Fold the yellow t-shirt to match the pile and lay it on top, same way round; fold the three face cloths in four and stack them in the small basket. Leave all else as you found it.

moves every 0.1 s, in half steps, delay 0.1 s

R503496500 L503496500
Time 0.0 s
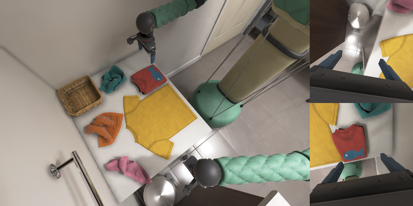C568 R494677397500600500441500581110e573651493 L549689244500600500441500581110e676631259

B501500500
B505501500
B511503500
L500500497 B516504500
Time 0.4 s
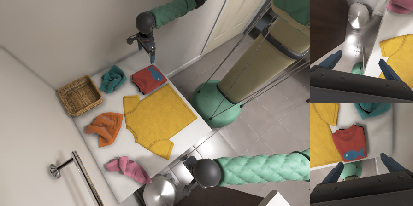C568 R493677396500600500441500581110e571651491 L548689243500600500441500581110e674631258

B521505500
B526505500
B529506500
B532507500
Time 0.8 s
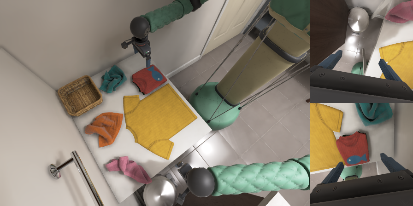C568 R486677388500600500441500581110e564651483 L541690234500600500441500581110e667631250

B534508500
B535508499
B535508500
B536508500
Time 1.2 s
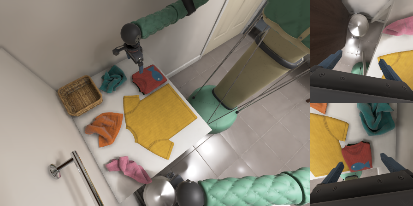C568 R476677377500600500441500581110e555651473 L531689224500600500441500581110e657631239

B533507500
B531507500
B528506500
B523505500
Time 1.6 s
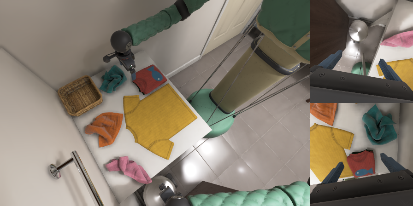C568 R468677368500600500441500581110e548651465 L524689214500600500441500581110e651631231

B518504500
B513503500
B508502500
hold
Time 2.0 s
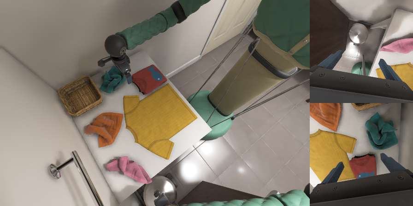C568 R464677363500600500441500581110e543651459 L519689209500600500441500581110e646631225

hold
hold
hold
hold
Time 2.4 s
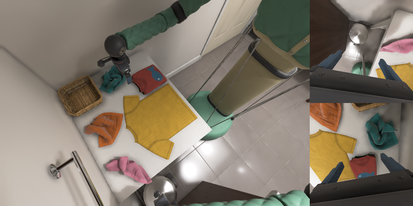C568 R464677363500600500441500581110e542651458 L519689209500600500441500581110e645631224

R523506488500500500460e484488509 L504504512500496500460
R549512479500500500460e490488517 L506508525500494500460
R567516476500500500460 L509510536500492500460
R573518474500500500460 L510510537500492500460
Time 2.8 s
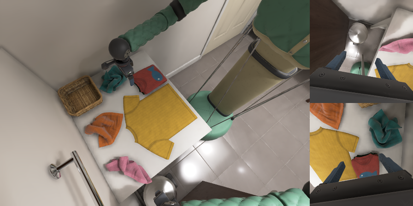C568 R471680360500600500441500581081e543650462 L519691213501600500438500578070e646633226

R578522468500500500460 L511514542500490500464
R581524466500500500472 L511516542500488500500
R587526464 L508516546501488502500
R592528463 L509518550501488502500
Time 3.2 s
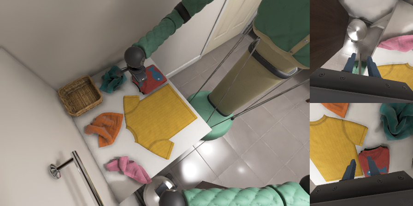C568 R486684354500600500441500581034e549654461 L521694221501600500433500574034e647636229

R597530460 L510518552500488500500
R601530459 L512520553500488500500
R601530459 L510518555500486500500
R601530459 L510518555500486500500
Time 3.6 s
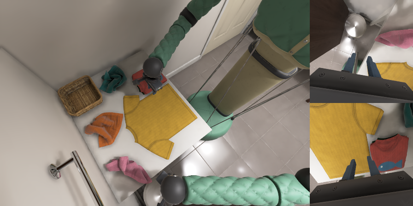C568 R506691346500600500441500581034e559659458 L522698232500600500426500568034e649641234

R603532458 L509520557500486500500
R603532458 L510520555500486500500
R601530459 L511520556500486500500
R602530460 L510518555500488500500
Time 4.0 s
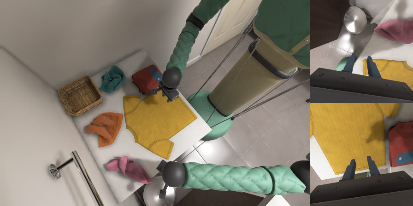C568 R527698338500600500441500581034e570663454 L524703243500600500420500560034e650646240

R598530461 L509518553500488500500
R593530462 L509518550500488500500
R587528464 L508518549500488500500e498516524
R583524467 L508516546500488500500e499514523
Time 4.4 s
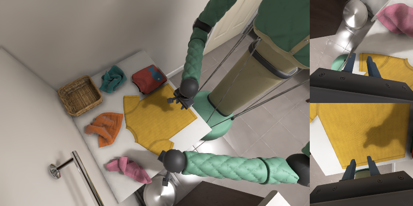C568 R547705330500600500441500581034e581667450 L525707254500600500415500552034e651651247

R578522471 L508514541500490500500
R575522470 L508512541500490500500
R566520475 L507510537500492500500
R558516478 L506510533500492500500
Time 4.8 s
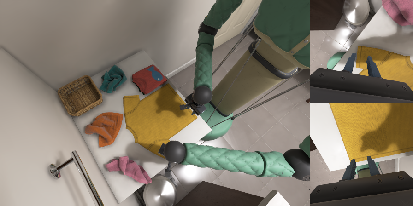C568 R563710323500600500441500581034e590669446 L527711263500600500411500546034e652654252

R533508488 L503504518
R514502495
L501498502
hold
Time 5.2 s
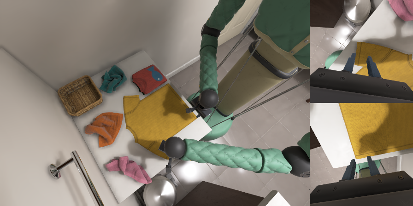C568 R569712321500600500441500581034e594670444 L527712266500600500410500543034e652655254

R501498502
hold
R502496503 L503494500
R502496503 L504494502
hold
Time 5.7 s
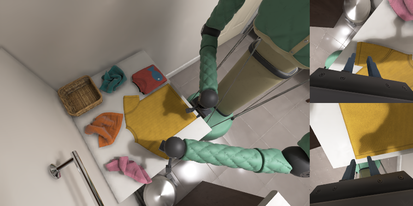C568 R569712321500600500441500581034e594670444 L527712266500600500410500543034e653656254

hold
hold
R503508500 L500506503
R503518500 L500518503500498500500
R504526499 L501528502
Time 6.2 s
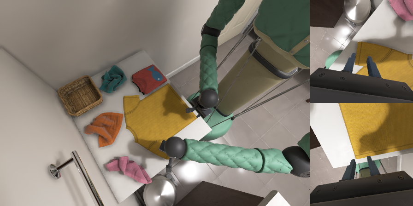C568 R569712321500600500441500581034e594670444 L527712266500600500410500543034e653656255

R504530499 L501530502498498501500
R504534499 L501532502498496501500
R504534499 L501532502
R504528499 L501528502500498500500
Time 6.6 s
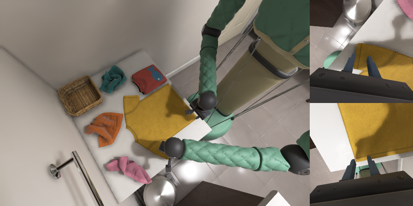C568 R569719321500600500441500581034e595670444 L527719266500600500409500542034e653657257

R503522500 L500522503
R501512502 L500512503
R501504502
hold
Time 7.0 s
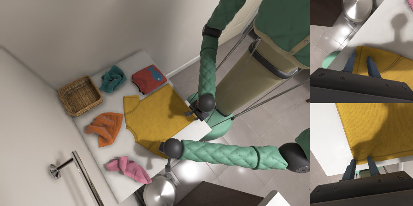C568 R570724321500600500441500581034e596670444 L527724266500600500409500541034e652657258

hold
R501500502500500500497 L501502502500498500497
hold
hold
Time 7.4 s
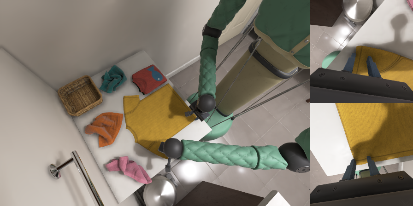C568 R570724321500600501441499581031e596670444 L527724266500600500408500540032e652658258

R501500502500500500497 L501502502501500502497
hold
R500500500497500500497 L503502500500500500497
hold
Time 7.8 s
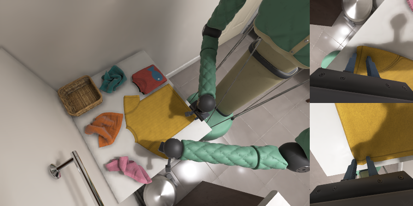C568 R570724321500600501441499581026e596670443 L527724266500600500408500540027e652658258

R501500502500500500497 L503502500500500500497
hold
R501500502500500500497 L501502502500500500497
hold
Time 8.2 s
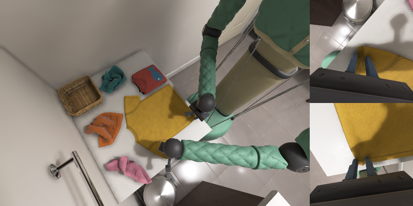C568 R570724321500600501441499581020e596670443 L527724266500600500408500540021e652658258

R501500502499500498497 L501502502500500500497
hold
R501500502500500500497 L503502500500500500497
hold
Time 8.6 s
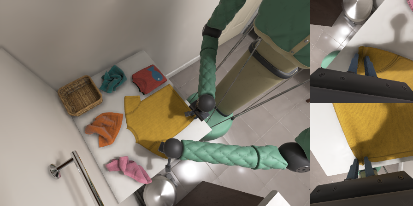C568 R570724321500600500441500581015e596670444 L527724266500600500408500540016e652658258

R501500502498500501497 L503502500500500500497
hold
R501500502500500500497 L502502503500500500497
hold
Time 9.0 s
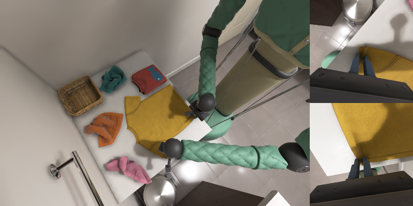C568 R570724321500600500441500581009e596670444 L527724266500600500408500540011e652658258

R502500499500500500497 L501502502500500500497
hold
R501500502 L503502500500500500497
hold
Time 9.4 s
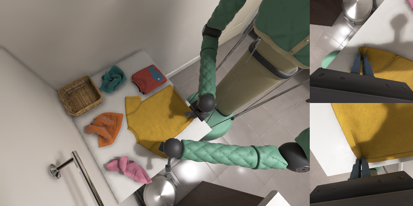C568 R570724320500600501441499581005e596670443 L527724266500600500408500540005e652658259

hold
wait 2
R500492503496500498497 L499482506498508497492
R498484504494500495500 L494460512497514492500e471484484
R497478507491500494500 L489446518496518491500
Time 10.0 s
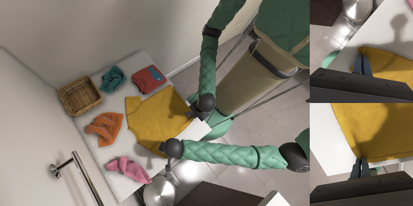C568 R570723321500600500441500581004e596670444 L527723266501600500409501541004e652657258

R496478508490500493500 L488446521495520489500
R495478511490500493500 L486448525493520490500
R495478511490500493500 L483446527493522490500
R495478511490500493500 L479446532492522489500
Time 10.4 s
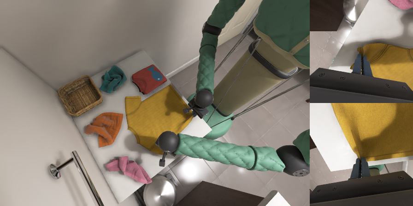C568 R569719322505600493441509580004e596669448 L524712270507600495416508553004e645654255

R494480512490500493500 L479450535492524489500
R492482513487500492500 L474454539492524489500
R492484513487500492500 L472460540490524490500
R492484513489500491500 L471464546489526488500
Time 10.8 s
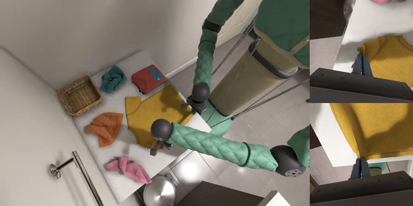C568 R567715324511598485442518579004e596668453 L519703277513598488427518566004e634651255

R493486515489500491500 L471472548487526489500e431476510
R492490516487500492500e490492524 L468482548489526491500
R491494514487500492500e490492527 L467490546489526491500
R491496514487500489500 L468498548489526491500
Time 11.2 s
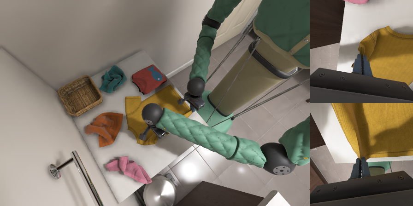C568 R565713327518595476443530577004e596666461 L511697288518595476444530577004e618645258

R493498515487500489500 L470508547488526494500
R493502515487502492500 L471516546486526495500
R494504512488500494500 L473522542486524495500
R495508511490500493500 L475528538486524495500
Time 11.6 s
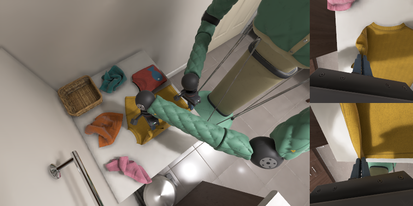C568 R563713330523592468446539574004e596664465 L505699296518592465458539582004e610643262

R494510509489500491500 L477536536489524495500
R494510509489500491500 L481540531488524497500
R494510509488500494500 L481540529489522498500
R497512507489500495500 L485540523489522498500
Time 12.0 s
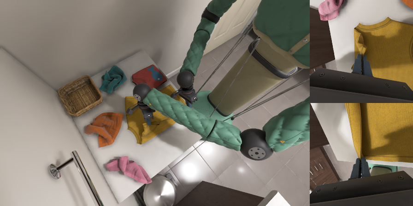C568 R561715332529588461448548571004e596663469 L500707304514588454474548584004e602641269

R499512506491500494500 L488540521489520498500e470490530
R499512506491500494500 L492540516489518498500
R499510506493500493500 L492536513492516499500
R501506502495500496500 L496522508496510501500
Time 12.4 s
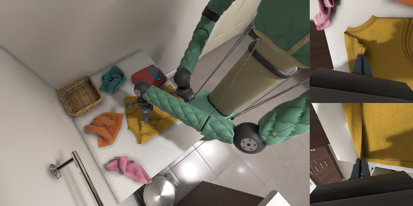C568 R560718334532583455450555567004e597661471 L496716308509583445487556582004e596640275

R502500499 L500506503
hold
hold
hold
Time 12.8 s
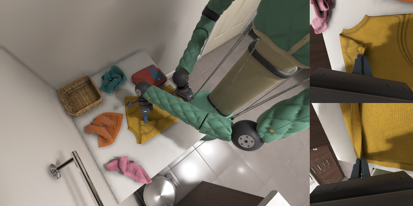C568 R560719334534582454451557566004e597661472 L495719309506582443491557581004e596640276

hold
R502498499
R503498498
hold
hold
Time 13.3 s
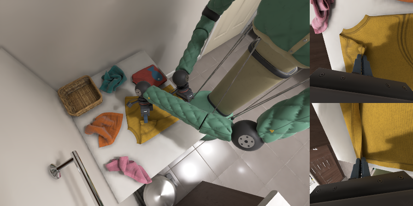C568 R560719334534582454451557566004e597661472 L495719309506582443491557581004e596640276

hold
R502498499500500500530 L503498500500500500530
hold
hold
hold
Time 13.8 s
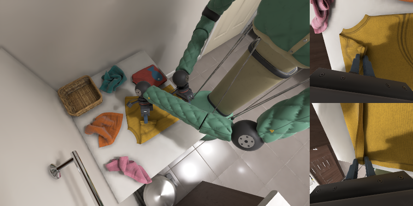C568 R560719333534582454451557566031e597661472 L495719309506582443491557582023e596640277

hold
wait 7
R503498500513500508500 L504498499516500501500
R501500502525500517500 L508500497530500503500
R503500500531500522500 L510500493537500503500
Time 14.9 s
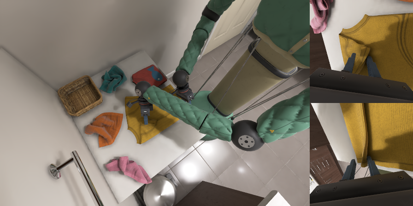C568 R560719334533584456450555568034e596662471 L496719309506584446491554584034e597640276

R501502502532500524500 L508500494537500503500
R501500502531500522500 L506498495538500505500
R500498503531500522500 L506500501538500505500
R496498508527500520500 L504500512532500504500e524508485
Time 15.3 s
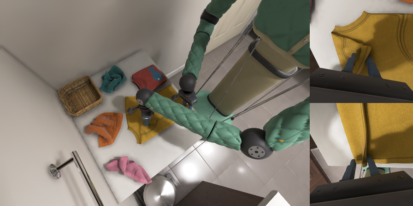C568 R560720334516596478443527578034e593664464 L497720308503596474489527596034e608644267

R491500514526500518500 L499498526530500503500
R490502520525500517500 L498500531530500503500
R489500518522500516500 L499502533527500503500
R486500522514500509500 L498500538518500501500
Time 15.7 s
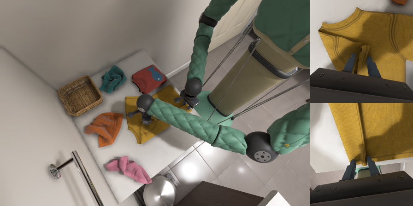C568 R558720336505600494441508580034e591665461 L496720312501600492489508599034e610646267

R486500525 L497496544
R483498527501500502500 L498496551
R482494530 L496494552
R475480540 L483478555
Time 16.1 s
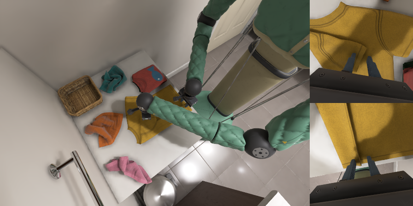C568 R554720342500600500441500581034e588664464 L495720323501600500489500599034e609648273

R469466552 L470464554
R463462559 L458460558e445478543
R461470563 L452470557500502500500e441474548
R461478565 L444476556e435470557
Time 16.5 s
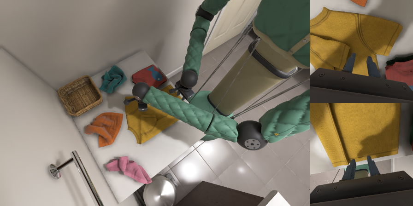C568 R548715351500600500441500581034e585660471 L489715333501600500489500599034e603646279

R461482565 L442482552e434468563
R459486567 L435486550
R461490565 L432488547500502503500
R473494542 L457492529
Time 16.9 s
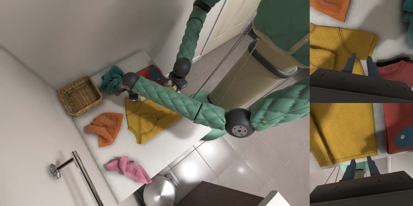C568 R539712365500600500441500581034e582654483 L476712343501600500490500599034e590640290

R491496514 L486494508
hold
hold
R504496499
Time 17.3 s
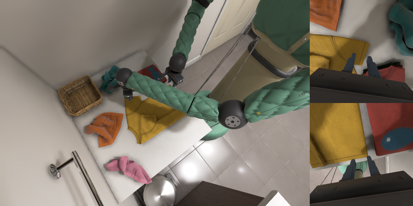C568 R535711370500600500441500581034e580651487 L470712347500600500491500600034e585637295

hold
R502498503
R502498503 L501496502
hold
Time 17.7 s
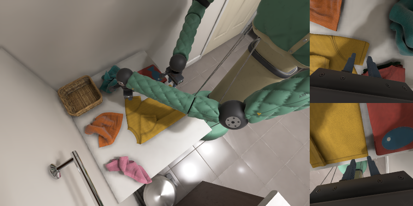C568 R535711370500600500441500581034e580650488 L470712347500600500491500600034e585637296

hold
hold
R502508499 L504506499
R501518502 L504518499
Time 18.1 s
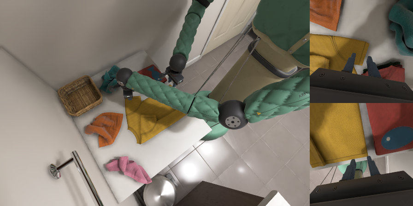C568 R535711370500600500441500581034e580651488 L470712347500600500491500600034e585637296

R501528502 L503528500
R501532502 L502530499
R501532502 L503530498
R501530502 L504528499
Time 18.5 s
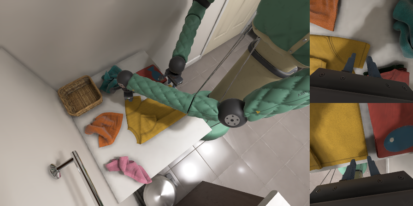C568 R535718371500600500441500581034e581651487 L470718347500600500491500600034e585637298

R500528500 L504528499
R500522500 L503522500
R501512502 L504512499
hold
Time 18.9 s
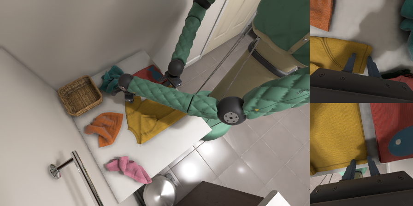C568 R535724371500600500441500581034e582652486 L470724347500600500491500600034e585638301

R503500500 L503502498
hold
R503500500500500500497 L503500498500500500497
R503500498
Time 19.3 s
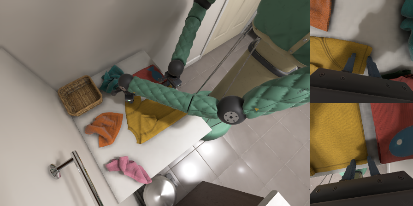C568 R535724371500600500441500581031e582652487 L471724347500600500491500600034e585638301

R505500496502500499497 L504500495
R506500495 L504500492500500500497
R506500495501500502497 L503502490
R507500493 L503500490500500500497
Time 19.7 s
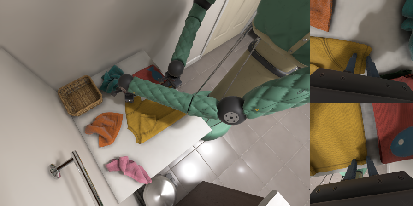C568 R535724370501600500441500581025e582652486 L471724346500600500491500600028e585638300

R507500493500500500497 L505500489
R507500493 L505502489500500500497
R508500494500500500497 L504500492
R508500494 L504500492500500500497
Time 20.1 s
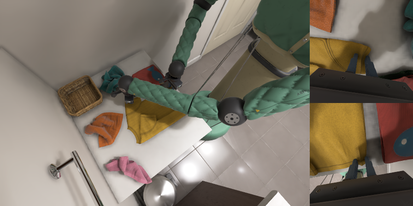C568 R536724369500600500441500581019e582653485 L471724345500600501491499600022e585638299

R506500495500500500497 L504500492
L504500495500500500497
R504500499501500502497
L504500499500500500497
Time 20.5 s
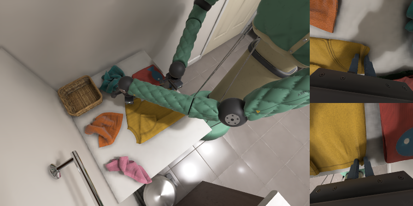C568 R537724368500600500441500581013e583653484 L471724344500600501491499600017e585638298

R503500500500500500497
L504500499500500500497
R504500502500500500497
L502500499500500500497
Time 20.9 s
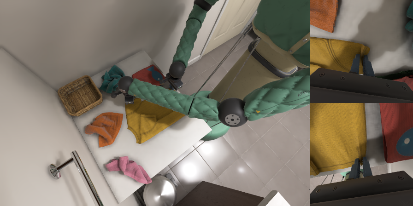C568 R537724368500600500441500581006e583653484 L471724344500600501491499600012e586638298

R503500500500500500497
L504500499500500500497
hold
hold
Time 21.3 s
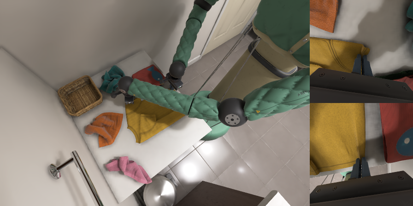C568 R537724368500600500441500581004e583653484 L471724344500600501491499600005e585638298

hold
R503500500501500502507
R503496500504500502492 L505490496500496500492
R504488499505500504500 L509472491506490501500e501498484
R505480496506500505500 L512456486508484501500
R508476494509500506500 L513450481511482502500
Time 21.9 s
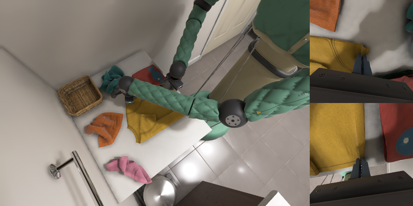C568 R537723368498600502441498581004e582653484 L472721343500600503487497599004e588639294

R507476493510500507500 L516448481511480502500
R507478493510500507500 L519450479512480503500
R509480491510500507500 L520450476512478503500
R510480490513500508500 L522452469514478502500
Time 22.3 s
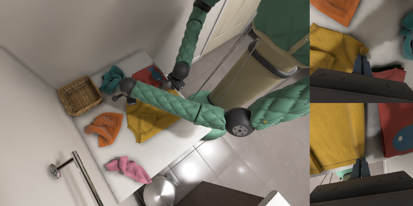C568 R538719367494600508441490580004e582655481 L474712339497600509475490596004e593642289

R510480490513500508500 L525456467515476504500
R509482489511500509500 L526460464514476505500
R511484487511500509500 L529464462512476506500
R512486486514498509500 L532468459513474508500e551522468
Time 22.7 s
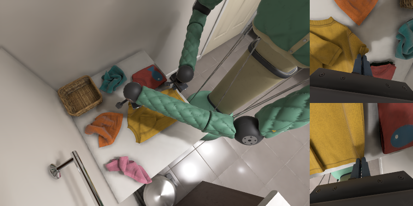C568 R539715365489598516442481579004e581657477 L479703333492598518460480589004e603647282

R511488487514500509500 L532478459513474508500
R512490486513500508500 L532486455513474508500
R513494488511500509500 L531494458513476508500
R511496487513500511500 L531502458514474509500
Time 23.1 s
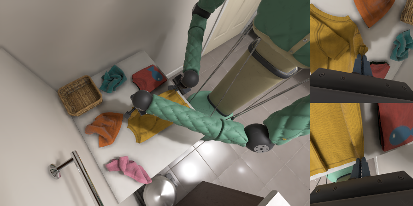C568 R541713362483595525444470577004e580659471 L485698324483595524446470578004e616652276

R511500487511500509500 L531510460513474511500
R511502487513500508500 L529518459510474510500
R512506489513500508500 L527524463510476510500
R509506489511500509500 L525530467510476510500
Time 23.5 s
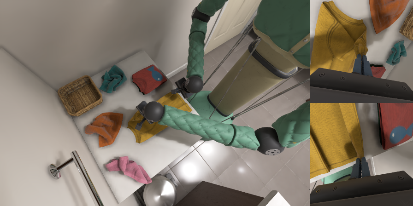C568 R543713360476592533446460574004e579662465 L491701316471592528435460564004e630658274

R509508489511500509500 L523534471508478511500
R507510490510500507500 L522538472508478511500
R509512491510500507500 L518538474507478513500
R505512494510500507500 L516538481505480511500
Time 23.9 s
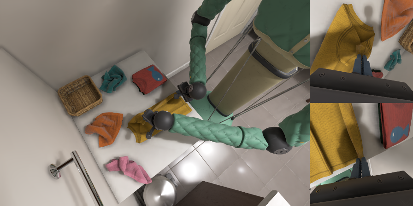C568 R545716357471587541449450570004e579664459 L496709309459587529428450549004e645664277

R505510494507500507500e507510475 L515538484505482511500e533512515
R506512495507500507500e533514474 L511536485504482509500
R506508498506500505500e541514478 L509526489505486506500
Re524508485 L506512495
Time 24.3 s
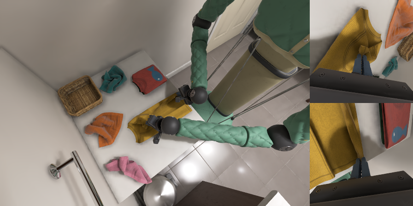C568 R545718356467583545451444567004e582666456 L498716306450583526427444539004e651666280

R502498499
hold
hold
hold
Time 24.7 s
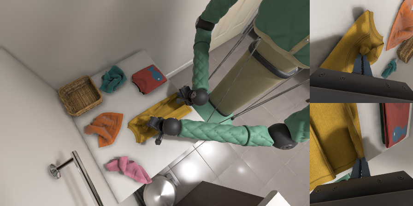C568 R546719356466582546452443566004e585667454 L499718305449582525426443536004e653666281

R503496500500500500532 L502496499500500500532
hold
hold
hold
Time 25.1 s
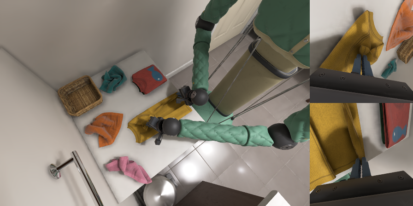C568 R546719356466582546452443566016e585667454 L499718305449582525426443536016e652666281

hold
hold
hold
hold
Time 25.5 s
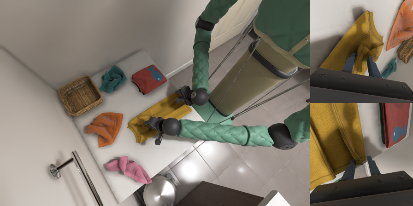C568 R546719356466582546452443566036e585667454 L499718305449582525426443536036e652666281

hold
hold
R502498499
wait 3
R502500499489500491500 L502498503493500487500
R502502499475500483500 L502498506487500475500
R503502500470500480500 L499496508482500469500
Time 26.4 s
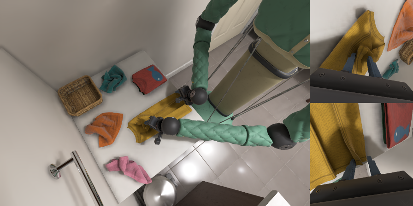C568 R546719355470586542449448569036e586666455 L499718305454586523423448537036e651666281

R503500500470500480500 L499496508483500466500
R504500499469500478500 L500496507483500466500
R504498495470500480500 L502494503484500467500
R507498490471500481500 L514498495485500469500
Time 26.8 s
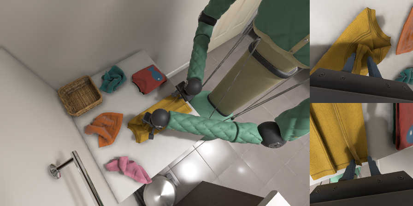C568 R546720356484596522443473578036e590664463 L498718307475596512413473542036e638663282

R513498483475500483500 L523498488486500473500
R517502483475500483500 L533500484486500473500
R516500481477500485500 L535500484487500475500
R516500481486500491500 L539498482493502483500
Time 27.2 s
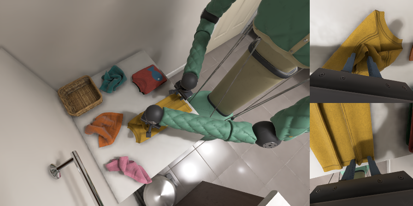C568 R549720352498600502441497581036e595663468 L504719304497600501410497544036e630660281

R516498478 L542498479498504494500e520500476
R520496476 L546498474500504500500e533504471
R518492477500498500500 L546494474500506500500e535502470
R512476486500488500500 L544480473500518500500
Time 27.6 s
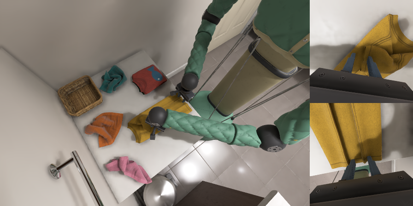C568 R552720347500600500441500580036e597664465 L512719300500600500411500546036e636661276

R505458494500478500500e459494505 L543462474500532500500
R503458500500472500500e451492511 L535460480500536500500
R500466500498472501500e453492510 L530464490500538500500
R500478503498472501500 L527474503500538500500
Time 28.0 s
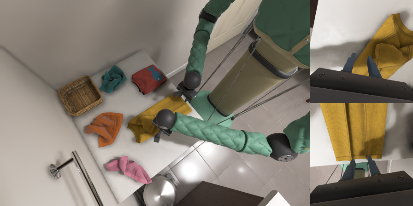C568 R552713347500600500429500570036e591663467 L519712296500600500423500564036e641659268

R498484504497472502500 L524478510500538503500
R496488508497470502500 L525482517498538504500
R495488511496472501500 L526484518498538504500
R491490514496472501500 L528484522500538503500
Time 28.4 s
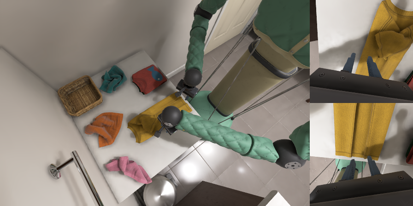C568 R551710348499600497415500552036e581659472 L524708299497600499446500584036e645657260

R489492515497472502500 L530486520500538503500
R491492514497472502500 L532488524499538506500
R491492514497472502500 L534488523499538506500
R492494513496472501500 L532490524500536503500
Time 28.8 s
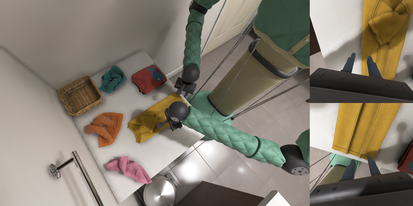C568 R549709351498600495407500536036e575656477 L530706303494600499468499595036e648655256

R492494513496472501500 L532492524500538503500
R494496509497472502500 L532494524498538504500e506484471
R497498507497472502500 L533496525500538503500
R497498507497472500500 L533498525500538503500
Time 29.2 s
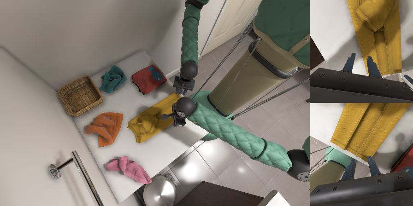C568 R547709353498600492401500517036e567651482 L536705308491600499494500600036e651653250

R499498506497472500500 L532498527501538502500
R498498504497470500500 L534500527501538502500
R498498504497472500500 L534500527501538502500
R498498504497472500500 L534502527502538503500
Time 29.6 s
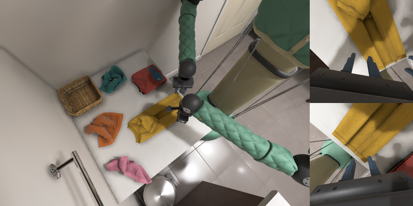C568 R546709354501599490400500497036e560647484 L542706314491600502522500598036e653650246

R502498499500500500500 L495498494500492500500
hold
hold
hold
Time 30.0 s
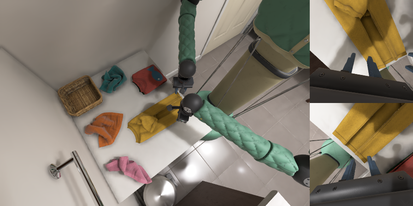C568 R546709354501599490400501496036e560646484 L542706314491600502522500598036e654650245

hold
Re505506494
Re533518491
Re559530487
Re576534482
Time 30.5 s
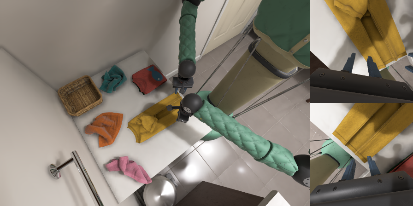C568 R546709354501599490400501496036e562648484 L542706314491600502522500598036e654650245

Re580534477
Re580534474
Re579532470
Re580530467
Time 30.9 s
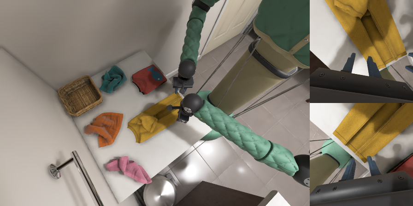C568 R547709354501599490400501496036e579654481 L542706314490600502522500598036e654650245

Re579528462
Re581528458
Re580526454
Re581524451
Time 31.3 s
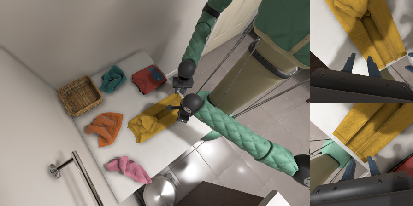C568 R546709354501599490400501496036e596660475 L542706314491600502522500598036e654650245

Re578520448
Re578518444
Re556512454
hold
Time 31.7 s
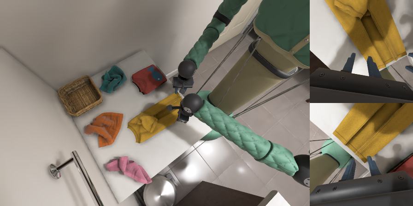C568 R547709354501599490400501497036e614663466 L542706314490600502522500598036e654650245

hold
hold
R500498503500494500503 L509500509500508500503
R500500503498486501500 L518502514500518500500
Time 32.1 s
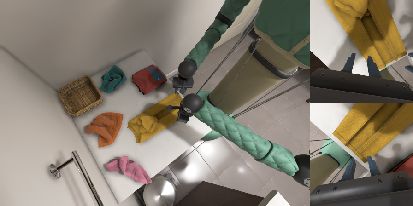C568 R546709354501599490400501495036e616664464 L543706314491600503524500597037e654650245

R500500503498480501500 L524504520501524502500
R500502503497478500500 L526504523501528502500
R497502502499478498500 L532506527501532502500
R497502502499476498500 L532506527501534502500
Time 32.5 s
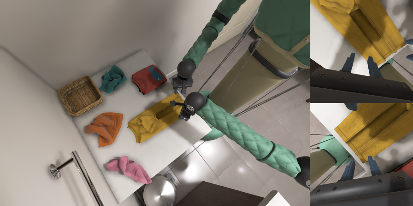C568 R546710355503599489402501480039e610663468 L548707319490599505543500590039e655649243

R498500504497474500500e465496513 L533508528501534502500
R501502504497472500500 L534508530501536502500
R500502503498474501500 L534508530501536502500
R498502504498474501500 L533506528501536502500
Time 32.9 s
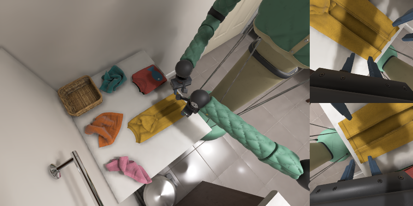C568 R545710355505599489407501464039e605662471 L553709324491599508561500579039e656648241

R498502504497476500500 L530506525501532502500
R497502502497478500500 L529506523501530502500
R500502503499480498500 L528506522501526502500
R501500502500482500500 L523504518501522502500
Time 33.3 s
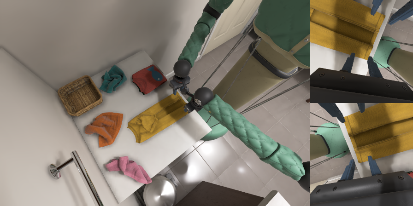C568 R544711356507599488415500448039e596659475 L560711330492599510579500561039e655646239

L515502511
L506498505500506500500
hold
hold
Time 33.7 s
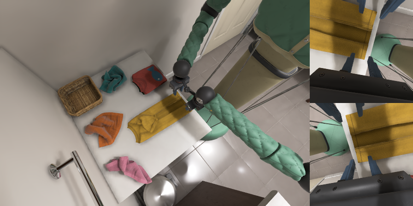C568 R544712356508599489417500444039e594659476 L561711332492599511583500556039e655646238

L502498499
hold
L502498499
L500498497
hold
L502498499
hold
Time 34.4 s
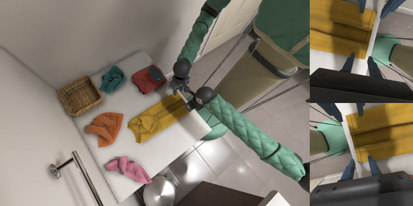C568 R544712356508599489417500444039e594659476 L561712331492599511583500556039e655645238

hold
R500508500 L502508499
R500518500 L502518499
R499526498e502506489 L500526500e497502502
R499528496e503506488 L499528498e495502504
R499532496e502506489 L499530498e496502505
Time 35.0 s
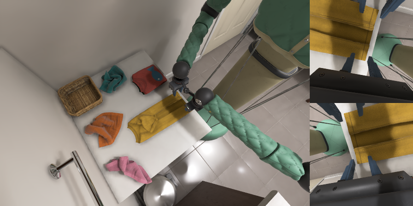C568 R544715356508599489417500444039e594659475 L561715331492599511583500556039e655646239

R499530498e499504491 L499530498
R499526498e499504491 L499528498
R499520498e499504491 L500522500
R502512499500500500497 L502512499500500500497
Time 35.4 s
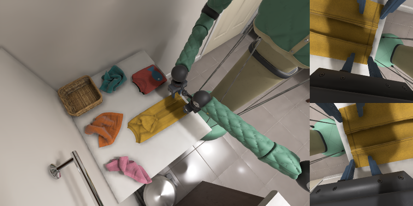C568 R543722355508599489417500444039e595660474 L560722331492599511583500556039e655647240

R503504500500500500496 L503504498500500500509
hold
R502502499500500500503
hold
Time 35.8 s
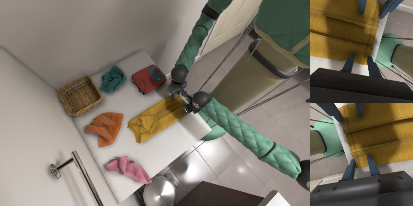C568 R543723355508599489417500444035e595660473 L560723331492599511583500556037e655647240

hold
R503502500
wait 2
R502502499498500501497 L502504499500500500497
R500502500
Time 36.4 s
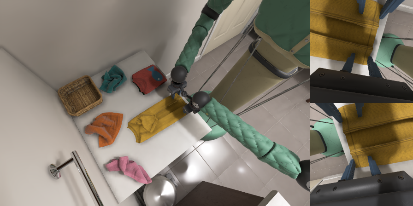C568 R543723355508599489417500444038e595660473 L560723331492599511583500556038e655647240

R499502498500500500500 L499504498
R499502498500500500497 L499504498500500500497
R499502498 L498504497
R499502498500500500497 L498504497501500502497
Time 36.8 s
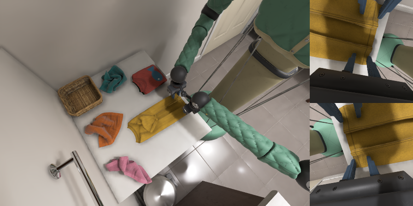C568 R542723355508599488417500444033e594660473 L559723330493599512583499556032e654647240

hold
R499502498500500500497 L500504497498498501497
L498504497
R499502498498500501497 L499504498500500500497
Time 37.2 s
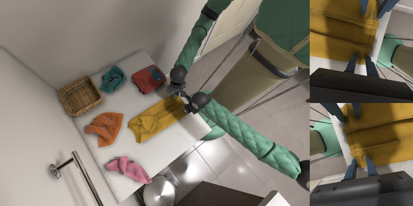C568 R542723354508599489417500444027e594661472 L559723330492599511582500557027e654647240

L498504497
R499502498500500500497 L500504497500500500497
L498504497
R499502498500500500497 L499504498498500501497
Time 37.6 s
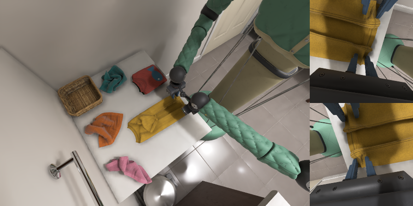C568 R541723354508599488417500444022e593661472 L558723330493599512583499556022e654647240

L498504497
R499502498500500500497 L500504497500500500497
R499502498 L498504497
R499502498501500502497 L499504498501500502497
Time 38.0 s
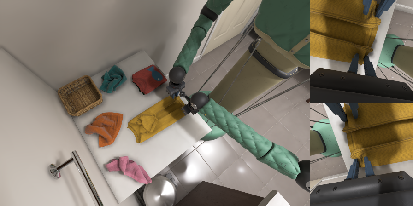C568 R541723353508599488417500444017e593661472 L558723329493599512583499556017e654647240

hold
R502502499500500500497 L502504499498500501497
hold
R503502500498500501497 L502504499500500500497
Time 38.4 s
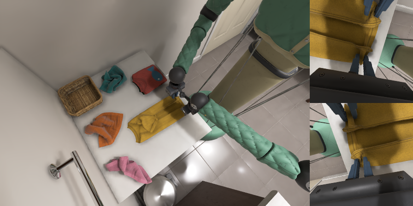C568 R540723353508599489417500444013e593661471 L557723329492599511583500556013e653647240

hold
R503502500500500500497
L504504499500500500497
R503502500500500500497
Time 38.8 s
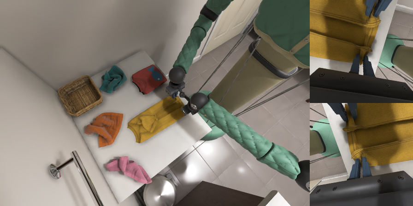C568 R540723353508599488418500443008e593661472 L557723329492599512583500556010e654647240

hold
hold
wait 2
R495480496502500499492 L496480495502500499497
R489456491503500498500 L489458491500500497500
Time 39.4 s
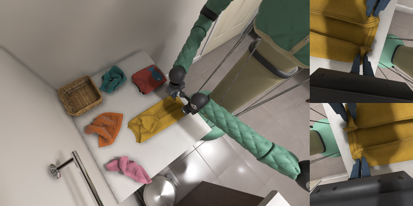C568 R540723353508599488418500443004e592661472 L557723329492599512583500556009e654646240

R482442486504500495500e474508474 L481442487502500496500
R482442486504500495500e474510472 L479442485504500495497
R477440485504500495500 L477438482504500495500
R474438482504500495500 L474440482504500495500
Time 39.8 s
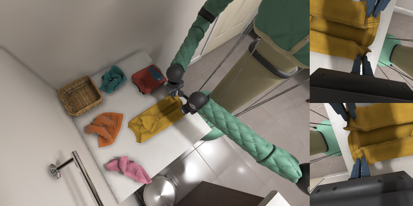C568 R537713351511599490417503444004e588662468 L553713326495599513582497556007e651644237

R470438480504500495500 L470438480504500495500
R468438476504500495500 L465438476504500495500
R463440473504500495500 L461440474504500495500
R459444471504500495500e430502454 L459446471503500493500
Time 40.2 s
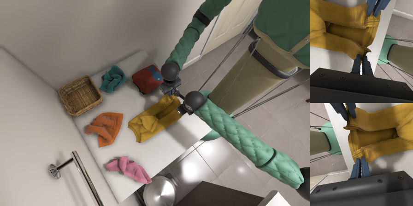C568 R530701346514599493418508444004e580663461 L547701322498599516582492556007e645640234

R455448468504500495500e399486467 L455448468503500493500
R452452468504500492500e378470478 L452452468504500495500
R448458466504500492500e369460479 L448458466505500494500
R447464464503500493500e374456476 L447466464505500494500
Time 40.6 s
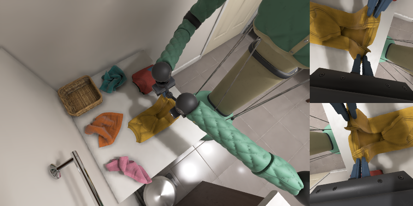C568 R521690340518598496418513444004e561661455 L537690315503598519582487556007e637635231

R445472461504500495500e377452470 L445470461504500495500
R445478461503500493500e385450467 L445478461504500495500
R445488461504500492500e393448464 L443488459504500495500
R445496461505500494500e399446462 L445498461505500494500
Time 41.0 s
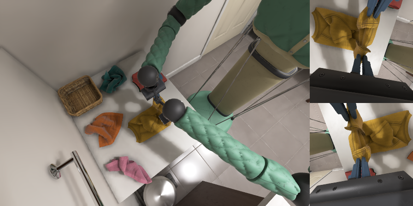C568 R509685332523597499419518445004e537651450 L525685308507597522581482556007e630631230

R445504461504500495500e416452455 L445506461505500494500
R447512464503500493500e447474447 L447514464503500493500
R450522465503500493500 L449522463503500493500
R451528464504500495500 L450528465504500495500
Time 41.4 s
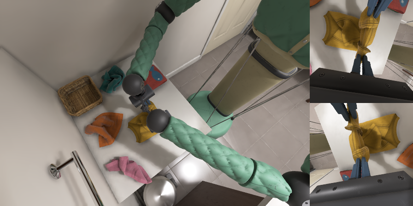C568 R497686324528596502420524445004e521642443 L514686299512596525580476555007e622628232

R454534467505500496500 L457536467504500495500
R458538469504500495500 L459538471502500496500
R461544474504500495500 L460544472504500495500
R464546474502500496500 L463546473504500495500
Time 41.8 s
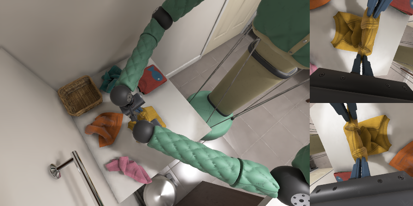C568 R487694317532595505421530446004e518642432 L504694293516595527579471554007e614627236

R469550478503500498500 L468548476502500496500
R472548478503500498500 L473548480503500498500
R477548482502500496500 L478548484503500498500
R481548484504500495500 L479548485502500496500
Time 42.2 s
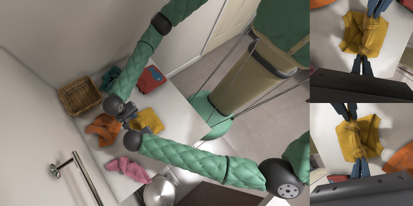C568 R479706311536593507422534447004e516642419 L495706287520593531578466553007e605628244

R483546487 L482546486502500496500
R485540489503500498500 L485542489502500496500
R494526495 L493526493
hold
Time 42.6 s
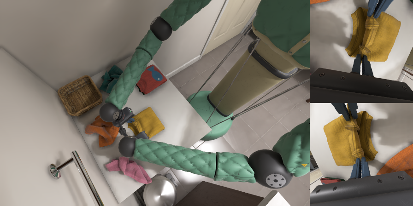C568 R476715309538592509423537448004e516642413 L492715284523592532577463552007e601628249

R503496500
hold
L504496499
hold
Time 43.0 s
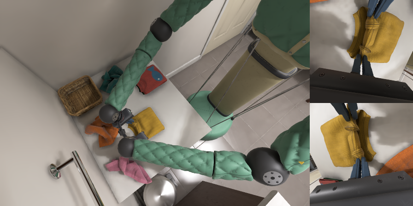C568 R475716309538592509423537448004e516642412 L491716284523592532577463552007e600628250

R503494500 L503494500
R507484503 L507484503
R511480505 L511478505e493492497
R513480508 L515480507e495494496
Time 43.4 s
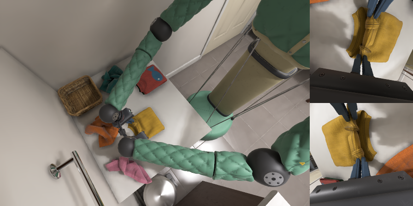C568 R476714309538592509423537448004e516642414 L492714285523592532576463553007e601628248

R514488509 L515490511e495498504
R514500509 L517502510
R513510508 L514510509
R512516506 L512516506
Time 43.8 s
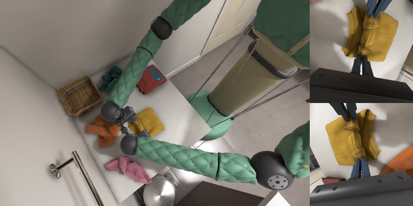C568 R478714311538592509423537448004e517642416 L495714287523592532577463552007e603628247

R507514503 L508514504
R506506501
hold
hold
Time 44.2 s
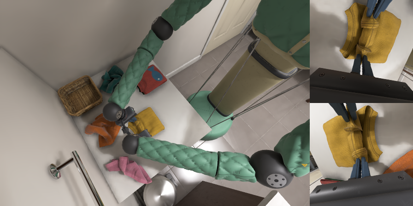C568 R479716311538592509423537448004e518643416 L495716287523592532577463552007e603629248

hold
L504496499
hold
L504496499
L503496500
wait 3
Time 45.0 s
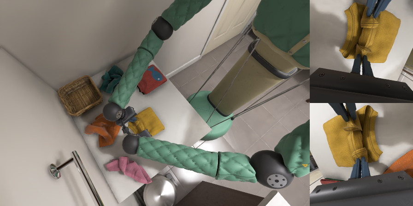C568 R479716311538592509423537448004e518643416 L496716287523592532577463552007e603629248

R501496502 L502496503 B500501500
R497498507 L499496506 B500504500
R495498511 L495496511 B500506500
R494496512 L492498513 B500508500
R492496516 L490496517 B500511500
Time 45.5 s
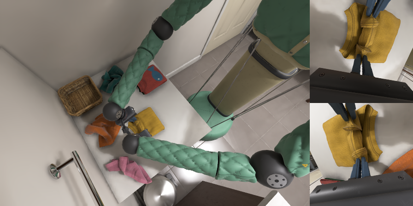C568 R479716312538592509423537448004e519643416 L496716288523592532577463552007e603629248

R488496521 L488496521 B500513500
R485496523 L488496524 B500514500
R485496523 L488498524 B500515500
R483498527 L484496526 B500516500
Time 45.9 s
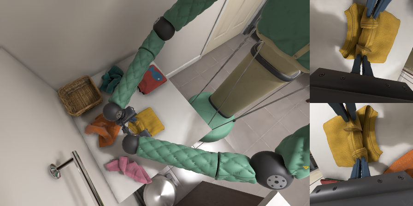C568 R479716311538592509423537448004e520642415 L496716288523592532577463552007e603629247

R484498526 L484496526 B500516500
R486496525 L485496523 B500516500
R486496525 L484496526 B500516500
R486496522 L486496522 B500514500
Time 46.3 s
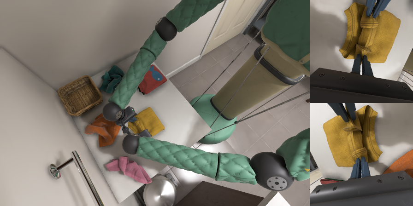C568 R479716311538592509423537448004e524641412 L496716288523592532577463552007e603629246

R488498521 L490498520 B500513500
R490498520 L490496517 B500511500
R493496515 L492496513 B500509500
R495496511 L494496509 B500507500
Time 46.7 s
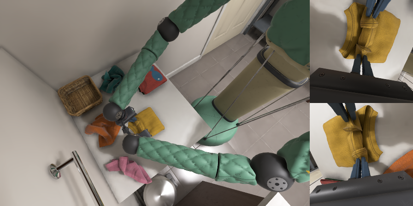C568 R479716311538592509423537448004e526640411 L496716287523592532577463552007e603629246

L499498508
hold
R501496502
hold
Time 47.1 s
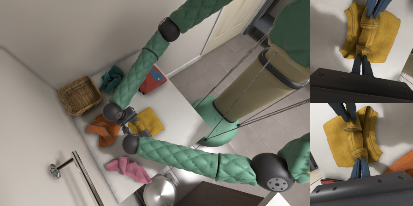C568 R479716311538592509423537448004e526640411 L496716288523592532577463552007e603629246

hold
R503496498
hold
hold
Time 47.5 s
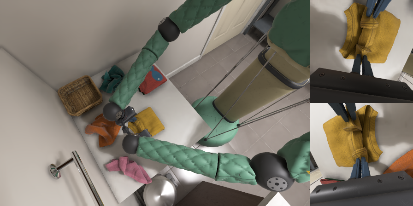C568 R479716311538592509423537448004e526640411 L496716288523592532577463552007e603629246

hold
R503496500 L503496500
R503494500 L504494499
R511470505498500504500 L512470503498500504500
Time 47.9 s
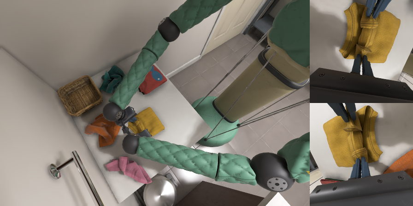C568 R479716311538592509423537448004e526640411 L496716288523592532577463552007e603629246

R521440509496500505500 L521440509497500507500
R532424517496500508500 L531424515496500508500
R537424520494500509500 L534424520494500509500
R540430525493500507500 L539430523494500509500
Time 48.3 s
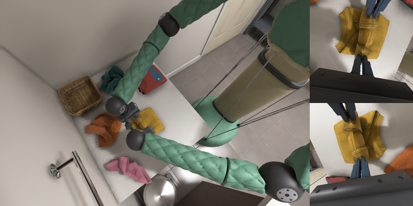C568 R483705314534594507422532447004e526639418 L500705290519594529578468553007e609629239

R543436528495500506500 L543434525496500505500
R548442529496500505500 L550442531496500505500
R553448533496500505500 L552448534496500505500e522500476
R559456537496500505500 L559456537496500505500e524502478
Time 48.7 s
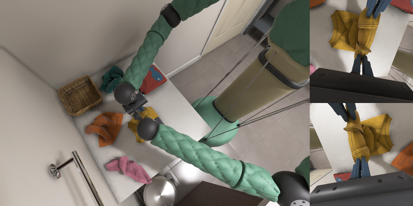C568 R493691321528596503420525446004e529637435 L510691297513596525580475555007e618630230

R563462539496500505500 L563462539497500507500
R567470541496500505500 L567472541497500507500
R567478541496500505500 L567478541496502505500
R531494519 L530494518498502501500
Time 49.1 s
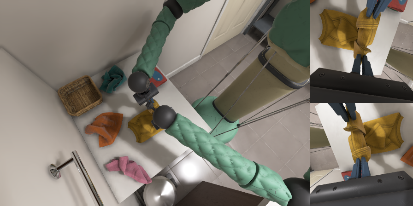C568 R506685329524597499419520445004e534635449 L523685305508597522581480555007e625632226

R485512489500500497500 L485512489502500496500
R454526467504500495500 L453526470504500495500
R449532463505500494500 L449530463504500495500
R454532467504500495500 L454532467504500495500
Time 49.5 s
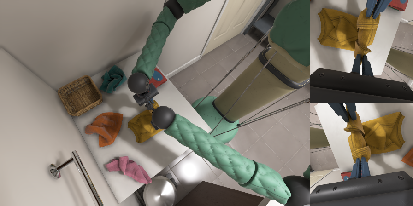C568 R500690325527596501420524445004e532636442 L516690301511596524580477555007e622631228

R459530471504500495500 L459532471504500495500
R461534474505500496500 L464534474504500495500
R461536474505500496500 L463538473504500495500
R464542474504500495500 L462540475504500495500
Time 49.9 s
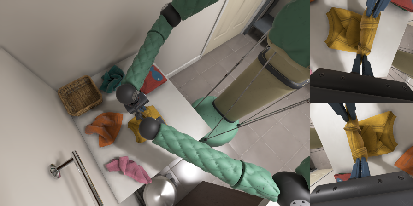C568 R492697320531595504421528446004e529637434 L509697296515595527579472554007e617631231

R464544474504500495500 L463544473504500495500
R465548476504500495500 L467548475504500495500
R468548476504500495500 L470550475504500495500
R472550478504500495500 L470550480505500494500
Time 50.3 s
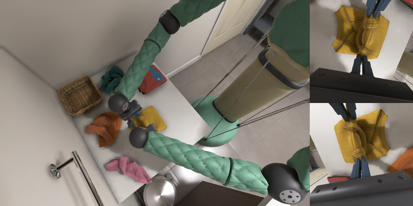C568 R483708314536593507422534447004e527639419 L500708290520593530578466553007e609630240

R474548482505500494500 L473548480505500494500
R483532487 L483532487
R495512494 L496512495
hold
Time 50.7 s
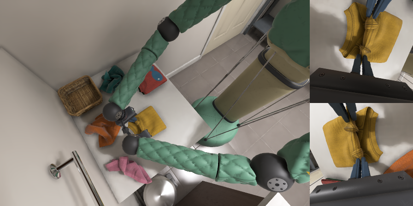C568 R479716311539592509423538448004e526639411 L496716287523592533577462552007e603629246

hold
hold
hold
L499498498
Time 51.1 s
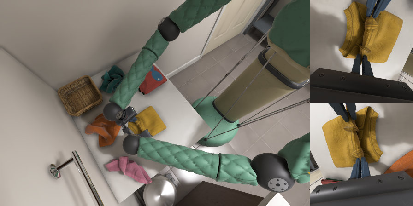C568 R479716311538592509423537448004e526639411 L496716287523592532577463552007e604629245

hold
hold
hold
R503496500
R503496500500500503540 L503496500498500501540
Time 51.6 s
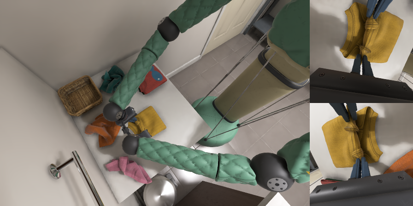C568 R479716311538592509423537448004e526639411 L496716287523592532577463552007e603629246

R504496499494500509540 L503496500494500509540
R506496498489500515540 L503496500489500515540
R509496499487500519540 L504498502487500519540e511498485
R509496499486500522536 L504496505486500522525
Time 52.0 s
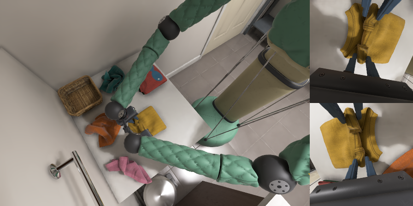C568 R480716311531595504421529446043e528640417 L496716287516595527579471554049e607630242

R507496500487500519500 L502496503488500521500
R506496498491500514500 L503498500492498516500
R503496498494500509500 L503496500496500508500
hold
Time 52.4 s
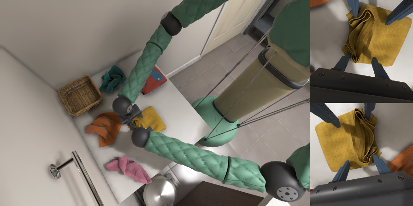C568 R481715311520598497418515444069e530641422 L496716288504598520582485556064e611631239

R500498500500500500500 L502498499500500500500
hold
R503496500
hold
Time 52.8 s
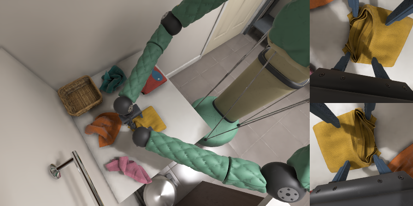C568 R480716310519598496418514444069e530641423 L495716288503598519582486556064e611631238

hold
R499498496496500505500 L499498498496500505500
R496502491492500513500 L494502495491500511500
R493504487490500517500 L490504493489500515500
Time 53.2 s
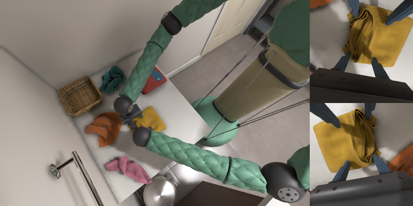C568 R480716310517598494418511444069e531641424 L495716288501598518582489556064e611631238

R492502486489500515500 L488502494490500517500
R484500482493500510500 L482500489494500512500
R475502479 L476502480
R467500475 L468500476
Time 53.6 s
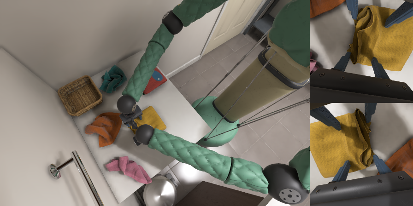C568 R478717307508599489417500444069e531642425 L492717286493599512583499556064e612631237

R464500474 L467500475
R464498471 L467498475
R468498473 L470498475
R467496475 L471496477
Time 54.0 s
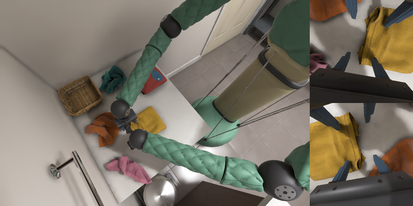C568 R470718301508599489417500444069e528641415 L484718280493599512583499556064e606628241

R468494476 L471494477498500501500
R476474488 L479470485497500500500
R486450505501500502500 L489440495496500498500
R490440517502500503500 L501432504493500497500
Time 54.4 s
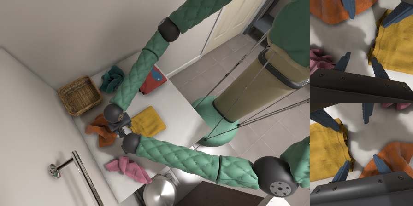C568 R464716297508599489417500444069e526639410 L479717276493599511583500556064e602626242

R491442521502500503500 L510444517493500497500e480478497
R491454531501500504500e492492513 L526462536495500496500
R487462544502500506500 L540472552495500496500
R492472553503500508500 L549484561495500496500
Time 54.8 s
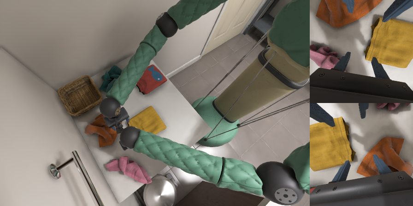C568 R461706302506599490417499444069e523636416 L480705280495600507583500556064e602622238

R495474561501500509500 L548492559495500496500
R503478559501500512500 L544500554495500496500
R508478556502502513500 L544506557495500496500
R520482552502502516500 L544514557495500496500
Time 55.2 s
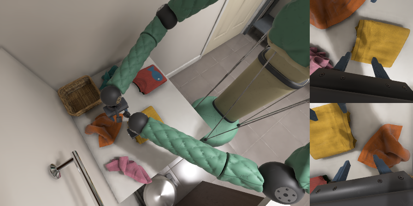C568 R460700315498600491418493444069e524633432 L490704294498600502583501556064e605626239

R526484550502502516500 L540520555496500495500
R524488537502500513500 L530516538498500497500
hold
hold
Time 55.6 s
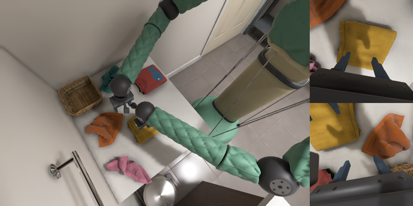C568 R464698324488599492418485444069e526632441 L497708303500600500583500556064e606630242

L502498499
hold
hold
L504494502
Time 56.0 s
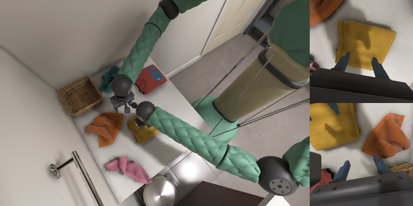C568 R463698323488599492418486444069e526632441 L497708303500600500583500556064e606630243

R504494502
hold
R503496500 L503496500
hold
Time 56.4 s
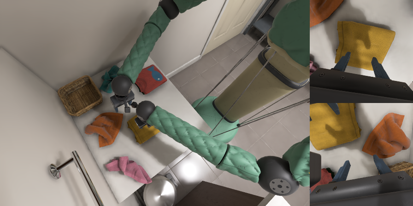C568 R463698324488599492418486444069e526632441 L497708303500600500583500556064e606630243

hold
Re505512484
Re522530476
Re538546467
Re546554462
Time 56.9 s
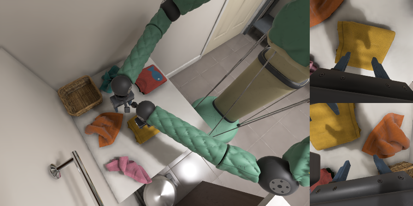C568 R463698324488599492418486444069e528634440 L497708303500600500583500556064e606629243

Re547554456
Re548552453
Re543546454
hold
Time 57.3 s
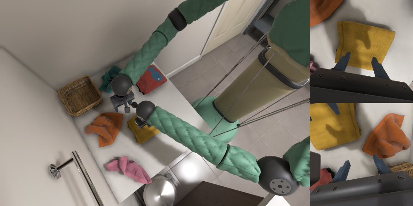C568 R463697324488599492418486444069e539644435 L497708303500600500583500556064e606629243

Re506512478
hold
hold
hold
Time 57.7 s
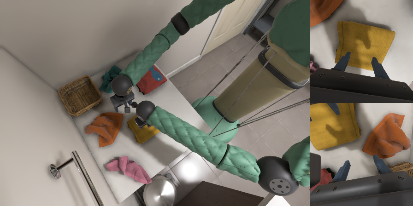C568 R463698324488599492418486444069e543649432 L497708304500600500583500556064e606630243

R525494514496500505515 L496500495500500500492
R548492529493500510500 L489504491
R571494543491500514500 L483508490
R577492545490500517500 L484510492498500501492
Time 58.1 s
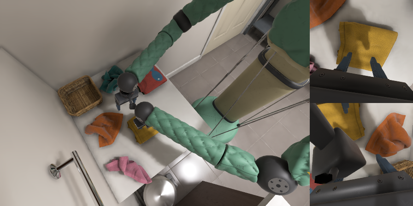C568 R469697328484598489419480445084e547649438 L495709302500600500583500556056e605629243

R584494548489500518500e573502580 L486512491
R590496549487500519500e583500583 L487516489
R596498551485500521500e589494589 L490518490
R595498550486500522500e591488587 L495520496
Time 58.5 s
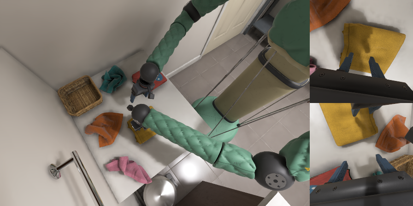C568 R487696338471594480423465447084e562649457 L492712300500600499583500556048e603629246

R597500548488500521500e593484581 L499520498
R597502546487500519500e597484573 L502522499
R592506542487500519500 L503522498
R589508537489500518500 L502522499
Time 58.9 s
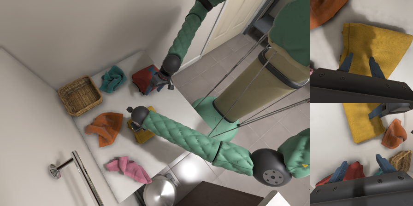C568 R506697349458586471429449452084e583645475 L491717300500600499583500556048e602630248

R575506532491500514500 L502518499
R563508526491500511500 L502516499
R538504515496500508500 L500510500e489496513
R515500504 L502502499500500500497e489494508
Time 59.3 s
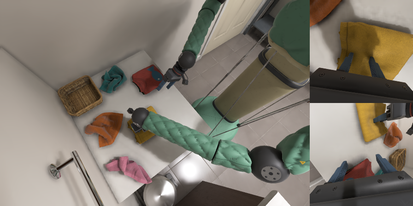C568 R521699355449579465435439456084e603641487 L491722300500600499583500556048e602631251

L502498499500500500496
R502498499500500500500 L502498499501500502508
hold
L503496500500500500500
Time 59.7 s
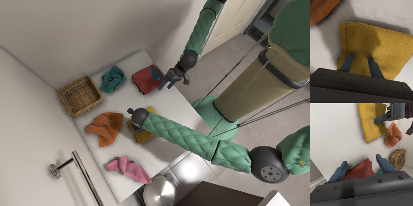C568 R521699355449579465435438456084e604641487 L491722300500600500583500556045e602630250

hold
hold
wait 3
R503500498
hold
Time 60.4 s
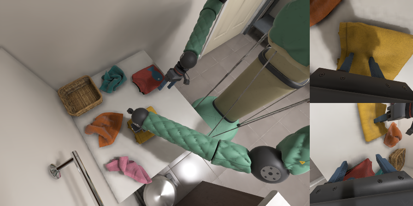C568 R521699355449579465435438455084e604641487 L491722300500600500583500556046e602630250

hold
hold
R524498505498500504500 L504500499
R546498509496498505500e543492511 L507500503
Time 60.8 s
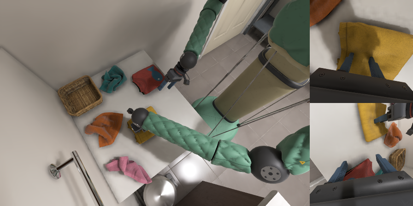C568 R522699355449578465435438456084e605641487 L491722300500600500583500556046e602630250

R564498513495498506500 L518498511
R571500513496498508500 L530498518
R578504512496498508500 L535500521
R579506510494498509500 L535500521500498500500
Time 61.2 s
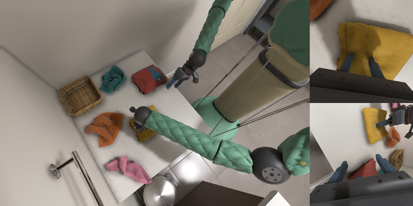C568 R536700358446575462439433457084e621638491 L495722303500600500583500556045e604632249

R582510507494498509500 L534500523
R582512507496498508500 L534500523
R582516505495498506500 L534498523
R578524502e589488487 L534498523
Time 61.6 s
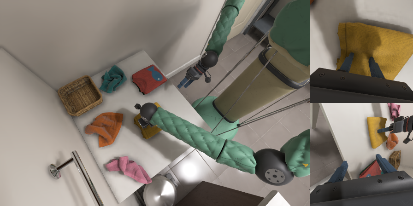C568 R551702360442570458443429458084e635635492 L501722307500600500582500557045e607634249

R574530500498500504500e586490479 L534500523
R569530500498500504500e580492477 L535500521500498500500
R559530497498500504500e568492478 L535500521
R548528498498500504500 L531498522
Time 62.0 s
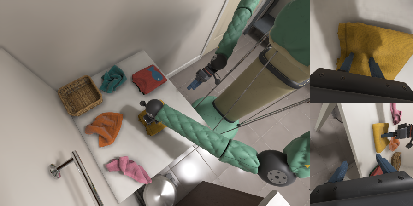C568 R567709360441568457445426460084e658632488 L509722313500600500582500558045e612637247

R529516499 L519498513
L509500506
R502496499
hold
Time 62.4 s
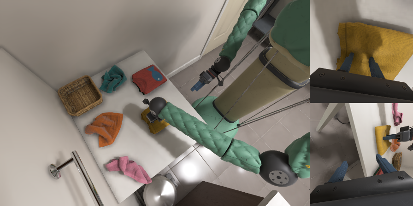C568 R570712360440567456446426460084e663631486 L511722315500600500582500558045e613638247

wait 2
R503498500
hold
L504498502
L514498509
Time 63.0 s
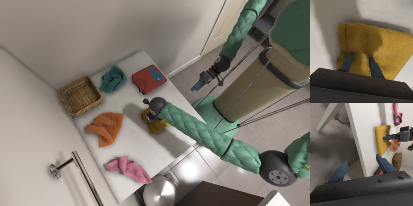C568 R570711360440567456446426460084e663631486 L511722315500600500582500558045e613638247

L527498517
L536498523
L542498527
L543500528e515510497
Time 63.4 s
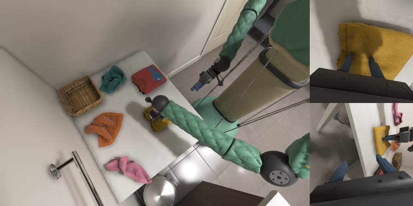C568 R570711360440567456446426460084e663631486 L516722318500600500582500558045e617640247

L547500530e515510497
L549498534
L550498535
L553500536500498500500
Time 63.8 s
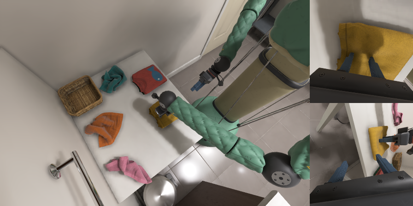C568 R570711360440567456446426460084e663631486 L525722325500600500582500558045e621643247

L555498534
L551498532
R500498497 L549500534
R495504494 L545498532
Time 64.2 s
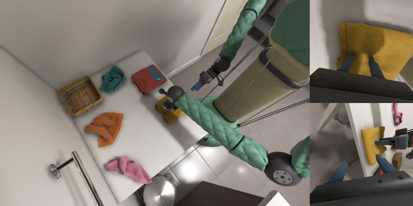C568 R570711360440567456446426460084e663631486 L534722331500600500581500559045e624645247

R490512490 L542498527
R486518488 L539500526
R485520486 L530500520
R483522483 L518498511
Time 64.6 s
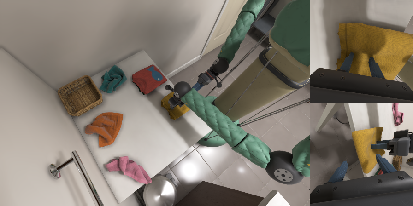C568 R568714358440567456446426460084e661634484 L542722337500600500581500558045e628648248

R481522481
R483522483
R485518483
R487518485
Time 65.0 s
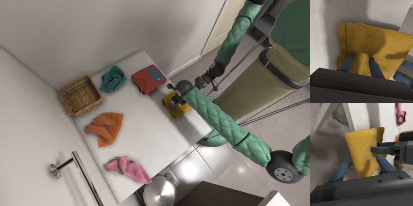C568 R563719354440567456446426460084e656640479 L544722339500600500581500558046e629649249

R490514490
R495506494
hold
hold
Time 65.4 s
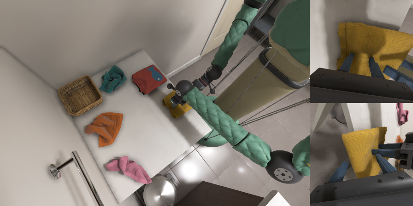C568 R561722352440567456446426460084e655641478 L544722339500600500581500558046e629649249

R503498500500500500492
hold
hold
hold
R502498499500500500492
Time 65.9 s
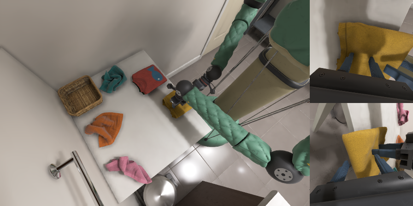C568 R561722352440567456446426460076e655641478 L544722339500600500581500558046e629649249

hold
R503496500500500500492
R503496500
R503498500500500500492
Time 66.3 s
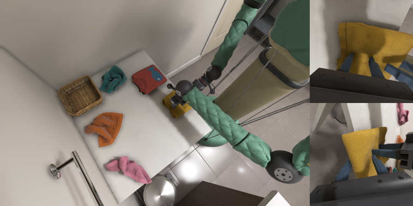C568 R561722352440567456446426460061e654641478 L544722339500600500581500558046e629649249

hold
R502498499498500501492
hold
R503498500500500500492
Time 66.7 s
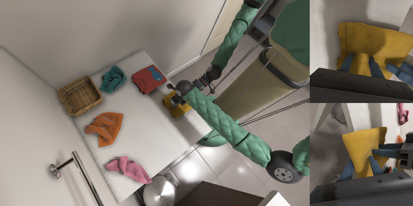C568 R561722352440567456446426461045e655641478 L544722339500600500581500558046e629649249

hold
R502496499500500500492
hold
R502498499500500500492
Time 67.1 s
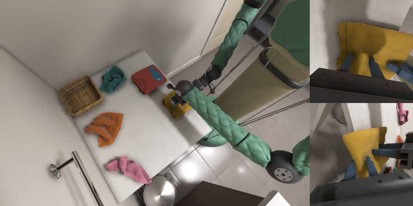C568 R561722352440567456446426461029e654641478 L544722339500600500581500558046e629649249

R503498500
R503498500501500502492
hold
R503498500500500500495
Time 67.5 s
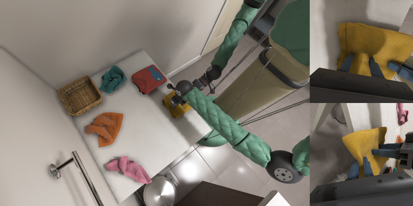C568 R561722352440567456446426461013e655641478 L544722339500600500581500558046e629649249

hold
R503498500500500500496
hold
hold
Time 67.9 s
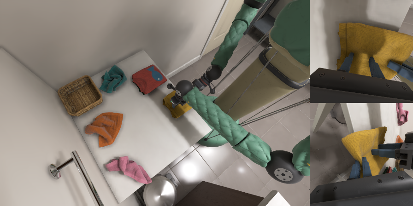C568 R561722352440567456446425461008e655641478 L544722339500600500581500558046e629649249

hold
R503498500500500500497
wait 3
R504500502
hold
hold
R501498502
hold
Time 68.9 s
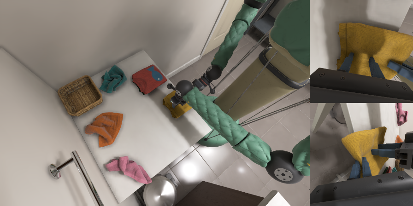C568 R561722352440566455447425461008e655641478 L544722339500600500581500558046e629649249

hold
hold
hold
L500474497
L500448493e489486481
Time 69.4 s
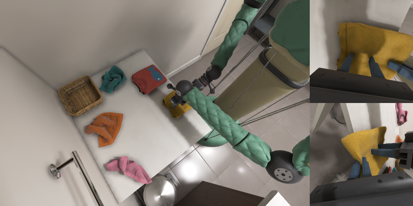C568 R561722353440566455446425461008e655641478 L544720339500600500581500558046e629648248

L499434488501498502500e491482474
L501436482504498502500e499482468
L509440469506500505500
L515444449510500507500
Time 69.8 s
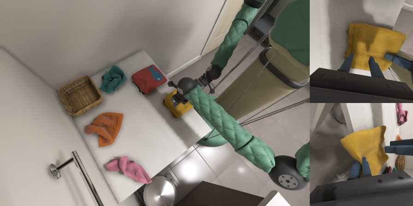C568 R561722353440566456446425461008e655641478 L544709336499600502581500559046e629646244

L525448425511500509500
R503496500502500499500 L531452410511500509500
R499480498503500498500 L531456403511500509500
R494462495504500495500 L528460403513500508500
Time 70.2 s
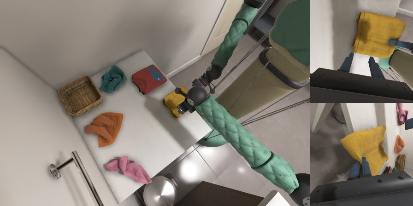C568 R561721353440567456446426460007e653641479 L550698318492599510581501559046e643640224

R489448491505500494500 L518466405517500510500
R486442491506500491497 L508470413519500513500
R480438490506500491500 L501472416521500515500
R479438488506500491500 L497474421521500515500
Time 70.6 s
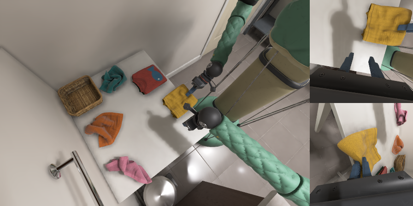C568 R558711351444572459442430458007e646641482 L552692301484597521581500559046e656635213

R474436484509500489500 L494478420519500513500
R470436482511500485500 L492482427517500513500
R462434481513500483500e415532478 L488486432515500511500
R456436480513500481500e411536466 L487488445514500509500
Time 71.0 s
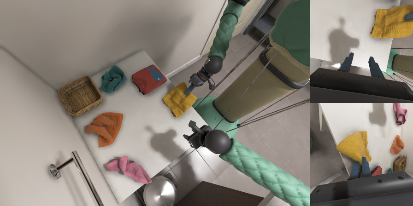C568 R551697347452580465435440452007e628645482 L550688284475590535581500559046e672628201

R452436478513500481500e408540455 L493492466
R450438479513500481500 L499496488502500503500
R449442480513500481500
R446444480513500481500
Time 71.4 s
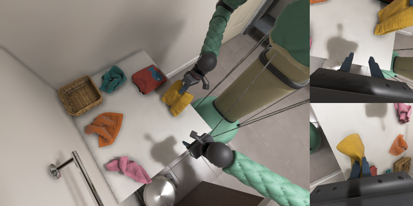C568 R542686343462588472429453448007e615651475 L549688279472588538581500559046e674626200

R447452482514500482500
R444452484514500482500
R445458486511500482500e417524429
R448460486511500482500e422518430
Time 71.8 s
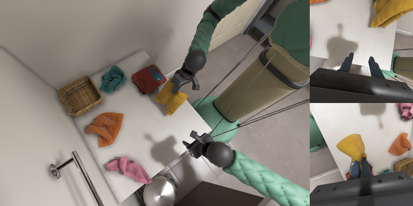C568 R531676339474595481424468444007e596656463 L549688279472588538581500559046e675626200

R449464488511500485500e426514432
R450468489511500487500
R454474491511500487500
R461476494509500489500
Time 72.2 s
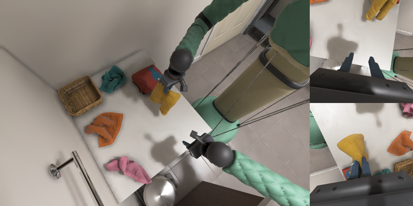C568 R520670336484598488421480442007e582659450 L549688279472588538581500559046e675626200

R475484496
hold
R504496502500500500500
R504496502
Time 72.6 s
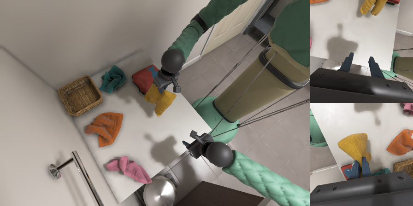C568 R515668335488599492420486441007e574659445 L549688279472588538581500559046e675626200

hold
hold
R500500500 L500500500
L500500500
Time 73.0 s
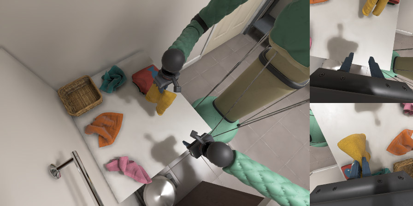C568 R515668335488599492420486441007e574659445 L549688279472588538581500559046e675626200

L500500500
R502498503
hold
hold
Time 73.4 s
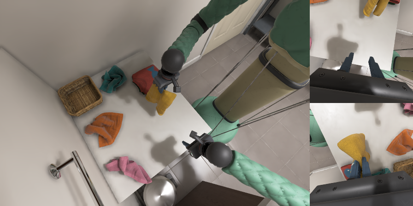C568 R515668335488599492420486441007e575659445 L549688279472588538581500559046e675626200

hold
hold
hold
hold
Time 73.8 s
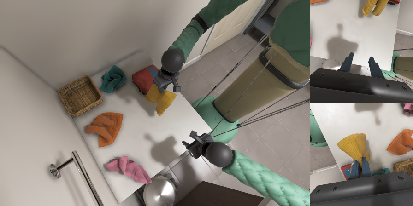C568 R515668335488599492420486441007e575659445 L549688279472588538581500559046e675626200

L501496502
hold
hold
hold
hold
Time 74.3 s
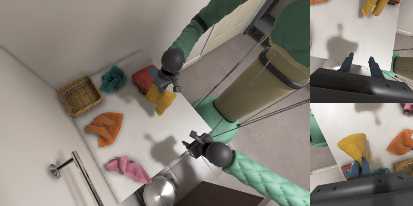C568 R515668335488599492420486441007e575659445 L549688279472588538581500559046e675626200

hold
hold
hold
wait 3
R501496502502504499500
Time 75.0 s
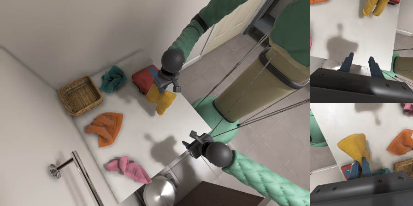C568 R515668335488599492420486441007e575659445 L549688279472588538581500559046e675626200

R498498504502510499500
R496498505500514500500e491498494
R496498508500516497500e487496499
R494498512500520497500e484496499
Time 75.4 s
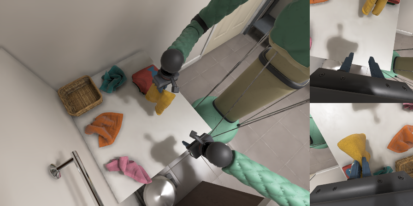C568 R514668336488599493416486447007e575659445 L549688279472588538581500559046e675626200

R492500513500526497500e486498498
R491500514502532499500e486496498
R491498514503536498500e483494497
R489498515502538496500e483494497
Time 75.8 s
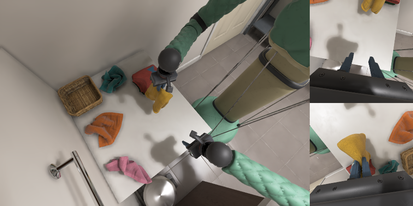C568 R512669339489599497406489468007e572658446 L549688279472588538581500559046e675626200

R487498517500542497500e482494499
R486498518499546496500e483494500
R485500521499548496500e482494499
R484500522501552494500e483494500
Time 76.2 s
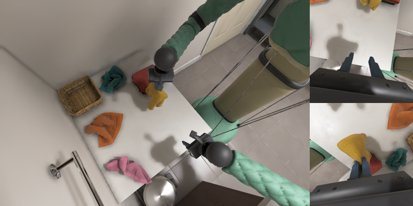C568 R509669342491600499401491495007e570657447 L549688279472588538581500559046e675626200

R482498523499556496500e481494501
R482496523499556496500e482492503
R483498525499558496500e485492503
R482498523499562496500e485492503
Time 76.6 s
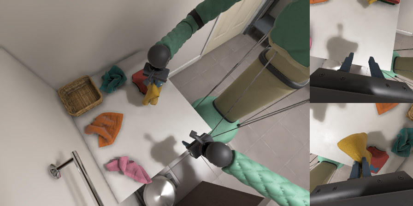C568 R505669347495600502406495534007e568655449 L549688279472588538581500559046e675626200

R482498523496564495500e486494505
R480496524496566495500e487492507
R480496527496566495500e491492509
R479494525496564498500e491492509
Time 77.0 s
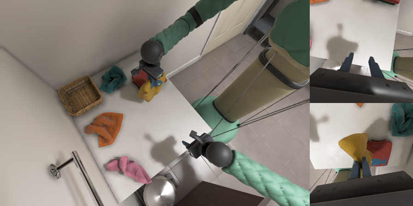C568 R500669351499600501431499572007e566653452 L549688279472588538581500559046e675626200

R480496524494564499500e493494510
R479494522494564499500e494492512
R480494524493566497500e494490512
R480492524494566499500e494490512
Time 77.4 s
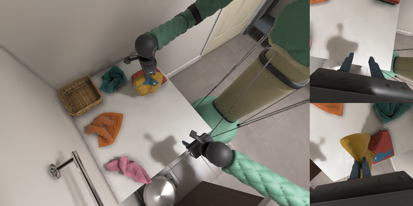C568 R496669356501600497470503595007e566652455 L549688279472588538581500559046e675626200

R480494524494564499500e495492514
R481492521496560501500e495492511
R481492521496558501500e495490511
R482492520496554501500e494490512
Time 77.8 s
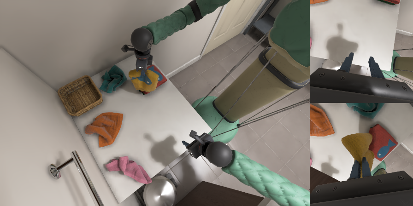C568 R491668361499600493515507599007e566649460 L548688279472588538581500559046e675626200

R482492520495552504500e494492512
R484492519497550502500e495492511
R487492517497546502500e493492507
R486492515497542502500e493492507
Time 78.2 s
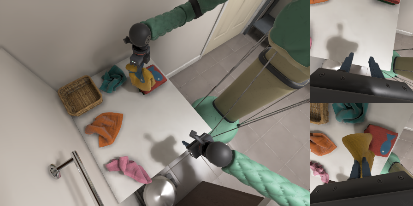C568 R486667366495599491552510585007e567647464 L548688279472588538581500559046e675626200

R488494514497538502500e492494506
R488492514497534502500e494494505
R491492511498530504500e492494503
R494494509500524503500e493496500
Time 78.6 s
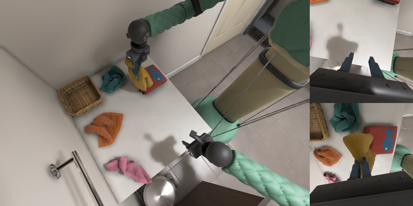C568 R483666368491599491571513569007e567645467 L548688279472588538581500559046e675626200

R496494508498520501500e492496499
R497494507498516501500e492498499
R499496506500512500500
R500496503500508500500
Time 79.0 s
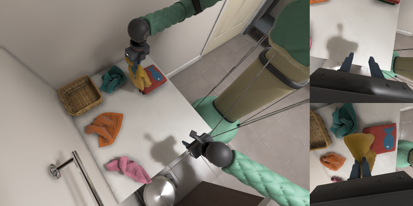C568 R482666370489599491578514560007e566644468 L549688279472588538581500559046e675626200

hold
hold
hold
hold
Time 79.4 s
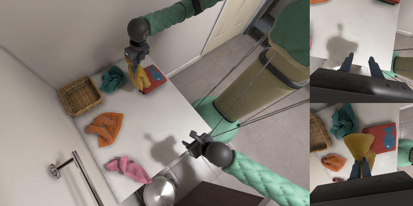C568 R482666370489599492580514558007e566645468 L548688279472588538581500559046e675626200

hold
R504494499
hold
R504494499
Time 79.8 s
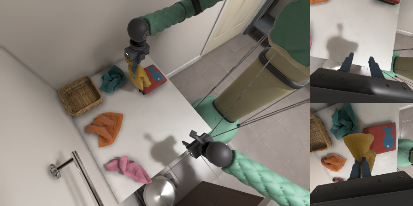C568 R482665370489599492580514559007e566645468 L548688279472588538581500559046e675626200

hold
hold
hold
R504498502500500503500
R507498503496500508500
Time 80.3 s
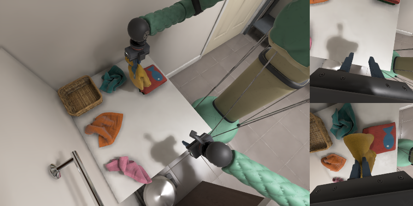C568 R482665370489599492580514559007e566645468 L548688279472588538581500559046e675626200

R509500506491500514500
R512502506486502518500e544502523
R514504509485502521500e553502526
R514502509483500525500
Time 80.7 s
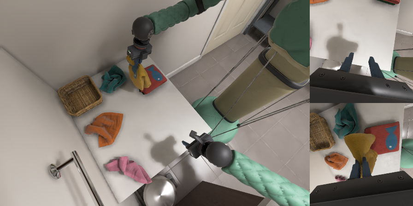C568 R483666371481597486578524557007e573645472 L548688279472588538581500559046e675626200

R514504509482500526500
R514502509480500527500
R515502511481500529500
R518502511480500530500
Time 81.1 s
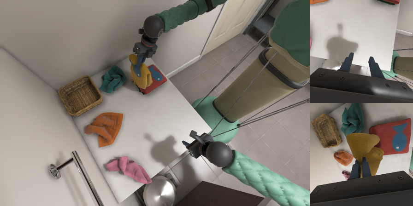C568 R486667373463589472571547552007e594646479 L549688279472588538581500559046e675626200

R515502511480502530500
R515502511481502529500e586502507
R515502511483500527500e579498507
R515500511482500526500
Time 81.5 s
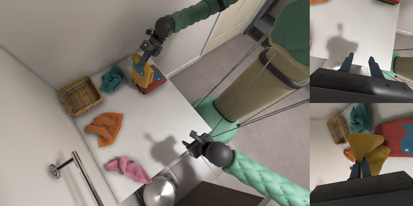C568 R488668375448577462562564545007e609646481 L549688279472588538581500559046e675626200

R515500511483500525500
R514498509485500521500
R510498507487500517500
R506498505493500510500
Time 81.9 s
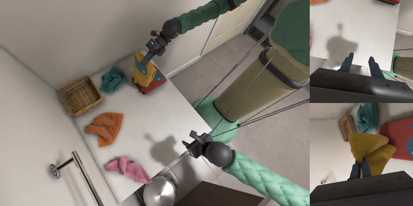C568 R491669378437562454550578537007e624645482 L549688279472588538581500559046e674626200

hold
R502496499500500503500
hold
hold
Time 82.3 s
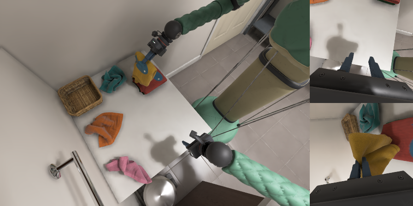C568 R491669378434558452546582534007e628645482 L549688279472588538581500559046e674626200

hold
hold
hold
hold
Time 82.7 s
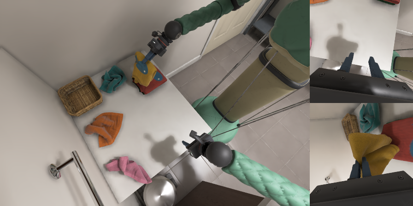C568 R491669378434557452546582534007e628645482 L549688279472588538581500559046e674626200

L501498502501500502500
L495496516506500505500
L490496534514500509500
L484496549519500513500
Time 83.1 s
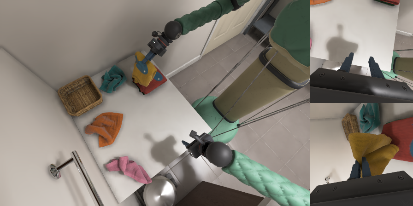C568 R491669378434558452546582534007e628645482 L547688281470587540581500559046e675628201

L481496556522500516500
L477492561526500518500
L478494565526500518500e500530530
L475492565527498520500e496530532
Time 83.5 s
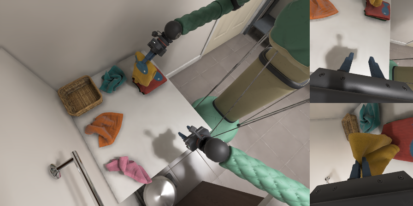C568 R491669378434557452546582534007e628645482 L543687293461575554581500559046e675634207

L477492566527500520500e496534535
L477492561526500518500e497534537
L479494557525500517500e496532535
L483492552522500516500
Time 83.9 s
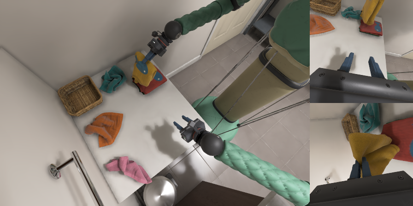C568 R491669378434558452546582534007e628645482 L538686305453560565581500559046e675639213

L488494541517500513500
L493494525510498507500
hold
hold
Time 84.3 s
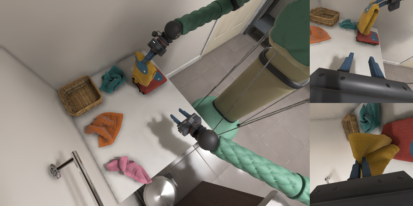C568 R491669378434557452546582534007e628645481 L534686314448548571581500559046e674644218

hold
hold
hold
L504496499
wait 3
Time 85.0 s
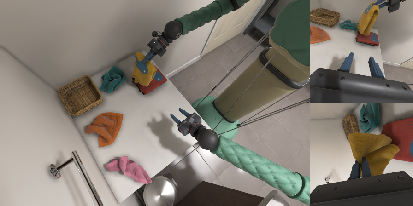C568 R491669378434557452546582534007e628645481 L534685314447547571580500560046e675644218

R490492480
R478490459
R470490448
R469494451e449532458
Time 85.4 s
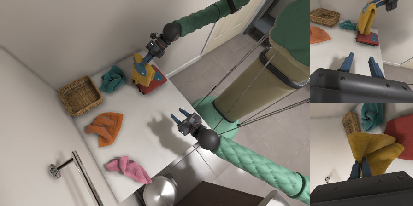C568 R488668373434557452546582534007e625648478 L534685314447547571580500560046e675644218

R470496452e451528459
R472498454e454526457
R473508456
R476518460
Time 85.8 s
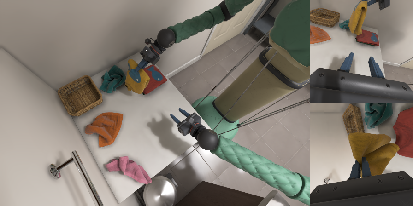C568 R482669363434558452546582534007e616654469 L534685314448547571580500560046e675644218

R493528480498500501500
R512532503
R526534518497500502500
R528532522498500504500
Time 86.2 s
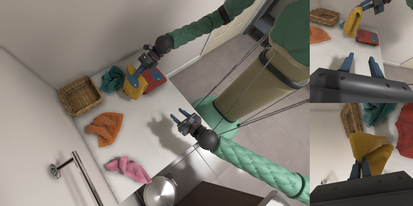C568 R481675360434557451546582534007e615657464 L534685313448547571580500560046e675644218

R526532523498500504500
R526530523498500504500
R528528524e527488520 L502498499
R529528526498500504500e527486520
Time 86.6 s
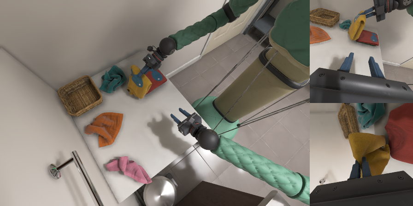C568 R486682365433555450544584532007e623655467 L534685314447547571580500560046e675644218

R529526526498500504500e527486520
R529526526498500504500
R529528526498500504500
R529528526498500504500
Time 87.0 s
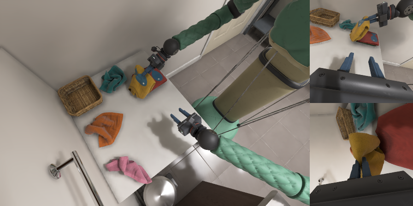C568 R492689371431552450542585531007e631651473 L534685314448547571580500560046e675644218

R528526524497500502500
R525524524497500502500
R516516515
hold
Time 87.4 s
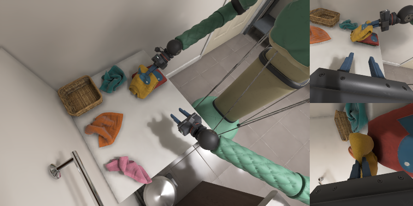C568 R496694376431551449541586530007e635648476 L534685314448547571580500560046e675644218

hold
hold
hold
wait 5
R506502508500500503500
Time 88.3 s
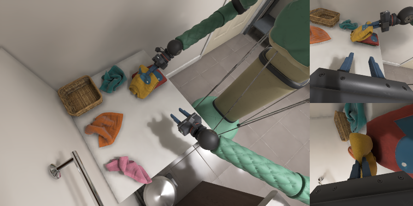C568 R496695376431550449541586530007e636648477 L534685314448547571580500560046e675644218

R509508516
R511512522
R511512522
R515516524498500501500
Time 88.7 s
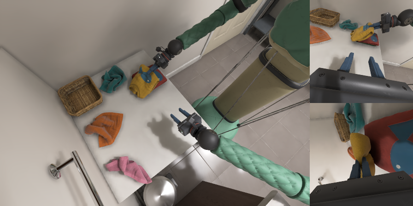C568 R497697380430550449540587530007e637646479 L534685314448547571580500560046e675644218

R518518524
R520520525
R521518522500500503500
R524520522
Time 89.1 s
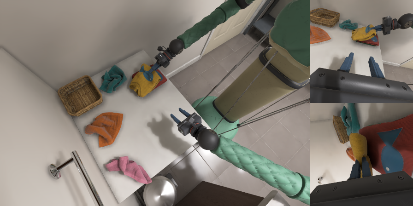C568 R501702385430549448539587529007e640642483 L534685314448547571580500560046e675644218

R525520521498500504500
R525520521
R526518518
R525516517
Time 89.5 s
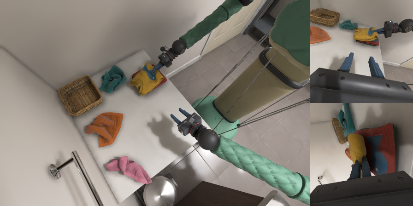C568 R505706389429547448538588528007e642640485 L534685314448547571580500560046e675644218

R524514512
R523514511
R520512508
hold
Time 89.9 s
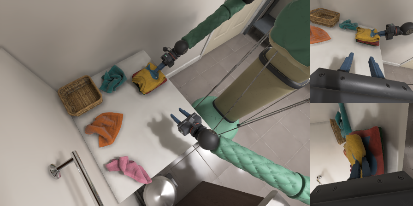C568 R509710392429547448538588528007e645638487 L534685314448547571580500560046e675644218

R506500501
hold
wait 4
R507498503
R511498505
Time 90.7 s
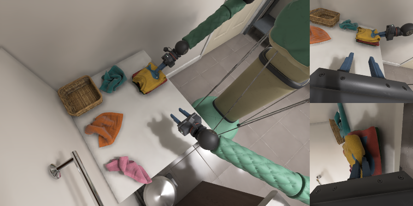C568 R510710392429547448538588528007e646637487 L534685314448547571580500560046e675644218

hold
hold
hold
hold
hold
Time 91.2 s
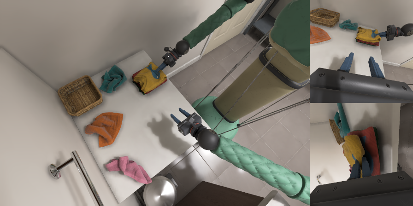C568 R511711393429547448538588528007e647637487 L534685314448547571580500560046e675644218

hold
R503496500500500500517
hold
hold
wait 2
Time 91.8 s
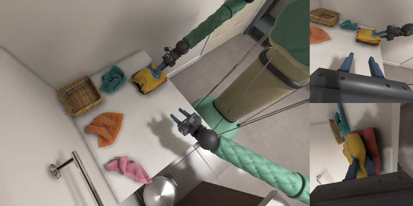C568 R511710393429547448538588528024e647637487 L534685314448547571580500560046e675644218

hold
R503498500
R511496505
R521494512
R530490520
R535490524
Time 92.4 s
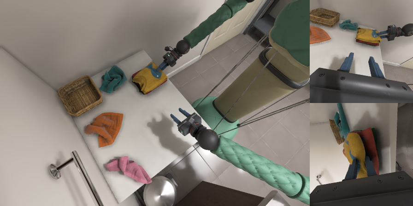C568 R513710394429547448538588528024e648635488 L534685314448547571580500560046e675644218

R539486526502500499500
R543482528502500496500
R535476521505500494500
R521472512506500491500e514480512
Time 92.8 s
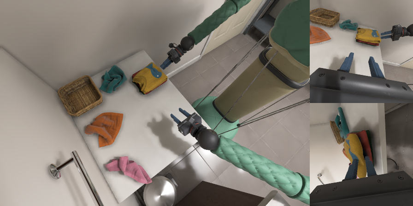C568 R520708400430549448539587529024e654629493 L534685314448547571580500560046e675644218

R511466505509500489500e504488509
R507464500509500486500e499492508
R505462496509500486500e496496505
R505458496511500487500e494496505
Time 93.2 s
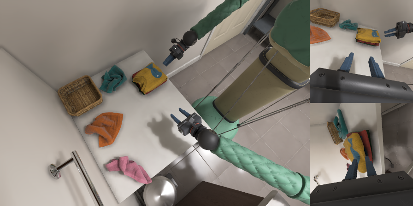C568 R523702401434557451546582534024e656625495 L534685314448547571580500560046e675644218

R505458496509500489500e490496507
R504460495507500490500e487498507
R502474496505500494500e488502504
R502486499
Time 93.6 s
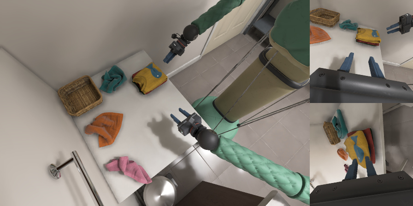C568 R524694400440566455553575539024e655624496 L534685314448547571580500560046e675644218

hold
hold
hold
hold
L500488490498494497492
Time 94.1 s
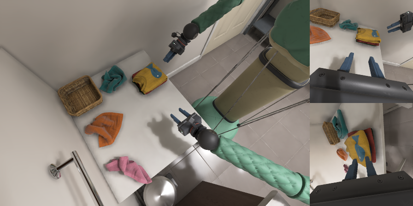C568 R524693400440567456554574540024e655624497 L534685314448547571580500560046e675644218

R502498499 L500480480493488490500
L497474472491484487500
L494474472488482487500
L493472470488480487492
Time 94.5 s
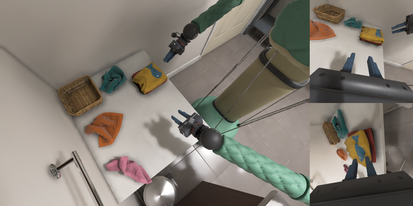C568 R524693400440567456554574540024e655624497 L534682309445554564575497566038e675643217

L491470467488478484500
L489470464487478482500
L486468461485476483500
L482468459484474482500
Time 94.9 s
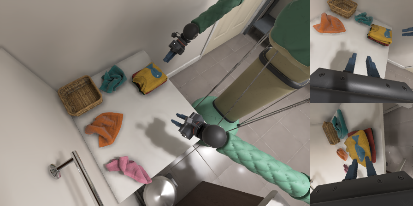C568 R524693400440567456554574540024e655624497 L531676302444566550563496577030e675644218

L479470458485474479500
L477470458485474479500
L474470457483472480500
L471472457483472480500
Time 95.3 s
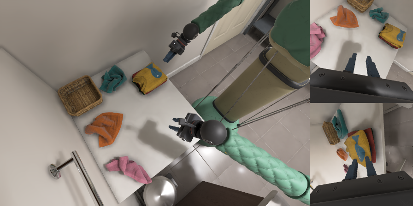C568 R523693400440567456554574540024e655624497 L526670292447580529544497590030e666644220

L468474459484470477500
L465474461489470478500
L461472464496468478500
L459476463499468478500
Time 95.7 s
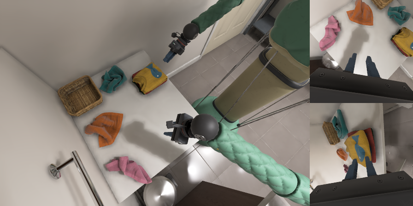C568 R523693400440567456554574540024e655624497 L518665284456589512523498597030e652642222

L457478462499468478500
L456478463499468481500
L456480463499468481500
L453480462500470480500
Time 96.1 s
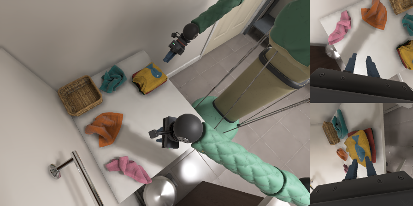C568 R524693400440567456554574540024e655624497 L508661276468595503500496600030e638640226

L451482464500472480500
L453484465500474483500
L454486467499474486500
L458486469499476486500
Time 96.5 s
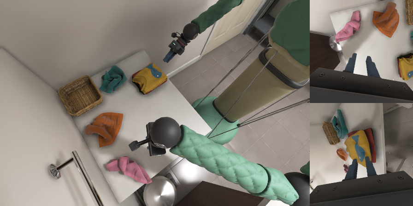C568 R523693400440567456554574540024e655624497 L498659268481598499480497598030e625635231

L458486473499478486500
L460488475498478487500
L465490479499482488500
L479494488
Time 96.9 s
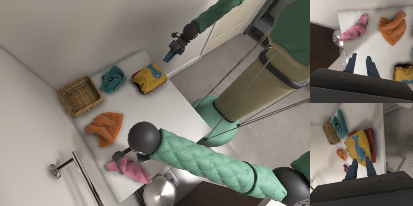C568 R524693400440567456554574540024e655624496 L489657263491600497465500594030e613630235

L495496494499496498500
hold
hold
L503496500501500502500
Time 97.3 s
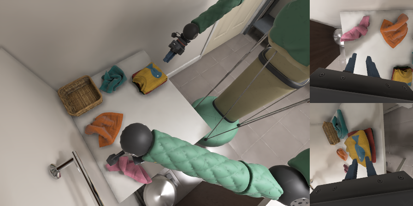C568 R524693400440567456554574540024e655624496 L488657263492600496464501593030e612630235

R502498499
R499498496
R497500492503498500500
R495502486503494500500e478514496
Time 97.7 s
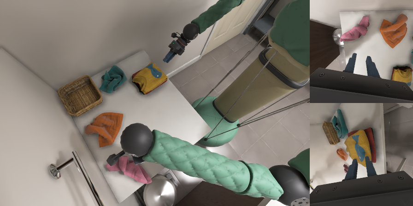C568 R523693400440567456554574540024e655624496 L488657263492600497464500593030e612630235

R491504481503492500500e472518496
R489504478506490501500e470522492 Le493492497
R487504472507488503500e463526490
R487504468508488501500e460526489
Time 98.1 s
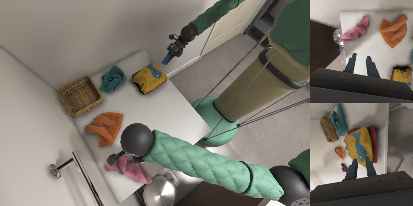C568 R521695395443568455550573547024e650628495 L488657263492600497464500593030e612629234

R483506463508486501500e453530487
R479506461510482503500e449532485
R478506456510480503500e445534483
R477504455511478502500e440534482
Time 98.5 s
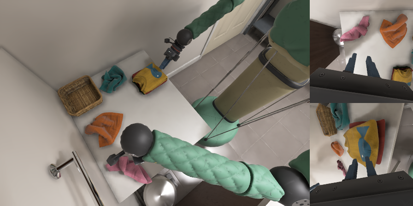C568 R517696388447570453544571556024e644633492 L488657263492600497464500593030e612629234

R475502452512476503500e435536478
R472502448514476505500e431536476
R472502444514472505500e427536474
R469498441514470505500e421534473
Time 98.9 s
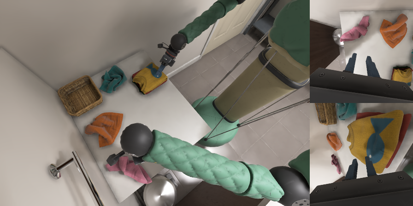C568 R511698378453573451531566568024e633639488 L488657263492600497464500593030e612629234

R469496441514468505500e419532470
R468492442515468507500e416530469
R468490442516466508500e412526467
R464486440516464508500e408524465
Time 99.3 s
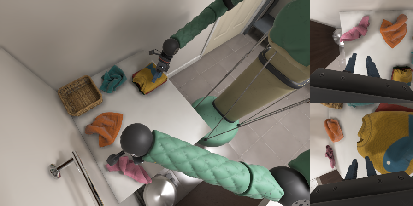C568 R504697365461576449511559580024e619646482 L488657263492600497464500593030e612629234

R465484441516462508500e409522463
R463482443516462508500e406520462
R463478445517462510500e406514462
R464474447515460511500e405510460
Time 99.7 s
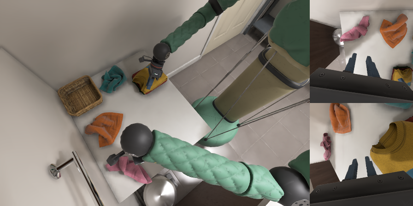C568 R496695353470580449486550586024e601650475 L488657263492600497464500593030e613629234

R464470447515458511500e405506460
R463470453515458511500e405504458
R466466456515460511500e408498458
R462462458515460511500e407494456
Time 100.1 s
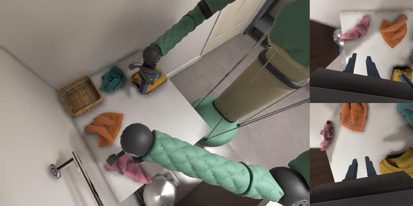C568 R488690343478584450457538582024e584651468 L488657263492600497464500593030e613629234

R463462463516460508500e408490458
R465460466516460508500e411488459
R465458469515460511500e415486461
R468458473513462511500e421484463
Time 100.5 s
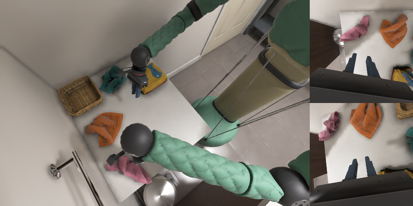C568 R479681334487589455430523567024e563648459 L488657263492600497464500593030e613629234

R468456476513464508500e424480464
R469454481513464508500e427478464
R470454482513466508500e430476464
R471454484511466509500e434476467
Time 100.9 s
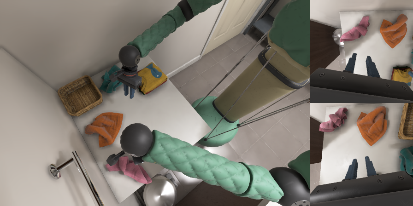C568 R472673330492592461413513548024e549643453 L488657263492600497464500593030e613629234

R472456488510470507500e440476469
R474456492509472506500e443476469
R478458494511472505500e446476470
R481462494509474506500e453476472
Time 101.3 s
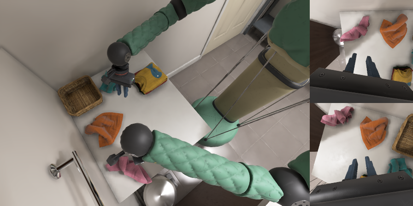C568 R467666328495594466406507532024e540639450 L488657263492600497464500593030e613629234

R479462495509478506500e457478475
R483466497508480504500e460480475
R486468498507482503500e465482476
R487472499504484502500
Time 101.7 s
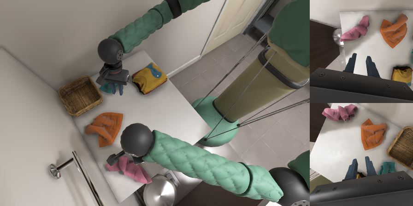C568 R463659327497596471401502517024e532634447 L488657263492600497464500593030e613629234

R490476500504488502500
R493482500504490502500
R494482499504492502500
R497486500
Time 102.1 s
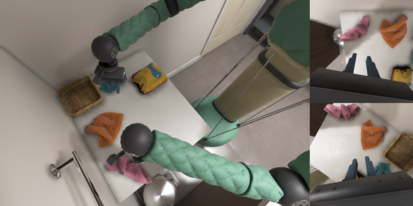C568 R460655327498596474400500508024e528631445 L488657263492600497464500593030e613629234

hold
R503496500500498500500
hold
hold
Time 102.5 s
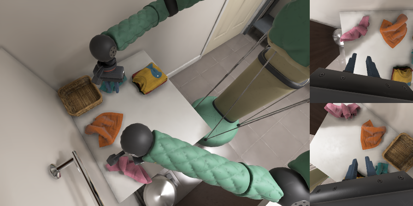C568 R459654327499597474400500506024e527630445 L488657263492600497464500593030e613629234

hold
R502500496500502500506 L484500522500502503500
R500506493 L461504545498502504500
R497512492501500502500 L443506564497502507500
R493516493 L433508564496504508500
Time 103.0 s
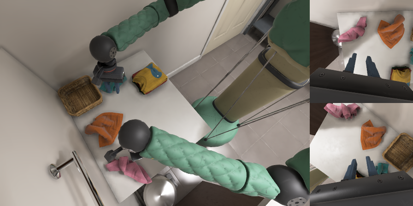C568 R459655326499597474400500507030e527630444 L484657267490599496464500593030e610629237

R494518492503500500500 L426510558497504510500
R495518489 L422508552497504510500
R495516486503500500500 L419508542498504511500
R496516488 L419510534498504511500
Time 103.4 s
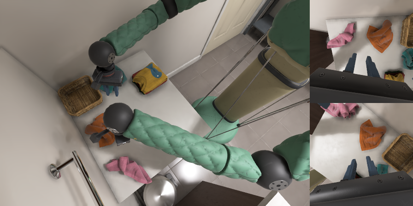C568 R457659325498597476400500507030e526631442 L468660279485599494467501594030e598625248

R497516490 L420510519497504512500
R496516491502500499500 L421508508497506512500
R494512492 L426506494495506511500e441446541
R495508494 L436506487497504510500
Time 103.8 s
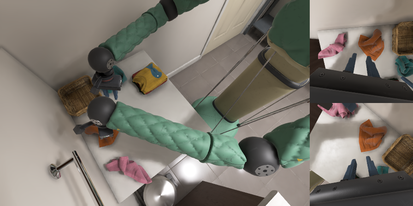C568 R456664322499597477400500507030e526632439 L451663284478597493470500595030e587618258

R499504496501500502500 L462502488
hold
hold
hold
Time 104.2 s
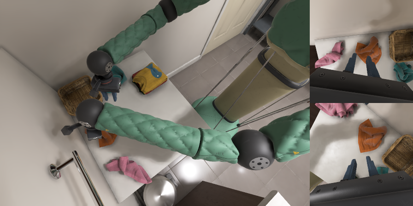C568 R455665321499597478400500507030e525632438 L441664282474596492472500596030e581613261

hold
hold
L502496499
hold
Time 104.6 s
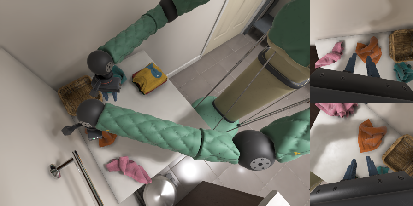C568 R455665321499597478400500507030e525632438 L442664282474596492472500596030e581613261

hold
R503496500
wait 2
R503500500 L503498500
R503508500e498514484 L503508500e485496516
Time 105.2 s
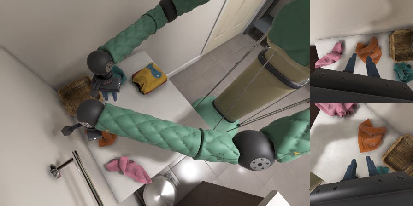C568 R455665322499597478400500507030e525632438 L442664282474596492472500596030e581613261

R502520499e497528485 L503520500e485510516
R503532498e495538486 L504532499e486524515
R502540499e495542486 L503540500e485530516
R503550500e498548487 L504550499e486534518
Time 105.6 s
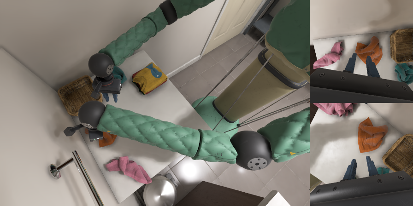C568 R455671321499597478400500507030e526639437 L442670282474596492472500596030e581619261

R503548500e499548488 L504548499e486534518
R504544499e498546487 L504544499e486532518
R504538499e496544488 L503536500e485530516
R504542499e496546488 L504540499e486532518
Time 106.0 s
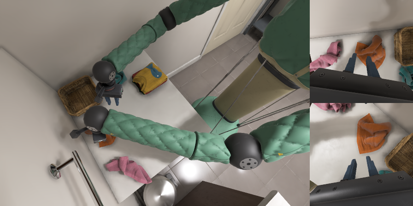C568 R455682321499597478400500507030e526649437 L442681282474596492472500596030e581629261

R503538500e493544487 L503538500e485532516
R502542499e496546488 L503542500e485532516
R502542499e496548488 L503542500e486534515
R503542500e496546488 L504542499e486534515
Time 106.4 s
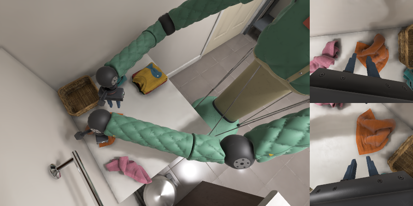C568 R455690321499597478400500507030e526656437 L442689282474596492472500596030e581636261

R503538500e495544489 L503538498e486532515
R503538500e496544488 L504538499e486532515
R504540499e496546488 L503538500e486532515
R503540500e496546488 L503540500e486532515
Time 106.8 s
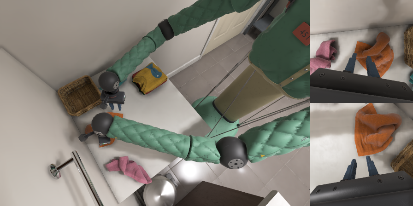C568 R455699322499597478400500507030e526665437 L442698282474596492472500596030e581645261

R502542499e496546488 L502542499e487534517
R502536499e496544488 L503536500e486532515
R503526500e493540487 L503526500e487528512
R503512500e495526489 L504512499e487514512
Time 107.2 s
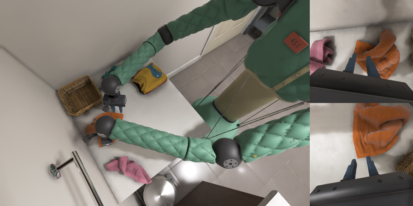C568 R455708321499597478400500507030e526674437 L442707282474596492472500596030e581654261

hold
hold
hold
hold
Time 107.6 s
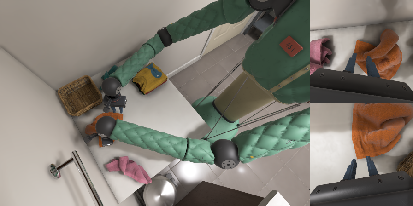C568 R455710322499597478400500507030e526677437 L442709282474596492472500596030e581657261

hold
R503506493 L491502494
R502512489 L479508488
R503520488503500500500 L473514487502502499500
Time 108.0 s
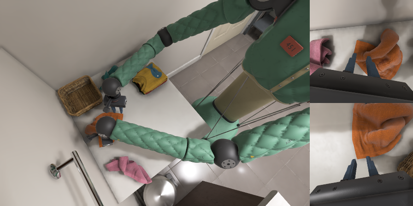C568 R455711321499597478400500507030e526678437 L441710281474596492472500596030e580657262

R503522490 L475518486
R503526493503500500500 L479522488
R502526496503500500500 L485526489500500500500
R503526498 L491530494500500497500
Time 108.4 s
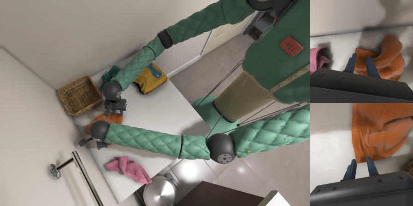C568 R455716319499598479400500507030e526679434 L435714278475596493472500596030e575652266

R504526499503500500500 L496532495
R504526499 L499530498
R504520499 L503526498500500500500
R503510500 L503512498
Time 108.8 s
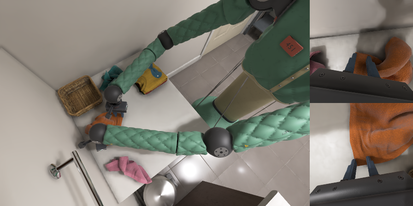C568 R455722319499598481400500507030e527680433 L433721277476597493472500596030e572649272

R503504500
L504502499
hold
R503504500502500499497 L504502499500500500497
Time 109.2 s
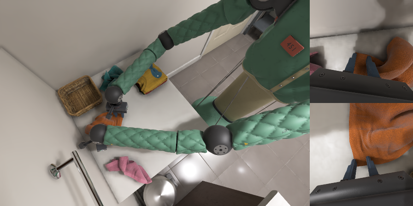C568 R455723319498598481400500507030e527680433 L433723277476597493473500596030e571648273

hold
hold
L506502498500498500497
hold
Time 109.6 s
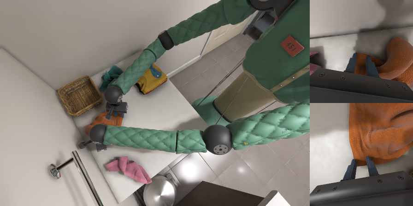C568 R455723319499598481400500507030e527680433 L433723277476597494473500596025e571648274

L506502498500500500497
R503504500500500500497
L506502498500500500497
R503504500500500500497
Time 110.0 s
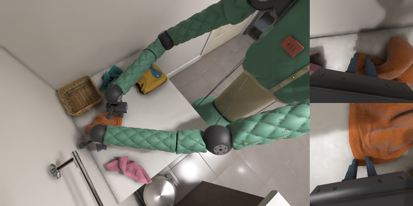C568 R455723319498598481400500507025e527680433 L433723277476597494473500596020e571648273

L506502498500500500497
R503504500499500498497
L506502498499500498497
R504504499500500500497
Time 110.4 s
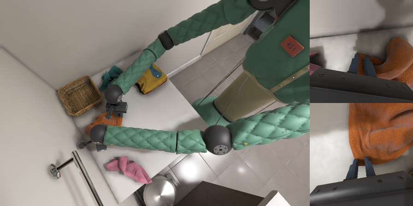C568 R455723319499598481400500507020e527680433 L433723277476597494473500596015e571648273

L504502499500500500497
R503504500500500500497
L507502500500500500497
R503504500502500499497
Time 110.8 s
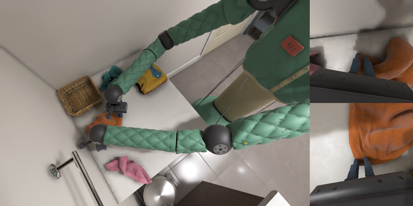C568 R455723319498598481400500507016e527680433 L432723277476597494473500596012e571647274

L506502498500498500497
R504504499500500500497
L506502498500500500500
R503504500500500500497
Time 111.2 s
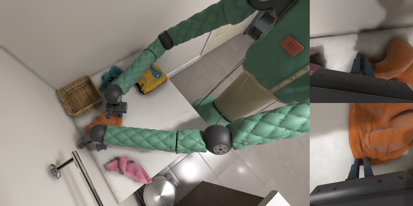C568 R455723319498598481400500507013e527680433 L433723277477597493472500596009e571648274

hold
hold
R504504499500500500495 L506502498500500500496
hold
R503504500500500500496 L506502498500500500497
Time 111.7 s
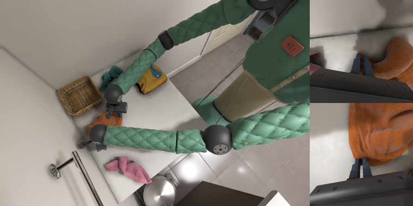C568 R455723319498598481400500507009e527680433 L433723277476597494473500596008e571648274

L506502498500498500497
hold
hold
R506504501500500500497
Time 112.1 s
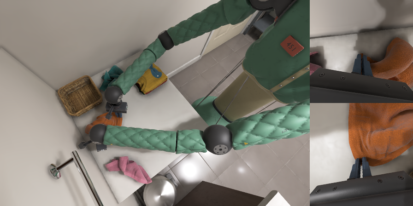C568 R455723319498598481400499507008e527680433 L433723277476597494472500596004e571648274

hold
R503504500500500497497
hold
R503504500500500500500
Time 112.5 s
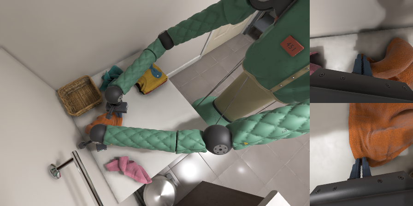C568 R455723319499598481400500507007e527680433 L433723277476597493472500596004e571648274

hold
hold
R512484499500506500500 L508486501500496497500
R522462499500512500500 L513468501500492497500
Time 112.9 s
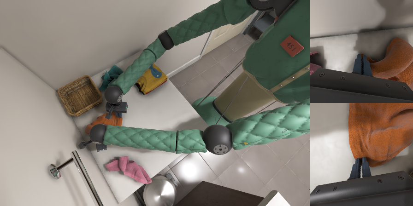C568 R455723319498598481400500507007e527680433 L433723277476597493472500596004e571648273

R529442499500518500500 L517452503500488497500
R534434500500520500500 L521442505500486497500
R542432499500524500500 L525438507502484496500
R547436500500526500500 L527438507502482496500e494486492
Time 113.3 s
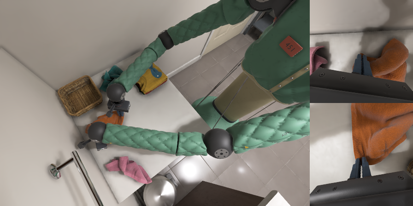C568 R459714319496598481402500518006e528681435 L435716278479597492465500594003e573650270

R556442502498528501500 L532442507504480495500
R560444504497530502500 L535442504505478494500
R567446503496532501500 L542444507505476494500
R568452505497530500497e528524494 L544448506504478492500
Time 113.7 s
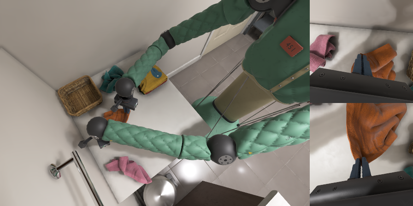C568 R471700319491598481408499540006e533684437 L441702280484598492451499587003e577652263

R570458508498528501500e531526495 L545454504504480492500
R569464510498526501500e527520500 L545456504505480494500
R562472507498522501500e511504512 L542464504504482495500
R554478506498518501500e495488521 L537470503502486496500
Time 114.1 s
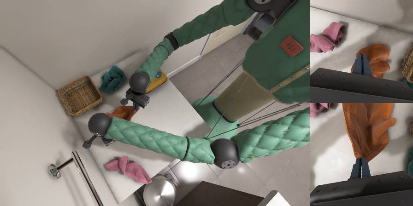C568 R485692321486597481418500558003e538688439 L450693281489599493438499579003e580656260

R534488505e491488514 L524482502500492497500
R514494502500504500497e492494503
hold
hold
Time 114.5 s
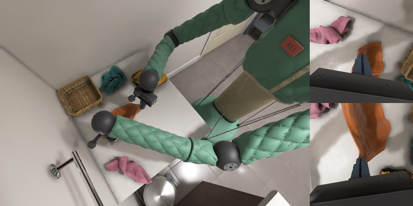C568 R491691322484597481422500563003e537686442 L454691281492599493434500576003e581657259

hold
hold
R504496499
R504496499 L503494500
hold
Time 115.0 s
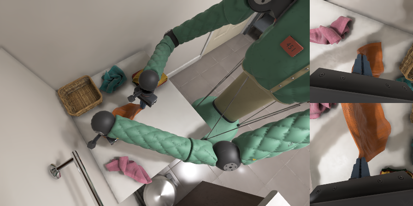C568 R491691322485597481422500563003e537686442 L454691281492599493435500576003e581657259

hold
hold
R503494500 L503494498
R503486500e498490494 L503486498e489478508
R503474500e498476494 L504472499e489464508
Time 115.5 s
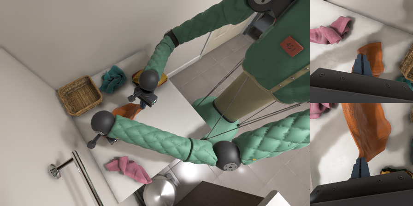C568 R491690322485597481422500563003e537685442 L454690281492599493435500576003e581656259

R504460499e498462494 L503460500e490450510
R504452499e496456495 L503452500e488446511
R504442499e494454492 L503442500e487442509
R503440500e491454491 L503440500e487442509
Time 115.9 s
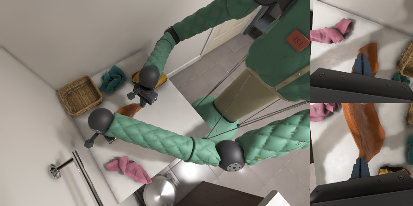C568 R491680322485597481422500563003e537677441 L454680281492599493435500576003e581647259

R502452499e495456494 L503450498e487446509
R502456499e498456494 L503456498e490446510
R503454500e498456494 L503452500e490444510
R503454500e496456495 L503454500e488446511
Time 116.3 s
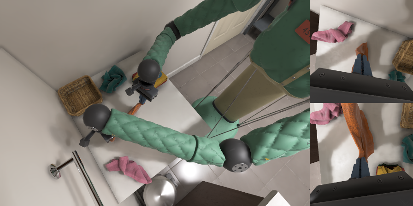C568 R491671322485597481422500563003e537667441 L454671281492599493435500576003e581638259

R503452500e496456495 L503452500e488446511
R504454499e498458494 L504454499e488446511
R504452499e498456494 L504450499e488444511
R504454499e496456495 L504452499e488444511
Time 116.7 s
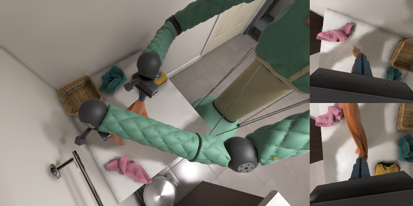C568 R491663322485597481422500563003e537660441 L454662281492599493435500576003e581631259

R503450500e495454494 L503450500e487442509
R503452500e495456494 L502452499e487442509
R503456500e498458494 L503454498e488446511
R503456500e498458494 L504454499e488446511
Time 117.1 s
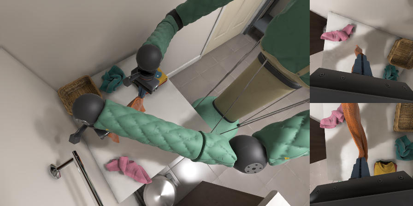C568 R491653322485597481422500563003e537651441 L454653281492599493435500576003e581622258

R503456500e498456494 L503456500e488446511
R504464499e499458496 L503464500e489448513
R504476499e499470496 L504476499e489460513
hold
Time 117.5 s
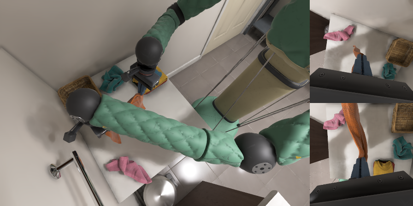C568 R491646322485597481422500563003e537642442 L454646281492599493435500576003e581613259

hold
R502496499
hold
hold
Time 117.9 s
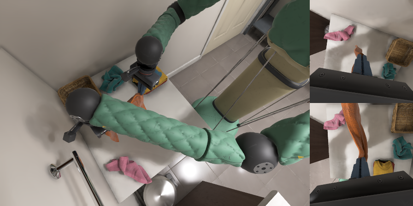C568 R491646322485597481422500563003e538641442 L454646281492599493435500576003e582612259

hold
hold
hold
hold
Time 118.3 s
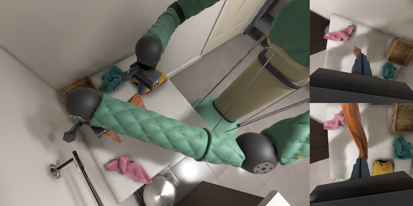C568 R491646322485597481422500563003e538641442 L454645281492599493435500576003e582612259

hold
hold
hold
hold
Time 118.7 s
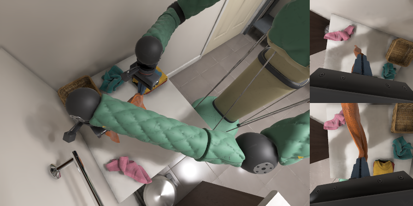C568 R491646322485597481422500563003e538641442 L454645281492599493435500576003e582612259

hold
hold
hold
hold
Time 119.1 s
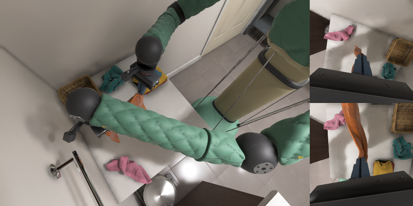C568 R491646322485597481422500563003e538641442 L454645281492599493435500576003e582612259

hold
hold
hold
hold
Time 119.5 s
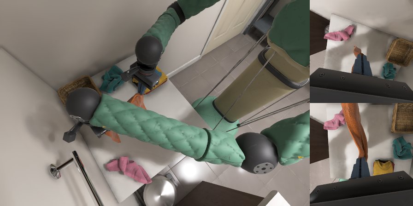C568 R491646322485597481422500563003e538641442 L454645281492599493435500576003e582612259

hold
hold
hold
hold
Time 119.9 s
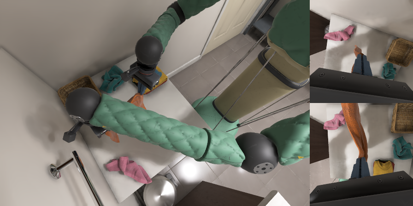C568 R491646322485597481422500563003e538641442 L454645281492599493435500576003e582612259

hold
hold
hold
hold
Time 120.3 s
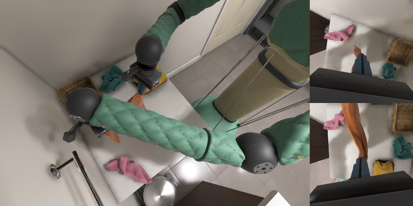C568 R491646322485597481422500563003e538641442 L454645281492599493435500576003e582612259

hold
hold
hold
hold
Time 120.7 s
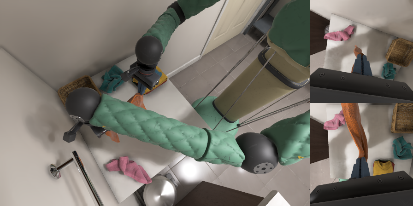C568 R491646322485597481422500563003e538641442 L454645281492599493435500576003e582612259

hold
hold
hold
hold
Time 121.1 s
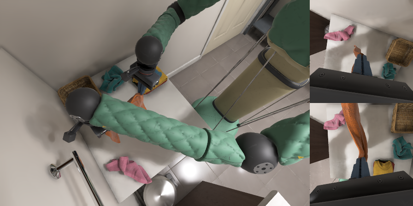C568 R491646322485597481422500563003e538641442 L454645281492599493435500576003e582612259

R529496496500504500500 L525496497502500499500
R559496492498506501500 L549494492502500496500
R581496486497510502500e519516496 L567496486504500495500
R589494483497512502500e502500503 L575496485504502495500
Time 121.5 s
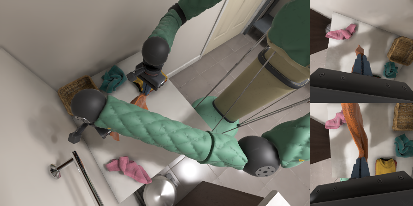C568 R498645321484597481424500565003e540643441 L460645280493600494435500576003e585615257

R592496477498512501500e503504493 L576496479504502495500
R594496474498512501500 L578498475504502495500
R597500464497512502500 L578498468504502495500
R595498458497512502500 L578500461504502495500e545522457
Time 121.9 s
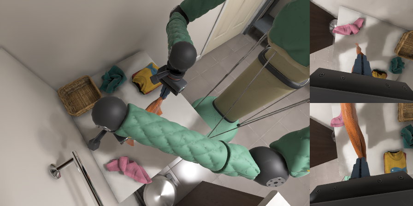C568 R517645316480596480430500571003e543645440 L475645277496600497436500577003e595623250

R598500451498512501500 L578500454502504496500e548504433
R597500447500510503500 L577502449502504496500e549484410
R595502444500508503500 L572502446e549470400
R591504441498508501500 L568502443502502499500e548460399
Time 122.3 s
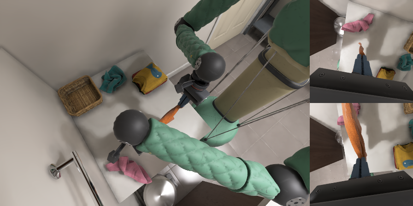C568 R536645306476595480436500577003e550653429 L491646268499600499438500579003e607626236

R581506444500506500500 L560502447502504499500e544452404
R573506447500506500500 L554502448502504499500e541462423
R565506450500506500500 L545502450e539478445
R559504455500504500500 L537502456500502500500e533480457
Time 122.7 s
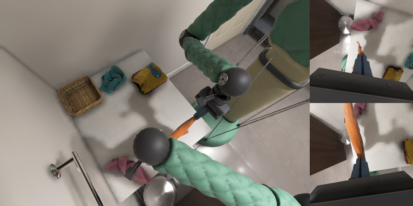C568 R551647294473594479440500580003e557659415 L504647258500600500440500580003e618618217

R537502473 L520500470e516482471
R520500493 L507498485
hold
hold
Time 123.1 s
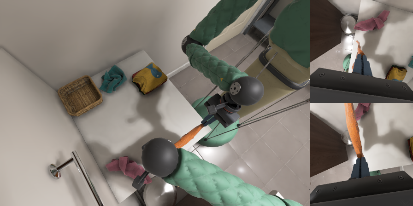C568 R556647289471593479440500580003e560662407 L508648254501600501441500581003e624616211

hold
hold
hold
hold
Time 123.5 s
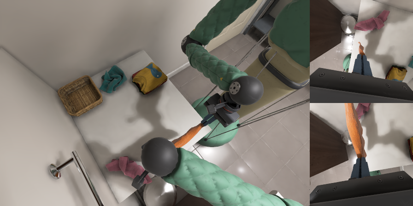C568 R556647289472593479440500580003e560662407 L508648254501600501441500581003e624616211

R509518496504502495500 L505514489
R515536489 L511532485
R515548489505500494500 L514546485
R510552493 L509550491
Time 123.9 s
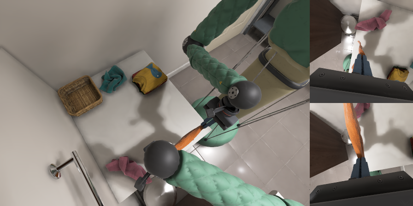C568 R557652287473594480441500581003e562662407 L510652252501600501441500581003e626618210

R502558503501500492500 L501556502497500500500
R495562514500500490500 L493560510493500497500
R486562528499500488500 L482560523493500497500
R478562538497500490500e505492565 L475560533492500496500
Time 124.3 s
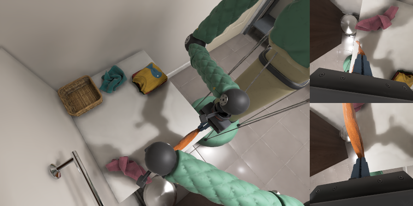C568 R557664287477595481441502581003e565664412 L510664253503600498441503581003e627621213

R474562546495500489500 L469558540490500497500
R472560547495500489500 L467554543490500497500
R470560551495500489500 L467556546489500495500e443504554
R469554552495498489500 L464552546489500495500e439500556
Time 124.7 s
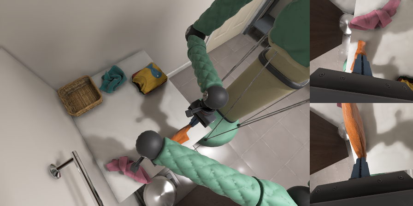C568 R550678297485596476441510580003e567661430 L503679263507599492441510580003e618624224

R467554553495498489500 L462552547490500497500e437500560
R467554553496500488500 L462550547492500496500
R469550550497500490500 L466546545492500496500
R469548550496498491500 L466544545490500497500
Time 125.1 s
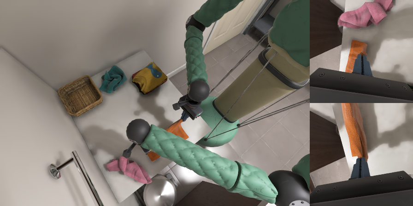C568 R543688306491596473442517580003e568658442 L496688272511599488442516580003e610625232

R470544551499498491500 L466540545
R470540551500500493500 L466536545496500501500
R472534547501500494500 L469532542
R476532545504500495500 L471528538
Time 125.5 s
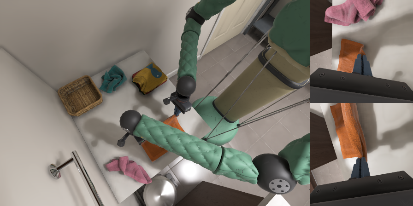C568 R536698316496596471442521579003e568653454 L489698282513598484442521579003e599626247

R475526540 L473524534498500501500
R480522537502498496500 L477520529
R489512523502498496500 L485510516
R498504511 L494500505
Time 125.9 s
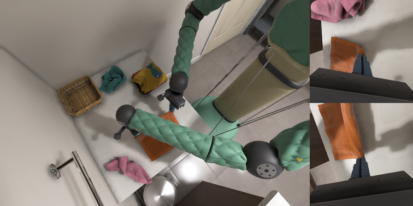C568 R531702323498596472442521579003e567650459 L484703288514598484442521579003e595626254

R502500503
hold
hold
R504498502 L499494496
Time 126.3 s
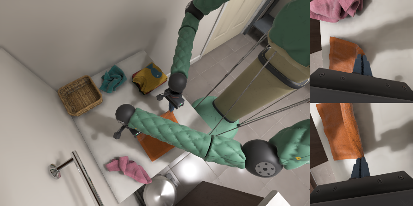C568 R531702323498596473442521579003e566650459 L484703289513598484442521579003e594626255

R510492493504500502500 L506490488501500504500
R516486481507500503500 L515484479505500506500e512498472
R523484471508500504500 L522482469507500507500
R527488466511500505500 L525484462507500507500
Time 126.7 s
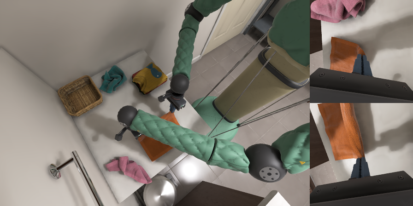C568 R533701319496597475442518579003e566652455 L486701286510599487441517579003e599626249

R529492462511500505500 L528490457507500507500
R533496457509500506500 L532494455507500507500
R533500457508500504500 L533500457506500505500
R534506455508500504500 L532506455506500505500
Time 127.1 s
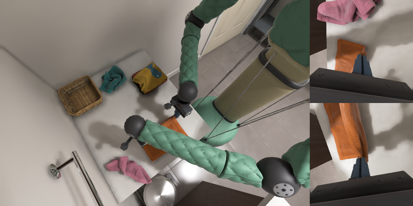C568 R539700310492598481441510580003e567657444 L493700277506599492441510580003e608629240

R533518457508500504500 L530518456506500505500
R532530455508500504500 L532532455506500505500
R533538457507500503500 L529540459506500505500
R529542462507500503500 L525538460505500504500e525508484
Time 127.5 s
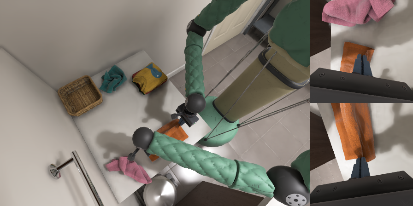C568 R545704303489598486441505581003e569660436 L498705270504600496441505580003e615632235

R529542464505500504500 L526538464505500504500e522506486
R527540468505500504500 L524538465504500505500
R523536474 L520536473504500505500
R521538475503500500500 L518536474
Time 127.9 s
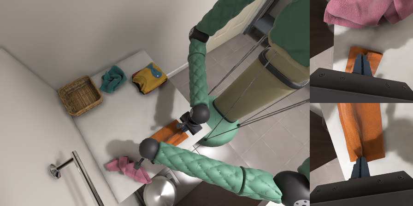C568 R550713295486598489441501581003e573664428 L503713263501600499441501580003e622634232

R518534480e500506470 L514532478
R514530485e500504476 L511528482
R509518491 L507516490
hold
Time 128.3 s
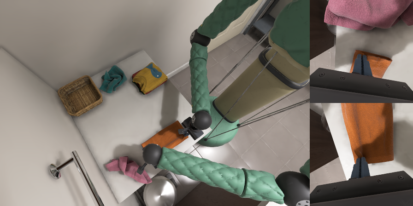C568 R553720291486598489441501581003e575665422 L506720259501600500441501580003e626636231

L502498499
hold
R502500503502498499521 L500498500501500502521
hold
hold
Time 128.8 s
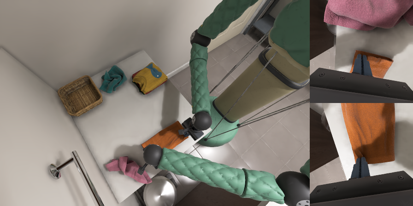C568 R554720291486598489441501580004e575665422 L506721259500600500441500580003e626636231

hold
hold
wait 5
R500498500 L500498500
hold
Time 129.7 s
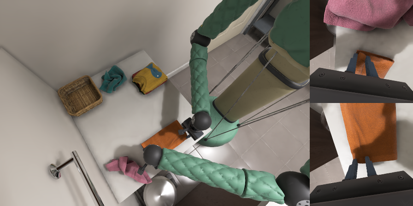C568 R554720291487599490440501580024e575665422 L506721259500600500441500580024e626636231

hold
R501498502
hold
R503496500 L503494500
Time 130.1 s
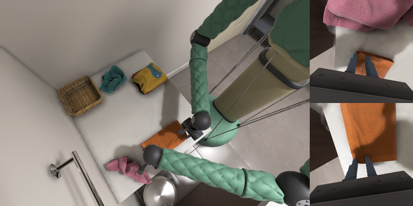C568 R553720291487599490440501580024e575665422 L505721259500600500441500580024e626636231

R504480499 L503478500
R503464498 L503462498
R503456498 L502454496
R502458499501504502500 L502454496
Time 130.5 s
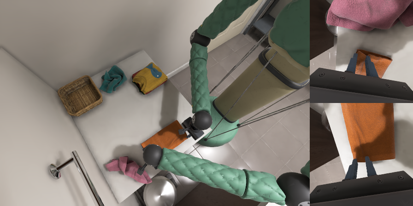C568 R553716291487599489440501580024e574665422 L506716258500600500441500580024e626635229

R493466497500516500500 L503454493
R486476495500528497500 L503458490498500501500e495484484
R483484493502534496500 L502460486497500502500
R483486493502536496500 L501460484497500502500
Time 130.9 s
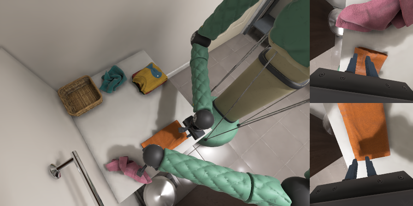C568 R552710290487599491449501586024e576666420 L506709257500600500441500580024e627633226

R481488494500534497500 L503462483498500504500
R481488494500534497500 L503462483
R479488495500536497500 L505464484500500503500
R481488494500536497500 L503462483497500502500
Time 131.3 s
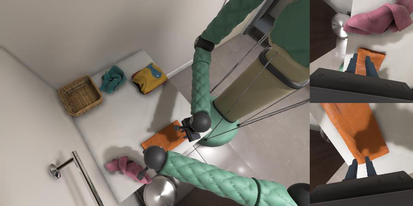C568 R548708289488599495472501596024e581668414 L506701254497600498441500580024e629631222

R479492495502536496500e512506462 L504466482497500502500
R479494495502536496500 L503466480
R479494495500534497500 L503466480500500503500
R481494494500534497500 L500466480499500506500
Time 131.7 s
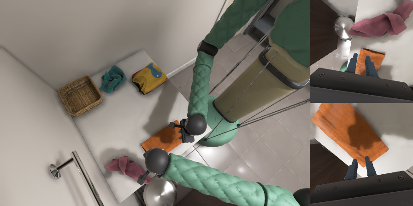C568 R543707287490600500501501600024e587670406 L506693249496600497441500580024e631628218

R479496495500534497500 L502466479503500508500
R478498494500536497500 L504466478504500509500
R479498495498536497500 L502468476504500509500e512488479
R480500492498536497500 L504470478504500509500
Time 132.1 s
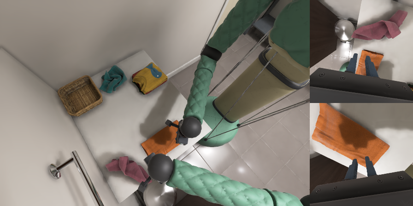C568 R539707286493600502523500597024e591671401 L506688245491600498441496580024e634627215

R478502494498536497500 L504470475504498509500
R478502494498536497500 L502472476506500508500
R478502496498534497500e507500463 L503472473505500506500
R476504495499536498500e505498462 L503472473503500508500
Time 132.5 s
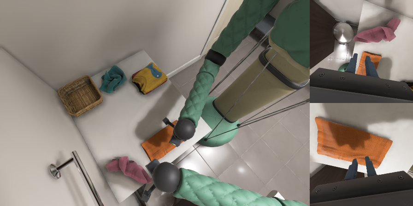C568 R534707284496600501547501588024e596672394 L507682240485599501441490580024e638625210

R475504493499536498500 L502482486502500506500
R476506495498536497500
R475508496498536497500
R478508496498532497500
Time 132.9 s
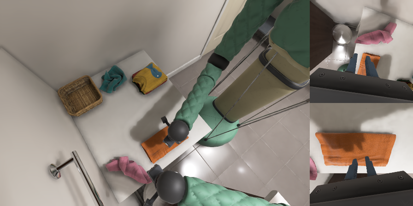C568 R529709283499600501568500573024e599672387 L507679236481598503441486580024e641624208

R486504498497520500500
hold
hold
R501496504500500500500
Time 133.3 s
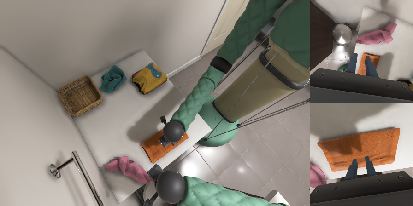C568 R526710282500600500579500562024e602672383 L507679236481598503441486580024e641624208

R500498503 L501496502
hold
R501504502500500500530
R501512502500502500500
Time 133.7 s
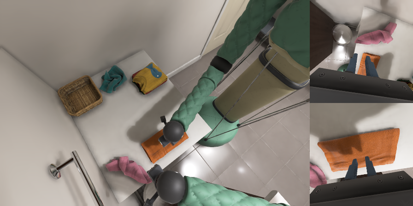C568 R526710282500600500579500562024e602672383 L507679236481598503441486580024e641624208

R500524503500504500500
R498530501500504500500
R500534503500504500500
R500534503500504500500
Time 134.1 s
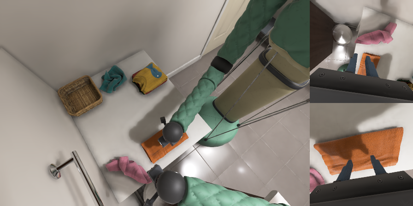C568 R526716282500600500580500560054e603672382 L507679236481598503441486580024e641624208

R500532503498504501500e491498494
R498528501498504501500e490498493
R500520503500504500500e491498491
R501508502
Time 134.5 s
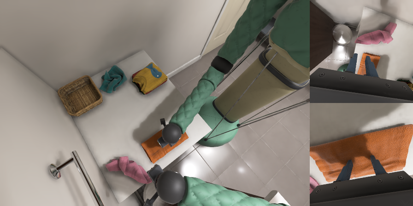C568 R525723282500600500582500558054e603672382 L507679236481598503441486580024e641624208

hold
hold
R501504502500500500497
hold
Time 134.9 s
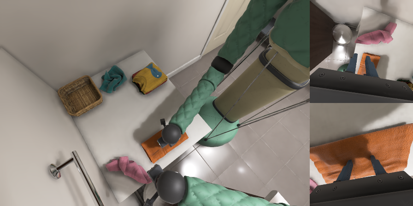C568 R525723282500600500582500557054e603672382 L507679236481598503441486580024e641624208

hold
R501504502500500500497
hold
R502504503500500500497
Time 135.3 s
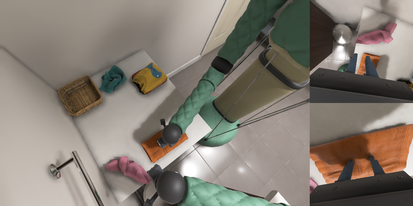C568 R525723282500600500582500557049e603672382 L507679236481598503441486580024e641624208

hold
R501504504500500500497
hold
R502504503499500498497
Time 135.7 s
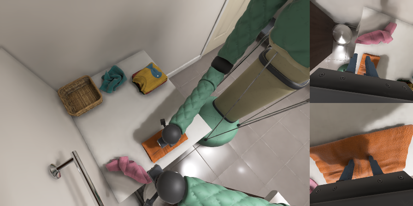C568 R525723282500600500582500557044e603672382 L507679236481598503441486580024e641624208

hold
R502504503500500500497
hold
R501504504500500500497
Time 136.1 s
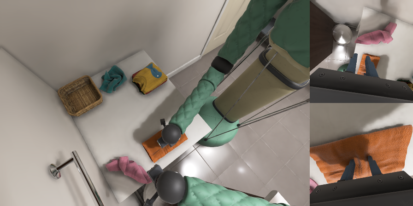C568 R525723282500600500582500557039e603672382 L507679236481598503441486580024e641624208

hold
R501504504500500500497
hold
R502504503500500500497
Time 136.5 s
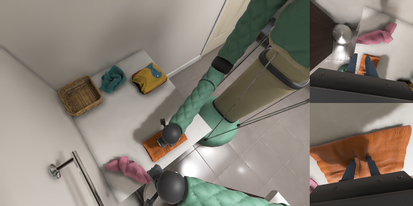C568 R525723282500600500582500557035e603672382 L507679236481598503441486580024e641624208

hold
R502504503500500500497
hold
R501504504500500500497
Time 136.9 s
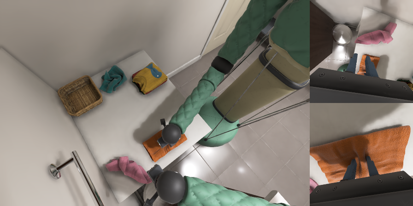C568 R525723282500600500582500557030e603672382 L507679236481598503441486580024e641624208

hold
R501504504500500500497
hold
R502504503500500500497
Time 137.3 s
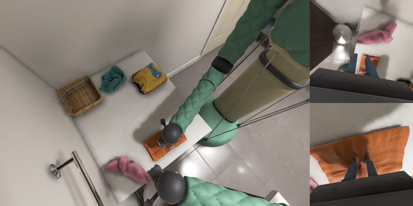C568 R525723282500600500582500557026e603672382 L507679236481598503441486580024e641624208

hold
R501504502500500500497
hold
R501504504500500500497
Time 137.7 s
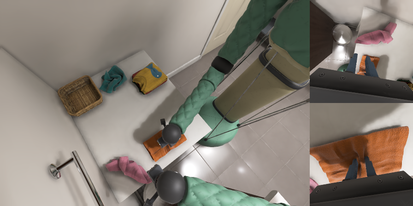C568 R525723282500600500582500557022e603672382 L507679236481598503441486580024e641624208

hold
R500504503500498500497
hold
hold
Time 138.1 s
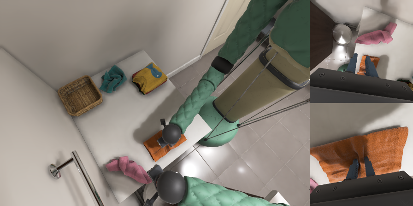C568 R525723282500600500582500557020e603672382 L507679236481598503441486580024e641624208

R502504503500500500497
hold
hold
R500504503500500500492
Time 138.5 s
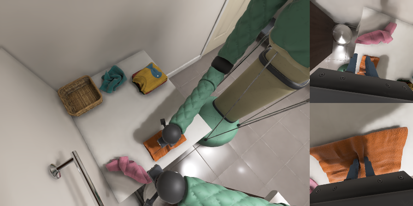C568 R525723282500600500582500557018e603672382 L507679236481598503441486580024e641624208

hold
R500504503500500500494
hold
hold
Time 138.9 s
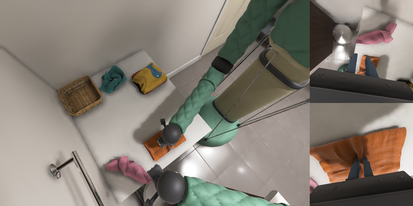C568 R525723282500600500582500557013e603672382 L507679236481598503441486580024e641624208

R500496503
R500488503500500500495
R500482503500500500492
R500472503
R501446502500500500496
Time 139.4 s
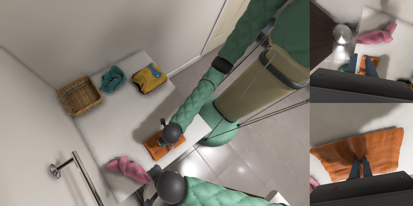C568 R525721282500600500582500557010e603672382 L507679236481598503441486580024e641624208

R500420503e483496487
R497408502e477496485
R494412505e475494483
R494424502500498500500e476494480
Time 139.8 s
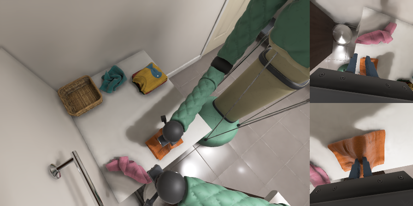C568 R525707282500600500582500557010e602671381 L507679236481598503441486580024e641624208

R490430503e473494480
R485438506498498501500
R477444509496500505500
R467450516495500506500
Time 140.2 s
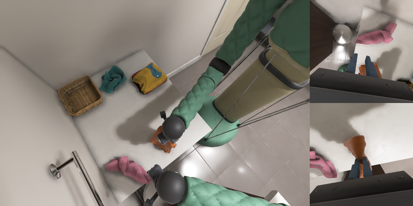C568 R523693282499600499582501558010e598671379 L507679236481598503441486580024e641624208

R455452523495498506500
R442456529496498505500
R433458534497500507500e444490508
R424462538496500508500e441490513
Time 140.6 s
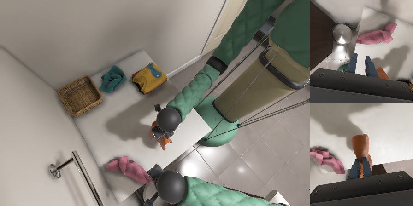C568 R514683286495600496581506558010e593670380 L507679236481598503441486580024e641624208

R417466543495498506500e439488515
R410472546495498506500e439488515
R414480545495498506500e442486515
R443488531
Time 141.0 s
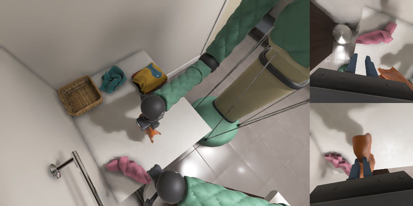C568 R494676295490599493580512559010e579668385 L507679236481598503441486580024e642624208

hold
R500498503
hold
hold
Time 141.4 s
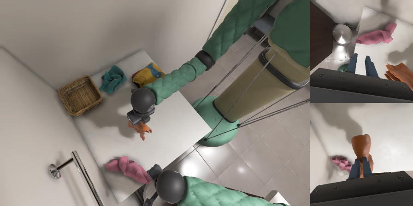C568 R489675297489599492580514559010e578667386 L507679236481598503441486580024e642624208

hold
hold
hold
hold
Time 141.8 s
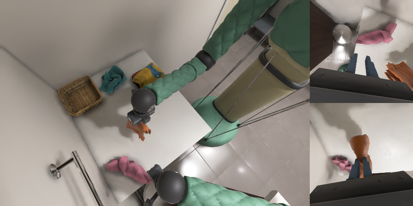C568 R489675297489599492580514559010e578667386 L507679236481598503441486580024e642624208

hold
hold
hold
hold
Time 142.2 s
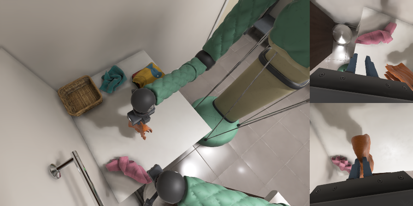C568 R489675297489599492580514559010e578667386 L507679236481598503441486580024e642624208

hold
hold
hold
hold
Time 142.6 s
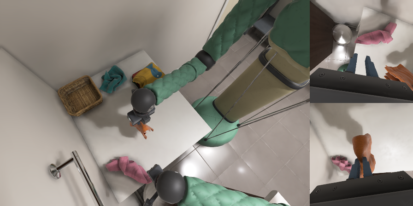C568 R489675297489599492580514559010e578667386 L507679236481598503441486580024e642624208

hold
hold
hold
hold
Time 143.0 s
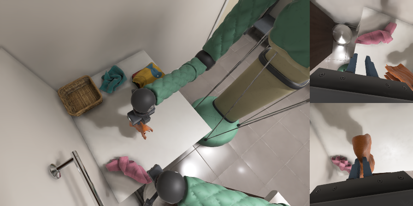C568 R489675297489599492580514559010e578667386 L507679236481598503441486580024e642624208

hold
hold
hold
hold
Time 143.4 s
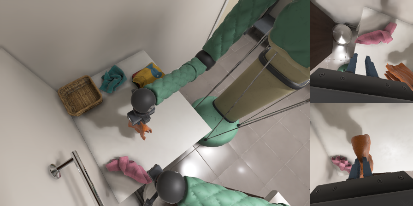C568 R489675297489599492580514559010e578667386 L507679236481598503441486580024e642624208

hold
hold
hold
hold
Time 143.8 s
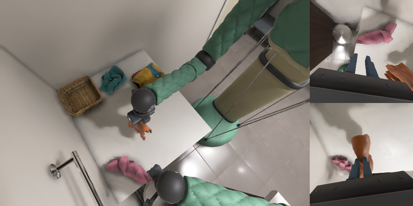C568 R489675297489599492580514559010e578667386 L507679236481598503441486580024e642624208

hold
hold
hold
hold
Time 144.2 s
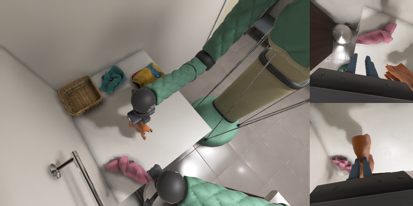C568 R489675297489599492580514559010e578667386 L507679236481598503441486580024e642624208

R470492524498500504500
R440488543496500508500
R423488554493500507500
R421490555493500507500e456488527
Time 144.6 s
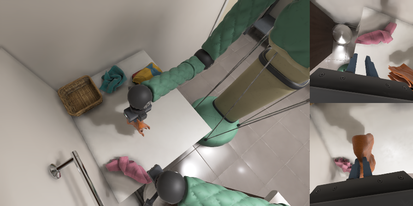C568 R481674302486598490579517559010e573666390 L507679236481598503441486580024e642624208

R422490552494500509500e456486527
R420490550494500509500e454484526
R422490549494500509500
R421490548494500509500
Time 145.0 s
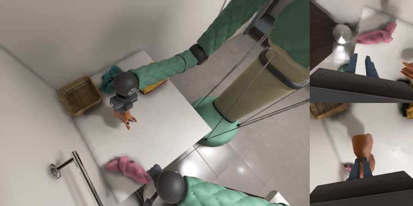C568 R466673311482597486578523558010e568665395 L507679236481598503441486580024e642624208

R420492546494502509500
R421492545494500509500
R420494546494500509500
R418492544493500510500e455478516
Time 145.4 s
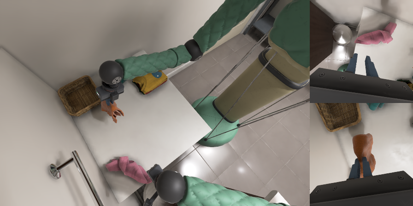C568 R449672320476595482577530556010e561662399 L507679236481598503441486580024e642624208

R419494542493500510500e453478514
R419496542494500509500e453476510
R418496540493500510500e454476504
R418494537494500512500
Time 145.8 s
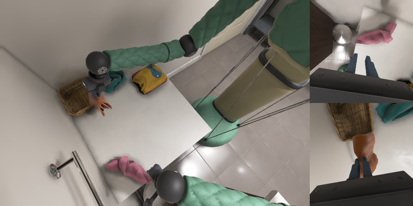C568 R429672330470593477575538555009e551657404 L507679236481598503441486580024e642624208

R418496537494500512500
R416496534492500513500
R417498533491500511500
R417498533494500512500
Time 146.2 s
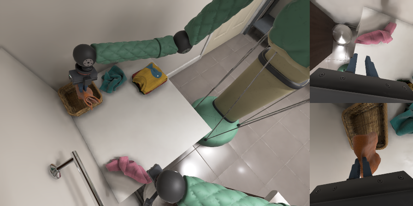C568 R413672336464589473572545553009e545654405 L507679236481598503441486580024e642624208

R415498529494500512500
R420504526493502510500
R443518517494502509500
R470532502
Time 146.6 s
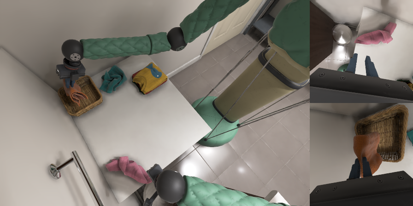C568 R396673342458585468568553550009e536648404 L507679236481598503441486580024e642624208

R485544493498500504500
R485542493498500504496
R486544495498500504500
R488538497498500504500
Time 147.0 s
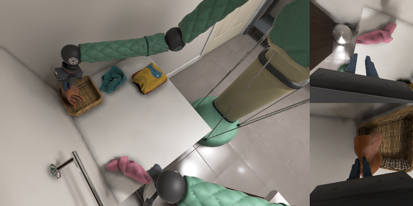C568 R389683342455583467567556549009e534647401 L507679236481598503441486580024e642624208

R493524497
R499506498
hold
hold
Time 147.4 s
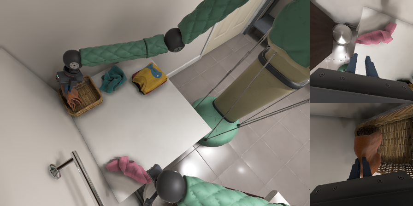C568 R387688342454582466566557548009e534647400 L507679236481598503441486580024e642624208

hold
hold
hold
hold
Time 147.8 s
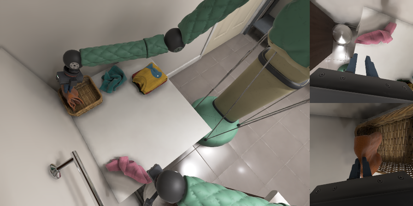C568 R387688342454582466566557548009e534647400 L507679236481598503441486580024e642624208

R504494499
hold
hold
hold
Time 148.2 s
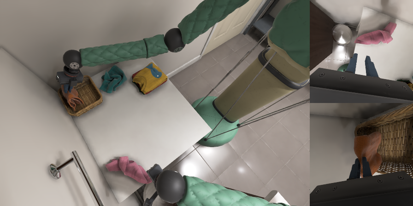C568 R388688342454582466566557548009e534647400 L507679236481598503441486580024e642624208

hold
hold
R498508497
R493522493
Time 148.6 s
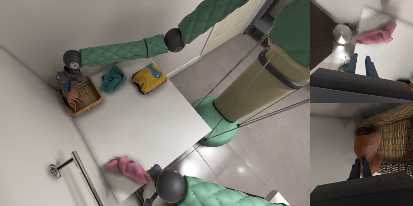C568 R388688342454582466566557548009e534647400 L507679236481598503441486580024e642624208

R491530491
R494530492
R506528501500500500500
R520526510502500499500
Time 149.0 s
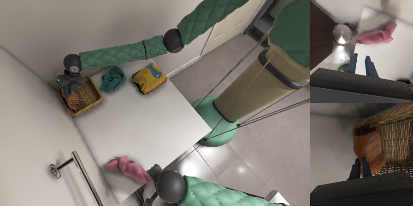C568 R385695340454582466566557548009e533646398 L507679236481598503441486580024e642624208

R527524517502500499500e501502509
R527526517503500498500
R523528518502500496500
R522532514503500493500
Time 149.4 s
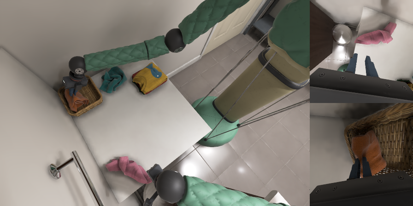C568 R389700343455583467567556549009e535648401 L507679236481598503441486580024e642624208

R521534512504500492500
R520532510507500493500
R521528512507500493500
R523524515507500490500
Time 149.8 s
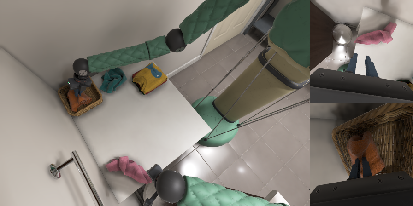C568 R393708346459586470569551551009e537648402 L507679236481598503441486580024e642624208

R525520517507500490500
R523514515507500490500
R526514516507500490500
R525510514507500490500
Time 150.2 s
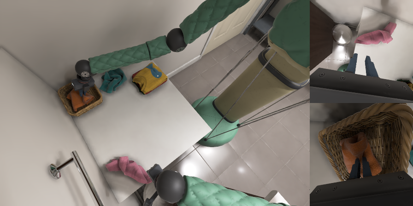C568 R397713349465590474573543553008e537649403 L507679236481598503441486580024e642624208

R523508515507500490500
R523506515507500490500
R515504511
hold
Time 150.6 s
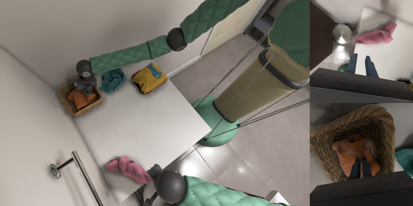C568 R402716352471593479575536555009e538649404 L507679236481598503441486580024e642624208

R504500502
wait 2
R503496500502500499500
R496478495503500498500
R491458491505500494500
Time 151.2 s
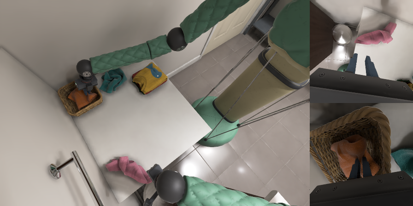C568 R402715353472594479576535555009e537649404 L507679236481598503441486580024e642624208

R486444488506500491500
R486436488506500491500
R489430485506498491500
R493426487507496490500
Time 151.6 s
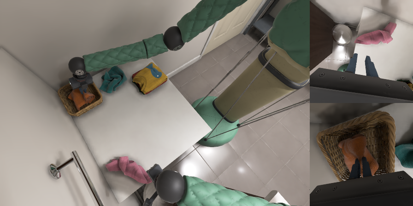C568 R399705350478596483578528557008e531644401 L507679236481598503441486580024e642624208

R498416487509492489500
R501406484510486490500
R505404479511482487500
R510408476512480486500
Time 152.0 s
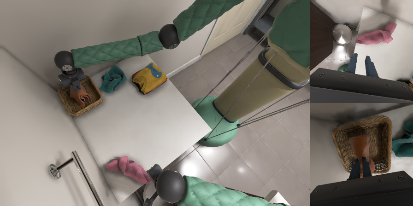C568 R398690348485598488576520562008e526640400 L507679236481598503441486580024e642624208

R514428475511476487500
R518454474509472491500
R520468470506468495500
R524478468505464496500
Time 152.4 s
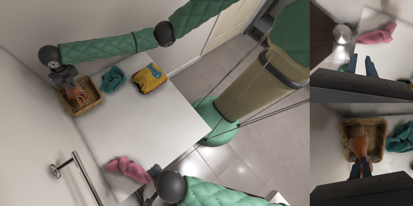C568 R401675342495600494563508577008e519634397 L507679236481598503441486580024e642624208

R527480463505462496500e481480487
R529482462505462496500
R531484460505462496500
R531486460503460498500
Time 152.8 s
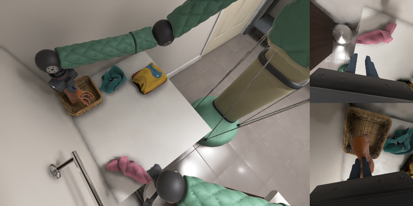C568 R406672334498600497540504591008e518633397 L507679236481598503441486580024e642624208

R530490463503460498500
R529492464503460498500
R525492467504462499500
R525494470502464499500
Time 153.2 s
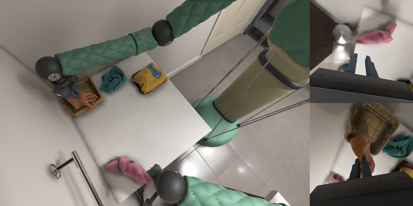C568 R411671327500600499517501599008e518632397 L507679236481598503441486580024e642624208

R524494472500464500500
R524494472498464501500
R523494474500462500497
R523494474499464498497
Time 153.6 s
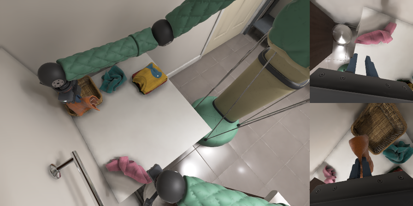C568 R416671321500600500487500599008e517632397 L507679236481598503441486580024e642624208

R520494476499468498497
R520494476500468500497
R518494477500470500497
R518494480498472501497
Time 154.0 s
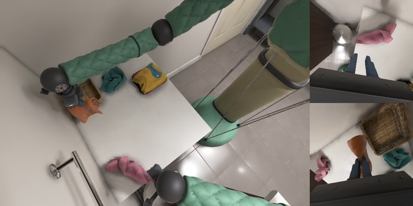C568 R419670317501600500467500594008e517631397 L507679236481598503441486580024e642625208

R514496482498472501500
R514496485500474500497
R514496485500476500500
R512496486500480500500
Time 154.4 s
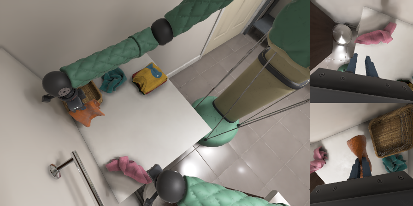C568 R422670312501600500447500585008e516631397 L507679236481598503441486580024e642624208

R507494493500488500500
hold
hold
hold
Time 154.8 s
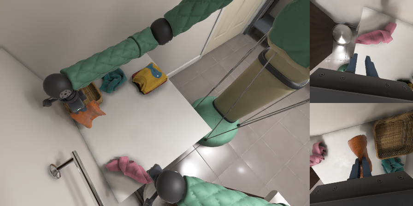C568 R423670311501600500441500581008e516630397 L507679236481598503441486580024e642624208

hold
R504496499
hold
hold
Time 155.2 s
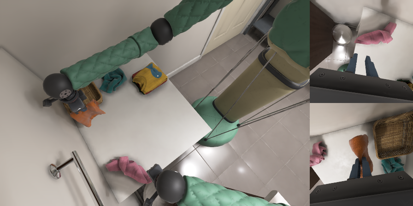C568 R423670311501600500441501581008e516630397 L507679236481598503441486580024e642624208

hold
R503496500
hold
hold
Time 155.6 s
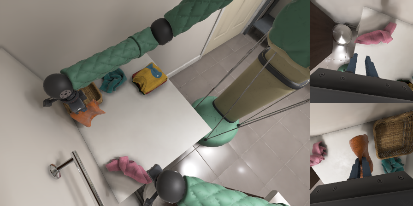C568 R423670311501600500441500581008e516631397 L507679236481598503441486580024e642624208

hold
hold
hold
hold
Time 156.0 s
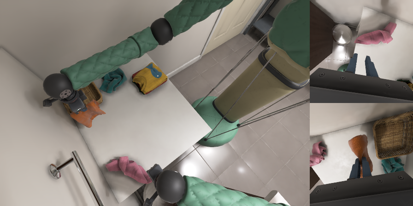C568 R423670311501600500441501581008e516631397 L507679236481598503441486580024e642624208

hold
hold
hold
hold
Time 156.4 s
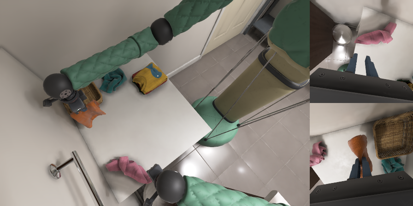C568 R423670311501600500441500581008e516631397 L507679236481598503441486580024e642625208

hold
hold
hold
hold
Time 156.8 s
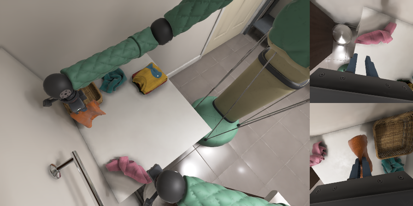C568 R423670311501600500441500581008e516631397 L507679236481598503441486580024e642625208

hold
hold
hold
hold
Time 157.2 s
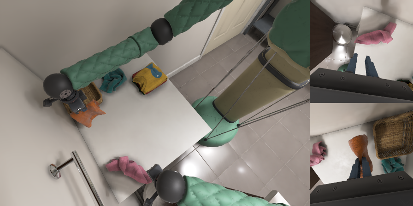C568 R423670311501600500441500581008e516631397 L507679236481598503441486580024e642624208

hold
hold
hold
L503498500
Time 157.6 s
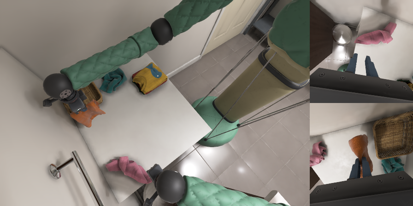C568 R423670311501600500441500581008e516631397 L507679236481598503441486580024e642625208

R504504499e491498484 L503506500e487508507
R503520500e491514484 L503520500e487522507
R503538500e494530482 L503538500e487538507
R502548499e495538479 L502550499e489546508
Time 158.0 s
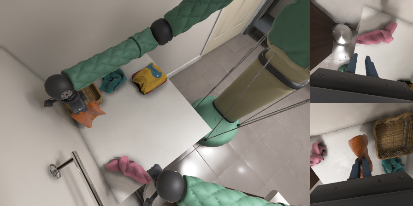C568 R423672311501600500441500581008e516632397 L507681237481598503441486580024e642626208

R503550498e496538481 L502552499e489548508
R503546500e494538482 L502546499e489546508
R503538500e494536482 L503538500e489544505
R503536500e493536483 L504538499e489544505
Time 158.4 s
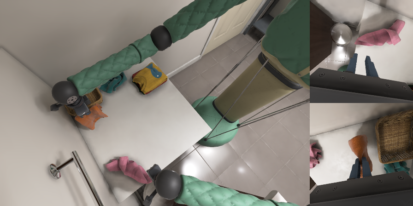C568 R423683311501600500441500581008e516642397 L507692236481598503441486580024e642636208

R504536499e493536483 L504540499e489544505
R504534499e493536483 L503534500e488544504
R503518500e491526481 L503518500e487532502
hold
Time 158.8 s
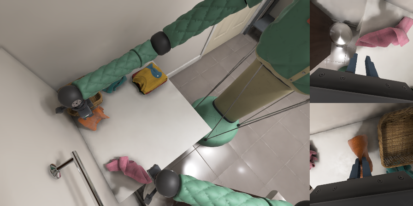C568 R423692311501600500441500581008e516651397 L507701236481598503441486580024e642645208

hold
hold
L503500500
hold
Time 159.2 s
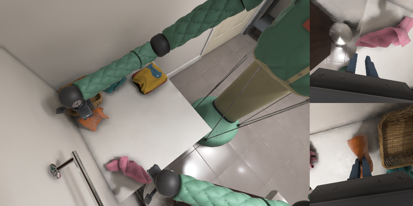C568 R423692311501600500441500581008e516653397 L507701236481598503441486580024e642647207

hold
hold
R487496517
R473496534501498502500
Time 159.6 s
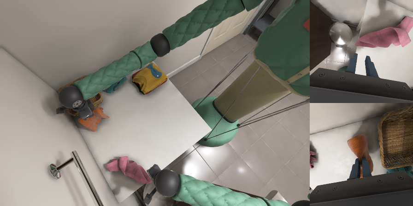C568 R423693311501600500441501581008e516653397 L507702236481598503441486580024e642647208

R464496546
R467498543
R466498545
R468498545
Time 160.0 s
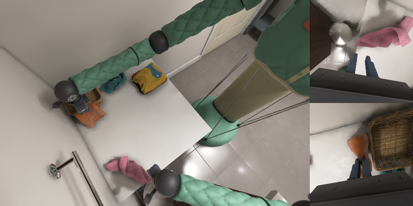C568 R415693320500600500441500580008e513649401 L507701237481598503441486580024e642647208

R470496544
R470498544
R468502545
R470506547
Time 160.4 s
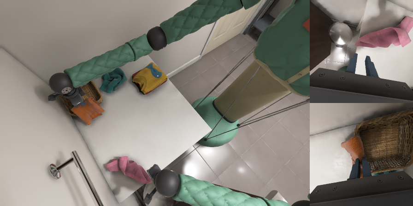C568 R409693328500600500441500580008e511647404 L507702236481598503441486580024e642647208

R471510546
R473514544
R475516543
R473520542
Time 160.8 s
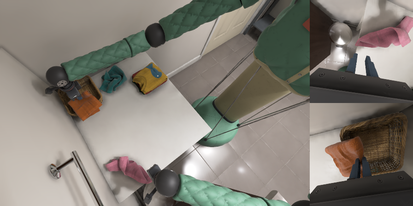C568 R401697339500600500441500580008e509644407 L507702236481598503441486580024e642647208

R475524540
R477524536
R488514524500500503500
hold
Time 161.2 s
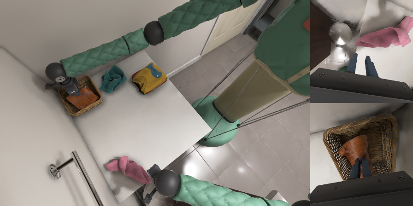C568 R396702346500600500441500580008e508643407 L507702236481598503441486580024e642647208

hold
R503494498
hold
hold
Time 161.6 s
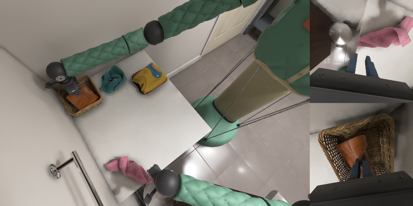C568 R395702347499600500441499581008e508643408 L507701236481598503441486580024e642647208

R498502504
R494510512
R489518518
R486524522
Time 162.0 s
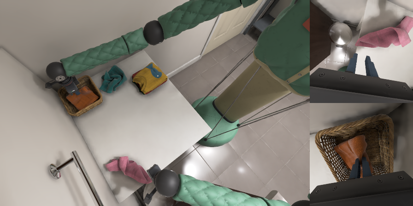C568 R393705349499600500441500581008e507642407 L507702236481598503441486580024e642647208

R484528522
R486530522
R489528518
R492526516
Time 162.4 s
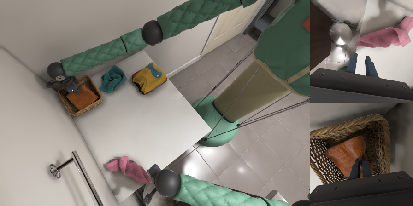C568 R390711353500600500441500581008e506641405 L507702236481598503441486580024e642647208

R495516511500500500500
hold
hold
hold
hold
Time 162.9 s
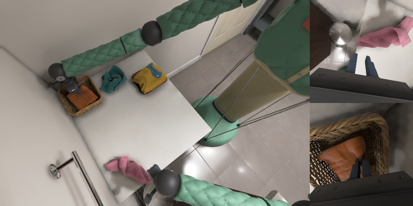C568 R389715354500600500441500581008e505640404 L507702236481598503441486580024e642647208

R503498500
R504500505
R505502506
R505500506
R505498504
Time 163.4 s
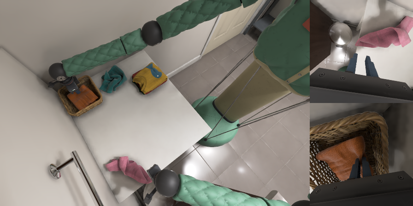C568 R389715355500600500441500581008e505640404 L507702236481598503441486580024e642647208

hold
hold
hold
R504496499500500500526
hold
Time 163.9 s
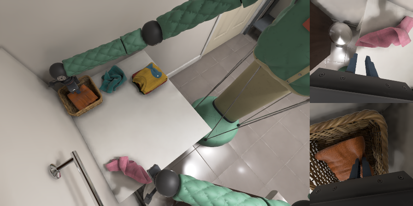C568 R389716356500600500441500581008e506640404 L507702236481598503441486580024e642647208

R503496500
hold
hold
hold
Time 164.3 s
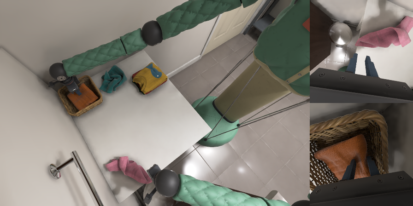C568 R389716356500600500441500581034e505640404 L507702236481598503441486580024e642647208

R504488499
R504470499
R504452502
R504438502
R507434500
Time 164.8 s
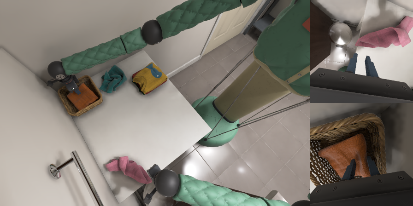C568 R389711356500600500441500581034e506640406 L507702236481598503441486580024e642647208

R513428498498500504500
R520430498
R529436496498500504500
R534438493497500502500
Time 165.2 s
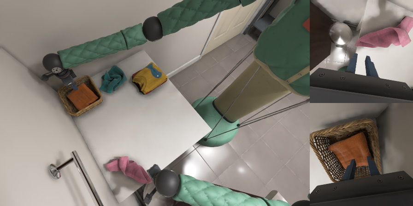C568 R391698356498600499441499581034e507641413 L507702236481598503441486580024e642647208

R536448496497500502500
R531460495497500502500
R519480496
hold
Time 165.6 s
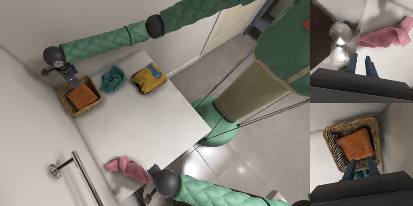C568 R397688354495600497441499581034e510643420 L507702236481598503441486580024e642647208

hold
R504496499
R512496503500498500500e496494498
R532498514500494503500
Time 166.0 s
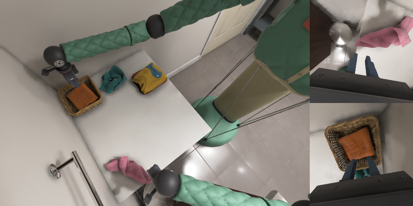C568 R397687354496600497441500581034e510644420 L507702236481598503441486580024e642647208

R552502524498490504500
R566510529495486504500
R571518530495484504500
R570526531495484506500
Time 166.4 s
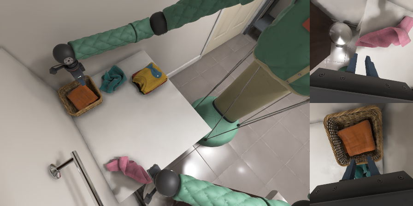C568 R408689359493600495434500575034e518649434 L507701237481598503441486580024e642647208

R567534528495484506500
R558542525494484505500
R552550521494484505500
R543552518494486505500
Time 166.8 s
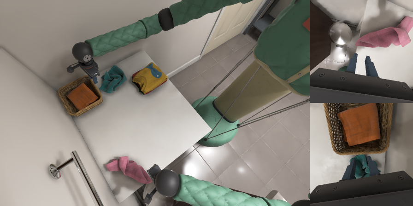C568 R419696364490599490427500568034e526652445 L507701236481598503441486580024e642647208

R531540512495488504500
R516520505
hold
hold
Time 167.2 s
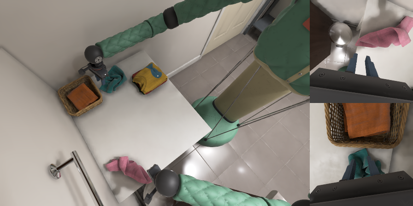C568 R425705367489598486422500562034e533655451 L507701236481598503441486580024e642647208

hold
R502506499501496502500
R502520499503492500500
R502530496503488498500
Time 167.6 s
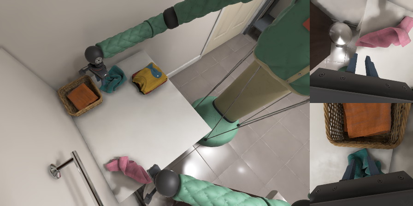C568 R425706367489598487421499561034e533655451 L507702236481598503441486580024e642647208

R501532494503486498500
R502538496502486499500
R500540497502486499500
R502540499503490498500
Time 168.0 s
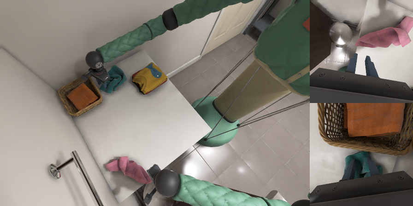C568 R425714366492599487415500553034e532656449 L507702236481598503441486580024e642647208

R503536498
R503532498503498500500
R502524499503498500497
R502514499
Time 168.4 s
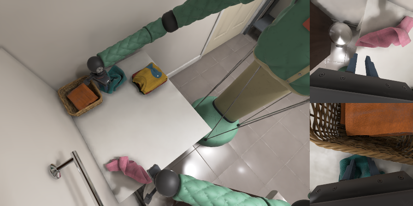C568 R425722366493599489413499549034e532657446 L507702236481598503441486580024e642647208

R503502500500500500500
hold
hold
hold
hold
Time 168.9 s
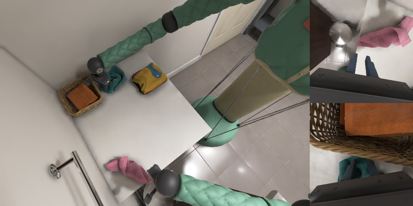C568 R425723366494599489413500549031e531657445 L507702236481598503441486580024e642647208

R503502500500500500497
hold
R503502500500500500497
hold
R504502502500500500497
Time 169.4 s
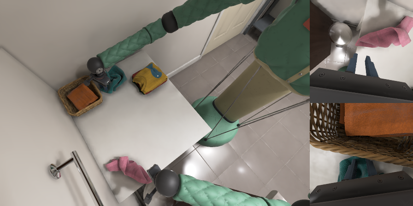C568 R424723366494599489413500549026e531657445 L507702236481598503441486580024e642647208

hold
R504502502500502500497
hold
R504502499501500502497
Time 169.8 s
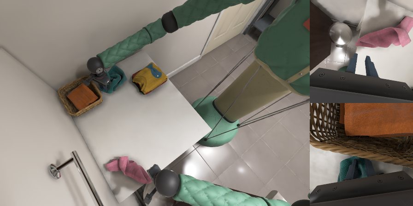C568 R424723366494599489413500549021e531657445 L507702236481598503441486580024e642647208

hold
R506502501500500500497
hold
R503502500500500500497
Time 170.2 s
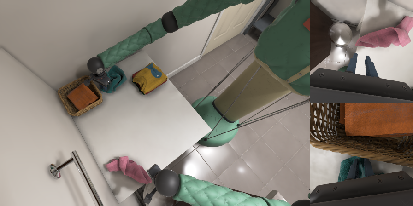C568 R425723366494599489413500549016e531657445 L507702236481598503441486580024e642647208

hold
R503502500500500500497
hold
R504502502500502500497
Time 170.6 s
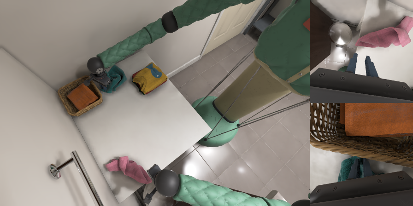C568 R425723366494599489413500549011e531657445 L507702236481598503441486580024e642647208

hold
R504502502500500500497
hold
hold
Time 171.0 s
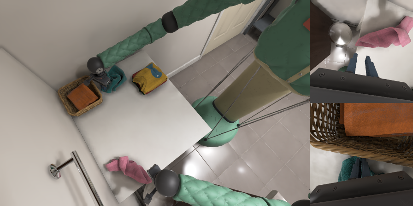C568 R425723366494599489413500549005e531657445 L507702236481598503441486580024e642647208

hold
R503502500501500502497
hold
hold
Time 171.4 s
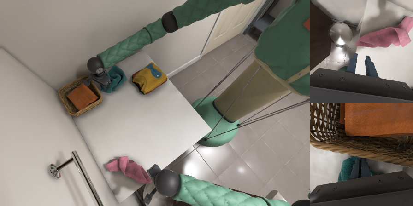C568 R425723366493599489413500549004e531657445 L507702236481598503441486580024e642647208

hold
hold
R507478503500502500500
R510456503498504501500
R511438502497504502500
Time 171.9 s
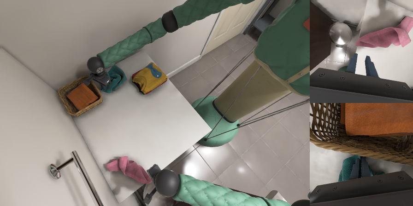C568 R425721366493599489413499550004e531657446 L507702236481598503441486580024e641647208

R514432499
R516426498497502502500
R518424497497504502500
R521424492494508502500
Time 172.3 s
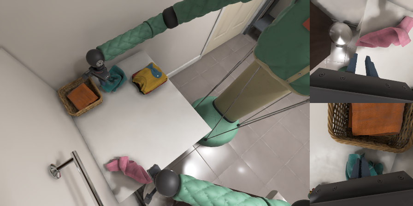C568 R427707366491599487414499552004e532654451 L507701236481598503441486580024e642647208

R524420485492510503500
R528414480492512506500
R534412475490512507500e506506498
R541412468490512507500e509510491
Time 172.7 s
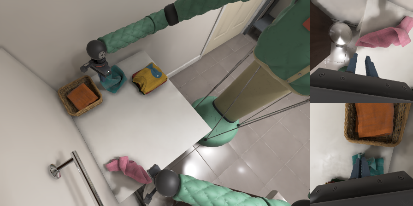C568 R432691363487598483418499558004e533653455 L507702236481598503441486580024e642647208

R545414463490512507500e505512486
R548420460492514506500
R550430456490514507500
R554436451491512509500
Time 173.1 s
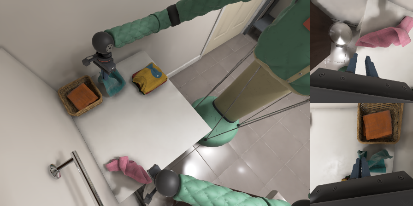C568 R441674355480596478424499565004e536655456 L507702236481598503441486580024e642647208

R559440445491510509500
R563444437491508509500
R568446431491508509500
R572452426491508509500
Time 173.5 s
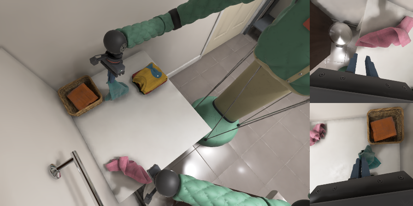C568 R453663343473593474429499570004e538659453 L507702236481598503441486580024e642647208

R573460427491508509500e512534445
R574474429491508509500
R572484433491508509500
R573492437493508507500
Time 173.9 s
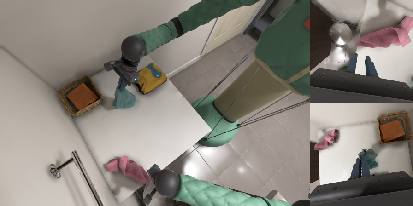C568 R470656327464588469434499575004e543667442 L507702236481598503441486580024e641647208

R571494441495506506500
R571496444496504505500
R572496446495504504500
R571498448495504504500
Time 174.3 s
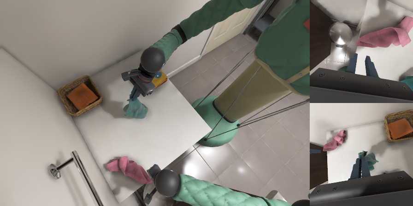C568 R483655317460586468436499577004e546671436 L507702236481598503441486580024e641647208

R568498451496504505500
R565498453498504504500
R563496457498504504500
R561496458495504504500
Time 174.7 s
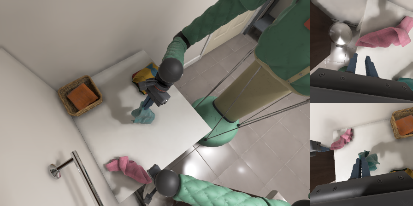C568 R497656307457584467438499579004e551676428 L507702236481598503441486580024e641647208

R559498459495504504500
R556498464498504504500
R548498470498504504500
R529498482
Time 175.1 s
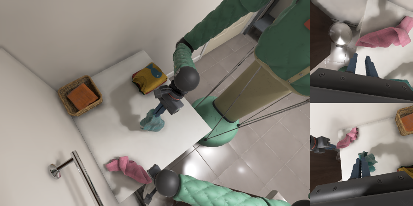C568 R509655298453582466441499581004e556681419 L507702236481598503441486580024e641647208

R513498493
hold
hold
hold
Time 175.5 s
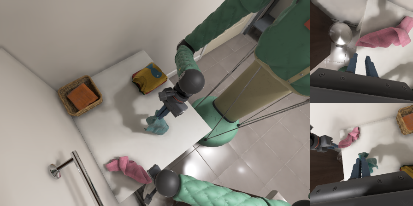C568 R511656297453582466441500581004e557681418 L507702236481598503441486580024e641647208

hold
R501498502
hold
hold
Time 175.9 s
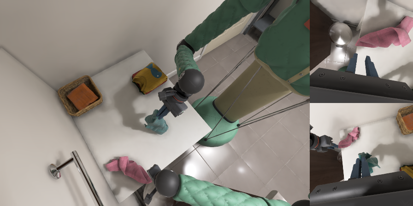C568 R510656297453582466441500581004e557681418 L507702236481598503441486580024e641647208

R503498500
hold
hold
R501494502 L503492500
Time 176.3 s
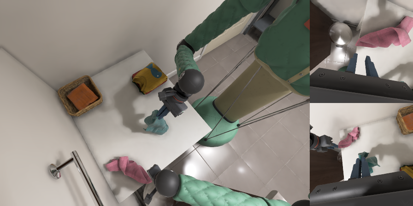C568 R510656297453582466441500581004e557681418 L507702236481598503441486580024e641647208

R501482502e495484494 L503480500e491486504
R503464500e495466494 L501464502e491468504
R503448500e494454492 L501450502e491454504
R504442502e491454487 L503442500e490454503
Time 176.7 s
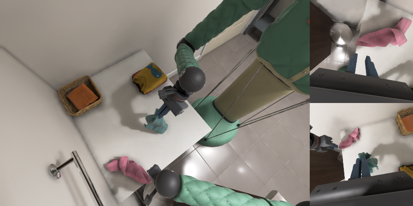C568 R510651297453582466441500581004e557678418 L507697236481598503441486580024e641644208

R504446502e492456489 L503446500e491456504
R503452500e496456491 L501452502e491456504
R500458500e497456492 L501458502e492458506
R500458500e497458492 L502456499e492458506
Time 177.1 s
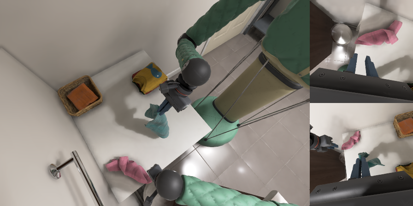C568 R511641297453582466441500581004e556669418 L507686236481598503441486580024e641634207

R501456502e498458494 L503458500e492458506
R504464502e502458499 L503466500e492460506
R504480502e502470499 L503480500e491474509
Le490490507
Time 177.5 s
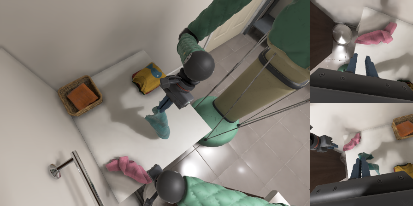C568 R510633298453582466441500581004e556660418 L507679236481598503441486580024e641626208

hold
hold
hold
hold
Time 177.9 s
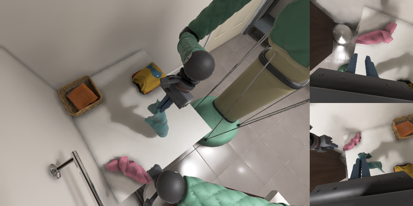C568 R510634298453582466441500581004e557659419 L507679236481598503441486580024e641624208

hold
hold
hold
hold
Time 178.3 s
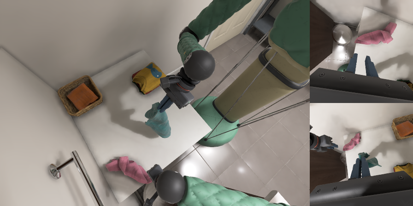C568 R511633298453582466441500581004e557659419 L507679236481598503441486580024e642624208

L501498502
hold
hold
hold
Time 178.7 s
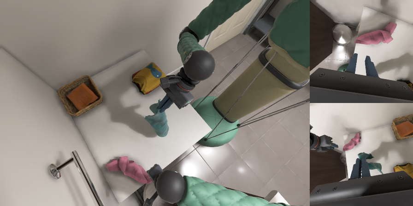C568 R510633298453582466441500581004e557659419 L507679236481598503441486580024e641624208

hold
hold
hold
hold
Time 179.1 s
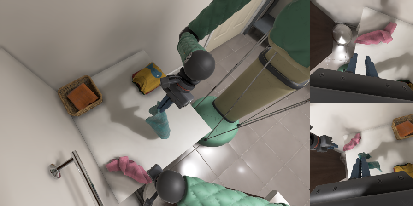C568 R510633298453582466441500581004e557659419 L507679236481598503441486580024e641624208

hold
hold
hold
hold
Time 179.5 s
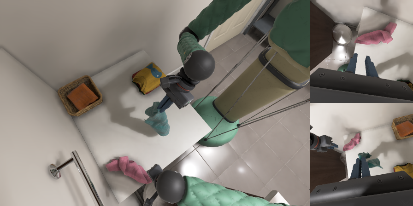C568 R510633298453582466441500581004e557659419 L507679236481598503441486580024e641624208

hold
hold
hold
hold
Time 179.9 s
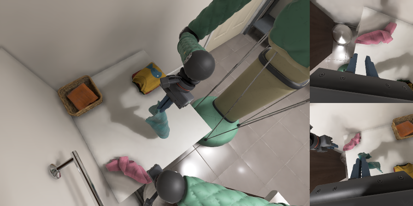C568 R510633298453582466441500581004e557659419 L507679236481598503441486580024e641624208

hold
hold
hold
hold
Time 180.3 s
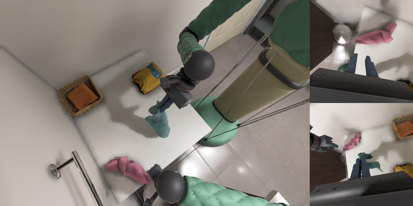C568 R510633298453582466441500581004e557659419 L507679236481598503441486580024e641624208

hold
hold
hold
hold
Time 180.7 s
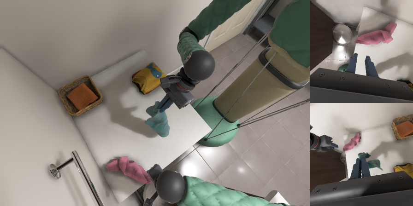C568 R510633298453582466441500581004e557659419 L507679236481598503441486580024e641624208

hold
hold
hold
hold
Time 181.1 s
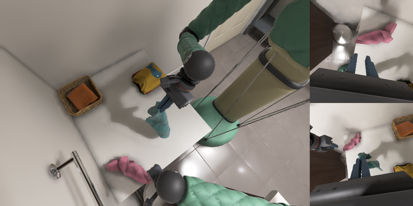C568 R510633298453582466441500581004e557659419 L507679236481598503441486580024e641624208

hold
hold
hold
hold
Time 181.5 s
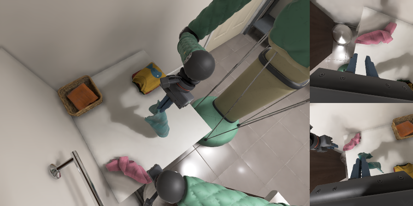C568 R510633298453582466441500581004e557659419 L507679236481598503441486580024e641624208

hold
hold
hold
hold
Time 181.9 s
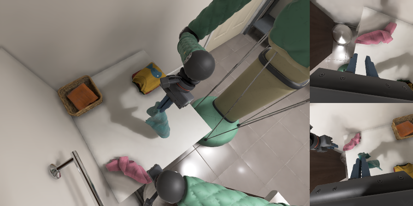C568 R510633298453582466441500581004e557659419 L507679236481598503441486580024e641624208

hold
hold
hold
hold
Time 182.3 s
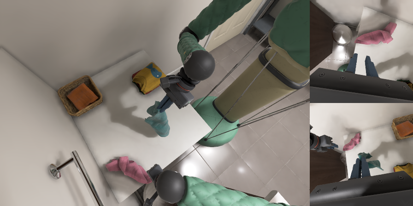C568 R510633298453582466441500581004e557659419 L507679236481598503441486580024e641624208

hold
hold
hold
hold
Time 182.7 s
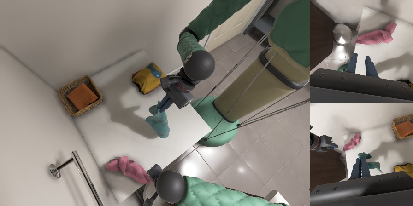C568 R510633298453582466441500581004e557659419 L507679236481598503441486580024e641624208

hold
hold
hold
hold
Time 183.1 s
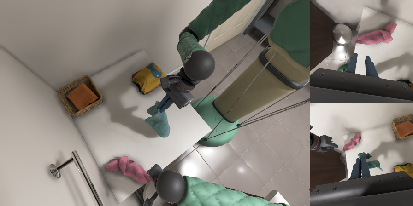C568 R510633298453582466441500581004e557659419 L507679236481598503441486580024e641624208

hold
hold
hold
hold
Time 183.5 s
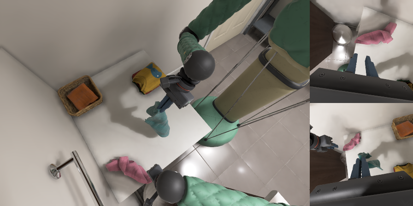C568 R510633298453582466441500581004e557659419 L507679236481598503441486580024e641624208

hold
R498496504498508497500 L514494505497504502532
R495496506496516495500 L524490510495508506500
R494498509495520494500 L534490513491510509500
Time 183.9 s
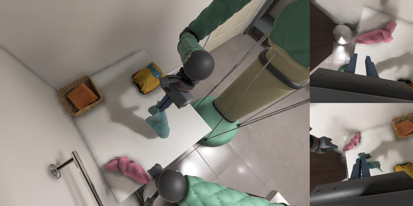C568 R509633298453582467445502583004e558660417 L509679237479598501444487582047e644625207

R493498510493522493500 L536488516490510510500
R491496511491524491500 L538490519487512509500
R491496511491524491500 L538490522489514508500
R489496513493526490500 L538492522489514508500
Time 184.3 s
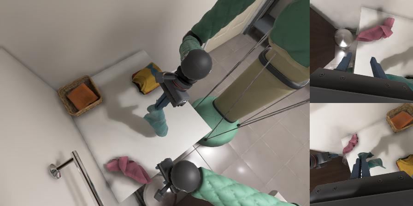C568 R508633300453583470459510591004e563662414 L517677241473596496452490587056e652625204

R488498514493528490500 L540490525488514511500
R488496514490530490500 L543492528487516512500
R488498514490530490500 L546494529487516512500e534496485
R488498514490532490500 L546494533485516513500
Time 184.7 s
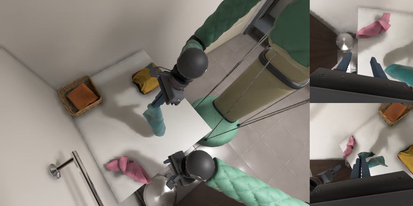C568 R505633302454585474477517596004e567664409 L524676246466593491461495592056e658625202

R488498514490532490500 L545494534488516514500
R487498517489534488500 L547496540492518516500
R487496517489534488500 L545498542494518519500
R486496515487534489500 L544498544496516522500
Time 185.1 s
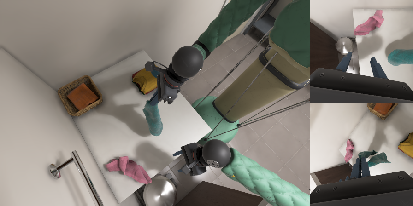C568 R502633305456587478504526597004e574667400 L534675254453587489474499597056e671626200

R488496514487532492500 L542498548498516521500
R488498514486532495500e520504470 L539500551500516520500e546506502
R486498515486532495500 L536502553500516520500e542506504
R486498515486532495500 L536502556498516521500e542510507
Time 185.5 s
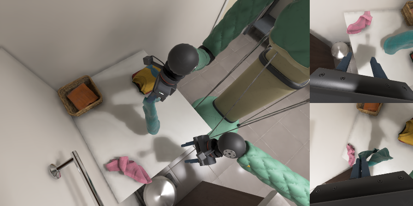C568 R499633307456588480524533591004e578668395 L541675262441580493484497599056e679627200

R486498515485532496500 L535504559497516520500
R489498513485532496500 L532504558497516520500
R489498513488530497500 L530502555499514518500
R489498513489528495500 L530504555499514518500
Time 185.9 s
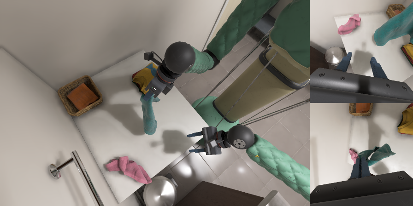C568 R496633310455587481547541578004e586670388 L549676275429570500497497600056e691631204

R489498513489526495500 L529506553497512517500
R491498511488524497500 L524506550499512516500
R491498511489522498500 L524506550501512514500e521512515
R493498510490520497500 L521504546499510513500e517510513
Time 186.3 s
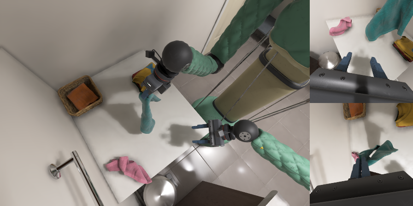C568 R494633312454587482561545565004e590670382 L554678285421562506506498600056e697635208

R494498509493518497500 L517504540498508511500
R496498505494512499500 L512502526499506508500
L505500511
hold
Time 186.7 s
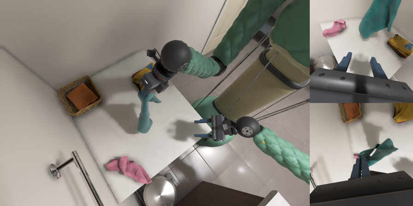C568 R493633312454587483566547558004e592670379 L556679290418557508510500599056e700637210

hold
hold
R501496504499500498500 L500498503
L498498504
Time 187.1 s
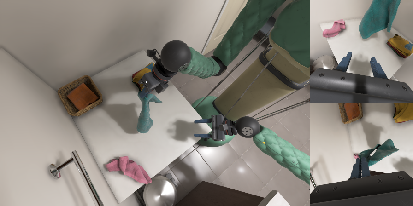C568 R493633312454587483566547558004e593670379 L556679290418557509510500599056e700637210

R499496506
hold
hold
hold
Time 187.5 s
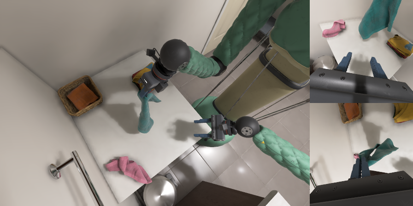C568 R493633313454587483566547558004e592670379 L556679291418557508510500599056e700637210

hold
hold
hold
hold
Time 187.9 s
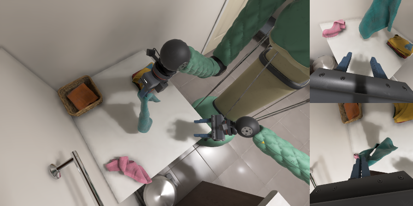C568 R493633313454587483566547558004e592670379 L556679291418557508510500599056e700637210

hold
hold
hold
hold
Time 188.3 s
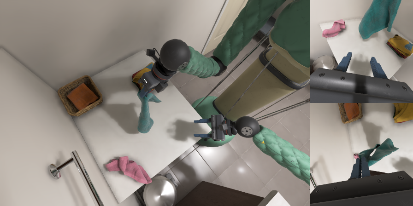C568 R493633313454587483566547558004e592670379 L556679291418557508510500599056e700637210

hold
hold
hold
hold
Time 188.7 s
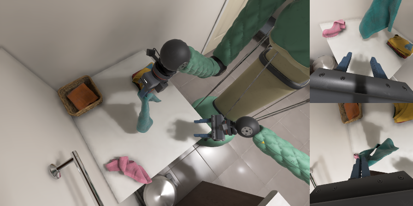C568 R493633313454587483566547558004e592670379 L556679291418557508510500599056e700637210

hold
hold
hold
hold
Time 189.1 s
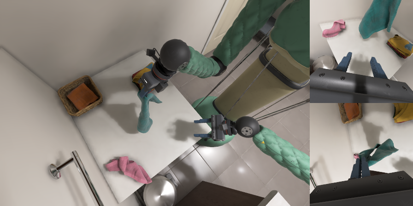C568 R493633313454587483566547558004e592670379 L556679291418557508510500599056e700637210

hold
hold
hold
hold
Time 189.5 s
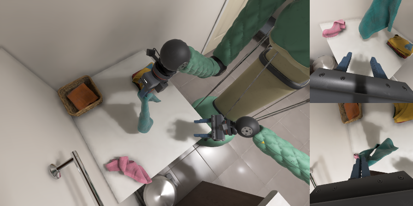C568 R493633313454587483566547558004e592670379 L556679291418557508510500599056e700637210

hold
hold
L486490522500500503500
L470482544501500504500
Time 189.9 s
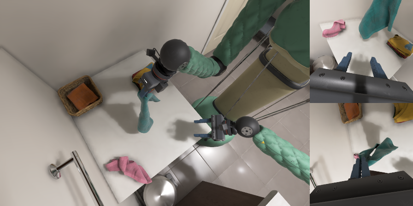C568 R493633313454587483566547558004e592670379 L556679291418557508510500599056e700637210

L457478561500500507500
L453478564501500509500e447538543
L451480568501500512500e445538547
R501498502 L449482569501500512500e445538550
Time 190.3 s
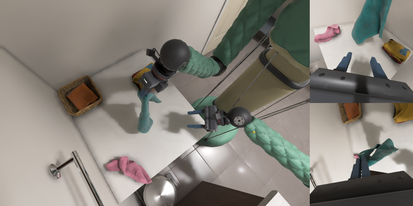C568 R493633313454587483566547558004e592670379 L546675302415552509510499599056e692644218

L446486572501500512500e445540560
L443488571501500512500e444540563
L442490569501500512500e445536564
L443494564502500513500e449532562
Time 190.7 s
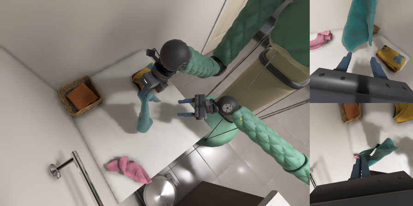C568 R493633313454587483566547558004e592670379 L533673318411544509510500599056e679654233

L437502553501500514500e452528560
L433512541501500514500e454524556
L431516528501500512500
L434520521
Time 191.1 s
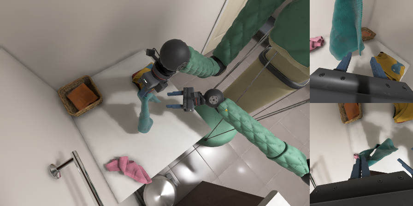C568 R493633313454587483566547558004e592670379 L519675326407536509510500599056e670660245

L441520511501500504500
L452516505
L471508501
hold
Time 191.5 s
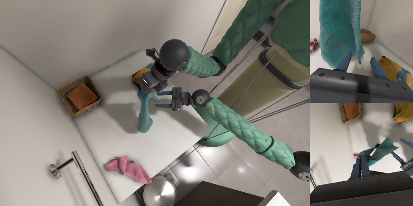C568 R493633313454587483567547558004e592670379 L508679328406534510510500599056e664661250

hold
L504498499
hold
L503498500
hold
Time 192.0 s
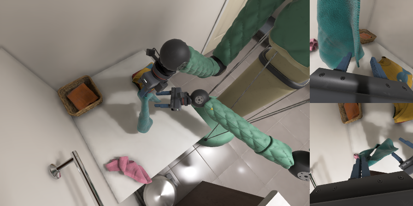C568 R493633313454587483566547558004e592670379 L508679328406534510510500599056e663661250

L504498499
hold
hold
L503496500
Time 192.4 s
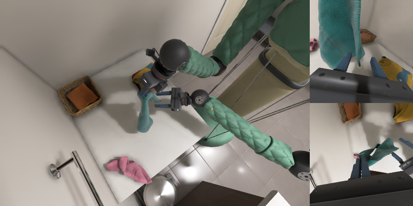C568 R493633313454587483566547558004e592670379 L508679328406534510510500599056e663661250

hold
hold
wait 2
L502498499500500500491
hold
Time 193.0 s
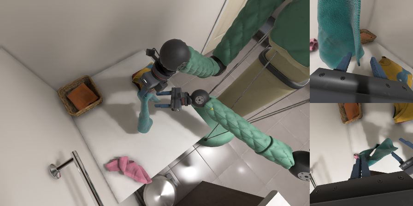C568 R493633313454587483566547558004e592670379 L508679328406534510510500599056e663661250

hold
hold
L503496500500500500491
hold
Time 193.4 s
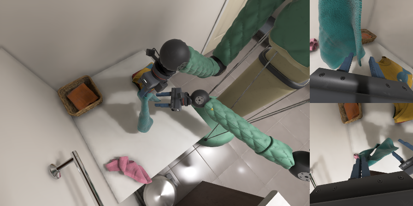C568 R493633313454587483566547558004e592670379 L508679328406534510510500599039e663661250

L501496502500500500491
L501498502e490494493
L503498500500500500492
hold
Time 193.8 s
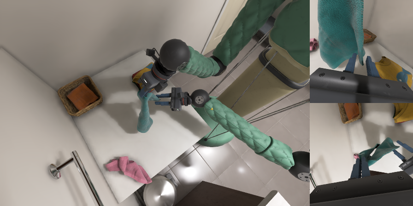C568 R493633313454587483566547558004e592670379 L508679328406534510510500599022e662661250

L503496500500500500492
hold
L501496502500500500494
hold
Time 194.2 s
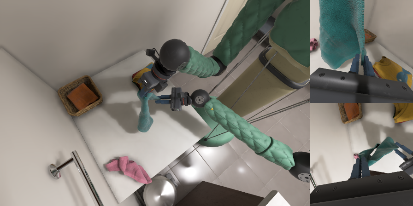C568 R493633313454587483566547558004e592670379 L508679328407534510510500600005e662660249

L503498500500500500497
hold
hold
hold
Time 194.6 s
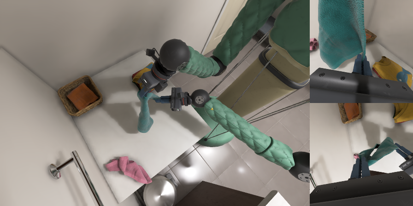C568 R493633313454587483567547558004e592670379 L508679328407534510510500599003e662660249

hold
hold
hold
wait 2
R508500504 L512496489496502495500
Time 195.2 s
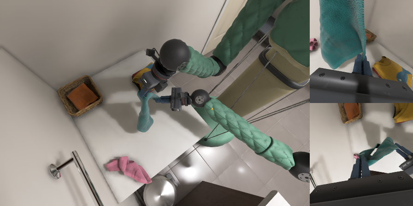C568 R493633313454587483566547558004e592670379 L508679328407534510510500599003e662660249

R511502509 L524494478493506490500
R514504512499502498500 L530492470492508486500
R514504512e507504510 L532492472491510484500
R517506513496500498500e508504511 L534492468490510483500
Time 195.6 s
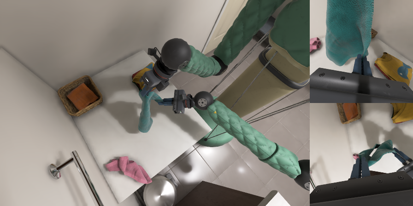C568 R495635315455587482567546558004e595670381 L514678323410543512515504599003e661654238

R516506515496500498500e513504511 L537492469489510481500
R519506519 L537488469489512481500
R519506519499502498500 L535486470488512479500
R519508519498502497500 L537488469486512478500e470436428
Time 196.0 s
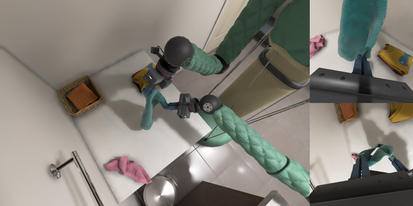C568 R498636318456588481568547557004e598671383 L520676317417554514522508597003e659647227

R519510519496502498500 L536486471485512479500e469436433
R520510518496500498500 L537484469483514480500e470438438
R521510519496500498500 L536482471481514481500e470442445
R520510520 L535478470479514481500e471440450
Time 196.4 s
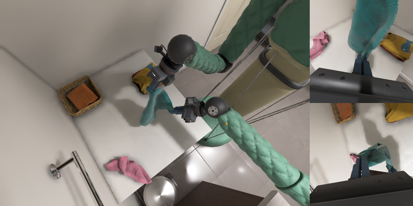C568 R501639321457588479568547556004e603672386 L527674310427567515532514594003e655635213

R521510522498502497500 L533476471479514481500e468438456
R521510522498502497500 L533476474479514481500
R521510519496500498500 L531476475479514481500
R521510519496500498500 L532472477478514479500
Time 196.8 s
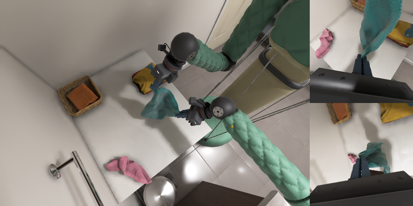C568 R505641325458588478570546555004e609673389 L534669304438578511543523587003e650624204

R520512520 L531472478478514479500
R520512520496500498500 L528472480475512483500
R520512520 L526472481475510486500
R520510520 L524470482475510489500
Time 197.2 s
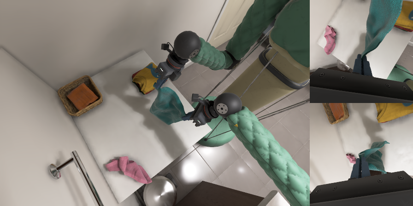C568 R509644329460588476570547554004e616673393 L541664299449586502554530578003e644614198

R519510519499500498500 L523470484476510490500
R519510519498500497500 L521472485474510492500e463460490
R517510517 L519472486476508490500
R516510515496500498500 L518472487477508492500
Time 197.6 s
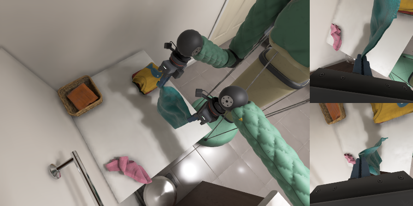C568 R513647333461589474571546553004e623673397 L546658295456589489563540567003e636604195

R516510515e515498514 L517472490479508491500
R516508515 L519474491480508492500
R515508514499500498500 L514474492480506492500
R513506511 L513476493481506494500
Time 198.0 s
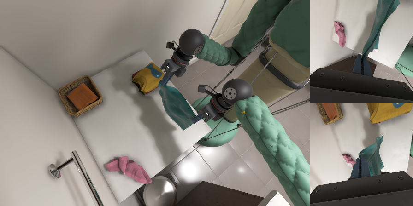C568 R516649335462588473571547553004e626673400 L549654293460589479568544559003e631600195

R510504510 L509478496484504495500
R507502507497502500500 L508486497
hold
L503496500500502500500
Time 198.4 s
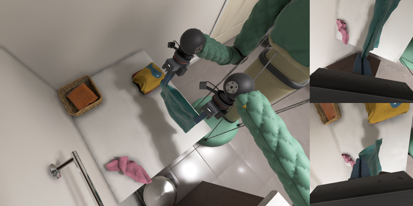C568 R517650337463588472571547552004e630673401 L550650292462588472571547553003e627597195

hold
R501498502500500500500 L501498502
hold
hold
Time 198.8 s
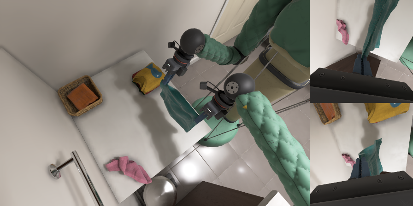C568 R517650337463588472571547552004e630673401 L550650292462588473571547552003e627597195

L501498504
hold
hold
R503498500
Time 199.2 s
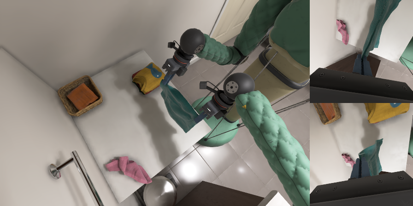C568 R517650337463588472571547552004e630673401 L550650292462588473571547553003e627597196

hold
hold
hold
hold
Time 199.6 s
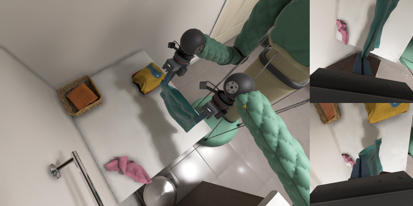C568 R517650336463588472571547552004e630673401 L550650292462588473571547553003e627597196

hold
hold
R507516507502500499500 L507516507
R513536511 L513536508500500497500
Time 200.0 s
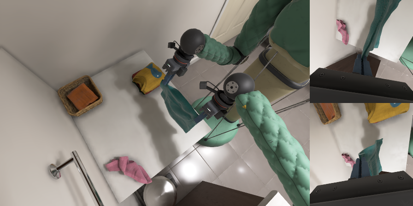C568 R517650337463589472571547552004e630673401 L550651292462588473571547553003e627597196

R511546512502500496500 L515548507502500496500
R507550507504500495500e511498512 L508550504504500495500
R496554498505502494500e495500504 L496554498505500494500
R485558489504502492500 L485556489506500491500
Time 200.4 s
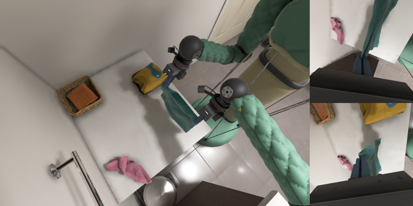C568 R519661338465590475572543554004e635672405 L552661293465590474572543554003e629601197

R471556481506500491500 L473556480506500491500e506504498
R465556476507500490500 L465556476507502490500e503500498
R461552474509500489500 L460552472509500489500e502500499
R459552471509500486500 L459552471511500487500
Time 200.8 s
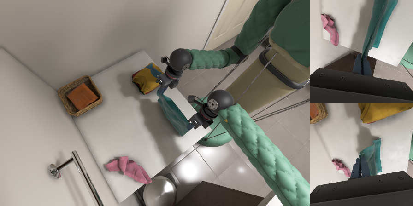C568 R513673334471594479575535555004e630673403 L546673289471594479575535555003e630603197

R456548470509500486500 L457548472511500487500
R455548468509500486500 L455548468509500486500
R455546468509500489500 L455546468509500489500
R455546468507500490500 L455546468507500490500
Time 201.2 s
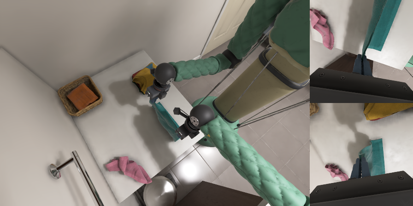C568 R503684327481597486578524558004e619673395 L536684282481597486578524558003e630604198

R455544468507500490500e433496465 L455546468507502490500
R456542470506500491500e434494467 L456542470507502490500
R457538472506500491500e438492466 L459536471507500493500
R459534471504500492500e441492463 L459532471505498494500
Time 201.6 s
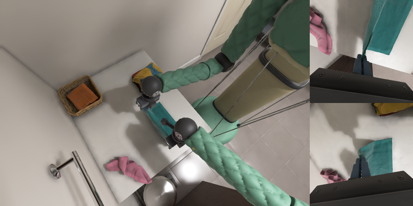C568 R494694320488599491580515559004e607673388 L527694275488599491580515558003e627606201

R462528471504500495500 L461528474504500495500
R463526473504500495500 L463528473502500496500
R468520476 L468522476502500496500
R470516480503500498500 L470518480
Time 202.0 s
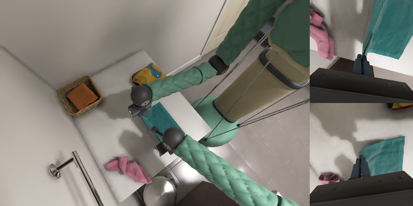C568 R485701314492600494580510559004e597671382 L519701268492599494580510559003e623607204

R485508489502500499500 L483508490502500499500e482498513
R495500496
L503496500
hold
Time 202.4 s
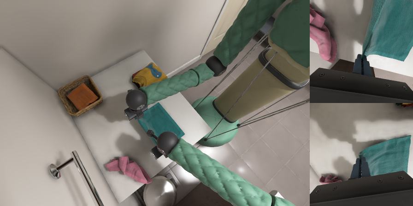C568 R482703311493600495580509559004e593670379 L515703266493600495580509559003e621606206

hold
hold
R500498500 L500498500
L502498499
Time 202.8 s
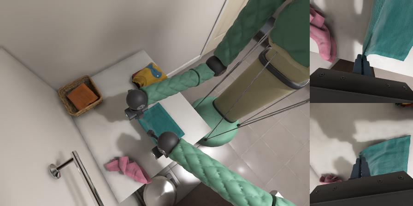C568 R482703311493600495580509559004e593670379 L515703266493600495580509559003e621607206

L502496499
R503496500
hold
hold
hold
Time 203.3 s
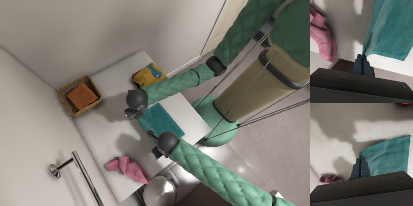C568 R482702311493600495580509559004e593670379 L515703266493600495580509559003e621606205

R511490509500500497500 L511488509498500501500
R523482518502500496500 L523480518496500505500
R532482527504500495500 L533476525494500509500
R536484529504500495500 L537480527493500510500
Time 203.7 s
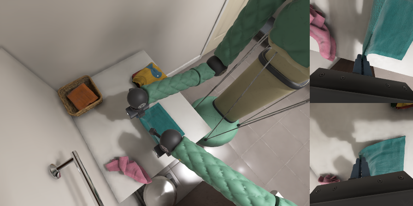C568 R486700314495600496580506559004e596670380 L519700269489599493580513559003e623606204

R541492532504500495500 L542484531491500511500
R543498535e519508523 L545490534491500511500
R543506535503500498500 L547500535491500511500
R542514534 L546510536491500514500
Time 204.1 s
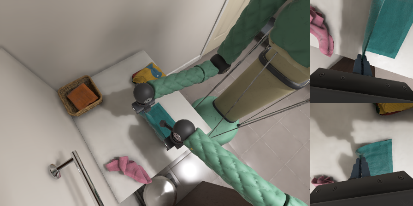C568 R493700320497600498580504559004e600672384 L526698275482598487578522558003e626607202

R542526531 L546522536491500514500e516524508
R541536532 L545534534491500514500e514528512
R540538531 L542540531489500513500
R537536530 L541540529489500513500
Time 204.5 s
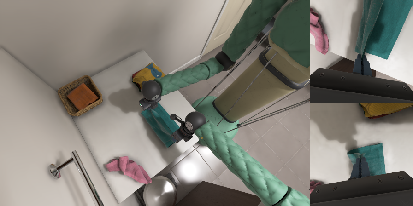C568 R501706327497600498580503559004e609673391 L536704282473594481576533556003e630613204

R536536529 L538540529489500513500
R533536525 L533538525492500513500
R529534523 L532536524493500510500
R527534520 L527536520493500510500
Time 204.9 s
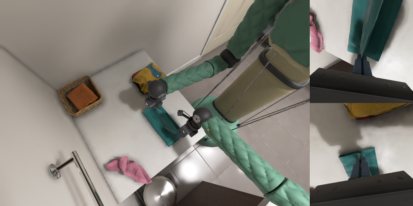C568 R508714332498600498580503559004e617674396 L543712287465590475572543554003e634620208

R522530516500498500500 L524534520494500509500
R518526514e506498518 L518528514496500508500e503516515
R510516510500498500500e499498513 L511516509496500505500e499506508
Le498500504
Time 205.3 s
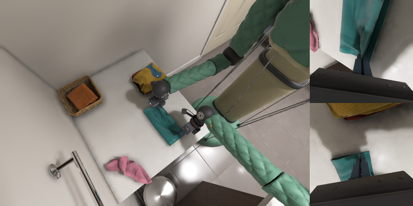C568 R512720336497600498580503560004e622673401 L547719291460587471570550552003e636626212

hold
hold
hold
R503498500500500500520 L503496500500500500517
hold
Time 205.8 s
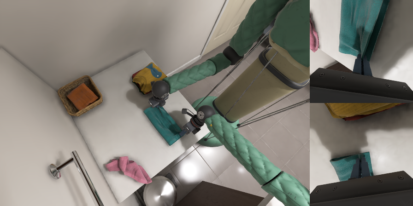C568 R512721336498600498580503560004e622673401 L547719291460587471570550552003e637626212

hold
hold
hold
hold
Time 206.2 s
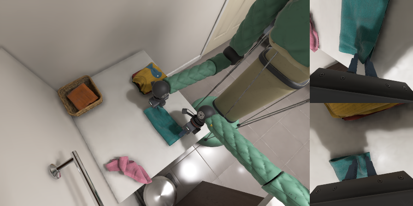C568 R512721336498600498580503560024e623673401 L547719291460587471570550552020e637626212

R501480502 L512486506
R501462502 L524472512
R503452500 L530466518
R502456499500498500500 L529464513
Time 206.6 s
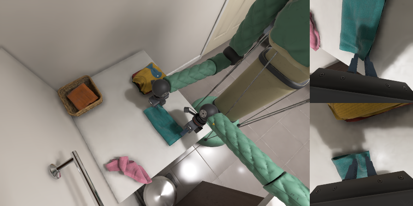C568 R512716336498600498580503560024e622673401 L550716293460587471570550552020e638625211

R504468492501486502500 L525458494506500498500
R505478484502472503500 L521450475514502495500
R510486480505464504500 L517450463517502493500e529452444
R509486479505464504500 L515450462517502493500
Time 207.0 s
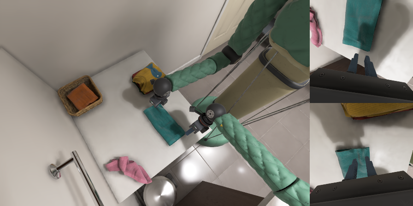C568 R513710333496600499571503570024e621673402 L555707290461589476571545554020e642622206

R508488480504464505500 L510454463517502493500
R509488481504464505500e461500528 L509458461517502493500
R510490480504464505500 L507464463517500493500
R509490481504466505500 L503470463516500495500
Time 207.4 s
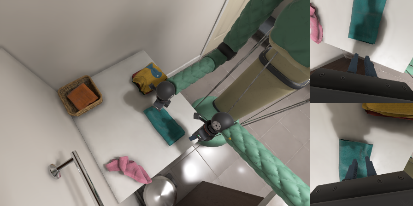C568 R515708329493600502550502586024e615673409 L557699282466593488574535558020e649613195

R508492480504464502500 L500476463515500497500
R508494480504464502500 L495478459515498497500
R508496480504464505500 L491480460514496499500
R509496481504464505500 L488482457514496499500
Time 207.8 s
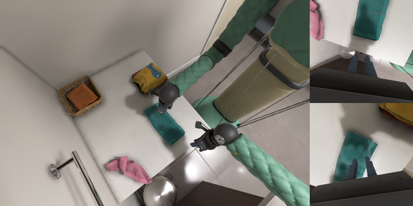C568 R517707324490599502527500596024e608673414 L557694274468595498574526562020e656606189

R509496481501464504500 L488482457514498499500e518466477
R509498481498464504500 L483482456514498499500
R508500480498464504500 L479482454513498498500
R509500479499464506500 L476486453515496497500
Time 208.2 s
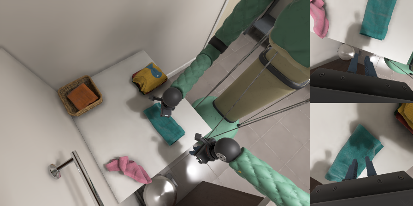C568 R518707320486599500501500600024e603672419 L554691264468595507573519566020e662599184

R509500479497464507500 L471484450514496499500
R508500480497464507500 L468486449514496499500
R509502479498464504500e461492518 L465486449514498499500
R509504481498466504500e460490517 L462490448513498498500
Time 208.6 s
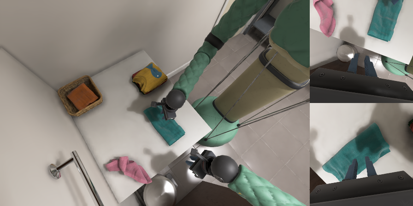C568 R520708314482598494472500596024e595670425 L547688252469593518571510570020e664593180

R509506481498466504500 L457490445513496498500
R510504480497464507500 L454490447514496499500
R509504479497464507500 L454492447514498499500e480490500
R509506481498466504500 L454494450513498501500e474492502
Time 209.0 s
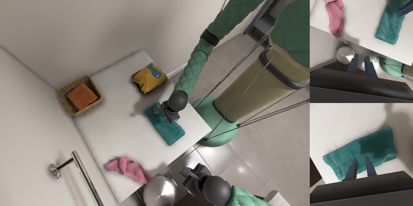C568 R522709310480597489451500587024e591668428 L539687242469592525570503572020e663591179

R506504488498478501500 L470494470507498500500e481498504
R503500498498492501500 L490496490
L501496502
hold
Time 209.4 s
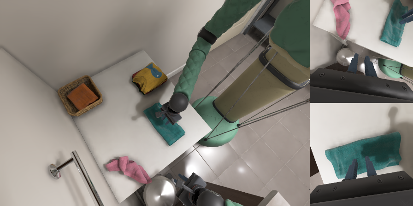C568 R523710308480597486441499580024e587667430 L534687235469590530569500572020e661589179

hold
hold
hold
R500498503 L499498506
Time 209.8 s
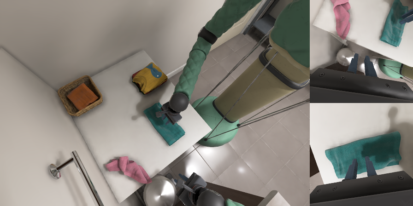C568 R523710308480597486441500581024e587667430 L534687236469591529569500572020e661589179

hold
hold
hold
R500508503500500500528
R500518503500498500500
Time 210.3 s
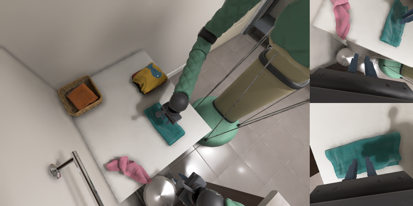C568 R523710308480597486441500581024e587667430 L534687236469591529569500572020e661590179

R500528503
R501532504500498500500
R501534504500498500500
R500532503500498500500
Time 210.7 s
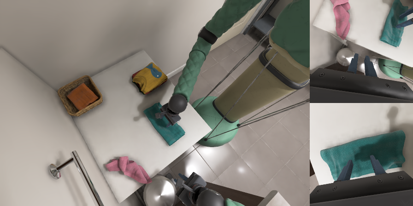C568 R523716308481597486440499580052e587667431 L534687236469591529569500572020e661590179

R500530503500498500500
R501522502
R501512502500498500500
R501504502
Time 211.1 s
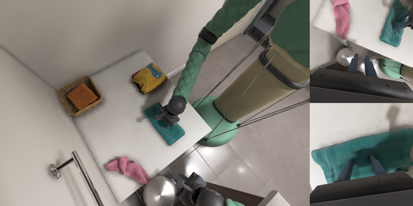C568 R523722308481597486439499579052e588667431 L534687236469591529569500572020e661590179

hold
hold
R500502503500500500497
hold
hold
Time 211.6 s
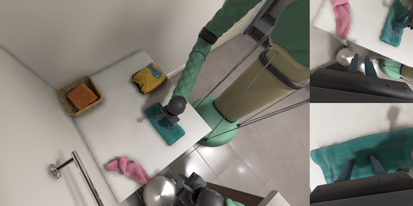C568 R522722308481597486438499579049e588667431 L534687236469591529569500572020e661590179

R501502502500500500497
hold
R501502502498500501497
hold
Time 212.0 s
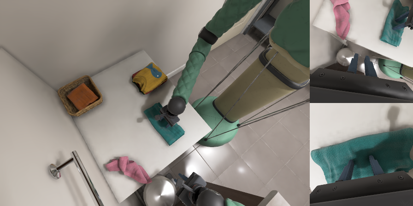C568 R523722308481597486438499579047e588667430 L534687236469591529569500572020e661590179

R501502504500500500497
hold
R500502503500500500497
hold
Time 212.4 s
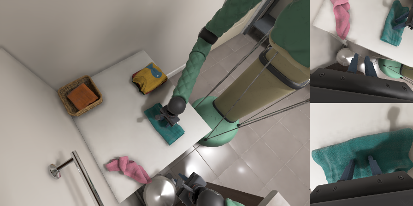C568 R523722308481597486438499579039e588667431 L534687236469591529569500572020e661590179

R501502502500500500497
hold
R501502502500500500497
hold
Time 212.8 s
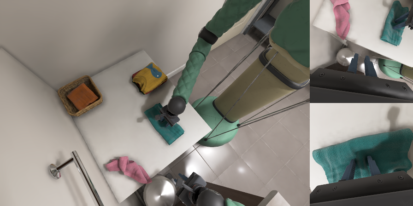C568 R523722308480597486438499579036e588667431 L534687236469591529569500572020e661590179

R501502504499500498497
hold
R500502503500500500497
R501502502
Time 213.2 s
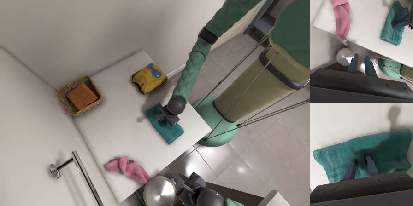C568 R523722308481597485438500579031e588667431 L534687236469591529569500572020e661590179

R501502502500500500497
hold
R500502503500500500497
hold
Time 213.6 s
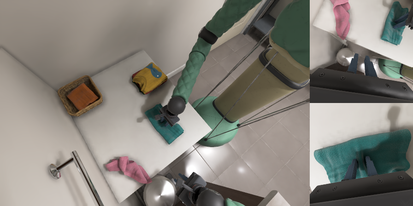C568 R523722308481597485438500579027e588667431 L534687236469591529569500572020e661590179

R501502502500500500497
hold
R502502503500500500497
hold
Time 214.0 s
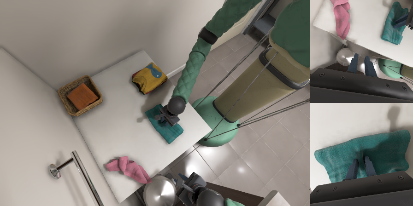C568 R523722308481597485438500578022e588667431 L534687236469591529569500572020e661590179

R500502503500500500497
hold
R501502502500502500497
hold
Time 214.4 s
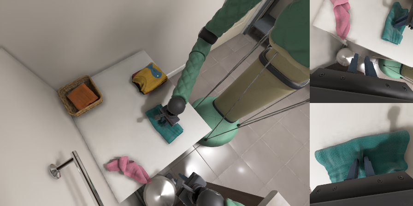C568 R522722308481597486438500578018e587667431 L534687236469591529569500572020e661590179

R501502502500500500497
hold
R501502504500500500497
hold
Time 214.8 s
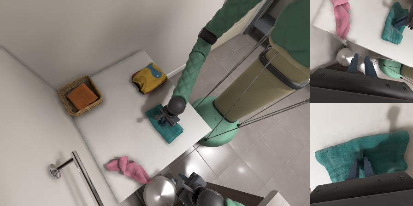C568 R523722308481597486438499579015e588667430 L534687236469591529569500572020e661590179

hold
hold
hold
R501502502500500500494
hold
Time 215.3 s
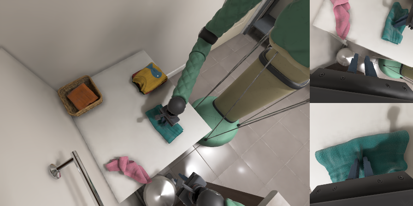C568 R523722308481597486438499579011e588667431 L534687236469591529569500572020e661590179

hold
hold
R501502502500500500495
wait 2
R501494504
R501486504
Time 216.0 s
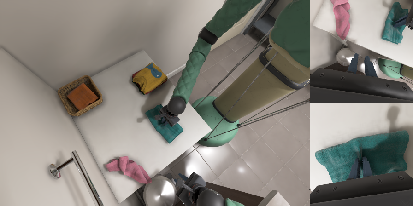C568 R523722308481597486438499579010e588667430 L534687236469591529569500572020e661590179

R501480502
R501472502
R498444501
R494414502
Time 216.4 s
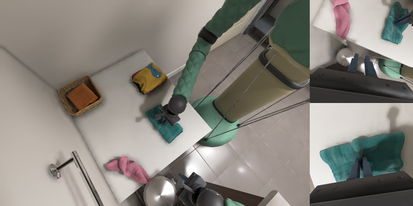C568 R523716308481597486438499579010e587667431 L534687236469591529569500572020e661590179

R490404503500502500500
R488412504
R484428502
R477438502
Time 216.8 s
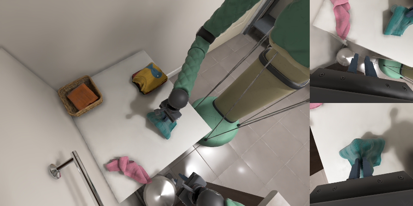C568 R521700308480597486439499579010e584666430 L534687236469591529569500572020e661590179

R464450504500502500500
R451458504
R434462504
R420466506
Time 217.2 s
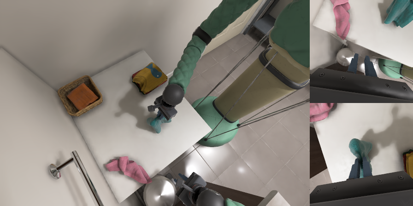C568 R512690308480597486440499580010e578665428 L534687236469591529569500572020e661590179

R409468507498502501500
R405472505
R400478506
R403484506
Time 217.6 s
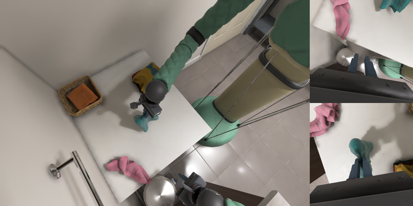C568 R493684309480597486440499580010e567662424 L534687236469591529569500572020e661590179

R409490507
R415492505
R419496504
R418496503
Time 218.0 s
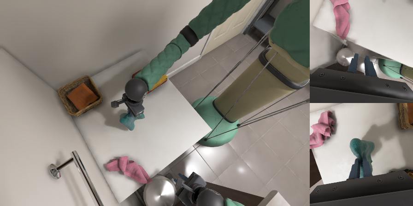C568 R474683309480597486440499580010e556658420 L534687236469591529569500572020e661589179

R419500504
R422500505
R418502505
R419504504
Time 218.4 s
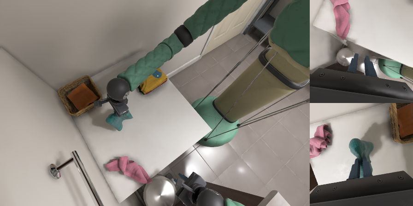C568 R457683310480597486440499580010e547654415 L534687236469591529569500572020e661589179

R418506505500502500500
R415506505
R416510504
R416514504
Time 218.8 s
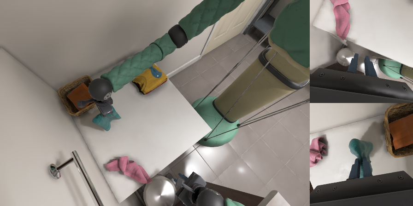C568 R439686310481597486441500581010e538649409 L534687236469591529569500572020e661589179

R419518504
R422520505
R451512504
hold
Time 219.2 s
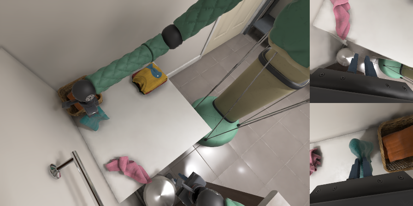C568 R422690310481597486441500581010e530643402 L534687236469591529569500572020e661589179

hold
hold
hold
hold
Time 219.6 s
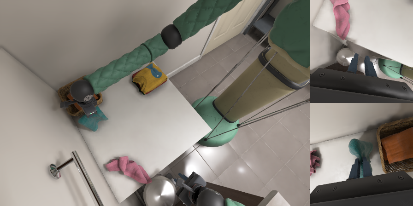C568 R422690310480597486441499581010e529642402 L534686236469591529569500572020e661589179

R502498499
hold
hold
hold
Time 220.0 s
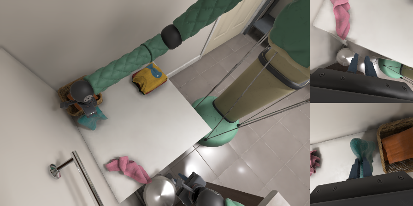C568 R422690310480597486441499581010e529642401 L534687236469591529569500572020e661589179

hold
hold
hold
hold
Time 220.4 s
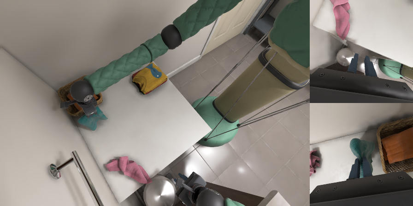C568 R422690310480597486441499581010e529642401 L534687236469591529569500572020e661589179

hold
hold
hold
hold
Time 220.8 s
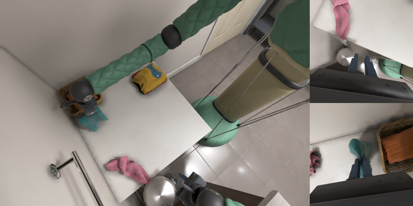C568 R422690310480597486441499581010e529642401 L534687236469591529569500572020e661589179

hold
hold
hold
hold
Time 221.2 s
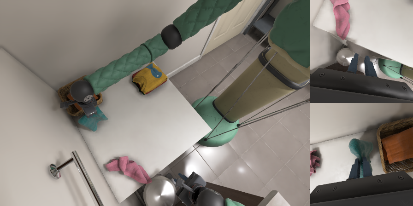C568 R422690310480597486441499581010e529642401 L534687236469591529569500572020e661589179

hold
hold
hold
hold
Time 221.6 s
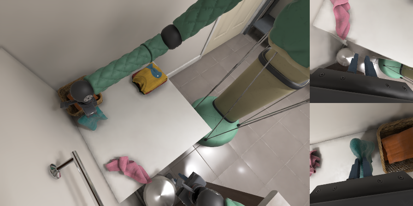C568 R422690310480597486441499581010e529642401 L534687236469591529569500572020e661589179

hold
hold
R489498518
R475502538
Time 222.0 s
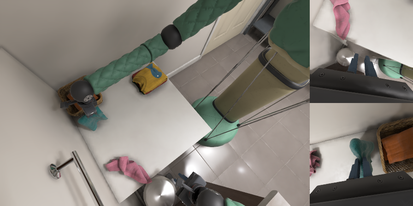C568 R422690310480597486441499581010e529642401 L534687236469591529569500572020e661589179

R466502549
R466502549
R466502549
R468504548
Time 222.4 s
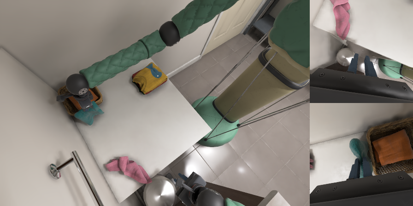C568 R415692319480597486441500581010e527640405 L534687236469591529569500572020e661589179

R468504548
R468504548
R470502547
R470504547
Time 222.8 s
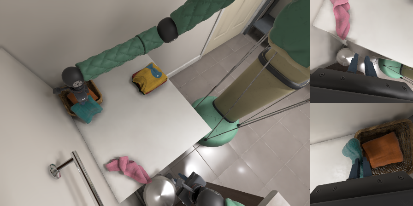C568 R406694330480597486441500581010e524637409 L534687236469591529569500572020e661589179

R470506547
R470508547
R471510546
R472514543
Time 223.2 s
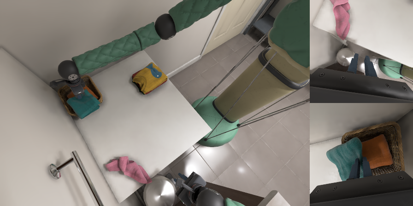C568 R400696340480597486441500581010e521635411 L534687236469591529569500572020e661589179

R473518544
R475518540
R486510525
hold
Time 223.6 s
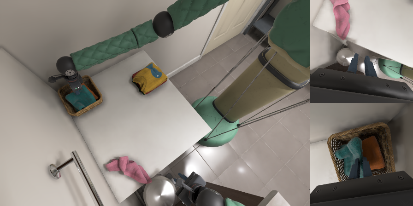C568 R394700347481597486441500581010e519632411 L533687236469591529569500572020e661589179

R503496500
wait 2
R503496500
R499502508
R493510517
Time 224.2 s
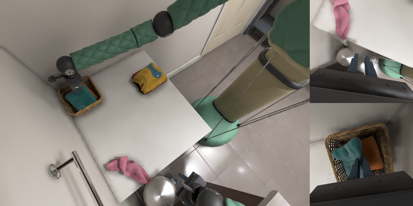C568 R394700348480597486441499581010e519632411 L534687236469591529569500572020e661589179

R488516524
R489520525
R489524525
R491526521
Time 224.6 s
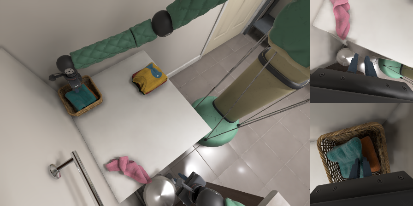C568 R391705352480597486441500581010e517631410 L533687236469591529569500572020e661589179

R491524519
R495520514
R499510508
hold
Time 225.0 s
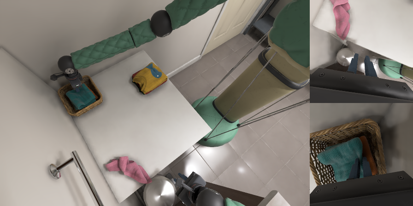C568 R389710355480597486441500581010e516630409 L534687236469591529569500572020e661589179

hold
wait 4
R504494499
hold
R506494501
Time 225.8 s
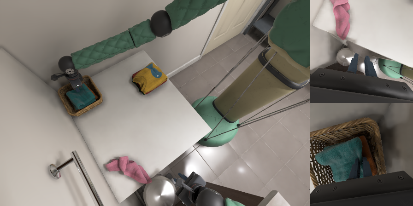C568 R389711356480597486441500581010e516630409 L534687236469591529569500572020e661589179

hold
hold
R503494500500500500522
hold
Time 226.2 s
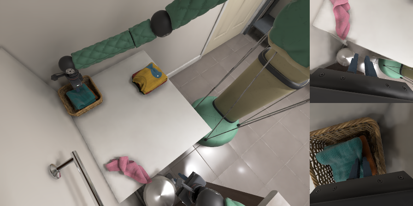C568 R389711356480597486441500581010e516630409 L534687236469591529569500572020e661589179

hold
hold
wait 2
R503492500
R507474503
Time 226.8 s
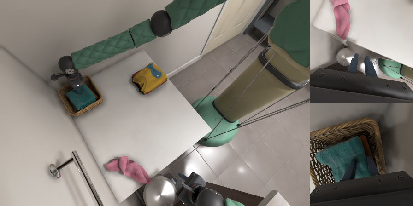C568 R389710356481597486441500581032e516630409 L534687236469591529569500572020e661589179

R511450505
R515434507
R517426507
R526426501502500496500
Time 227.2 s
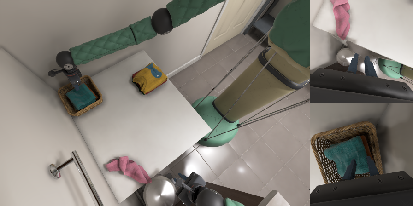C568 R391701357480597486441499581032e518631414 L534687236469591529569500572020e661589179

R536426491504500495500
R548430475504500495500
R555440467504500495500
R555448463504500495500
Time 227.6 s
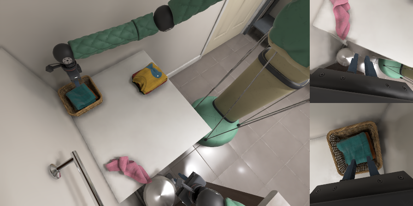C568 R398687354483598489441499581032e520632420 L534687236469591529569500572020e661589179

R551458465504500495500
R535474477
R515488489
hold
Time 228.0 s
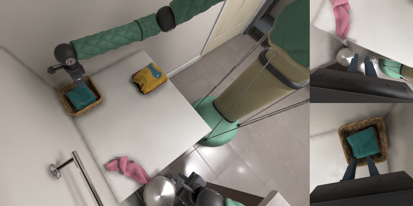C568 R406680349485598491441499581032e522634422 L534687236469591529569500572020e661589179

hold
hold
hold
Le497516507
Re487492489 Le506538515
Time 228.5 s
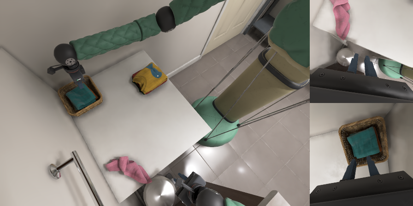C568 R406680348486599491441499581032e522634422 L533687236469591529569500572020e661589179

Le515558524
Le517564527
Le517566530
Le515566534
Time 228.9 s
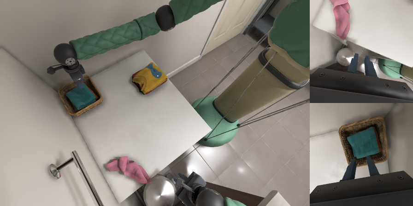C568 R406680348486599490441499581032e522634423 L534686236470591529569500572020e667602184

Le514564537
R503496500 Le511564539
Le509566540
Le509564543
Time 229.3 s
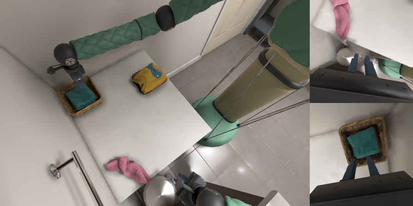C568 R406680348486599490441499581032e522633422 L534687236470591529569500572020e672614191

Le507564547
Le505562548
Le502562550
Le500562554
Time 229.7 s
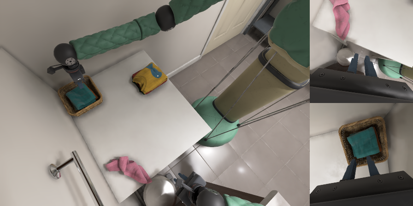C568 R406680348486599490441499581032e521633422 L534687236470591530569500572020e675623197

Le497560557
Le496558560
Le494560564
Le491558566
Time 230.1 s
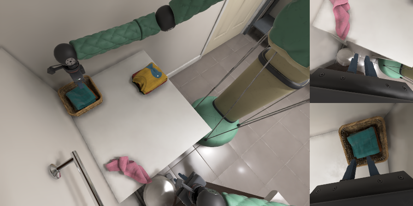C568 R406680348486599490441499581032e521633422 L534687236470591530569500572020e677635208

Le487556567
Le483552569
Le482546567
hold
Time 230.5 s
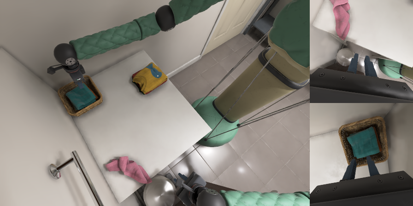C568 R406680348486599490441499581032e521633422 L534687236470591530569500572020e677649225

hold
hold
hold
R518492494498498501524 L502498496503492498512
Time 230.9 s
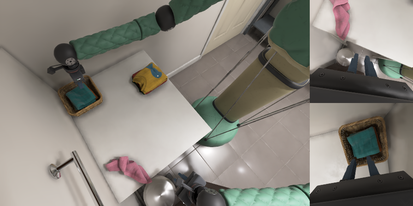C568 R406680348486599490441499581032e521633422 L534687236470591529569500572020e677650226

R533490491497496502500 L503498493508486494500
R543488488497496502500 L503498493511482495500
R545488487496496505500 L503498490513480493500
R545488484496496505500 L501502492513478493500e482512520
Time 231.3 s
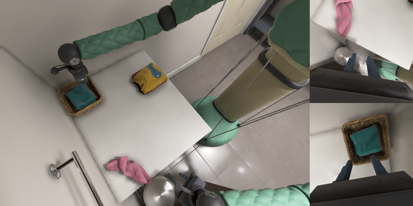C568 R413679346485598488439500579056e526636426 L534687235469590531561493579032e676651228

R548490488495496504500 L500502490511478492500
R549488486495496504500 L500504493513476491500
R554488486496494505500 L500504490516474491500
R558488485496494505500 L500506490516474491500
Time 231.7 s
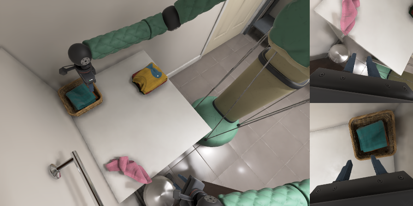C568 R421677344482597485437500578056e530639430 L533688233470589534549484586032e675653231

R559488487496494505500 L499506491515474489500
R563490489495494504500 L497506490515472489500
R563490489495494504500 L497508492517470490500
R565490490496494505500 L496510491517468490500
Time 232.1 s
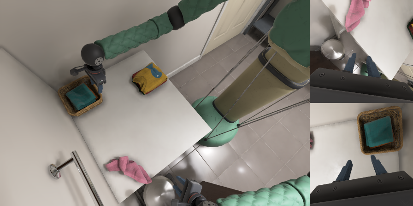C568 R434675341479596481434500575056e539644437 L532690231469587539527469591032e673655235

R565490490495494506500 L494510492517470490500
R566492492495494506500 L494510492517470490500
R570492494495494506500 L494512492519468489500
R569492497495494506500 L493512493519468491500
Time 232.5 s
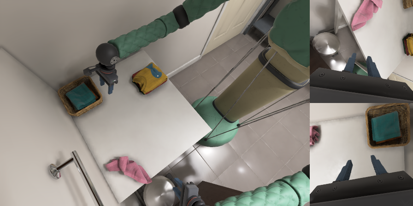C568 R446674340476594477431500572056e545646442 L531692230466584542507458590032e672657239

R569494497494492505500 L491512494521468495500
R568496498490490507500 L489514495523470501500
R566496499485488511500 L488512497525472507500
R566496499482488513500 L488514497524472510500
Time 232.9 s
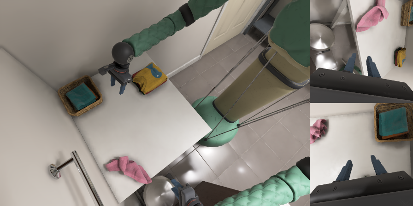C568 R459674339473592471427500568056e554648450 L529695229459579547486444582032e670660245

R567494501482488513500e563512536 L486516498525472511500
R567496501482488513500e563510533 L485518496525472511500
R567496501481488511500e563506536 L483522497524472510500
R566498502483488510500e560500538 L483522497523474511500
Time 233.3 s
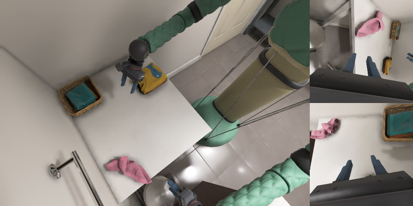C568 R474673340468584456421502561056e572650462 L525699228443565550475428564032e670665257

R565498505484488512500e560498538 L482522499523474511500
R562496507484488512500e558496539 L484522499523474508500
R562496507484488512500e555492539 L484520499523476508500
R559498507485488511500e551488537 L484520499521476509500
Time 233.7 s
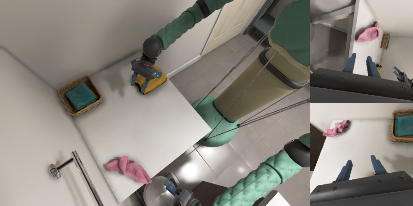C568 R486673341466576445416502554056e582649469 L522704228431554549470418548032e669667264

R557498508485490511500 L486522498519476509500
R553498508484490509500 L486522498519478509500
R551498510487490509500 L486520498517480507500
R549500509489492508500 L487520499517482507500
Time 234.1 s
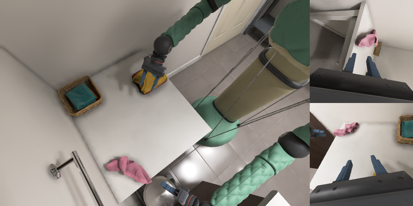C568 R497673343466567435412502548056e593646478 L518709227420542544469410531032e666669273

R546500509489492508500 L487518499516482505500
R543498508489492508500 L487518499514482505500
R539498509490492507500 L490516500514484505500
R525500507 L496510501
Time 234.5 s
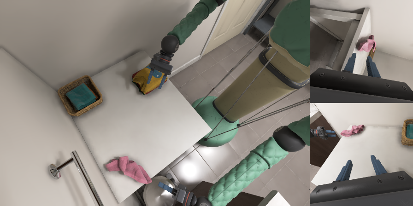C568 R507674345466559427409500542056e602640488 L515714227413533536470406514032e661669281

L500502500504496502500
hold
hold
L503496498
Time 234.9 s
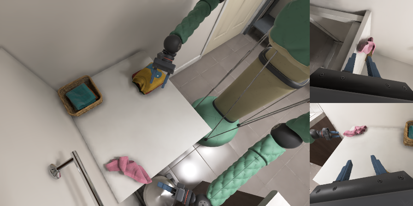C568 R509674346467558425409500540056e602639488 L514715227412531535471405511032e661669282

hold
L503496498
L505494496
R503498498
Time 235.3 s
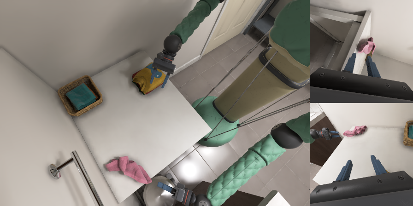C568 R509674346467558425409500540056e602639489 L514715227412531535471405511032e661669282

hold
hold
hold
L496496501492512499492
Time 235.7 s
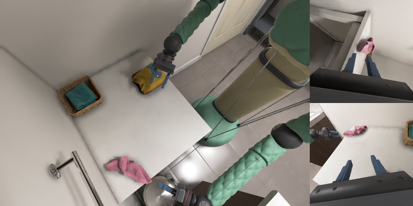C568 R509674346467558425409500540056e602640488 L514714227412531535471405511032e661669282

L490494500482522496500
R503498500 L489492495479528495500
L492494499479528495500
L490494500478530494500
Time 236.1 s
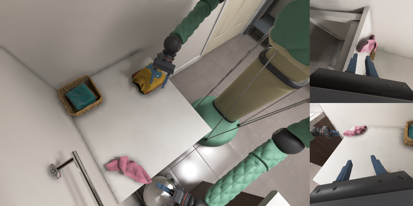C568 R509674346467558425409500540056e602640488 L513714227417537542471407523024e659668274

R503496500 L490494500478528494500
L490492497481528494500
L492494496481528494500
L490494497479528495500
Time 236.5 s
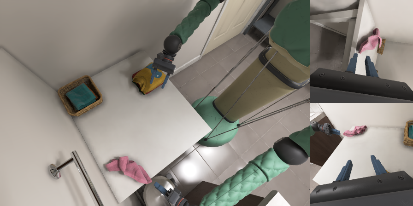C568 R509674346467558425409500540056e602639489 L510713226430548553474414544024e653663261

L490494497478528494500
L492494496478528494500
L492494496481526494500
L491500504488518497500
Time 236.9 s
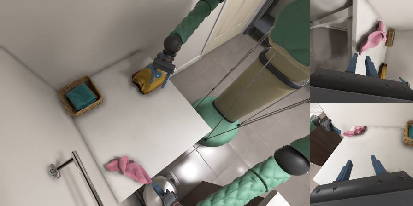C568 R509674346467558425409500540056e602639489 L507713225443559557481423561024e648658252

L491506511
L490512517
L489512515
L487510517
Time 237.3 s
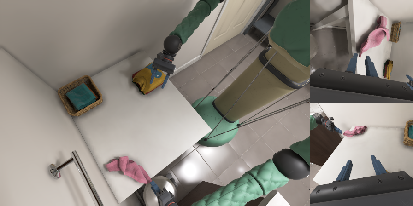C568 R509674346467558425409500540056e602639489 L505715228448562558484426565024e644657252

L489510515
L489512515
L491512514
L494504509
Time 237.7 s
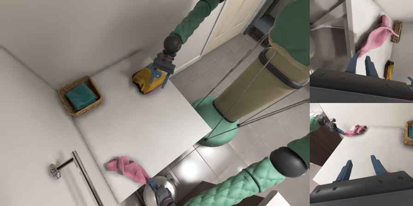C568 R509674346467558425409500540056e602639489 L502718231448562558484426565024e641656254

hold
hold
L503498500
hold
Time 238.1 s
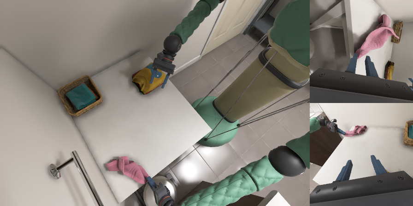C568 R509674346467558425409500540056e602639489 L501718232447562558484426565024e641656254

hold
hold
L501498502
hold
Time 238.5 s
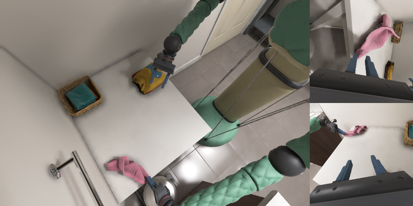C568 R509674346467558425409500540056e602639489 L501719232447562558484426565024e641656254

hold
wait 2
L508492494500500500516
L513486488
L515480484
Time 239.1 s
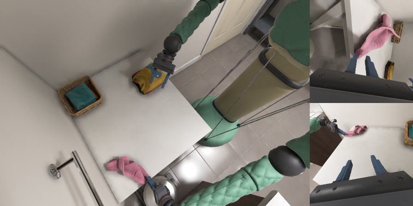C568 R509674346467558425409500540056e602639489 L501718232448562558484426565024e641656254

L517478483
L517478483
L515484487
L510488493
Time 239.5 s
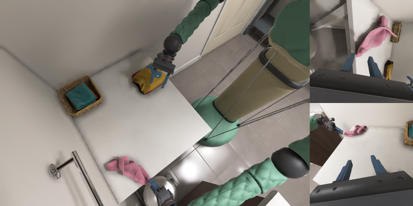C568 R509674346467558425409500540056e602639489 L505715228448562558484426565040e645657252

L505494496
hold
hold
L496504501
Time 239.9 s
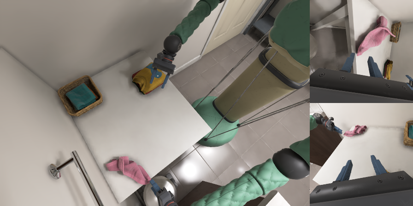C568 R509674346467558425409500540056e602639489 L505714227448562558484426565040e645657252

L490510503
L487514509
L486516515
L486516518
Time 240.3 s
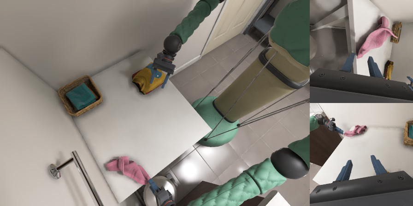C568 R509674346467558425409500540056e602639489 L503717228448562558484426565040e643656252

L487514517
L494510512
hold
hold
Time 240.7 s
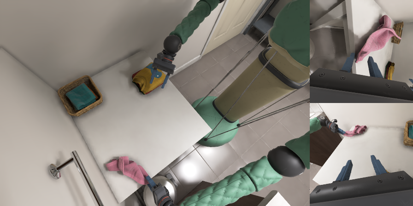C568 R509674346467558425409500540056e602639489 L500720231447562558484426565040e639655254

hold
L503496500501500502491
hold
L503498500500500500500
hold
L502496499500500500491
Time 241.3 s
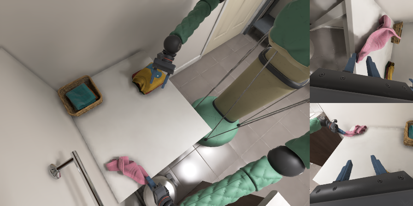C568 R509674346467558425409500540056e602639489 L500720231447562558484426565031e639656254

hold
L503496500500500500492
L503498500
L503498500500500500494
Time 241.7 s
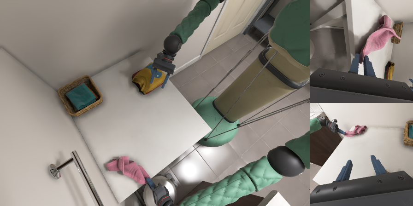C568 R509674346467558425409500540056e602639489 L500720231447562558484426565014e639656254

hold
L503496500500500500497
hold
hold
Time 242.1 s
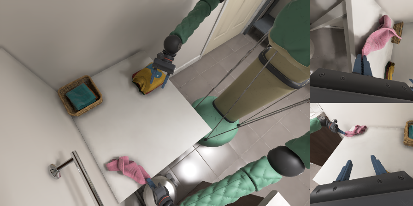C568 R509674346467558425409500540056e602639489 L500720231448562558484426565003e639655254

hold
L502498499500500500497
L500498500
L500500503
hold
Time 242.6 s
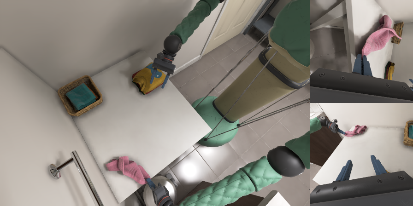C568 R509674346467558425409500540056e602639489 L500720231448562558484426565003e639655254

L501498502
hold
hold
L503498500
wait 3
L504472502502494499500
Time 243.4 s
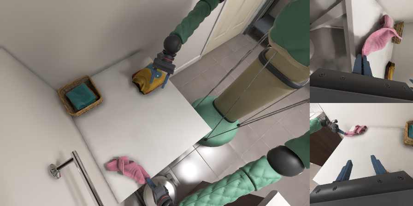C568 R509674346467558425409500540056e602639489 L500720232448562558484426565003e639655254

L506448505505486496500
L509434509506482495500
L509432509506480495500
L509430509505478494500
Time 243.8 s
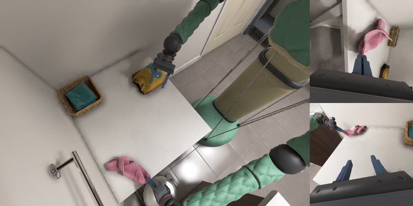C568 R509674346467558425409500540056e602639489 L501711233444562555476424561003e644658256

L509428509507478493500e518514521
L508430511507478493500
L509430513507478493500
L512432516498490494500
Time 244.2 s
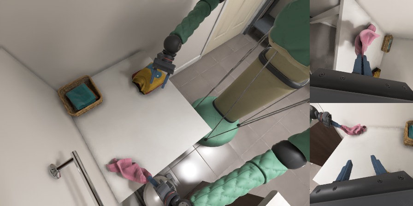C568 R509674346467558425409500540056e602639489 L502697235439563548462424553003e650662261

L515432517490504497500
L516434518483516497500
L518436521479522498500
L518436524476526498500
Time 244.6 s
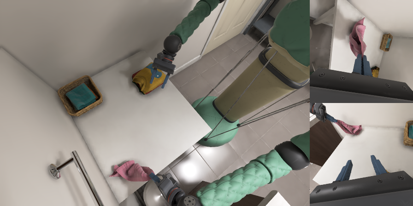C568 R509674346467558425409500540056e602639489 L505682240444570544464431563003e653662258

L517436527476526498500
L517436527476528498500
L520438530473530497500
L520440528473530497500
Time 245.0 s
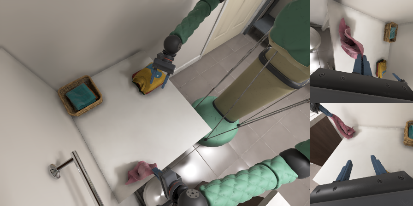C568 R509674346467558425409500540056e602639489 L507671245452577542474442578003e653659252

L521444529473528497500
L520446528474528499500
L519450526474530499500
L519452526477532502500
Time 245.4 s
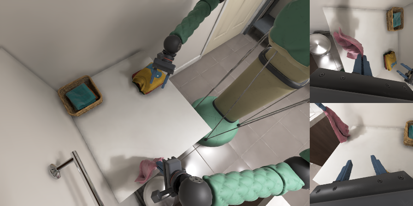C568 R509674346467558425409500540056e602639489 L511660251461586534491459591003e651655244

L518456524477532506500
L518458524481530511500
L516458525482532513500e493486480
L516460525484532512500
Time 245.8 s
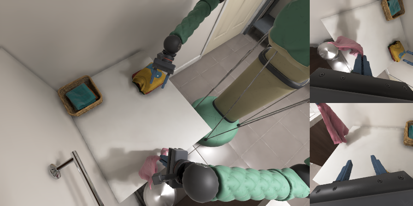C568 R509674346467558425409500540056e602639489 L514651256464589529513474596003e650651237

L515462524484532512500
L515462524482530513500
L514464522482530513500
L515468521484530512500
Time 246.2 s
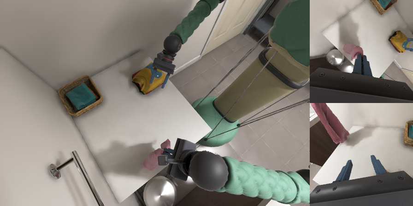C568 R509674346467558425409500540056e602639489 L516644261463589525536489593003e650648232

L514468519485530511500
L514470519485528511500
L514474519485528511500
L514478519487526512500
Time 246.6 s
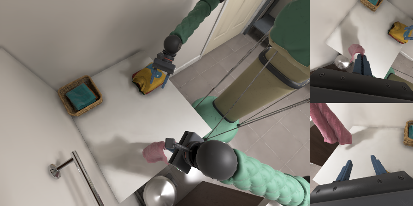C568 R509674346467558425409500540056e602639489 L519638265461589523554502584003e650645227

L513476518487526512500
L512480516487524509500
L511482515487522509500
L511486515489522508500
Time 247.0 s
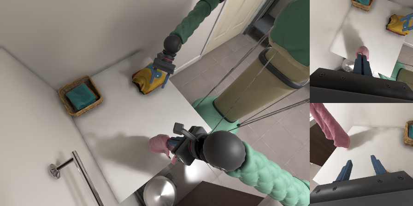C568 R509674346467558425409500540056e602639489 L521634270458588521569516571003e651641222

L512486513489522508500
L511488512489520508500
L510492510490516507500
L506494505495510504500
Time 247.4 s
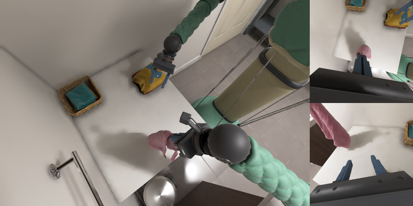C568 R509674346467558425409500540056e602639489 L522632272456588520577525559003e651639219

hold
hold
hold
hold
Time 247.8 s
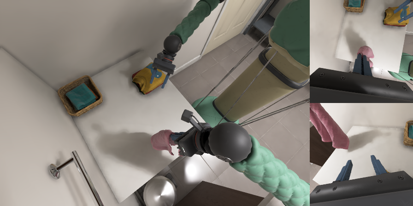C568 R509674346467558425409500540056e602639489 L522632272457588521578525557003e651638218

hold
hold
hold
hold
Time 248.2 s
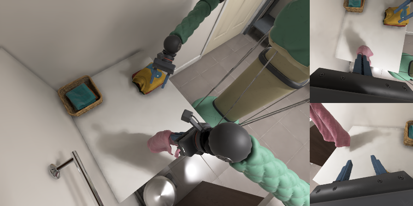C568 R509674346467558425409500540056e602639489 L522632272457588521578525557003e651638218

hold
hold
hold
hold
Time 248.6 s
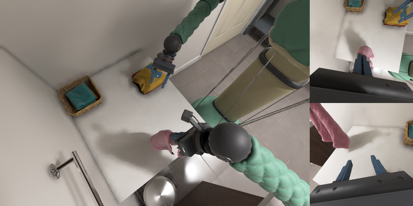C568 R509674346467558425409500540056e602639489 L522632272457588521578525558003e651638218

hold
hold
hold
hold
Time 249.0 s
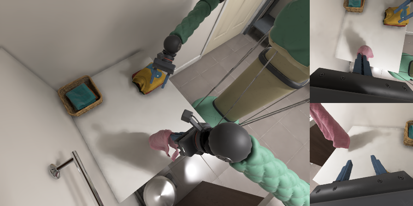C568 R509674346467558425409500540056e602639489 L522632272457588521578525558003e651638218

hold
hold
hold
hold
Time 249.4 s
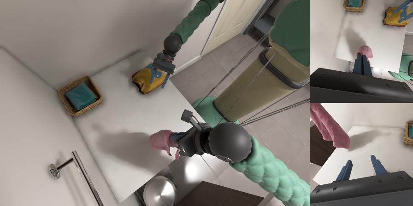C568 R509674346467558425409500540056e602639489 L522632272457588521578525558003e651638218

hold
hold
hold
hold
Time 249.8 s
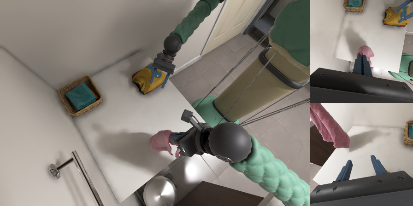C568 R509674346467558425409500540056e602639489 L522632272457588521578525558003e651638218

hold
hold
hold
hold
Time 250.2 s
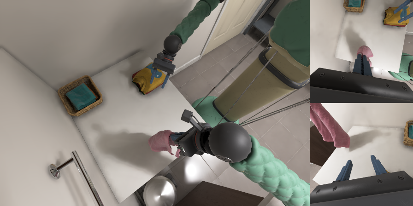C568 R509674346467558425409500540056e602639489 L522632272457588521578525558003e651638218

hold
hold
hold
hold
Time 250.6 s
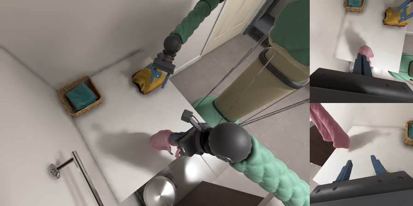C568 R509674346467558425409500540056e602639489 L522632272457588521578525558003e651638218

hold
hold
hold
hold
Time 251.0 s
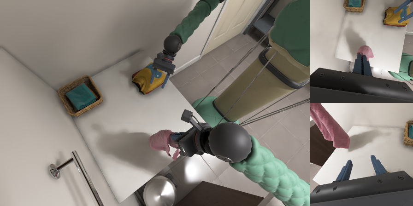C568 R509674346467558425409500540056e602639489 L522632272457588521578525558003e651638218

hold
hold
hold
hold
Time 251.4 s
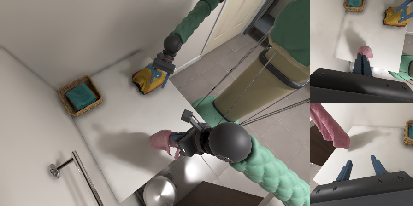C568 R509674346467558425409500540056e602639489 L522632272457588521578525558003e651638218

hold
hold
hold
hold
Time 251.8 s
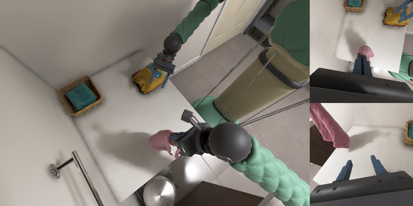C568 R509674346467558425409500540056e602639489 L522632272457588521578525558003e651638218

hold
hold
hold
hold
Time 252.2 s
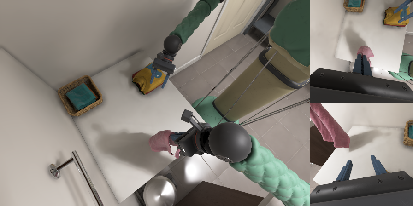C568 R509674346467558425409500540056e602639489 L522632272457588521578525558003e651638218

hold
L503496500503494498500
L503496500506486495500
L503498500507482493500
L502498499509480491500e485514523
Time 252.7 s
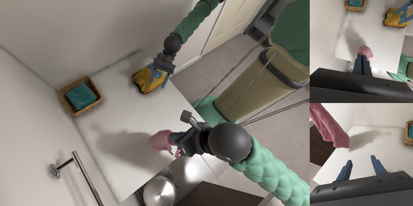C568 R509674346467558425409500540056e602639489 L522632273457588520575522563003e650640220

L500496500510478490500
L501498502510478490500
L500496500510476490500
L500498500512474489500
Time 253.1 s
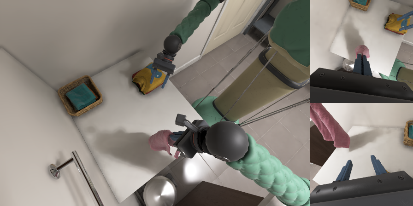C568 R509674346467558425409500540056e602639489 L522632273460590520565512575003e648642225

L501496502513474488500
L503498500512474486500
L501496502512472486500
L501498502512472486500
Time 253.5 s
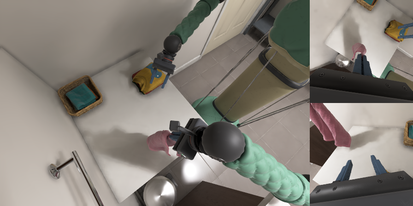C568 R509674346467558425409500540056e602639489 L521632273464591521552501585003e646644228

L500498500515470487500
L500496500515470487500e484500512
L501496502514468485500e486486491
L500496500514468485500e487476475
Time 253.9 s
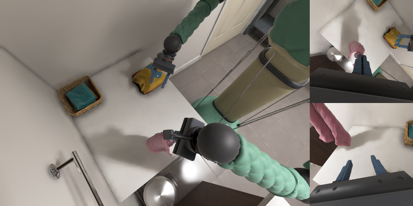C568 R509674346467558425409500540056e602639489 L521632273469592524530486594003e642645232

L500498500515468487500e488480477
L501498502517468485500e488480477
L502496503515468484500e488482479
L501496502515468484500e486490495
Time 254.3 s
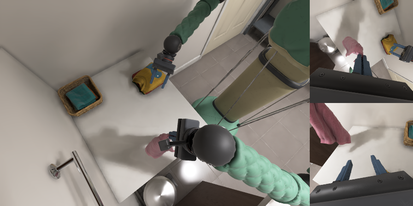C568 R509674346467558425409500540056e602640489 L520632273472592526509475596003e641642228

L501496502517466485500e490488490
L500496503517466485500e490488490
L500496500514466485500e491490491
L500498503515466487500e493486487
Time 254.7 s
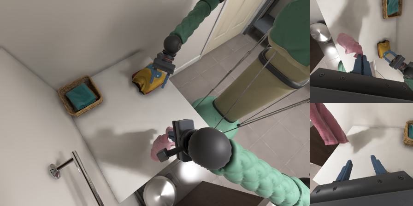C568 R509674346467558425409500540056e602639489 L520632274476592531483465592003e640639225

L500498503515464487500
L501498502515466487500
L501498504515466487500
L500498503512466486500
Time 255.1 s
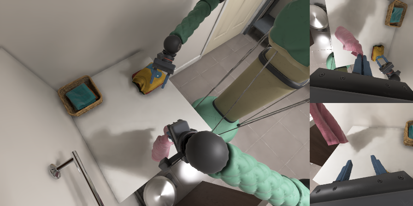C568 R509674346467558425409500540056e602639489 L519632275477591535457458580003e640639225

L498498501512468486500e493510517
L500498500512468489500e496498498
L500498500512468489500e499490486
L501498502512470489500
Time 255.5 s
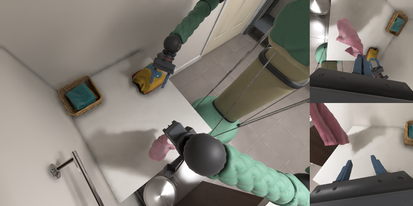C568 R509674346467558425409500540056e602639489 L518633275477590538436457564003e640641228

L501498502512472489500
L500500503512472489500
L500498503512472489500
L502500503510472490500
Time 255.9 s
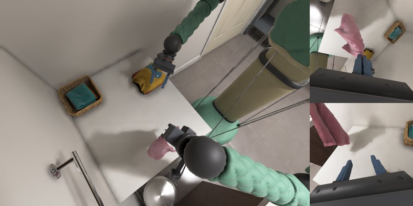C568 R509674346467558425409500540056e602639489 L518633275476588540421458545003e640643230

L501498502509474491500
L500498500509476491500
L500500500509478491500
L502500499509478491500
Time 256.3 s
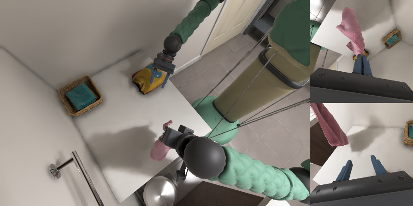C568 R509674346467558425409500540056e602639489 L517633276474587542411462524003e640646235

L501498502509480491500
L501498502508482494500
L501498502505488496500
hold
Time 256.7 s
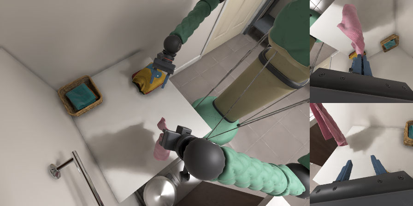C568 R509674346467558425409500540056e602639489 L517634276473586543407466511003e640648238

hold
hold
hold
hold
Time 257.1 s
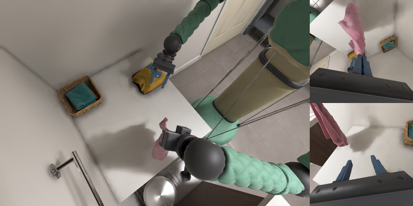C568 R509674346467558425409500540056e602639489 L517634276473586543406466509003e640648238

hold
hold
hold
hold
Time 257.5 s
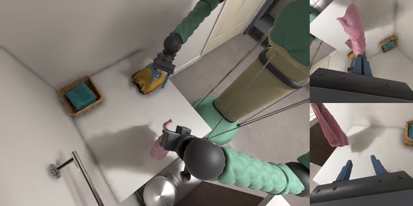C568 R509674346467558425409500540056e602639489 L517634276473586543406466509003e640648238

hold
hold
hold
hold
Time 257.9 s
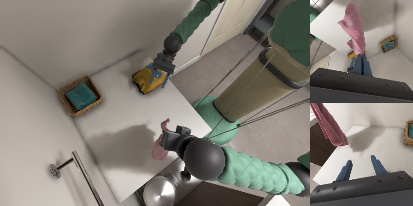C568 R509674346467558425409500540056e602639489 L517634276473586543406466509003e640648238

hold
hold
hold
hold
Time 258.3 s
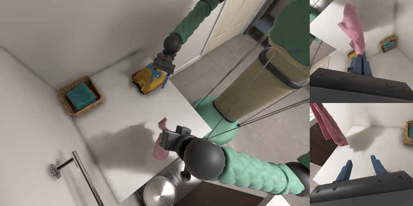C568 R509674346467558425409500540056e602639489 L517634276473586543406466509003e640648238

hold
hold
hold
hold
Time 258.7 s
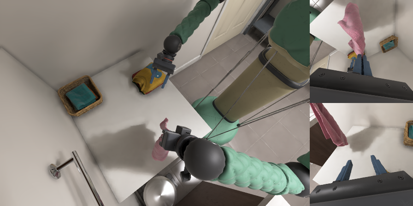C568 R509674346467558425409500540056e602639489 L517634276473586543406466509003e640648238

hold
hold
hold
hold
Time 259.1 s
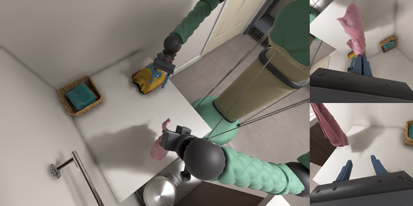C568 R509674346467558425409500540056e602639489 L517634276473586543406466509003e640648238

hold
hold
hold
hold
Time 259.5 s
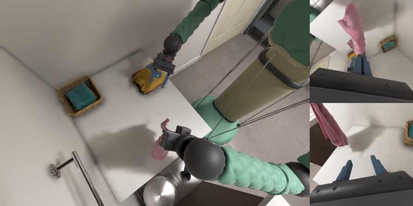C568 R509674346467558425409500540056e602639489 L517634276473586543406466509003e640648238

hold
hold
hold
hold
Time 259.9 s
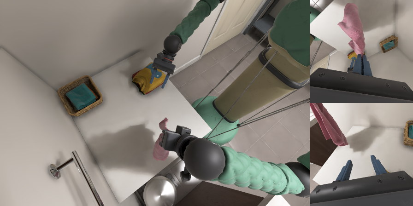C568 R509674346467558425409500540056e602639489 L517634276473586543406466509003e640648238

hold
R516496478496504505500e528530467
R532496455494508509500e561554438
R544498438494510512500e584568415
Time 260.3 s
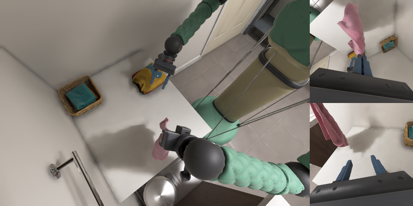C568 R511674343464556425409499542056e604641487 L516634276473586543406466509003e640648238

R546498434493512515500e592564406
R548502433493514517500
R548504430491516519500
R547506432491516519500
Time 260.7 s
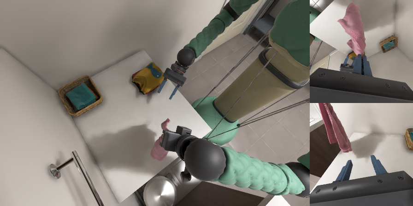C568 R521675328450546427415490551056e632656463 L517634276473586543406466509003e640648238

R544508428490516517500
R531508423492514516500
R515510418495510514500
R492514424497508510500
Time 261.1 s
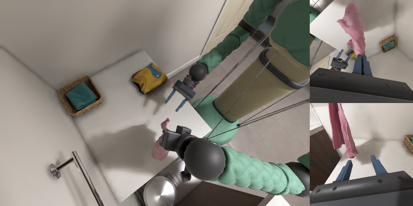C568 R527677312439536429422484560056e651662440 L517633276473586543406466509003e640648238

R474518437499504506500
R462520448500502503500
R461518464
R476510480
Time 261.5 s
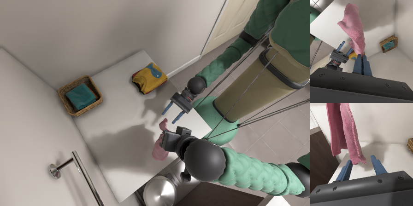C568 R521681301436534431423482562056e647667426 L517634276473586544406466509003e640648238

hold
R503498500
hold
hold
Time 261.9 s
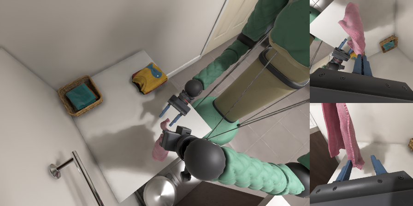C568 R520682300436534431423483562056e646667425 L517634276473586543406466509003e640648238

R501498502
hold
hold
hold
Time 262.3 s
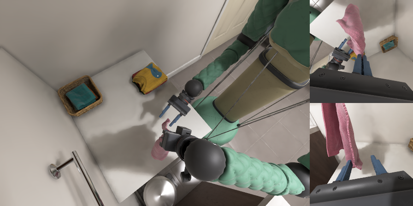C568 R520682300437534431423483562056e646667425 L517634276473586544406466509003e640648238

hold
hold
hold
hold
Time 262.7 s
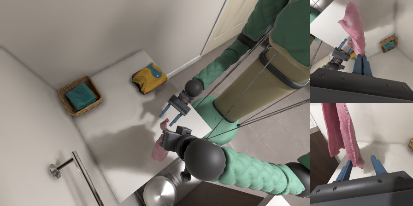C568 R520682300437534431423483562056e646667425 L517634276473586543406466509003e640648238

hold
hold
hold
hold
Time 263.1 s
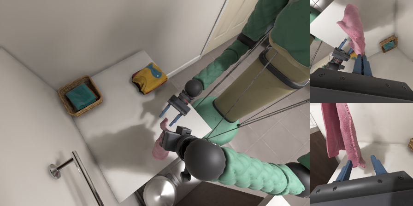C568 R520682300437534431423483562056e646667425 L517634276473586544406466509003e640648238

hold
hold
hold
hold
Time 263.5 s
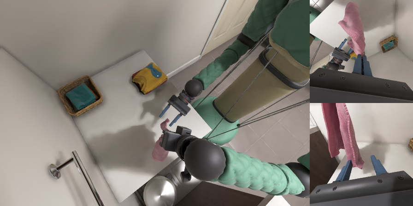C568 R520682300437534431423483562056e646667425 L517634276473586543406466509003e640648238

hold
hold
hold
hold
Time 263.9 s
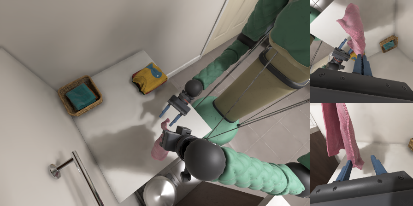C568 R520682300437534431423483562056e646667425 L517634276473586543406466509003e640648238

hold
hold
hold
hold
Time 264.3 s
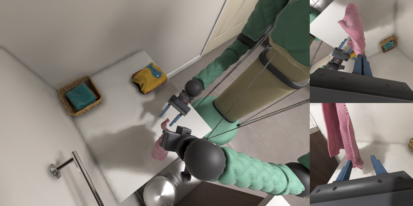C568 R520682300437534431423483562056e646667425 L517634276473586543406466509003e640648238

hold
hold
R501498502498500501491
hold
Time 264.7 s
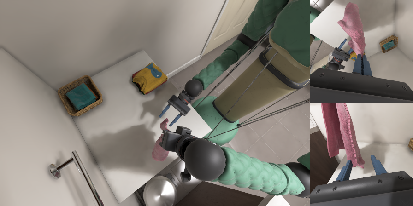C568 R520682300436534431423483562056e646667425 L517634276473586543406466509003e640648238

R501498502500500500500
R503496500
hold
R503498500500500500491
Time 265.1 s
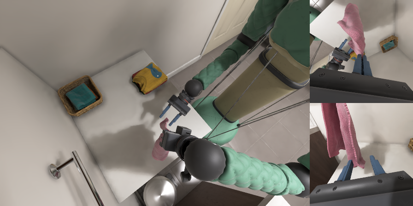C568 R520682300436534431423483562047e646667425 L517634276473586543406466509003e640648238

hold
R501498502500500500491
hold
R501496502500500500491
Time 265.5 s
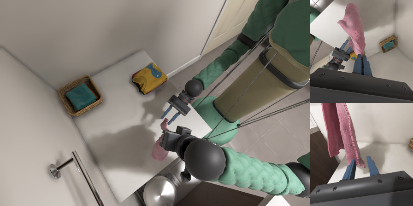C568 R520682300436534431423483562032e646667425 L517634276473586544406466509003e640648238

hold
R501496502500500500492
hold
R503498500500500500493
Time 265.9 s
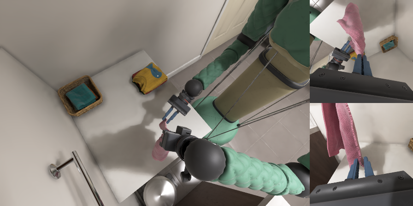C568 R520682300437534431423483562015e646667425 L517634276473586543406466509003e640648238

hold
R503498500500500500497
hold
hold
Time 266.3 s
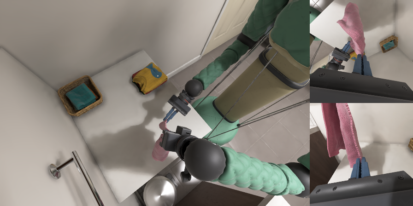C568 R520682300437534431423483562003e646667425 L517634276473586543406466509003e640648238

hold
R500498500498500501497
hold
hold
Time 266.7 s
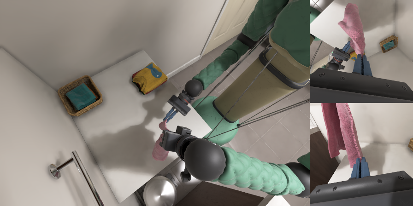C568 R520682300436534430423483562003e646667425 L517634276473586543406466509003e640648238

hold
hold
hold
hold
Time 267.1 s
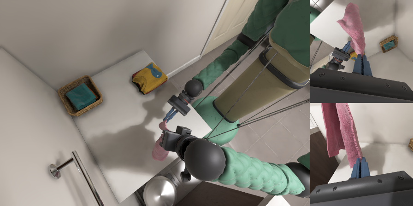C568 R520682300436533430423483562003e646667425 L517634276473586543406466509003e640648238

hold
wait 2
R504490509507496500500e488504504 L510498503503496500500
R505484516513492501500 L519500506504492502500e517508500
R504480522514490499500 L526498506506490501500e526512501
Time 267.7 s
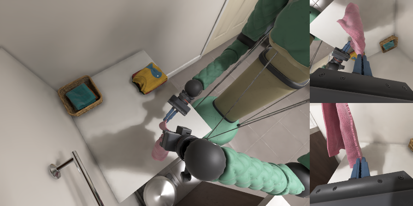C568 R520681300437535430423482561003e646667426 L517634276473586544406466508003e641649239

R503480525514490499500 L525496504506490501500
R503480528519488499500 L528498504506490501500
R503478528520486500500 L531500505507488503500
R502476530522484499500 L532500504507486503500
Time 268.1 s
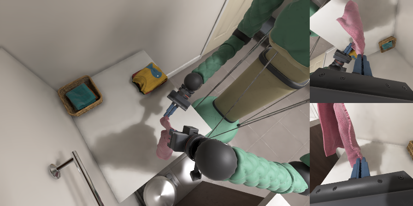C568 R520677306443544431418474551003e636667437 L523634277468583545406465499003e649653240

R503476532522486499500 L534502505508486501500
R502472533522484499500 L536504506508486501500
R503472532522484499500 L538506505508486501500
R502470533524484500500 L541508505510484503500
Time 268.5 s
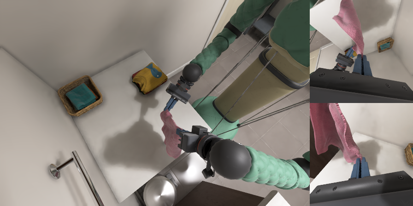C568 R520672312451555432413468538003e623664448 L530635278462580546408464488003e658657244

R503470532526484498500 L542512507510484503500
R503468532526482498500 L540514508510484503500
R503468532524482500500 L540514508508484501500
R503468532524482500500 L540518511508484501500
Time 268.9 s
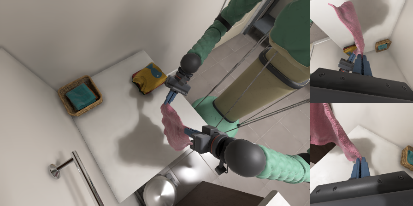C568 R520667318457565437410464523003e611662455 L537637279456577547410463477003e667661249

R504468526524484500500e424482518 L539520509508484501500
R506470525526484498500e425484512 L538520512508486504500
R508470524524484500500 L538522512508486504500
R508472521523484498500 L534520513508486501500
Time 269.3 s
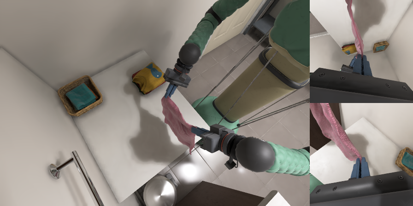C568 R521661324465576445408461506003e596657461 L544642282450573546414464465003e680665256

R507474520523484498500 L532520514508486501500
R507478520522486499500 L528518514507486503500
R509478519520486500500 L528518514507486503500
R509480516519488499500 L527516513507488503500
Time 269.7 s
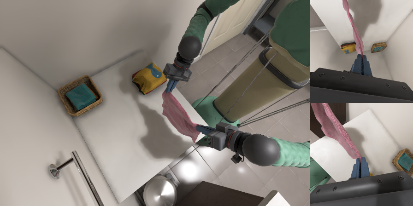C568 R522656329471585456408462488003e580652464 L551647285444570544419465453003e694668266

R509480513517488500500 L527516513507488503500
R509484513516490498500 L523514511506490501500
R508486511514490499500 L519510509506492501500
R505492506 L511504505503494500500
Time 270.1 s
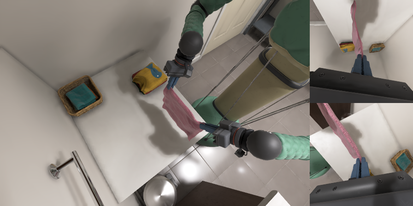C568 R523653332475590464409465476003e572649464 L555650288440567543423466446003e701670273

hold
L504498499
hold
hold
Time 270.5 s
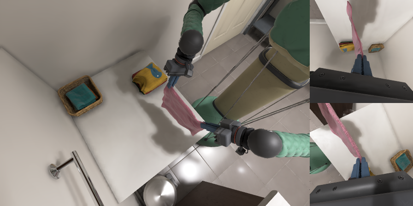C568 R523652333475591465410465474003e571649464 L556651289439567543424466444003e702670274

hold
hold
hold
hold
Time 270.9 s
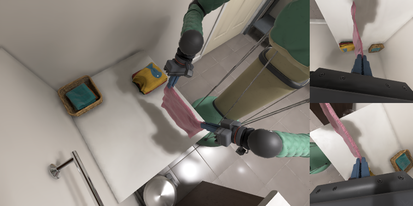C568 R523652333475591465410465474003e571649464 L556651289439567543424466444003e702670274

hold
hold
hold
hold
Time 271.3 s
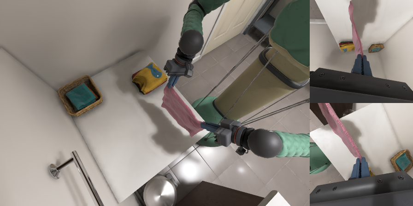C568 R523652333475591465410465474003e571649464 L556651289439567543424466444003e702670274

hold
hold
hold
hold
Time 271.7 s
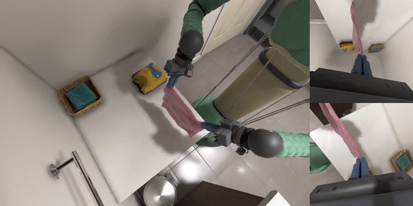C568 R523652333475591465410465474003e571649464 L556651289439567543424466444003e702670274

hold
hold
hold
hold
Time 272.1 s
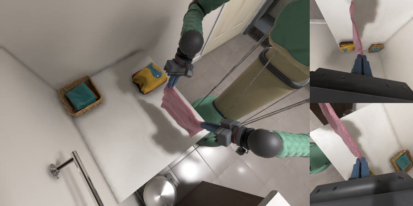C568 R523652333475591465410465474003e571649464 L556651289439567543424466444003e702670274

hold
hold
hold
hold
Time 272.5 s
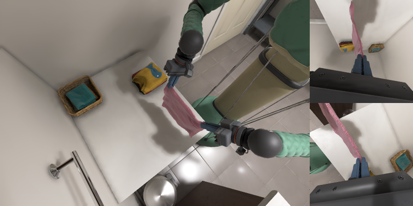C568 R523652333475591465410465474003e571649464 L556651289439567543424466444003e702670274

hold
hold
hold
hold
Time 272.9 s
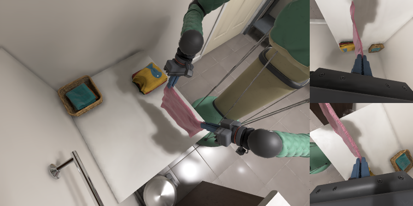C568 R523652333475591465410465474003e571649464 L556651289439567543424466444003e702670274

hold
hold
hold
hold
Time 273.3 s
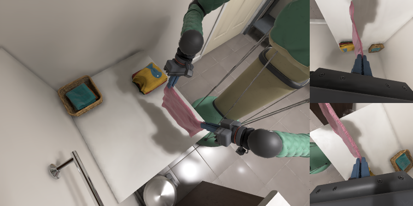C568 R523652333475591465410465474003e571649464 L556651289439567543424466444003e702670274

R501510502500498500500 L503510498
R501526502 L505526496
R501536502500496500500 L505534496
R500536500501496502500e514502505 L504536495
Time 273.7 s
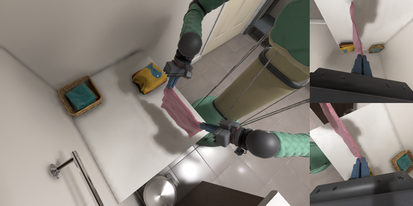C568 R523657333476591465410466472003e572648465 L556656288439567543424466444003e705670275

R497538500503496500500 L501538494
R495540496502496499500 L497542492
R487542489502494499500 L489542485500500497500
R479542485502494499500 L481542481502500496500
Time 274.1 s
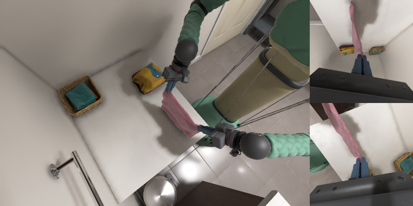C568 R522665332478591465411467468003e573649466 L555664287439567543424467444003e706669276

R474542482503494498500 L476540478
R471542481503494498500 L474540477500500497500
R469540478502494499500e483512470 L471540474
R468540476502496499500 L470540472500500497500
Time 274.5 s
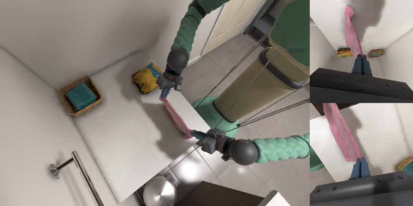C568 R516675328482592466412469463003e570650461 L548673283441567544423469444003e702670275

R467538475502496499500 L470538472
R464538474503496500500 L467536472502498499500
R464538474503494500500 L464538471500498497500
R464536474502496499500 L464536471500500497500
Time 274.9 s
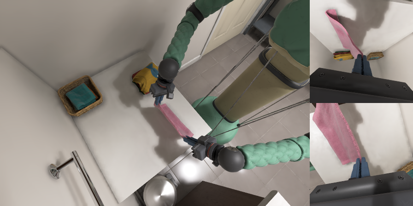C568 R509683322484593467413471460003e566651455 L541682278441568545423471443003e696670273

R464536474502496499500 L466538470500500497500
R464538474502496499500 L466536470
R466536473503494500500 L467534472500500497500
R465532476502496499500e481508457 L467532472
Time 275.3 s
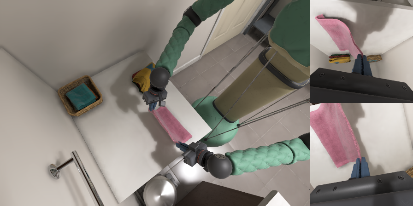C568 R502690317486593467414472457003e562652450 L535689273442568545423472443003e690670271

R465530476502496499500 L467528472502500499500
R468528476502496499500 L468526473502498499500
R468524476503494500500 L470524472500498497500
R469522478503494500500 L471522474500500497500
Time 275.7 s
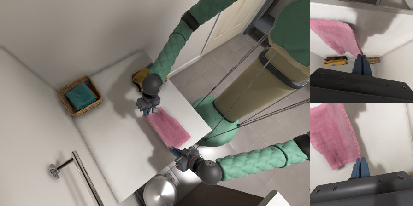C568 R494697312489594468416474453003e557653441 L527696267443568546423474442003e681669269

R470520480503496500500 L472520476500500497500
R474518482502496499500 L475516479
R474514482 L478514479500500497500
R478512484502498499500 L479510481
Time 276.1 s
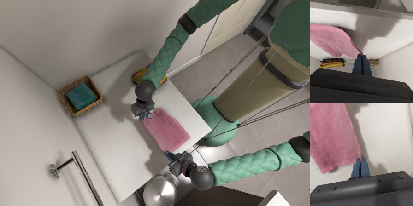C568 R489701308490595469417475450003e554653437 L522700263444568547422476442003e676669268

R487508489 L488506487
hold
hold
hold
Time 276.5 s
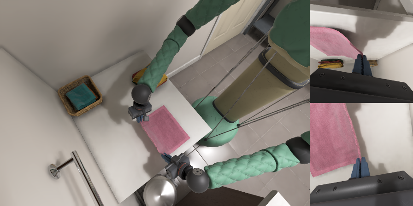C568 R486703306491595470417476450003e552653433 L519702261444569547422476442003e673668266

hold
R510492507501500502500 L511490502
R517486513 L520484508
R524482520 L529482513
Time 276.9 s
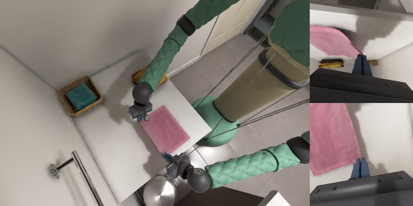C568 R487702307491595470417476450003e552653434 L520701262444569547422476442003e673668267

R527482520e513502515 L532482517
R531486522500500503500 L536484519498500501500
R532490524498500504500 L537486520497500502500e530502500
R534492527497500507500 L541492522494500502500
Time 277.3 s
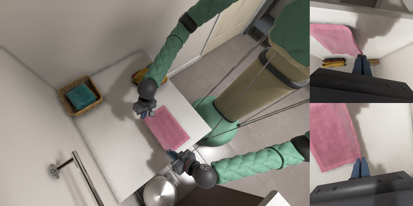C568 R494699311489595469417474450003e556653441 L527698267444569546422475442003e681669269

R537494527497500510500 L542494521494498502500
R539498526497500510500 L544498523492498503500
R540504528497502510500 L545500524492498503500
R537514530497502507500 L545510524494500502500
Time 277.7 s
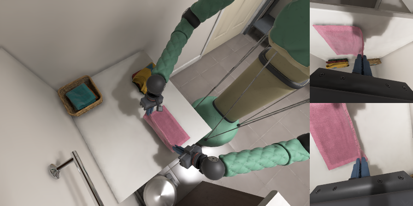C568 R500699316485593467419469450003e560652447 L534698271442569543423471443003e688670271

R536522529497500507500 L542520521494500502500
R536528526497500507500e539504526 L541530519494498502500
R535530524499502508500 L540532521494498502500
R533530525499502508500 L540532521492498503500
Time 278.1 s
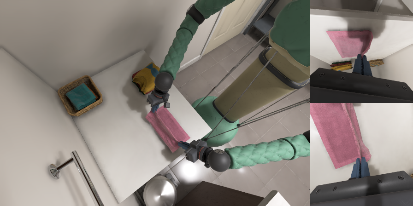C568 R507704321481592465420465451003e568652455 L542703277441570540424468443003e698670276

R530530525499502508500 L538530519492500503500
R529532523497500510500 L537530517492500503500
R527530520 L535530514494498502500
R525528521497502507500 L532530514494498502500
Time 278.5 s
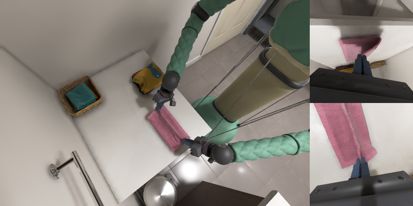C568 R514711326476590463422460452003e576652462 L549710282439570536425463445003e708670281

R524528520499502508500 L531528512492498503500
R523526518497502510500 L530526510492498503500
R520522518497502510500 L530522510492498503500
R519520519497502510500 L526520508492498503500
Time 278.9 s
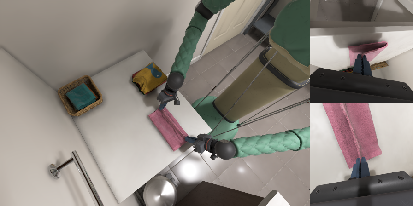C568 R519716330472588461424455454003e583652466 L554716285437570533427459446003e714670286

R516518515499502508500 L525518507492498503500
R510510510
R505502506500500503500 L509502496
R500498503500500503500
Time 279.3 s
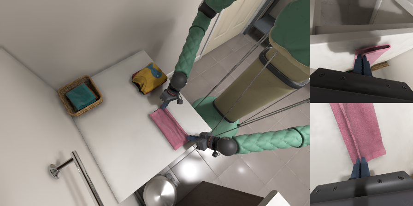C568 R521719331469586460425452454003e586652467 L557718287435570531428456446003e717669288

hold
L504498495
R499498506501502502517 L505498496499500498517
hold
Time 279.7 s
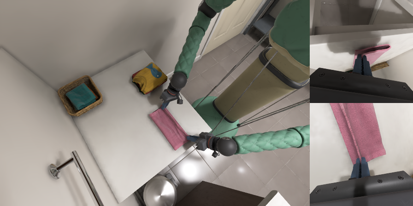C568 R521719331469586460425452454003e587652468 L557719287435570531427457446003e717669288

hold
R500498503 L505498494
L503496498498500501500
L502498499
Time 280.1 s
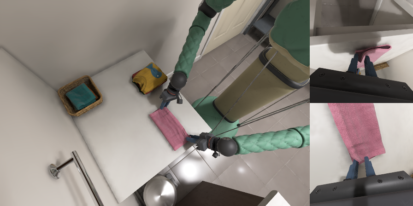C568 R521719332468586460425452454020e587652468 L557719287436570531427457446020e717669287

hold
hold
R503496500 L503496500
R509488506 L513490498
R515480514e512494513 L524484495
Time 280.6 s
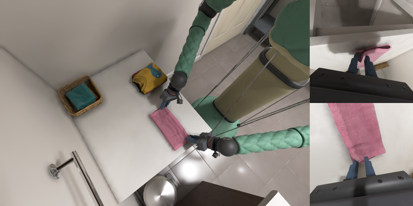C568 R521719332468586460425451455020e587652468 L557718287436570530428456447020e717669287

R520474518 L531480495
R520472518 L531476495
R519464516499504498500 L536466489
R518454511496510495500 L541454485
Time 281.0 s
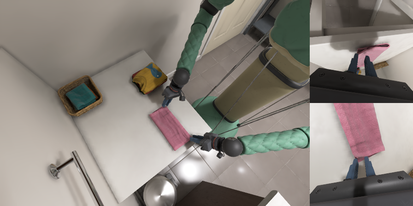C568 R524714336468586460425451455020e590649473 L563714285435570530428456447020e724667286

R519448509496512495500 L544446483e540484476
R517448507496514495500 L544444483
R515458494497520492500 L540444483
R510472480499526488500 L534448485
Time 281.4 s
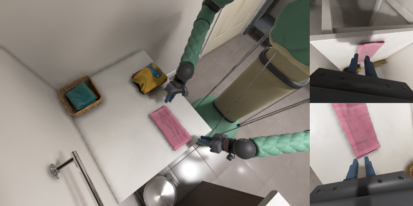C568 R527705337468586461420453462020e593649475 L571705283436570530427456447020e731664283

R507478473502530486500 L529448486
R508480470502530486500 L529448486
R509482471501530487500 L529448486
R507482473501532487500e535542425 L528450487
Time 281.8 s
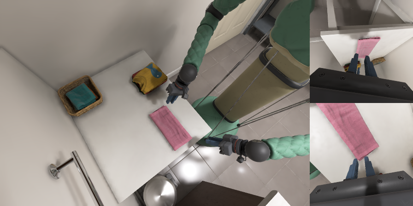C568 R529700332469590468409462481020e601658461 L578693279436570530427456447020e739661280

R507484475503532488500e534540424 L519468491
R508486474502530486500 L509488499
R508490474502530486500
R507492475501530487500
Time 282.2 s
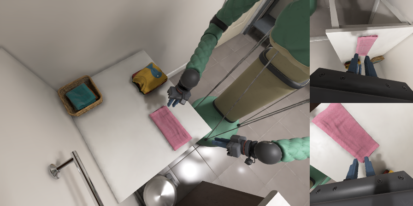C568 R531697326472593476404471502020e607665447 L581688278435570530428456447020e740660279

R506494474501532487500
R504496475500530490500
R505498476499530491500
R505498476496532491500
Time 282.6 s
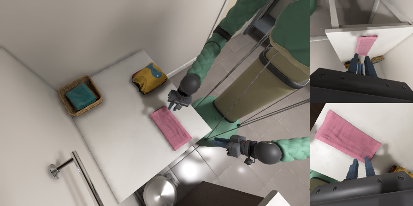C568 R531697322475595482404479520020e612669436 L581688278435570530428456447020e740660279

R504498475494532492500
R501498474494532492500
R502498476495532494500
R502500476495532494500
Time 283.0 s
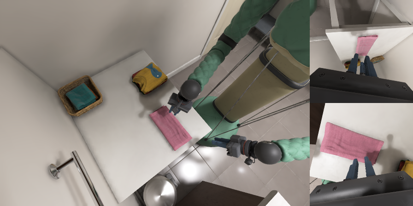C568 R532697316477596484410486542020e618671423 L581688278435570530428456447020e741660279

R502500476494532495500
R502500476493534493500
R501502477494532492500
R501504477494532492500
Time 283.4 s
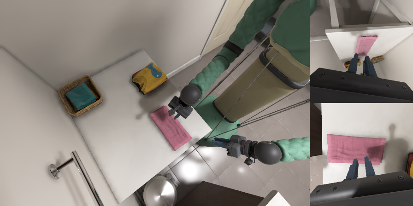C568 R533697310479597485424493565020e627673408 L581688278435570530428456447020e741660279

R499504478495532494500e531498433
R499504478494530495500
R499502488495520496500
hold
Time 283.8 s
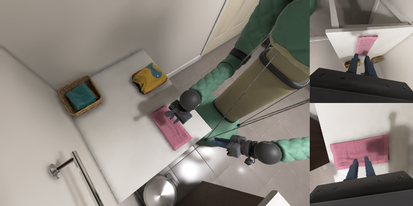C568 R532699306480597486438499579020e632672398 L581688278435570530428456447020e740660279

hold
hold
hold
L500496503
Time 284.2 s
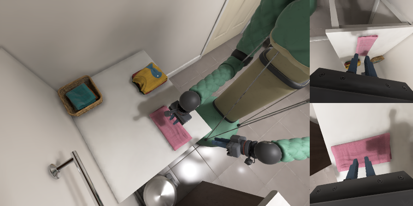C568 R532699305480597486441500581020e633672397 L581688278435570530428456447020e740660279

R497498502
hold
hold
hold
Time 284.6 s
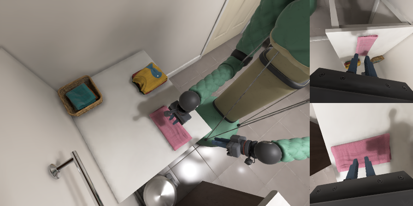C568 R532699305480597486441500581020e633672397 L581688278435570530428456447020e740660279

R500518500500500500532
R499538498500498500500
R498552497
R498550497 L500498503
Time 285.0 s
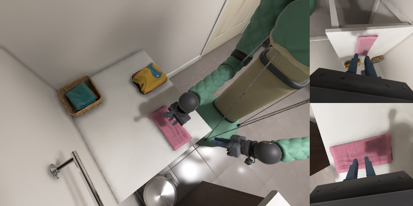C568 R532704305481597486440500580040e633672397 L581688278435570530428456447020e740660279

R496552495
R496548495500498500500
R499540498
R500530500
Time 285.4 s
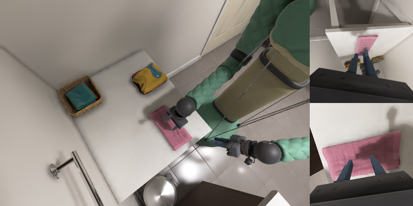C568 R531714303481597486440500580052e632672398 L581688278435570530428456447020e740660279

R501526502
R500522500
R501516502
R498510501
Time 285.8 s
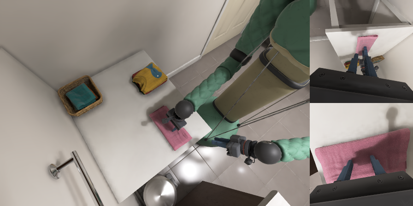C568 R531720303481597486440500580052e632672398 L581688278435570530428456447020e740660279

R500506503
R500506503
hold
hold
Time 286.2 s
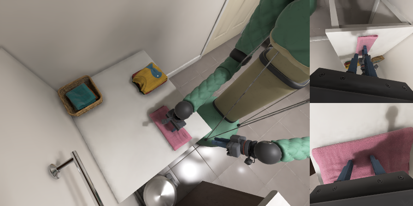C568 R531722303481597486440500580052e632672398 L581688278435570530428456447020e740660279

hold
R501502502500500500497
hold
hold
R500502503500500500497
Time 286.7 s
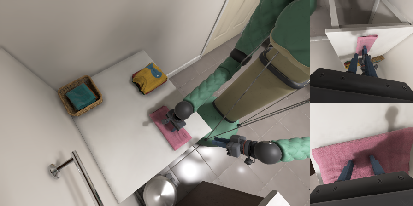C568 R531722303481597486440500580049e632672398 L581688278435570530428456447020e740660279

hold
R501500504500500500497
hold
R501502502500500500497
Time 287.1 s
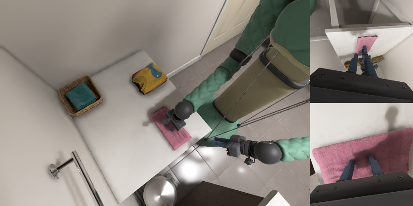C568 R531722303481597486440500580044e632672398 L581688278435570530428456447020e740660279

hold
R501500502500500500497
hold
R501502502500500500497
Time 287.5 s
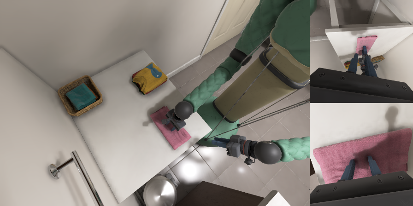C568 R531722303481597486440500580039e632672398 L581688278435570530428456447020e740660279

hold
R500502503500500500497
hold
R501500504500500500497
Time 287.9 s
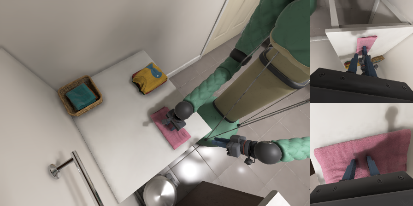C568 R531722303480597486440499580034e632672398 L581688278435570530428456447020e740660279

hold
R501502502500500500497
hold
R501500502500500500497
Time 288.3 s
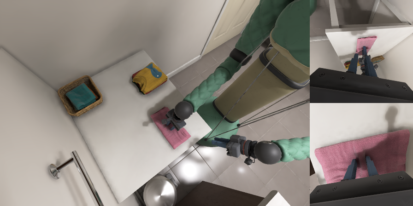C568 R531722303480597486440499580028e632672398 L581688278435570530428456447020e740660279

hold
R501502502500500500497
hold
R500502503499500498497
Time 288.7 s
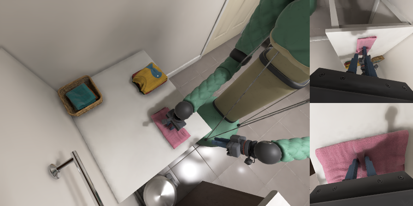C568 R531722303480597486439499580023e632672398 L581688278435570530428456447020e740660279

hold
R500500503500500500497
hold
R501502502500500500497
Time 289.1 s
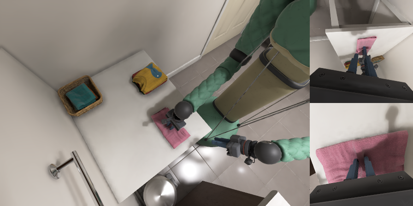C568 R531722303481597486439500580019e632672398 L581688278435570530428456447020e740660279

hold
R502502503500500500497
hold
R501502502500500500497
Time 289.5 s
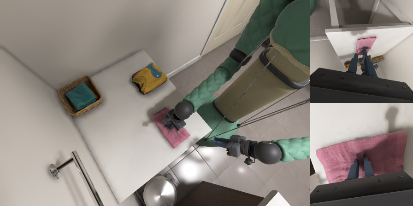C568 R531722303481597486439500580016e632672398 L581688278435570530428456447020e740660279

hold
hold
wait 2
R501502502500500500494
hold
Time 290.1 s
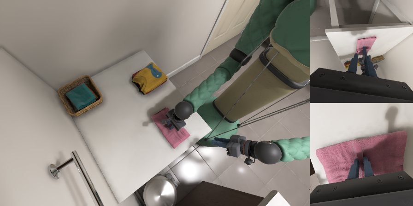C568 R531722303481597486439499580012e632672398 L581688278435570530428456447020e740660279

R501502502500500500495
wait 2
R502482503
R502460503497500500496
R501440502
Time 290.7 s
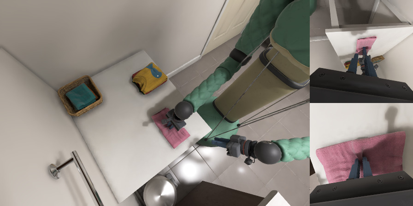C568 R531720303481597486439499580010e632672398 L581688278435570530428456447020e740660279

R500428503500500500500
R500420503
R501420502
R501422502
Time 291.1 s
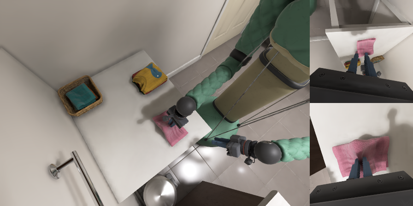C568 R531707303481597485439500580010e632672397 L581688278435570530428456447020e740660279

R498422501
R487434502
R472444503500502500500
R462458505
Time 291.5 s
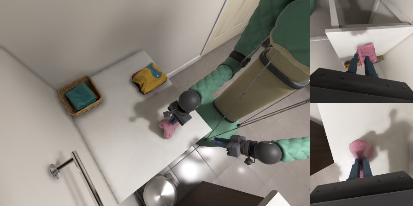C568 R530692303481597486439500580010e629673394 L581688278435570530428456447020e740660279

R456466504
R447478506
R441490508
R433496509
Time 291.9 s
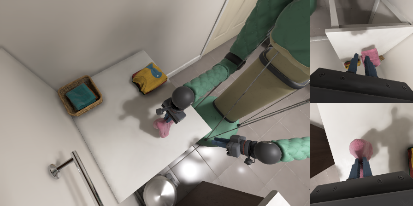C568 R521686303481597486440500580010e621673390 L581688278435570530428456447020e740660279

R427496508
R418496510
R412496512
R407498511
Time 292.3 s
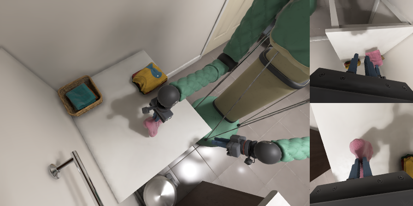C568 R506685304481597486440500580010e609673387 L581688278435570530428456447020e740660279

R402498512
R402496512498502501500
R401496513
R404496510
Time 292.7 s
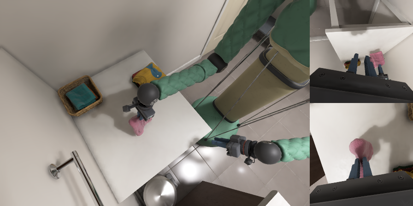C568 R486685306481597486440500580010e593671385 L581688278435570530428456447020e741660279

R405496512
R405498509
R408500510
R411500510
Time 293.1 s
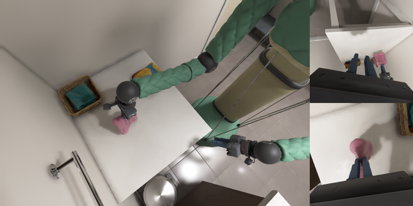C568 R463686307481597486441500581010e574666381 L581688278435570530428456447020e741660279

R415500509
R418502510
R423502509
R424502508
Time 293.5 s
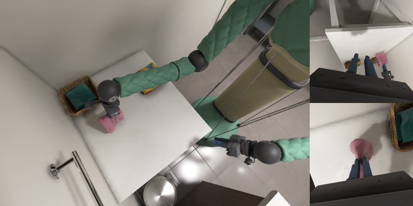C568 R447687309481597486441500581010e564662380 L581688278435570530428456447020e741660279

R429504507
R433504507
R437502506e448468479
R443502507
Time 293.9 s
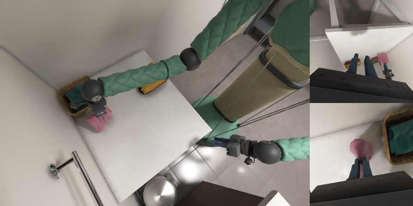C568 R432688310481597486441500581010e552656377 L581688278435570530428456447020e741660279

R452500505
R474498504
hold
R501496502
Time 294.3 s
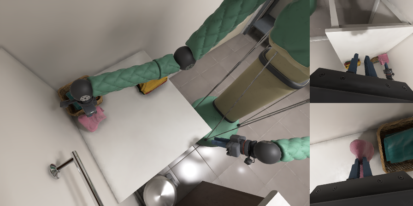C568 R422689310481597486441500581010e545651375 L581688278435570530428456447020e741660279

hold
hold
hold
R503498498
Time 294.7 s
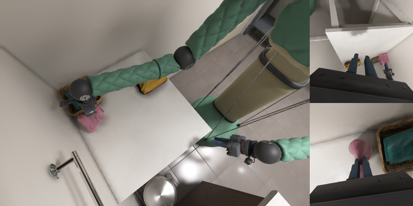C568 R422689310480597485441500581010e545651375 L581688278435570530428456447020e741660279

hold
hold
hold
hold
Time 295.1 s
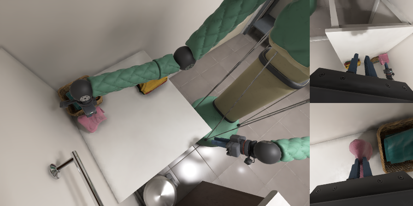C568 R422689310480597485441500581010e545651375 L581688278435570530428456447020e741660279

R503496500
hold
hold
hold
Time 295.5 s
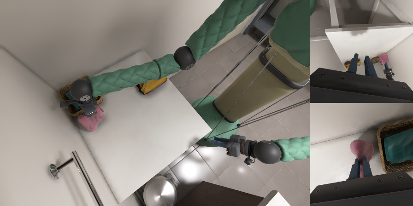C568 R422689310480597485441500581010e545651375 L581688278435570530428456447020e741660279

hold
hold
hold
hold
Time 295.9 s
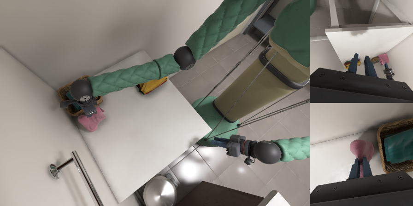C568 R422689310480597485441500581010e545651375 L581688278435570530428456447020e741660279

hold
hold
hold
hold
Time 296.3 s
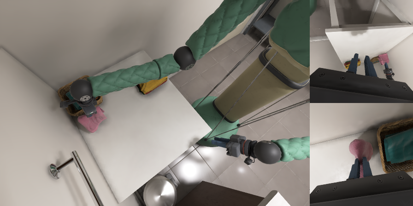C568 R422689310480597485441500581010e545651375 L581688278435570530428456447020e741660279

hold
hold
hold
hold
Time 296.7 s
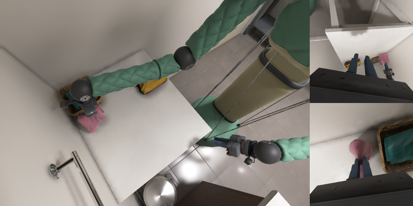C568 R422689310480597485441500581010e545651375 L581688278435570530428456447020e741660279

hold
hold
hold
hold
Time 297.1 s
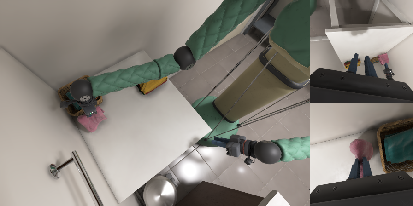C568 R422689310480597485441500581010e545651375 L581688278435570530428456447020e741660279

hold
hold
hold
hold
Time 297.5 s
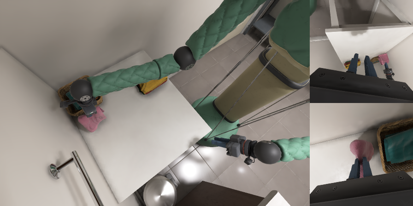C568 R422689310480597485441500581010e545651375 L581688278435570530428456447020e741660279

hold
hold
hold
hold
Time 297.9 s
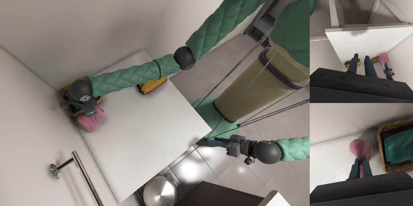C568 R422689310480597485441500581010e545651375 L581688278435570530428456447020e741660279

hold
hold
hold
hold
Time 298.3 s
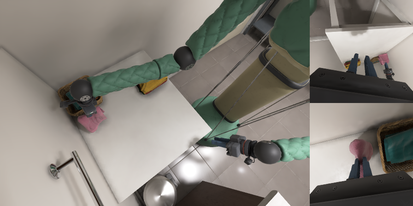C568 R422689310480597485441500581010e545651375 L581688278435570530428456447020e741660279

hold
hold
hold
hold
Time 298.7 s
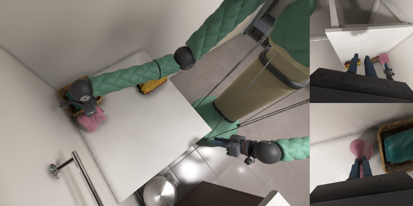C568 R422689310480597485441500581010e545651375 L581688278435570530428456447020e741660279

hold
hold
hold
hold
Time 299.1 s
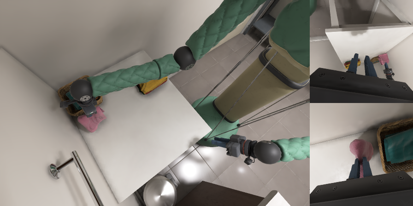C568 R422689310480597485441500581010e545651375 L581688278435570530428456447020e741660279

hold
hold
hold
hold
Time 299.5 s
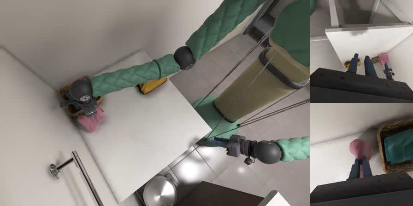C568 R422689310480597485441500581010e545651375 L581688278435570530428456447020e741660279

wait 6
R494498512
R485500521
R481500529
R480500530
R479502532
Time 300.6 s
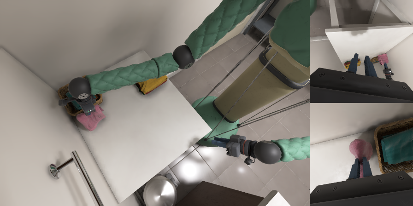C568 R420690313481597485441500581010e543650376 L581688278435570530428456447020e741660279

R476502535
R475502538
R474502539
R475504540
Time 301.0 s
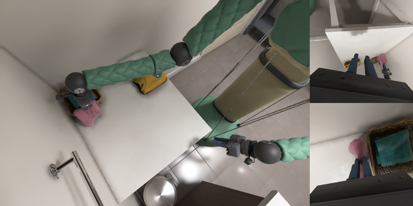C568 R414691320481597485441500580010e540649380 L581688278435570530428456447020e741660279

R473504542
R472502543
R470502544
R470502544
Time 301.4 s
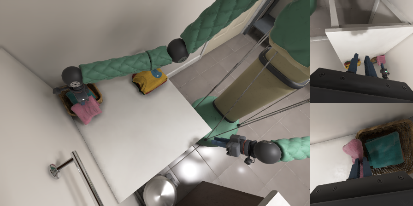C568 R408692328481597485441500581010e536647383 L581688278435570530428456447020e741660279

R471504546
R471506546
R473506544
R473508542
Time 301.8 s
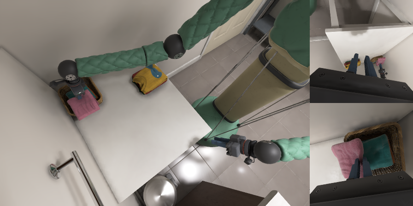C568 R400694339481597485441500581010e530643388 L581688278435570530428456447020e741660279

R475510540
R474512539
R479512535
R482516533
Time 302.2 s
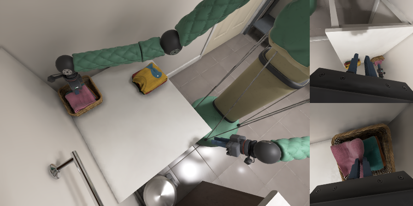C568 R395697346481597485441500581010e527641390 L581688278436570530428456447020e741660279

R483518532
R484518526
R486520522501500502500
R491520519
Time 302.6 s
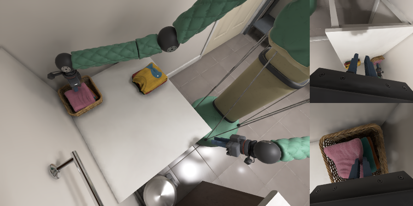C568 R391702352481597485441500581010e524638392 L581688278436570530428456447020e741660279

R495518516
R498510511
hold
hold
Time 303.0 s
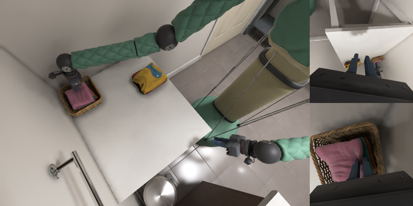C568 R389706355480597486441500580010e522636393 L581688278436570530428456447020e741660279

hold
hold
hold
R503494500
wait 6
R503494500500500500522
hold
hold
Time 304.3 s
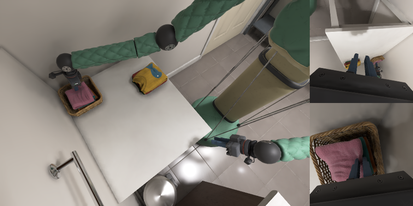C568 R389706356481597486441500580010e522636393 L581688278436570530428456447020e741660279

hold
hold
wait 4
R506482501
R508466501
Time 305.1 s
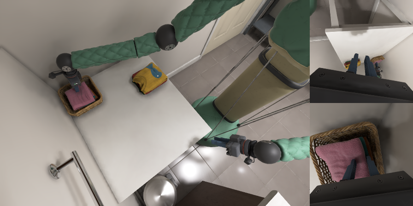C568 R389706356480597486441500580032e522636393 L581688278436570530428456447020e741660279

R510456503
R511456505
R509456506
R510454503
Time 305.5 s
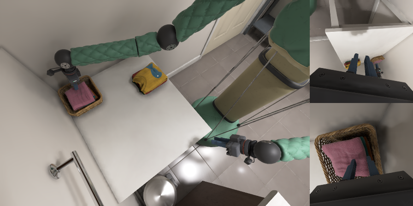C568 R390699356480597486441500580032e524638395 L581688278435570530428456447020e741660279

R523450494e510508493
R540446481
R553442471
R552440470
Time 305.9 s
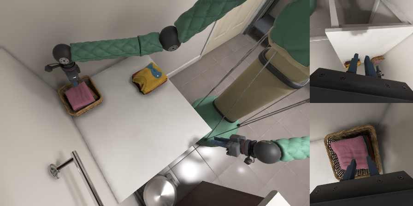C568 R394690355480597486441500580032e528641396 L580688278436570530427456447020e741660279

R552442470
R550444471
R536460481
R516482491
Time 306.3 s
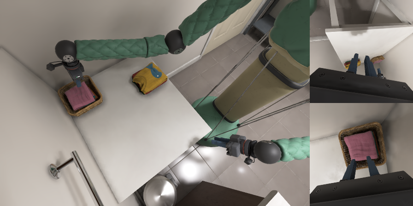C568 R406677349480597486441500581032e535647396 L581688278435570530428456447020e741660279

hold
hold
hold
hold
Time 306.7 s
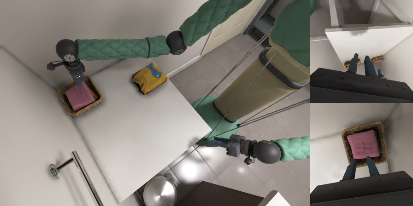C568 R406676348480597486441500581032e535647395 L580688278436570530427456447020e741660279

R527486503502500499540 L504498499500500500540
R549478506502500499540 L504498499500500500540
R565472507502500499540 L503498500500500500540
R569470510500500497540 L503498500501500502540
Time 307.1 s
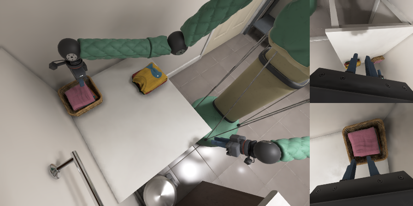C568 R411675349481597486441500581042e538649397 L581688278436570530427456447034e741660279

R573470512502500496527 L503498500501500502534
R578470512504500495500 L502498499500500500500
R584470513
R591470516502500496500e548528512
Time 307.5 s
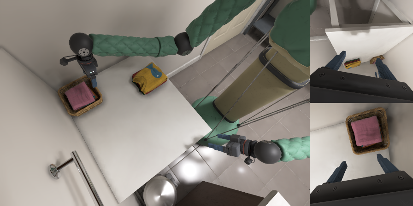C568 R425669351483598488441500581090e547655401 L581688278435570531428456447090e741660279

R595474518504500495500e553526511
R596476517504500495500
R598480520502500496500
R602484522502500496500
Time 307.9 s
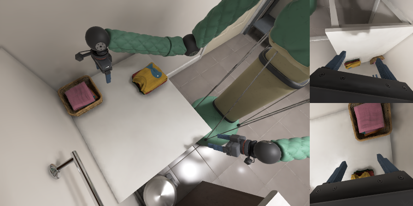C568 R444664355485598490441500581090e558661405 L581688278435570530428456447090e741660279

R601486523504500495500
R604486524
R598488523502500496500e549512558
R602490525502500496500e534496609
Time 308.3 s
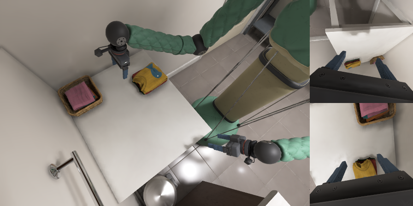C568 R467661361488599491441500581090e575667415 L581688278435570530427456447090e741660279

R594490528504500495500e520482626
R594490528e522478620
R589492524502500496500e527480599
R586494524501500494500e531482584
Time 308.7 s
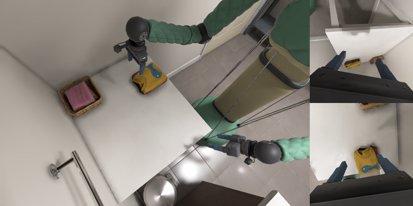C568 R484659366489599493441499581090e579664435 L581688278435570530428456447090e741660279

R578494520e531482567
R574496520502500496500e527478572
R566496519e517472574
R558496519e508468573
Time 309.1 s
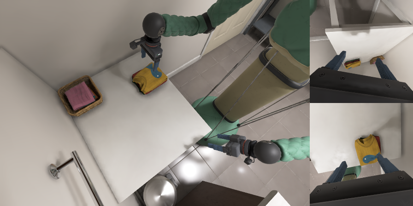C568 R500659370492600494441500581090e586660451 L581688278435570530428456447090e740660279

R538498512e503480545
Re498492514
hold
hold
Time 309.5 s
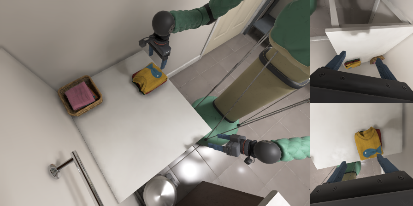C568 R508659373492600495441500581090e588656462 L581688278435570530428456447090e740660279

hold
hold
L506498501
L506498498
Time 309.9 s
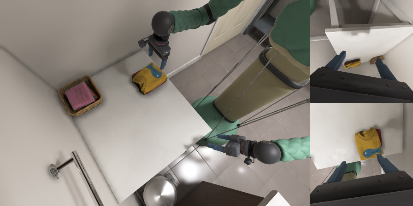C568 R508659373493600495441500581090e588656462 L580688278436570530427456447090e740660279

hold
hold
hold
L503498500
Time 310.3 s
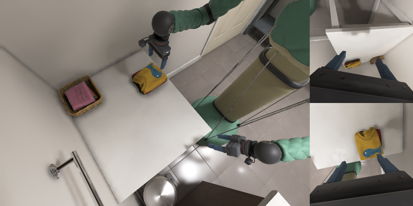C568 R508659373493600495441500581090e588656462 L581688278436570530427456447090e741660279

hold
hold
hold
hold
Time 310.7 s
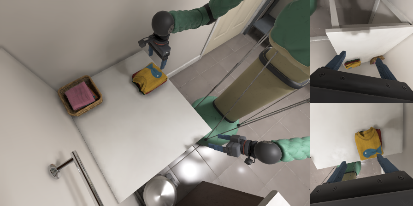C568 R508659373493600495441500581090e588656462 L581688278436570530427456447090e741660279

hold
hold
hold
hold
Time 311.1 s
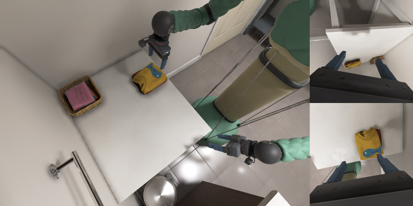C568 R508659373493600495441500581090e588656462 L581688278436570530427456447090e741660279

done
